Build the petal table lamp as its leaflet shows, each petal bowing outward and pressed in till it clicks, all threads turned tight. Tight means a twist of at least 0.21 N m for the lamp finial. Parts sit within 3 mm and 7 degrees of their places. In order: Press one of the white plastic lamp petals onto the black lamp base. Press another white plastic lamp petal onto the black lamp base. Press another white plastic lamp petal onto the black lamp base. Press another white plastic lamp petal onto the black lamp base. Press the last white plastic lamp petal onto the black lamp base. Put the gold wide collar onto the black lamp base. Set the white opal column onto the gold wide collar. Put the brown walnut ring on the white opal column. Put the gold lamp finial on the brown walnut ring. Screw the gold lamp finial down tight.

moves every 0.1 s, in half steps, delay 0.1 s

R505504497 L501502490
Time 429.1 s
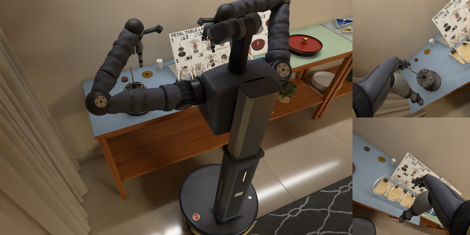C547 R538657527501600501468499595096t515488623i521606624m504606625r487607622l472604602e619613534 L453656497497600500531501405096t515512623i521394624m504394625r487393622l472396602e432645403

R502494494 L504492489e509454511
R502480494e497500516 L503480491e507442511
R501464496e497484516 L501466492e509424509
R502452494e497476516 L501454490e513410506
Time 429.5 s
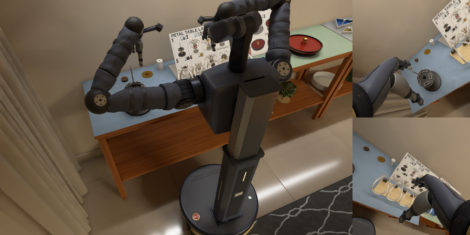C547 R538653527501600501468499595096t515488623i521606624m504606625r487607622l472604602e620609534 L453651497498600500532501405096t515512623i521394624m504394625r487393622l472396602e432642403

R502448494e497474514 L503448491e515406507
R502452494e497476516 L503452491e512410508
R502458494e496478518 L503460492e509416509
R499470496e496482520 L501472492e505426510
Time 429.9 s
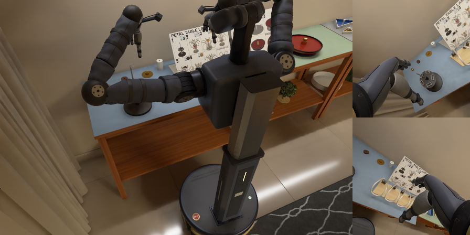C547 R538642527501600501468499595096t515488623i521606624m504606625r487607622l472604602e620599533 L453641497498600500532501405096t515512623i521394624m504394625r487393622l472396602e432631403

R499486496e496496520 L501486492e505442510
hold
R502500494
hold
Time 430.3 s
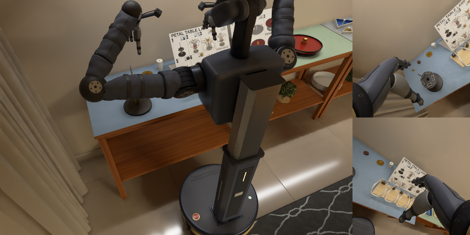C547 R538641527501600501468499595096t515488623i521606624m504606625r487607622l472604602e619596534 L453639497498600500532501405096t515512623i521394624m504394625r487393622l472396602e431630403

hold
hold
B500500504
B500500511
B500500521
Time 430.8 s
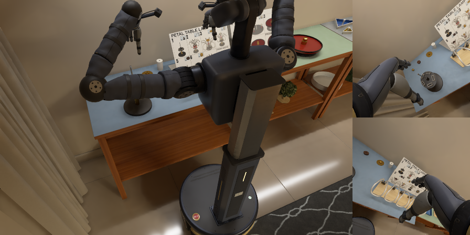C547 R537641527501600501467499594096t515488623i521606624m504606625r487607622l472604602e618596534 L453639496498600500532501405096t515512623i521394624m504394625r487393622l472396602e432630402

L500502487 B500500529
B500500538
B500500545
R498500493 B500500553
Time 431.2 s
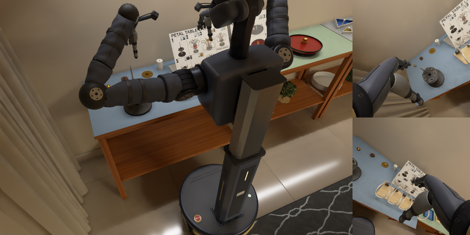C547 R529641524501600501459499591096t515488623i521606624m504606625r487607622l472604602e608596540 L448639485498600500541501409096t515512623i521394624m504394625r487393622l472396602e436630388

L501500490 B500500559
L501500492501498498500 B500500566
R499502496 L499504491 B500500571
B500500575
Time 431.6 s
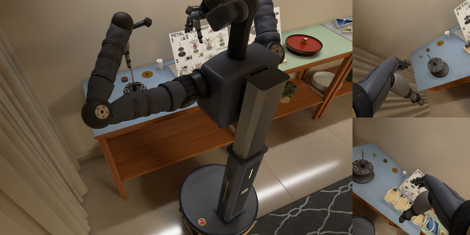C547 R514641517501600501443500582096t515488623i521606624m504606625r487607622l472604602e587596546 L441639464498600500557501418096t515512623i521394624m504394625r487393622l472396602e448630365

B500501579
B500501582
B500501583
B500501584
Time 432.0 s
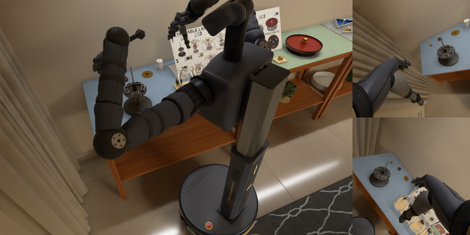C547 R496640502500600502425499566096t515488623i521606624m504606625r487607622l472604602e561596548 L438639433498600499575501434096t515512623i521394624m504394625r487393622l472396602e468631339

B500501585
B500501584
L508502488 B500501581
B500501578
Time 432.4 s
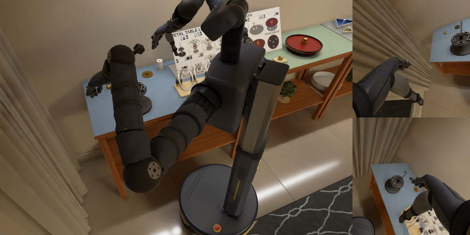C547 R482641483500600502411499546096t515488623i521606624m504606625r487607622l472604602e533596544 L442639403498600499589501454096t515512623i521394624m504394625r487393622l472396602e495631318

B500501575
B499502570
L508502496 B499502564
B500502559
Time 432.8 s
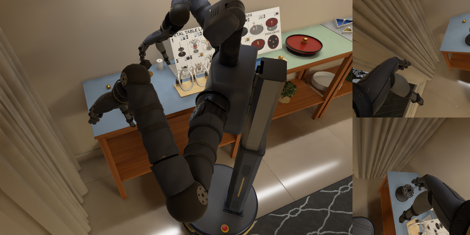C547 R474641465500600502403499526096t515488623i521606624m504606625r487607622l472604602e512596535 L452639377499600499597501474096t515512623i521394624m504394625r487393622l472396602e520631307

B499502555
B498501548
B498501539
L513500498 B499501530
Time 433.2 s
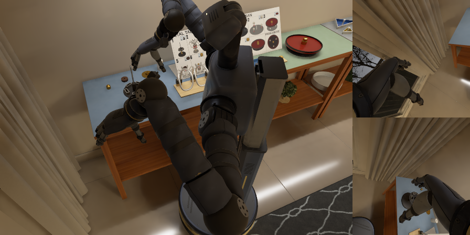C547 R470641451500600502401499512096t515488623i521606624m504606625r487607622l472604602e499596527 L462639361499600499599501489096t515512623i521394624m504394625r487393622l472396602e538631302

R506500502 B500500521
B499500513
L505502497 B496500505
B488500501
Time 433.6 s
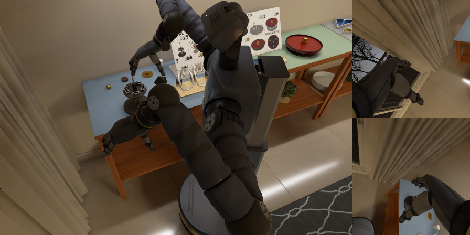C547 R470641447499600501400499507096t515488623i521606624m504606625r487607622l472604602e496596524 L466639357499600498600501494096t515512623i521394624m504394625r487393622l472396602e544630301

L514500496 B476500501
R515496499 B464500504
B454499507
B446499506
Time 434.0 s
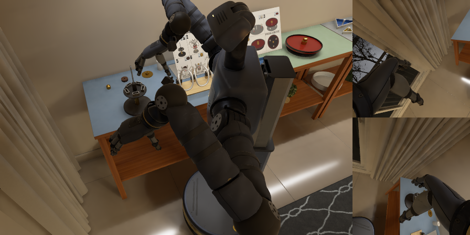C547 R481641447500600501400500508096t515488623i521606624m504606625r487607622l472604602e511596524 L476639357499600498600500493096t515512623i521394624m504394625r487393622l472396602e557630300

B439499505
B435499503
B434499503
B436499503
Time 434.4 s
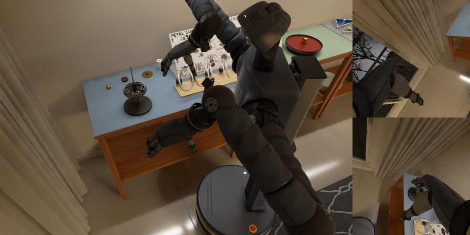C547 R508641444499600501400499507096t515488623i521606624m504606625r487607622l472604602e537596522 L503639354499600498600501493096t515512623i521394624m504394625r487393622l472396602e585630298

B440499502
B447499501
B456499500
B466499500
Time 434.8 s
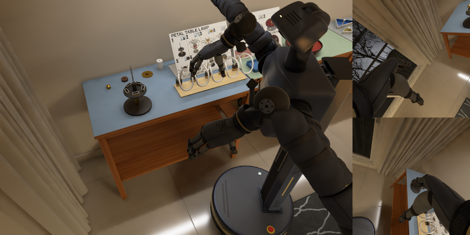C547 R533640442499600501400499507096t515488623i521606624m504606625r487607622l472604602e559596520 L529639352499600498600501494096t515512623i521394624m504394625r487393622l472396602e608630296

B478499499
hold
B499499493
B501499485
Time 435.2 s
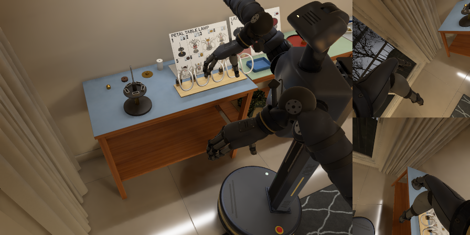C547 R542640443499600501400499506096t515488623i521606624m504606625r487607622l472604602e565596519 L537638353498600498600502494096t515512623i521394624m504394625r487393622l472396602e613630296

B500499474
R506500494 L509504492 B500499465
L518498502500502500500 B500499456
B500499448
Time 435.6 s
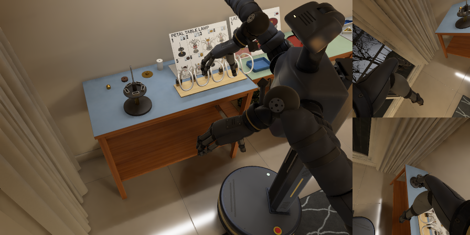C547 R540641448500600502401500514096t515488623i521606624m504606625r487607622l472604602e574596526 L529640359499600499599501486096t515512623i521394624m504394625r487393622l472396602e601629299

R506500506 L509498503 B500499440
B500499434
B500498429
L507504492 B500498424
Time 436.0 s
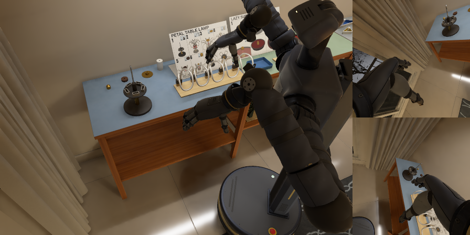C547 R546641468500600501406499535096t515488623i521606624m504606625r487607622l472604602e593596536 L516639383499600499594501465096t515512623i521394624m504394625r487393622l472396602e576629308

B500498420
B500498418
B500498417
B500498418
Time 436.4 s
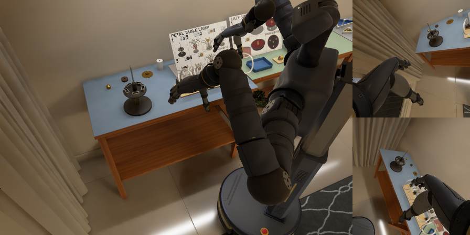C547 R556641486500600501416499554096t515488623i521606624m504606625r487607622l472604602e619596543 L509639409499600499584501446096t515512623i521394624m504394625r487393622l472396602e548629325

B499498419
B499498422
B499497425
B499497430
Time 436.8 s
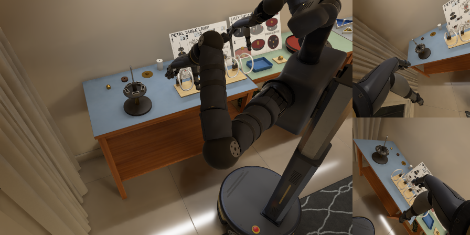C547 R571641503500600501431499572096t515488623i521606624m504606625r487607622l472604602e645596543 L507639439498600499569501428096t515512623i521394624m504394625r487393622l472396602e525629348

B499497437
B499497444
L503502486 B499497452
B499497461
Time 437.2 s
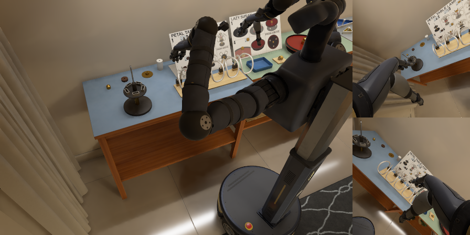C547 R585641513501600501445499583096t515488623i521606624m504606625r487607622l472604602e664596540 L510639463498600499555501416096t515512623i521394624m504394625r487393622l472396602e512629368

B498497471
B497497481
L501502485 B496497490
R497498489
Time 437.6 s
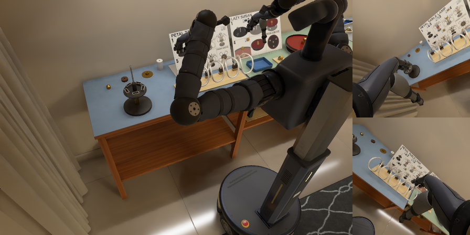C547 R591641518501600501451499587096t515488623i521606624m504606625r487607622l472604602e670596538 L513639472498600499548500412096t515512623i521394624m504394625r487393622l472396602e508630376

hold
hold
L503502492500498500500
hold
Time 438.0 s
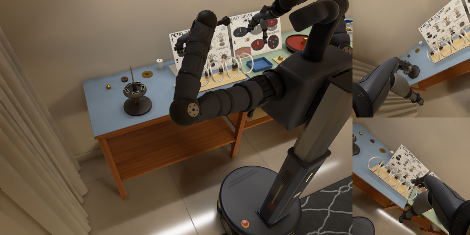C547 R591640517501600501452499588096t515488623i521606624m504606625r487607622l472604602e671596537 L513639472498600500548501412096t515512623i521394624m504394625r487393622l472396602e509630376

hold
hold
hold
hold
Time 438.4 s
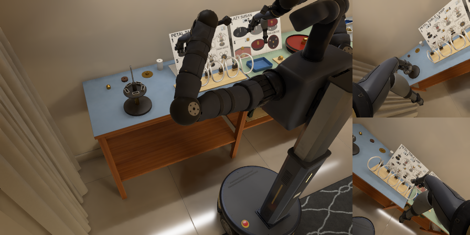C547 R592640516501600501452499588096t515488623i521606624m504606625r487607622l472604602e671596537 L514639472498600500548501412096t515512623i521394624m504394625r487393622l472396602e509629376

hold
R504504499500500500500 B500500500
L501502490
L497504491501498496500
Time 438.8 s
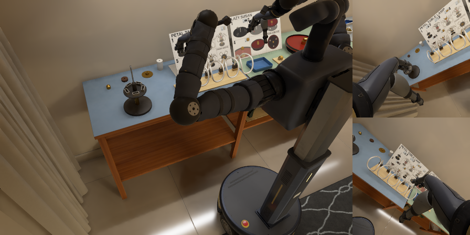C547 R592641517501600502452499588096t515488623i521606624m504606625r487607622l472604602e672596537 L514639472498600500548501412096t515512623i521394624m504394625r487393622l472396602e508630376

L492506491504496493500
R499500491 L485508487506492489500
L481512487507490485500
L478518489509490484500
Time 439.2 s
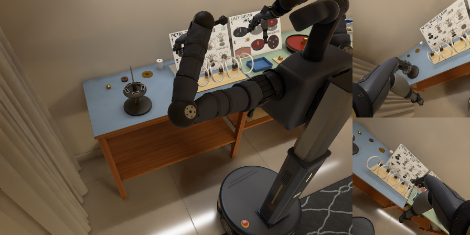C547 R592641517501600502452499588096t515488623i521606624m504606625r487607622l472604602e671596537 L511640472504600503552501415096t515512623i521394624m504394625r487393622l472396602e506636378

L477522492510490482500
L478528497509490480500
L477534499508490477500
L481538506508492475500
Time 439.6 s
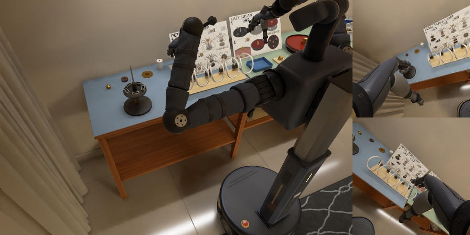C547 R592641517501600502452499588096t515488623i521606624m504606625r487607622l472604602e671596537 L506644475518598512558499419096t515512623i521394624m504394625r487393622l472396602e500652387

L491508516513494479500
L499498523516494482500
Re492522516 L500542525511494474500e504470487
R504500495 L489572534507492466500e488532530
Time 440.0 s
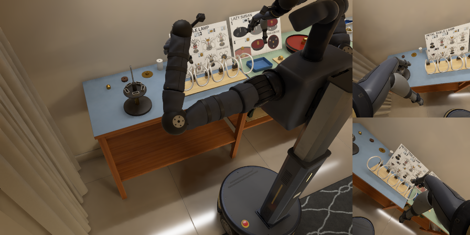C547 R592641517501600502452499588096t515488623i521606624m504606625r487607622l472604602e671596537 L504646485534591522562496422096t515512623i521394624m504394625r487393622l472396602e500654388

L484540549515494469500e487506532
L510540566506498477500e471530587
L541574585490504478500e458570652
L562572605487508481500e460570676
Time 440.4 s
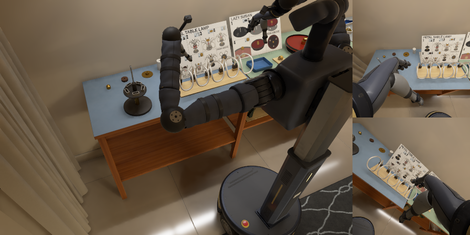C547 R592641516501600502452499588096t515488623i521606624m504606625r487607622l472604602e671596538 L507657501552582523561484422096t515512623i521394624m504394625r487393622l472396602e497656396

L565542610492508487500e475538669
L570520606491508495500e487512666
L580514601491508501500e497490661
L586508596491508508500e508472654
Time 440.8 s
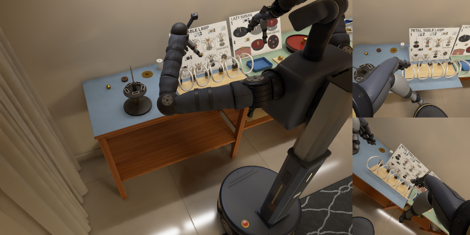C547 R592641517501600502452499588096t515488623i521606624m504606625r487607622l472604602e671596538 L522664524558581513554473420096t515512623i521394624m504394625r487393622l472396602e494658423

L590506591489506513500e520456654
L587506586489504522500e530444645
L582504578491502528500e543432637
L574500569491500533500e551426620
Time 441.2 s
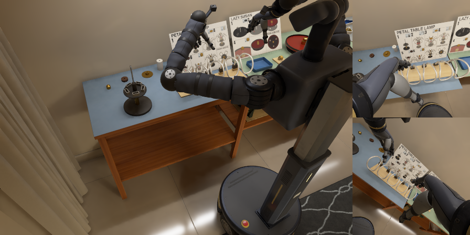C547 R592641517501600502452499588096t515488623i521606624m504606625r487607622l472604602e671596538 L539666543546589503555475421096t515512623i521394624m504394625r487393622l472396602e499645448

L563500557494498536500e561420609
R503498492 L549498550496494539500e568418594
L531496540495488540500e573420583
L511500529491480539500e577430574
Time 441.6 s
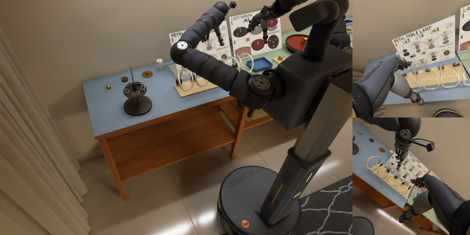C547 R592641517501600502452499588096t515488623i521606624m504606625r487607622l472604602e671596537 L548666554519598500564488424096t515512623i521394624m504394625r487393622l472396602e510626464

L492504516491470535500e575442565
L475506504490460530500e572454556
L461506491489452528500e570466551
L451506477487446525500e566480549
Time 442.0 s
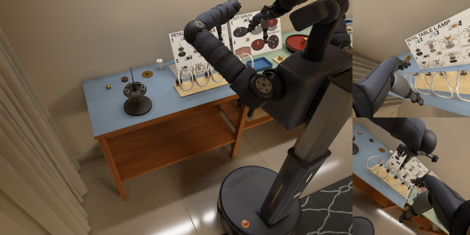C547 R592641517501600502452499588096t515488623i521606624m504606625r487607622l472604602e671596538 L542667556496600494584500446096t515512623i521394624m504394625r487393622l472396602e524612472

L449502468491440522500e558490547
L451498463493440521500e554498546
L457494458494442519500e551506544
L465490459494446517500e545514542
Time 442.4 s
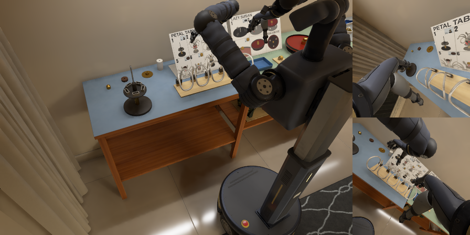C547 R592641517501600502452499588096t515488623i521606624m504606625r487607622l472604602e671597538 L531666549485598484598512486096t515512623i521394624m504394625r487393622l472396602e533606475

L473488461497452516500e539518542
L480488466497460514500e535522541
L486490472498468512500e531526540
L490492478499478510500e525528538
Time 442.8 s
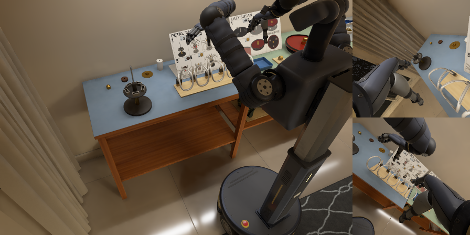C547 R592641517501600502452499588096t515488623i521606624m504606625r487607622l472604602e671596538 L525663542480595477595524518096t515512623i521394624m504394625r487393622l472396602e538603477

L494496485500486506500e520530536
L499500491
hold
hold
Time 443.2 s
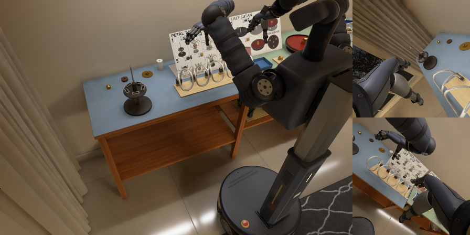C547 R592641517501600502452499588096t515488623i521606624m504606625r487607622l472604602e671596538 L524662542480595476594526521096t515512623i521394624m504394625r487393622l472396602e538603477

hold
hold
L503504492
L503504491
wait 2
L494512500t500499500i500501500m500502500r500502500l500501501
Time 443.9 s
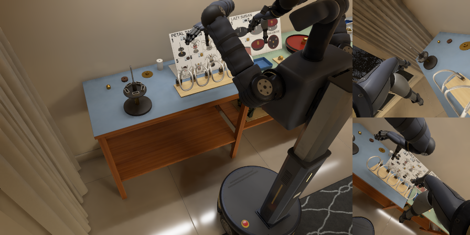C547 R592641517501600502452499588096t515488623i521606624m504606625r487607622l472604602e671596538 L524662541480595476594526521096t515512623i521394624m504394625r487393622l472396602e538603477

R500500494 L480526508t500495501i500503501r500504500l500503502e518544542
L463552517t500478504i500511503m500507501l500502501e513564551
L451572526t500498501i500502501m500503500
L451596528m500501500
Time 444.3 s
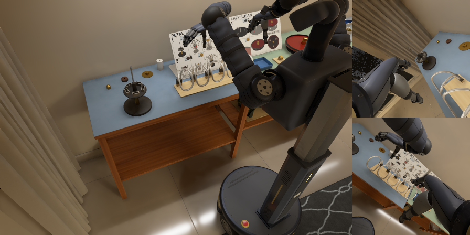C547 R592641517501600502452499588096t515488623i521606624m504606625r487607622l472604602e671597537 L519670544480595476594525521086t515500626i521401626m504398626r488397622l472399604e537609480

L456610525500502500500e496626564
L466614520498502499500t500504499e499638559
L473608512498502499500e508634553
L482590504
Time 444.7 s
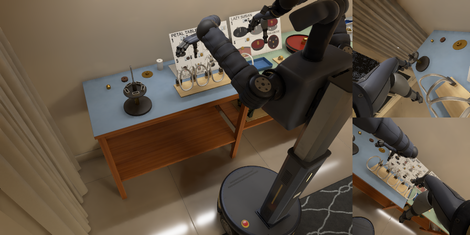C547 R592641517501600502452499588096t515488623i521606624m504606625r487607622l472604602e671597537 L509694552480595475595525521096t515508624i521398625m504398625r488397622l472400605e533628487

L489570494
L499546489e520574528
L506528489e520566523
L510518489
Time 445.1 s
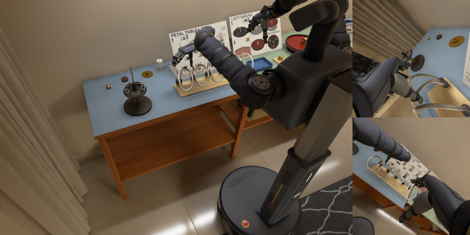C547 R592641517501600502452499588096t515488623i521606624m504606625r487607622l472604602e671596537 L505703552480595476594526522096t515508624i521398625m504398625r488397622l472400605e531636488

hold
hold
hold
hold
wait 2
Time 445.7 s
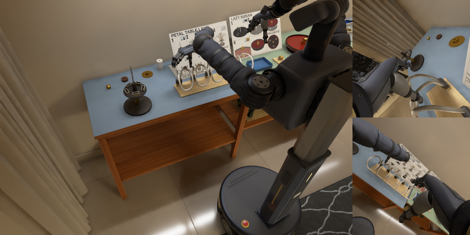C547 R592641517501600502452499588096t515488623i521606624m504606625r487607622l472604602e671596537 L505704552480595476594526522096t515508624i521398625m504398625r488397622l472400605e531637488

L518508489
hold
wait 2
L515522488
L512538483
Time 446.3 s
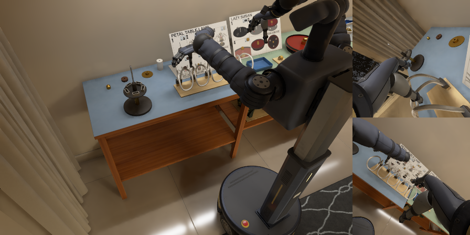C547 R592641517501600502452499588096t515488623i521606624m504606625r487607622l472604602e671596538 L505704552480595476594526522096t515508624i521398625m504398625r488397622l472400605e531637488

L508554477
L503564473t500496500i500502500m500504500r500504500l500504502
L500564475498504499500t500488500i500510500m500511500r500512500l500511504
L501558477t500488500i500511500m500512500r500512500l500511504
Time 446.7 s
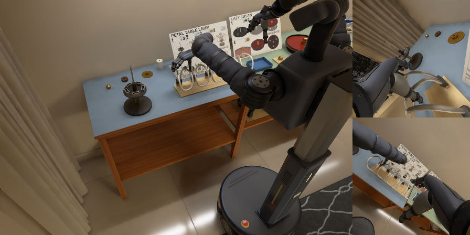C547 R592641517501600502452499588096t515488623i521606624m504606625r487607622l472604602e671596537 L503716549480595476594526522086t515503625i521402626m504402625r488402622l472405607e529643487

R500500494 L506544481t500490500i500510500m500512500r500512500l500509502
L509532484t500489500i500510500m500512500r500512500l500512501e525558519
L512518489t500488500i500510500m500512500r500512500l500513500
L512512489t500489500i500510500m500512500r500512500l500498500
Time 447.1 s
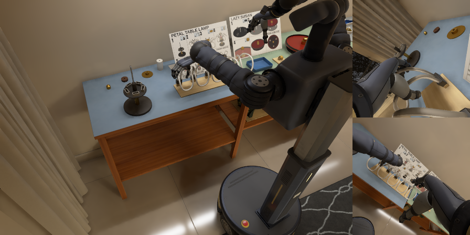C547 R592641517501600501452499588096t515488623i521606624m504606625r487607622l472604602e671597537 L502721548479595476594526521061t515491625i521415626m504416626r488416622l472417609e527648486

Lt500504500i500511500m500512500r500512500
Li500505500m500505500r500505500
Li500507500m500506500r500505500
Li500507500m500506500r500505500
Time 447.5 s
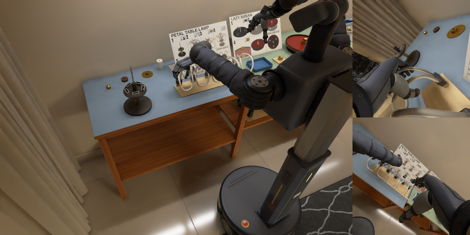C547 R592641517501600501452499588096t515488623i521606624m504606625r487607622l472604602e671597537 L502722548479595475594526521051t515492625i521425626m504428626r488428622l472412609e527648486

hold
Li500507500m500506500r500505500
Li500507500m500506500r500500499
Li500507500m500506500r500499500
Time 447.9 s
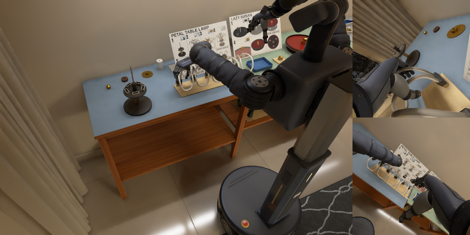C547 R592641517501600502452499588096t515488623i521606624m504606625r487607622l472604602e671597537 L502722548479595476594526521045t515494625i521433626m504435626r488433622l472412609e527648486

Li500501500m500506500
Li500500499m500506500l500501500
Lm500506500
Lm500506499
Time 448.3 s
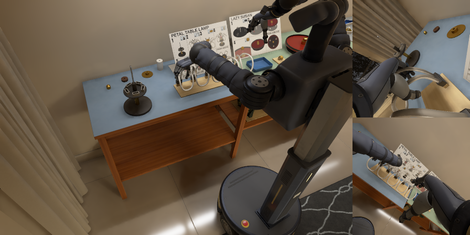C547 R592641517501600502452499588096t515488623i521606624m504606625r487607622l472604602e671597537 L502722548480595476594526522041t515494624i521435626m504443626r488432622l472413609e527648486

Lt500493500i500504499m500501499r500501500l500501500
Lt500487499i500507498m500501498
Lt500483499i500509498m500502498r500502499l500502500
Lt500488499m500504498l500503501
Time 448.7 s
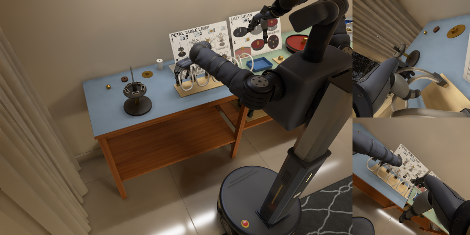C547 R592641517501600502452499588096t515488623i521606624m504606625r487607622l472604602e671597537 L502722548480595476594526521031t515487624i521438624m504444625r488432622l472414609e527648486

Lt500490500i499509499m500508499l500503501
Lt500492500m500507499
Li499509498l501502500
Ll501501500
hold
L513498492
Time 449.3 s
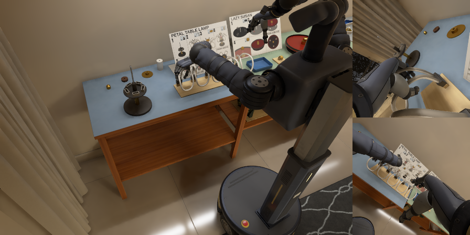C547 R592641517501600502452499588096t515488623i521606624m504606625r487607622l472604602e671597537 L502722548479595475594526521025t516483624i521440625m504446625r488434621l472415609e527648486

L513486492
L511468491
L511456491t499492499m501505498
L505448491501506498500
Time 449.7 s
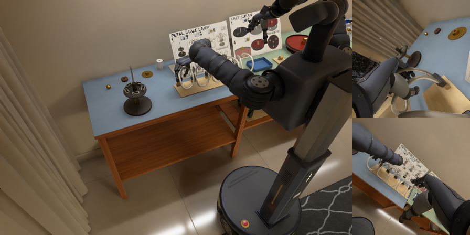C547 R592641517501600501452499588096t515488623i521606624m504606625r487607622l472604602e671597537 L501715548479595476594526521025t516483624i521440625m504447625r488434621l472416609e526644485

L494444487499510497500
L468440481498520499500
L445436475498528499500e478470476
L425434467498532499500e468468462
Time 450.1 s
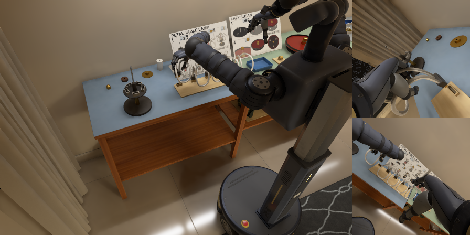C547 R592641517501600501452499588096t515488623i521606624m504606625r487607622l472604602e671597537 L494702546477595478596525509023t515482623i521441625m504448625r488434621l473416609e519634477

L413432463498534499500e465472453
L406436458498534499500e465482448
L406436454498534499500e466486444
L410440449498536499500t500494500m500503499l500501500
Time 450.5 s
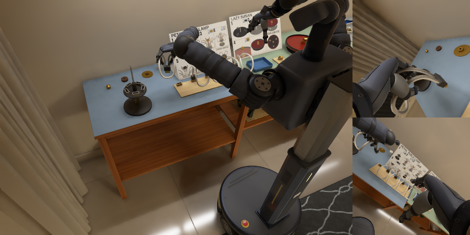C547 R592641517501600501452499588096t515488623i521606624m504606625r487607622l472604602e671596537 L474688539473595483596525484023t515482623i521441625m504448625r488434621l473416609e507624459

L411442443498538499500e463514433
R501500492 L415446434497540501500
L418450422497542501500
L426454412497548501500
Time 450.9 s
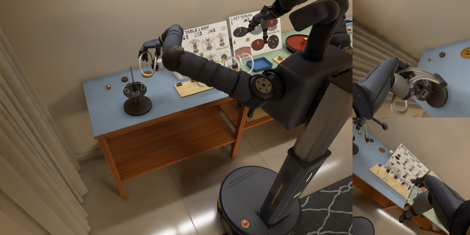C547 R592641517501600501452499588096t515488623i521606624m504606625r487607622l472604602e671596537 L456676527468594490587524456023t515482623i521441625m504447625r488434621l473416609e498625433

L433462404498552499500
L439474398497554501500
L444488397497556501500e499532426
L440504415497552501500
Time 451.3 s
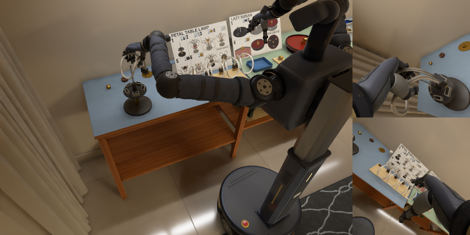C547 R592641517501600501452499588096t515488623i521606624m504606625r487607622l472604602e671597537 L442670507466594502563524426023t515482623i521441625m504447625r488434621l473416609e496634404

L432516439497546501500
L425534473497534501500
L422542499499524502500
L435546516499514502500
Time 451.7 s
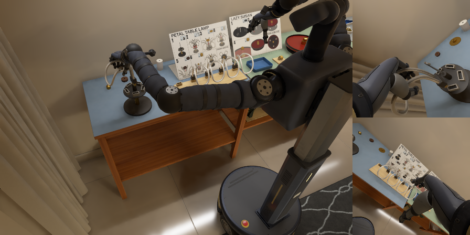C547 R592641517501600502452499588096t515488623i521606624m504606625r487607622l472604602e671597537 L425676501467594510541523412023t515482623i521441625m504447625r488434621l473416609e496638402

L453546520499508502500
L479536514
L496524505
hold
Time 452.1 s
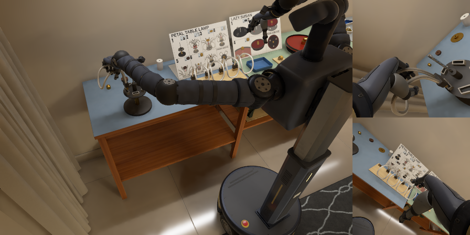C547 R592641517501600502452499588096t515488623i521606624m504606625r487607622l472604602e671597537 L417684505467594511538524411023t515482623i521441625m504447625r488434621l473416609e494639410

L508502496
hold
Lt500494501m500502500l499500500
hold
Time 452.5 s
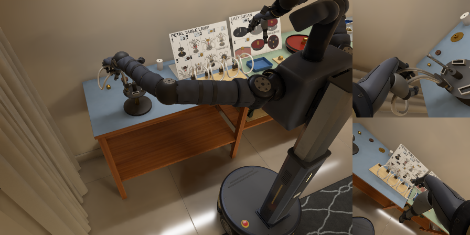C547 R592641517501600502452499588096t515488623i521606624m504606625r487607622l472604602e671597537 L417684506467594511538524410024t515482623i521441625m504447625r488434621l472416609e494640411

L509502492
L509506492499500502500
L509508492
L509508492499498502500
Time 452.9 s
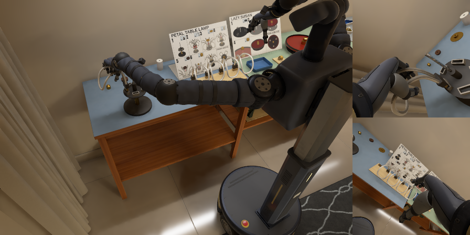C547 R592641517501600502452499588096t515488623i521606624m504606625r487607622l472604602e671597537 L417686505467594511538524410026t515484624i521441625m504446626r488434621l472416609e494640410

L508510494
L506508494
L506508494500500500500
L508508494
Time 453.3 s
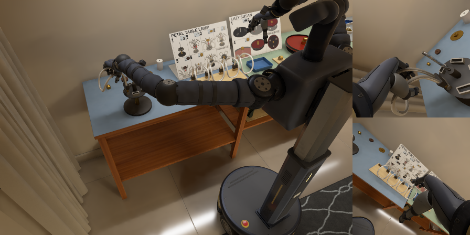C547 R592641517501600502452499588096t515488623i521606624m504606625r487607622l472604602e671597537 L417688505466593511538524411026t515484624i521441625m504446626r488434621l472416609e494641410

L508510494
L508508494
L506508494
L507506492
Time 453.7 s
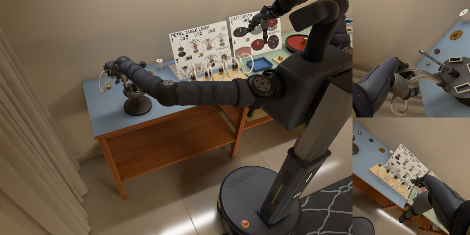C547 R592641517501600502452499588096t515488623i521606624m504606625r487607622l472604602e671597537 L417690506466594511538524411026t515484624i521441625m504446626r488434621l472416609e494641410

L507504492
hold
L508498494
Ll501501500
Lt501488499i500509497m500505498
L508502494t502477496i499514495m500507497r500502500
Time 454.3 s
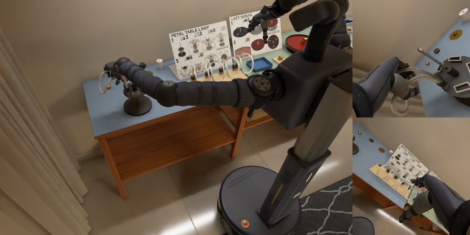C547 R592641517501600502452499588096t515488623i521606624m504606625r487607622l472604602e671597537 L417691505466594511538524411026t515484624i521441625m504446626r488434621l472416609e494642410

L508506494t502474495i499516494m501508496l501502500
L508512494m501508496r500502500
L508518496t501483498r500502500l500502500
L508522496i499516494l500503500
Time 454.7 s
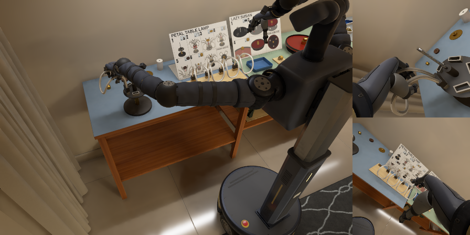C547 R592641517501600502452499588096t515488623i521606624m504606625r487607622l472604602e671596537 L417691505466593512538525411014t515474621i521443624m504448624r488435621l473417609e494642410

L508528496
hold
Lt502482496i500513496r500502500l501503500
hold
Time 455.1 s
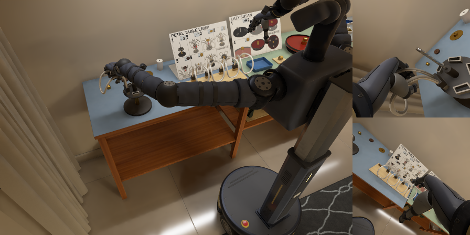C547 R593641517501600502452499588096t515488623i521606624m504606625r487607622l472604602e671597537 L418692505466593513538526411013t515474622i519443623m504448624r487436621l472418609e494642411

hold
L504530493r500503499l501504501
L504534493
hold
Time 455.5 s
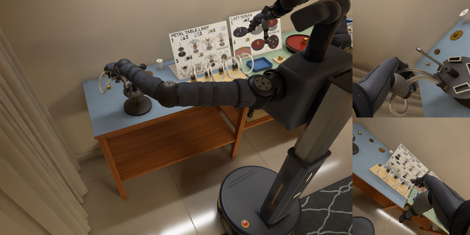C547 R593641517501600502452499588096t515488623i521606624m504606625r487607622l472604602e671597537 L418692505466593513538526411010t516470620i519443624m504448624r487438620l471418609e494643411

Ll501503500
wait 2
L504524493t501493499i501507498m500503499r500501500l501501500
L504516493t500501500i500500501m500501500r501500500l500500501
L504510493t500502500i500499500m500498500r500498500l500499500
L506508494t500502500i499498500m500497500r500497500l500497500
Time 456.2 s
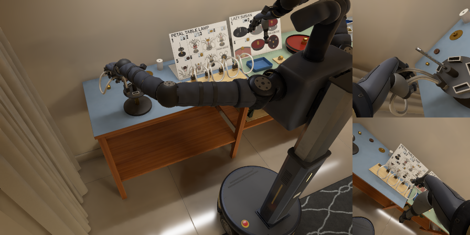C547 R593641517501600502452499588096t515488623i521606624m504606625r487607622l472604602e671597537 L418692505466593512538525411014t516473620i520441625m504448624r488438621l471417609e494643410

L504506493t500501500i499497499m500496500r499496500l500496500
L504504493t500507502i500489500m500488500r500491500l501493500
Lt499520503i501477500m500474500r500483501l501491498
Lt499533502i501472501m500471501r501482502l502487495
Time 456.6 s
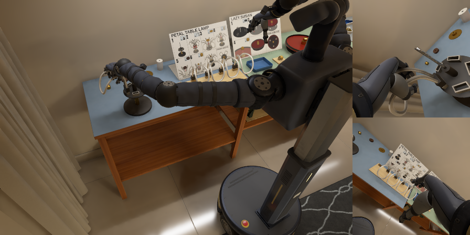C547 R592641517501600502452499588096t515488623i521606624m504606625r487607622l472604602e671597537 L418693505466593511538524411027t516478621i519434624m504439624r487430621l470410609e494643410

Lt500537498i501472501m500471502r500480501l503487494
Lt501529494i501483501m500476500r500479500l501489494
Li501491501m500485500l500495497
Lt501506497i501496500r500491499l499498499
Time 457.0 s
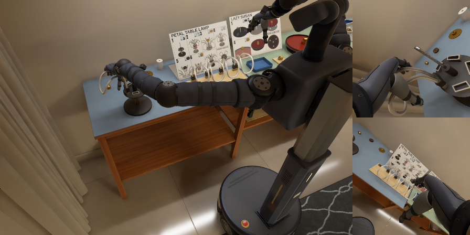C547 R592641517501600502452499588096t515488623i521606624m504606625r487607622l472604602e671596537 L417693505466594511538524411096t516519620i520402626m504403626r487404622l473397603e494643410

Lt502499501
L508496494t503494503l499499500
L509492492t501491504l500502501e497494554
L513482492t498493503l500503502
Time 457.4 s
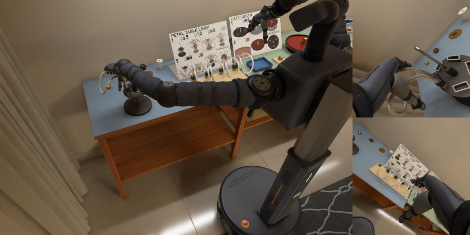C547 R592641517501600502452499588096t515488623i521606624m504606625r487607622l472604602e671596537 L418693505466594511538524411096t518518620i521402627m504399625r487399621l472396602e494642410

L516468491t497495503
L521458488t498495502
L523448487t499494502
L527440488
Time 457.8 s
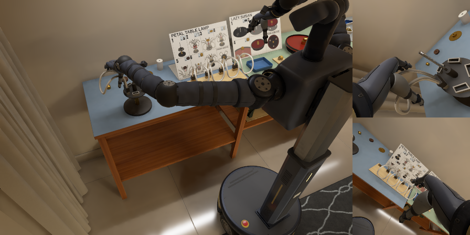C547 R592641517501600502452499588096t515488623i521606624m504606625r487607622l472604602e671596537 L420686505466593511538524411096t516511623i521403627m504399625r487398621l472399604e495640407

L530438491t499499501i500495499m500499500r500499500
L539458503e496476545
L551484519m500499500e496474551
L563510546500496500500e494474570
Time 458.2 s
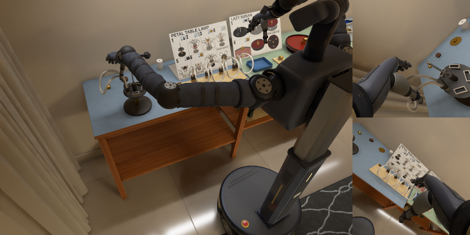C547 R592641517501600502452499588096t515488623i521606624m504606625r487607622l472604602e671596537 L426676505466593511538525411096t515509624i521398626m504398625r487398621l472399604e496637404

L574530569498492499500e490482594
L584536583498486499500e491484609
L594534586501478498500
L604530581503468499500
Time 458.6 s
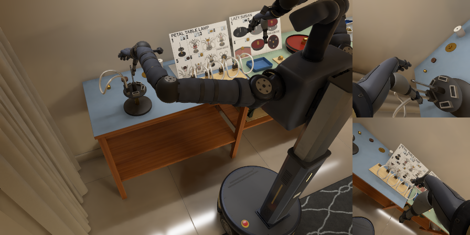C547 R592641517501600502452499588096t515488623i521606624m504606625r487607622l472604602e671596537 L444681523465593507547524415096t515509624i521398625m504398625r487398621l472399604e495634414

L611526573503462499500
L615524566503458497500e519480652
L617524560501456496500e531482660
L618524556501454498500e544492666
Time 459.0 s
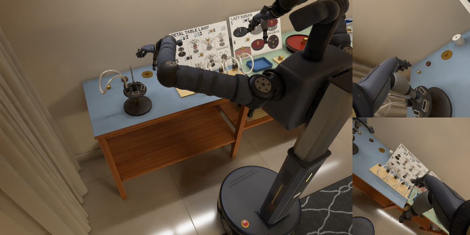C547 R592641517501600502452499588096t515488623i521606624m504606625r487607622l472604602e671596537 L465686536466594500567525430096t515509624i521398625m504398625r487398621l472399604e497630436

L621526553503452499500e557504671
L622526551503452499500e572516669
L621528549503450499500e586532666
L621530547503450499500e601546660
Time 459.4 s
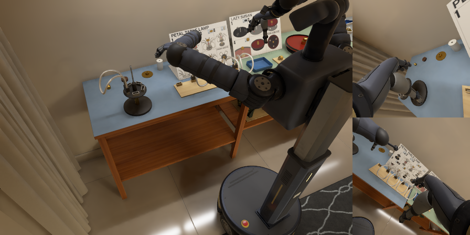C547 R592641517501600502452499588096t515488623i521606624m504606625r487607622l472604602e671596537 L493692549468594489589526462096t515509624i521398625m504398625r487398621l472399604e509629464

L622532545503448499500e616554650
R500500494 L619534542503448499500e631564638
L618536537503450499500
L604538528501456498500
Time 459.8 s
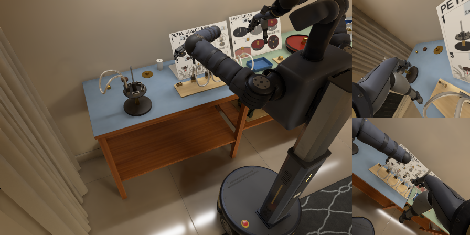C547 R592641517501600502452499588096t515488623i521606624m504606625r487607622l472604602e671596537 L515698557474595481596526494096t515509624i521398625m504398625r487398621l472399604e531638488

Re494520517 L587538516501464498500e631594575
L562534504500476500500e608584551
L541530490498488499500e584566534
L527516488
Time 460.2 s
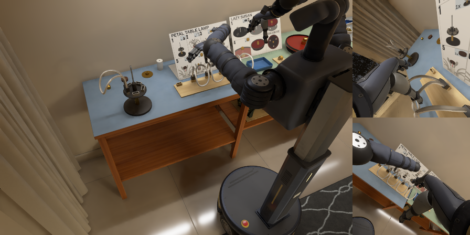C547 R592641517501600501452499588096t515488623i521606624m504606625r487607622l472604602e671597537 L529704562479595476594526521096t515509624i521398625m504398625r487398621l472399604e546650497

hold
hold
hold
hold
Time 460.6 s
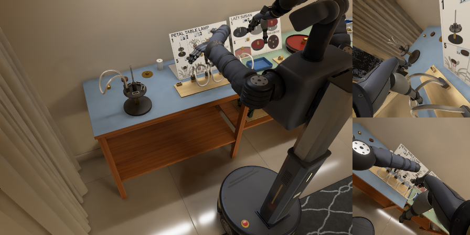C547 R592641517501600502452499588096t515488623i521606624m504606625r487607622l472604602e671596537 L529705562480595476594526523096t515509624i521398625m504398625r487398621l472399604e546650497

hold
hold
L525508489
hold
L525508489
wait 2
L522518484
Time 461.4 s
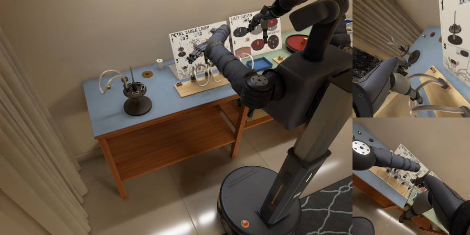C547 R592641517501600501452499588096t515488623i521606624m504606625r487607622l472604602e671596537 L529705562480595476594526523096t515509624i521398625m504398625r487398621l472399604e546650497

L519532481501510498500e527544509
L514548477e522550505
L511560474t500496501i500504500m500504500r500505500l500503502
L509558478t500488501i500512500m500512500r500512500l500509504
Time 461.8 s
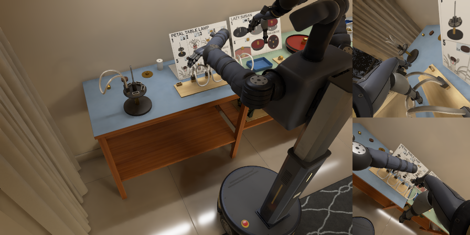C547 R592641517501600502452499588096t515488623i521606624m504606625r487607622l472604602e671596537 L527713559480595477594526522095t515508624i521399626m504399625r487399621l472399604e542656495

L513552479i500512500r500512500
L514540484501506498500i500510500m500512500r500512500l501508503
L515528486t500495499i500511500m500512500r500512500l501510502
L516516489t500491500i500511500m500512500r500512500l500516501
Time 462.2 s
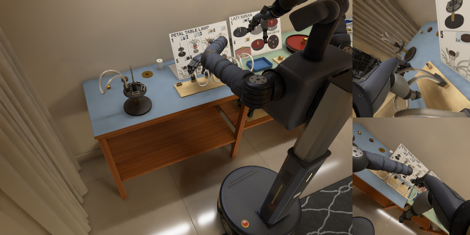C547 R592641517501600501452499588096t515488623i521606624m504606625r487607622l472604602e671596537 L526721558480595477594526522067t515496625i521414626m504414626r487415621l473411609e541661494

L518508489t500494500i500511500m500512500r500512500l500509501
Lt500504500i500512500m500512500r500512500l500497500
Li500506500m500505500r500505500
Li500506500m500506500r500505500
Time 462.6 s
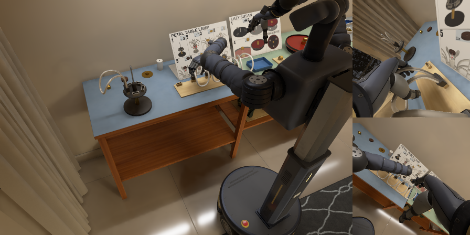C547 R592641517501600501452499588096t515488623i521606624m504606625r487607622l472604602e671596537 L526722557480595477594526522053t515496625i521428626m504428626r487429621l472412609e540661493

Li500506500m500506500r500505500
Lt500501500i500506500
Li500507500m500506500r500505500
Lt500501500i500502500m500506500r500499500
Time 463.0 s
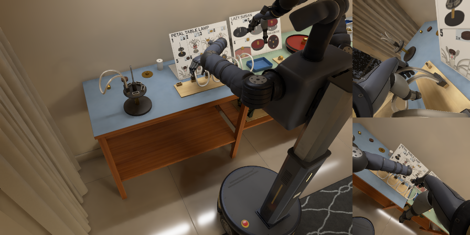C547 R592641517501600502452499588096t515488623i521606624m504606625r487607622l472604602e671596537 L526722557480595477594525522049t515499625i521434626m504435626r487433622l473412609e540661493

Lm500506500r500499500
Lm500506500
Lm500506500
Lm500506500
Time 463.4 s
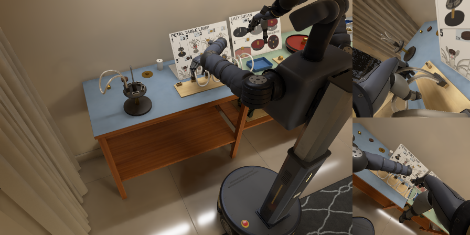C547 R592641517501600502452499588096t515488623i521606624m504606625r487607622l472604602e671596537 L526722557480595477594525522047t515499625i521434626m504442626r487432622l472412609e540661493

Lt500499500i500503499m500501499
Lt500493501i500505499m500501499r500501500
Lt500487500i500507498m500501498l500501500
Lt500486500i500507498m500503498r500502500
Lt500490500m500504498r500502499l500502501
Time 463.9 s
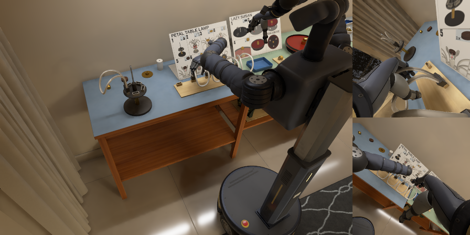C547 R592641517501600502452499588096t515488623i521606624m504606625r487607622l472604602e671596537 L526722557480595477594525522037t515493625i521438625m504444625r487433622l473412609e540661493

Lt500489500i499510499m500509499r500503499l500503501
Li499510499
Lt499491499l501502500
hold
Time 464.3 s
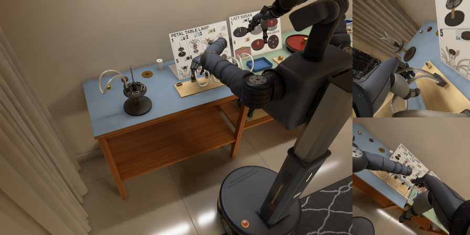C547 R592641517501600502452499588096t515488623i521606624m504606625r487607622l472604602e671596537 L525722557479595477594526522029t516487624i521440626m503447625r487436621l473415610e540661493

hold
L520496492
L520486492
L517468493
L515456492
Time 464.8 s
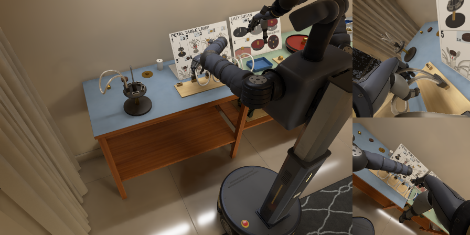C547 R592641517501600501452499588096t515488623i521606624m504606625r487607622l472604602e671596537 L526718557479595477594526522028t516487623i521441625m503448625r487436621l473415610e539659493

L508452490t498494501l500499500
L496454486e517476512
L473462480497506497500e505482504
L446468473496508499500e489490494
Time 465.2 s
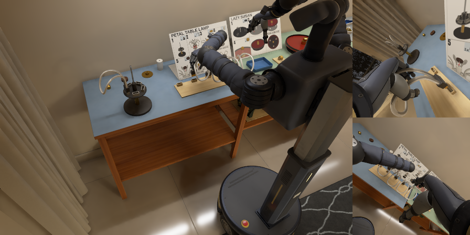C547 R592641517501600501452499588096t515488623i521606624m504606625r487607622l472604602e671597537 L521708556480595477594525521030t514490624i521441625m503448625r487436621l473414610e534652491

L423478466494510498500t500490500e478494484
L410480461497510497500
L404482458497510497500
L403484457496510499500
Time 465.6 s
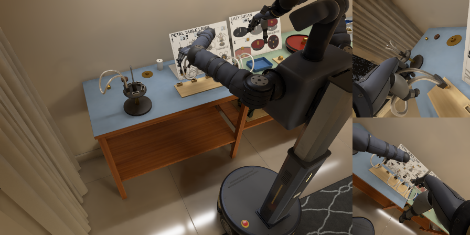C547 R592641517501600502452499588096t515488623i521606624m504606625r487607622l472604602e671596537 L500703550480595475596524516029t514488624i521441625m503448625r487436621l473414610e521648482

L403482455496508499500
L406480452496508499500e485492482
L411474445498508499500
L418466437498508499500
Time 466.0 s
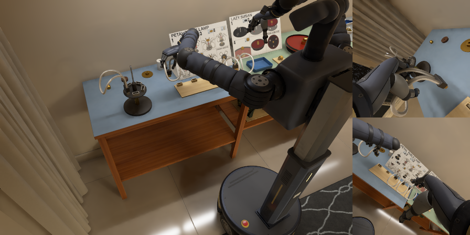C547 R592641517501600501452499588096t515488623i521606624m504606625r487607622l472604602e671596537 L478698540479594474596525512029t514488624i521441625m503448625r487436621l473414610e510644470

L431462422
L443456411498504499500
L456454403t501492500m501505498e477484450
L464456399498502499500e480484447
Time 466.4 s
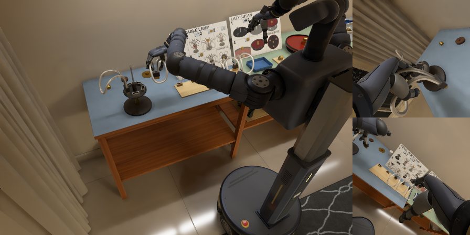C547 R592641517501600501452499588096t515488623i521606624m504606625r487607622l472604602e671596537 L463689523479594473597524509029t514488624i521441625m504448625r487436621l473414610e500639451

L458464399e484492448
L449474401e487500451
L435486409e491508463
L430494420e496510475
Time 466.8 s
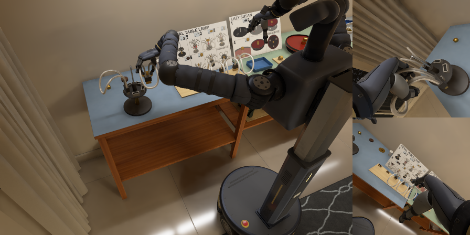C547 R592641517501600501452499588096t515488623i521606624m504606625r487607622l472604602e671596537 L452682503479594473597524508028t515487623i521441625m504449625r487436621l473414610e495637431

L437506435e499510497
L453510451e500510513
L472510470e501508528
L487510483
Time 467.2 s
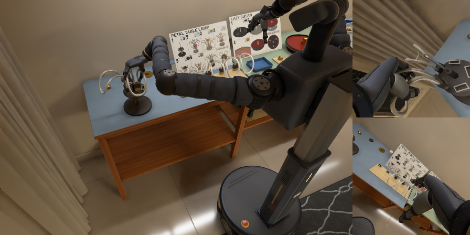C547 R592641517501600502452499588096t515488623i521606624m504606625r487607622l472604602e671596537 L441684493479594473597524508028t515487623i521441625m504449625r487436621l473414610e494639422

hold
L500504494
hold
hold
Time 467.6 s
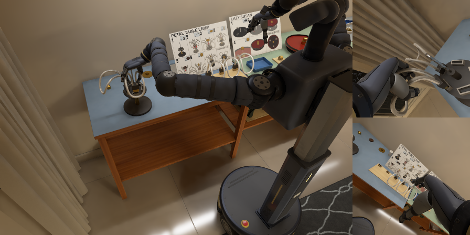C547 R592641517501600502452499588096t515488623i521606624m504606625r487607622l472604602e671596537 L440685492479594473597524508028t515487623i521441625m504449625r487436621l473414610e494639422

hold
hold
L505500497
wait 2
L504500495
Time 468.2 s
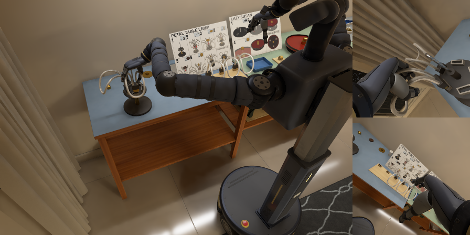C547 R592641517501600502452499588096t515488623i521606624m504606625r487607622l472604602e671596537 L440685493479594473597524508028t515487623i521441625m504449625r487436621l473414610e494639422

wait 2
L502502494499500502500
L500506494501500504500
L500510494
L500512494499500502500
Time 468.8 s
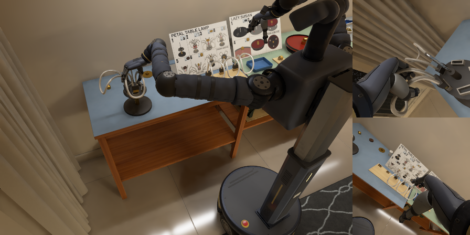C547 R592641517501600502452499588096t515488623i521606624m504606625r487607622l472604602e671596537 L440686492477594473596526508028t515487623i521441625m504449625r487436621l473414610e494640421

L502512494t501494501i500509498
L501510496
L501510496
L503512497
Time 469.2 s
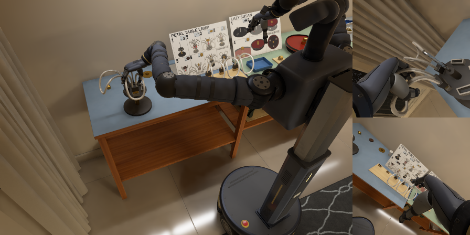C547 R592641517501600502452499588096t515488623i521606624m504606625r487607622l472604602e671596537 L440688492477593473596526508030t515489624i522440626m504449625r487436621l473414610e494641422

L504512495
L504512495
L502510494t500490500i499510496m500503499
hold
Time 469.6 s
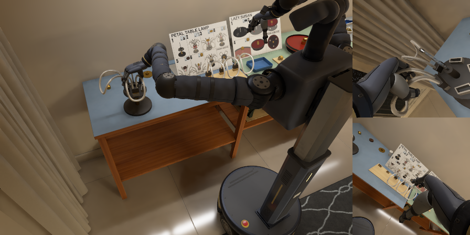C547 R592641517501600502452499588096t515488623i521606624m504606625r487607622l472604602e671596537 L440691492477593473596526508029t515489624i522441625m504449625r487436621l473414610e494642422

hold
hold
L503504497t501489500i499509498m501506498
L503508497t501478498i499514495m501508496r500501500
L503514497t502474497i499516494m501509496r500502500
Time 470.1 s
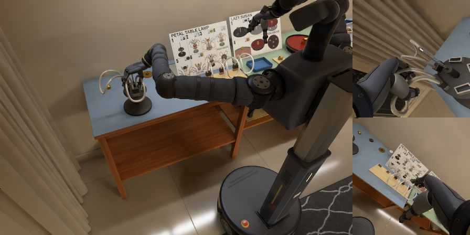C547 R592641517501600502452499588096t515488623i521606624m504606625r487607622l472604602e671596537 L440691492477593473596526509025t515485623i521442625m504449625r487436621l473414610e494642422

L503520497t501477497i499518493m500509496
L503524497i498516494m500509496r500503500l500501500
L501530496t501483498
hold
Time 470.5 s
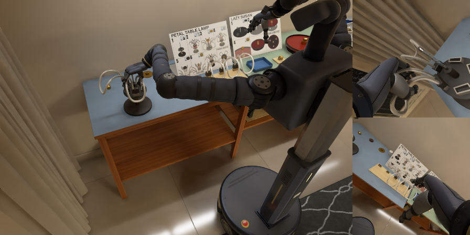C547 R593641517501600502452499588096t515488623i521606624m504606625r487607622l472604602e671596537 L440692492476594474596527509017t515478622i521444624m504449624r487438621l472414609e494642422

Lt502483498i499514495m501508497r500503499
L502526494
hold
L502524494t501488499i500511497m501506498r500501500
L502518494t500496500i500504499m500502499
L502510494t500501500i500499500m500499500r500499500l500499500
L502504494498500499500t500502500i500499499m500499499r500498500l500498500
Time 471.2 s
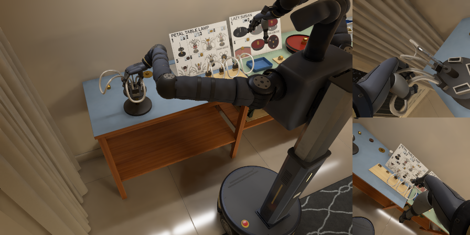C547 R592641517501600502452499588096t515488623i521606624m504606625r487607622l472604602e671596537 L440692492477594474596526509020t516479622i520441625m503447625r487438621l472414609e494642422

L502502494t500502500i500498499m500498499r500496500l500498500
L502502494t500503501i500497500m500497500r500496500l501499500
Lt499513502i500481501m500478501r500488500l501492497
Lt499525502i500468501m500468500r501480501l500487494
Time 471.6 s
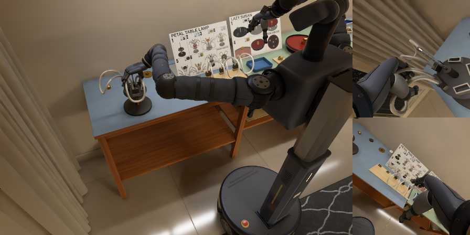C547 R592641517501600501452499588096t515488623i521606624m504606625r487607622l472604602e671596537 L440692492477593473596526509032t516484623i520435625m503440625r487432621l472409609e494642422

Lt500530499i500468500m501467500r500475501l500486493
Lt501530494i500478500m501473500r500477501l500490495
Lt501518494m500483500r500482500l500496498
Lt501508496i501495500
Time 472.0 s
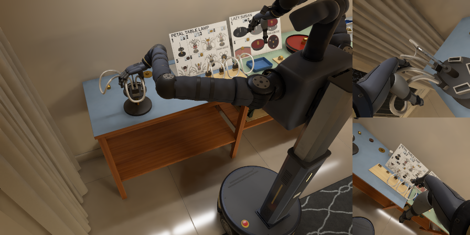C547 R592641517501600502452499588096t515488623i521606624m504606625r487607622l472604602e671596537 L440692492477593473596527509096t516520620i520401625m504402625r487402622l472395602e494642422

L500500494t502500499
Lt502496502m500499500
Lt503493503i500499500
Lt501490504
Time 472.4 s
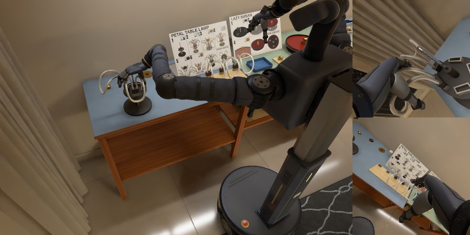C547 R592641517501600502452499588096t515488623i521606624m504606625r487607622l472604602e671596537 L440692492476593473596527509096t518518620i521399625m504399625r488398622l472396602e494642422

L501502496t498489504l500501501
L503500497t497490503l500502502
L503496497t497492502l500503502
L504488499t498494501
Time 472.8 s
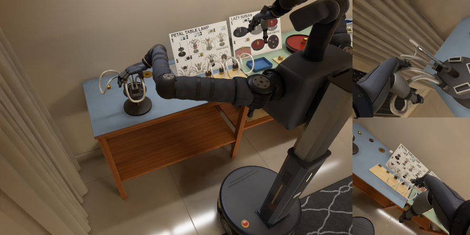C547 R592641517501600502452499588096t515488623i521606624m504606625r487607622l472604602e671596537 L440691492476593473596527509093t516506624i521399625m504399625r488398622l472398603e494642422

L506478502t499496501e504488556
L511464506t499499500
L514450509t500507499
L518442510t500509498
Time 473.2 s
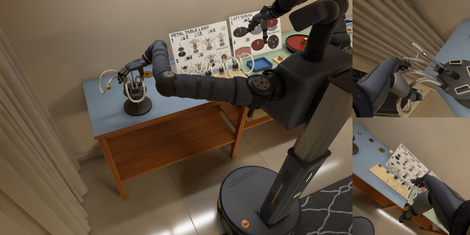C547 R592641517501600502452499588096t515488623i521606624m504606625r487607622l472604602e671596537 L441684494476593473596527509091t515504624i521399625m504399625r488398622l472399604e494639423

L520438511501502498500t500506499
L534438505504510495500t500500501
L554444495509518492500t500497501
L581456485513526487500t500497501e502486488
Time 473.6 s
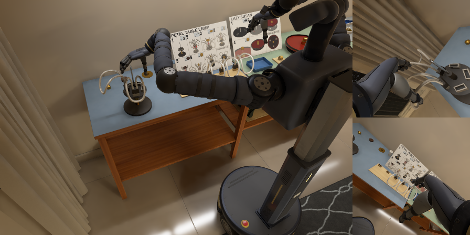C547 R592641517501600501452499588096t515488623i521606624m504606625r487607622l472604602e671596537 L449671496477595478597524503096t515510624i521399625m504399625r488398622l472399604e494636420

L604470480515536482500e502494469
L620484477516542478500e502506463
L626494477515544473500e503510467
L623498473513538475500
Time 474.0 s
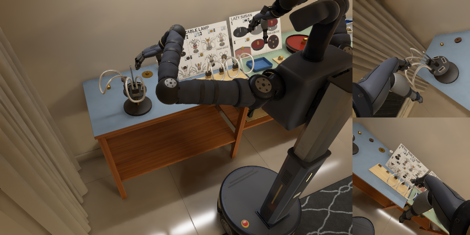C547 R592641517501600501452499588096t515488623i521606624m504606625r487607622l472604602e671596537 L473667493487599494597511476094t515507624i521399625m504399625r488398622l472399604e496638405

L618500470509530480500
L603498469506522483500
L583494473504514489500
L559492480503508492500
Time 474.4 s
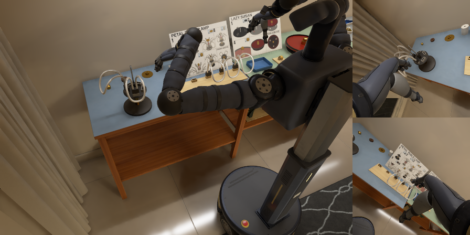C547 R592641517501600501452499588096t515488623i521606624m504606625r487607622l472604602e671596537 L494666487497600500592503461094t515508624i521399625m504399625r488398622l472399604e497640396

L538494487
L519496494499502496500
hold
hold
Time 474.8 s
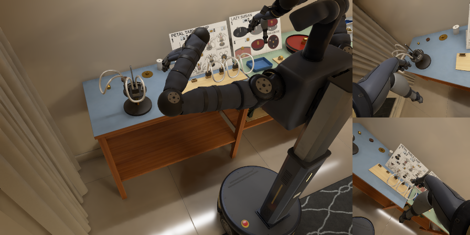C547 R592641517501600501452499588096t515488623i521606624m504606625r487607622l472604602e671596537 L499665486499600500591501459094t515508624i521399625m504399625r488398622l472399604e497640396

hold
hold
hold
L503500497
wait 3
R504500495 L504498499500502500500 B500500503
B500500506
B500500511
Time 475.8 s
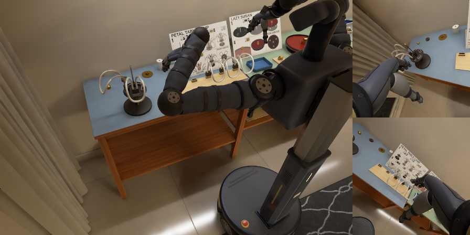C547 R592641517501600502452499588096t515488623i521606624m504606625r487607622l472604602e671596538 L499665486500600500591500458094t515508624i521399625m504399625r488398622l472399604e497640397

B500500517
L501500496 B500500522
B499500527
L502500494 B499500532
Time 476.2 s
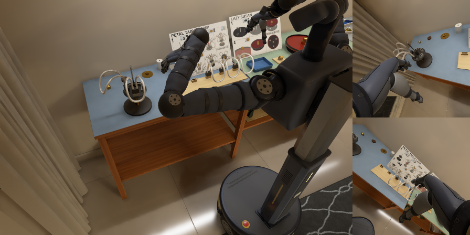C547 R589641516501600502449499586096t515488623i521606624m504606625r487607622l472604602e666596539 L497665481499600500592500462094t515508624i521399625m504399625r488398622l472399604e499640390

B500500536
B501500539
R498500493 B501500541
B501500544
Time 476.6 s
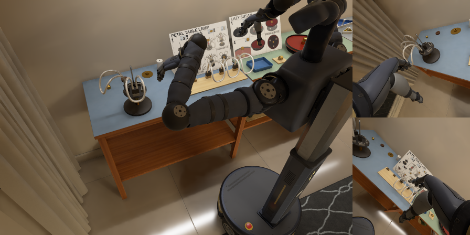C547 R580641510501600502440499580096t515488623i521606624m504606625r487607622l472604602e654596542 L493665465499600500596500472094t515508624i521399625m504399625r488398622l472399604e505640374

B502500547
B502500551
L501500496 B501500555
B500500559
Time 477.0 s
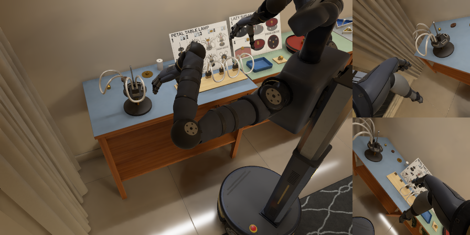C547 R569641502501600502429499570096t515488623i521606624m504606625r487607622l472604602e637596544 L489665445500600500599500486094t515508624i521399625m504399625r488398622l472399604e515640356

B500500563
B500500566
B500500569
B500500572
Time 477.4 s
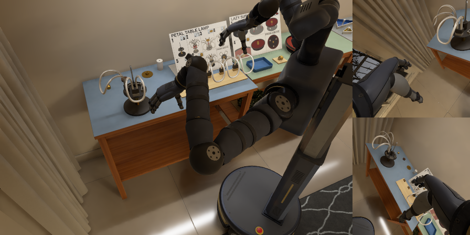C547 R557641488500600502417499556096t515488623i521606624m504606625r487607622l472604602e615596542 L489665417500600500600500505094t515508624i521399625m504399625r488398622l472399604e532640334

L505500497 B500500575
B500500577
B499500579
B499501581
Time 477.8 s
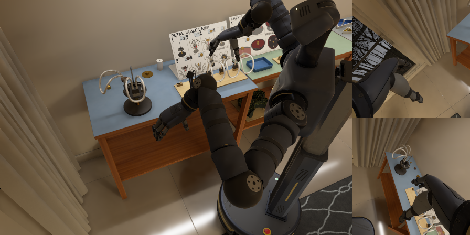C547 R546641470500600502407499536096t515488623i521606624m504606625r487607622l472604602e590596535 L496665385500600500596500527094t515508624i521399625m504399625r488398622l472399604e556640314

B500501583
B500501585
R504500495 L503500497 B500501586
B500501588
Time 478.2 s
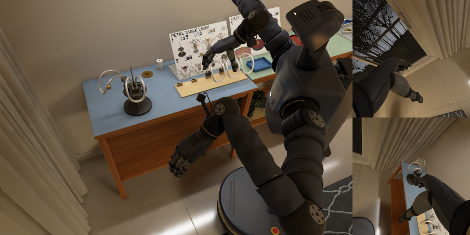C547 R539641447499600502401499512096t515488623i521606624m504606625r487607622l472604602e566596521 L512665353500600500587500550094t515508624i521399625m504399625r488398622l472399604e588640298

B500501589
B498501592
L490514480503498499500 B498502595
L473530447 B500502593
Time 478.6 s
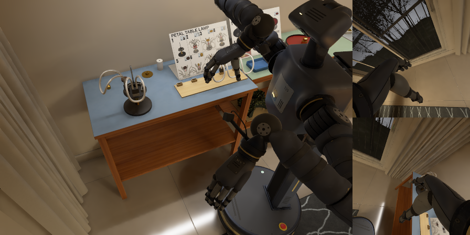C547 R544639431498600499401498486096t515488623i521606624m504606625r487607622l472604602e543596493 L540661333498600497571503570094t515508624i521399625m504399625r488398622l472399604e627642291

B501502591
B501502589
B500502588
B499502587
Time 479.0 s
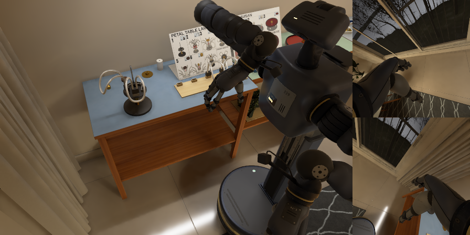C547 R546642391499600502410500457096t515488623i521606624m504606625r487607622l472604602e531596462 L573667297500600501546499589094t515508624i521399625m504399625r488398622l472399604e666644294

B498502586
B498502585
B499502583
L502512475 B500502582
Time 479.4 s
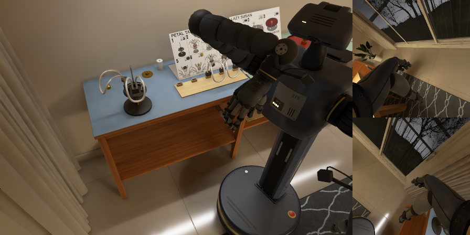C547 R555641380499600500421499438096t515488623i521606624m504606625r487607622l472604602e526596437 L602664293500600498526502597094t515508624i521399625m504399625r488398622l472399604e698643307

B500502580
B499502578
L494498506 B498502575
B499502573
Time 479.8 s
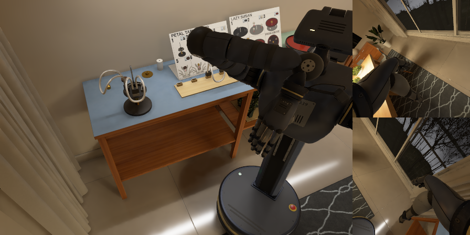C547 R573641360498600500438499422096t515488623i521606624m504606625r487607622l472604602e527596412 L639665287499600500502500600094t515508624i521399625m504399625r488398622l472399604e725643325

B499502570
B499502566
B500502563
B500502560
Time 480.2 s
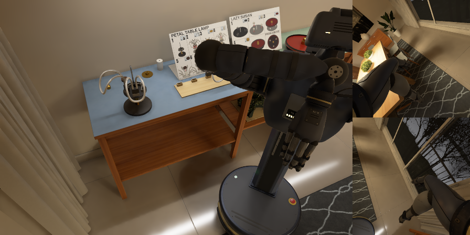C547 R590641348498600500457499409096t515488623i521606624m504606625r487607622l472604602e530598392 L670665292500600500479500598094t515508624i521399625m504399625r488398622l472399604e742641342

B499502555
B500502555
L470500490 B500502551
B500502543
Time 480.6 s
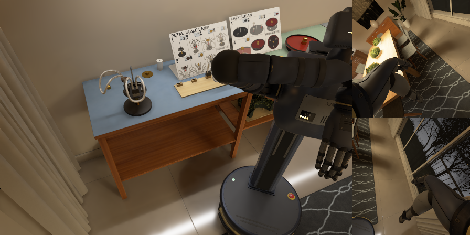C547 R607640344496600499472498404096t515488623i521606624m504606625r487607622l472604602e531602378 L694665300498600499465500594094t515508624i521399625m504399625r488398622l472399604e751638354

B500502538
L495500496 B499502535
R520496503 B498502532
R519498500 B498502530
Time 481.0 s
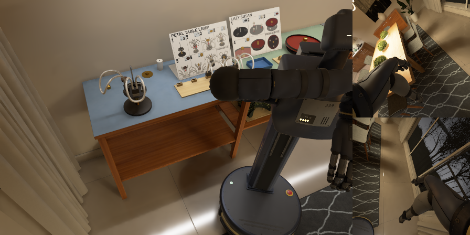C547 R610641340499600499481499402096t515488623i521606624m504606625r487607622l472604602e536602368 L702665305501600500456501590094t515508624i521399625m504399625r488398622l472399604e757638365

B499502525
B499502519
B499502513
L497500495500502500500 B498502509
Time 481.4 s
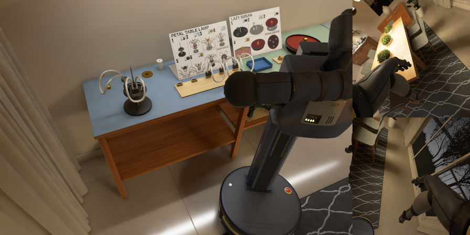C547 R617641338498600499488499401096t515488623i521606624m504606625r487607622l472604602e540602362 L711665310500600500449500586094t515508624i521399625m504399625r488398622l472399604e761638373

hold
B499502501
R499500496500500500500 B501502497
B503502491
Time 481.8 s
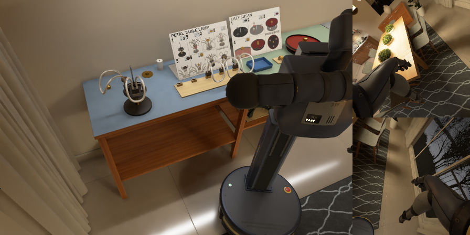C547 R619641339498600499490499401096t515488623i521606624m504606625r487607622l472604602e541602361 L714665312500600499449501586094t515508624i521399625m504399625r488398622l472399604e762638374

B505502483
B508502477
B510502472
L498502493 B512502467
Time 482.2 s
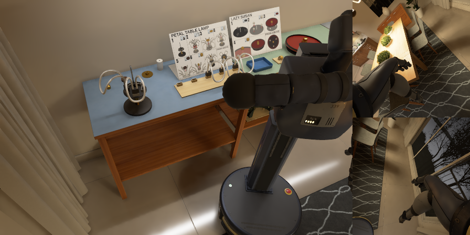C547 R614641336498600499485499401096t515488623i521606624m504606625r487607622l472604602e537602362 L707665304500600499453501588094t515508624i521399625m504399625r488398622l472399604e759638365

R499502496 B513501461
B515501456
B518501451
L497502495 B520501446
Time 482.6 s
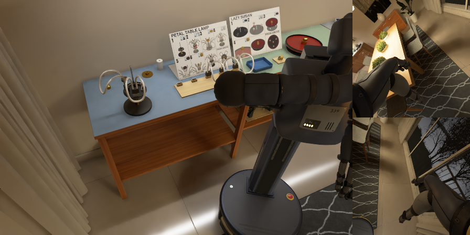C547 R606641332498600499477499403096t515488623i521606624m504606625r487607622l472604602e530602365 L696665293500600499460501592094t515508624i521399625m504399625r488398622l472399604e751638347

B522500438
B523500433
R497502495 B525499428
R497500497 L495500496 B527499424
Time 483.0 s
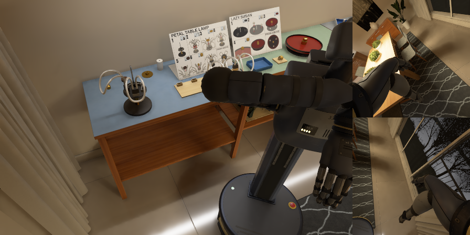C547 R591641327498600500464499407096t515488623i521606624m504606625r487607622l472604602e520602371 L675665276500600499473501596094t515508624i521399625m504399625r488398622l472399604e736638321

B529498420
B532498415
B534497409
B534497411
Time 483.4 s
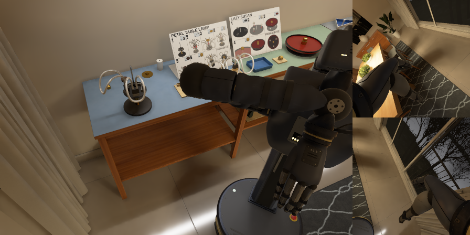C547 R567642322499600501447500415096t515488623i521606624m504606625r487607622l472604602e509600383 L639666256501600501492499600094t515508624i521399625m504399625r488398622l472399604e713639293

B534496410
B535496410
L485504499 B537495409
B538495409
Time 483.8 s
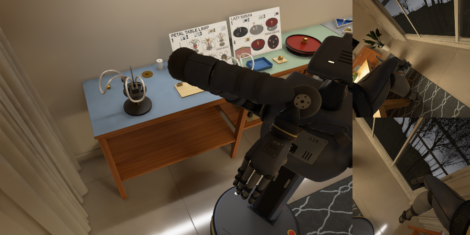C547 R545640331498600500429498430096t515488623i521606624m504606625r487607622l472604602e499599400 L599664249499600499516501599094t515508624i521399625m504399625r488398622l472399604e676639264

R498506487 B539495409
B539495409
B539495409
R536492461503500503500 B539494410
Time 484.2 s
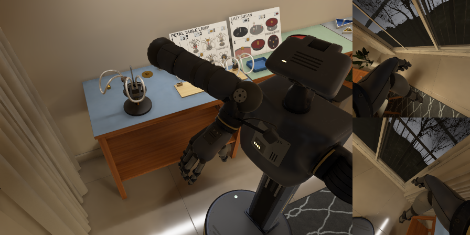C547 R511641347499600499411499455096t515488623i521606624m504606625r487607622l472604602e495597411 L539663253501600498544502590094t515508624i521399625m504399625r488398622l472399604e633642243

R525498456 B540495412
B541495414
B542495413
B542495411
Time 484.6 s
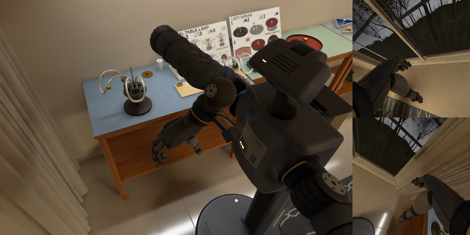C547 R492642349499600504403500476096t515488623i521606624m504606625r487607622l472604602e492596435 L498668252500600502563498578094t515508624i521399625m504399625r488398622l472399604e579641233

B540495413
B539494414
B538495418
B539495420
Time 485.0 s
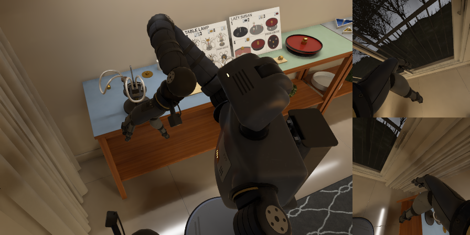C547 R475641379498600503400498504096t515488623i521606624m504606625r487607622l472604602e499599468 L454665282499600500582501557094t515508624i521399625m504399625r488398622l472399604e518637241

L492504499 B539495420
B538495421
B537495426
B536496428
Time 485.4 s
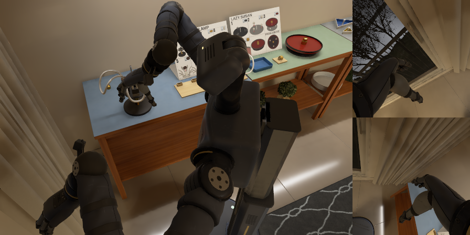C547 R462641409500600501404500529096t515488623i521606624m504606625r487607622l472604602e506596479 L417665322500600499594500534094t515508624i521399625m504399625r488398622l472399604e473640258

B535496431
B534496432
B533496435
B532496440
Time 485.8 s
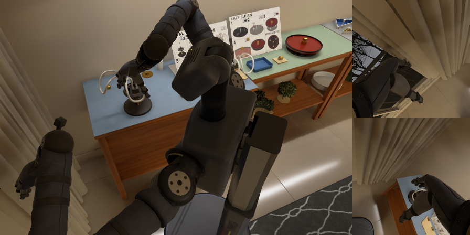C547 R459640426500600504414498551096t515488623i521606624m504606625r487607622l472604602e522601499 L395665352499600502599500511094t515508624i521399625m504399625r488398622l472399604e429636292

R499510552 B530497444
L509498537 B529497447
B528497450
B526498454
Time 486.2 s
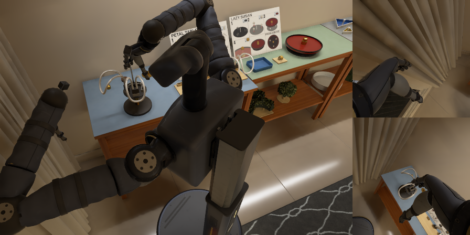C547 R460642459501600501427500568096t515488623i521606624m504606625r487607622l472604602e537602509 L382665399500600499600500490094t515508624i521399625m504399625r488398622l472399604e402635325

B524498459
B522498461
L492500442 B520498463
B518499467
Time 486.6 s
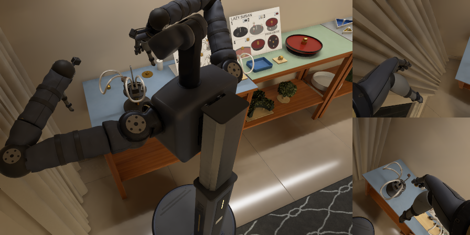C547 R464641476500600501438500578096t515488623i521606624m504606625r487607622l472604602e539597508 L378665429499600499597500475094t515508624i521399625m504399625r488398622l472399604e390639342

R503500491 B516499468
B515499470
B514499472
L520498530 B512499477
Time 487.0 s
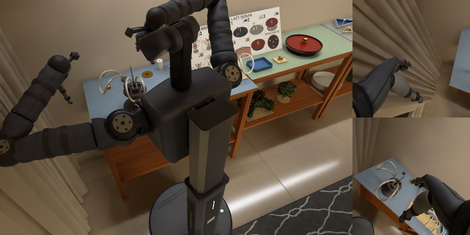C547 R466640481502600503446498584096t515488623i521606624m504606625r487607622l472604602e551599514 L375665443500600501594500465094t515508624i521399625m504399625r488398622l472399604e379637366

L519498525 B509499480
B507499484
R505500504 L507498504 B506499487
B504499492
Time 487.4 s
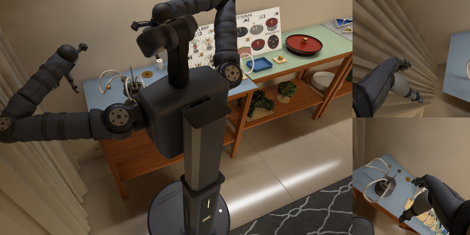C547 R472641492501600501452499587096t515488623i521606624m504606625r487607622l472604602e556601516 L379665459499600500591501459094t515508624i521399625m504399625r488398622l472399604e375636378

hold
L486504472
R484492461504498499500
hold
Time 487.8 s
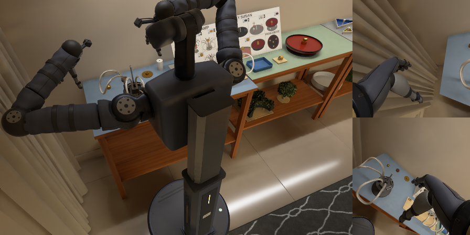C547 R471641493501600501452500588096t515488623i521606624m504606625r487607622l472604602e550597513 L378665461500600499591500459094t515508624i521399625m504399625r488398622l472399604e376639372

hold
hold
hold
hold
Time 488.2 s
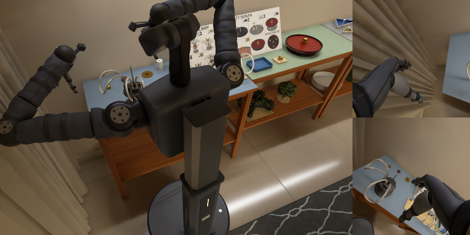C547 R469640488501600503452498587096t515488623i521606624m504606625r487607622l472604602e554600515 L377665457500600501591500459094t515508624i521399625m504399625r488398622l472399604e375637378

hold
hold
hold
R519500506r500496500l500497501 L504500495 B500500500
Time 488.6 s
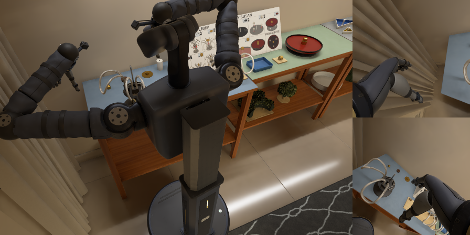C547 R471641492501600501452499588096t515488623i521606624m504606625r487607622l472604602e557601516 L379665461499600500591500458094t515508624i521399625m504399625r488398622l472399604e375636380

R530498510t500513503i500494502m500496500 L498500487502500501500
R551498523503502499500t500503501i500497501m500497500l500499501 L496500480
R570502536t500516503i500491502m500494500
R582512544504504499500t500496499i500501500m500499500l501498501
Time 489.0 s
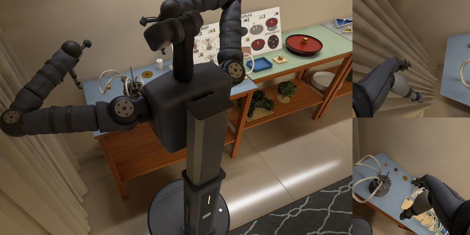C547 R481642501501600501453499588093t515494625i521601626m504603625r488603622l472602603e565604517 L379665463499600499591501458094t515508624i521399625m504399625r488398622l472399604e376639373

R590524559504510499500t500496499l500499501e605566514
R594534580503516499500e601570506
R593544594503520499500i500503499e588572502
R587550601504528499500e566566499
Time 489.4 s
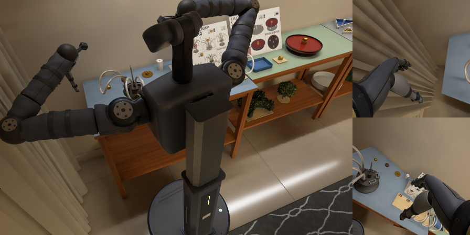C547 R499647514501600504460497592094t515492624i521601626m504602625r488603622l472602604e588617517 L378665459499600501591501458094t515508624i521399625m504399625r488398622l472399604e376639373

R581552599507534498500e546554496
R575552592508540496500e532546500
R571550585509544497500e521540501
R572550575510546495500e519538500
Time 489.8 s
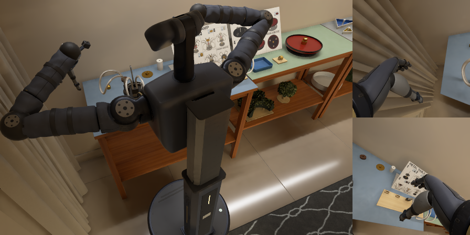C547 R516658537504600507485494599094t515491624i521600626m504602625r488603622l472602604e600628514 L379665461499600500591501458094t515508624i521399625m504399625r488398622l472399604e376639372

R579552573510546495500e518534497
R589554576508544494500
R597556576506542494500
R600556573506542494500
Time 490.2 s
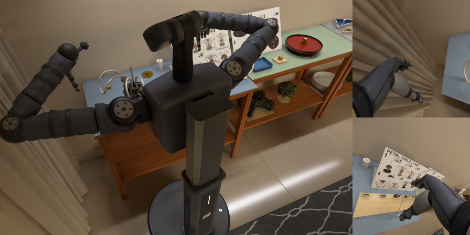C547 R533669552511599510517488598094t515491624i521600626m504602625r488603622l472601604e608636510 L378665460499600500591501458094t515508624i521399625m504399625r488398622l472399604e376639372

R598554566506540494500
R598552560506538494500
R600552561506536494500
R602554561504536493500
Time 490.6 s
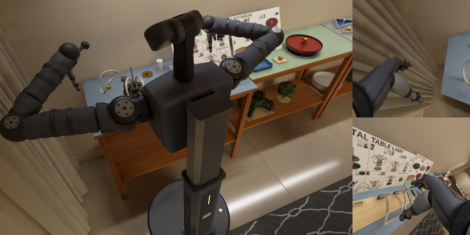C547 R557681568519598509546483587094t515491624i521600626m504602625r488603622l472601604e614643506 L378665460499600500591501458094t515508624i521399625m504399625r488398622l472399604e376639372

R604556562504536493500e485504514
R604556562504536493500
R602552559504536493500
R598552554504534493500
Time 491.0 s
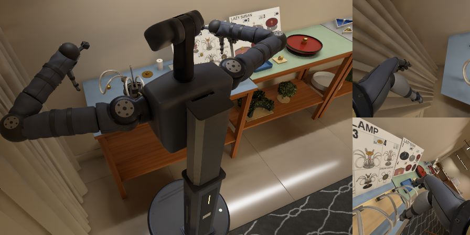C547 R577692579525597505564480574094t515491624i521600626m504602625r488603622l472601604e615646504 L378665460499600500591501458094t515508624i521399625m504399625r488398622l472399604e376639372

R592552552503534492500
R578546543503530492500
R559538532502526494500
R535526520503518497500e453494541
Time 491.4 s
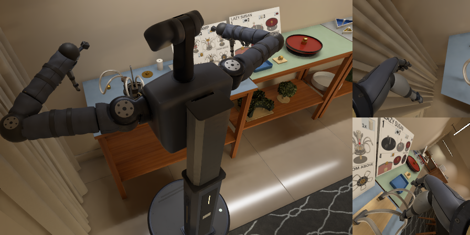C547 R595702589531595499578476558094t515491624i521600626m504602625r488603622l472601604e612647508 L378665460499600500591501458094t515508624i521399625m504399625r488398622l472399604e376639372

R518516508503510497500e461494534
R508504501503504499500
R503502497
hold
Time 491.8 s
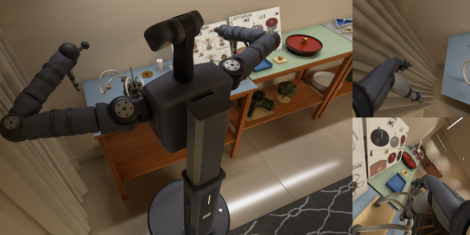C547 R599705591532595498581474552094t515491624i521600626m504602625r488603622l472601604e610647509 L378665460499600500591501458094t515508624i521399625m504399625r488398622l472399604e376640372

hold
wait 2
R504502495
hold
R504502495
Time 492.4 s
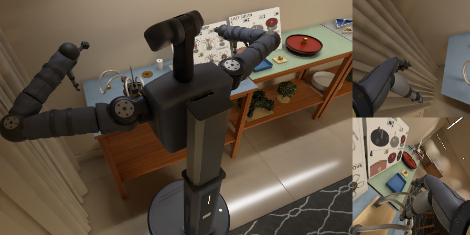C547 R599705591532595498581474552094t515491624i521600626m504602625r488603622l472601604e610647509 L378665460499600500591501458094t515508624i521399625m504399625r488398622l472399604e376640372

hold
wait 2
R506512496
R510528495
R515544494
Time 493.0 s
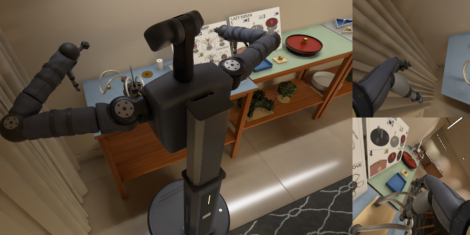C547 R599706591532595498581474552094t515491624i521600626m504602625r488603622l472601604e610647509 L378665460499600500591501458094t515508624i521399625m504399625r488398622l472399604e376640372

R519554494498500499500t500504500i500501499m500496500r500496500l500498501
R521556494t500512500i500493499m500488500r500488500l501492504
R518550496t500512500m500488500r500488500
R514538496t500511500i500494499m500488500r500488500l501492503
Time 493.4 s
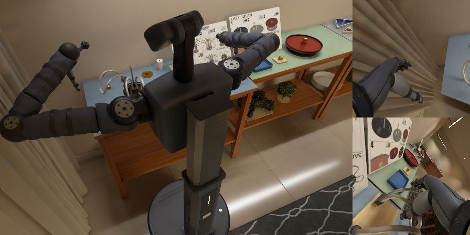C547 R603717590532595497581474552080t515499625i521594627m504595625r488595622l472597606e610650510 L378665460499600500591501458094t515508624i521399625m504399625r488398622l472399604e376640372

R510526495t500512500i500492499m500488500r500488500l500490502
R506512496t500512500i500489500m500488500r500488500l500490501
Rt500511500i500489500m500488500r500488500l500486501
R503502497t500496500i500488500m500488500r500488500l500501500
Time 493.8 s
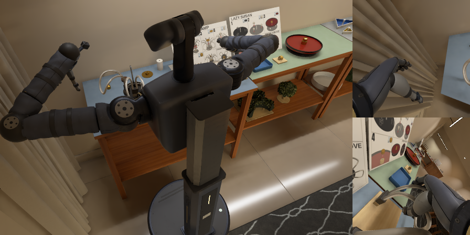C547 R604722590532595497581474552054t515513625i521584625m504580625r488580622l473585609e609651510 L378665460499600500591501458094t515508624i521399625m504399625r488398622l472399604e376640372

Ri500495500m500495500r500495500
Ri500495500m500495500r500495500l500503500
Ri500494500m500495500r500495500
hold
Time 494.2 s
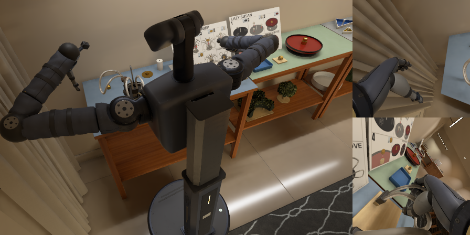C547 R604722590532595497581474552050t515508625i521575626m504571625r488571622l473587609e609651510 L378665460499600500591501458094t515508624i521399625m504399625r488398622l472399604e376640372

Ri500494500m500495500r500495500
Ri500494500m500495500r500495500
Ri500494500m500495500r500500499
Ri500494500m500495500r500501500
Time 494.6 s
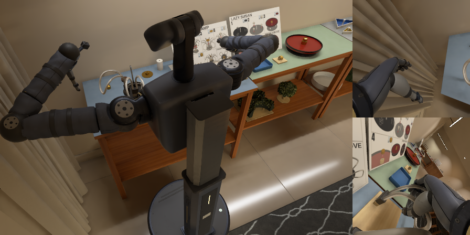C547 R604722590532595497581474552043t515507625i521567626m504564625r488566622l473587609e609651510 L378665460499600500591501458094t515508624i521399625m504399625r488398622l472399604e376640372

Ri500494500m500495500
Ri500499500m500495500
Rm500494500
Rm500494500
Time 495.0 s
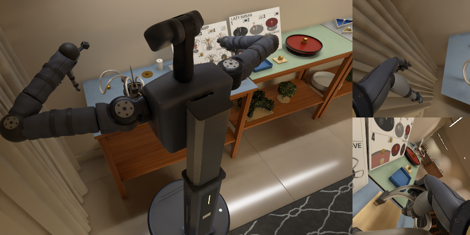C547 R604722590532595497581474552039t515507624i521564626m504557626r488567622l473587609e609651510 L378665460499600500591501458094t515508624i521399625m504399625r488398622l472399604e376640372

Rm500494500
Rt500507500i500496499m500500499r500499500l500499500
Rt500513499i500493498m500499498r500498499l500498500
Rt501518499i500492498m500498498
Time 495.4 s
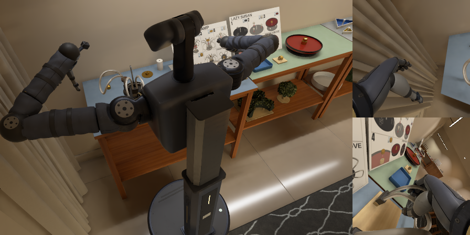C547 R604722590532595497581474552035t515509624i521563625m504555626r488567622l473586609e609651510 L378665460499600500591501458094t515508624i521399625m504399625r488398622l472399604e376640372

Rt500513499i500493498m500496498r500498499l500498500
Rt500511499i500490498m500492498
Rl500498500
Rm500494499
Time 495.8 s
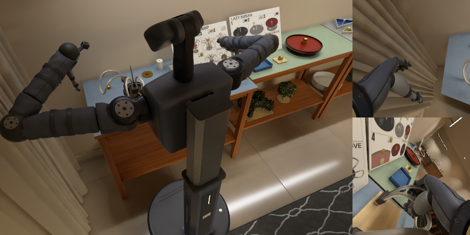C547 R604722590532595497581474552022t516519623i522560625m504553625r488565621l473583609e609651510 L378665460499600500591501458094t515508624i521399625m504399625r488398622l472399604e376640372

hold
R501496496t499507500i499492498l500498500
R501488496
R501474496
R502460494
R499450496499498502500
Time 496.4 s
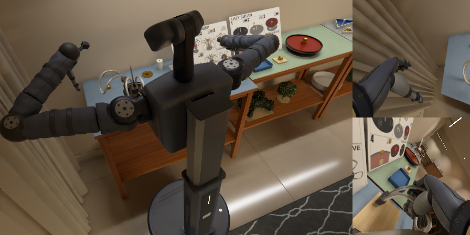C547 R604718590532595497581474552022t516519623i521560625m503553625r488564621l473582609e611650509 L378665460499600500591501458094t515508624i521399625m504399625r488398622l472399604e376640372

R496442499499494502500
R482438503500486500500e486484510
R464432507500474500500e485482514
R442428508500464500500e482482517
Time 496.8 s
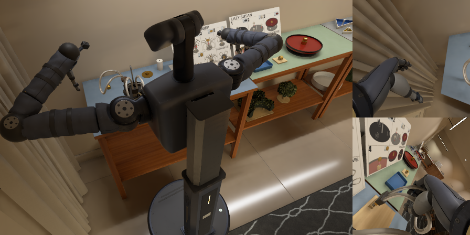C547 R601705591532595499577474558022t515519623i521560625m503553625r488564621l473582609e613647506 L378665460499600500591501458094t515508624i521399625m504399625r488398622l472399604e376639372

R427428510500458500500e479482520
R415430508500456500500e473478525
R410436504498454499500
R405442500498452499500
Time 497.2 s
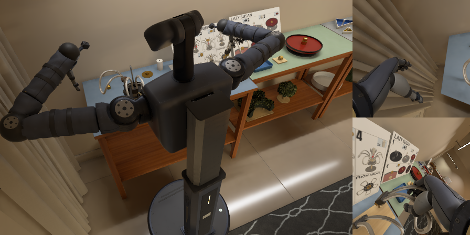C547 R585690593531595509556475579022t515519623i521560625m503553625r488564621l473582609e613644506 L378665460499600500591501458094t515508624i521399625m504399625r488398622l472399604e376640372

R401448494500450500500
R399456487500448500500
R396466482500444500500
R396472478500442500500
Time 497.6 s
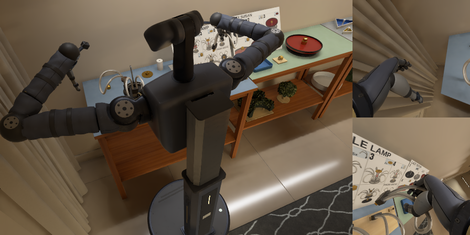C547 R563679593527595519523475594022t515519623i521560625m503553625r488564621l473582609e612642507 L378665460499600500591501458094t515508624i521399625m504399625r488398622l472399604e376640372

R396480472500442500500
R397488468500442500500e468480525
R398494466499442502500t498507500m501494497l500499500
R399496462499442502500
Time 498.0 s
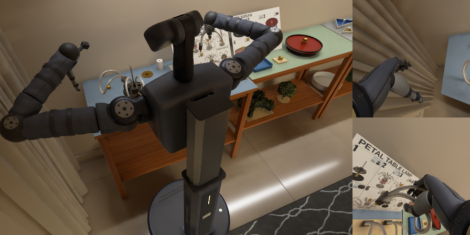C547 R539675588517594529481475595022t515519623i521560625m503553625r488564621l473582609e610640509 L378665460499600500591501458094t515508624i521399625m504399625r488398622l472399604e376640372

R400500458498442499500
R399502456500442500500
R399506454500442500500t501508500m500496499l500498500
R400508452500442500500e453486535
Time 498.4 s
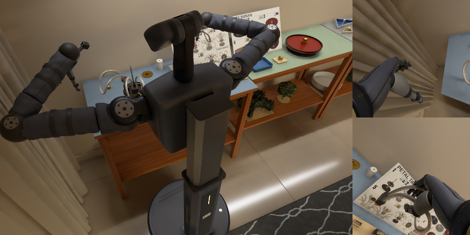C547 R517675580505594533443475578022t514518623i521560625m504552624r488564621l473581609e606639512 L378665460499600500591501458094t515508624i521399625m504399625r488398622l472399604e376640372

R400508452499442502500e446482537
R401508450499442502500
R403508449500442500500
R404508447500442500500
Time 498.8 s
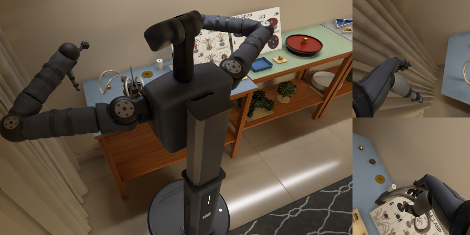C547 R494676570491594532415476547023t515518624i521560625m504552625r488564621l473580609e598637518 L378665460499600500591501458094t515508624i521399625m504399625r488398622l472399604e376640372

R403508444499442502500
R403508444499444502500e415498541
R403508443501444503500e404506542
R403504443502444501500e398518540
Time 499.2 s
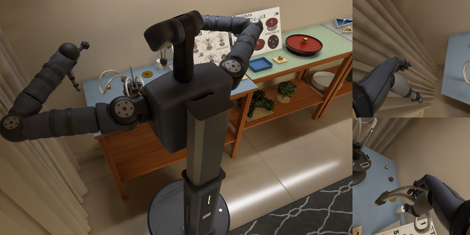C547 R473678559479594526403476508023t515518624i521560625m504552625r488564621l473580609e585636524 L378665460499600500591501458094t515508624i521399625m504399625r488398622l472399604e376639372

R404504441502446501500e391532537
R404504439500446500500e382540532
R406504439500444500500e376542524
R407504437501444503500e366548517
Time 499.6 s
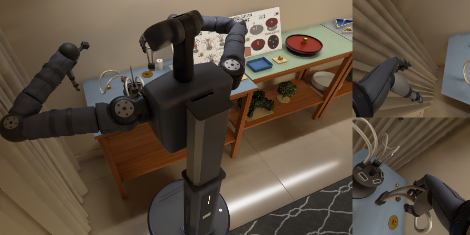C547 R449678545470594514410476465023t515518624i521560625m504552625r488564621l473580609e564640530 L378665460499600500591501458094t515508624i521399625m504399625r488398622l472399604e376639372

R407504437501444503500e357544505
R409508438501444503500e346540493
R412510441502444501500e341536477
R425516446502448501500e349532465
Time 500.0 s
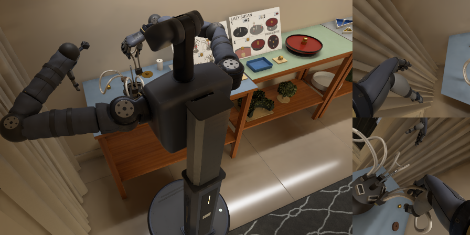C547 R431679534465594503428475435023t515518624i521560625m504552625r488564621l473580609e538647530 L378665460499600500591501458094t515508624i521399625m504399625r488398622l472399604e376639372

R444520454501454503500e362524458
R465520467501466503500
R485516482502480501500
R499510491502490501500
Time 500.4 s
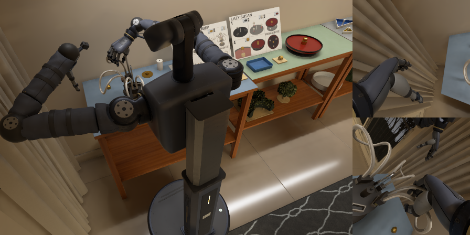C547 R418683526466594492452475416023t515518624i521560625m504552625r488564621l473580609e520650525 L378665460499600500591501458094t515508624i521399625m504399625r488398622l472399604e376640372

R504504495
hold
hold
hold
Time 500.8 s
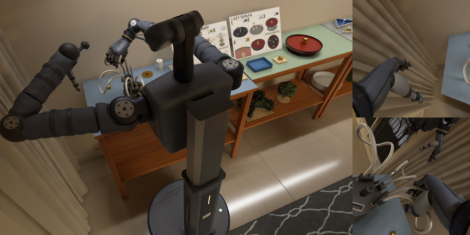C547 R418684526466594492454475415023t515518624i521560625m504552625r488564621l473580609e519651524 L378665460499600500591501458094t515508624i521399625m504399625r488398622l472399604e376640372

R506502496500500500500
R506506494500498500500
R506510494
R504512493499498502500
R504512493
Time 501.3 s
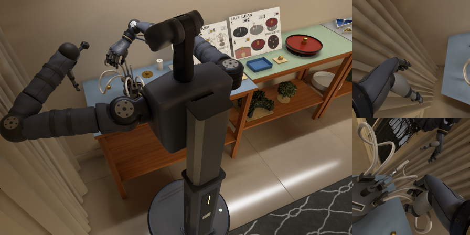C547 R418686525465593491455475414023t515518624i521560625m504552625r488564621l473580609e519652524 L378665460499600500591501458094t515508624i521399625m504399625r488398622l472399604e376640372

R506510494
R506510496t501508500m501496499
R505512497500500500500
R506512496
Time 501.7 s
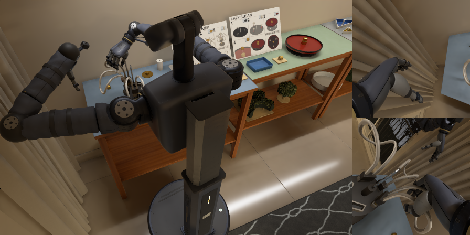C547 R418689525465593490456474414023t516518624i521560625m504553625r488564621l473580609e519654524 L378665460499600500591501458094t515508624i521399625m504399625r488398622l472399604e376640372

R506512496
R506512496
R506510496
R506508496
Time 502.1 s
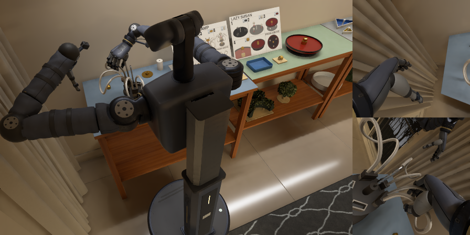C547 R418691525465593490456474414023t516518624i521560625m504553625r488564621l473580609e519655524 L378665460499600500591501458094t515508624i521399625m504399625r488398622l472399604e376640372

hold
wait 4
R508500496
hold
hold
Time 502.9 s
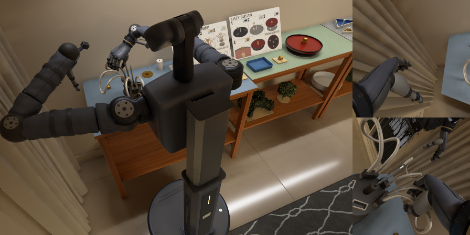C547 R418691525465593490456474414023t516518624i521560625m504553625r488564621l473580609e519655524 L378665460499600500591501458094t515508624i521399625m504399625r488398622l472399604e376640372

hold
R507504498t500517498i499485495m500494498r500498499l501498500
R507508498t501526494i499481492m500492496r500497499
R506514496m500491496l501497500
R505520497t501521496m501491496
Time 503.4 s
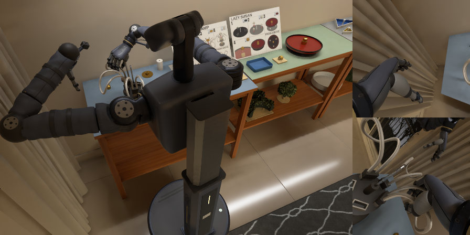C547 R418691525465593490456474414012t516526621i521556623m504552624r488563620l473580608e519656524 L378665460499600500591501458094t515508624i521399625m504399625r488398622l472399604e376640372

R507524498t500515498i498485495r500498500l501497501
R505530497
hold
Rt502518496i500486495m500494497l500498500
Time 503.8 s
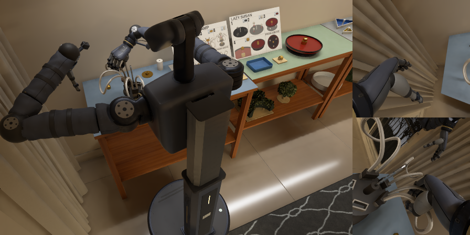C547 R418692525464593490456474414009t515529620i519556624m505550623r487562620l472580609e519657524 L379665459499600501591501458094t515508624i521399625m504399625r488398622l472399604e376640372

R506526500
hold
R506524500t501511499i501490497m500496499
R506516500t500502500i500497499m500499500l500499500
R506508500t500498500i500501500m500501500r500501500l500501500
R504504499t500497500i499501500m500501499r500502500l500502500
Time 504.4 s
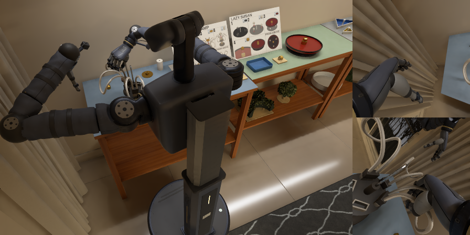C547 R418692525465593490456474414012t516528620i519558624m504552624r487562620l471581609e519656524 L378665460499600500591501458094t515508624i521399625m504399625r488398622l472399604e376640372

R504502499t499497500i499502500m500502499r500504500l501502500
R504500499t499497501i499503500m500503500r500505500l500504500
Rt499485503i500517501m500523501r500513501l499513498
Rt499473503i502530500m501532501r500519501l499517496
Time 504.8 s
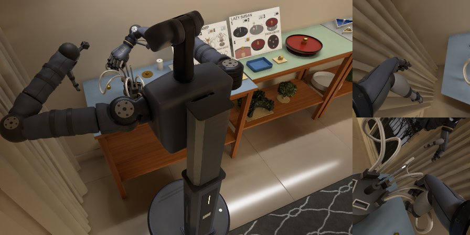C547 R418692525465593490456474414026t515521622i519565625m504559624r487569621l471588609e519656524 L378665460499600500591501458094t515508624i521399625m504399625r488398622l472399604e376640372

Rt500463500i503537499m500539500r500524501l501517493
Rt500473498i502527499m500526501r500524501
Rt500488498i501513500m499517500r500518500
Rt500499500i500502501
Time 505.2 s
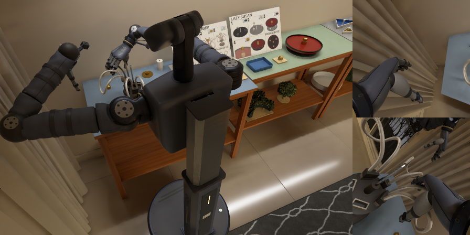C547 R418692525465593490456474414096t515486622i521602624m504598625r487598622l473602604e519656524 L378665460499600500591501458094t515508624i521399625m504399625r488398622l472399604e376640372

Rt500504502m500503500
R506498496t500505502l499502499
R508494496l499500500
R512484496t500505501e476486490
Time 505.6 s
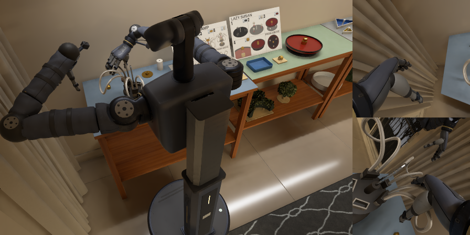C547 R418692526465593490456474414096t515490624i521601625m504601625r487601622l472601604e519656524 L378665460499600500591501458094t515508624i521399625m504399625r488398622l472399604e376640372

R516474497t500504501
R519460500
R523450501t500499500
R527440503500504500500
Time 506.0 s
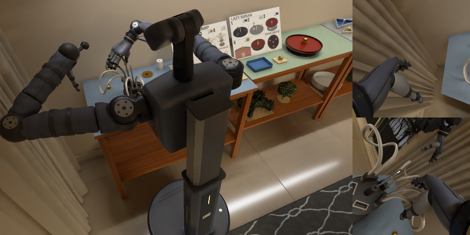C547 R421683526465593490456474414093t515493625i521601625m504601625r487602622l472599605e522651525 L378665460499600500591501458094t515508624i521399625m504399625r488398622l472399604e376639372

R530438506500510500500t500498500i500501500m500501500r500501500
R537442510500524500500e530468512
R547450516501540498500r500501500
R565456526501554498500
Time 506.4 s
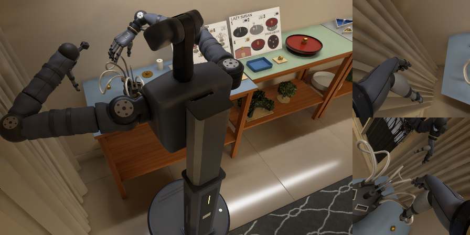C547 R428671529465593497441475423095t515492624i521602625m504602625r487602622l472599605e534644529 L378665460499600500591501458094t515508624i521399625m504399625r488398622l472399604e376639372

R580460533500562500500
R592466539497566501500e612464506
R596466540497566501500
R600466542498566499500
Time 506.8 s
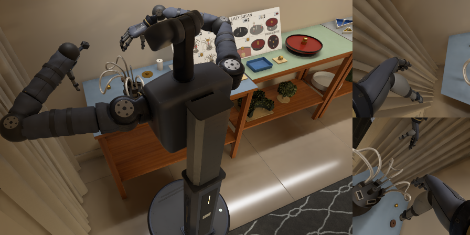C547 R446663538467593512413474458095t515492624i521602625m504602625r487603622l472599605e562635530 L378665460499600500591501458094t515508624i521399625m504399625r488398622l472399604e376639372

R602470542498566499500
R603474545498566499500e582462470
R604478547498566499500e570468468
R604484547498568499500e558480471
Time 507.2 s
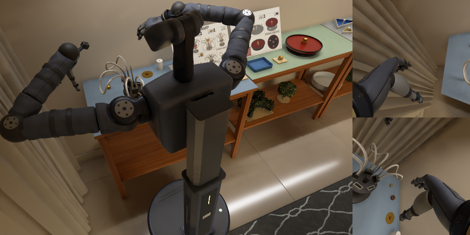C547 R468657549476594526404474504095t515492624i521602625m504602625r487603622l472599605e584626522 L378665460499600500591501458094t515508624i521399625m504399625r488398622l472399604e376640372

R604492547498568499500e550494477
R605504545498566499500e540504482
R605516545498566499500e530510487
R604528541498568499500e520514492
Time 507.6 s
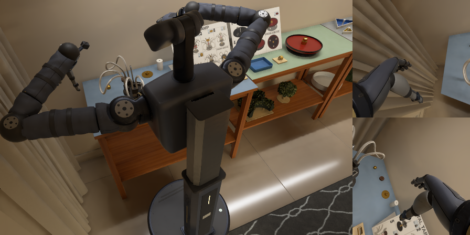C547 R490657559490594533417473549095t515492624i521602625m504602625r487603622l472599605e598626515 L378665460499600500591501458094t515508624i521399625m504399625r488398622l472399604e376639372

R603538539498568499500e512512496
R602550534498568499500
R601554532498566499500
R602560530499566497500
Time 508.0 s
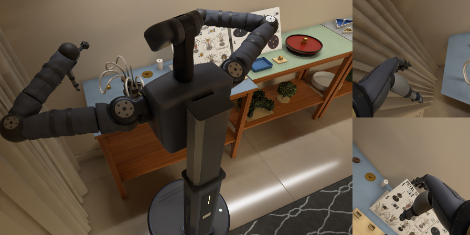C547 R512666567505594534451473583095t515492624i521602625m504602625r487603622l472599605e605631511 L378665460499600500591501458094t515508624i521399625m504399625r488398622l472399604e376640372

R602562528499568497500
R601562525498568499500
R601564525498568499500e479506518
R602562523498568499500
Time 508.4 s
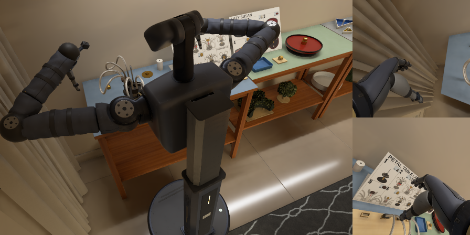C547 R534678573519594527496473596095t515492624i521602625m504602625r487603622l472599605e607636511 L378665460499600500591501458094t515508624i521399625m504399625r488398622l472399604e376639372

R602560523501568498500
R601562521499568497500
R599562520498568499500
R594560521498566499500e460504531
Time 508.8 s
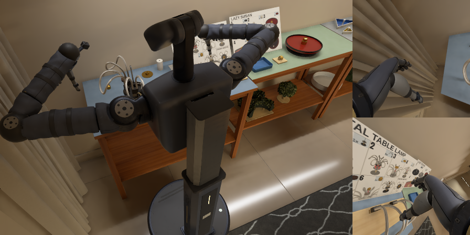C547 R555690577529595515542473587095t515492624i521602625m504602625r487603622l472599605e606639512 L378665460499600500591501458094t515508624i521399625m504399625r488398622l472399604e376639372

R589558519500566500500
R577550515500560500500
R564544511500552500500
R544532506500538500500
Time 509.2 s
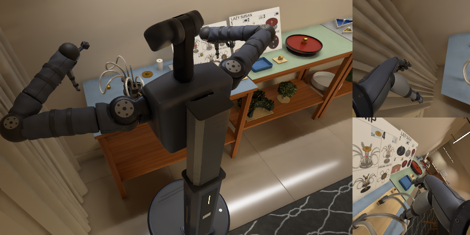C547 R571701580532595502575474560095t515492624i521602625m504602625r487603622l472599605e603641515 L378665460499600500591501458094t515508624i521399625m504399625r488398622l472399604e376639372

R525520500501524498500
R511510497501512498500
hold
hold
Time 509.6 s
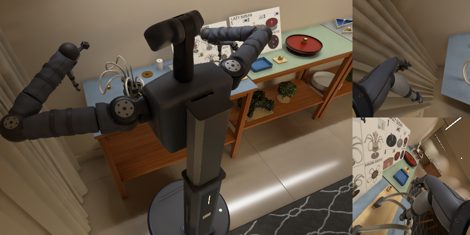C547 R574704581533595498582473551095t515492624i521602625m504602625r487603622l472599605e601642516 L378665460499600500591501458094t515508624i521399625m504399625r488398622l472399604e376639372

hold
R508514496
R511530493497498501500
R518548491
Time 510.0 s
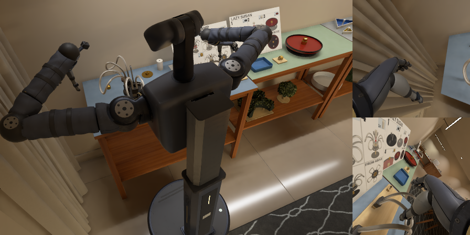C547 R575706580532595498581474552095t515492624i521602625m504602625r487603622l472599605e602643516 L378665460499600500591501458094t515508624i521399625m504399625r488398622l472399604e376639372

R521558492t500505500i500496500m500496500r500496500l500496502e475512517
R523560493t500513500i500488500m500488500r500488500l500489504
R520552496t500512500i500488500m500488500r500488500l500489504
R516542495t500511500i500490500m500488500r500488500l500491502
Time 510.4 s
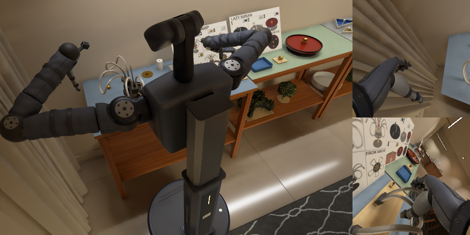C547 R579718580532595497581474552074t515503624i521591626m504592625r487592622l472590609e602646516 L378665460499600500591501458094t515508624i521399625m504399625r488398622l472399604e376640372

R512528496t500513500i500489500m500488500r500488500l500488501
R508514496t500513500i500489500m500488500r500488500l500488500
Rt499500500i500489500m500488500r500488500l500502500
Rt500496500i500488500m500488500r500488500
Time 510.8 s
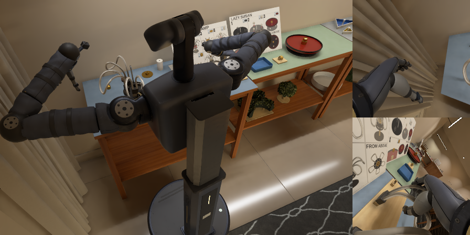C547 R580721579532595497581474552050t515513624i521579626m504578625r487578622l472583609e602647516 L378665460499600500591501458094t515508624i521399625m504399625r488398622l472399604e376639372

Ri500494500m500495500r500495500
Ri500494500m500495500r500495500
Ri500494500m500495500r500495500
hold
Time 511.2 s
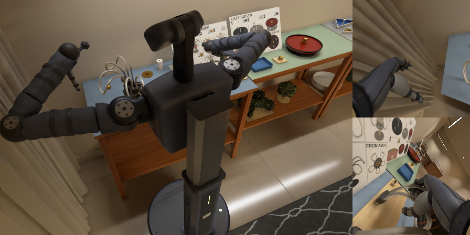C547 R580722579532595497581474552046t515508624i521569626m504570625r487570622l472587609e602647516 L378665460499600500591501458094t515508624i521399625m504399625r488398622l472399604e376640372

Ri500493500m500495500r500495500
Ri500494500m500495500r500495500
Ri500499500m500495500r500500499
Rm500495500r500501500
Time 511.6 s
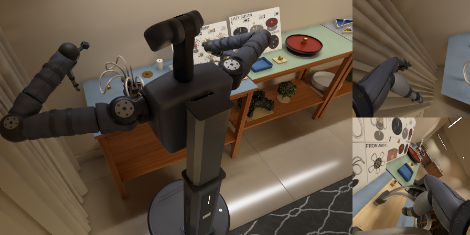C547 R580722579532595497581474552041t515507624i521564626m504563625r487565622l472587609e602647516 L378665460499600500591501458094t515508624i521399625m504399625r488398622l472399604e376640372

Rm500495500
Rm500495500
Rm500495500
Rm500495500
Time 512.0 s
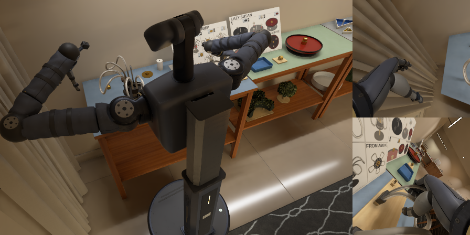C547 R580722579532595497581474552039t515507624i521565626m504557626r487567622l472587609e602647516 L378665460499600500591501458094t515508624i521399625m504399625r488398622l472399604e376640372

Rt500504500i500498500m500499500r500499500
Rt500509500i500495499m500500499
Rt500514499i500493498m500498498r500498499
Rt500515499i500491497m500496498r500497499l500499500
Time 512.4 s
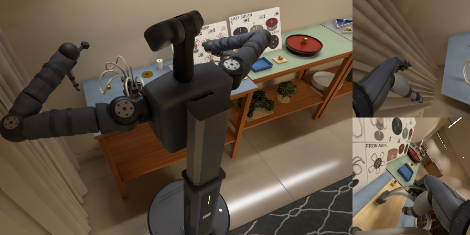C547 R580722579532595497581474552031t516514624i521563625m504556625r487566622l472587609e602647516 L378665460499600500591501458094t515508624i521399625m504399625r488398622l472399604e376640372

Rl500498500
Rt500510499i499492499m500494499
Rl500497501
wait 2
R503494497t499507500r500498500l501500500
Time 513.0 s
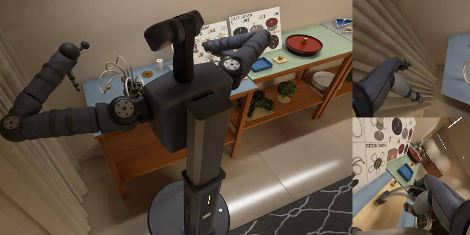C547 R580722580532595497581474552022t516520623i521561626m504553625r487564621l472585610e602647516 L378665460499600500591501458094t515508624i521399625m504399625r488398622l472399604e376640372

R501482496
R501466496
R501454498
R498446499500496500500
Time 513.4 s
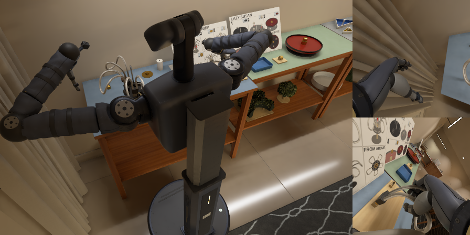C547 R580715579532595497581474552023t516519623i521561626m504553625r487564621l472586610e603646515 L378665460499600500591501458094t515508624i521399625m504399625r488398622l472399604e376640372

R491444501500490500500e487480508
R471442505500478500500e479478514
R447440508498466499500e473478518
R424438506498456499500e468476521
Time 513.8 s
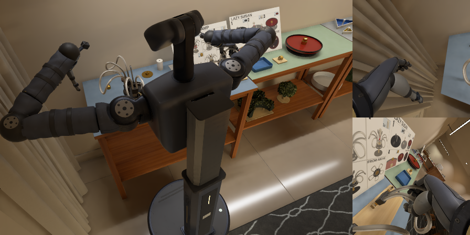C547 R573703581532595502572474564023t516519623i521561626m504553625r487564621l472586610e605642513 L378665460499600500591501458094t515508624i521399625m504399625r488398622l472399604e376639372

R410440504498452499500e460472525
R404446498500450500500t498508500m500497499r501498500e458474526
R400454490500448500500e458478526
R398462479498446499500e458478524
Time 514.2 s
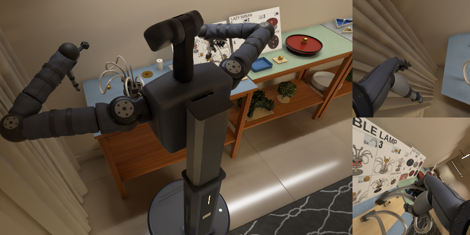C547 R553691582530594513544474586023t515519623i521561626m504553625r488564622l472586610e602637515 L378665460499600500591501458094t515508624i521399625m504399625r488398622l472399604e376639372

R398468470498444499500e461480521
R399474460500444500500e466482518
R400480452500444500500e464484520
R400486446498444499500e461484521
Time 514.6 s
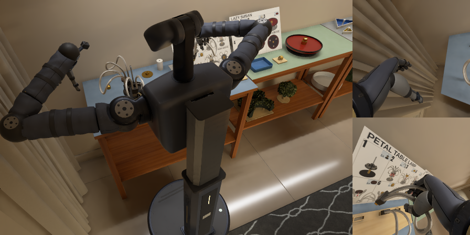C547 R530685575524594523506475597024t514518623i521561626m504553625r488564622l472586610e598634517 L378665460499600500591501458094t515508624i521399625m504399625r488398622l472399604e376639372

R403492444498444499500e460486520
R403494443500446500500t501509500e457488522
R406496441500448500500e454490523
R404496441500448500500e450488523
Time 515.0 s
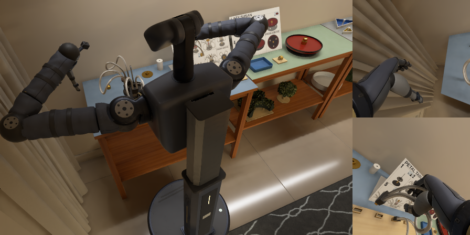C547 R508683564514594531467475591024t515518624i521561626m504553625r488564622l472586610e593631519 L378665460499600500591501458094t515508624i521399625m504399625r488398622l472399604e376639372

R404498441498448499500e444488523
R403498443498450499500e439490524
R402498446500452500500e435492525
R399498449499454502500e429492525
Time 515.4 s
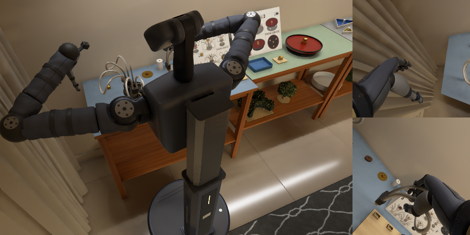C547 R484682551502594534433476570024t515518624i521561626m504553625r488564622l472586610e583628523 L378665460499600500591501458094t515508624i521399625m504399625r488398622l472399604e376640372

R398498451499454502500e425490522
R398496453500454500500
R399496456502456501500
R399498460502456501500
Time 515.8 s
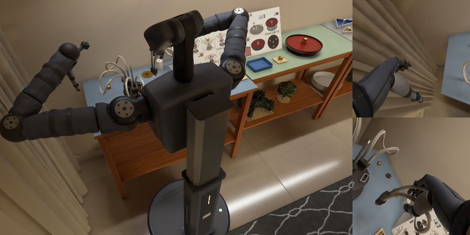C547 R464682543492594534415476547024t515518624i521561626m504553625r488564622l472586610e569626527 L378665460499600500591501458094t515508624i521399625m504399625r488398622l472399604e376639372

R404502464499458502500e418504511
R419506471499464502500e428506508
R440510478501470503500e439510505
R465512486501480503500
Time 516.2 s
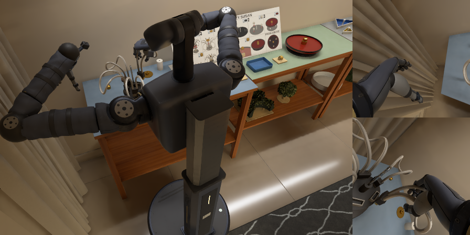C547 R445683537484594531405476522024t515518624i521561626m504553625r488564622l472586610e557625528 L378665460499600500591501458094t515508624i521399625m504399625r488398622l472399604e376639372

R484510492499488502500
R497506497500494500500
R503504497500498500500
R503502497
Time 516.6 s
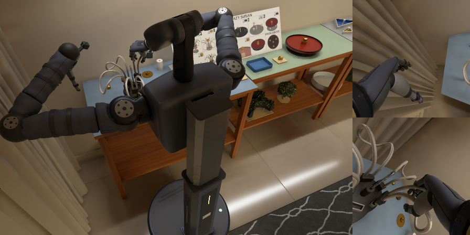C547 R443684536482594530404476517024t515518624i521561626m504553625r488564622l472586610e555626528 L378665460499600500591501458094t515508624i521399625m504399625r488398622l472399604e376639372

Rm500498499r499498499l499500500
hold
hold
R504502495
R504504495
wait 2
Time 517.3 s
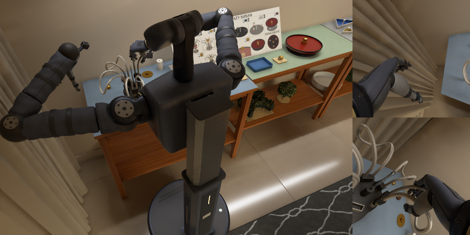C547 R443684536481594530405476517024t515518624i521561626m504554625r487563621l471586610e555626528 L378665460499600500591501458094t515508624i521399625m504399625r488398622l472399604e376639372

hold
R504504495
R504508495500498500500
R501510496r500499500l501500500
R501512496499498502500
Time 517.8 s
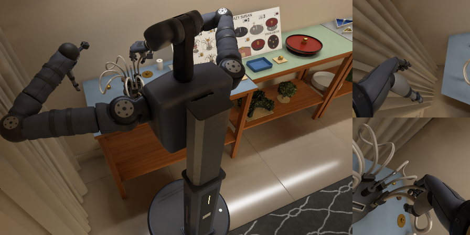C547 R442685536481594530404476516024t515518624i521561626m504554625r487563621l471586610e555627529 L378665460499600500591501458094t515508624i521399625m504399625r488398622l472399604e376639372

R501512496
R503512497
R503512497
R504512495
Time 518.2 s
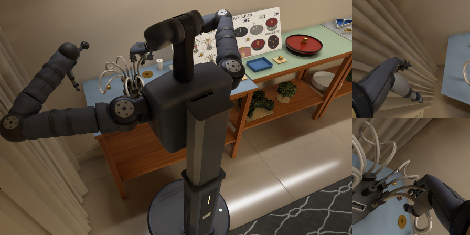C547 R442687536480594529404475516024t515518624i521561626m504554625r487563621l472586609e555629529 L378665460499600500591501458094t515508624i521399625m504399625r488398622l472399604e376639372

R504510495
R504512495
R503516497
R503500497500500500500
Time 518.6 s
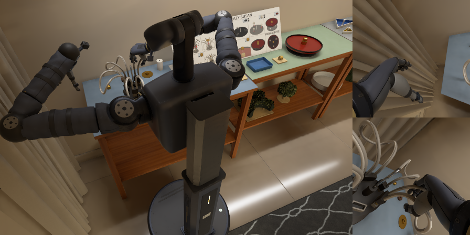C547 R442688536480593529405474516024t515518624i520561626m504554625r487564621l472586609e555630529 L378665460499600500591501458094t515508624i521399625m504399625r488398622l472399604e376639372

R504500495 L503502499
hold
hold
hold
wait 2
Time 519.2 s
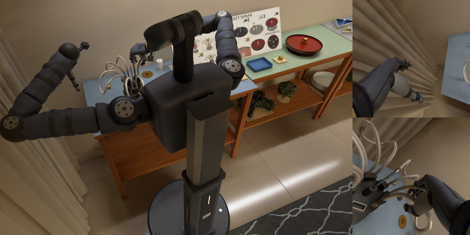C547 R442688536480593529405474516024t515518624i521561626m504554625r487564621l472586609e555630529 L378665460499600500591501458094t515508624i521399625m504399625r488398622l472399604e376639372

R503498497
R504496495
R504500495
R503506497t500508499i500491497m501498500l501500500
R503512497
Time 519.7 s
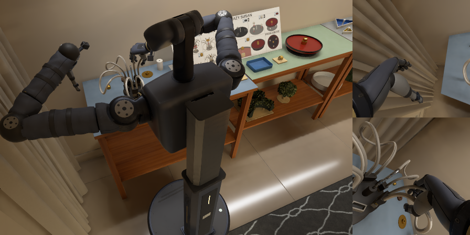C547 R442687536480593529405474516024t515519624i521561625m504554625r487564621l472587609e555630529 L378665460499600500591501458094t515508624i521399625m504399625r488398622l472399604e376639372

R503514497
R504514495
R504518495i500494499
R503500497500500500500
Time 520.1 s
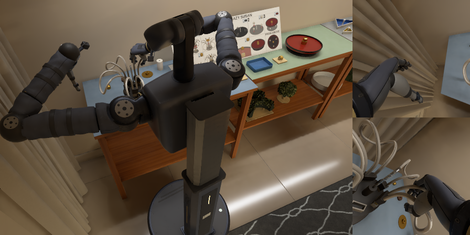C547 R442688536479593530405474516022t514520623i521560625m504554626r487564621l472587609e555631530 L379665460499600500591501458094t515508624i521399625m504399625r488398622l472399604e376639372

hold
R501502496
hold
hold
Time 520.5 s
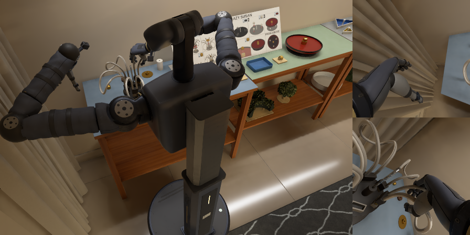C547 R442688536479593530405474516022t515520623i521561625m505554625r487564621l472587609e555631530 L378665460499600500591501458094t515508624i521399625m504399625r488398622l472399604e376639372

hold
R504500495
R504496495501500498500
R504494495
R502500494503500499500
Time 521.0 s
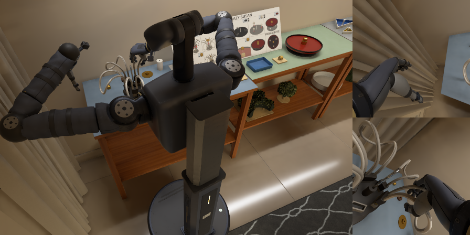C547 R442687536480593530405474516022t515520623i521561625m505554625r487564621l472587609e555630529 L378665460499600500591501458094t515508624i521399625m504399625r488398622l472399604e376639372

R502508494
R501512496
R503512497
R503514497
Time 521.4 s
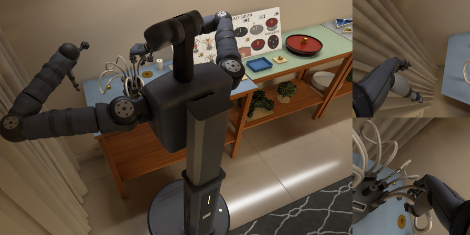C547 R442688536480593531405474515022t515520623i521561625m505554625r487564621l472587609e555631530 L378665460499600500591501458094t515508624i521399625m504399625r488398622l472399604e376639372

R503514497
R504514495
R504512495
hold
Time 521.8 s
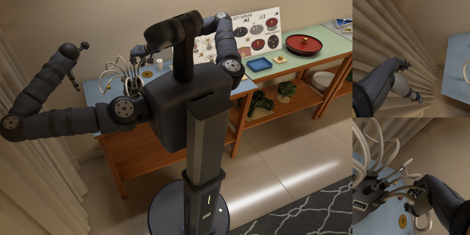C547 R442690536480593531405474515022t515520623i521561625m505554625r487564621l472587609e555633530 L378665460499600500591501458094t515508624i521399625m504399625r488398622l472399604e376639372

R503504497
hold
Rt501506501m500497499r501499500
Rt501511500i499489497m500495498r501498500
R503506497t502522496i499484494m500492496r501496499l501499500
R503512497t502525494i499483493
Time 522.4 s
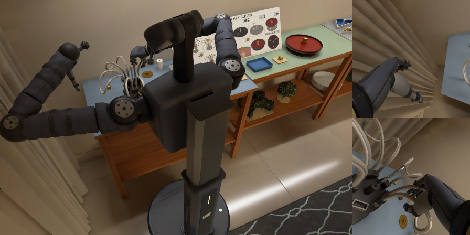C547 R442691536480593531405474515020t516521623i521560625m504553625r488564621l472587609e555633530 L378665460499600500591501458094t515508624i521399625m504399625r488398622l472399604e376639372

R504516495i499484494r500495499l500498500
R504520495t501517497i499486495r500496499
R504526495t501513499i499487496l500498500
R504530495
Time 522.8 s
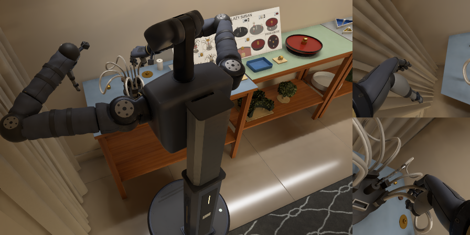C547 R442692536479593531405474515011t516528621i521558624m504552624r487563621l472585609e555634530 L379665460499600500591501458094t515508624i521399625m504399625r488398622l472399604e376639372

Rt501517497r501497499
hold
hold
R504532495 L500502500
R504534495
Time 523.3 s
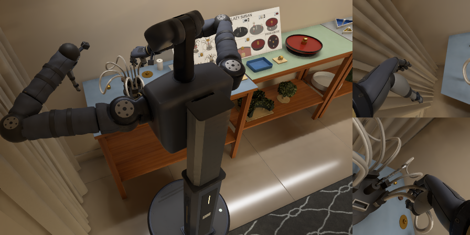C547 R442692536479593531405473515010t516530621i520558624m504552624r488563621l472585609e555635530 L379665460499600500591501458094t515508624i521399625m504399625r488398622l472399604e376639372

R504534495
hold
R504534495499500496500
hold
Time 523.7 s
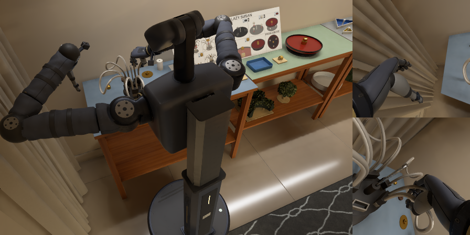C547 R442692536478592531405473515009t516531621i520558624m504553624r488563621l472585609e555635530 L379665459499600500591501458094t515508624i521399625m504399625r488398622l472399604e376639372

Rt501511498i500490497m500495498r500499500
R505524497t500504499i500497499m500498499l500499500
R503516497t500499500i500501500m500501500r500501500l500501500
R503512497t500497500i500502500m500502500r500502500l500502500e484494499
R503508497t500497500i500503500m500503500r500503500l501502500
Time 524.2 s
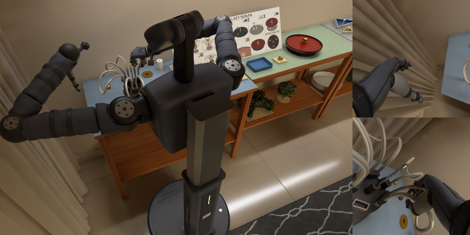C547 R442692536479593531405474515013t516529621i520560624m504555624r488564621l471586609e554634530 L378665460499600500591501458094t515508624i521399625m504399625r488398622l472399604e376640372

R503506497t500497501i500503500m500503500r500504500l500506499
Rt500485503i500516501m500520500r500513500l501506498
Rt499472503i500524501m501527501r500515501l501512495
Rt500462500i500529501m501529501r500521501l501513494
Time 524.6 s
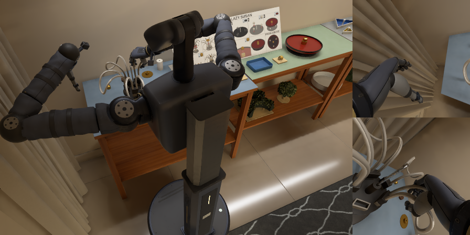C547 R442693536480593531405474515034t516519623i521570625m504567625r488573621l471593607e554634530 L378665460499600500591501458094t515508624i521399625m504399625r488398622l472399604e376640372

Rt500471498i500526500m500525501r500522500l501509496
Rt500488499m500519500r500517499l500504498
Rt500502501r500512499
Rt500506502r500506500
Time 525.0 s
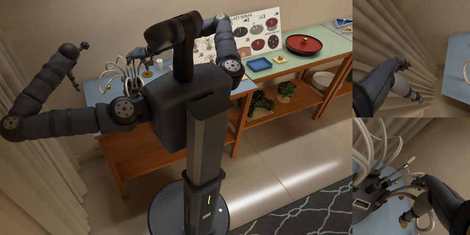C547 R442693536480593531405475515096t515487623i521601625m504598626r487597621l472604602e554634530 L378665460499600500591501458094t515508624i521399625m504399625r488398622l472399604e376640372

R504500495
R504496495
R507486492t499502500
R508476488l500498501
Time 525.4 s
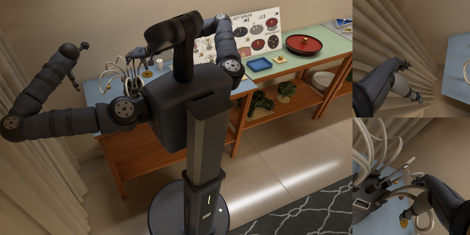C547 R442692535480593531405474515094t516492624i521601625m504601625r487602622l472605602e555633530 L378665460499600500591501458094t515508624i521399625m504399625r488398622l472399604e376640372

R511464485l500497502
R513454481t500499500
R515444480500502500500
R516440482500506500500t500498500i500501500m500502500r500501500e499462489
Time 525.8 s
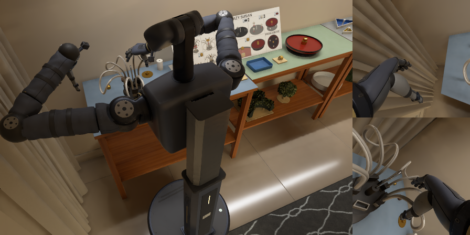C547 R444682532480593531405474516093t515492624i521601625m504601625r487602622l472602604e557627528 L378665460499600500591501458094t515508624i521399625m504399625r488398622l472399604e376640372

R523448489500518500500
R532458498498532499500m500501500
R546474520498546499500
R560486541497556501500
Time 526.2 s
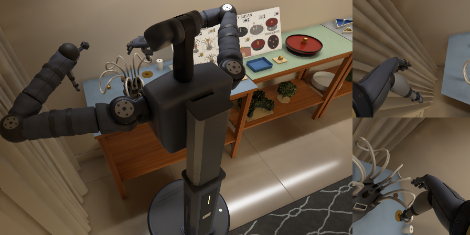C547 R450673532485593533409474532096t515491624i521602625m504602625r487603622l472601604e559620526 L378665460499600500591501458094t515508624i521399625m504399625r488398622l472399604e376640372

R575496559497560501500e511498499
R589502568499562502500e520500498
R600506567500562500500e523506499
R607510559500562500500e523514501
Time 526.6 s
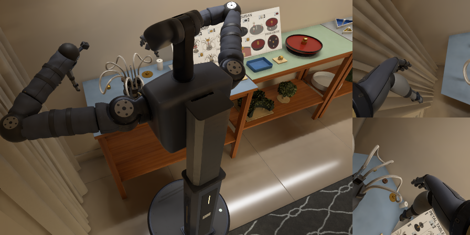C547 R466671545499593536432473568096t515491624i521602625m504602625r487603622l472601604e566619525 L378666460499600500591501458094t515508624i521399625m504399625r488398622l472399604e376640372

R608512551500564500500e520512503
R609516545499564502500e516512501
R609520539499566502500e512514502
R609520534500566500500e509518505
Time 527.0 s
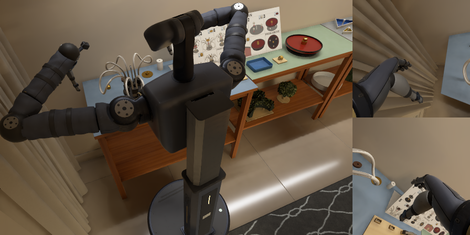C547 R489674555513594532470473591096t515491624i521602625m504602625r487603622l472601604e573621524 L378665460499600500591501458094t515508624i521399625m504399625r488398622l472399604e376640372

R607522533500566500500e506520506
R608528532499566502500e504520506
R606532529499566502500
R606534529500564500500
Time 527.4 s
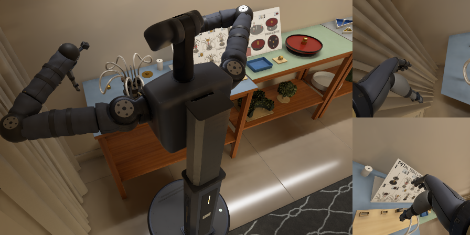C547 R512678562525594522516473595096t515491624i521602625m504602625r487603622l472601604e579624524 L378665460499600500591501458094t515508624i521399625m504399625r488398622l472399604e376639372

R607542527500564500500
R608550525502566501500e504532508
R602560521502562501500e497534509
R595568519502558501500e494538511
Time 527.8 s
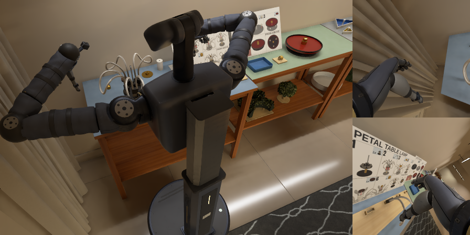C547 R534687567531595510558473577096t515491624i521602625m504602625r487603622l472601604e585631523 L378665460499600500591501458094t515508624i521399625m504399625r488398622l472399604e376639372

R578570513500548500500
R559564507502538501500
R537548502502524501500
R522532499500512500500
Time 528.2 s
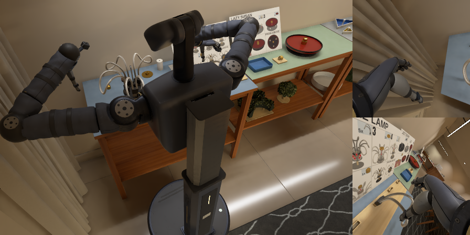C547 R549701570532595500580473554096t515491624i521602625m504602625r487603622l472601604e587638524 L378665460499600500591501458094t515508624i521399625m504399625r488398622l472399604e376640372

R509516499
R503506497500502500500
hold
hold
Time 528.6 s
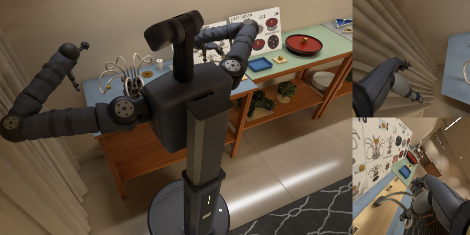C547 R550704570532595498582473551096t515491624i521602625m504602625r487603622l472601604e587639524 L378665460499600500591501458094t515508624i521399625m504399625r488398622l472399604e376639372

hold
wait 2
R503498499
hold
hold
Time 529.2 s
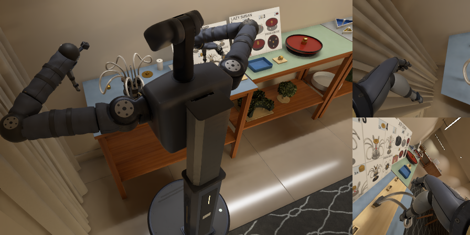C547 R550703570532595498582473551096t515491624i521602625m504602625r487603622l472601604e587639524 L378665460499600500591501458094t515508624i521399625m504399625r488398622l472399604e376639372

hold
R508516496
R511530497
R518548497
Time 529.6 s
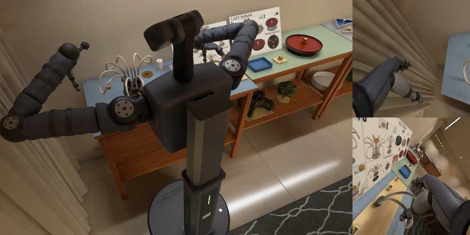C547 R551706570532595498582473551096t515491624i521602625m504602625r487603622l472601604e587640524 L378665460499600500591501458094t515508624i521399625m504399625r488398622l472399604e376639372

R522558497t500505500i500495500m500496500r500496500l501497502e477520511
R525562496t500512500i500487500m500488500r500488500l501491504
R520554496t500512500m500488500r500488500l501491504
R516542497t500511500i500489500m500488500r500488500l500493503
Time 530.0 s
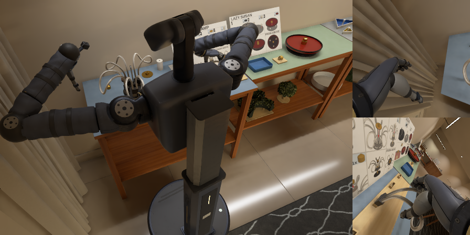C547 R555718569532595498582473551075t515502624i521591625m504592625r487593622l472594607e587644524 L378665460499600500591501458094t515508624i521399625m504399625r488398622l472399604e376639372

R511528497t500513500i500488500m500488500r500488500l500490502
R508514496t500513500i500488500m500488500r500488500l500486501
Rt500499500i500489500m500488500r500488500l500492501
Ri500488500m500488500r500488500l500504500
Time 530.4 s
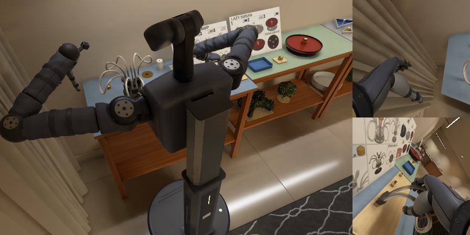C547 R556722569532595498582473551050t515512624i521577625m504578625r487578622l473583609e588646524 L378665460499600500591501458094t515508624i521399625m504399625r488398622l472399604e376639372

Ri500495500m500495500r500495500
Ri500494500m500495500r500495500
Ri500494500m500495500r500495500
Rl501500500
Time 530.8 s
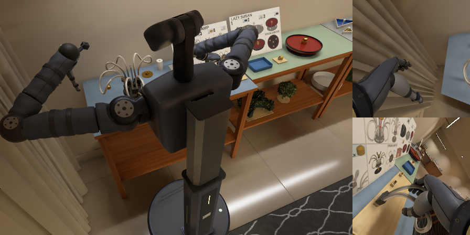C547 R556722569532595498582473551047t515506624i521568626m504570625r487570622l472591609e588646524 L378665460499600500591501458094t515508624i521399625m504399625r488398622l472399604e376639372

Ri500494500m500495500r500495500
R503502499499500502500i500494500m500495500r500495500
Ri500499500m500495500r500495500
Rm500495500r500501500
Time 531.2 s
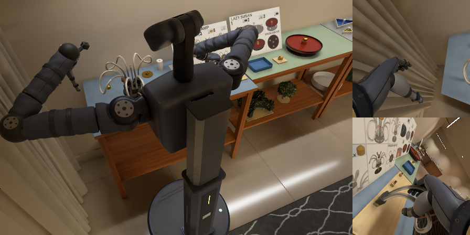C547 R556722569532595498582474551042t515506624i521563626m504563626r488564622l473591609e588646524 L378665460499600500591501458094t515508624i521399625m504399625r488398622l472399604e376639372

Rm500495500
R503502497m500495500
Rm500494500
Rm500494500
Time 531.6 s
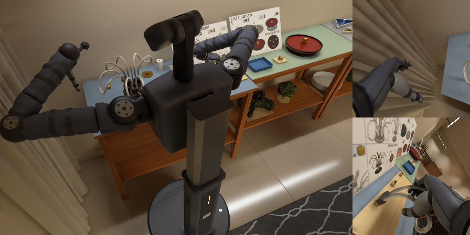C547 R556722569532595498582474551040t515506624i521564626m504557626r488567622l473591609e588646524 L378665460499600500591501458094t515508624i521399625m504399625r488398622l472399604e376639372

Rm500494500
Rt500506500i500497499m500500499r500499500
Rt500512500i500494499m500499499r500498499l500499500
Rt501516499i500492498m500498498
Rt500513499m500496498r500498499l500498501
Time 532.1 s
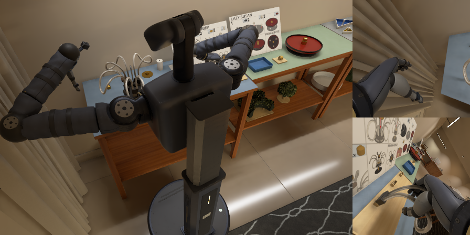C547 R556722569532595498582474551032t515512624i521562625m504555625r488565621l473590609e588646524 L378665460499600500591501458094t515508624i521399625m504399625r488398622l472399604e376639372

Rt500506500l500498501
Rt499501501i500496499l500499500
Rm500498499l501500500
Rt499503500l501500500
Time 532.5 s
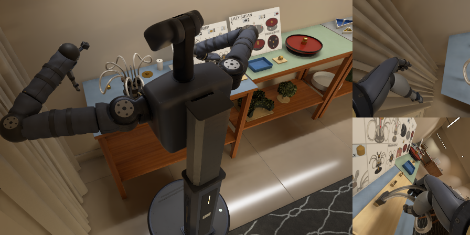C547 R556722569532595498582474551028t516514624i521560625m504553624r488564621l472591609e588646524 L378665460499600500591501458094t515508624i521399625m504399625r488398622l472399604e376639372

Rt499507499i500495498
R503494497t499508499
R503484497r500499500
R501466496i500497500
R501454496
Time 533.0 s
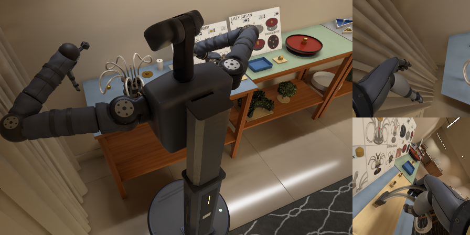C547 R556718569532595498582474551024t515517623i521559624m504553624r488564621l472591609e589645524 L378665460499600500591501458094t515508624i521399625m504399625r488398622l472399604e376639372

R496446492500496500500e481478506
R487444487498492499500i499495499
R468440475498482499500i499495498
R449440462498474499500
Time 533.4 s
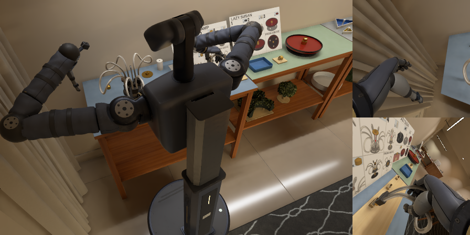C547 R552706567532595499578474557024t515517623i521560625m504553624r488564621l472591609e591639522 L378665460499600500591501458094t515508624i521399625m504399625r488398622l472399604e376640372

R432440450499470497500t499500501i500498500m500500501l501500500e457470515
R420440444499470497500t499501501i500499500e435450518
R413444439498470499500t500503500i500497499m500499500e421432516
R410446441498470499500t500507500i500495499m500497499e413420509
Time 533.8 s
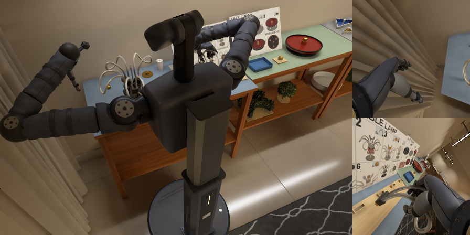C547 R536693557532594506563474573028t515515624i521560624m504554625r488564621l472591609e583629524 L378665460499600500591501458094t515508624i521399625m504399625r488398622l472399604e376639372

R410448441498468499500i500495499e408426503
R410450443497468497500e404426496
R407456444497466497500m500498499e404438491
R403462449498464499500e405436481
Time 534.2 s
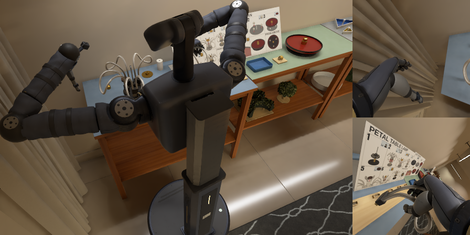C547 R516682545532594513543473586026t515516624i521560625m504554625r488564621l473591609e566613522 L378665460499600500591501458094t515508624i521399625m504399625r488398622l472399604e376639372

R399474454498458499500e409456482
R396488459497454497500t500505500i500496499m500499500e415480491
R394508465497450497500t500506500i500495499e418504500
R394522469498452499500e419516503
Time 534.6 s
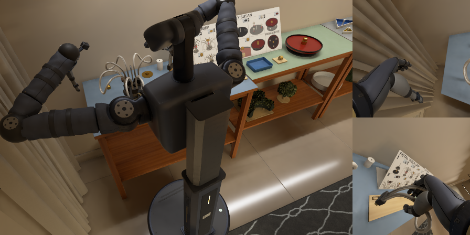C547 R493679537529593521512474596026t515516624i521560625m504554625r488564621l473591609e549605519 L378665460499600500591501458094t515508624i521399625m504399625r488398622l472399604e376639372

R399526462500460500500i499495498m500498499e416520499
R403522449500470500500e411522494
R410510436500480500500e411520487
R420502429500488500500e412516479
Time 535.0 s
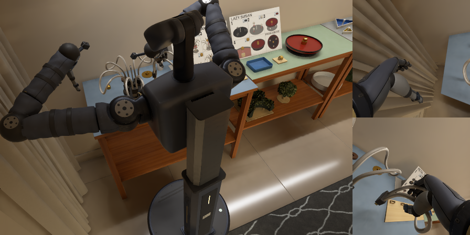C547 R472683528524593528489474596025t515516624i520559624m504554624r488564621l473591609e531607516 L378665460499600500591501458094t515508624i521399625m504399625r488398622l472399604e376639372

R437504435499494502500e425516477
R454506449
R473508468
R489508484
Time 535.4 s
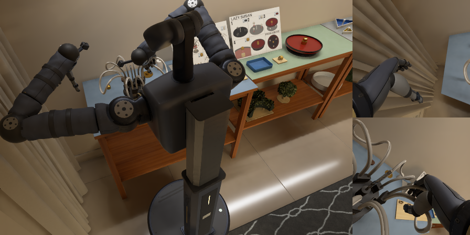C547 R460684517523593528487474596025t515516624i520559624m504554624r488564621l473591609e518608511 L378665460499600500591501458094t515508624i521399625m504399625r488398622l472399604e376640372

R499506491498498499500i500497500
hold
hold
Rt500502500i500497499m500500501l500501500
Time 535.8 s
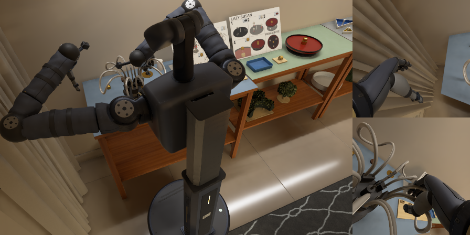C547 R460685517523593528486475596026t515516624i521561625m504554624r488564621l473591609e517609511 L378665460499600500591501458094t515508624i521399625m504399625r488398622l472399604e376640372

hold
R503506499502500501500
R504510499i500498500m500498499
R505512497502502501500
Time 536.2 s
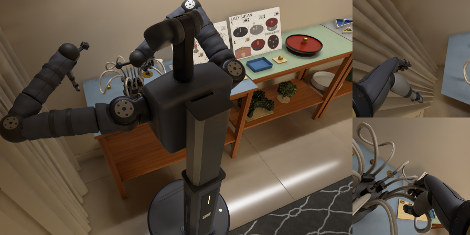C547 R460686517523593529486474596027t515515624i521560625m504555626r488564621l472591608e517609511 L378665460499600500591501458094t515508624i521399625m504399625r488398622l472399604e376640372

R503510497
R503510497
R503510497
R503512497
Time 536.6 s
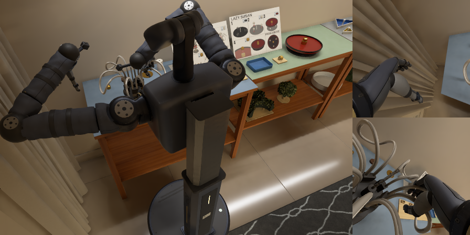C547 R460688517523593529487474596027t515515624i521561625m504554625r488564621l472591608e515610511 L378665460499600500591501458094t515508624i521399625m504399625r488398622l472399604e376640372

R503512497
R503510497
R503510497
R503512497
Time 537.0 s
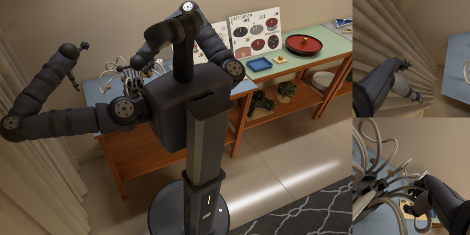C547 R460690517523593529487474596027t515515624i521561625m504554625r488564621l472591608e515612512 L378665460499600500591501458094t515508624i521399625m504399625r488398622l472399604e376640372

R503510497
R503506497
hold
hold
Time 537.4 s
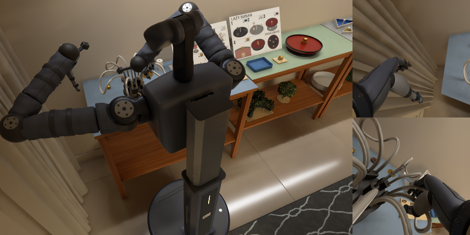C547 R460691517523593529487474596027t515515624i521561625m504554625r488564621l472591608e514613512 L378665460499600500591501458094t515508624i521399625m504399625r488398622l472399604e376640372

hold
R503506499t500508500i500493498m501497499
R503510499t501514498i499489496m501495497r500498500l501500500
R503514497t501515498
R503520497t501516498r500497499
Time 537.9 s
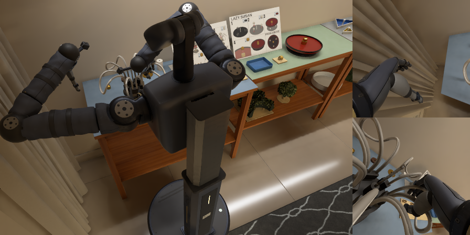C547 R460692517523593529487473595019t515521623i520558624m505552623r488564621l472591608e514613512 L378665460499600500591501458094t515508624i521399625m504399625r488398622l472399604e376639372

R503526497t501515497i500491497r500496499
R503528497t501517497i500490497m500496499
R503528499t502516497i500489496m500495498r500498500l500498501
Rl500498501
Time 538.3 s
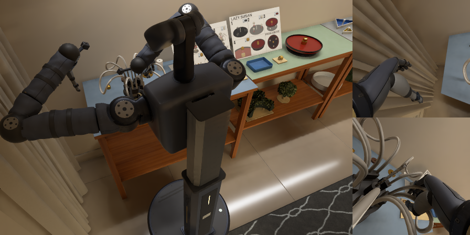C547 R460692517522593530487473595011t515529621i520557623m504553624r487563621l472593608e514614512 L379665459499600501591501458094t515508624i521399625m504399625r488398622l472399604e376639372

hold
hold
R504516499t501508499i500493498m500496499l501499500
R505508497t500502500i500498500m500499500r500499500e497504501
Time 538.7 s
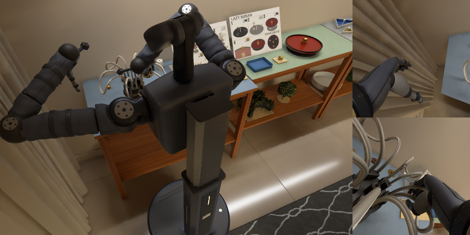C547 R460692517523593530487473595010t516530621i520557623m504553623r487564621l471593608e514614512 L378665459499600501591501458094t515508624i521399625m504399625r488398622l472399604e376639373

R504504499t500499500i500501500m500501500r500501500l500501500
R505502497t499499500i500502500m500502500r500502500l500502499
R505500497t499499500i500503500m500503500r500504500l500503499
Rt499498500i500503500m500504500r500505500l500503499
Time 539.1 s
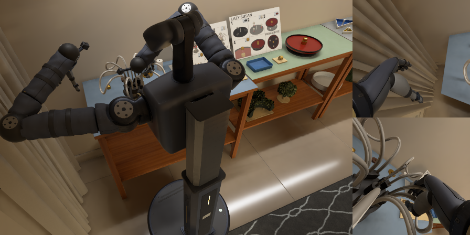C547 R460692517523593529486473595016t516526621i520560623m504555624r487566621l471593608e514613512 L378665460499600500591501458094t515508624i521399625m504399625r488398622l472399604e376639373

Rt499485503i500517502m500523501r500515500l500510495
Rt499472503i500527502m500529502r500521500l501510495
Rt499461499i500531502m500532502r501520501
R503502497t500465494i501525500m500525500r500522500
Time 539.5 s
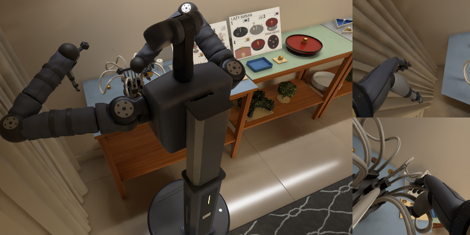C547 R460692517523593529487473595071t515499624i520586626m504584626r487586622l472603603e514613512 L378665460499600500591501458094t515508624i521399625m504399625r488398622l472399604e376639372

Rt501477493m500517500r500515500
Rt501493497i500507499
R503500497t500506503i500502500m500504500
R501496496t499511505i500501500
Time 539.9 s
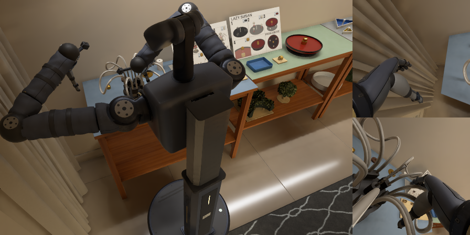C547 R460692517523593529487474596096t516480620i521601625m504601626r487601622l472604602e514613512 L378665460499600500591501458094t515508624i521399625m504399625r488398622l472399604e376639372

R500490494t499512504
R497480491t500509503
R496466488t500507502
R492454485t500506502
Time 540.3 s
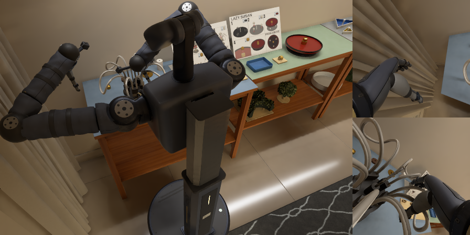C547 R459687515523593529487473595094t515492624i521601625m504601626r487601622l472604602e514611511 L378665460499600500591501458094t515508624i521399625m504399625r488398622l472399604e376639372

R491444482t500501500
R492432480l500498501e507474485
R493426483t500498499l500497502e511470485
R496420486e516472489
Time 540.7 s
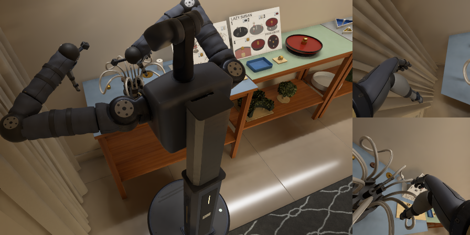C547 R456671512523593529487474596093t515493624i521601625m504601626r487601622l472602604e516603507 L378665460499600500591501458094t515508624i521399625m504399625r488398622l472399604e376640372

R501428492t500499500e518472489
R503446497e514470484
R503468499e508478484
R503486497
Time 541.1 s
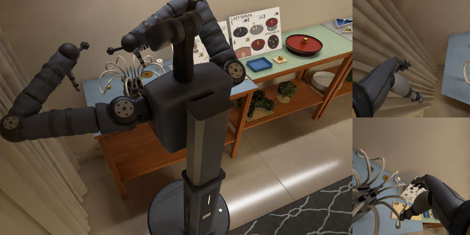C547 R456661512523593529487474596094t515492624i521601625m504601626r487601622l472601604e520595502 L378665460499600500591501458094t515508624i521399625m504399625r488398622l472399604e376639372

R503498497
hold
hold
hold
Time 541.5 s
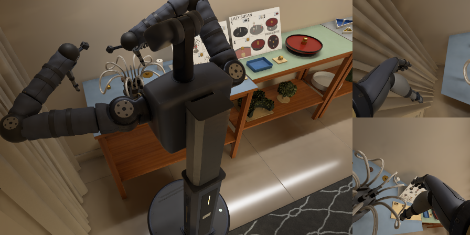C547 R456661512523593529487474596094t515492624i521601625m504601626r487601622l472601604e520595501 L378665460499600500591501458094t515508624i521399625m504399625r488398622l472399604e376640372

hold
B504500508
B512500523
R500502500 B521501543
L500504500 B528501561
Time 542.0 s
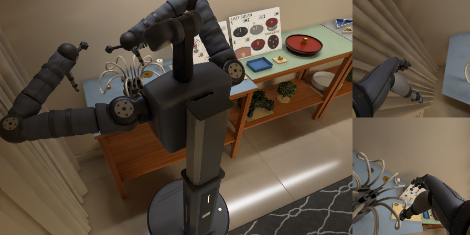C547 R451660512522593530484473595094t515492624i521601625m504601626r487601622l472601604e513594505 L375665458499600500592501461094t515508624i521399625m504399625r488398622l472399604e376639369

R503504499500498500500 B532502570
B534503574
B532503571
B528502562
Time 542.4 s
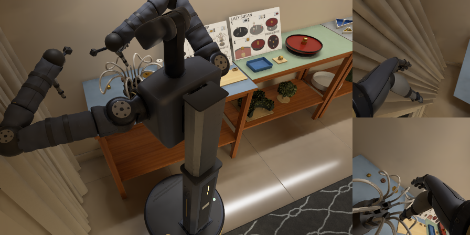C547 R428659508515593534465472590094t515492624i521601625m504601626r487601622l472601604e486596515 L364664440498600501598502479094t515508624i521399625m504399625r488398622l472399604e377639356

B522502547
B515501530
R514494496
R523488489 L522488490
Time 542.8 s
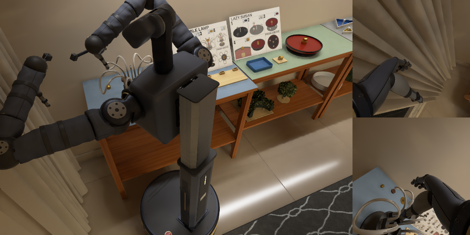C547 R407662507513593535455474585094t515492624i521601625m504601626r487601622l472601604e472596518 L351667432500600500600500491094t515508624i521399625m504399625r488398622l472399604e379639350

R517492493
hold
hold
L492506506
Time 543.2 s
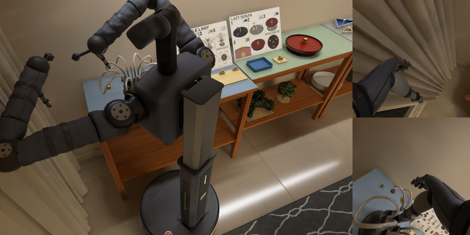C547 R409661506512593535455473585094t515492624i521601625m504601626r487601622l472601604e472596518 L354665431499600500600501491094t515508624i521399625m504399625r488398622l472399604e379639351

R501500498500502500500
hold
hold
hold
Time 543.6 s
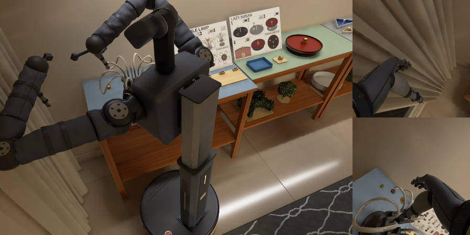C547 R410661506512593535456473586094t515492624i521601625m504601626r487601622l472601604e472596518 L354665431499600500600501491094t515508624i521399625m504399625r488398622l472399604e378639351

hold
Ri500501500
Rt500498500i501502500m501501500r500486500l501495502
Rt500497499i502503499m501503500r501458490l502473505
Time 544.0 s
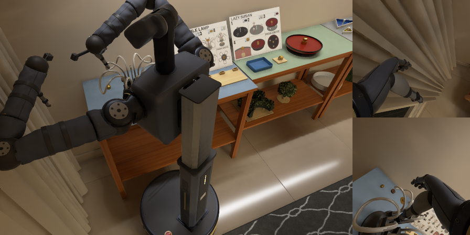C547 R409661506512593535456474586094t515492624i521602625m504601626r487601622l472601604e472596518 L353666432499600500600501491094t515508624i521399625m504399625r488398622l472399604e378639351

Rt500496499i502503499m502504500r502441461l507444489
Ri502502499m502504499r502457451l507444461
Rr501482458l504468452
Rr501497483
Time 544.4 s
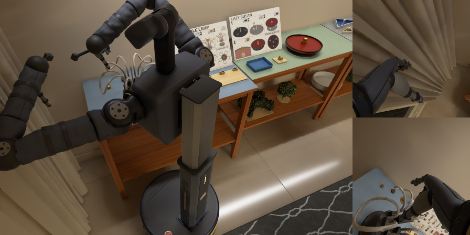C547 R410661506512593535456473586096t515488623i523602626m506606625r489541579l479538582e472596518 L353665432499600500600501491094t515508624i521399625m504399625r488398622l472399604e379639351

Rr501500497l500501490
Rr501500498l501500498
Rr500500498l500500499
hold
Rt500502501i500501500m500496501r500500497l500501499
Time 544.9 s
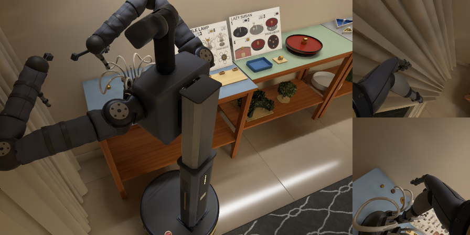C547 R410661506512593535456473586096t515488623i524601626m507606625r490540568l479538561e472596518 L354665432499600500600501491094t515508624i521399625m504399625r488398622l472399604e379639351

R504500514497496501500t500510502i500492500m500488501
R508502532493492502500t500512501i500491499m500487500
R514506566486488504500t500513501i500491500m500489500
R521510595482484504500i500491499m500489500
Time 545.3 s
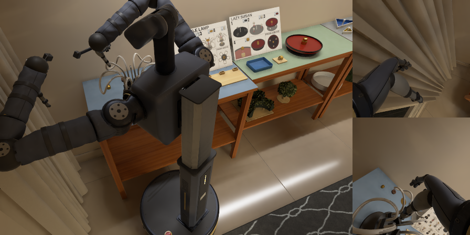C547 R411662515508595529450478584075t515502627i523592626m506592625r490540566l479539560e478597526 L353666431499600500600501491094t515508624i521399625m504399625r488398622l472399604e379639351

R524516618479480506500i500488500m500488500e601530601
R524522624479480506500t500502498i500490500m500488500e608542595
R525528622480482504500t500507499i500488500m500488500e605552583
R525532620482484503500t500509500i500495500m500495500e599558571
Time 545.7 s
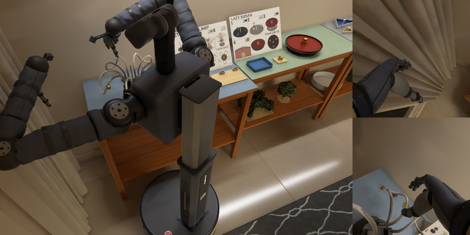C547 R416667537503599517441488580057t515506625i523579626m506579625r490540566l479539560e500606546 L354665432499600500600501491094t515508624i521399625m504399625r488398622l472399604e378639351

R526540618485484501500t500511500i500495500m500495500e591558556
R527548614487486502500t500511500i500497500e580560544
R532560607489488503500t500504499i500495499m500495499l500500499e569560533
R535570598491492501500i500499500m500499500
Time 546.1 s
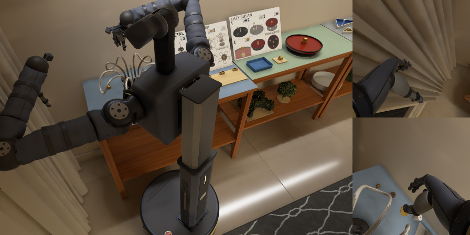C547 R422677561500600506433496574040t515518624i523573625m506573625r490540566l479539560e517619556 L354665432499600500600501491094t515508624i521399625m504399625r488398622l472399604e379639351

R537582586494494500500t500503500i500498500m500498500
R538590576497496501500t501515498i500494499m500494498r500501498l500500498
R543596567497498501500t500501500i501500500m500501500r500501500l500500501e538548513
R546600559t500499500i500503500r500500501l500500501e533544509
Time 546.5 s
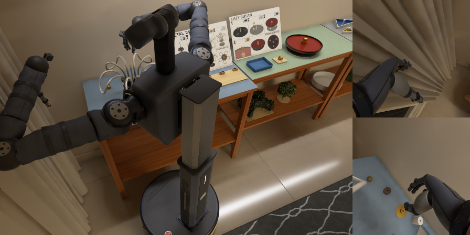C547 R430696578500600503430498572028t516526623i524569625m506569624r490540565l479539558e527630559 L353665432499600500600501491094t515508624i521399625m504399625r488398622l472399604e379639351

R547602554t499494501e534546507
R550602552500498500500e530548506
R547600549497498501500e526554504
R541598543497498501500e518556504
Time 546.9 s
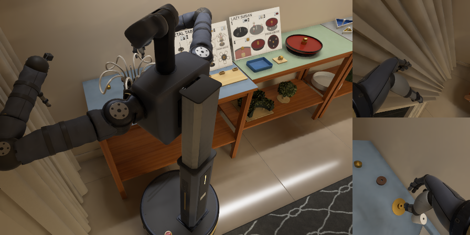C547 R440717589500600501429499571038t515520624i523573625m506573625r490540566l478539560e533640561 L354665432499600500600501491094t515508624i521399625m504399625r488398622l472399604e379639351

R530586531497498501500
R516570520
R508550509500498500500
R501530503
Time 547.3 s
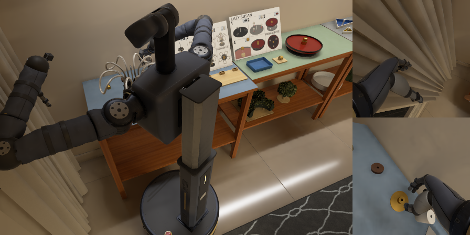C547 R445733593500600500428500570038t515520624i523574625m506573625r490540566l478539560e533648561 L354665432499600500600501491094t515508624i521399625m504399625r488398622l472399604e379638351

R500512500
hold
hold
hold
hold
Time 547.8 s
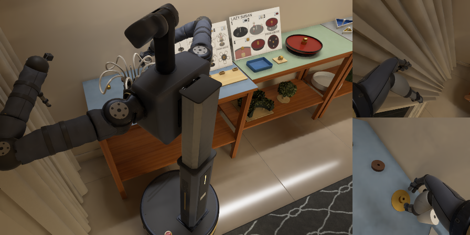C547 R445735593500600500428500569038t515520624i523574625m506573625r490540566l478539560e533649561 L354665432499600500600501491094t515508624i521399625m504399625r488398622l472399604e379638351

R499498502
R497498501
R497498501
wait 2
R501510498
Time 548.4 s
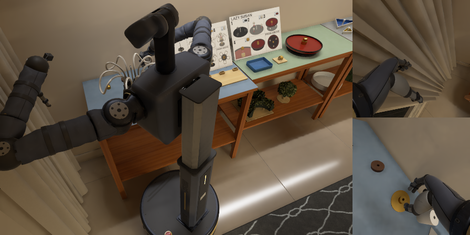C547 R444734594500600500428500570038t515520624i523574625m506573625r490540566l478539560e532649561 L354665432499600500600501491094t515508624i521399625m504399625r488398622l472399604e379638351

R501522498
R503536499
R503542499t500505500i500497500m500496500
R501540498t500512500i500489500m500488500
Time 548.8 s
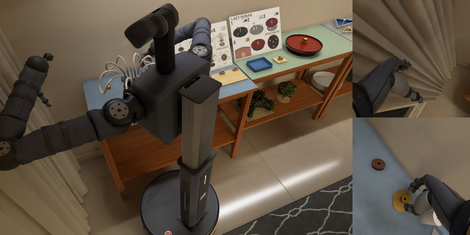C547 R445740594500600500428500570038t515520624i523573625m506573625r490540566l478539560e531652561 L354665432499600500600501491094t515508624i521399625m504399625r488398622l472399604e379638351

R499530497i500489500e485510501
R500516500t500502500i500499500m500499500
R499504502500500500500t501505498i500500499m500500498r500500498l501500499
Rt501511497i499498499m500498498r500500497l501500497
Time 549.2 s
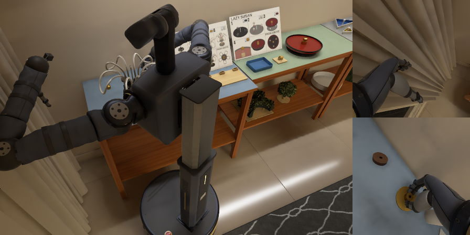C547 R445745593500600500428500570023t515528625i524566625m506565625r490540566l478539560e529653562 L354665432499600500600501491094t515508624i521399625m504399625r488398622l472399604e379639351

Rt501512497m500495498
Ri499495499r500500497l501500497
Rt501509498i500494499m499494499r500500497l501500497
hold
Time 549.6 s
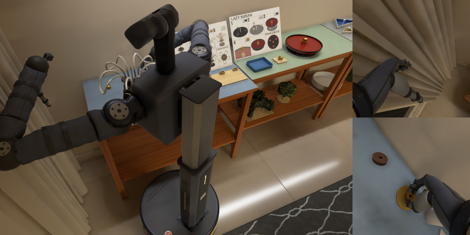C547 R445745594500600500428500569018t515531624i523565625m506564624r491540562l479539556e529653562 L354665432499600500600501491094t515508624i521399625m504399625r488398622l472399604e379639351

Rt501510498r500500497l500500498
Rt501511497i499494498l500500498
Rm500495498r499500497
R501500498
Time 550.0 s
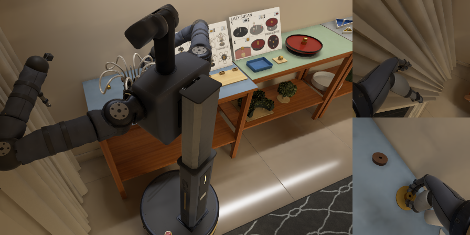C547 R445745594500600500428500569018t515531624i524565625m506564625r491540559l479539553e529653562 L354665432499600500600501491094t515508624i521399625m504399625r488398622l472399604e378639351

Rr500501498l500501499
R500494500
R500484500
R500458500500498500500r499501499l500501499
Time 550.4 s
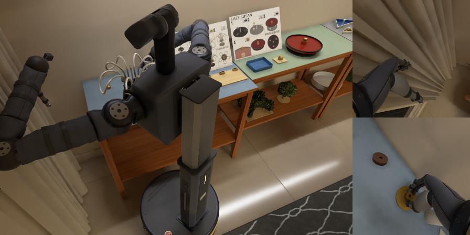C547 R445744593500600500428500569018t515531624i523565625m506563625r491541557l479540552e529653561 L354665432499600500600501491094t515508624i521399625m504399625r488398622l472399604e379639351

R501424498500494500500
R501396492500490500500
R501378484500486500500t500511497r500502499l500501499e540448492
R504370476500482500500e544448489
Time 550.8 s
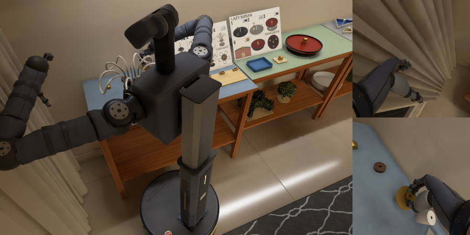C547 R445724592500600500424500565018t515531624i523565625m506563625r490542556l478541551e536644560 L354665432499600500600501491094t515508624i521399625m504399625r488398622l472399604e379639351

R504368468500478500500e544456487
R504372457498474499500e542468487
R502376448498472499500e536472487
R502382437500470500500e530472487
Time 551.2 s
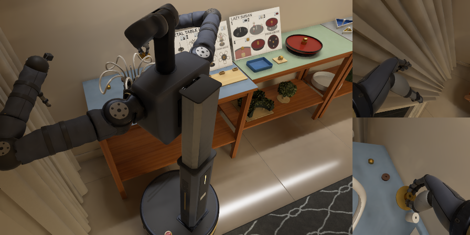C547 R446698583500600500413500550018t515531624i523565625m506563625r490543556l478542551e545637558 L354665432499600500600501491094t515508624i521399625m504399625r488398622l472399604e379639351

R501384429500472500500
R497392419498474499500
R492402411498478499500
R485416400498482499500
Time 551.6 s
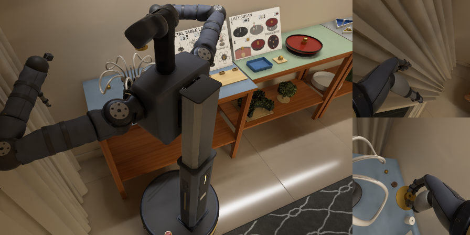C547 R445675567500600500406500533018t515531624i523565625m506563625r490543556l478542551e548631556 L354665432499600500600501491094t515508624i521399625m504399625r488398622l472399604e379639351

R480434388500484500500e480460496
R479456379500480500500e474458496
R481474374498476499500
R483490372498470499500
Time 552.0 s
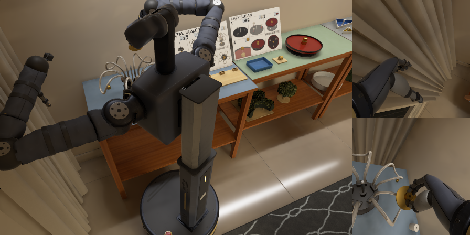C547 R441665542500600500402500519018t515531624i523565625m506563625r490543556l478542551e543624555 L354665432499600500600501491094t515508624i521399625m504399625r488398622l472399604e379639351

R486502377498468499500
R487510392500468500500e460476499
R490516415500472500500
R494516441498478499500
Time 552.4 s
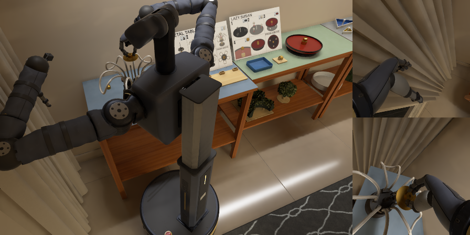C547 R438667519500600501400500496018t515531624i523565625m506563625r490543556l478542551e535619555 L354666432499600500600501491094t515508624i521399625m504399625r488398622l472399604e379639351

R497512470497486501500
R500508487497492501500
hold
hold
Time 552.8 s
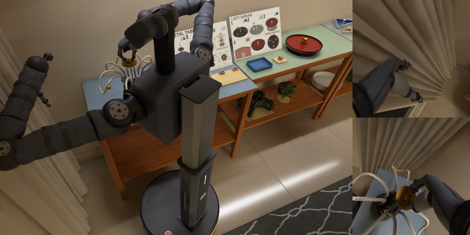C547 R438669515500600499401500489018t515531624i523565625m506563625r490543556l478542551e533619556 L354665432499600500600501491094t515508624i521399625m504399625r488398622l472399604e379639351

hold
hold
R500504500
R502508501
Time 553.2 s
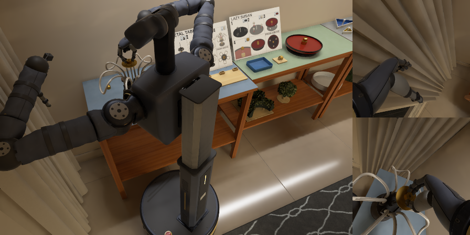C547 R437669515500600499401500489018t515531624i523565625m506563625r490543556l478542551e533620556 L354665432499600500600501491094t515508624i521399625m504399625r488398622l472399604e379639351

R504510499
R504508499
R503508499
R500508500
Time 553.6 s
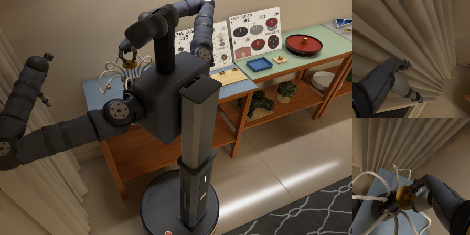C547 R438672515500600499401500489018t515531624i523565625m506563625r490543556l478542551e533621556 L354665432499600500600501491094t515508624i521399625m504399625r488398622l472399604e379639351

R500510500
R500510500
hold
hold
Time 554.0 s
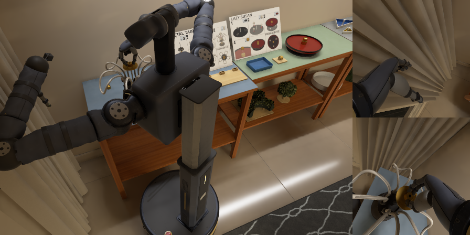C547 R438674515500600499401500489018t515531624i523565625m506563625r490543556l478542551e533621556 L354665432499600500600501491094t515508624i521399625m504399625r488398622l472399604e379639351

hold
R501512498
R500528500
R502548501
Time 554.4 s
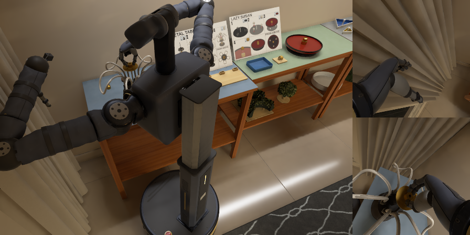C547 R438677514500600499401500489018t514531624i523565625m506563625r490543556l478542551e532623557 L354665431499600500600501491094t515508624i521399625m504399625r488398622l472399604e379639351

R502560501e492516506
R500566500
R500564500
R500558500
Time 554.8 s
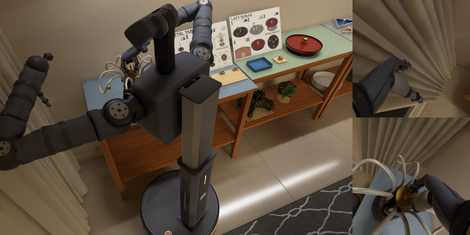C547 R438690515500600499401500489017t514531624i523565625m506563625r490543556l478542551e530627558 L354665432499600500600501491094t515508624i521399625m504399625r488398622l472399604e379639351

R500548500t501508498i499495499m500496499
R500532500t500503500i500498500m500499500
R500518500t500499500i500501500m500501500
Rt500498500i500502500m500502500
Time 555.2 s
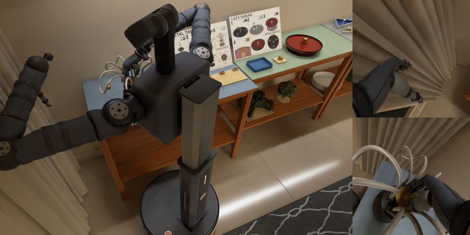C547 R438698515500600499401500489019t514530625i524565625m506564625r490543556l478542551e529631560 L354665432499600500600501491094t515508624i521399625m504399625r488398622l472399604e379639351

Rt500497500i500504500m500504500
Rt500493500i500504500m500506500r500498504l500498504
Ri500503500r500499504l500499503
Rr500498507l501498506
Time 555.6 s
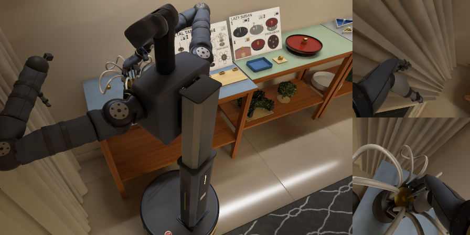C547 R438698515500600499401500489029t514525624i524569625m506569625r490541559l478540553e529631560 L354665432499600500600501491094t515508624i521399625m504399625r488398622l472399604e379639351

Rl501499503
Rt501499500r500500504l500500502
R500496500i500501500r500500502l500500502
R500484500r500500502l501499502
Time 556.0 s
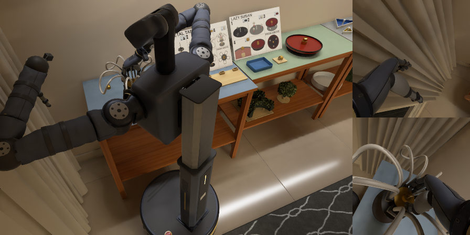C547 R438698515500600499401500489031t515523624i524570625m506570625r490541564l478540557e529631560 L354665431499600500600501491094t515508624i521399625m504399625r488398622l472399604e379639351

R500466500r500500502l501499503
R501444498e511470491
R501426498r500500501e515462488
R501418504500504500500e517464487
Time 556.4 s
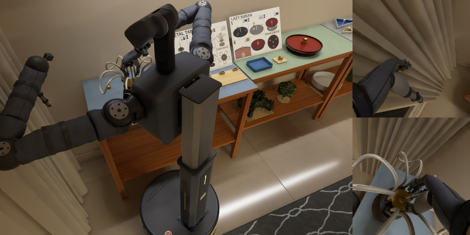C547 R438685515500600499401500490032t515523624i524571625m506570625r490541566l479539560e531626558 L354665432499600500600501491094t515508624i521399625m504399625r488398622l472399604e379639351

R502420513500510500500e519470487
R507434536500524500500t500491500i500509500m501510500
R512454565500538500500t500488500i500512500m501512500
R517472594500550500500i500510500
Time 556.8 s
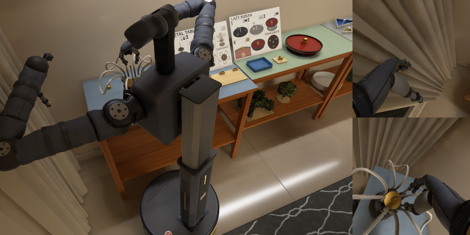C547 R439673522500600499400500506046t515517624i524578625m506578625r490540566l479539560e537622556 L353665431499600500600501491094t515508624i521399625m504399625r488398622l472399604e379639351

R520486616501558498500
R521502627501560498500e535514497
R523520628502560501500e528516497
R525540620502562501500e521520501
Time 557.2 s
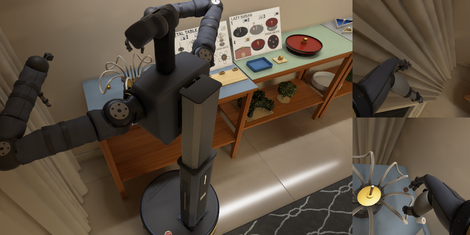C547 R444673548500600499412500547056t515511624i524582625m507582625r490540566l479539560e545625555 L354665432499600500600501491094t515508624i521399625m504399625r488398622l472399604e379639351

R527560610503564499500e509522505
R529576604503564499500e497524508
R530586599503562499500e493524508
R534588595500562500500e489522509
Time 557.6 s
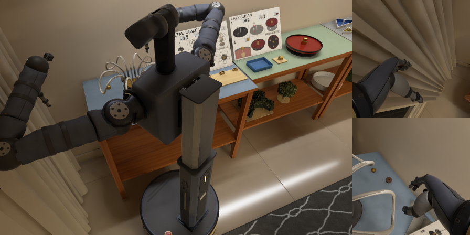C547 R450687570500600500442500582056t515511624i524582625m507582625r490540566l479539560e546630556 L354665432499600500600501491094t515508624i521399625m504399625r488398622l472399604e379639351

R537586597502564501500e484530511
R539584599503564499500e479538514
R539582599503564499500e466534514
R535582596501564498500e458526513
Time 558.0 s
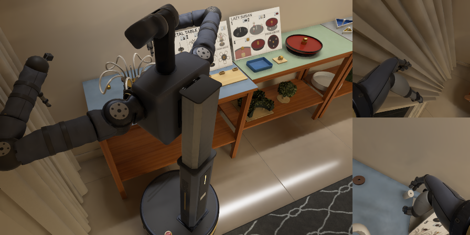C547 R459705591500600500485500599056t515511624i524582625m507582625r490540566l479539560e541637559 L354665432499600500600501491094t515508624i521399625m504399625r488398622l472399604e379639351

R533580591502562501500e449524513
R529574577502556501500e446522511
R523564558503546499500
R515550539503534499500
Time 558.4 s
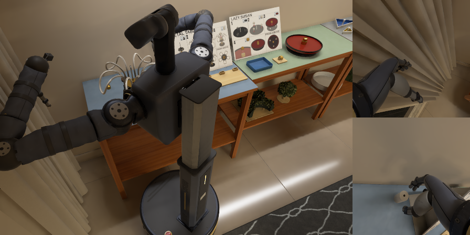C547 R465720607500600500526500597056t515511624i524582625m507582625r490540566l479539560e531641561 L354665432499600500600501491094t515508624i521399625m504399625r488398622l472399604e379639351

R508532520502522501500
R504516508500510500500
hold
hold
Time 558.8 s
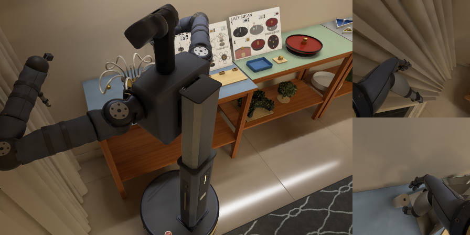C547 R466724610500600500536500593056t515511624i524582625m507582625r490540566l479539560e528644561 L354665432499600500600501491094t515508624i521399625m504399625r488398622l472399604e379639351

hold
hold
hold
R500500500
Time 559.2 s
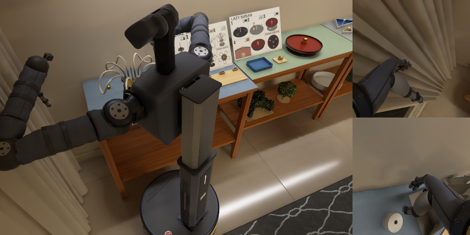C547 R466724610500600500535500594056t515511624i524582625m507582625r490540566l479539560e528644561 L354665432499600500600501491094t515508624i521399625m504399625r488398622l472399604e379639351

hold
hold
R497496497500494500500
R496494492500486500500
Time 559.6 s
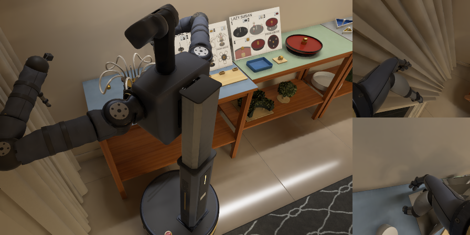C547 R466724610500600500534500594056t515511624i524582625m507582625r490540566l479539560e528644561 L354665432499600500600501491094t515508624i521399625m504399625r488398622l472399604e379639351

R496488488500474500500
R492484485500464500500
R491482484500458500500
R491482484500454500500
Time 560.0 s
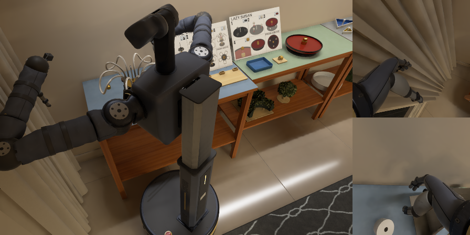C547 R464721607500600500510500599056t515511624i524582625m507582625r490540566l479539560e534643561 L354665432499600500600501491094t515508624i521399625m504399625r488398622l472399604e379639351

R492482487499454502500
R493482489499454502500
R493484489500454500500
R491484489500454500500
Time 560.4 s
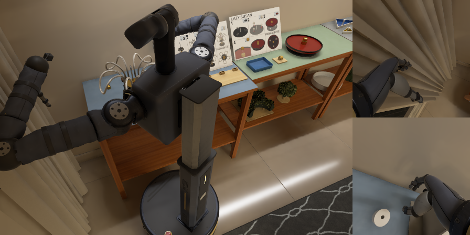C547 R463718604500600500476500597056t515511624i524582625m507582625r490540566l479539560e543643559 L354665432499600500600501491094t515508624i521399625m504399625r488398622l472399604e379639351

R491484491500454500500
R492486491499454502500
R494490487499454502500
R494494485500454500500
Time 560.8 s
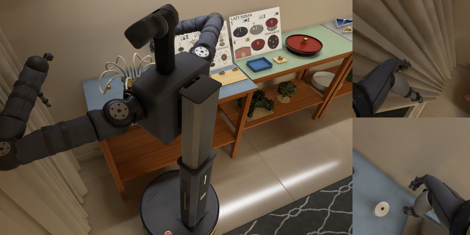C547 R461715602500600500445500584056t515511624i524582625m507582625r490540566l479539560e548643557 L354665432499600500600501491094t515508624i521399625m504399625r488398622l472399604e379639351

R495502477500454500500
R492512468500454500500
R491524457500454500500
R493532451500454500500
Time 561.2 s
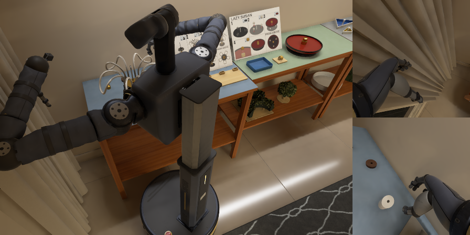C547 R459717595500600500420500560056t515511624i524582625m507582625r490540566l479539560e551645556 L354665432499600500600501491094t515508624i521399625m504399625r488398622l472399604e379639351

R494534456500458500500
R493534464500466500500
R495526477500476500500
R498518487500486500500
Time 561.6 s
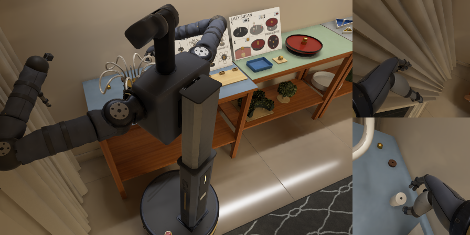C547 R458724588500600501408500538056t515511624i524582625m507582625r490540566l479539560e551647557 L354665432499600500600501491094t515508624i521399625m504399625r488398622l472399604e379639351

R499508496
R501502498497498501500
hold
R500500500500500500500
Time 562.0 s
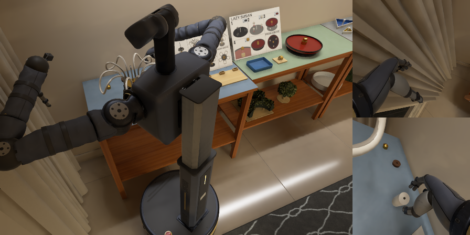C547 R458725587500600500407500535056t515511624i524582625m507582625r490540566l479539560e551647557 L354665432499600500600501491094t515508624i521399625m504399625r488398622l472399604e379639351

hold
R500500500
R500502500
R501510498e493496502
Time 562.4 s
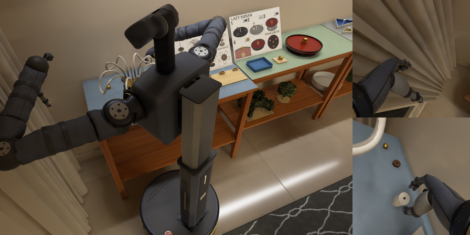C547 R458725587500600500407500536056t515511624i524582625m507582625r490540566l479539560e551647557 L354665432499600500600501491094t515508624i521399625m504399625r488398622l472399604e379639351

R499520496
R499532496
R499542497t500506500i500496500m500496500
R501540498t500514500i500488500m500488500
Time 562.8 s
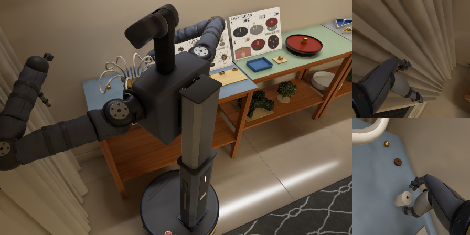C547 R457732586500600500407500536054t515512624i524582625m507581625r490540566l479539560e549648557 L354665432499600500600501491094t515508624i521399625m504399625r488398622l472399604e379639351

R500530500i500488500
Rt500511500i500488500m500489500
R501504498t500497500i500491500m500501500
Rt500503499i500499499m500499499r500500499
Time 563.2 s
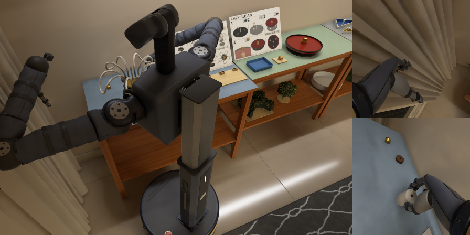C547 R457735586500600500407500536035t515521625i524570626m507571625r490540566l479539560e547649558 L354665432499600500600501491094t515508624i521399625m504399625r488398622l472399604e379639351

Rt501510498i499499499m499498499r500500497l500500498
Rt502514497m499496499l501500497
Rt502509499r500500497
Rt501508499i499495499m500495499r500500497l501501497
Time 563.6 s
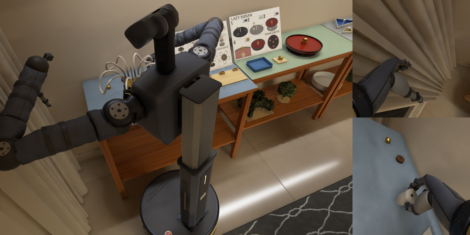C547 R458735586500600500407500536034t515523624i524572625m506572625r490540563l479539557e547649558 L354665432499600500600501491094t515508624i521399625m504399625r488398622l472399604e379639351

Rr500500497
Rr500500497l500500498
Rt500509498r500500497l500500498
hold
Rr500501497l500501498
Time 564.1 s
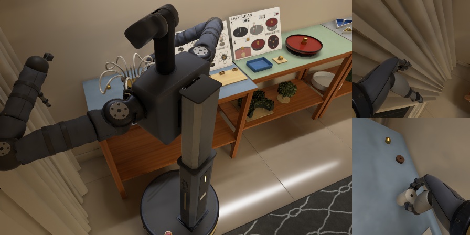C547 R457735586500600500407500536034t515522624i523571625m506571625r490540558l479540553e547649558 L354665432499600500600501491094t515508624i521399625m504399625r488398622l472399604e379639351

R499502502i500495499l500501498
Rt500510498
Rr499501499l500501499
Rt500512498i499494499m500495499
Rr499501499l500501499
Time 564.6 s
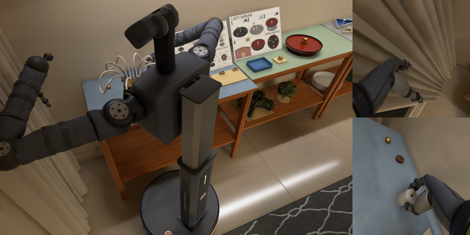C547 R457736586500600500407500536033t515523624i524571625m506571625r490542556l478541551e547649558 L354665431499600500600501491094t515508624i521399625m504399625r488398622l472399604e379639351

R500500500r500502499
R500492500m500494498
R501478498500498500500
R498448493500496500500t501512497
R494420485500492500500
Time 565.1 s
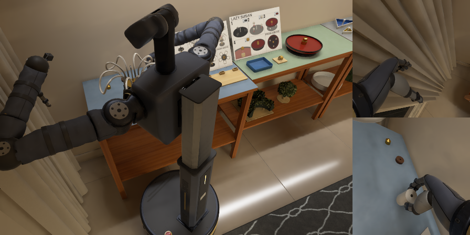C547 R457731586500600500406500534033t514523624i524571625m506571625r490543556l478542551e549648557 L354665432499600500600501491094t515508624i521399625m504399625r488398622l472399604e379639351

R491394476500488500500
R490384467500486500500
R486380460500486500500
R485382455498484499500
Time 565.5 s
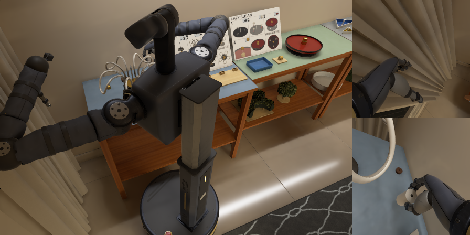C547 R455707579500600501403499526033t515523624i524571625m506571625r490543556l478542551e555644555 L354665432499600500600501491094t515508624i521399625m504399625r488398622l472399604e379639351

R486382453498482499500e501470496
R487384451500482500500
R487384445500482500500
R487388439499478497500
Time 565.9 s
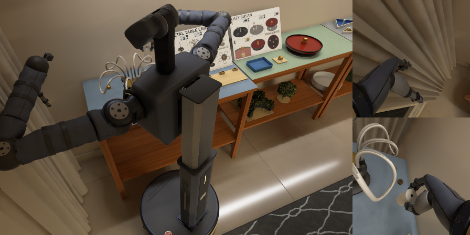C547 R452683569499600501401499513033t515523624i524571625m506571625r490543556l478542551e555638554 L354665432499600500600501491094t515508624i521399625m504399625r488398622l472399604e379639351

R489394431498472499500
R490404423498468499500e481462500
R488422410500460500500
R486438396500450500500
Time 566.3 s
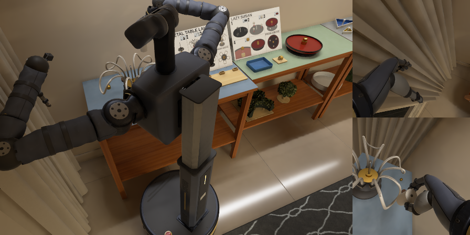C547 R450663553500600501401500489033t515523624i524571625m506571625r490543556l478542551e551631554 L354665432499600500600501491094t515508624i521399625m504399625r488398622l472399604e379639351

R480462388498444499500
R471480385498440499500
R463494389498438499500e427472510
R460500398498442499500e422474508
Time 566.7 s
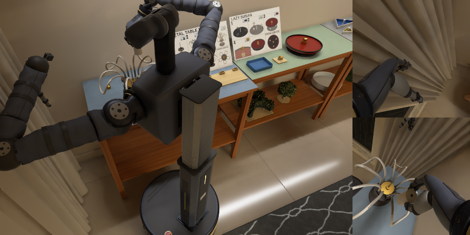C547 R444657529500600501414500448033t515523624i524571625m506571625r490543556l478542551e540626557 L354665432499600500600501491094t515508624i521399625m504399625r488398622l472399604e379639351

R462508418500452500500e426484507
R470512439500462500500e437496506
R482512465497474501500e461500504
R493510483497486501500
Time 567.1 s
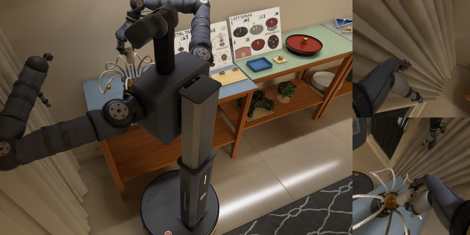C547 R438659515500600501433501426033t515523624i524571625m506571625r490543556l478542551e527624558 L353666431499600500600501491094t515508624i521399625m504399625r488398622l472399604e379639351

R497506495
hold
hold
hold
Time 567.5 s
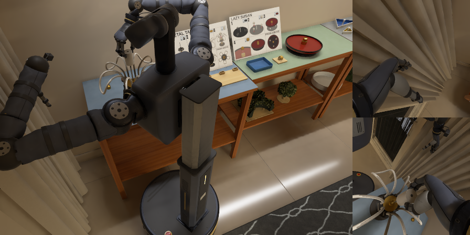C547 R437660515500600500434500424033t515523624i524571625m506571625r490543556l478542551e526624558 L354665432499600500600501491094t515508624i521399625m504399625r488398622l472399604e379639351

R500502500
R503506499
R503508499
R501508498
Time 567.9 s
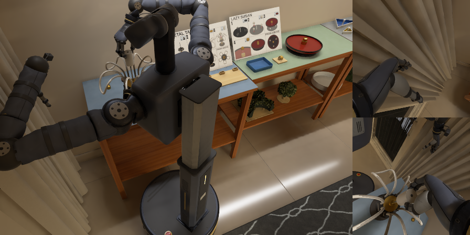C547 R438661514500600500434500425033t515523624i524571625m506571625r490543556l478542551e526624558 L354665432499600500600501491094t515508624i521399625m504399625r488398622l472399604e379639351

R499508497
R501510498
R500510500t502512498i499493499
R500508500
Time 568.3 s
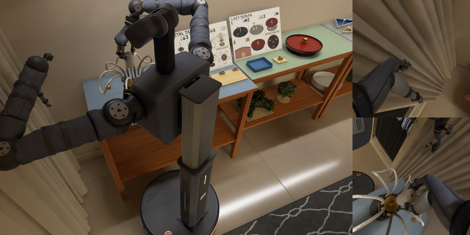C547 R437663514500600500434500425033t515523624i524571625m506571625r490543556l478542551e526625558 L354665432499600500600501491094t515508624i521399625m504399625r488398622l472399604e379639351

R500506500
hold
hold
hold
R502512501
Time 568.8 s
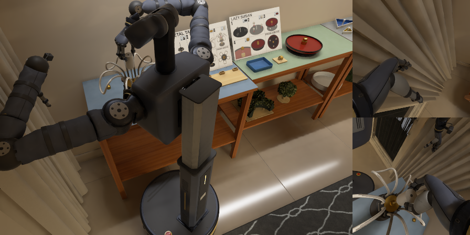C547 R437664514500600500434500425033t515522624i524571625m506570625r490543556l478542551e526626558 L354665432499600500600501491094t515508624i521399625m504399625r488398622l472399604e379639351

R502526501
R500544500
R500554500
R500560500e501518504
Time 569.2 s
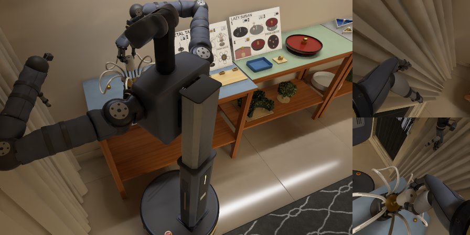C547 R438671514500600500434500425033t515522624i524571625m506570625r490543556l478542551e526629559 L354665432499600500600501491094t515508624i521399625m504399625r488398622l472399604e379639351

R501560498e497518503
R501552498e497518503
R501542498t500509498i499495499m501496498e501512503
R503528499t500503500i500499500m500499500e500506500
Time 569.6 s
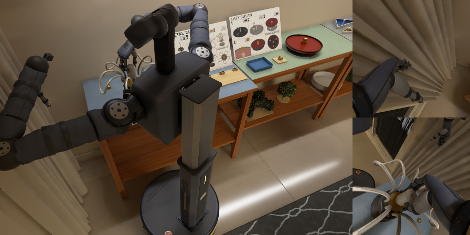C547 R437683514500600500434500425033t515522624i524571625m506570625r490543556l478542551e526633560 L354665432499600500600501491094t515508624i521399625m504399625r488398622l472399604e379639351

R503516499t500499500i500501500m500501500e500504500
R500506500t501498500i500503500m500502500e499508502
Rt501497500i500504500m500503500e497506501
Rt501496500i500505500m500505500
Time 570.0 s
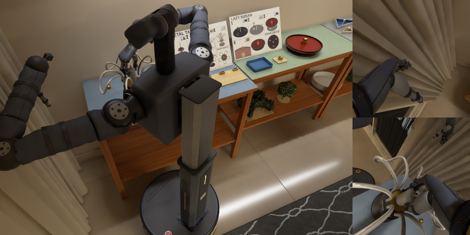C547 R437686514500600500434500425038t515520624i524573625m506572625r490543556l478542551e526634560 L354665432499600500600501491094t515508624i521399625m504399625r488398622l472399604e379639351

Rt500495500i500505500m500506500r500498504l500499504
Rr500499503l500499503
Rt500498500r500498507l501498506
Rr500499504l500500503
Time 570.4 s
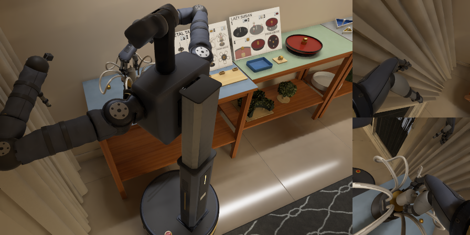C547 R437686514500600500434500425048t515515624i524578625m506578625r490542559l478541554e526634560 L354665432499600500600501491094t515508624i521399625m504399625r488398622l472399604e379639351

R500496500r500500504l500500503
R500492500r500500502l500500502
R500478500r500500502
R500462500
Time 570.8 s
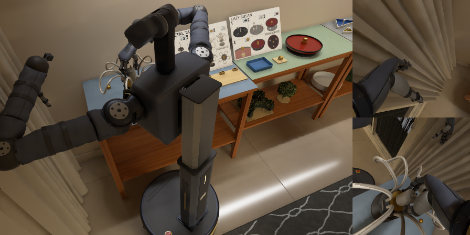C547 R437685514500600500434500425049t515515624i524578625m506578625r490541564l478540558e526633560 L354665432499600500600501491094t515508624i521399625m504399625r488398622l472399604e379639351

R495450509500502500500r500500502l501500501
R489444522500506500500t500498500i500503500m500503500r500499501e496478494
R472452547500512500500t500495500i500506500m500506500r500499501e491478495
R454470575501516498500t500495500l500499501e480488497
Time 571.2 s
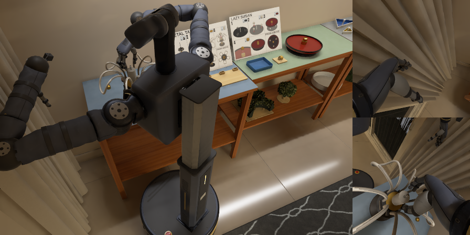C547 R436674518500600500432500427051t515514624i524580625m506580625r490541566l479540559e525629559 L354665431499600500600501491094t515508624i521399625m504399625r488398622l472399604e379639351

R441492596501522498500e473496499
R433508606500528500500e464506501
R433528606500534500500e466512501
R436546603500538500500e464516501
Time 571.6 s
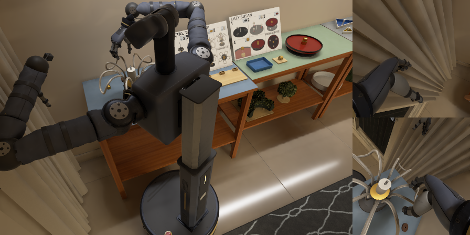C547 R423673538500600500420500440059t515510624i524584625m506584625r490540566l479539560e518630559 L354665432499600500600501491094t515508624i521399625m504399625r488398622l472399604e379639351

R444564599502538501500e466522501
R453578596502536501500e470530503
R465590594502532501500e472538503
R472596590502528501500e470546503
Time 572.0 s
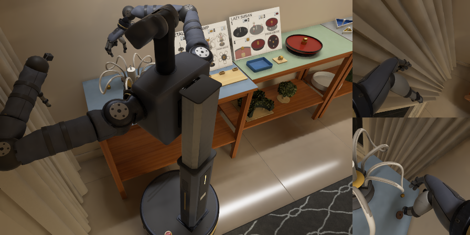C547 R412687559501600499407501463059t515510624i524584625m506584625r490540566l479539560e511636560 L354665432499600500600501491094t515508624i521399625m504399625r488398622l472399604e379639351

R480606578502522501500e472554501
R487616565501516503500e475560500
R492622548501512503500e475560498
R495624534502508501500
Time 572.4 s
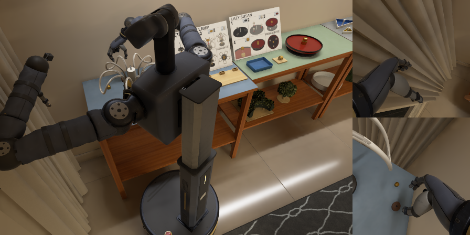C547 R408710575500600499403500477059t515510624i524584625m506584625r490540566l479539560e504648560 L354665432499600500600501491094t515508624i521399625m504399625r488398622l472399604e379639351

R497616522502506501500
R498600512
R501572504502502501500
R500542500
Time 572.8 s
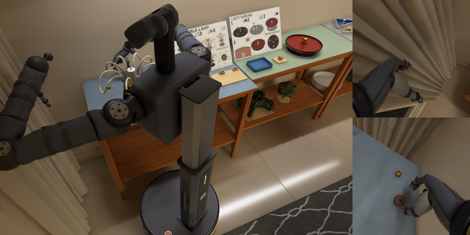C547 R408733579500600499402500481059t515510624i524584625m506584625r490540566l479539560e500661558 L353665432499600500600501491094t515508624i521399625m504399625r488398622l472399604e379639351

R500520500
hold
hold
hold
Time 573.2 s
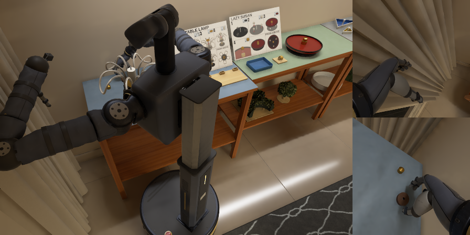C547 R408737579500600500402500481059t515510624i524584625m506584625r490540566l479539560e499662558 L354665432499600500600501491094t515508624i521399625m504399625r488398622l472399604e379639351

R501508498
R501520498e497506497
R501536498e489514494
R501542498t500505500i500496500m500496501
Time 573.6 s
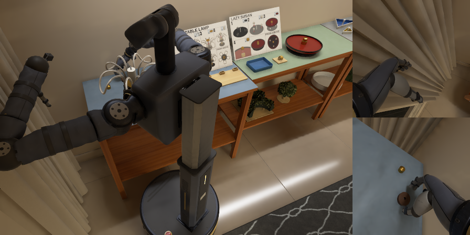C547 R408741579500600500402500481059t515510624i524584625m506584625r490540566l479539560e498664557 L354665432499600500600501491094t515508624i521399625m504399625r488398622l472399604e379639351

R499538497t500513500i500488500m500488501
R500526500i500488500m500488500
R500514500t500511500i500488500m500487500
R500504500t500499500i500497500m500490500
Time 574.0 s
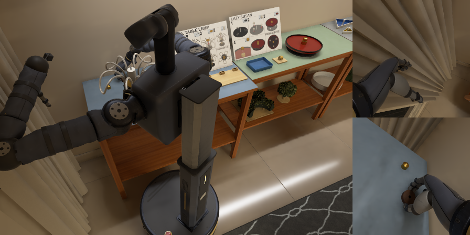C547 R408747579500600500402500481039t515519625i524573626m506573626r490540566l479539560e497668556 L354665432499600500600501491094t515508624i521399625m504399625r488398622l472399604e379639351

Rt500504499m500499499
Rt501511498i499498499m500499498r500500497l500501498
Rt501517497i499496499m500498498l501500497
Rt501514497m500495498r500500497l501501497
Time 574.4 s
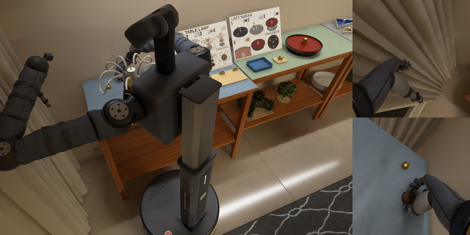C547 R408747579500600500402500481037t515521624i524573626m506573625r490540563l479539557e497668556 L354665432499600500600501491094t515508624i521399625m504399625r488398622l472399604e379639351

Rt500513498i499492499m500492498r500500497l501501497
Rr500500497
Rr500500497l500500498
Rr500500497l500500498
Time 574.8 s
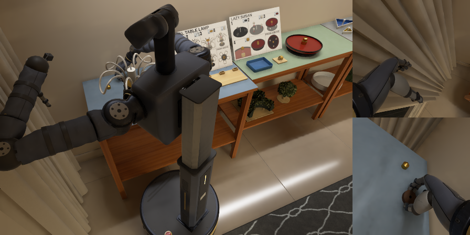C547 R408747578500600500402500481037t515520624i524572626m506573625r490540560l479540555e497668556 L354665432499600500600501491094t515508624i521399625m504399625r488398622l472399604e379639351

hold
R500490500i500494498r500501497l500501498
R500476500
R499446497
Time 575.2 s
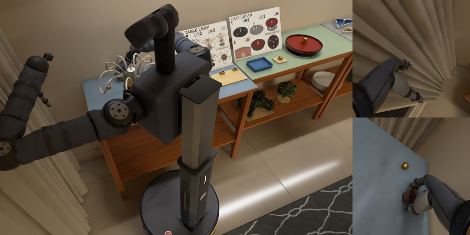C547 R408745578500600500402500481036t515520625i524571625m506573625r490541557l479541552e497667556 L354665432499600500600501491094t515508624i521399625m504399625r488398622l472399604e379639351

R499416496501498503500t501514497i499495499r499501499l500501499
R499392489501496503500e522432518
R499380483500496500500
R499374477498494499500t501513497r500502499l500500499
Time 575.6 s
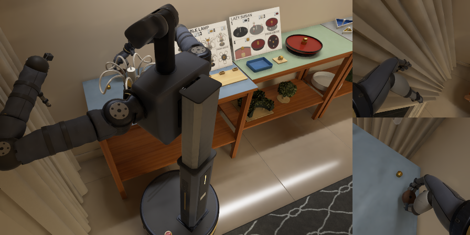C547 R407723576499600501402499479036t515521624i524572625m506573625r490542556l478542552e502653559 L354665432499600500600501491094t515508624i521399625m504399625r488398622l472399604e379639351

R503376473498494499500
R507376466500494500500e522430503
R513380460501492498500e523430499
R523384451499492497500e532440498
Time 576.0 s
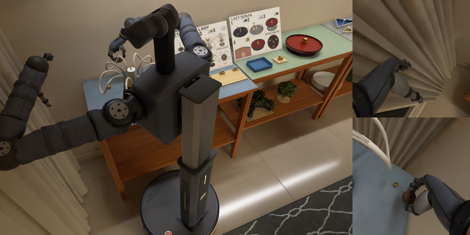C547 R409697569499600501403500474036t515521624i524572625m506573625r490543556l478542551e508639560 L354665432499600500600501491094t515508624i521399625m504399625r488398622l472399604e379639351

R532392443498492499500e539448498
R543402434498490499500e547452497
R550414426498488499500e552460496
R558428416500488500500e554468495
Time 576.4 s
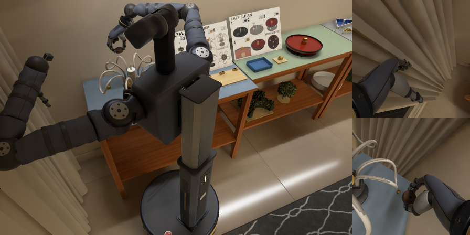C547 R417676556500600500405500467036t515521624i524572625m506573625r490543556l478542551e518629559 L354665432499600500600501491094t515508624i521399625m504399625r488398622l472399604e379639351

R561442406500488500500e557474494
R561458398498488499500e551480494
R559474393498486499500e542484493
R552492393498486499500
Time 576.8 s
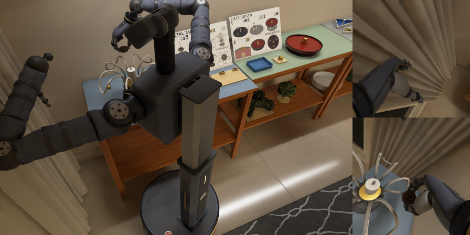C547 R429667535499600501409499459036t515521624i524572625m506573625r490543556l478542551e529624558 L354665432499600500600501491094t515508624i521399625m504399625r488398622l472399604e379639351

R544506401499488497500
R533516418499490497500
R522520440498492499500
R512518464
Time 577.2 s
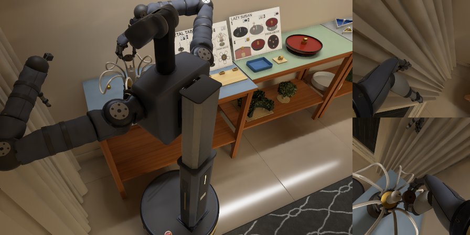C547 R437670516500600501412500452036t515521624i524572625m506573625r490543556l478542551e532624557 L354665431499600500600501491094t515508624i521399625m504399625r488398622l472399604e379639351

R506514483498498499500
R502508494e500498500
Re501494498
hold
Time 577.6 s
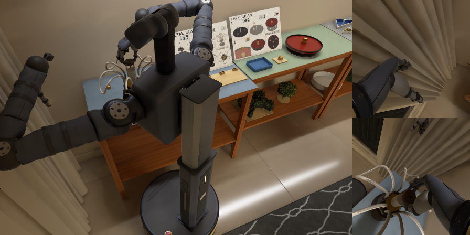C547 R438671515500600500412500452036t515521624i524572625m506573625r490543556l478542551e532624557 L354665432499600500600501491094t515508624i521399625m504399625r488398622l472399604e379639351

hold
R500500500
R501504498
R501508496
R501510496
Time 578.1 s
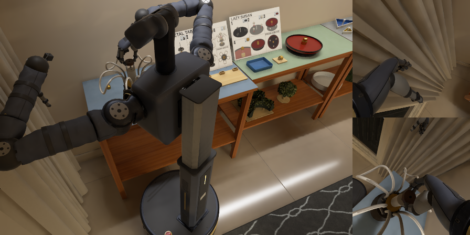C547 R438672514500600500412500452036t515521624i524572625m506573625r490543556l478542551e532624557 L354665432499600500600501491094t515508624i521399625m504399625r488398622l472399604e379639351

R501510498
R501510498
R502510501
R502510501
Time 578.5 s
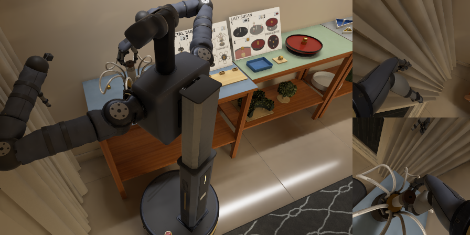C547 R438674514500600500413500452036t515521624i524572625m506573625r490543556l478542551e532625557 L354665432499600500600501491094t515508624i521399625m504399625r488398622l472399604e379639351

R500510500
hold
R500502500
hold
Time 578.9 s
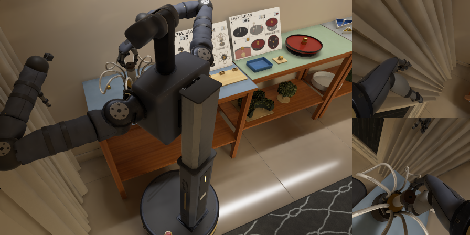C547 R438675514500600500413500452036t515521624i524572625m506573625r490543556l478542551e531625558 L354665432499600500600501491094t515508624i521399625m504399625r488398622l472399604e379639351

hold
R500504500
R500510500
R500516500
R500518500t500510498i499496499m500494498
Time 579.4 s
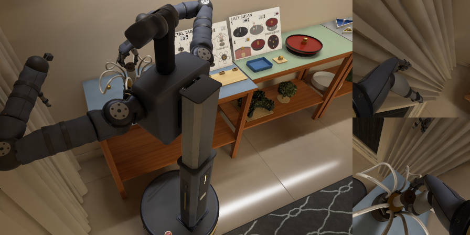C547 R438677514500600500413500452036t515521624i524572625m506573625r490543556l478542551e531626558 L354665432499600500600501491094t515508624i521399625m504399625r488398622l472399604e379639351

R500516500t500503500i500499500m500498500
R500512500t500499500i500501500m500501500
Rt500498500i500502500m500502500
Rt500497500i500504500m500504500
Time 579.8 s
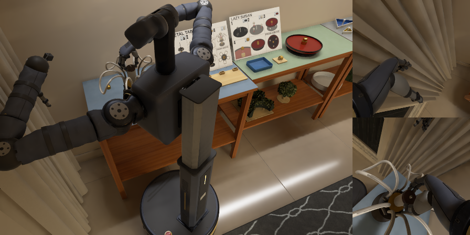C547 R438680514500600500412500452039t515519624i524573625m506574626r490543556l478542551e531627558 L354665432499600500600501491094t515508624i521399625m504399625r488398622l472399604e379639351

Rt500496500i500505500m500504500
R500500500t500495500i500506500m500506500r500498504l501498504
Rl500499503
Rr500498507l501498506
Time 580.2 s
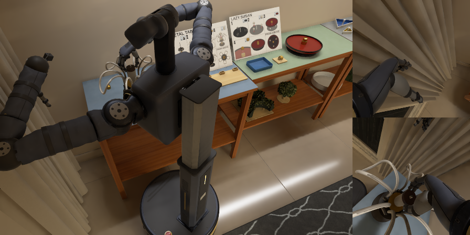C547 R438680514500600500412500452049t515514624i524579625m506579626r490542558l478540553e531627558 L354665432499600500600501491094t515508624i521399625m504399625r488398622l472399604e379639351

Rr500500504
R502498501i499501500r500500504l500500503
R502494501r500500502l500500502
R500484500r500500502l500500502
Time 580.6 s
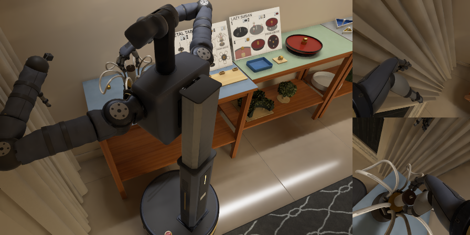C547 R438680514500600500412500452052t515513624i524580625m506581626r490541563l478540557e531627558 L354665432499600500600501491094t515508624i521399625m504399625r488398622l472399604e379639351

R502470501r500500502
R511458512e518490496
R524452529r500499501e536494493
R546456547e559508492
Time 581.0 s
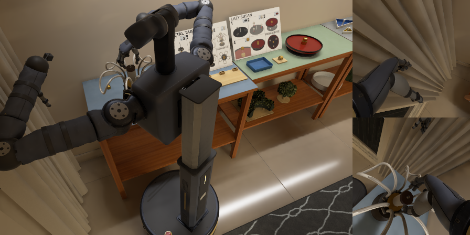C547 R439673516500600500413500452053t515513624i523581625m506581626r490541566l478539559e535625557 L353665432499600500600501491094t515508624i521399625m504399625r488398622l472399604e379639351

R568466561e579528490
R587484561e594542485
R601506552e605554476
R609526540
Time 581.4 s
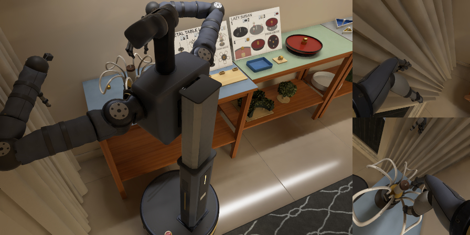C547 R454667527499600500412499452053t515513624i523581625m506581626r490540566l478539559e555634554 L354665432499600500600501491094t515508624i521399625m504399625r488398622l472399604e379639351

R612540531
R613548527
R616546526
R615540528
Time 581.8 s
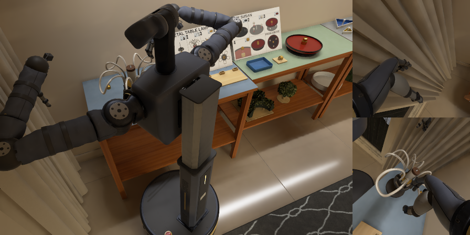C547 R478676534499600500412499452053t515513624i523581625m506581626r490540566l478539559e577650541 L354665432499600500600501491094t515508624i521399625m504399625r488398622l472399604e379639351

R612534531
R597524530e555560430
R582516527e532548447
R558510521
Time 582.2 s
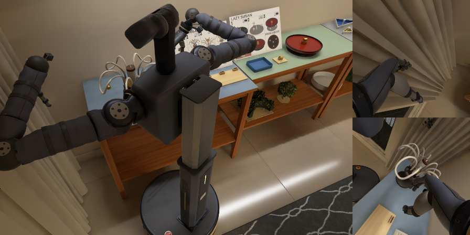C547 R502682541499600500412499452053t515513624i523581625m506581626r490540566l478539559e589663526 L354665431499600500600501491094t515508624i521399625m504399625r488398622l472399604e379639351

R535506514
R516502508
hold
hold
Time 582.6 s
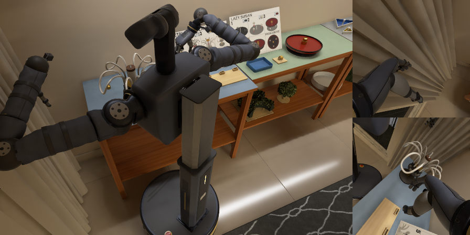C547 R507683543500600500412500452053t515513624i523581625m506581626r490540566l478539559e590665523 L354665432499600500600501491094t515508624i521399625m504399625r488398622l472399604e379639351

hold
B500500495
B499500485
B499500471
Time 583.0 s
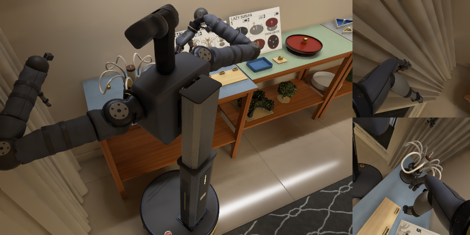C547 R509683542500600500412500453053t515513624i523581625m506581626r490540566l478539559e592665522 L354666434499600500599501489094t515508624i521399625m504399625r488398622l472399604e377639353

R504500501 L501498503 B499500459
B498500447
L501500504 B497500437
R503500499 B497500431
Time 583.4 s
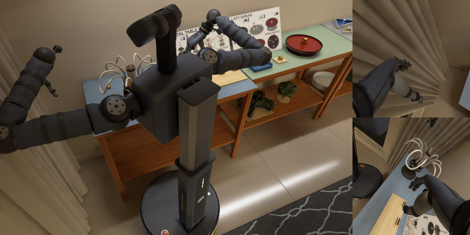C547 R528683539500600500406500467053t515513624i523581625m506581626r490540566l478539559e606665505 L357665455499600500597501474094t515508624i521399625m504399625r488398622l472399604e368639371

B498500427
B498500424
B498500423
L502500501 B498500426
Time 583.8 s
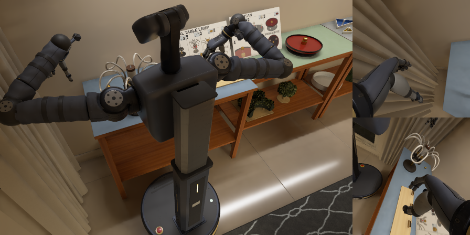C547 R553683528500600500401500489053t515513624i523581625m506581626r490540566l478539559e622665478 L368665485499600500588501453094t515508624i521399625m504399625r488398622l472399604e360639401

B498500432
L501500498 B498500441
B499500451
B499500463
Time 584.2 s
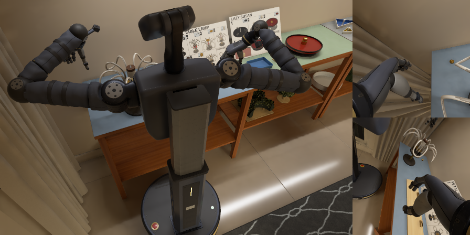C547 R572683516500600500400500507053t515513624i523581625m506581626r490540566l478539559e630665455 L382665506499600501579501438094t515508624i521399625m504399625r488398622l472399604e359639425

R497500501 L496500499 B500500475
R497500501 B500500488
R497500501 L497500497
hold
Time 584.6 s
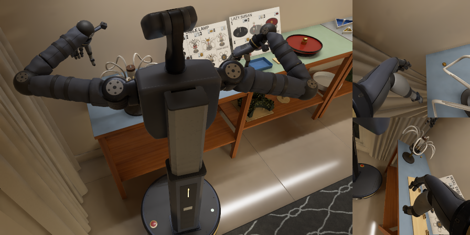C547 R576683512500600500401500511053t515513624i523581625m506581626r490540566l478539559e632665448 L386665511499600501576501435094t515508624i521399625m504399625r488398622l472399604e359639431

hold
hold
hold
hold
Lt500501500i501499500m501499500r500506500l500501501
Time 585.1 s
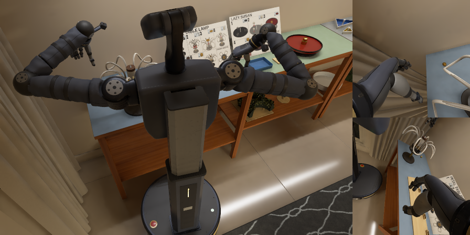C547 R575683512500600500401500511053t515513624i523581625m506581626r490540566l478539559e632665449 L386665511499600501576501435094t515508624i521399625m504399625r488398622l472399604e359639431

Lt500503499i502497499m501497500r500528496l502518506
Lt500504499i502496499m502496500r501557472l505548498
Li502497499m502496500r502552453l507560472
Lt500502499r501529451l505541452
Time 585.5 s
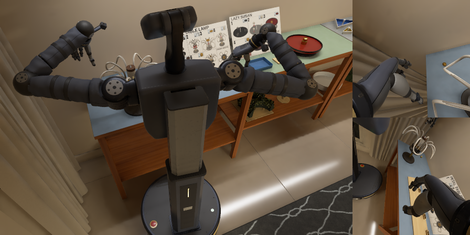C547 R575683512500600500401500511053t515513624i523581625m506581626r490540566l478539559e632665449 L386665511499600501576501435096t515511623i523395624m506395625r489453596l477447601e359639431

Lr501507471l502514462
Lr501501493l499500481
Lt500501500r501500498l500499494
Lr500500498l500499497
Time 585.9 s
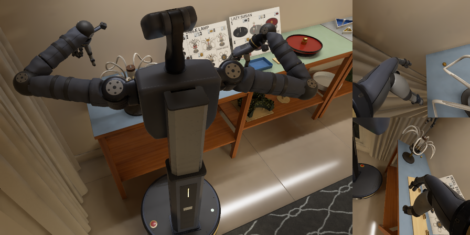C547 R575683512500600500401500511053t515513624i523581625m506581626r490540566l478539559e632665449 L386665511499600501576501435096t515512623i524394624m506394625r490460569l478462562e359639431

Ll501499498
hold
L501504504500504500500t500493501i500512501m500508500
L499512515500512500500t500488501i500516501m500512500
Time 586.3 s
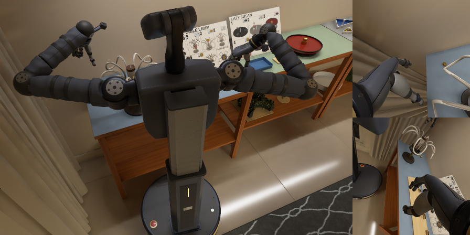C547 R575683512500600500401500511053t515513624i523581625m506581626r490540566l478539559e632665449 L386666511499600501575501434096t515511623i524397625m506396625r490460566l479461560e359639431

L496528530500524500500t500488501i500514501m500512500
L494552549500538500500t500487500i500512500m500512500
L490574562500552500500t500487500i500513500m500512500
L487590565501560498500t500487500i500511500m500512500
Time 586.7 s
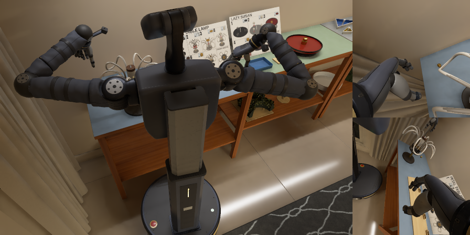C547 R575683512500600500401500511053t515513624i523581625m506581626r490540566l478539559e632665449 L385676521499600500555500417065t515494624i524417625m506412625r490460566l479461560e359642430

L482600561501564498500t500488500i500505500m500512500
L477606556503564499500t500491500i500505500m500505500
L478610554502564501500t500497500m500505500
L482610555502562501500t500498500m500503500e503514537
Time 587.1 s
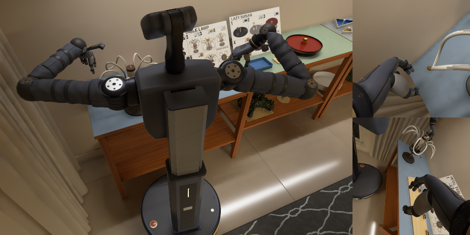C547 R575683512500600500401500511053t515513624i523581625m506581626r490540566l478539559e632665449 L381698533500600499512499401044t515482624i524425625m506422625r490460566l479461560e359647432

L489610559503558499500t500496500i500503500m500504500r500500499e504516556
L497606566503554499500t500499500i500501500m500502500e510522577
L508602570502548501500t501492499i500504499m500504499l500500499
L518590573502542501500t500501500i500499500m500499500l500501500
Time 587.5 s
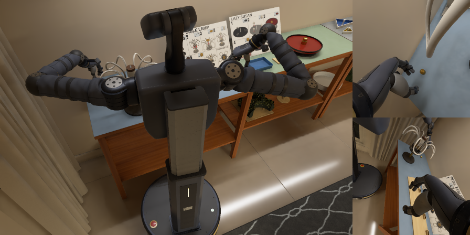C547 R575683512500600500401500511053t515513624i523581625m506581626r490540566l478539559e632665449 L380720546500600499472499404038t515480624i524427625m506426625r490460566l479461559e361652448

L521578564502534501500t500501500m500499500
L519564551502526501500
L515546532502518501500
L509528518l500499500
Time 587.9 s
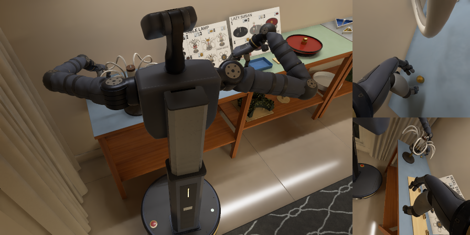C547 R575683513500600500401500511053t515513624i523581625m506581626r490540566l478539559e632665449 L384735558500600499453499412040t515480624i524426625m506426625r490460566l479462560e367661462

L504514508502504501500
hold
hold
Lr500500501
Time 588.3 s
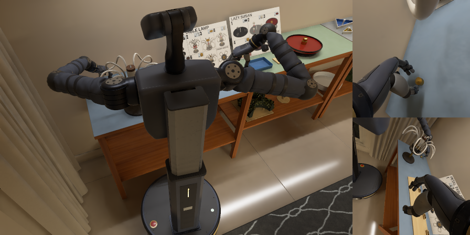C547 R575683512500600500401500511053t515513624i523581625m506581626r490540566l478539559e632665449 L385736558500600500452500412040t515480624i524426625m506426625r490460566l478461560e368662463

hold
hold
hold
L499500504
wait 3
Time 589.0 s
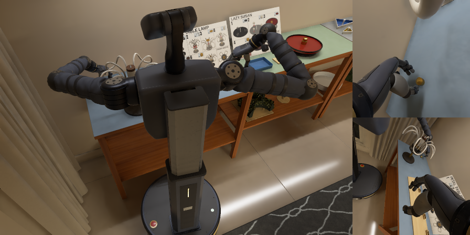C547 R575683512500600500401500511053t515513624i523581625m506581626r490540566l478539559e632665449 L384736559500600500452500412040t515480624i524426625m506426625r490460566l478461560e368662464

L500510500499500497500
L502522501
L502534501
L500542500t500496500i500504500m500504500
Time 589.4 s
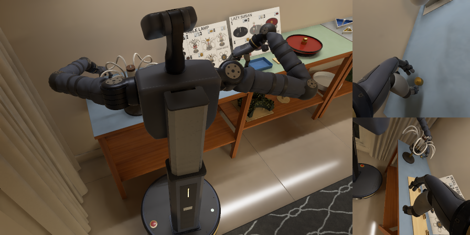C547 R575683512500600500401500511053t515513624i523581625m506581626r490540566l478539559e632665449 L385740559501600500452500412040t515480624i524426625m506426625r490460566l478461560e369665465

L501538498t500488500i500512500m500511500e508514509
L501528498i500512500m500511500
L500514500t500499500i500501500m500501500
Lt500497499i499499499m500498499r500500498l501500499
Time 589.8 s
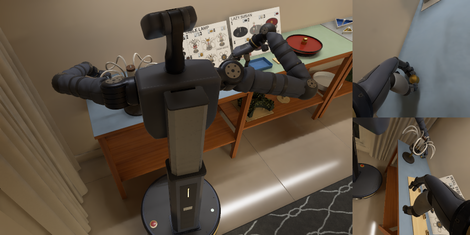C547 R575683512500600500401500511053t515513624i523581625m506581626r490540566l478539559e632665449 L385746559501600500452500412024t515473625i524435626m506435625r490460566l478461560e371667466

Lt501493497i499502498m500500498r500500497l501500497
Lt501488497i499507498m500506498
Lt501490498r500500497l501500497
Lr500500497l501500498
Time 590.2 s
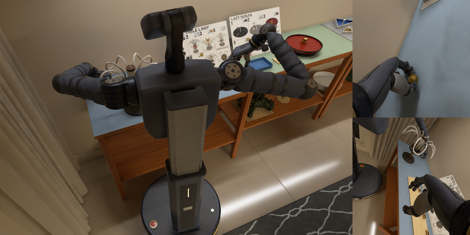C547 R575683512500600500401500511053t515513624i523581625m506581626r490540566l478539559e632665449 L385746559501600500452500412021t515470624i524434625m506435624r490460563l479460556e371668466

Ll500500498
Lt500495499i500504500m500502500r500500497l500500498
Ll500500498
Lr500499497l500499498
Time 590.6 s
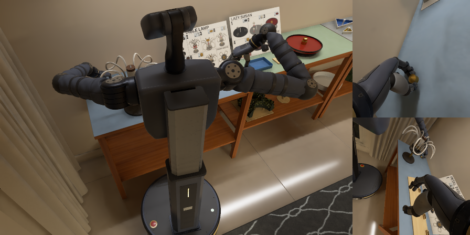C547 R575683512500600500401500511053t515513624i523581625m506581626r490540566l478539559e632665449 L385746559501600500452500412022t515471624i524434626m506434625r490460560l479460554e371668466

L500498500t500493499i499505499m500504500l500499498
L500492500
L497480497
L485456489500498500500t501492498m500503498r500499499l500499499
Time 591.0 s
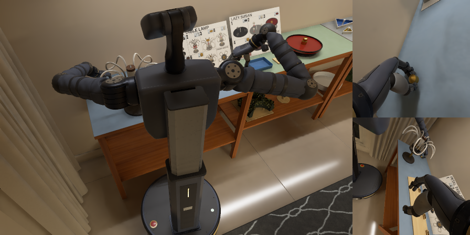C547 R575683513500600500401500511053t515513624i523581625m506581626r490540566l478539559e632665449 L384745559501600500452500412022t515471624i524435626m506435626r490460558l478459552e370667466

L473432479
L459410465500494500500
L450400454500490500500t501491498i499506499m500504499r499499499e467446434
L449392449500482500500t502490497i499506498m500505498e470446427
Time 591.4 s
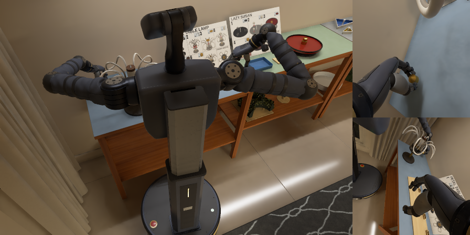C547 R575683513500600500401500511053t515513624i523581625m506581626r490540566l478539559e632665449 L376727552500600500456500410021t515471624i524435626m506435625r490459557l478458551e364658455

L458388448500474500500i499507498r500499499e474450426
L472386451498464499500r500499499e479456423
L489386452498454499500i499506498e488462429
L510390457498446499500t501489497e492468441
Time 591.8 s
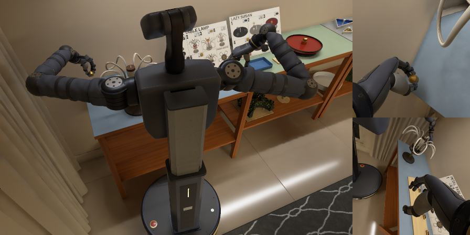C547 R575683512500600500401500511053t515513624i523581625m506581626r490540566l478539559e632665449 L370703541500600500480500402021t516471624i524435625m507435624r490457556l478458551e359648439

L531398464498438499500
L550408470498434499500
L565416475500432500500
L579420478500434500500
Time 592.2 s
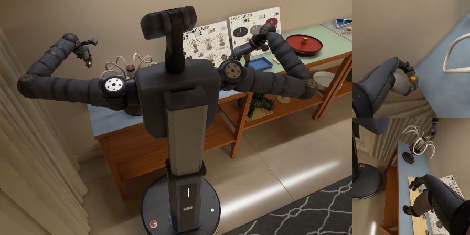C547 R575683512500600500401500511053t515513624i523581625m506581626r490540566l478539559e632665449 L379684534501600500527500404021t516471624i524435625m507435624r490457556l478458551e359643434

L592424478497436501500
L603426475497440501500e520444578
L610430473498448499500e530434586
L614436468496458499500e539432587
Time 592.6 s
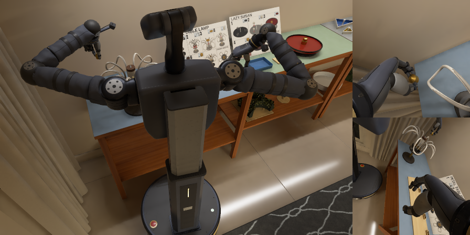C547 R575683512500600500401500511053t515513624i523581625m506581626r490540566l478539559e632665449 L399668528501600501565500424021t516471624i524435625m507435624r490457556l478458551e363633448

L617442465496466501500e550422584
L618454463497474501500e561402569
L616470463498480499500e573386547
L603498463496486499500e574394531
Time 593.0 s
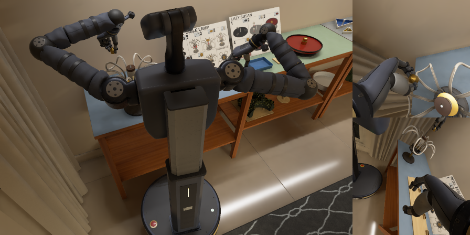C547 R575683513500600500401500511053t515513624i523581625m506581626r490540566l478539559e632665449 L423658521500600502579501439021t516471624i524435625m507435624r490457556l478458551e375614461

L587524468496490499500e570416525
L558546477e550454527
L534554486e528488528
L515546494498500499500
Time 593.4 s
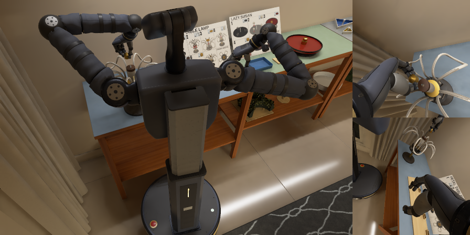C547 R576683512500600500401500511053t515513624i523581625m506581626r490540566l478539559e632665449 L437666515500600500582500443021t516471624i524435625m507435624r490457556l478458551e385603466

L505528497
L503512499
hold
hold
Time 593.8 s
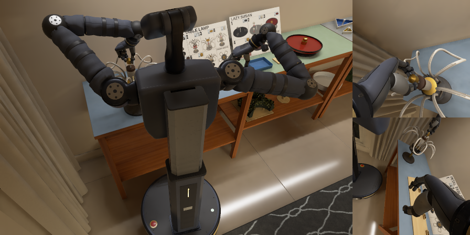C547 R575683512500600500401500511053t515513624i523581625m506581626r490540566l478539559e632665449 L437670515501600500582500443021t516471624i524435625m507435624r490457556l478458551e386604469

hold
hold
L501504498499500502500
L503506497
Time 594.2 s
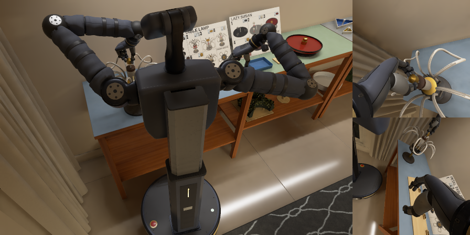C547 R575683512500600500401500511053t515513624i523581625m506581626r490540566l478539559e632665449 L437671515500600500582500443021t516471624i524435625m507435624r490457556l478458551e386604469

L503508497501500504500
L503508497503500505500
L501508496
L501508498499500502500
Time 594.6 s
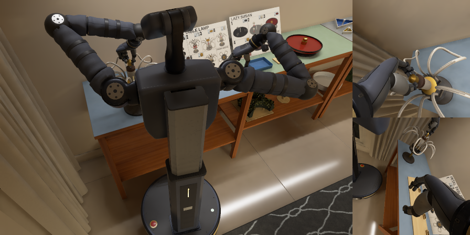C547 R575683513500600500401500511053t515513624i523581625m506581626r490540566l478539559e632665449 L438672514497600501582503443021t516471624i524435625m507435624r490457556l478458551e388603470

L501508498
L501508498
L500510500
L500510500
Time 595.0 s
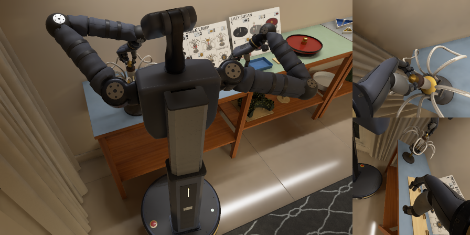C547 R575683512500600500401500511053t515513624i523581625m506581626r490540566l478539559e632665449 L438674514497600500582503443021t516471624i524435625m507435624r490457556l478458551e388604472

hold
hold
L501500498500540500500
L501502498500580500500t500490498e435530441
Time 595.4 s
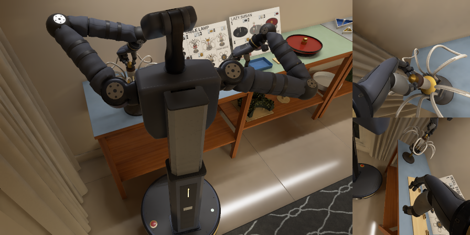C547 R576683513500600500401500511053t515513624i523581625m506581626r490540566l478539559e632665449 L438675514497600500570503429020t515470624i524435625m506435624r490457556l478458551e386606470

L499500497501602498500
L499500497501610498500
L499502497503606499500t501491498m500506498e423576401
L499500497503598499500
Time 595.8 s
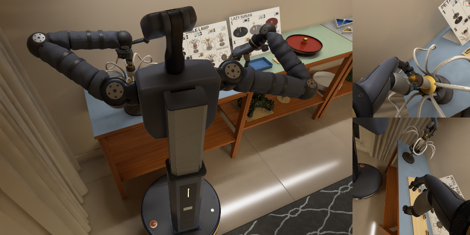C547 R575683512500600500401500511053t515513624i523581625m506581626r490540566l478539559e632665449 L437675514498600502510503401020t515470624i524435625m506435624r490457556l478458551e369618452

L501500498501592498500
L500502500501588498500
L500500500501586498500
L500500500501584498500
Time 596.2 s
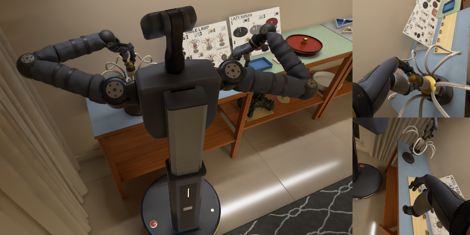C547 R575683512500600500401500511053t515513624i523581625m506581626r490540566l478539559e632665449 L437675514501600503447503415020t516470624i524435625m506435625r490457556l478458551e362630441

L500502500501582498500e494536511
L500500500500582500500e497544533
L500500500500592500500e504550556
L500502500500608500500
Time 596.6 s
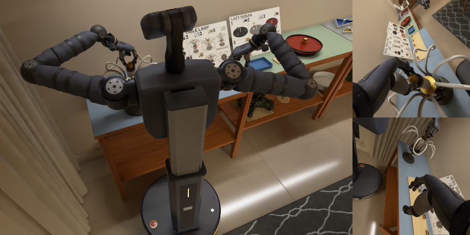C547 R575683512500600500401500511053t515513624i523581625m506581626r490540566l478539559e632665448 L437675514502600502408503462020t516470624i524435625m506435624r490457556l478458551e362638447

L500502500501618498500
L502500501500620500500
L503500499500594500500
L501500498500548500500
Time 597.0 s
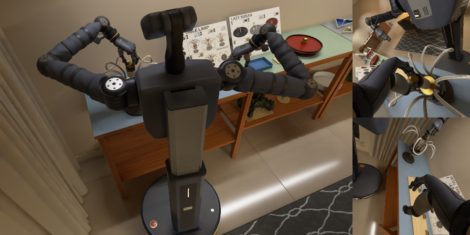C547 R575683513500600500401500511053t515513624i523581625m506581626r490540566l478539559e632665449 L438675515504600499408504539020t516471624i524436625m506436624r490457556l478458551e369642466

hold
hold
hold
L501502498500486500500t500495498i500502499m500503499
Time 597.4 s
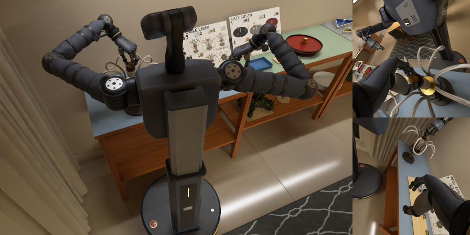C547 R575683513500600500401500511053t515513624i523581625m506581626r490540566l478539559e632665449 L437675515504600499411504545020t515471624i524436625m507436624r490457556l478458551e370642468

L501502498499464502500t501500500i500499500m500501500
L499500497499428502500t500501500i500498500m500498500e472490438
L499500497499400502500t501502500i500497500m500497500
L499500497501390503500t501503500i500496500m500496500
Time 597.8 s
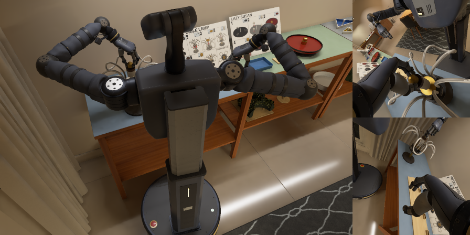C547 R575683513500600500401500511053t515513624i523581625m506581626r490540566l478539559e632665449 L437675514502600500400502500025t515473624i524434625m507434624r490457556l478458551e364641456

L500498500502394501500i500497500e479482423
L502498501500402500500t500502500m500499500r500501502l500501502
L502498501500408500500m500499500r500501504l501502503
L502500501500410500500i500499500r500503505l501503504
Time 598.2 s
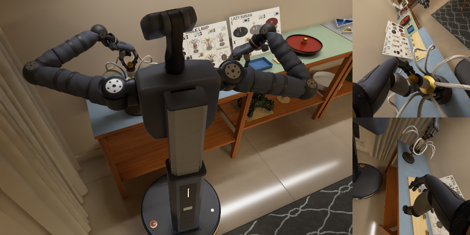C547 R575683512500600500401500511053t515513624i523581625m506581626r490540566l478539559e632665449 L437675514501600501431501427030t516476624i524431625m507431625r490459559l478460554e361638444

L502498501500410500500m500499501r500501506l501501505e503472499
L501500498500410500500r500500504
L502500501500408500500r500499503l500500503
L502500501498402499500t499500500r500500502
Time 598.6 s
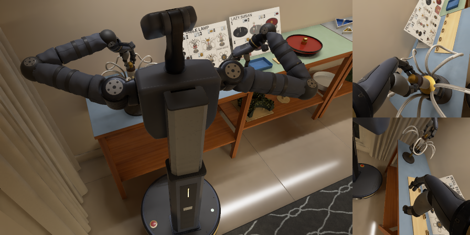C547 R575683512500600500401500511053t515513624i523581625m506581626r490540566l478539559e632665449 L437675514500600501482501402031t516476624i524430625m507430625r490459564l479461558e363632448

L501500503497396501500t499497500i500502501m500504500r500501502l500500502
L501498503497390501500t499495500i500504501m500506500
L502498501497386501500t500495500i500504500r500500501e577442606
L500500500497402501500t500496500i500507500m500505500e576434576
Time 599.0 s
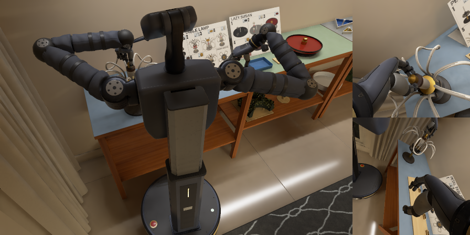C547 R575683512500600500401500511053t515513624i523581625m506581626r490540566l478539559e632665449 L438675514501600500557499418024t515473624i524434626m507434626r490460566l478461560e375621468

L500500500499430502500i499503499m500502499e565428539
L499500497499492502500t501493498i499503499m499503498r500500498l500500498e517460493
L499500497498556499500t503488496i499504498m499505497r500500497l501500497e466510455
L499500497498596499500t503489497
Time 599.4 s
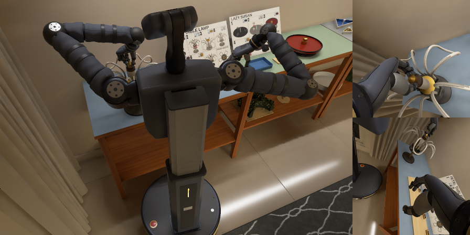C547 R576683513500600500401500511053t515513624i523581625m506581626r490540566l478539559e632665449 L438675514500600500565500424021t515471624i524435625m506435625r490460564l479461558e379613468

L498500499500610500500t502491498i499506499r500500497l501499497
L498498499500608500500t500490498r500500497
L501498498500602500500i499507499l500500498
L501500498501596498500i499507498r500500497l500500498
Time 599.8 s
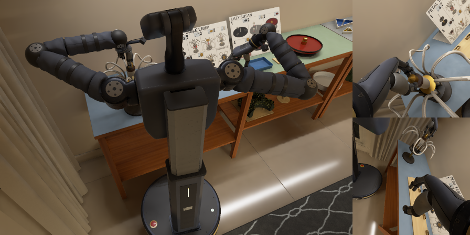C547 R575683512500600500401500511053t515513624i523581625m506581626r490540566l478539559e632665449 L438675514499600499493499400020t516471624i523435626m506436625r490460561l479460555e365627450

L500500500501592498500t499490497l500500498
L500500500501590498500
L500500500499590497500r500499498l500499498
L500498500499592497500e499530516
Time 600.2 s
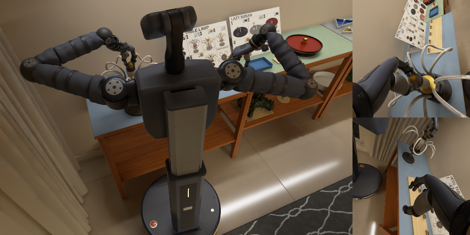C547 R575683512500600500401500511053t515513624i523581625m506581626r490540566l478539559e632665448 L438675514500600500433499426020t515471624i523435625m506436625r490460558l479460553e362635444

L500500500501594498500e504542539
L500500500500602500500r500499499l500499499
L501500498500612500500t499491497m501504499l500499499
L501500498500618500500t499490497r499499499
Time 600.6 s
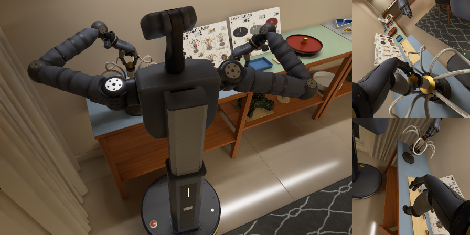C547 R575683513500600500401500511053t515513624i523581625m506581626r490540566l478539559e632665449 L437676514500600500400500502020t514471624i523436625m506436625r490458557l478458551e364642456

L500500500500612500500t500492498i500505499m500504499
L500498500t501497500i500502500m499502500r500499500
L501498498500500500500t501500500i500499500m499499500r501500500
L499500497500440500500t500501500i499497500m500497500e477488450
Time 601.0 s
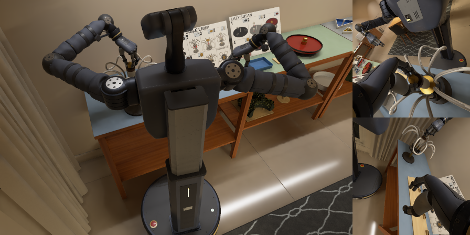C547 R575683513500600500401500511053t515513624i523581625m506581626r490540566l478539559e632665449 L438675514500600499405500530023t514473624i524435626m506436625r491458556l478458551e369643466

L499500497500402500500t500502500i500496500m500496500
L499500497499388502500t501502500i500496500m500496500
L501498498502390501500i500497500e477484423
L502498501502396501500
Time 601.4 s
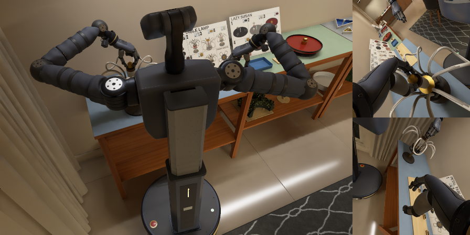C547 R575683512500600500401500511053t515513624i523581625m506581626r490540566l478539559e632665449 L437675514499600499407499463029t515475624i523431626m506431625r491458556l478458551e362640450

L502500501503402499500t500501500r499501502l501502502
L502500501503406499500r499502506l500501503e497478476
L500498500500408500500t500501500m501499500l500502506
L500498500500408500500l500501504
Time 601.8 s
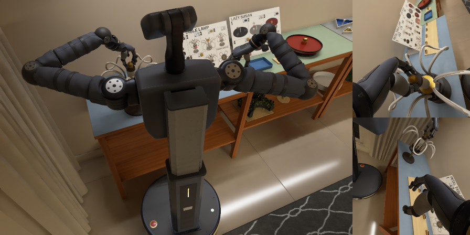C547 R575683512500600500401500511053t515513624i523581625m506581626r490540566l478539559e632665449 L437675514500600499453499412030t515475624i523430626m506431625r490460561l478460554e362636445

L502500501500404500500r500500502
L502500501500400500500r500500502l500500502
L502500501499396502500t500495500i500506500m500505500r500500504l501501503
L502500501499388502500
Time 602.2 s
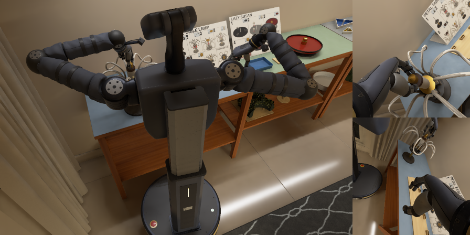C547 R575683512500600500401500511053t515513624i523581625m506581626r490540566l478539559e632665449 L438675514501600500523499403029t515475624i523431626m507431625r490460564l478461558e368628459

L502500501499388502500i500506500m500505500e578434600
L502500501499406502500i500501500m500505500e577418566
L500500500497440501500t501496499i500502499m500502499r500499499e561418527
L497500497497506501500t502491497i500504498m499503498r500500497l500499498e511456480
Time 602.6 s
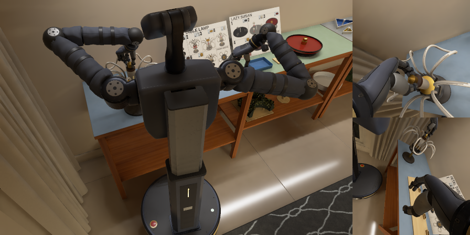C547 R576683513500600500401500511053t515513624i523581625m506581626r490540566l478539559e632665449 L438675515501600500578500437022t514472625i523436626m507435626r490460566l479461560e382613472

L497500495497566501500t502488497i499506498m499505497l501500497e456508443
L497500495500600500500t501490497r500500497l501500497
L497498497501610498500t499491498i499505499m500506498r500500497l501500497
L496498499500608500500r500500497
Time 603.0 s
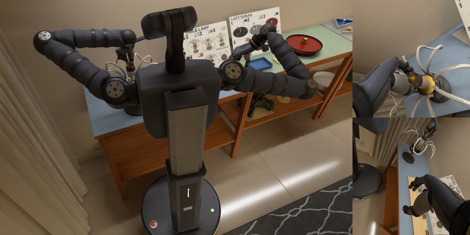C547 R575683512500600500401500511053t515513624i523581625m506581626r490540566l478539559e632665449 L438676514501600499527499404020t517470624i523436625m506435625r490460562l479461556e370620458

L498498499502602501500t498491498r500500497l500500498
L498498499503598499500t497491498r500500497l500500498
L498498499501594498500
L497500501501592498500m500505498r500499497l500499498
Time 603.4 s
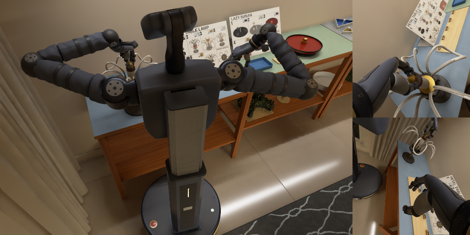C547 R575683512500600500401500511053t515513624i523581625m506581626r490540566l478539559e632665449 L438676514499600499450499413020t516470624i523436625m506435625r490460559l479461553e362632445

L497500501501592498500
L497498501501592498500e498532518
L497500501501596498500t498491497r500499499l500499499e504544544
L499500502501604498500
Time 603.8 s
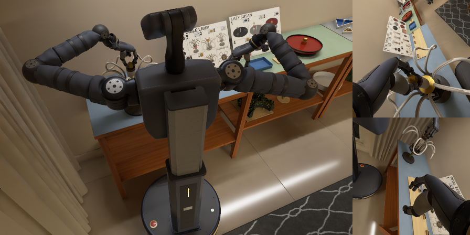C547 R575683512500600500401500511053t515513624i523581625m506581626r490540566l478539559e632665449 L438676514499600500407499464020t516470624i523437625m506435625r490459557l478459552e362639449

L499500502499612497500
L499498502498618499500r499499499l500499499
L501498503499610497500e540508589
L502498501499570497500
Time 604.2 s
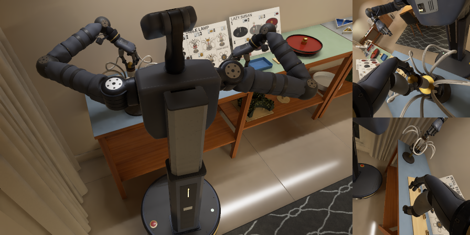C547 R575683513500600500401500511053t515513624i523581625m506581626r490540566l478539559e632665448 L437676514500600500406500534020t515471624i523437625m506435625r490458556l478458551e368643466

L502498501
hold
hold
L502498501500486500500t498493498i500503499m500503499r500499500
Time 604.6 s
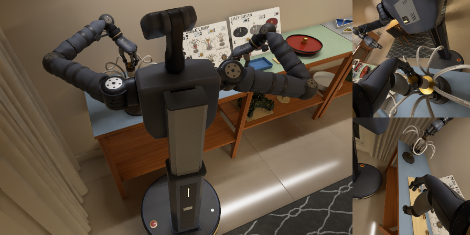C547 R575683512500600500401500511053t515513624i523581625m506581626r490540566l478539559e632665448 L437676514500600499410501544020t515471624i523437625m506435625r490458556l478458551e370643469

L502498501500466500500t500498500i500501500m500501500
L502498501502430501500t500501500i500499500m500499500r500501500
L502498501502400501500t501502500i500497500m500498500r500501500e466488419
L500500500500390500500t501503500i500496500m500497500
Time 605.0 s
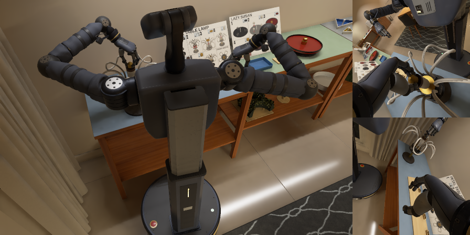C547 R575683512500600500401500511053t515513624i523581625m506581626r490540566l478539559e632665448 L438676514499600500400499499024t515473624i524435625m506434625r490459556l478458551e365642458

L498500499500392500500m500497500e477480423
L501500498501398498500
L503498499501404498500t500501500i500498500r500501502l500501503
L502498501500406500500i500498500m500499500r500501506
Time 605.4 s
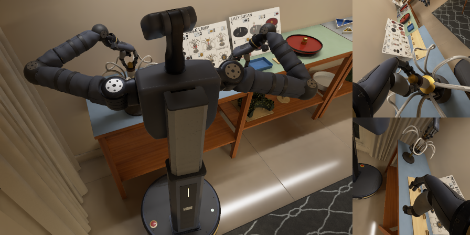C547 R575683512500600500401500511053t515513624i523581625m506581626r490540566l478539559e632665449 L438676514500600499427500431029t516475624i524432625m506431625r490459556l478459551e361638445

L500500500500406500500r500500505l501502506
L500500500500408500500t499501500i500499500r500500503l501501503e511466523
L502500501500404500500r500500502
L502500501499400502500r500500502l500500502
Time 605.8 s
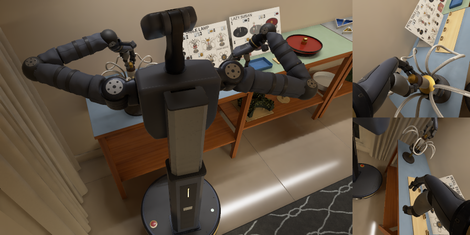C547 R575683512500600500401500511053t515513624i523581625m506581626r490540566l478539559e632665449 L438676514501600500497500400031t515476624i524431625m506430625r490460562l478460556e364632450

L501500503499394502500t500495500i500505500m500505500r500500504l500501504
L501500503499386502500t500495500
L502500501499388502500i500505500m500505500e578436600
L500500500499408502500t500496500i500505500m500505500e575430567
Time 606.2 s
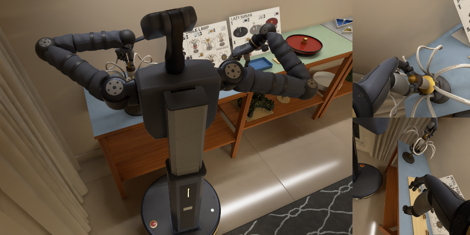C547 R575683513500600500401500511053t515513624i523581625m506581626r490540566l478539559e632665449 L438676515501600501568500427023t515472624i524435625m506434626r490459566l478461560e376621469

L498498499499448502500t500497499i499501499m500502499l501500500
L499498497497514501500t501492498i499502499m500503498r500500498l501499498
L499500497498570499500t503488496i499504498m500505497r500500497e453524446
L497500497498602499500t502491498l501500497
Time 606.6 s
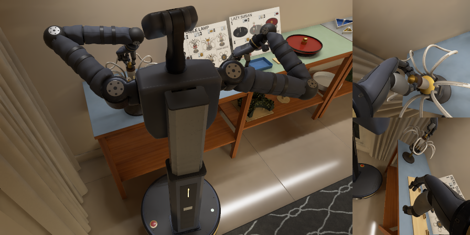C547 R576683513500600500401500511053t515513624i523581625m506581626r490540566l478539559e632665449 L438676515501600499561499420021t515471624i524436625m506435625r490459564l479461558e377618468

L499500497500610500500t501494499i500503500m500503499r500500497l501500497
L500498500502608501500t498493498i499504499m500503499r500500497e439560404
L500498500501604498500t498492498i499505499m500504499l500500498
L500500500501598498500t498491497r500500497l500500498
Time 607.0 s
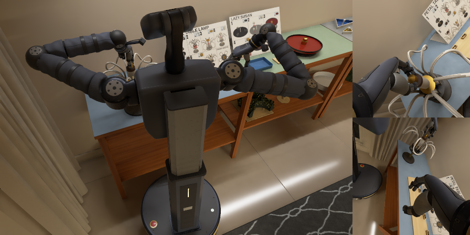C547 R575683512500600500401500511053t515513624i523581625m506581626r490540566l478539559e632665449 L438676514499600499487499401021t516471624i524436625m506435625r490460561l479461555e364630450

L500500500501594498500l500500498
L500498500501590498500r500499497l500499498
L499498502501590498500t499491498m500505498l500499498
L499498502501592498500e502534526
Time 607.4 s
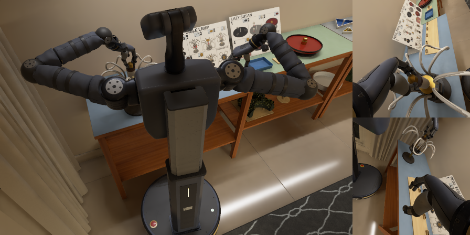C547 R575683512500600500401500511053t515513624i523581625m506581626r490540566l478539559e632665449 L438676514499600500428499431021t516471624i524436625m506435625r490459558l479460553e362637445

L499498502499598497500r500499498l500499499e507542549
L499500502499606497500
L501500503498614499500
L502498501500618500500r499499499l500499499
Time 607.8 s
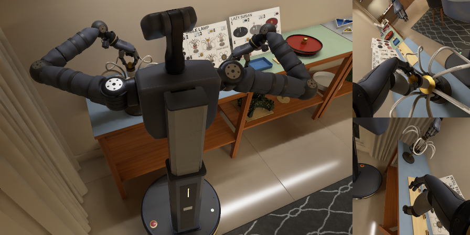C547 R575683512500600500401500511053t515513624i523581625m506581626r490540566l478539559e632665449 L437676514500600500400500499020t516471624i524436625m506435625r490458556l478459552e365643458

L502498501498596499500t499495499i499503499m500503499r500499500
L502498501498540499500t500499500i500501500m500501500r500500501l500500501
L502498501498476499500t500501500i500499500m500499500r500501500l500501501e491494482
L501500498499422502500t499502500i500497500m500497500
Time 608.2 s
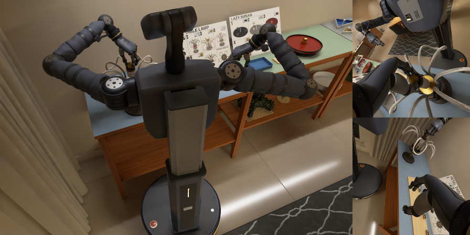C547 R575683513500600500401500511053t515513624i523581625m506581626r490540566l478539559e632665449 L438676515501600500405501530023t516472625i524435626m506435625r490458557l478459552e368644465

L501500498499394502500t499503500i500496500m500495500
L501500498500388500500i500497500m500497500
L501498498500390500500e478482427
L501498498500396500500i500499500m500499500r500501502l500500502
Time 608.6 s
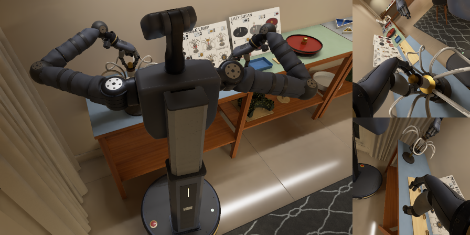C547 R575683512500600500401500511053t515513624i523581625m506581626r490540566l478539559e632665449 L437676514499600499411499454029t515475625i524431625m506431625r490458556l478459552e362642450

L503500499501404498500t500501500r500501506l500500503
L503500499501408498500r500501505l501501503
L500500500500408500500l501501502
L500500500500406500500r500499504l501502504e515468537
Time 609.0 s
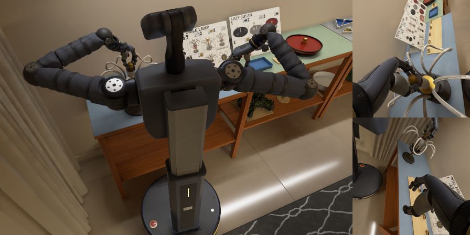C547 R575683512500600500401500511053t515513624i523581625m506581626r490540566l478539559e632665449 L438676514500600499460499408031t515476624i524431625m506430625r490460561l478460555e362638447

L502500501500402500500
L502498501499398502500t500499500i500501500r500500504l501501504
L501500503499390502500t500495500i500505500m500505500
L501500503497384501500e575444611
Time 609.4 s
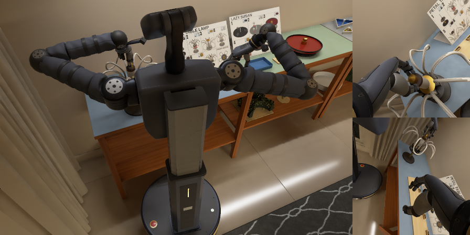C547 R575683512500600500401500511053t515513624i523581625m506581626r490540566l478539559e632665449 L438676514501600500533500406028t515475624i524432625m506431625r490460566l479461559e369630463

L502500501497396501500t500495500i499506500e578422583
L500498500499418504500t499500500i499501500m500505500e570414549
L499498497499472504500t500496499i499501499m500501499
L497500497499540502500t501492498i500503499m500503499r500500498l500499498
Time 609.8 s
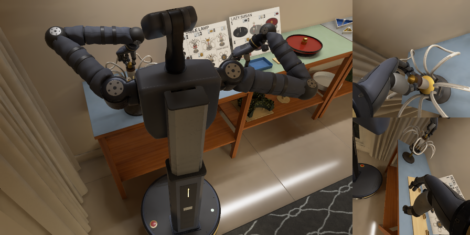C547 R576683513500600500401500511053t515513624i523581625m506581626r490540566l478539559e632665449 L438676515500600500577500436023t515472625i523435625m506434626r490460566l479461560e381616473

L497500497498588499500t501492498i500504499m500504498r500500497l501500497e435532428
L497500497500608500500t500492498i500504499l501500497
L498500499500610500500t499490497i499505498m500505498r500500497l501500497
L498500499501606498500r500500497
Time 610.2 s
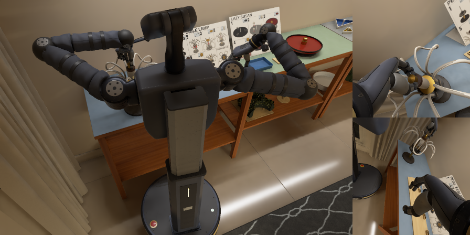C547 R575683512500600500401500511053t515513624i523581625m506581626r490540566l478539559e632665449 L438676514500600499517499402020t517471624i524436625m506435625r490460563l479461556e368626457

L498500499501602498500t498490497i499506499l500500498e460550417
L497498501503598499500i499505499r500500497l500500498
L497498501501596498500l500500498
L497500501501594498500
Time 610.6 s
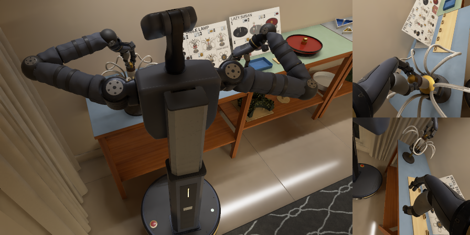C547 R575683512500600500401500511053t515513624i523581625m506581626r490540566l478539559e632665449 L438676514499600499448499415020t516470624i524437625m506435625r490460559l479461554e362635445

L499500504501594498500r500499498l500499498e497532514
L499498504501594498500e504544539
L499500502501602498500
L499500502499610497500t498489497r499499498l500499499
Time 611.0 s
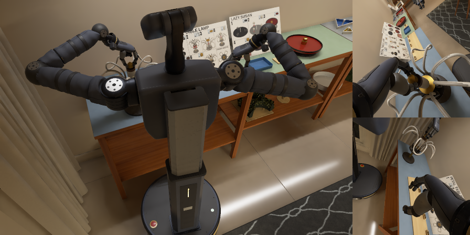C547 R575683512500600500401500511053t515513624i523581625m506581626r490540566l478539559e632665449 L438676514499600500405499468020t516471624i523437625m506435625r490459558l479460552e363642451

L501498503499618497500
L501500503499618497500
L503498503499582497500r500498499l500499500
L503498503500536500500
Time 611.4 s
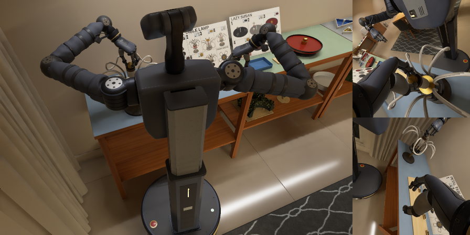C547 R575683513500600500401500511053t515513624i523581625m506581626r490540566l478539559e632665449 L437676514500600500409501541020t516471624i524437625m506435625r490458556l478459551e370645468

hold
hold
L504498501498486499500t498491498m500504499
L504498501498466499500t499496499i500502499m500502499
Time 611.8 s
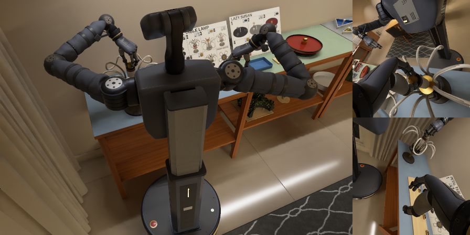C547 R575683512500600500401500511053t515513624i523581625m506581626r490540566l478539559e632665449 L437676514500600500409500541020t515471624i524437625m506435625r490457556l478458551e370645468

L504498501500430500500t501500500i500499500m500499500e471492442
L503498503500398500500t501502500i500497500m500498500
L502500501500386500500t501502500i500496500m500497500
L501500498500390500500t501503500m500497500
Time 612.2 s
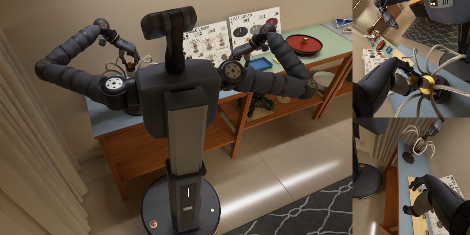C547 R575683512500600500401500511053t515513624i523581625m506581626r490540566l478539559e632665449 L438676515499600499405499468026t515474624i524434625m506433625r490457556l478458551e363644455

L501498498503396499500i500498500e483482437
L502498501503402499500i500498500r500500501
L502500501500406500500t500501500r500501502l500500503
L502500501498406499500m500499500r500502506l501502505
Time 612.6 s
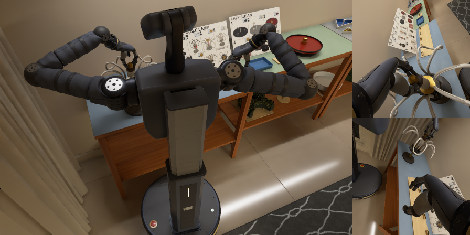C547 R575683512500600500401500511053t515513624i523581625m506581626r490540566l478539559e632665449 L438676514500600499442499419030t516476624i524432625m506431625r490457557l478458552e361640446

L502500501500404500500i500499500r500501504l500501503
L499500502500400500500t499500500r500502506l501502505
L499500502500398500500r500501505
L502500501499392502500t499495500i500503500m500504500r500501505l501501504
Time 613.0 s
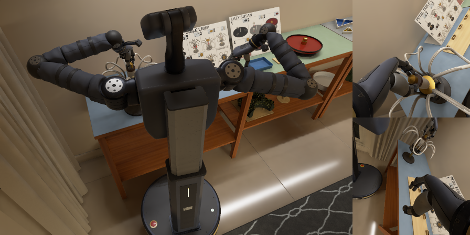C547 R575683512500600500401500511053t515513624i523581625m506581626r490540566l478539559e632665449 L438676514501600500519499402031t515476624i524431625m506430625r490460565l479461558e365634457

L502500501499386502500t500495500e571442610
L501498503499392502500t500495500i500503500m500504500r500500501e578418587
L500498500497412503500t500496500i500503500m500504500e573410554
L498498499497460503500t500501500i500503500m500500501
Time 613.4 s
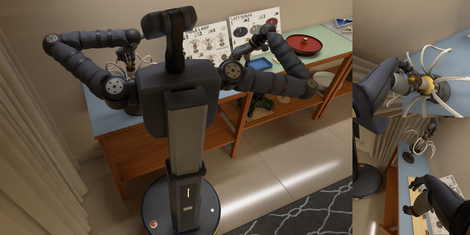C547 R575683513500600500401500511053t515513624i523581625m506581626r490540566l478539559e632665449 L438676515501600500575499433024t514472625i524434625m506433626r490460566l479461560e380620474

L499500497499526502500i500503501e487492477
L498500499498578499500t501498499i500499500m500502499
L497500497498604499500t501493499i499500500m500505498r500500499l500500499
L497500497500612500500t501488498i499502499m500506498r500500497l500500497e428560400
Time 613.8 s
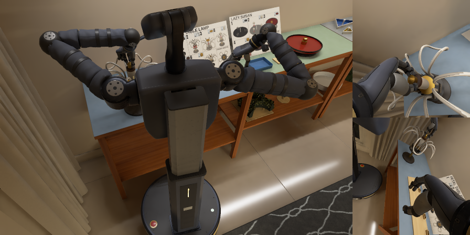C547 R575683512500600500401500511053t515513624i523581625m506581626r490540566l478539559e632665449 L438676515500600499541499409022t516472624i524435625m506434625r490460566l479461560e372623464

L498500499503608499500t500487497i499504499m500506498l501500497
L499500502501604498500r500500497
L499500502501600498500i500504499r500500497l501499497e473540436
L499500504501596498500
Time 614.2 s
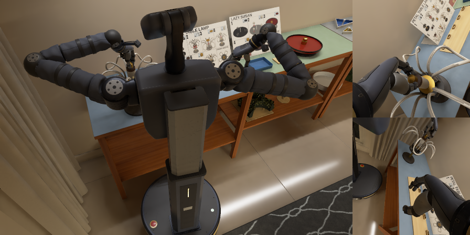C547 R575683512500600500401500511053t515513624i523581625m506581626r490540566l478539559e632665449 L438676514499600499458499409020t517470624i523436625m507435625r490460562l479460555e363633447

L499500504501592498500t498489497r500500497
L501500504501592498500r500500497l500500498e497532509
L501500504501594498500e500548532
L501500504499600497500r500499497l500500498
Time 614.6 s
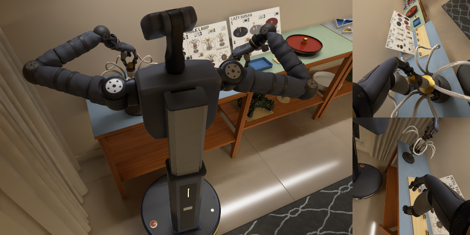C547 R575683512500600500401500511053t515513624i523581625m506581626r490540566l478539559e632665449 L438676514499600500415499448020t517471625i524437625m507435625r490460559l479460553e362640448

L501500504499610497500
L503500505499616497500
L503500503499620497500l500499499
L503500503499582497500t499495498i500501499m500502499
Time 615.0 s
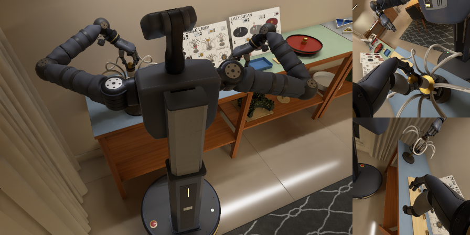C547 R575683512500600500401500511053t515513624i523581625m506581626r490540566l478539559e632665449 L437676514499600500404499527020t517471625i524436625m507435625r490459557l479460552e368645465

L505498504499520497500t500501500i500499500m500499500l500500501
L504498501500458500500t499502500i500498500m500498500l500501501
L503500499500412500500t499502500i500497500m500497500e470490433
L501500498500390500500t499503500i500496500m500496500
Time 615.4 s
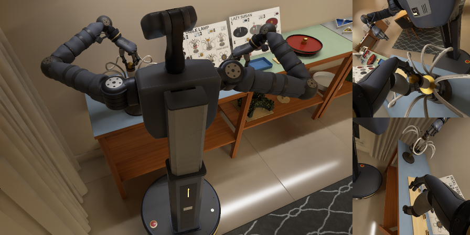C547 R575683513500600500401500511053t515513624i523581625m506581626r490540566l478539559e632665449 L438676515499600500400499508025t517474625i524434625m507434625r490459557l478460552e366645461

L501498498500388500500
L501498498501392498500m500498500
L502500501501398498500t499501500r500501502l501500502
L502500501500402500500r500501504l501501504e495480477
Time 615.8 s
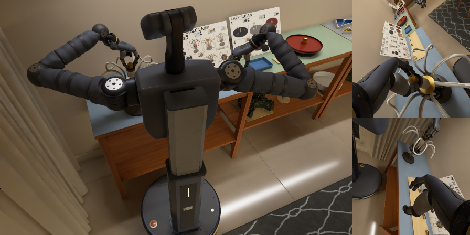C547 R575683512500600500401500511053t515513624i523581625m506581626r490540566l478539559e632665449 L438676515500600499424499435030t517476625i524431625m507431625r490459557l478460553e361643447

L500498500500404500500i500499500l500501503
L500498500500402500500t499500500r500500506
L502500501500400500500l500500502
L501500503500398500500
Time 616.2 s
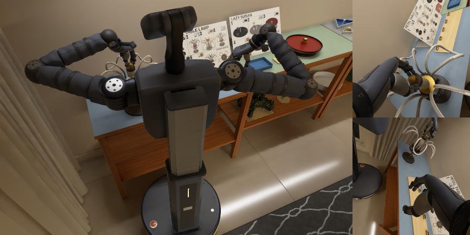C547 R575683512500600500401500511053t515513624i523581625m506581626r490540566l478539559e632665449 L438676514501600499495499400031t515476625i524430625m507430625r491460564l478461557e363637452

L501500503500394500500t500494500i500504500m499505500r499500502l501500504
L502500501499388502500e563446607
L502500501497388503500t500494500m500505500r500500501l500500502e578414594
L500498500499406504500t500500499i500504500m500505500e577402561
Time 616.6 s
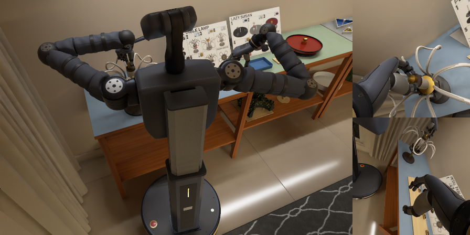C547 R575683513500600500401500511053t515513624i523581625m506581626r490540566l478539559e632665449 L438676515502600500560499420023t515472625i524434625m506434626r490460566l479461560e375625471

L500498500499440504500m500501500e559408524
L499500497499506502500i500504500e509450478
L497500497498566499500t500494499i499499500m500504498l500500499
L497500495498600499500t501490498i499501499m500506497r500500498l500499498
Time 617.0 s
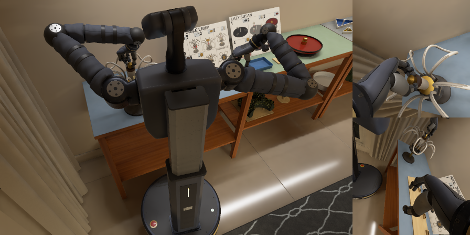C547 R576683513500600500401500511053t515513624i523581625m506581626r490540566l478539559e632665449 L438676515500600500562499422022t515472624i524437625m506434626r490460566l479461560e378616468

L497500497500610500500t501487497i499502498m500507497r500500497l501500497
L498500499500608500500i500504499l501499497
L499498502501602498500t498490497r500500497
L499498502501596498500r500500497l501499498
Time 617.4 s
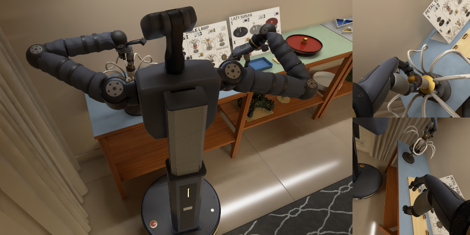C547 R575683512500600500401500511053t515513624i523581625m506581626r490540566l478539559e632665449 L438676514500600498490498401019t517470624i524437625m506435625r490460563l479460556e365629451

L497498501503592499500l500500498
L499498504503590499500r500500497l500500498e488524473
L499498504501592498500
L499498504501592498500t497489497r500499497l500499498e501536523
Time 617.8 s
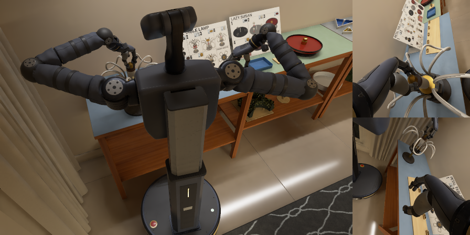C547 R575683512500600500401500511053t515513624i523581625m506581626r490540566l478539559e632665449 L438676514499600500430499428019t517471624i524437625m506435625r491460559l479460554e362635445

L499500504499596497500e503560547
L499500504499606497500
L501500504499618497500r499499498l500499498
L503498505499622497500
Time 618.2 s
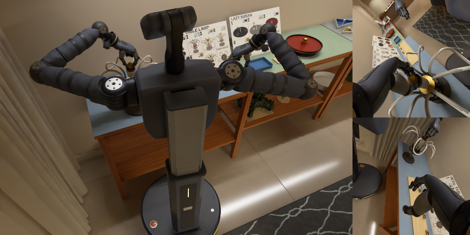C547 R575683512500600500401500511053t515513624i523581625m506581626r490540566l478539559e632665449 L437676514499600500400499496019t517470624i524437625m506435625r490459557l479459552e365644458

L503498505499608497500
L505498504499564497500r500498499
L505498504
L504498501500504500500
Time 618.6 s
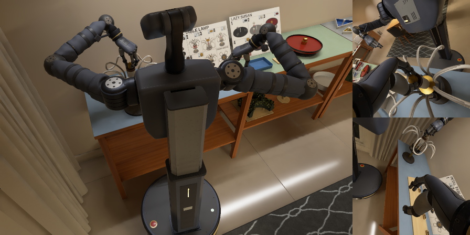C547 R575683512500600500401500511053t515513624i523581625m506581626r490540566l478539559e632665449 L437676514501600500411501545019t517470624i524437625m506435625r490457556l478458551e370646469

hold
L502500501
Lt496489497m500505499
hold
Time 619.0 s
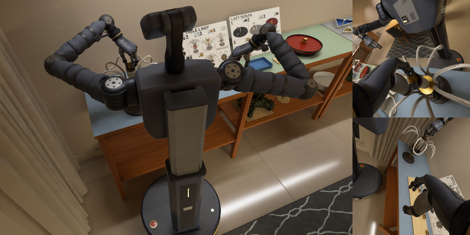C547 R575683512500600500401500511053t515513624i523581625m506581626r490540566l478539559e632665449 L437676514500600500411500545019t517470624i524437625m506435625r490457556l478458551e370646469

hold
L505498504500486500500t497492498i499502499m500504499
L507498504500466500500t500497500i500501500m500502500
L505500504500430500500t501501500i500499500m500499500
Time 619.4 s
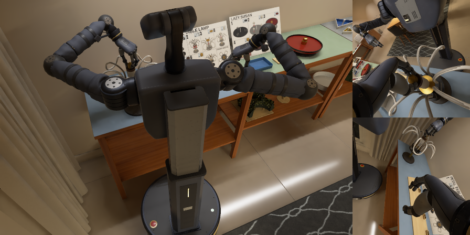C547 R575683512500600500401500511053t515513624i523581625m506581626r490540566l478539559e632665449 L437676514500600500406500535021t516471624i524437625m507435626r490457556l478458551e369646467

L505500504498398499500t501502499i500498500m500498499e466488423
L502500501498386499500t500502500i500497500m500496500
L501498498500388500500t501502500i500497500m500496500
L503498497500394500500
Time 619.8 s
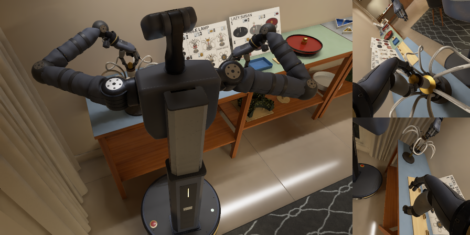C547 R575683512500600500401500511053t515513624i523581625m506581626r490540566l478539559e632665449 L438676515499600499413499450029t516475624i524433625m507431626r490457556l478458551e362643451

L503498499501400498500
L500498500502404501500t499500500i500499500r500502504l500501503
R499500502 L500500500500404500500i500499500
L502500501500402500500r500501504l500501504e513466536
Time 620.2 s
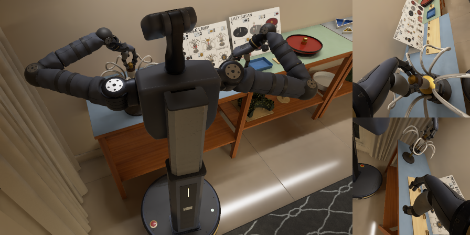C547 R575683512500600500401500511053t515513624i523581625m506581626r490540566l478539559e632665449 L438676514500600499458499409030t516475624i524432625m507430626r490459559l478459553e362640448

L502500501500400500500i500499500r500501504l501501504
L501498503499398502500t500501500r500501505l501501504
L501500503499392502500t500495500i500504500m500506500r500501506l501501504
L502500501499386502500l500501503e573442609
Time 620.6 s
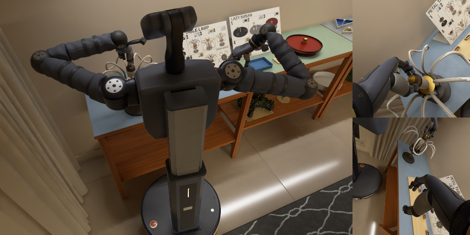C547 R575683512500600500401500511053t515513624i523581625m506581626r490540566l478539559e632665449 L438676515501600500531499405029t515475624i524432625m507431626r490460564l479461558e369632463

L502500501499394502500m500506500r500500502e580416583
L500498500499414504500t500501500i500504500m499501499e573406552
L499498497497466503500t500498499i499500500m499503498e542422506
L499500497497534501500t501493499i499501500m499505498r500500498l500500499
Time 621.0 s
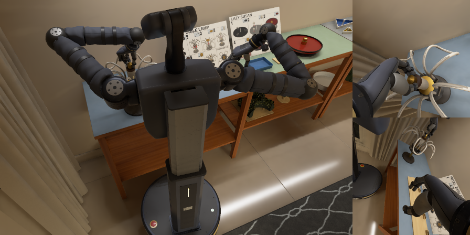C547 R576683513500600500401500511053t515513624i523581625m506581626r490540566l478539559e632665449 L439676515500600500577500436023t515473624i524437625m506433626r490460566l478461560e382615474

L499500497498582499500t501489497i499503499m500508497r500500497l501500497
L497500497501606498500t501489498
L496500499501610498500t499490497i500503499m500508498r500500497l501499497
L498500499502606501500t497490497r500500497l501499497
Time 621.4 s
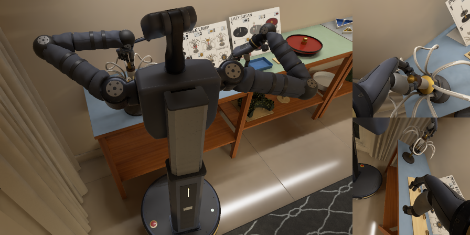C547 R575682512500600500401500511053t515513624i523581625m506581626r490540566l478539559e632665449 L438676515500600499519499402019t518470624i523438625m506435625r490460563l479461557e369625458

L497500501502602501500t496490497r500500497
L497500501501598498500r500500497l500500498e472542438
L497500503501592498500
L497500503501590498500t496490497m500506498r500499497l500500498
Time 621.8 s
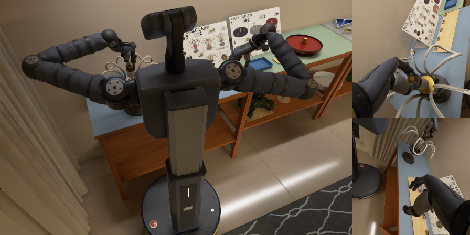C547 R575682512500600500401500511053t515513624i523581625m506581626r490540566l478539559e632665449 L438676514499600499450499413018t518470624i523438624m506436626r490460559l479460554e362634446

L498500506501592498500
L498500506501594498500e501550534
L498500506499602497500t495489497i500501500r499499498l500499499e510558560
L497500508499612497500
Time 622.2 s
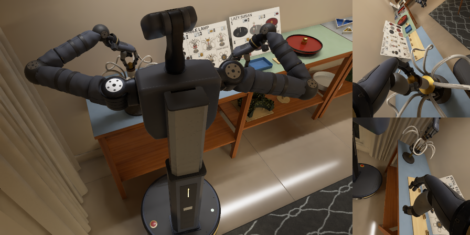C547 R575682512500600500401500511053t515513624i523581625m506581626r490540566l478539559e632665449 L438676514499600500406499465019t518471624i524438624m506436626r490459557l479460552e362642451

R501502503 L501500509499620497500
L504500508499620497500t494491497m500505498r500499499
L504498508499576497500t497496499i500501500m500502499
L504498506500514500500t500501500i500499500m500499500r500501500
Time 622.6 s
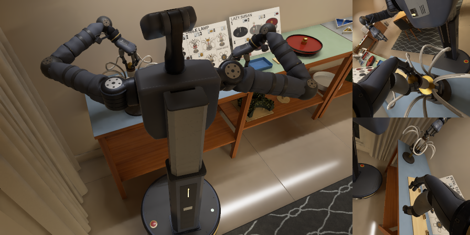C547 R575683512500600500401500511053t515513624i523581625m506581626r490540566l478539559e632665448 L438676514501600500408501538020t518471624i524437625m507436625r490458556l478459551e369646468

L505498504499452502500t500501500i500499500m500498500r500501500e482488465
L502500501499408502500t500502500i500498500m500497500
L501500498500390500500t500502500i500497500m500495500
L501498498501388498500
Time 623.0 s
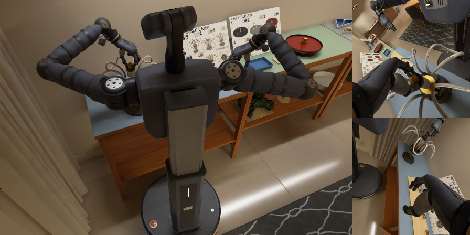C547 R575683512500600500401500511053t515513624i523581625m506581626r490540566l478539559e632665448 L438677515499600499401499485027t517475625i524435625m507433625r490459556l478459551e364644456

L501498498501392498500t501501499
R499500502 L501500498501400498500e489480452
L501500498500406500500t499500500i500499500m500499500r500500503l500501502
L500498500500406500500t498500500i500498500r500501503l500501505
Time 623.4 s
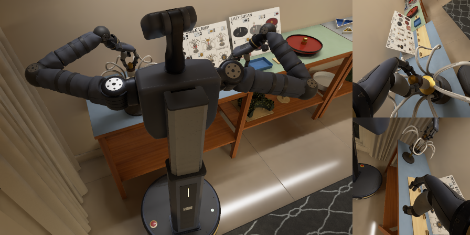C547 R575683513500600500401500511053t515513624i523581625m506581626r490540566l478539559e632665449 L438676515500600499437499422030t518476624i524433625m507430626r490459557l478460552e361641446

L502500501500404500500r500501507
L502500501500402500500t498500500
L502500501500398500500l500500502
R503500499 L501500503499394502500t499496500i499504500m500506499r500500503l501501503
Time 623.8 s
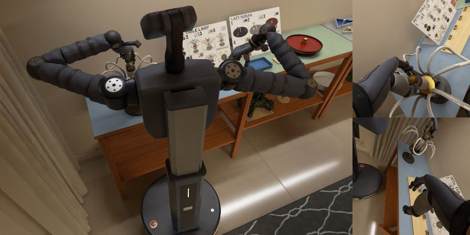C547 R575683512500600500401500511053t515513624i523581625m506581626r490540566l478539559e632665449 L438676514501600500504500400031t516476624i524431625m507430626r490460563l478460557e365635456

L501500503497388501500m500506500e567448609
L502498501499388502500i500504500e580416594
L502498501499406504500t500497500i500504500m500505500e578402562
L501498498499440504500t500499500i500504500m500500499e559408524
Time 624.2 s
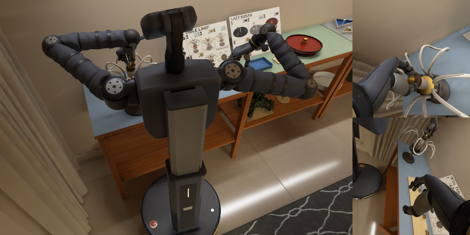C547 R575683513500600500401500511053t515513624i523581625m506581626r490540566l478539559e632665448 L438676515501600500572500430024t515473624i524436625m507433626r490460566l479461559e379620474

L499500497497506501500t500497499i500500499m499504498e509452478
L497500495498566499500t500493498i500501499m499507497r500499498l500499498
L496500494498600499500t501490498i499502499m499508498r500500497l501500497
R496498499 L497500497500610500500t500491498m500507498l501500497
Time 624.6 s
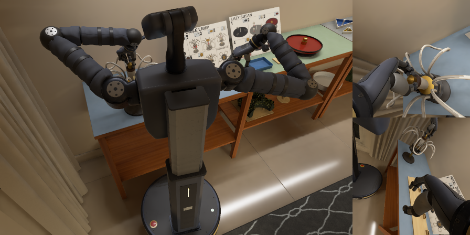C547 R575683512500600500401500511053t515513624i523581625m506581626r490540566l478539559e632665449 L438676515500600499537499407019t518470624i523437624m506435625r490460564l479461557e374618464

L498500499502608501500t499491498i499503499r500500497l501500498
L500500500503602499500t497491497i500504499m500506498r500500497l500500498
L497500501501598498500l500500498
L497500503501594498500t497491497r500500497l500500498
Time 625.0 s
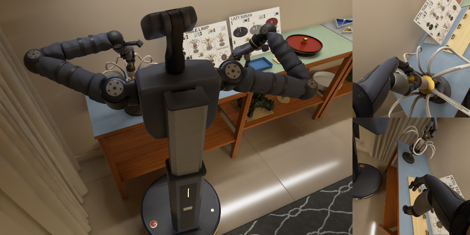C547 R575683512500600500401500511053t515513624i523581625m506581626r490540566l478539559e632665449 L439676514500600499473499404019t517470624i523439624m506435625r490460561l479461555e363631448

L497500503501590498500e489526475
L496498505501590498500t496491498i500502500r500499497l500499498
L498498506501592498500e499538523
L498500506501598498500e505554548
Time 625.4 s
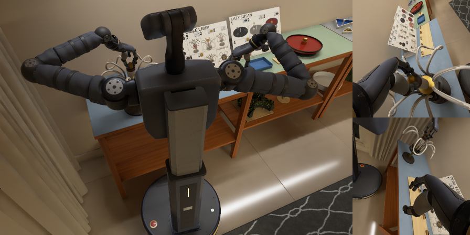C547 R575682512500600500401500511053t515513624i523581625m506581626r490540566l478539559e632665448 L438676514499600499415499448019t517472624i524439625m506436625r490459558l479460552e362637447

L498500506501608498500r499499499l500499499
L499500508501616498500t495490497i499501499
L502500507499622497500t495490497m500504499r500499499l500499499
L502498507499608497500r500499499l500499499
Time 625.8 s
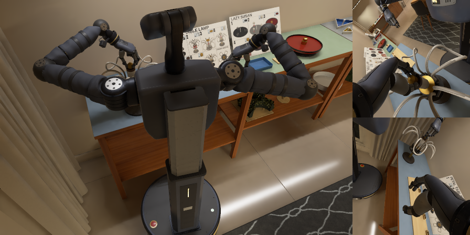C547 R575682512500600500401500511053t515513624i523581625m506581626r490540566l478539559e632665449 L438676514499600500402499518019t517471624i523438624m506436625r490459557l478459551e367644463

L504498508499564497500
hold
L505498504500506500500
hold
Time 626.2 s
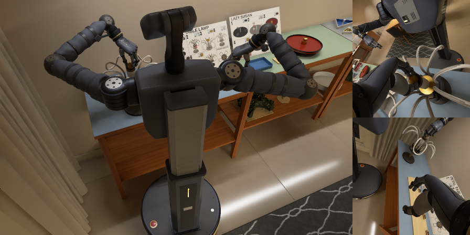C547 R575682512500600500401500511053t515513624i523581625m506581626r490540566l478539559e632665449 L437676514500600500411500545020t517471624i523437624m506436626r490458556l478458551e370645469

hold
L503500503500500500500
Lt494491497i500504499r500499500
hold
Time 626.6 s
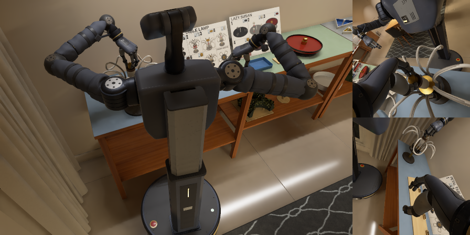C547 R575682512500600500401500511053t515513624i523581625m506581626r490540566l478539559e632665449 L437677514500600499411500545020t516471624i524437624m506436626r490458556l478458551e370645469

L503500503
L503500503500498500500t497492498i499502500m500503499
L504498506501486498500t500497500i499500500m500501500
L506498506501466498500t501501500i500499500m500499500
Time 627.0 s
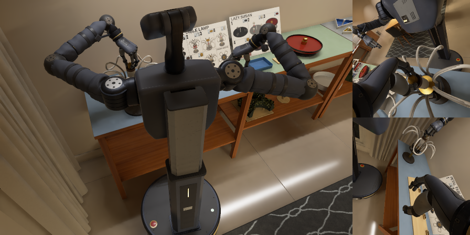C547 R575683512500600500401500511053t515513624i523581625m506581626r490540566l478539559e632665448 L438676514500600499409500541021t515472624i524438625m506435626r490457556l478458551e370645469

L504498506500430500500t500502500i500498500m500498500
L503498503500400500500t500503500i500497500m500496500e463492420
L501500498500388500500i500497500
L499500496500390500500i500498500
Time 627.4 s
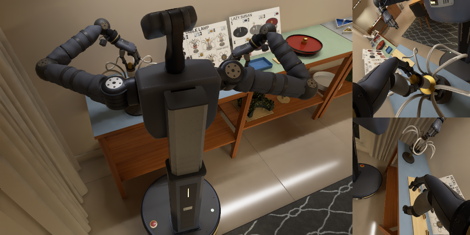C547 R575683513500600500401500511053t515513624i523581625m506581626r490540566l478539559e632665448 L438677515499600499402499479028t515476624i524434625m506432626r490457556l478458551e364644455

L501498498501396498500
L502498501503402499500i500499500m500498500r500501502l500501501e490480459
L502500501500406500500t500494500i500503501m500506500r500503510l501503509
L502500501500406500500t500497500
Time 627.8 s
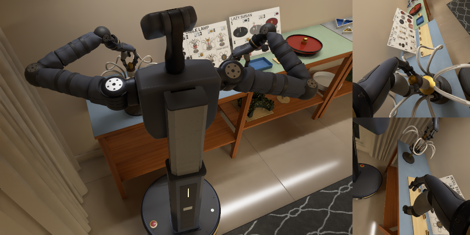C547 R575683512500600500401500511053t515513624i523581625m506581626r490540566l478539559e632665448 L438676515500600499441499419029t515476625i524433625m506432626r490459559l478460553e361640447

L502500501500406500500t500499500i500504500m500506499r500501507
L501498503500414500500t500497499i500501499m500501499
L501498503500430500500t500492498i499502499m500503498r500499499l500499499e522468549
L500500500499482502500t501487497i499503499m500505498r500500497l501500497
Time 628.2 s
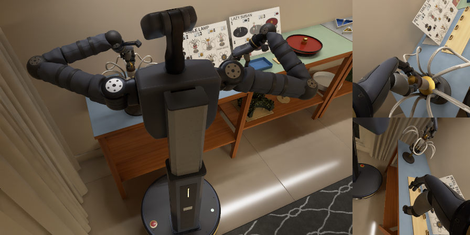C547 R575683512500600500401500511053t515513624i523581625m506581626r490540566l478539559e632665448 L438676515501600500498500400024t514475624i524437625m506436625r490460566l479461559e364635454

L500500500499546502500t503486497l501500497
L499500502500584500500i500503499r500500497l501500497
L497500501501592498500m500505498r500500497
L499500502501592498500t500488497r500500497l500500498
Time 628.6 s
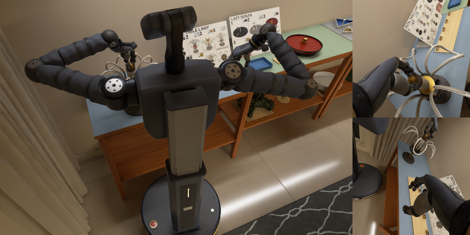C547 R575682512500600500401500511053t515513624i523581625m506581626r490540566l478539559e632665449 L438676515500600500453500412021t517472624i524437625m506436625r490460562l479461556e362639447

L501500503500594500500t498489497i499504499r500500497l500500498
L501500503500596500500t497489497r500500497l500500498e505530529
L501500504498602499500e511542554
L501500504499612497500r500499498l500499498
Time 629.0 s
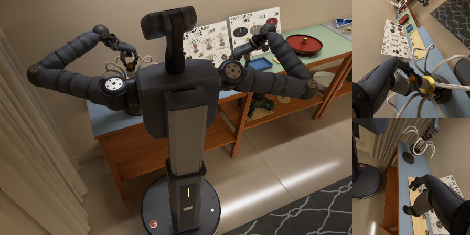C547 R575682512500600500401500511053t515513624i523581625m506581626r490540566l478539559e632665448 L438676514499600500404499473021t518472624i523438625m506437625r491460559l479461553e363646452

L501500504499620497500
L503500505500620500500t496489497m500504499
L503498505498592499500t498495499i500502499m500502499e539504578
L503498503498550499500t500501500i500501500m500499500r500501501l500501501
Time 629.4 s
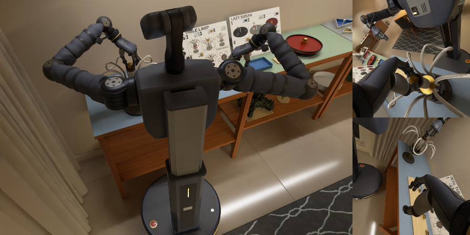C547 R575683512500600500401500511053t515513624i523581625m506581626r490540566l478539559e632665448 L438676515501600500409501540021t518472624i524436625m506437625r491459557l479460552e370649469

L502496501499512502500t500502500i500499500m500498500
L503494499499492502500t499500500i499501500m500499500
L500488500497464501500t499500500i499500500m500498500
L500482500498432499500m500499500
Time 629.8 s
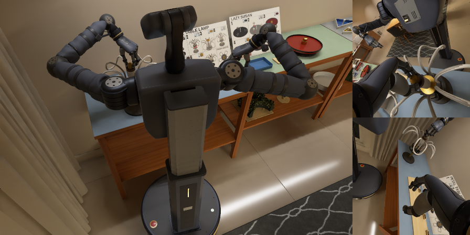C547 R575683512500600500401500511053t515513624i523581625m506581626r490540566l478539559e632665448 L438675515500600500407500536025t518475625i523435625m506435625r491460558l478461553e370649469

L499474497500412500500t499508499i500490499m500490500r500500502l501500502e465480429
L499468496500406500500t499513500i500483500m500486501r500500503l500500502e469474429
L501470498500420500500t498508500i500491500m500492500r500500503e478476444
L502480501500444500500t499510500i500490500m500489500r499499503l500500502
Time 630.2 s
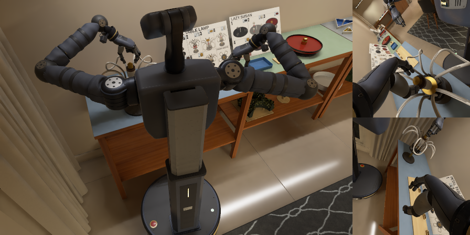C547 R575683512500600500401500511053t515513624i523581625m506581626r490540566l478539559e632665448 L438669515500600500403500474048t516485625i523422625m506423625r491460561l478461555e364644456

L501490503500468500500t499513500i500487500m500485500r499499504
Ll500500502
Lr500500502l500500502
Lt500502500r500500502
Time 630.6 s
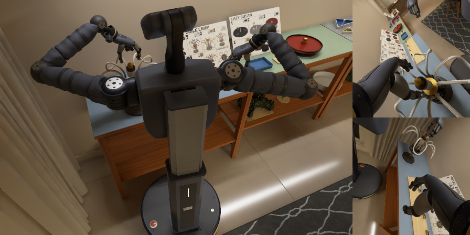C547 R575683512500600500401500511053t515513624i523581625m506581626r490540566l478539559e632665448 L438668515500600500408500461073t515497625i523409625m506409625r490459565l478461557e363643454

Ll500500502
L500494500500500500500
L500484500500498500500
L494466494500496500500l501500501
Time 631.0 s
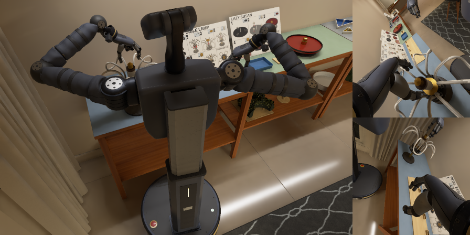C547 R575683512500600500401500511053t515513624i523581625m506581626r490540566l478539559e632665448 L438667515500600500408500460074t515498625i523409625m506409625r490460566l478461559e363643454

L482450485500492500500
L465446467500490500500
L448456447500488500500
L433480429500486500500
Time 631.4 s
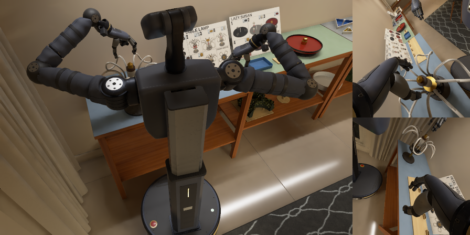C547 R576683513500600500401500511053t515513624i523581625m506581626r490540566l478539559e632665448 L432657509500600500411500454074t515498625i523409625m506409625r490460566l479461560e361641446

L424508418500488500500
L424536412498490499500
L428554411497492501500
L432564414499492502500
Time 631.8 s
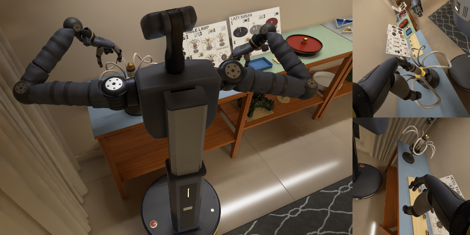C547 R575683512500600500401500511053t515513624i523581625m506581626r490540566l478539559e632665448 L415663491501600500415500447074t515498625i523409625m506409625r490460566l479461560e359646417

L435568417500492500500e533522355
L437570418498494499500e547522364
Re499506502 L435572417497494501500e558520376
L435574417499494502500e567516387
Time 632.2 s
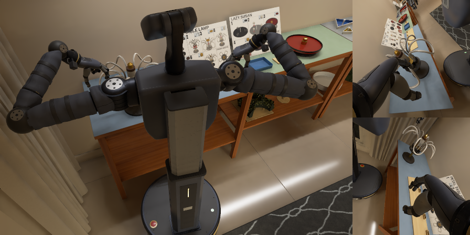C547 R575683512500600500401500511053t515513624i523581625m506581626r490540566l478539559e632666449 L401678473500600500418500442074t515498625i523409625m506409625r490460566l479461560e369651387

L435572417500494500500
L435570417498494499500
L436566420
L442556428499496502500
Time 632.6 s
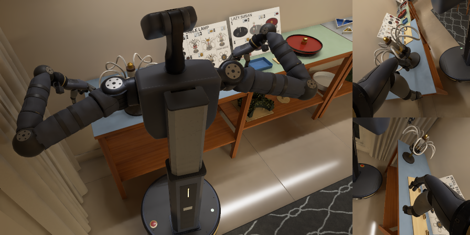C547 R575683512500600500401500511053t515513624i523581625m506581626r490540566l478539559e632666449 L387693456501600500421501439074t515498625i523409625m506409625r490460566l479461560e383653368

L449544439
L464528456e526512479
L477516473e515510488
L487508487
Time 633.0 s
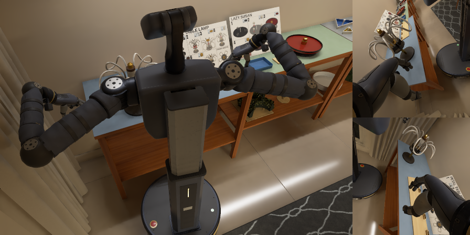C547 R575683512500600500401500511053t515513624i523581625m506581626r490540566l478539559e632665449 L379700446500600500422501438074t515498625i523409625m506409625r490460566l479461560e390655363

hold
hold
hold
Rt500499500i500502501m500499499
Rt499493501i498509502m499486493 L500498500500498500500
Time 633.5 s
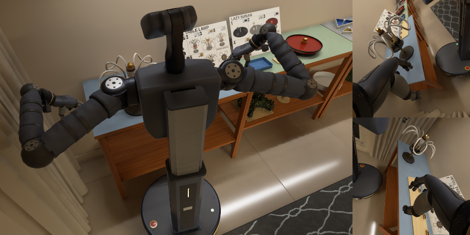C547 R575683512500600500401500511053t515513624i523581625m506581625r490540566l478539559e632665449 L379700445500600500422500438074t515498625i523409625m506409625r490460566l479461560e390654362

Rt500484501i495517501m499470478
Rt500479499i494520498m500466460
Rt501482498i494515497m500478458
Rm501493473
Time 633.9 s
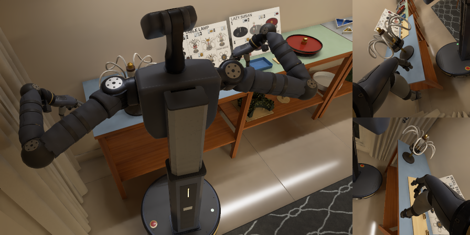C547 R575683512500600500401500511069t515490624i516604624m506544581r490540566l478539559e632665449 L379700445500600500422500437074t515498625i523409625m506409625r490460566l479461560e390654362

Rt500496499m501499489
Rm500500497
hold
Ri500497501m500500499
R491494501t500508501i500486501
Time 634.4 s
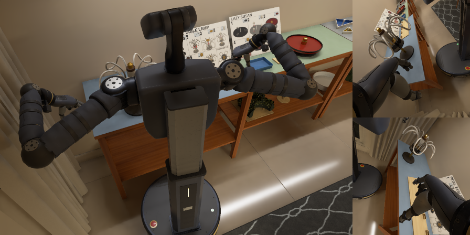C547 R575683512500600500401500511071t515488623i515605624m506544575r490540566l478539559e632665449 L379700445500600500422500437074t515498625i523409625m506409625r490460566l479461560e390654362

R477482501t500511501i500484501
R451466501500498500500t500513501i500487500
R424448500t500512500i500488500
R403440501500496500500t500512500i500487500
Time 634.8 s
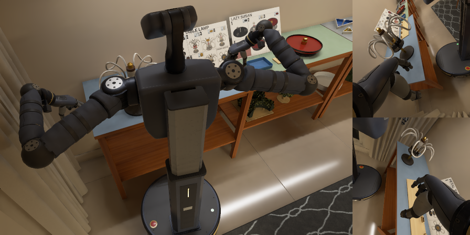C547 R566676513500600500401500510048t515502624i515586625m506544574r490540566l478539559e633660456 L379700445500600500422500437074t515498625i523409625m506409625r490460566l479461560e390654362

R392440502t500512500i500487500
R387446503499496502500t500512500i500489500
R384452501499494502500t500511500i500496500
R379460502499494502500t500509500i500497500
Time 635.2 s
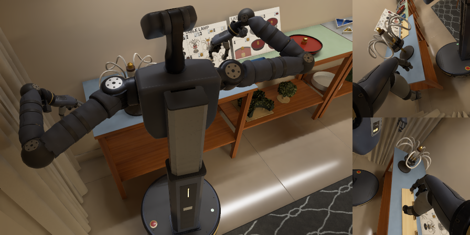C547 R542664513501600500400501507026t515517624i516572625m506544574r490540566l478539559e629645477 L379700445500600500422500437074t515498625i523409625m506409625r490460566l479461560e390654362

R377468503499494502500t500500499i500496500e445418602
R374478505499492502500t500504499i500490499m500500498r500500498l501500499e432418597
R374486505502492501500t500501500i499500500m500500499r500500501l501500501e419420591
R374496506501490503500t500507500i500497499r500500499l501500500e408430587 L500500500
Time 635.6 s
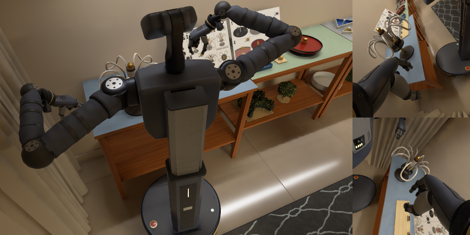C547 R512659514501600500400501500019t515522624i515568625m506544573r490540566l479539559e615627499 L379700445500600500422500437074t515498625i523409625m506409625r490460566l479461560e390655362

R374504506501488503500t500502501i500504501m500500501r500500501l500500501e399442582
R373512508501484503500m500500501e389456579
R375518509499480502500e381472572
R375518507499472502500t500499500e377488566
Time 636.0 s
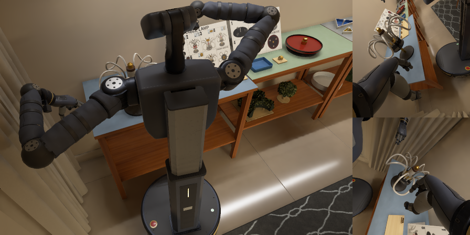C547 R489661515501600499401501489018t515523625i516570626m506544574r490540566l479539560e591616516 L379700445500600500422500437074t515498625i523409625m506409625r490460566l479461560e390655362

R376516505501466503500e370502560
R377510503501466503500e367508551
R375508501501472503500e367510538
R379508498501480503500e372508523
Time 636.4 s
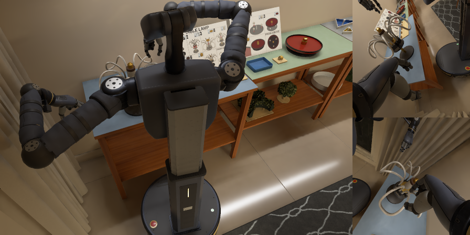C547 R462663516501600499406500466019t515523625i516570626m506544574r490540566l479539560e563617527 L379700445500600500422500437074t515498625i523409625m506409625r490460566l479461560e390655362

R386512496502490501500e381506509
R402514497502496501500e400512503
R423516498501498503500e425512498
R451516501e453508497
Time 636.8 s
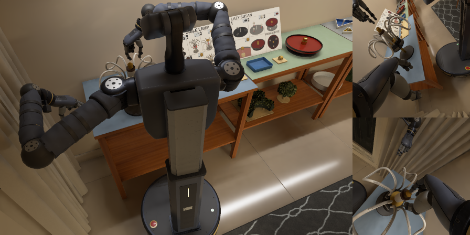C547 R440667514501600500408500461019t515523625i516570626m506544574r490540566l479539560e541619528 L378700445500600500422500437074t515498625i523409625m506409625r490460566l479461560e390655362

R474514502
R491508503
hold
hold
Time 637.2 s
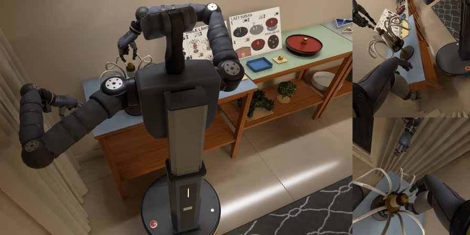C547 R437668515500600500408500461019t515523625i516570626m506544574r490540566l479539560e538620528 L378700445500600500422500437074t515498625i523409625m506409625r490460566l479461560e390655362

hold
R500502500
R500506500
R501510498
R501512498
R502512501
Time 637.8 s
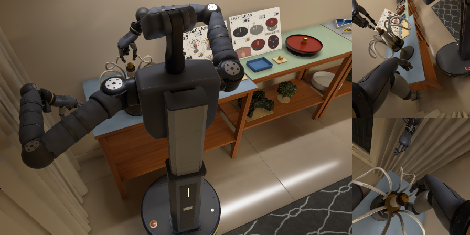C547 R437670514500600500408500461019t515523625i516570626m506544574r490540566l479539560e538621529 L378700445500600500422500437074t515498625i523409625m506409625r490460566l479461560e390655362

R502510501
R500510500
R501510498
R501510498
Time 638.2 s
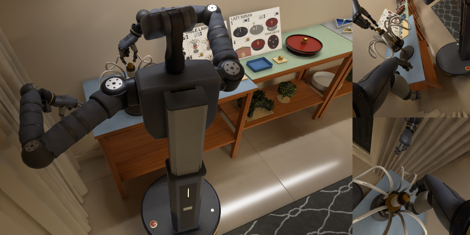C547 R438672514500600500408500461019t515523625i516570626m506544574r490540566l479539560e538622529 L379700445500600500422500437074t515498625i523409625m506409625r490460566l479461560e390655362

R500510500
R499512502
R502512501
R502510501
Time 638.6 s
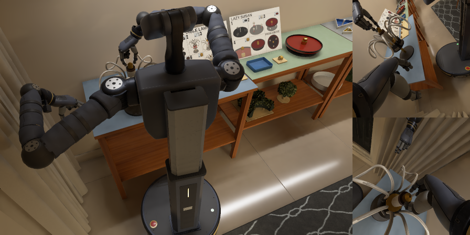C547 R437674515500600500408500461019t515523625i516570626m506544574r490540566l479539560e538623529 L378700445500600500422500437074t515498625i523409625m506409625r490460566l479461560e390655362

R500508500
R500508500
R501506498
hold
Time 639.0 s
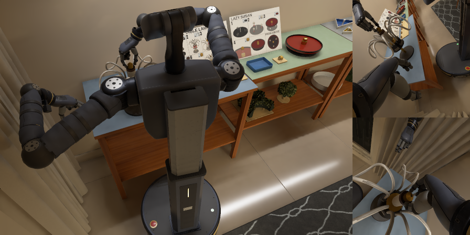C547 R437676515500600500408500461019t515523625i516570626m506544574r490540566l479539560e538624530 L378700445500600500422500437074t515498625i523409625m506409625r490460566l479461560e390655362

hold
hold
Rt500506500i500493500
hold
Rt500506500i500493500
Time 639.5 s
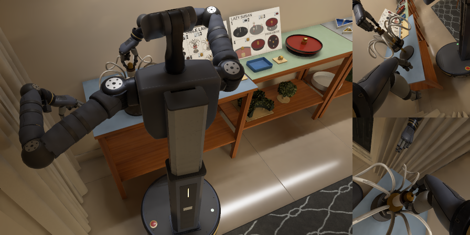C547 R438676514500600500408500461013t515526625i515566626m506544574r490540566l479539560e538624530 L378700445500600500422500437074t515498625i523409625m506409625r490460566l479461560e390655362

Rt500501500i500496499
Rt500507498i501491497m500500499r500500499l500500499
Rt501514496i502485495m500500497r500500497l500500497
Rt502518495i503481494l501500497
R502500501m500500497r500500497
Rt501517495m500500497r500500497l501501498
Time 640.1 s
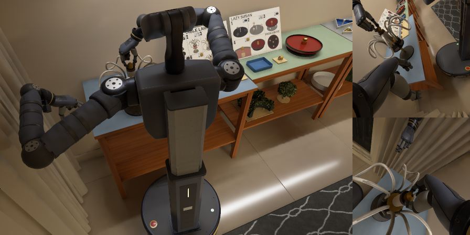C547 R437676514500600500408500461010t515528624i516564626m506544571r490540563l479539557e538624530 L378700445500600500422500437074t515498625i523409625m506409625r490460566l479461560e390655362

Rm500500497l500500498
Rm500500497r500500497l500500498
Rm500500497r500500497l500500498
hold
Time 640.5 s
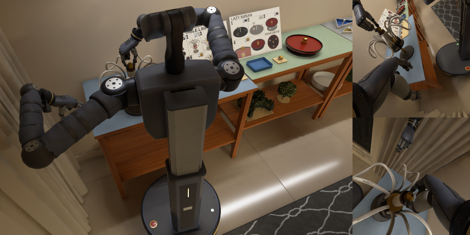C547 R437676514500600500408500461010t515529624i516564626m506544567r490540560l479540554e538624530 L378700445500600500422500437074t515498625i523409625m506409625r490460566l479461560e390655362

Rm500500497r500501497l500501498
hold
hold
Rm500501498r500501499l500501499
hold
hold
Rr499501499
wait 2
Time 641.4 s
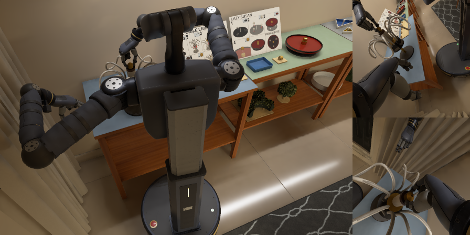C547 R437676514500600500408500461011t515529624i516564626m507545563r490542556l478542551e538624530 L378700445500600500422500437074t515498625i523409625m506409625r490460566l479461560e390655362

hold
Rt501509497i501491497m500500501r500500501l500500501
Rt500496500i500504500m500500502r500499502l500499502
Rt498495500i502505500m500500503r500499503
Rt493497500i507503500m500500503l501499502
Rt487502500i512498500r500500502l501500502
Rt485507500i513493500m500500502
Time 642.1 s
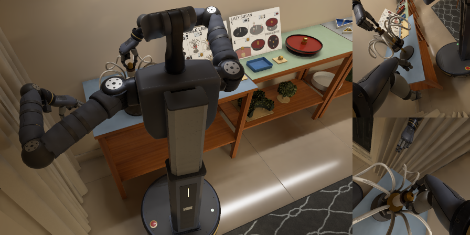C547 R438676514500600500408500461017t511524624i521568626m507545566r490541559l478540554e538624530 L379700445500600500422500437074t515498625i523409625m506409625r490460566l479461560e390655362

Rt490509500i509492500r500500501
Rt500511500i501490499m500500502r500500501l500500501
Rt510515499i494485497
Rt514516497i491483494r500500501
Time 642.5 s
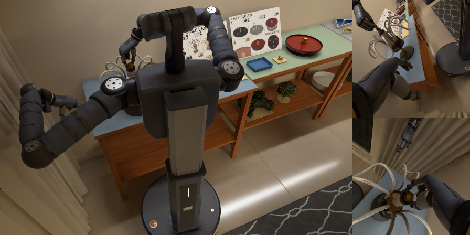C547 R438676514500600500408500461002t500534624i531559626m507545568r490541561l478541555e538624530 L378700445500600500422500437074t515498625i523409625m506409625r490460566l479461560e390655362

Rt515510499i492487495
Rt515510498l501500501
Rt515511497i492487494r500500501
R500500500t515513496m500500501
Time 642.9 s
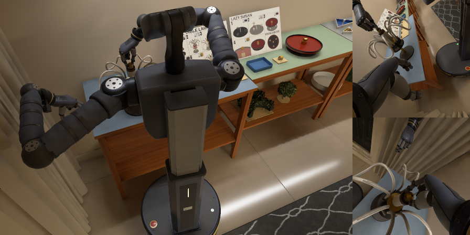C547 R437676514500600500408500461005t505532625i527560626m506545569r490541562l479541556e538624530 L378700445500600500422500437074t515498625i523409625m506409625r490460566l479461560e390655362

Rt514515495i493485493
Rt514517494i494484493
Rt513518494
Ri496483494
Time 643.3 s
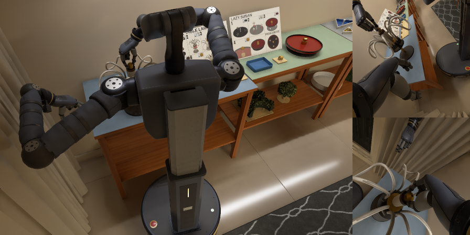C547 R437677514500600500408500461009t510529625i520563626m506545570r490541562l479541556e538624530 L378700445500600500422500437074t515498625i523409625m506409625r490460566l479461560e390655362

Rt511520494
Rt505499500i496502500
Rt504496499i499505500
Rt503496499i500505500
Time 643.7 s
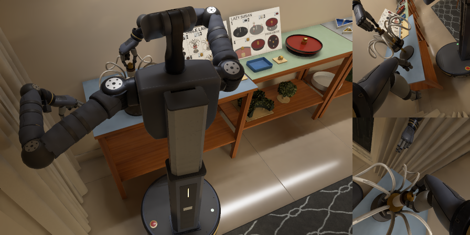C547 R437676514500600500408500461012t514527625i515565626m507545570r490541562l479541556e538624530 L378700445500600500422500437074t515498625i523409625m506409625r490460566l479461560e390655362

Rt497497500i505503500
Rt489501500i511499500
Rt484505500i515495500
Rt486508500i513492500
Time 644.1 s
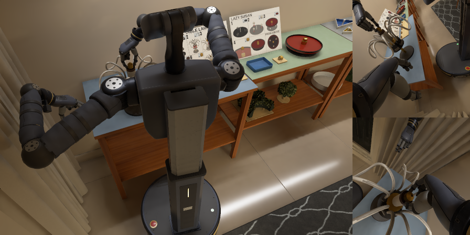C547 R438676515500600500408500461016t509525625i523568626m507545570r490541562l479541556e538624530 L379700445500600500422500437074t515498625i523409625m506409625r490460566l479461560e390655362

Rt495510500i505491499
Rt506514499i496487497
Rt513517498i491483495
Rt516511499
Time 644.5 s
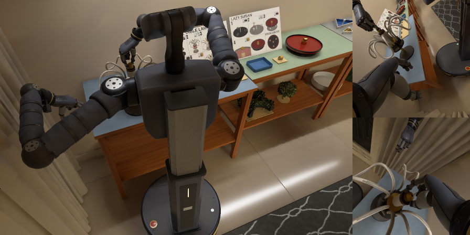C547 R438676515500600500408500461002t501535625i530558625m507545570r490541562l479541556e538624530 L378700445500600500422500437074t515498625i523409625m506409625r490460566l479461560e390655362

Rt515510498i492487495
hold
Rt515512497i492486494
Rt516513496i492486494
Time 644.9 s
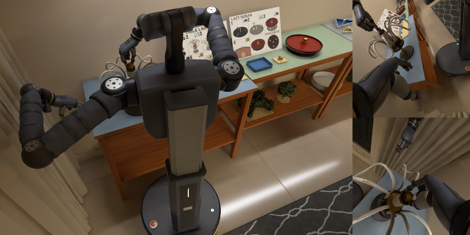C547 R437676514500600500408500461003t502533624i527559626m507545570r490541562l479541556e538624530 L378700445500600500422500437074t515498625i523409625m506409625r490460566l479461560e390655362

R502500501500500500500t517514495i493486493
Rt517516494i493485493
Rt517517494
hold
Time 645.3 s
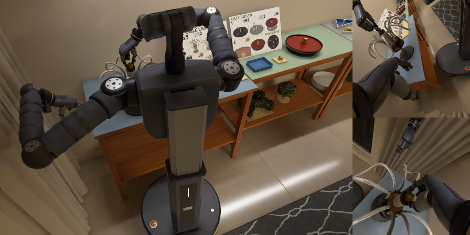C547 R437677514500600499408500460007t504531623i520562626m507545570r490541562l479541556e538625530 L378700445500600500422500437074t515498625i523409625m506409625r490460566l479461560e390655362

Rt512498501i496502500
Rt511496501i496505500
Rt511495501i497506500
Rt502497500i501503500
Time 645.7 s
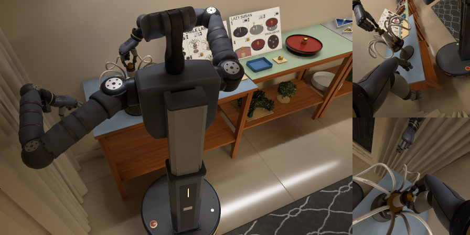C547 R438676514500600500408500461015t514526625i515567626m507545570r490541562l479541556e538624530 L378700445500600500422500437074t515498625i523409625m506409625r490460566l479461560e390655362

Rt492499500i508500500
Rt486504500i514496500
Rt484508500i515492500
Rt491509500i509492500
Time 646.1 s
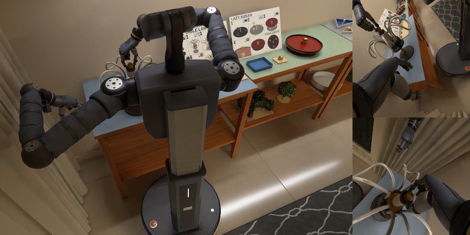C547 R438676514500600500408500461014t506526625i526566626m507545570r490541562l479541556e538624530 L378700445500600500422500437074t515498625i523409625m506409625r490460566l479461560e390655362

Rt501512499i499489498
Rt511516498i492484495
Rt514516497i491482494
Rt515510498i492486495
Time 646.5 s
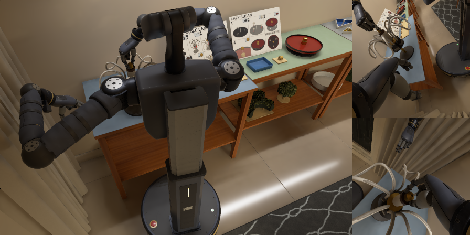C547 R438676514500600500408500461002t501535625i530559626m507545570r490541562l479541556e538624530 L379700445500600500422500437074t515498625i523409625m506409625r490460566l479461560e390655362

Rt515511498
Rt515511498i491486494
Rt516513497i492486494
Rt516514496i492485493
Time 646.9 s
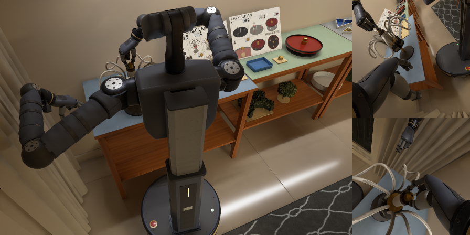C547 R437676514500600500408500461004t503533624i527560626m507545570r490541562l479541556e538624530 L378700445500600500422500437074t515498625i523409625m506409625r490460566l479461560e390655362

R502498501t516515495
Rt517515495i495484493
Ri496484494
Rt516517495
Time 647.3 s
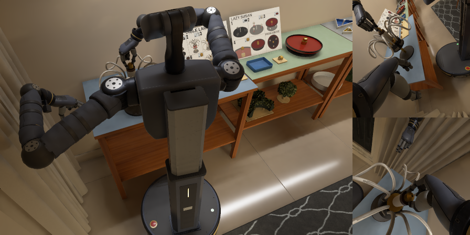C547 R437677514500600500408500460007t505531624i522562626m507545570r490541562l479541556e538625530 L378700445500600500422500437074t515498625i523409625m506409625r490460566l479461560e390655362

Rt511513496i498487495
Rt509502499i498497498
Rt509494501i499506500
Rt508494501
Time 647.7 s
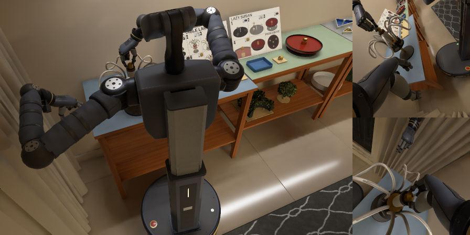C547 R437677514500600500408500460010t507529623i518564626m507545570r490541562l479541556e538625530 L378700445500600500422500437074t515498625i523409625m506409625r490460566l479461560e390655362

Ri499503500
Rt502498500
Ri498500500
Rt499500500i501500500
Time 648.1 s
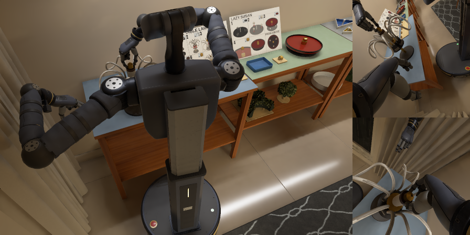C547 R438676515500600500408500461017t514524624i517569626m507545570r490541562l479541556e538624530 L378700445500600500422500437074t515498625i523409625m506409625r490460566l479461560e390655362

Rt500501500i499501500m500499502r500500501
Rt501500500i498501499m500499504r500500502l500499503
Rm500499504
R501500498t501498500i499502500r500500502
hold
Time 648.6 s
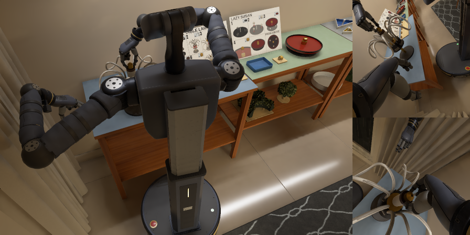C547 R438676514500600500408500461018t515524624i515570625m507544574r490541564l479540559e538624530 L378700445500600500422500437074t515498625i523409625m506409625r490460566l479461560e390655362

R501500496r500499501
Rr500499501
hold
hold
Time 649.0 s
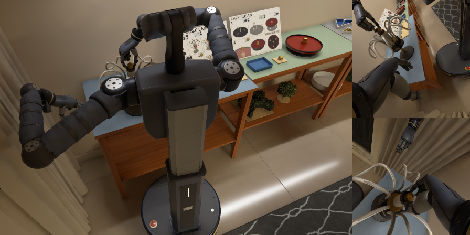C547 R438676514500600500408500461019t515523624i515571626m507544574r490540566l479540559e538624530 L378700445500600500422500437074t515498625i523409625m506409625r490460566l479461560e390655362

Rt500505500i500495500
hold
Ri500494500
Rt500501500i500494500
Rt500502499i500497499
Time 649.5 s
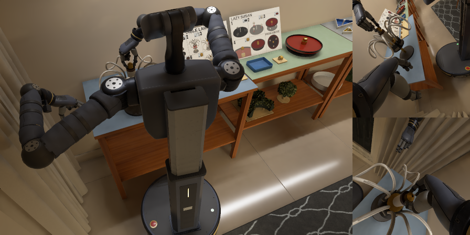C547 R438676514500600500408500461013t515526624i515566626m507544574r490540566l479540559e538624530 L378700445500600500422500437074t515498625i523409625m506409625r490460566l479461560e390655362

Rt501508498i501491497m500500499r500500499l500500499
Rt501515496i502486495m500500497r500500497l500500497
Rt501517495i502484495l501500497
Rm500500497r500500497
Ri503484495m500500497r500500497l501501498
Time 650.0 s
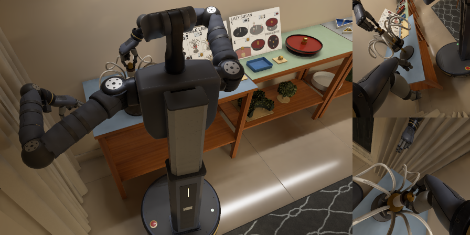C547 R438676514500600500408500461011t515528624i515565625m507544571r490540562l479540556e538624530 L378700445500600500422500437074t515498625i523409625m506409625r490460566l479461560e390655362

Rm500500497l500500498
Rm500500497r500500497l500500498
Rm500500497r500501497l500500498
hold
Rm500500497r500501498l500501498
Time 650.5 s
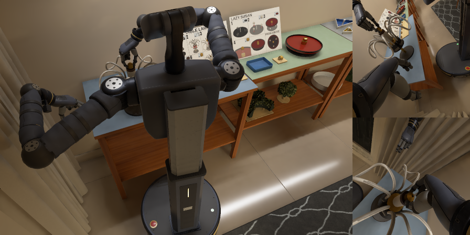C547 R438676514500600500408500461011t515528624i516565625m507544567r490540559l479540554e538624530 L378700445500600500422500437074t515498625i523409625m506409625r490460566l479461560e390655362

hold
Rt501514497i502486496m500500497r500501498l500501498
Rt501510498i501489497m500501498
Rt500509498i500491497l500501499
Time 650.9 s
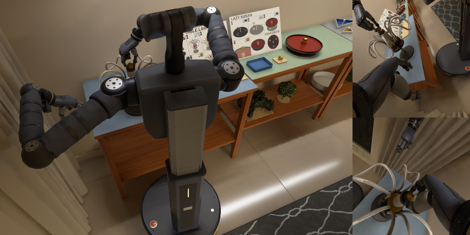C547 R438676514500600500408500461012t515528624i515565625m507545563r490542556l478542551e538624530 L378700445500600500422500437074t515498625i523409625m506409625r490460566l479461560e390655362

Rt500506498i500493498r499502499
hold
Rt500507498r500501500
Ri501492498
Rt500508498
hold
Rt500509498i501491498
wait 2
R502498501i502490497
Rt501510498
Rt500510498i502489497
hold
Rt500511497
Rt502518495i503483495
R500498500t501504499i501496499m500500502r500500501l500500501
Rt500495500i500505500r500499502l500499502
Rt496495500i502504500m500500503r500499503
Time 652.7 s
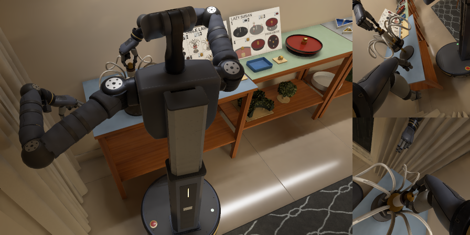C547 R438676514500600500408500461014t516527624i516567625m507545564r490543557l478542552e538624530 L378700445500600500422500437074t515498625i523409625m506409625r490460566l479461560e390655362

Rt490498500i508502500l501499502
Rt485504500i513496500m500500502r500500502
Rt485508500i514493500m500500502l501500502
Rt493509500i508492500r500500502
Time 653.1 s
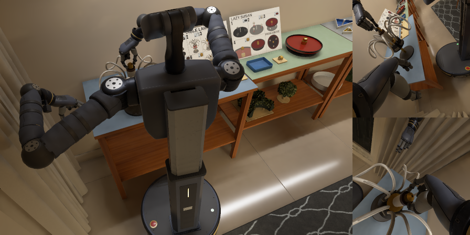C547 R438676514500600500408500461012t501528624i529566625m507545567r490542560l479541554e538624530 L378700445500600500422500437074t515498625i523409625m506409625r490460566l479461560e390655362

Rt503512499i499489498m500500502l500500501
Rt512516498i492484495
Rt514517497i491483494
Rt515511499i493488496
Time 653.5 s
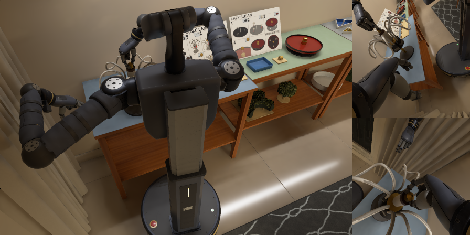C547 R438676514500600500408500461001t501535624i529558625m507545569r490542561l478541555e538624530 L379700445500600500422500437074t515498625i523409625m506409625r490460566l479461560e390655362

Rt515511498i493488495l500500501
Rt516511497i493488494r500500501
Rt517513496i493488494
Rt518514496i493487494m500500501
R503498499t518515495i493487494
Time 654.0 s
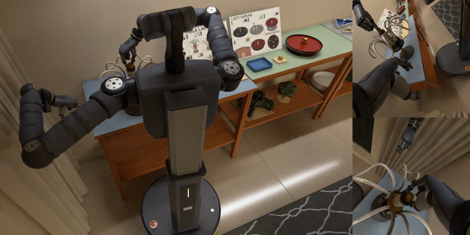C547 R437676514500600500408500461005t502533623i525560625m507545569r490542562l478541556e538624530 L378700445500600500422500437074t515498625i523409625m506409625r490460566l479461560e390655362

Ri494486494
Rt518516495i495485494
hold
Rt513496501i496505501
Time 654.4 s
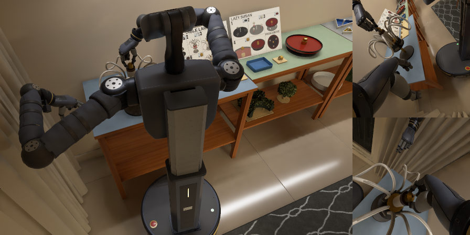C547 R437677514500600500408500460008t504530623i517562625m507545570r490542562l478541556e538625530 L378700445500600500422500437074t515498625i523409625m506409625r490460566l479461560e390655362

Rt513493501i497508501
Rt509495500i499507500
Rt496498500i506503500
Rt487502500i513498500
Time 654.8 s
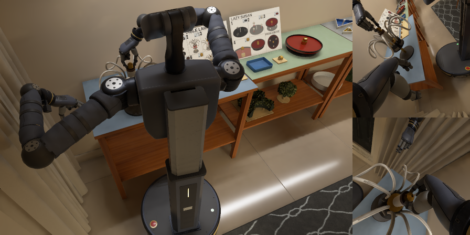C547 R438676514500600500408500461018t516524624i515569625m507545570r490542562l478541556e538624530 L379700445500600500422500437074t515498625i523409625m506409625r490460566l479461560e390655362

Rt484507500i516493500
Rt488509500i511491500
Rt498511500i503490499
Rt508515499i494486496
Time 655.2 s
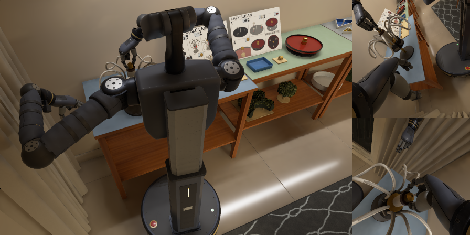C547 R438676514500600500408500461008t499530624i532562626m507545570r490542562l478541556e538624530 L378700445500600500422500437074t515498625i523409625m506409625r490460566l479461560e390655362

Rt513517497i491483494
Rt515511498i493488495
Rt515511498i493488495
Rt515511498
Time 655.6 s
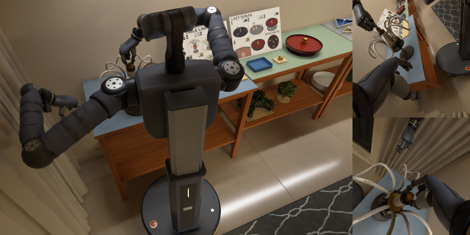C547 R438676514500600500408500461002t502534624i529558625m507545570r490542562l478541556e538624530 L379700445500600500422500437074t515498625i523409625m506409625r490460566l479461560e390655362

Rt516512496i493488494
Rt516514495i492488494
Rt516515494
Ri494488495
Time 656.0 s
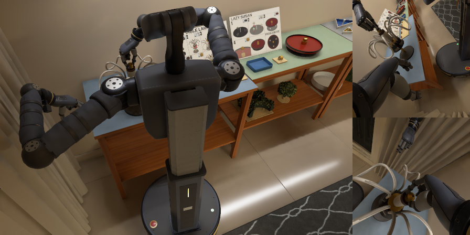C547 R438676513500600500408500460006t506530624i524559624m507545570r490542562l478541556e538624530 L379700445500600500422500437074t515498625i523409625m506409625r490460566l479461560e390655362

Rt514518494i495488495
Rt508517494
Rt499512496i498491497
Rt496496501i499502500
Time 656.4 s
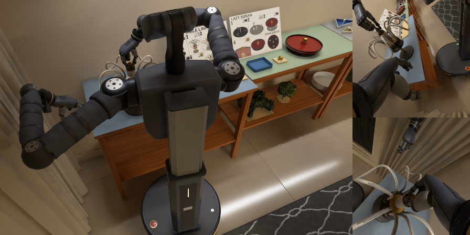C547 R438676512500600499408500460000t522542620i517555623m507545570r490542562l478541556e538624530 L379700445500600500422500437074t515498625i523409625m506409625r490460566l479461560e390655362

Rt495483504i498513503
Rt495481503i498515502
hold
Rt495494501
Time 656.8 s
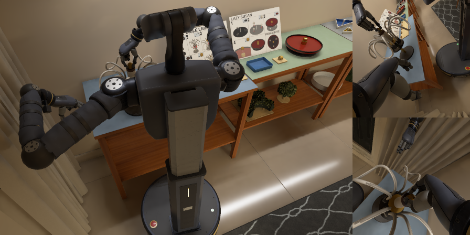C547 R438676514500600500408500461015t519526624i515568625m507545570r490542562l478541556e538624530 L379700445500600500422500437074t515498625i523409625m506409625r490460566l479461560e390655362

Ri500501500
Rt498500500i501500500
Rt500501500i500500501m500500501
Rt499500500m499499504r500499503l500500501
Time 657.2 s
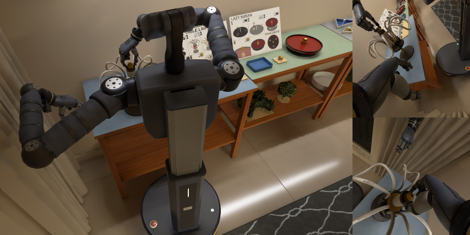C547 R438676514500600500408500461019t516523624i515570625m507545570r490542562l478541556e538624530 L378700445500600500422500437074t515498625i523409625m506409625r490460566l479461560e390655362

Rr500498504l500500502
Rt499496500i500504499m500499503
R500496500t499491500i500509499e499490497
R501490498t500492500m500500501l501498502
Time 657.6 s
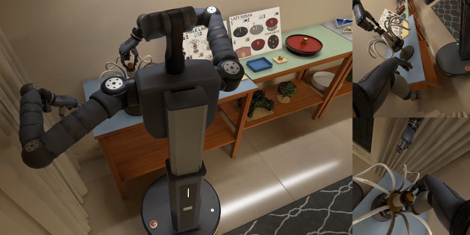C547 R438676514500600500408500461021t515521624i515572625m506543574r490540566l478541558e538623530 L378700445500600500422500437074t515498625i523409625m506409625r490460566l479461560e390655362

R501480498i500505500
R502470501
R506460502
R515458501
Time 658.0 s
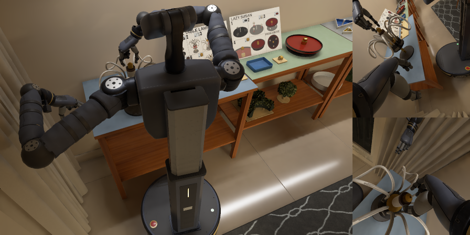C547 R438671514500600500408500461031t515515624i515579625m506543574r490540566l479539560e539621529 L378700445500600500422500437074t515498625i523409625m506409625r490460566l479461560e390655362

R539464498
R565474496e564480498
R594486496e591486499
R615494496e611498497
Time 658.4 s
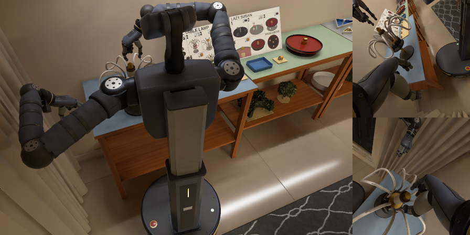C547 R448665513500600500408500461032t515515624i515579625m506544574r490540566l479539560e551617528 L378700445500600500422500437074t515498625i523409625m506409625r490460566l479461560e390655362

R624500495e619508491
R625502493e620514483
R623504492e620518475
R623504492e619524466
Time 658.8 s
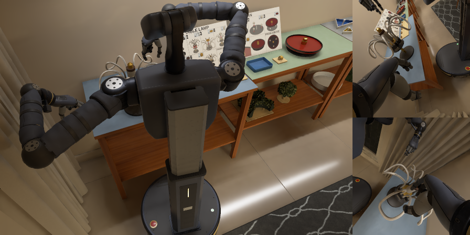C547 R474665512499600500408499461032t515515624i515579625m506544574r490540566l479539560e577620525 L379700445500600500422500437074t515498625i523409625m506409625r490460566l479461560e390655362

R623502490e618530457
R623500490e613534447
R619500491e602534439
R608500494
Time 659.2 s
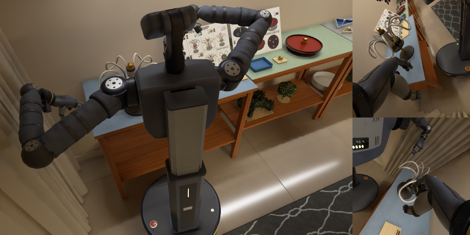C547 R499665510499600500408499461032t515515624i515579625m506544574r490540566l479539560e602627513 L379700445500600500422500437074t515498625i523409625m506409625r490460566l479461560e390655362

R586500495
R566500497
R542500499
R523500499
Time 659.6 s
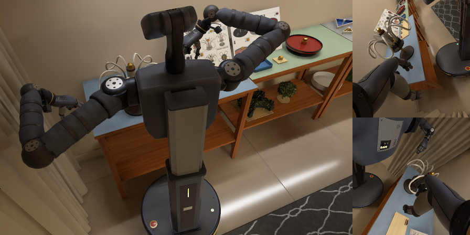C547 R517665508499600500408499461032t515515624i515579625m506544574r490540566l479539560e614633503 L379700445500600500422500437074t515498625i523409625m506409625r490460566l479461560e390655362

hold
R502498501501500498500
hold
hold
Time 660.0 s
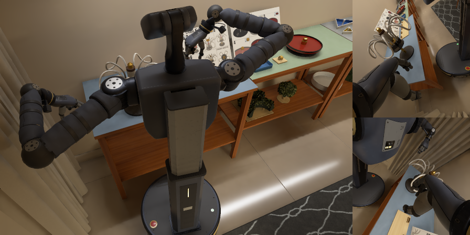C547 R519665508500600500408500461032t515515624i515579625m506544574r490540566l479539560e614633502 L379700445500600500422500437074t515498625i523409625m506409625r490460566l479461560e390655362

hold
hold
hold
hold
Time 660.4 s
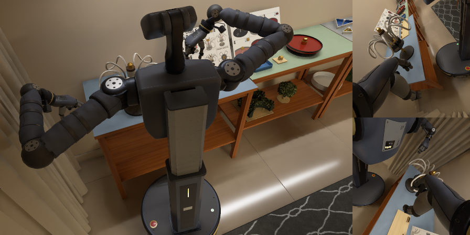C547 R519665508500600500408500461032t515515624i515579625m506544574r490540566l479539560e614633502 L379700445500600500422500437074t515498625i523409625m506409625r490460566l479461560e390655362

hold
hold
hold
hold
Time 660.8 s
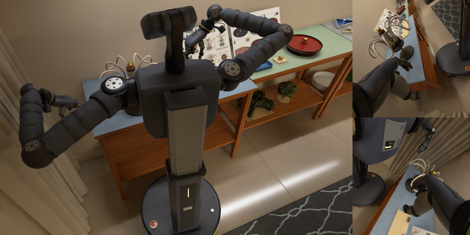C547 R519665508500600500408500461032t515515624i515579625m506544574r490540566l479539560e614633503 L379700445500600500422500437074t515498625i523409625m506409625r490460566l479461560e390655362

done
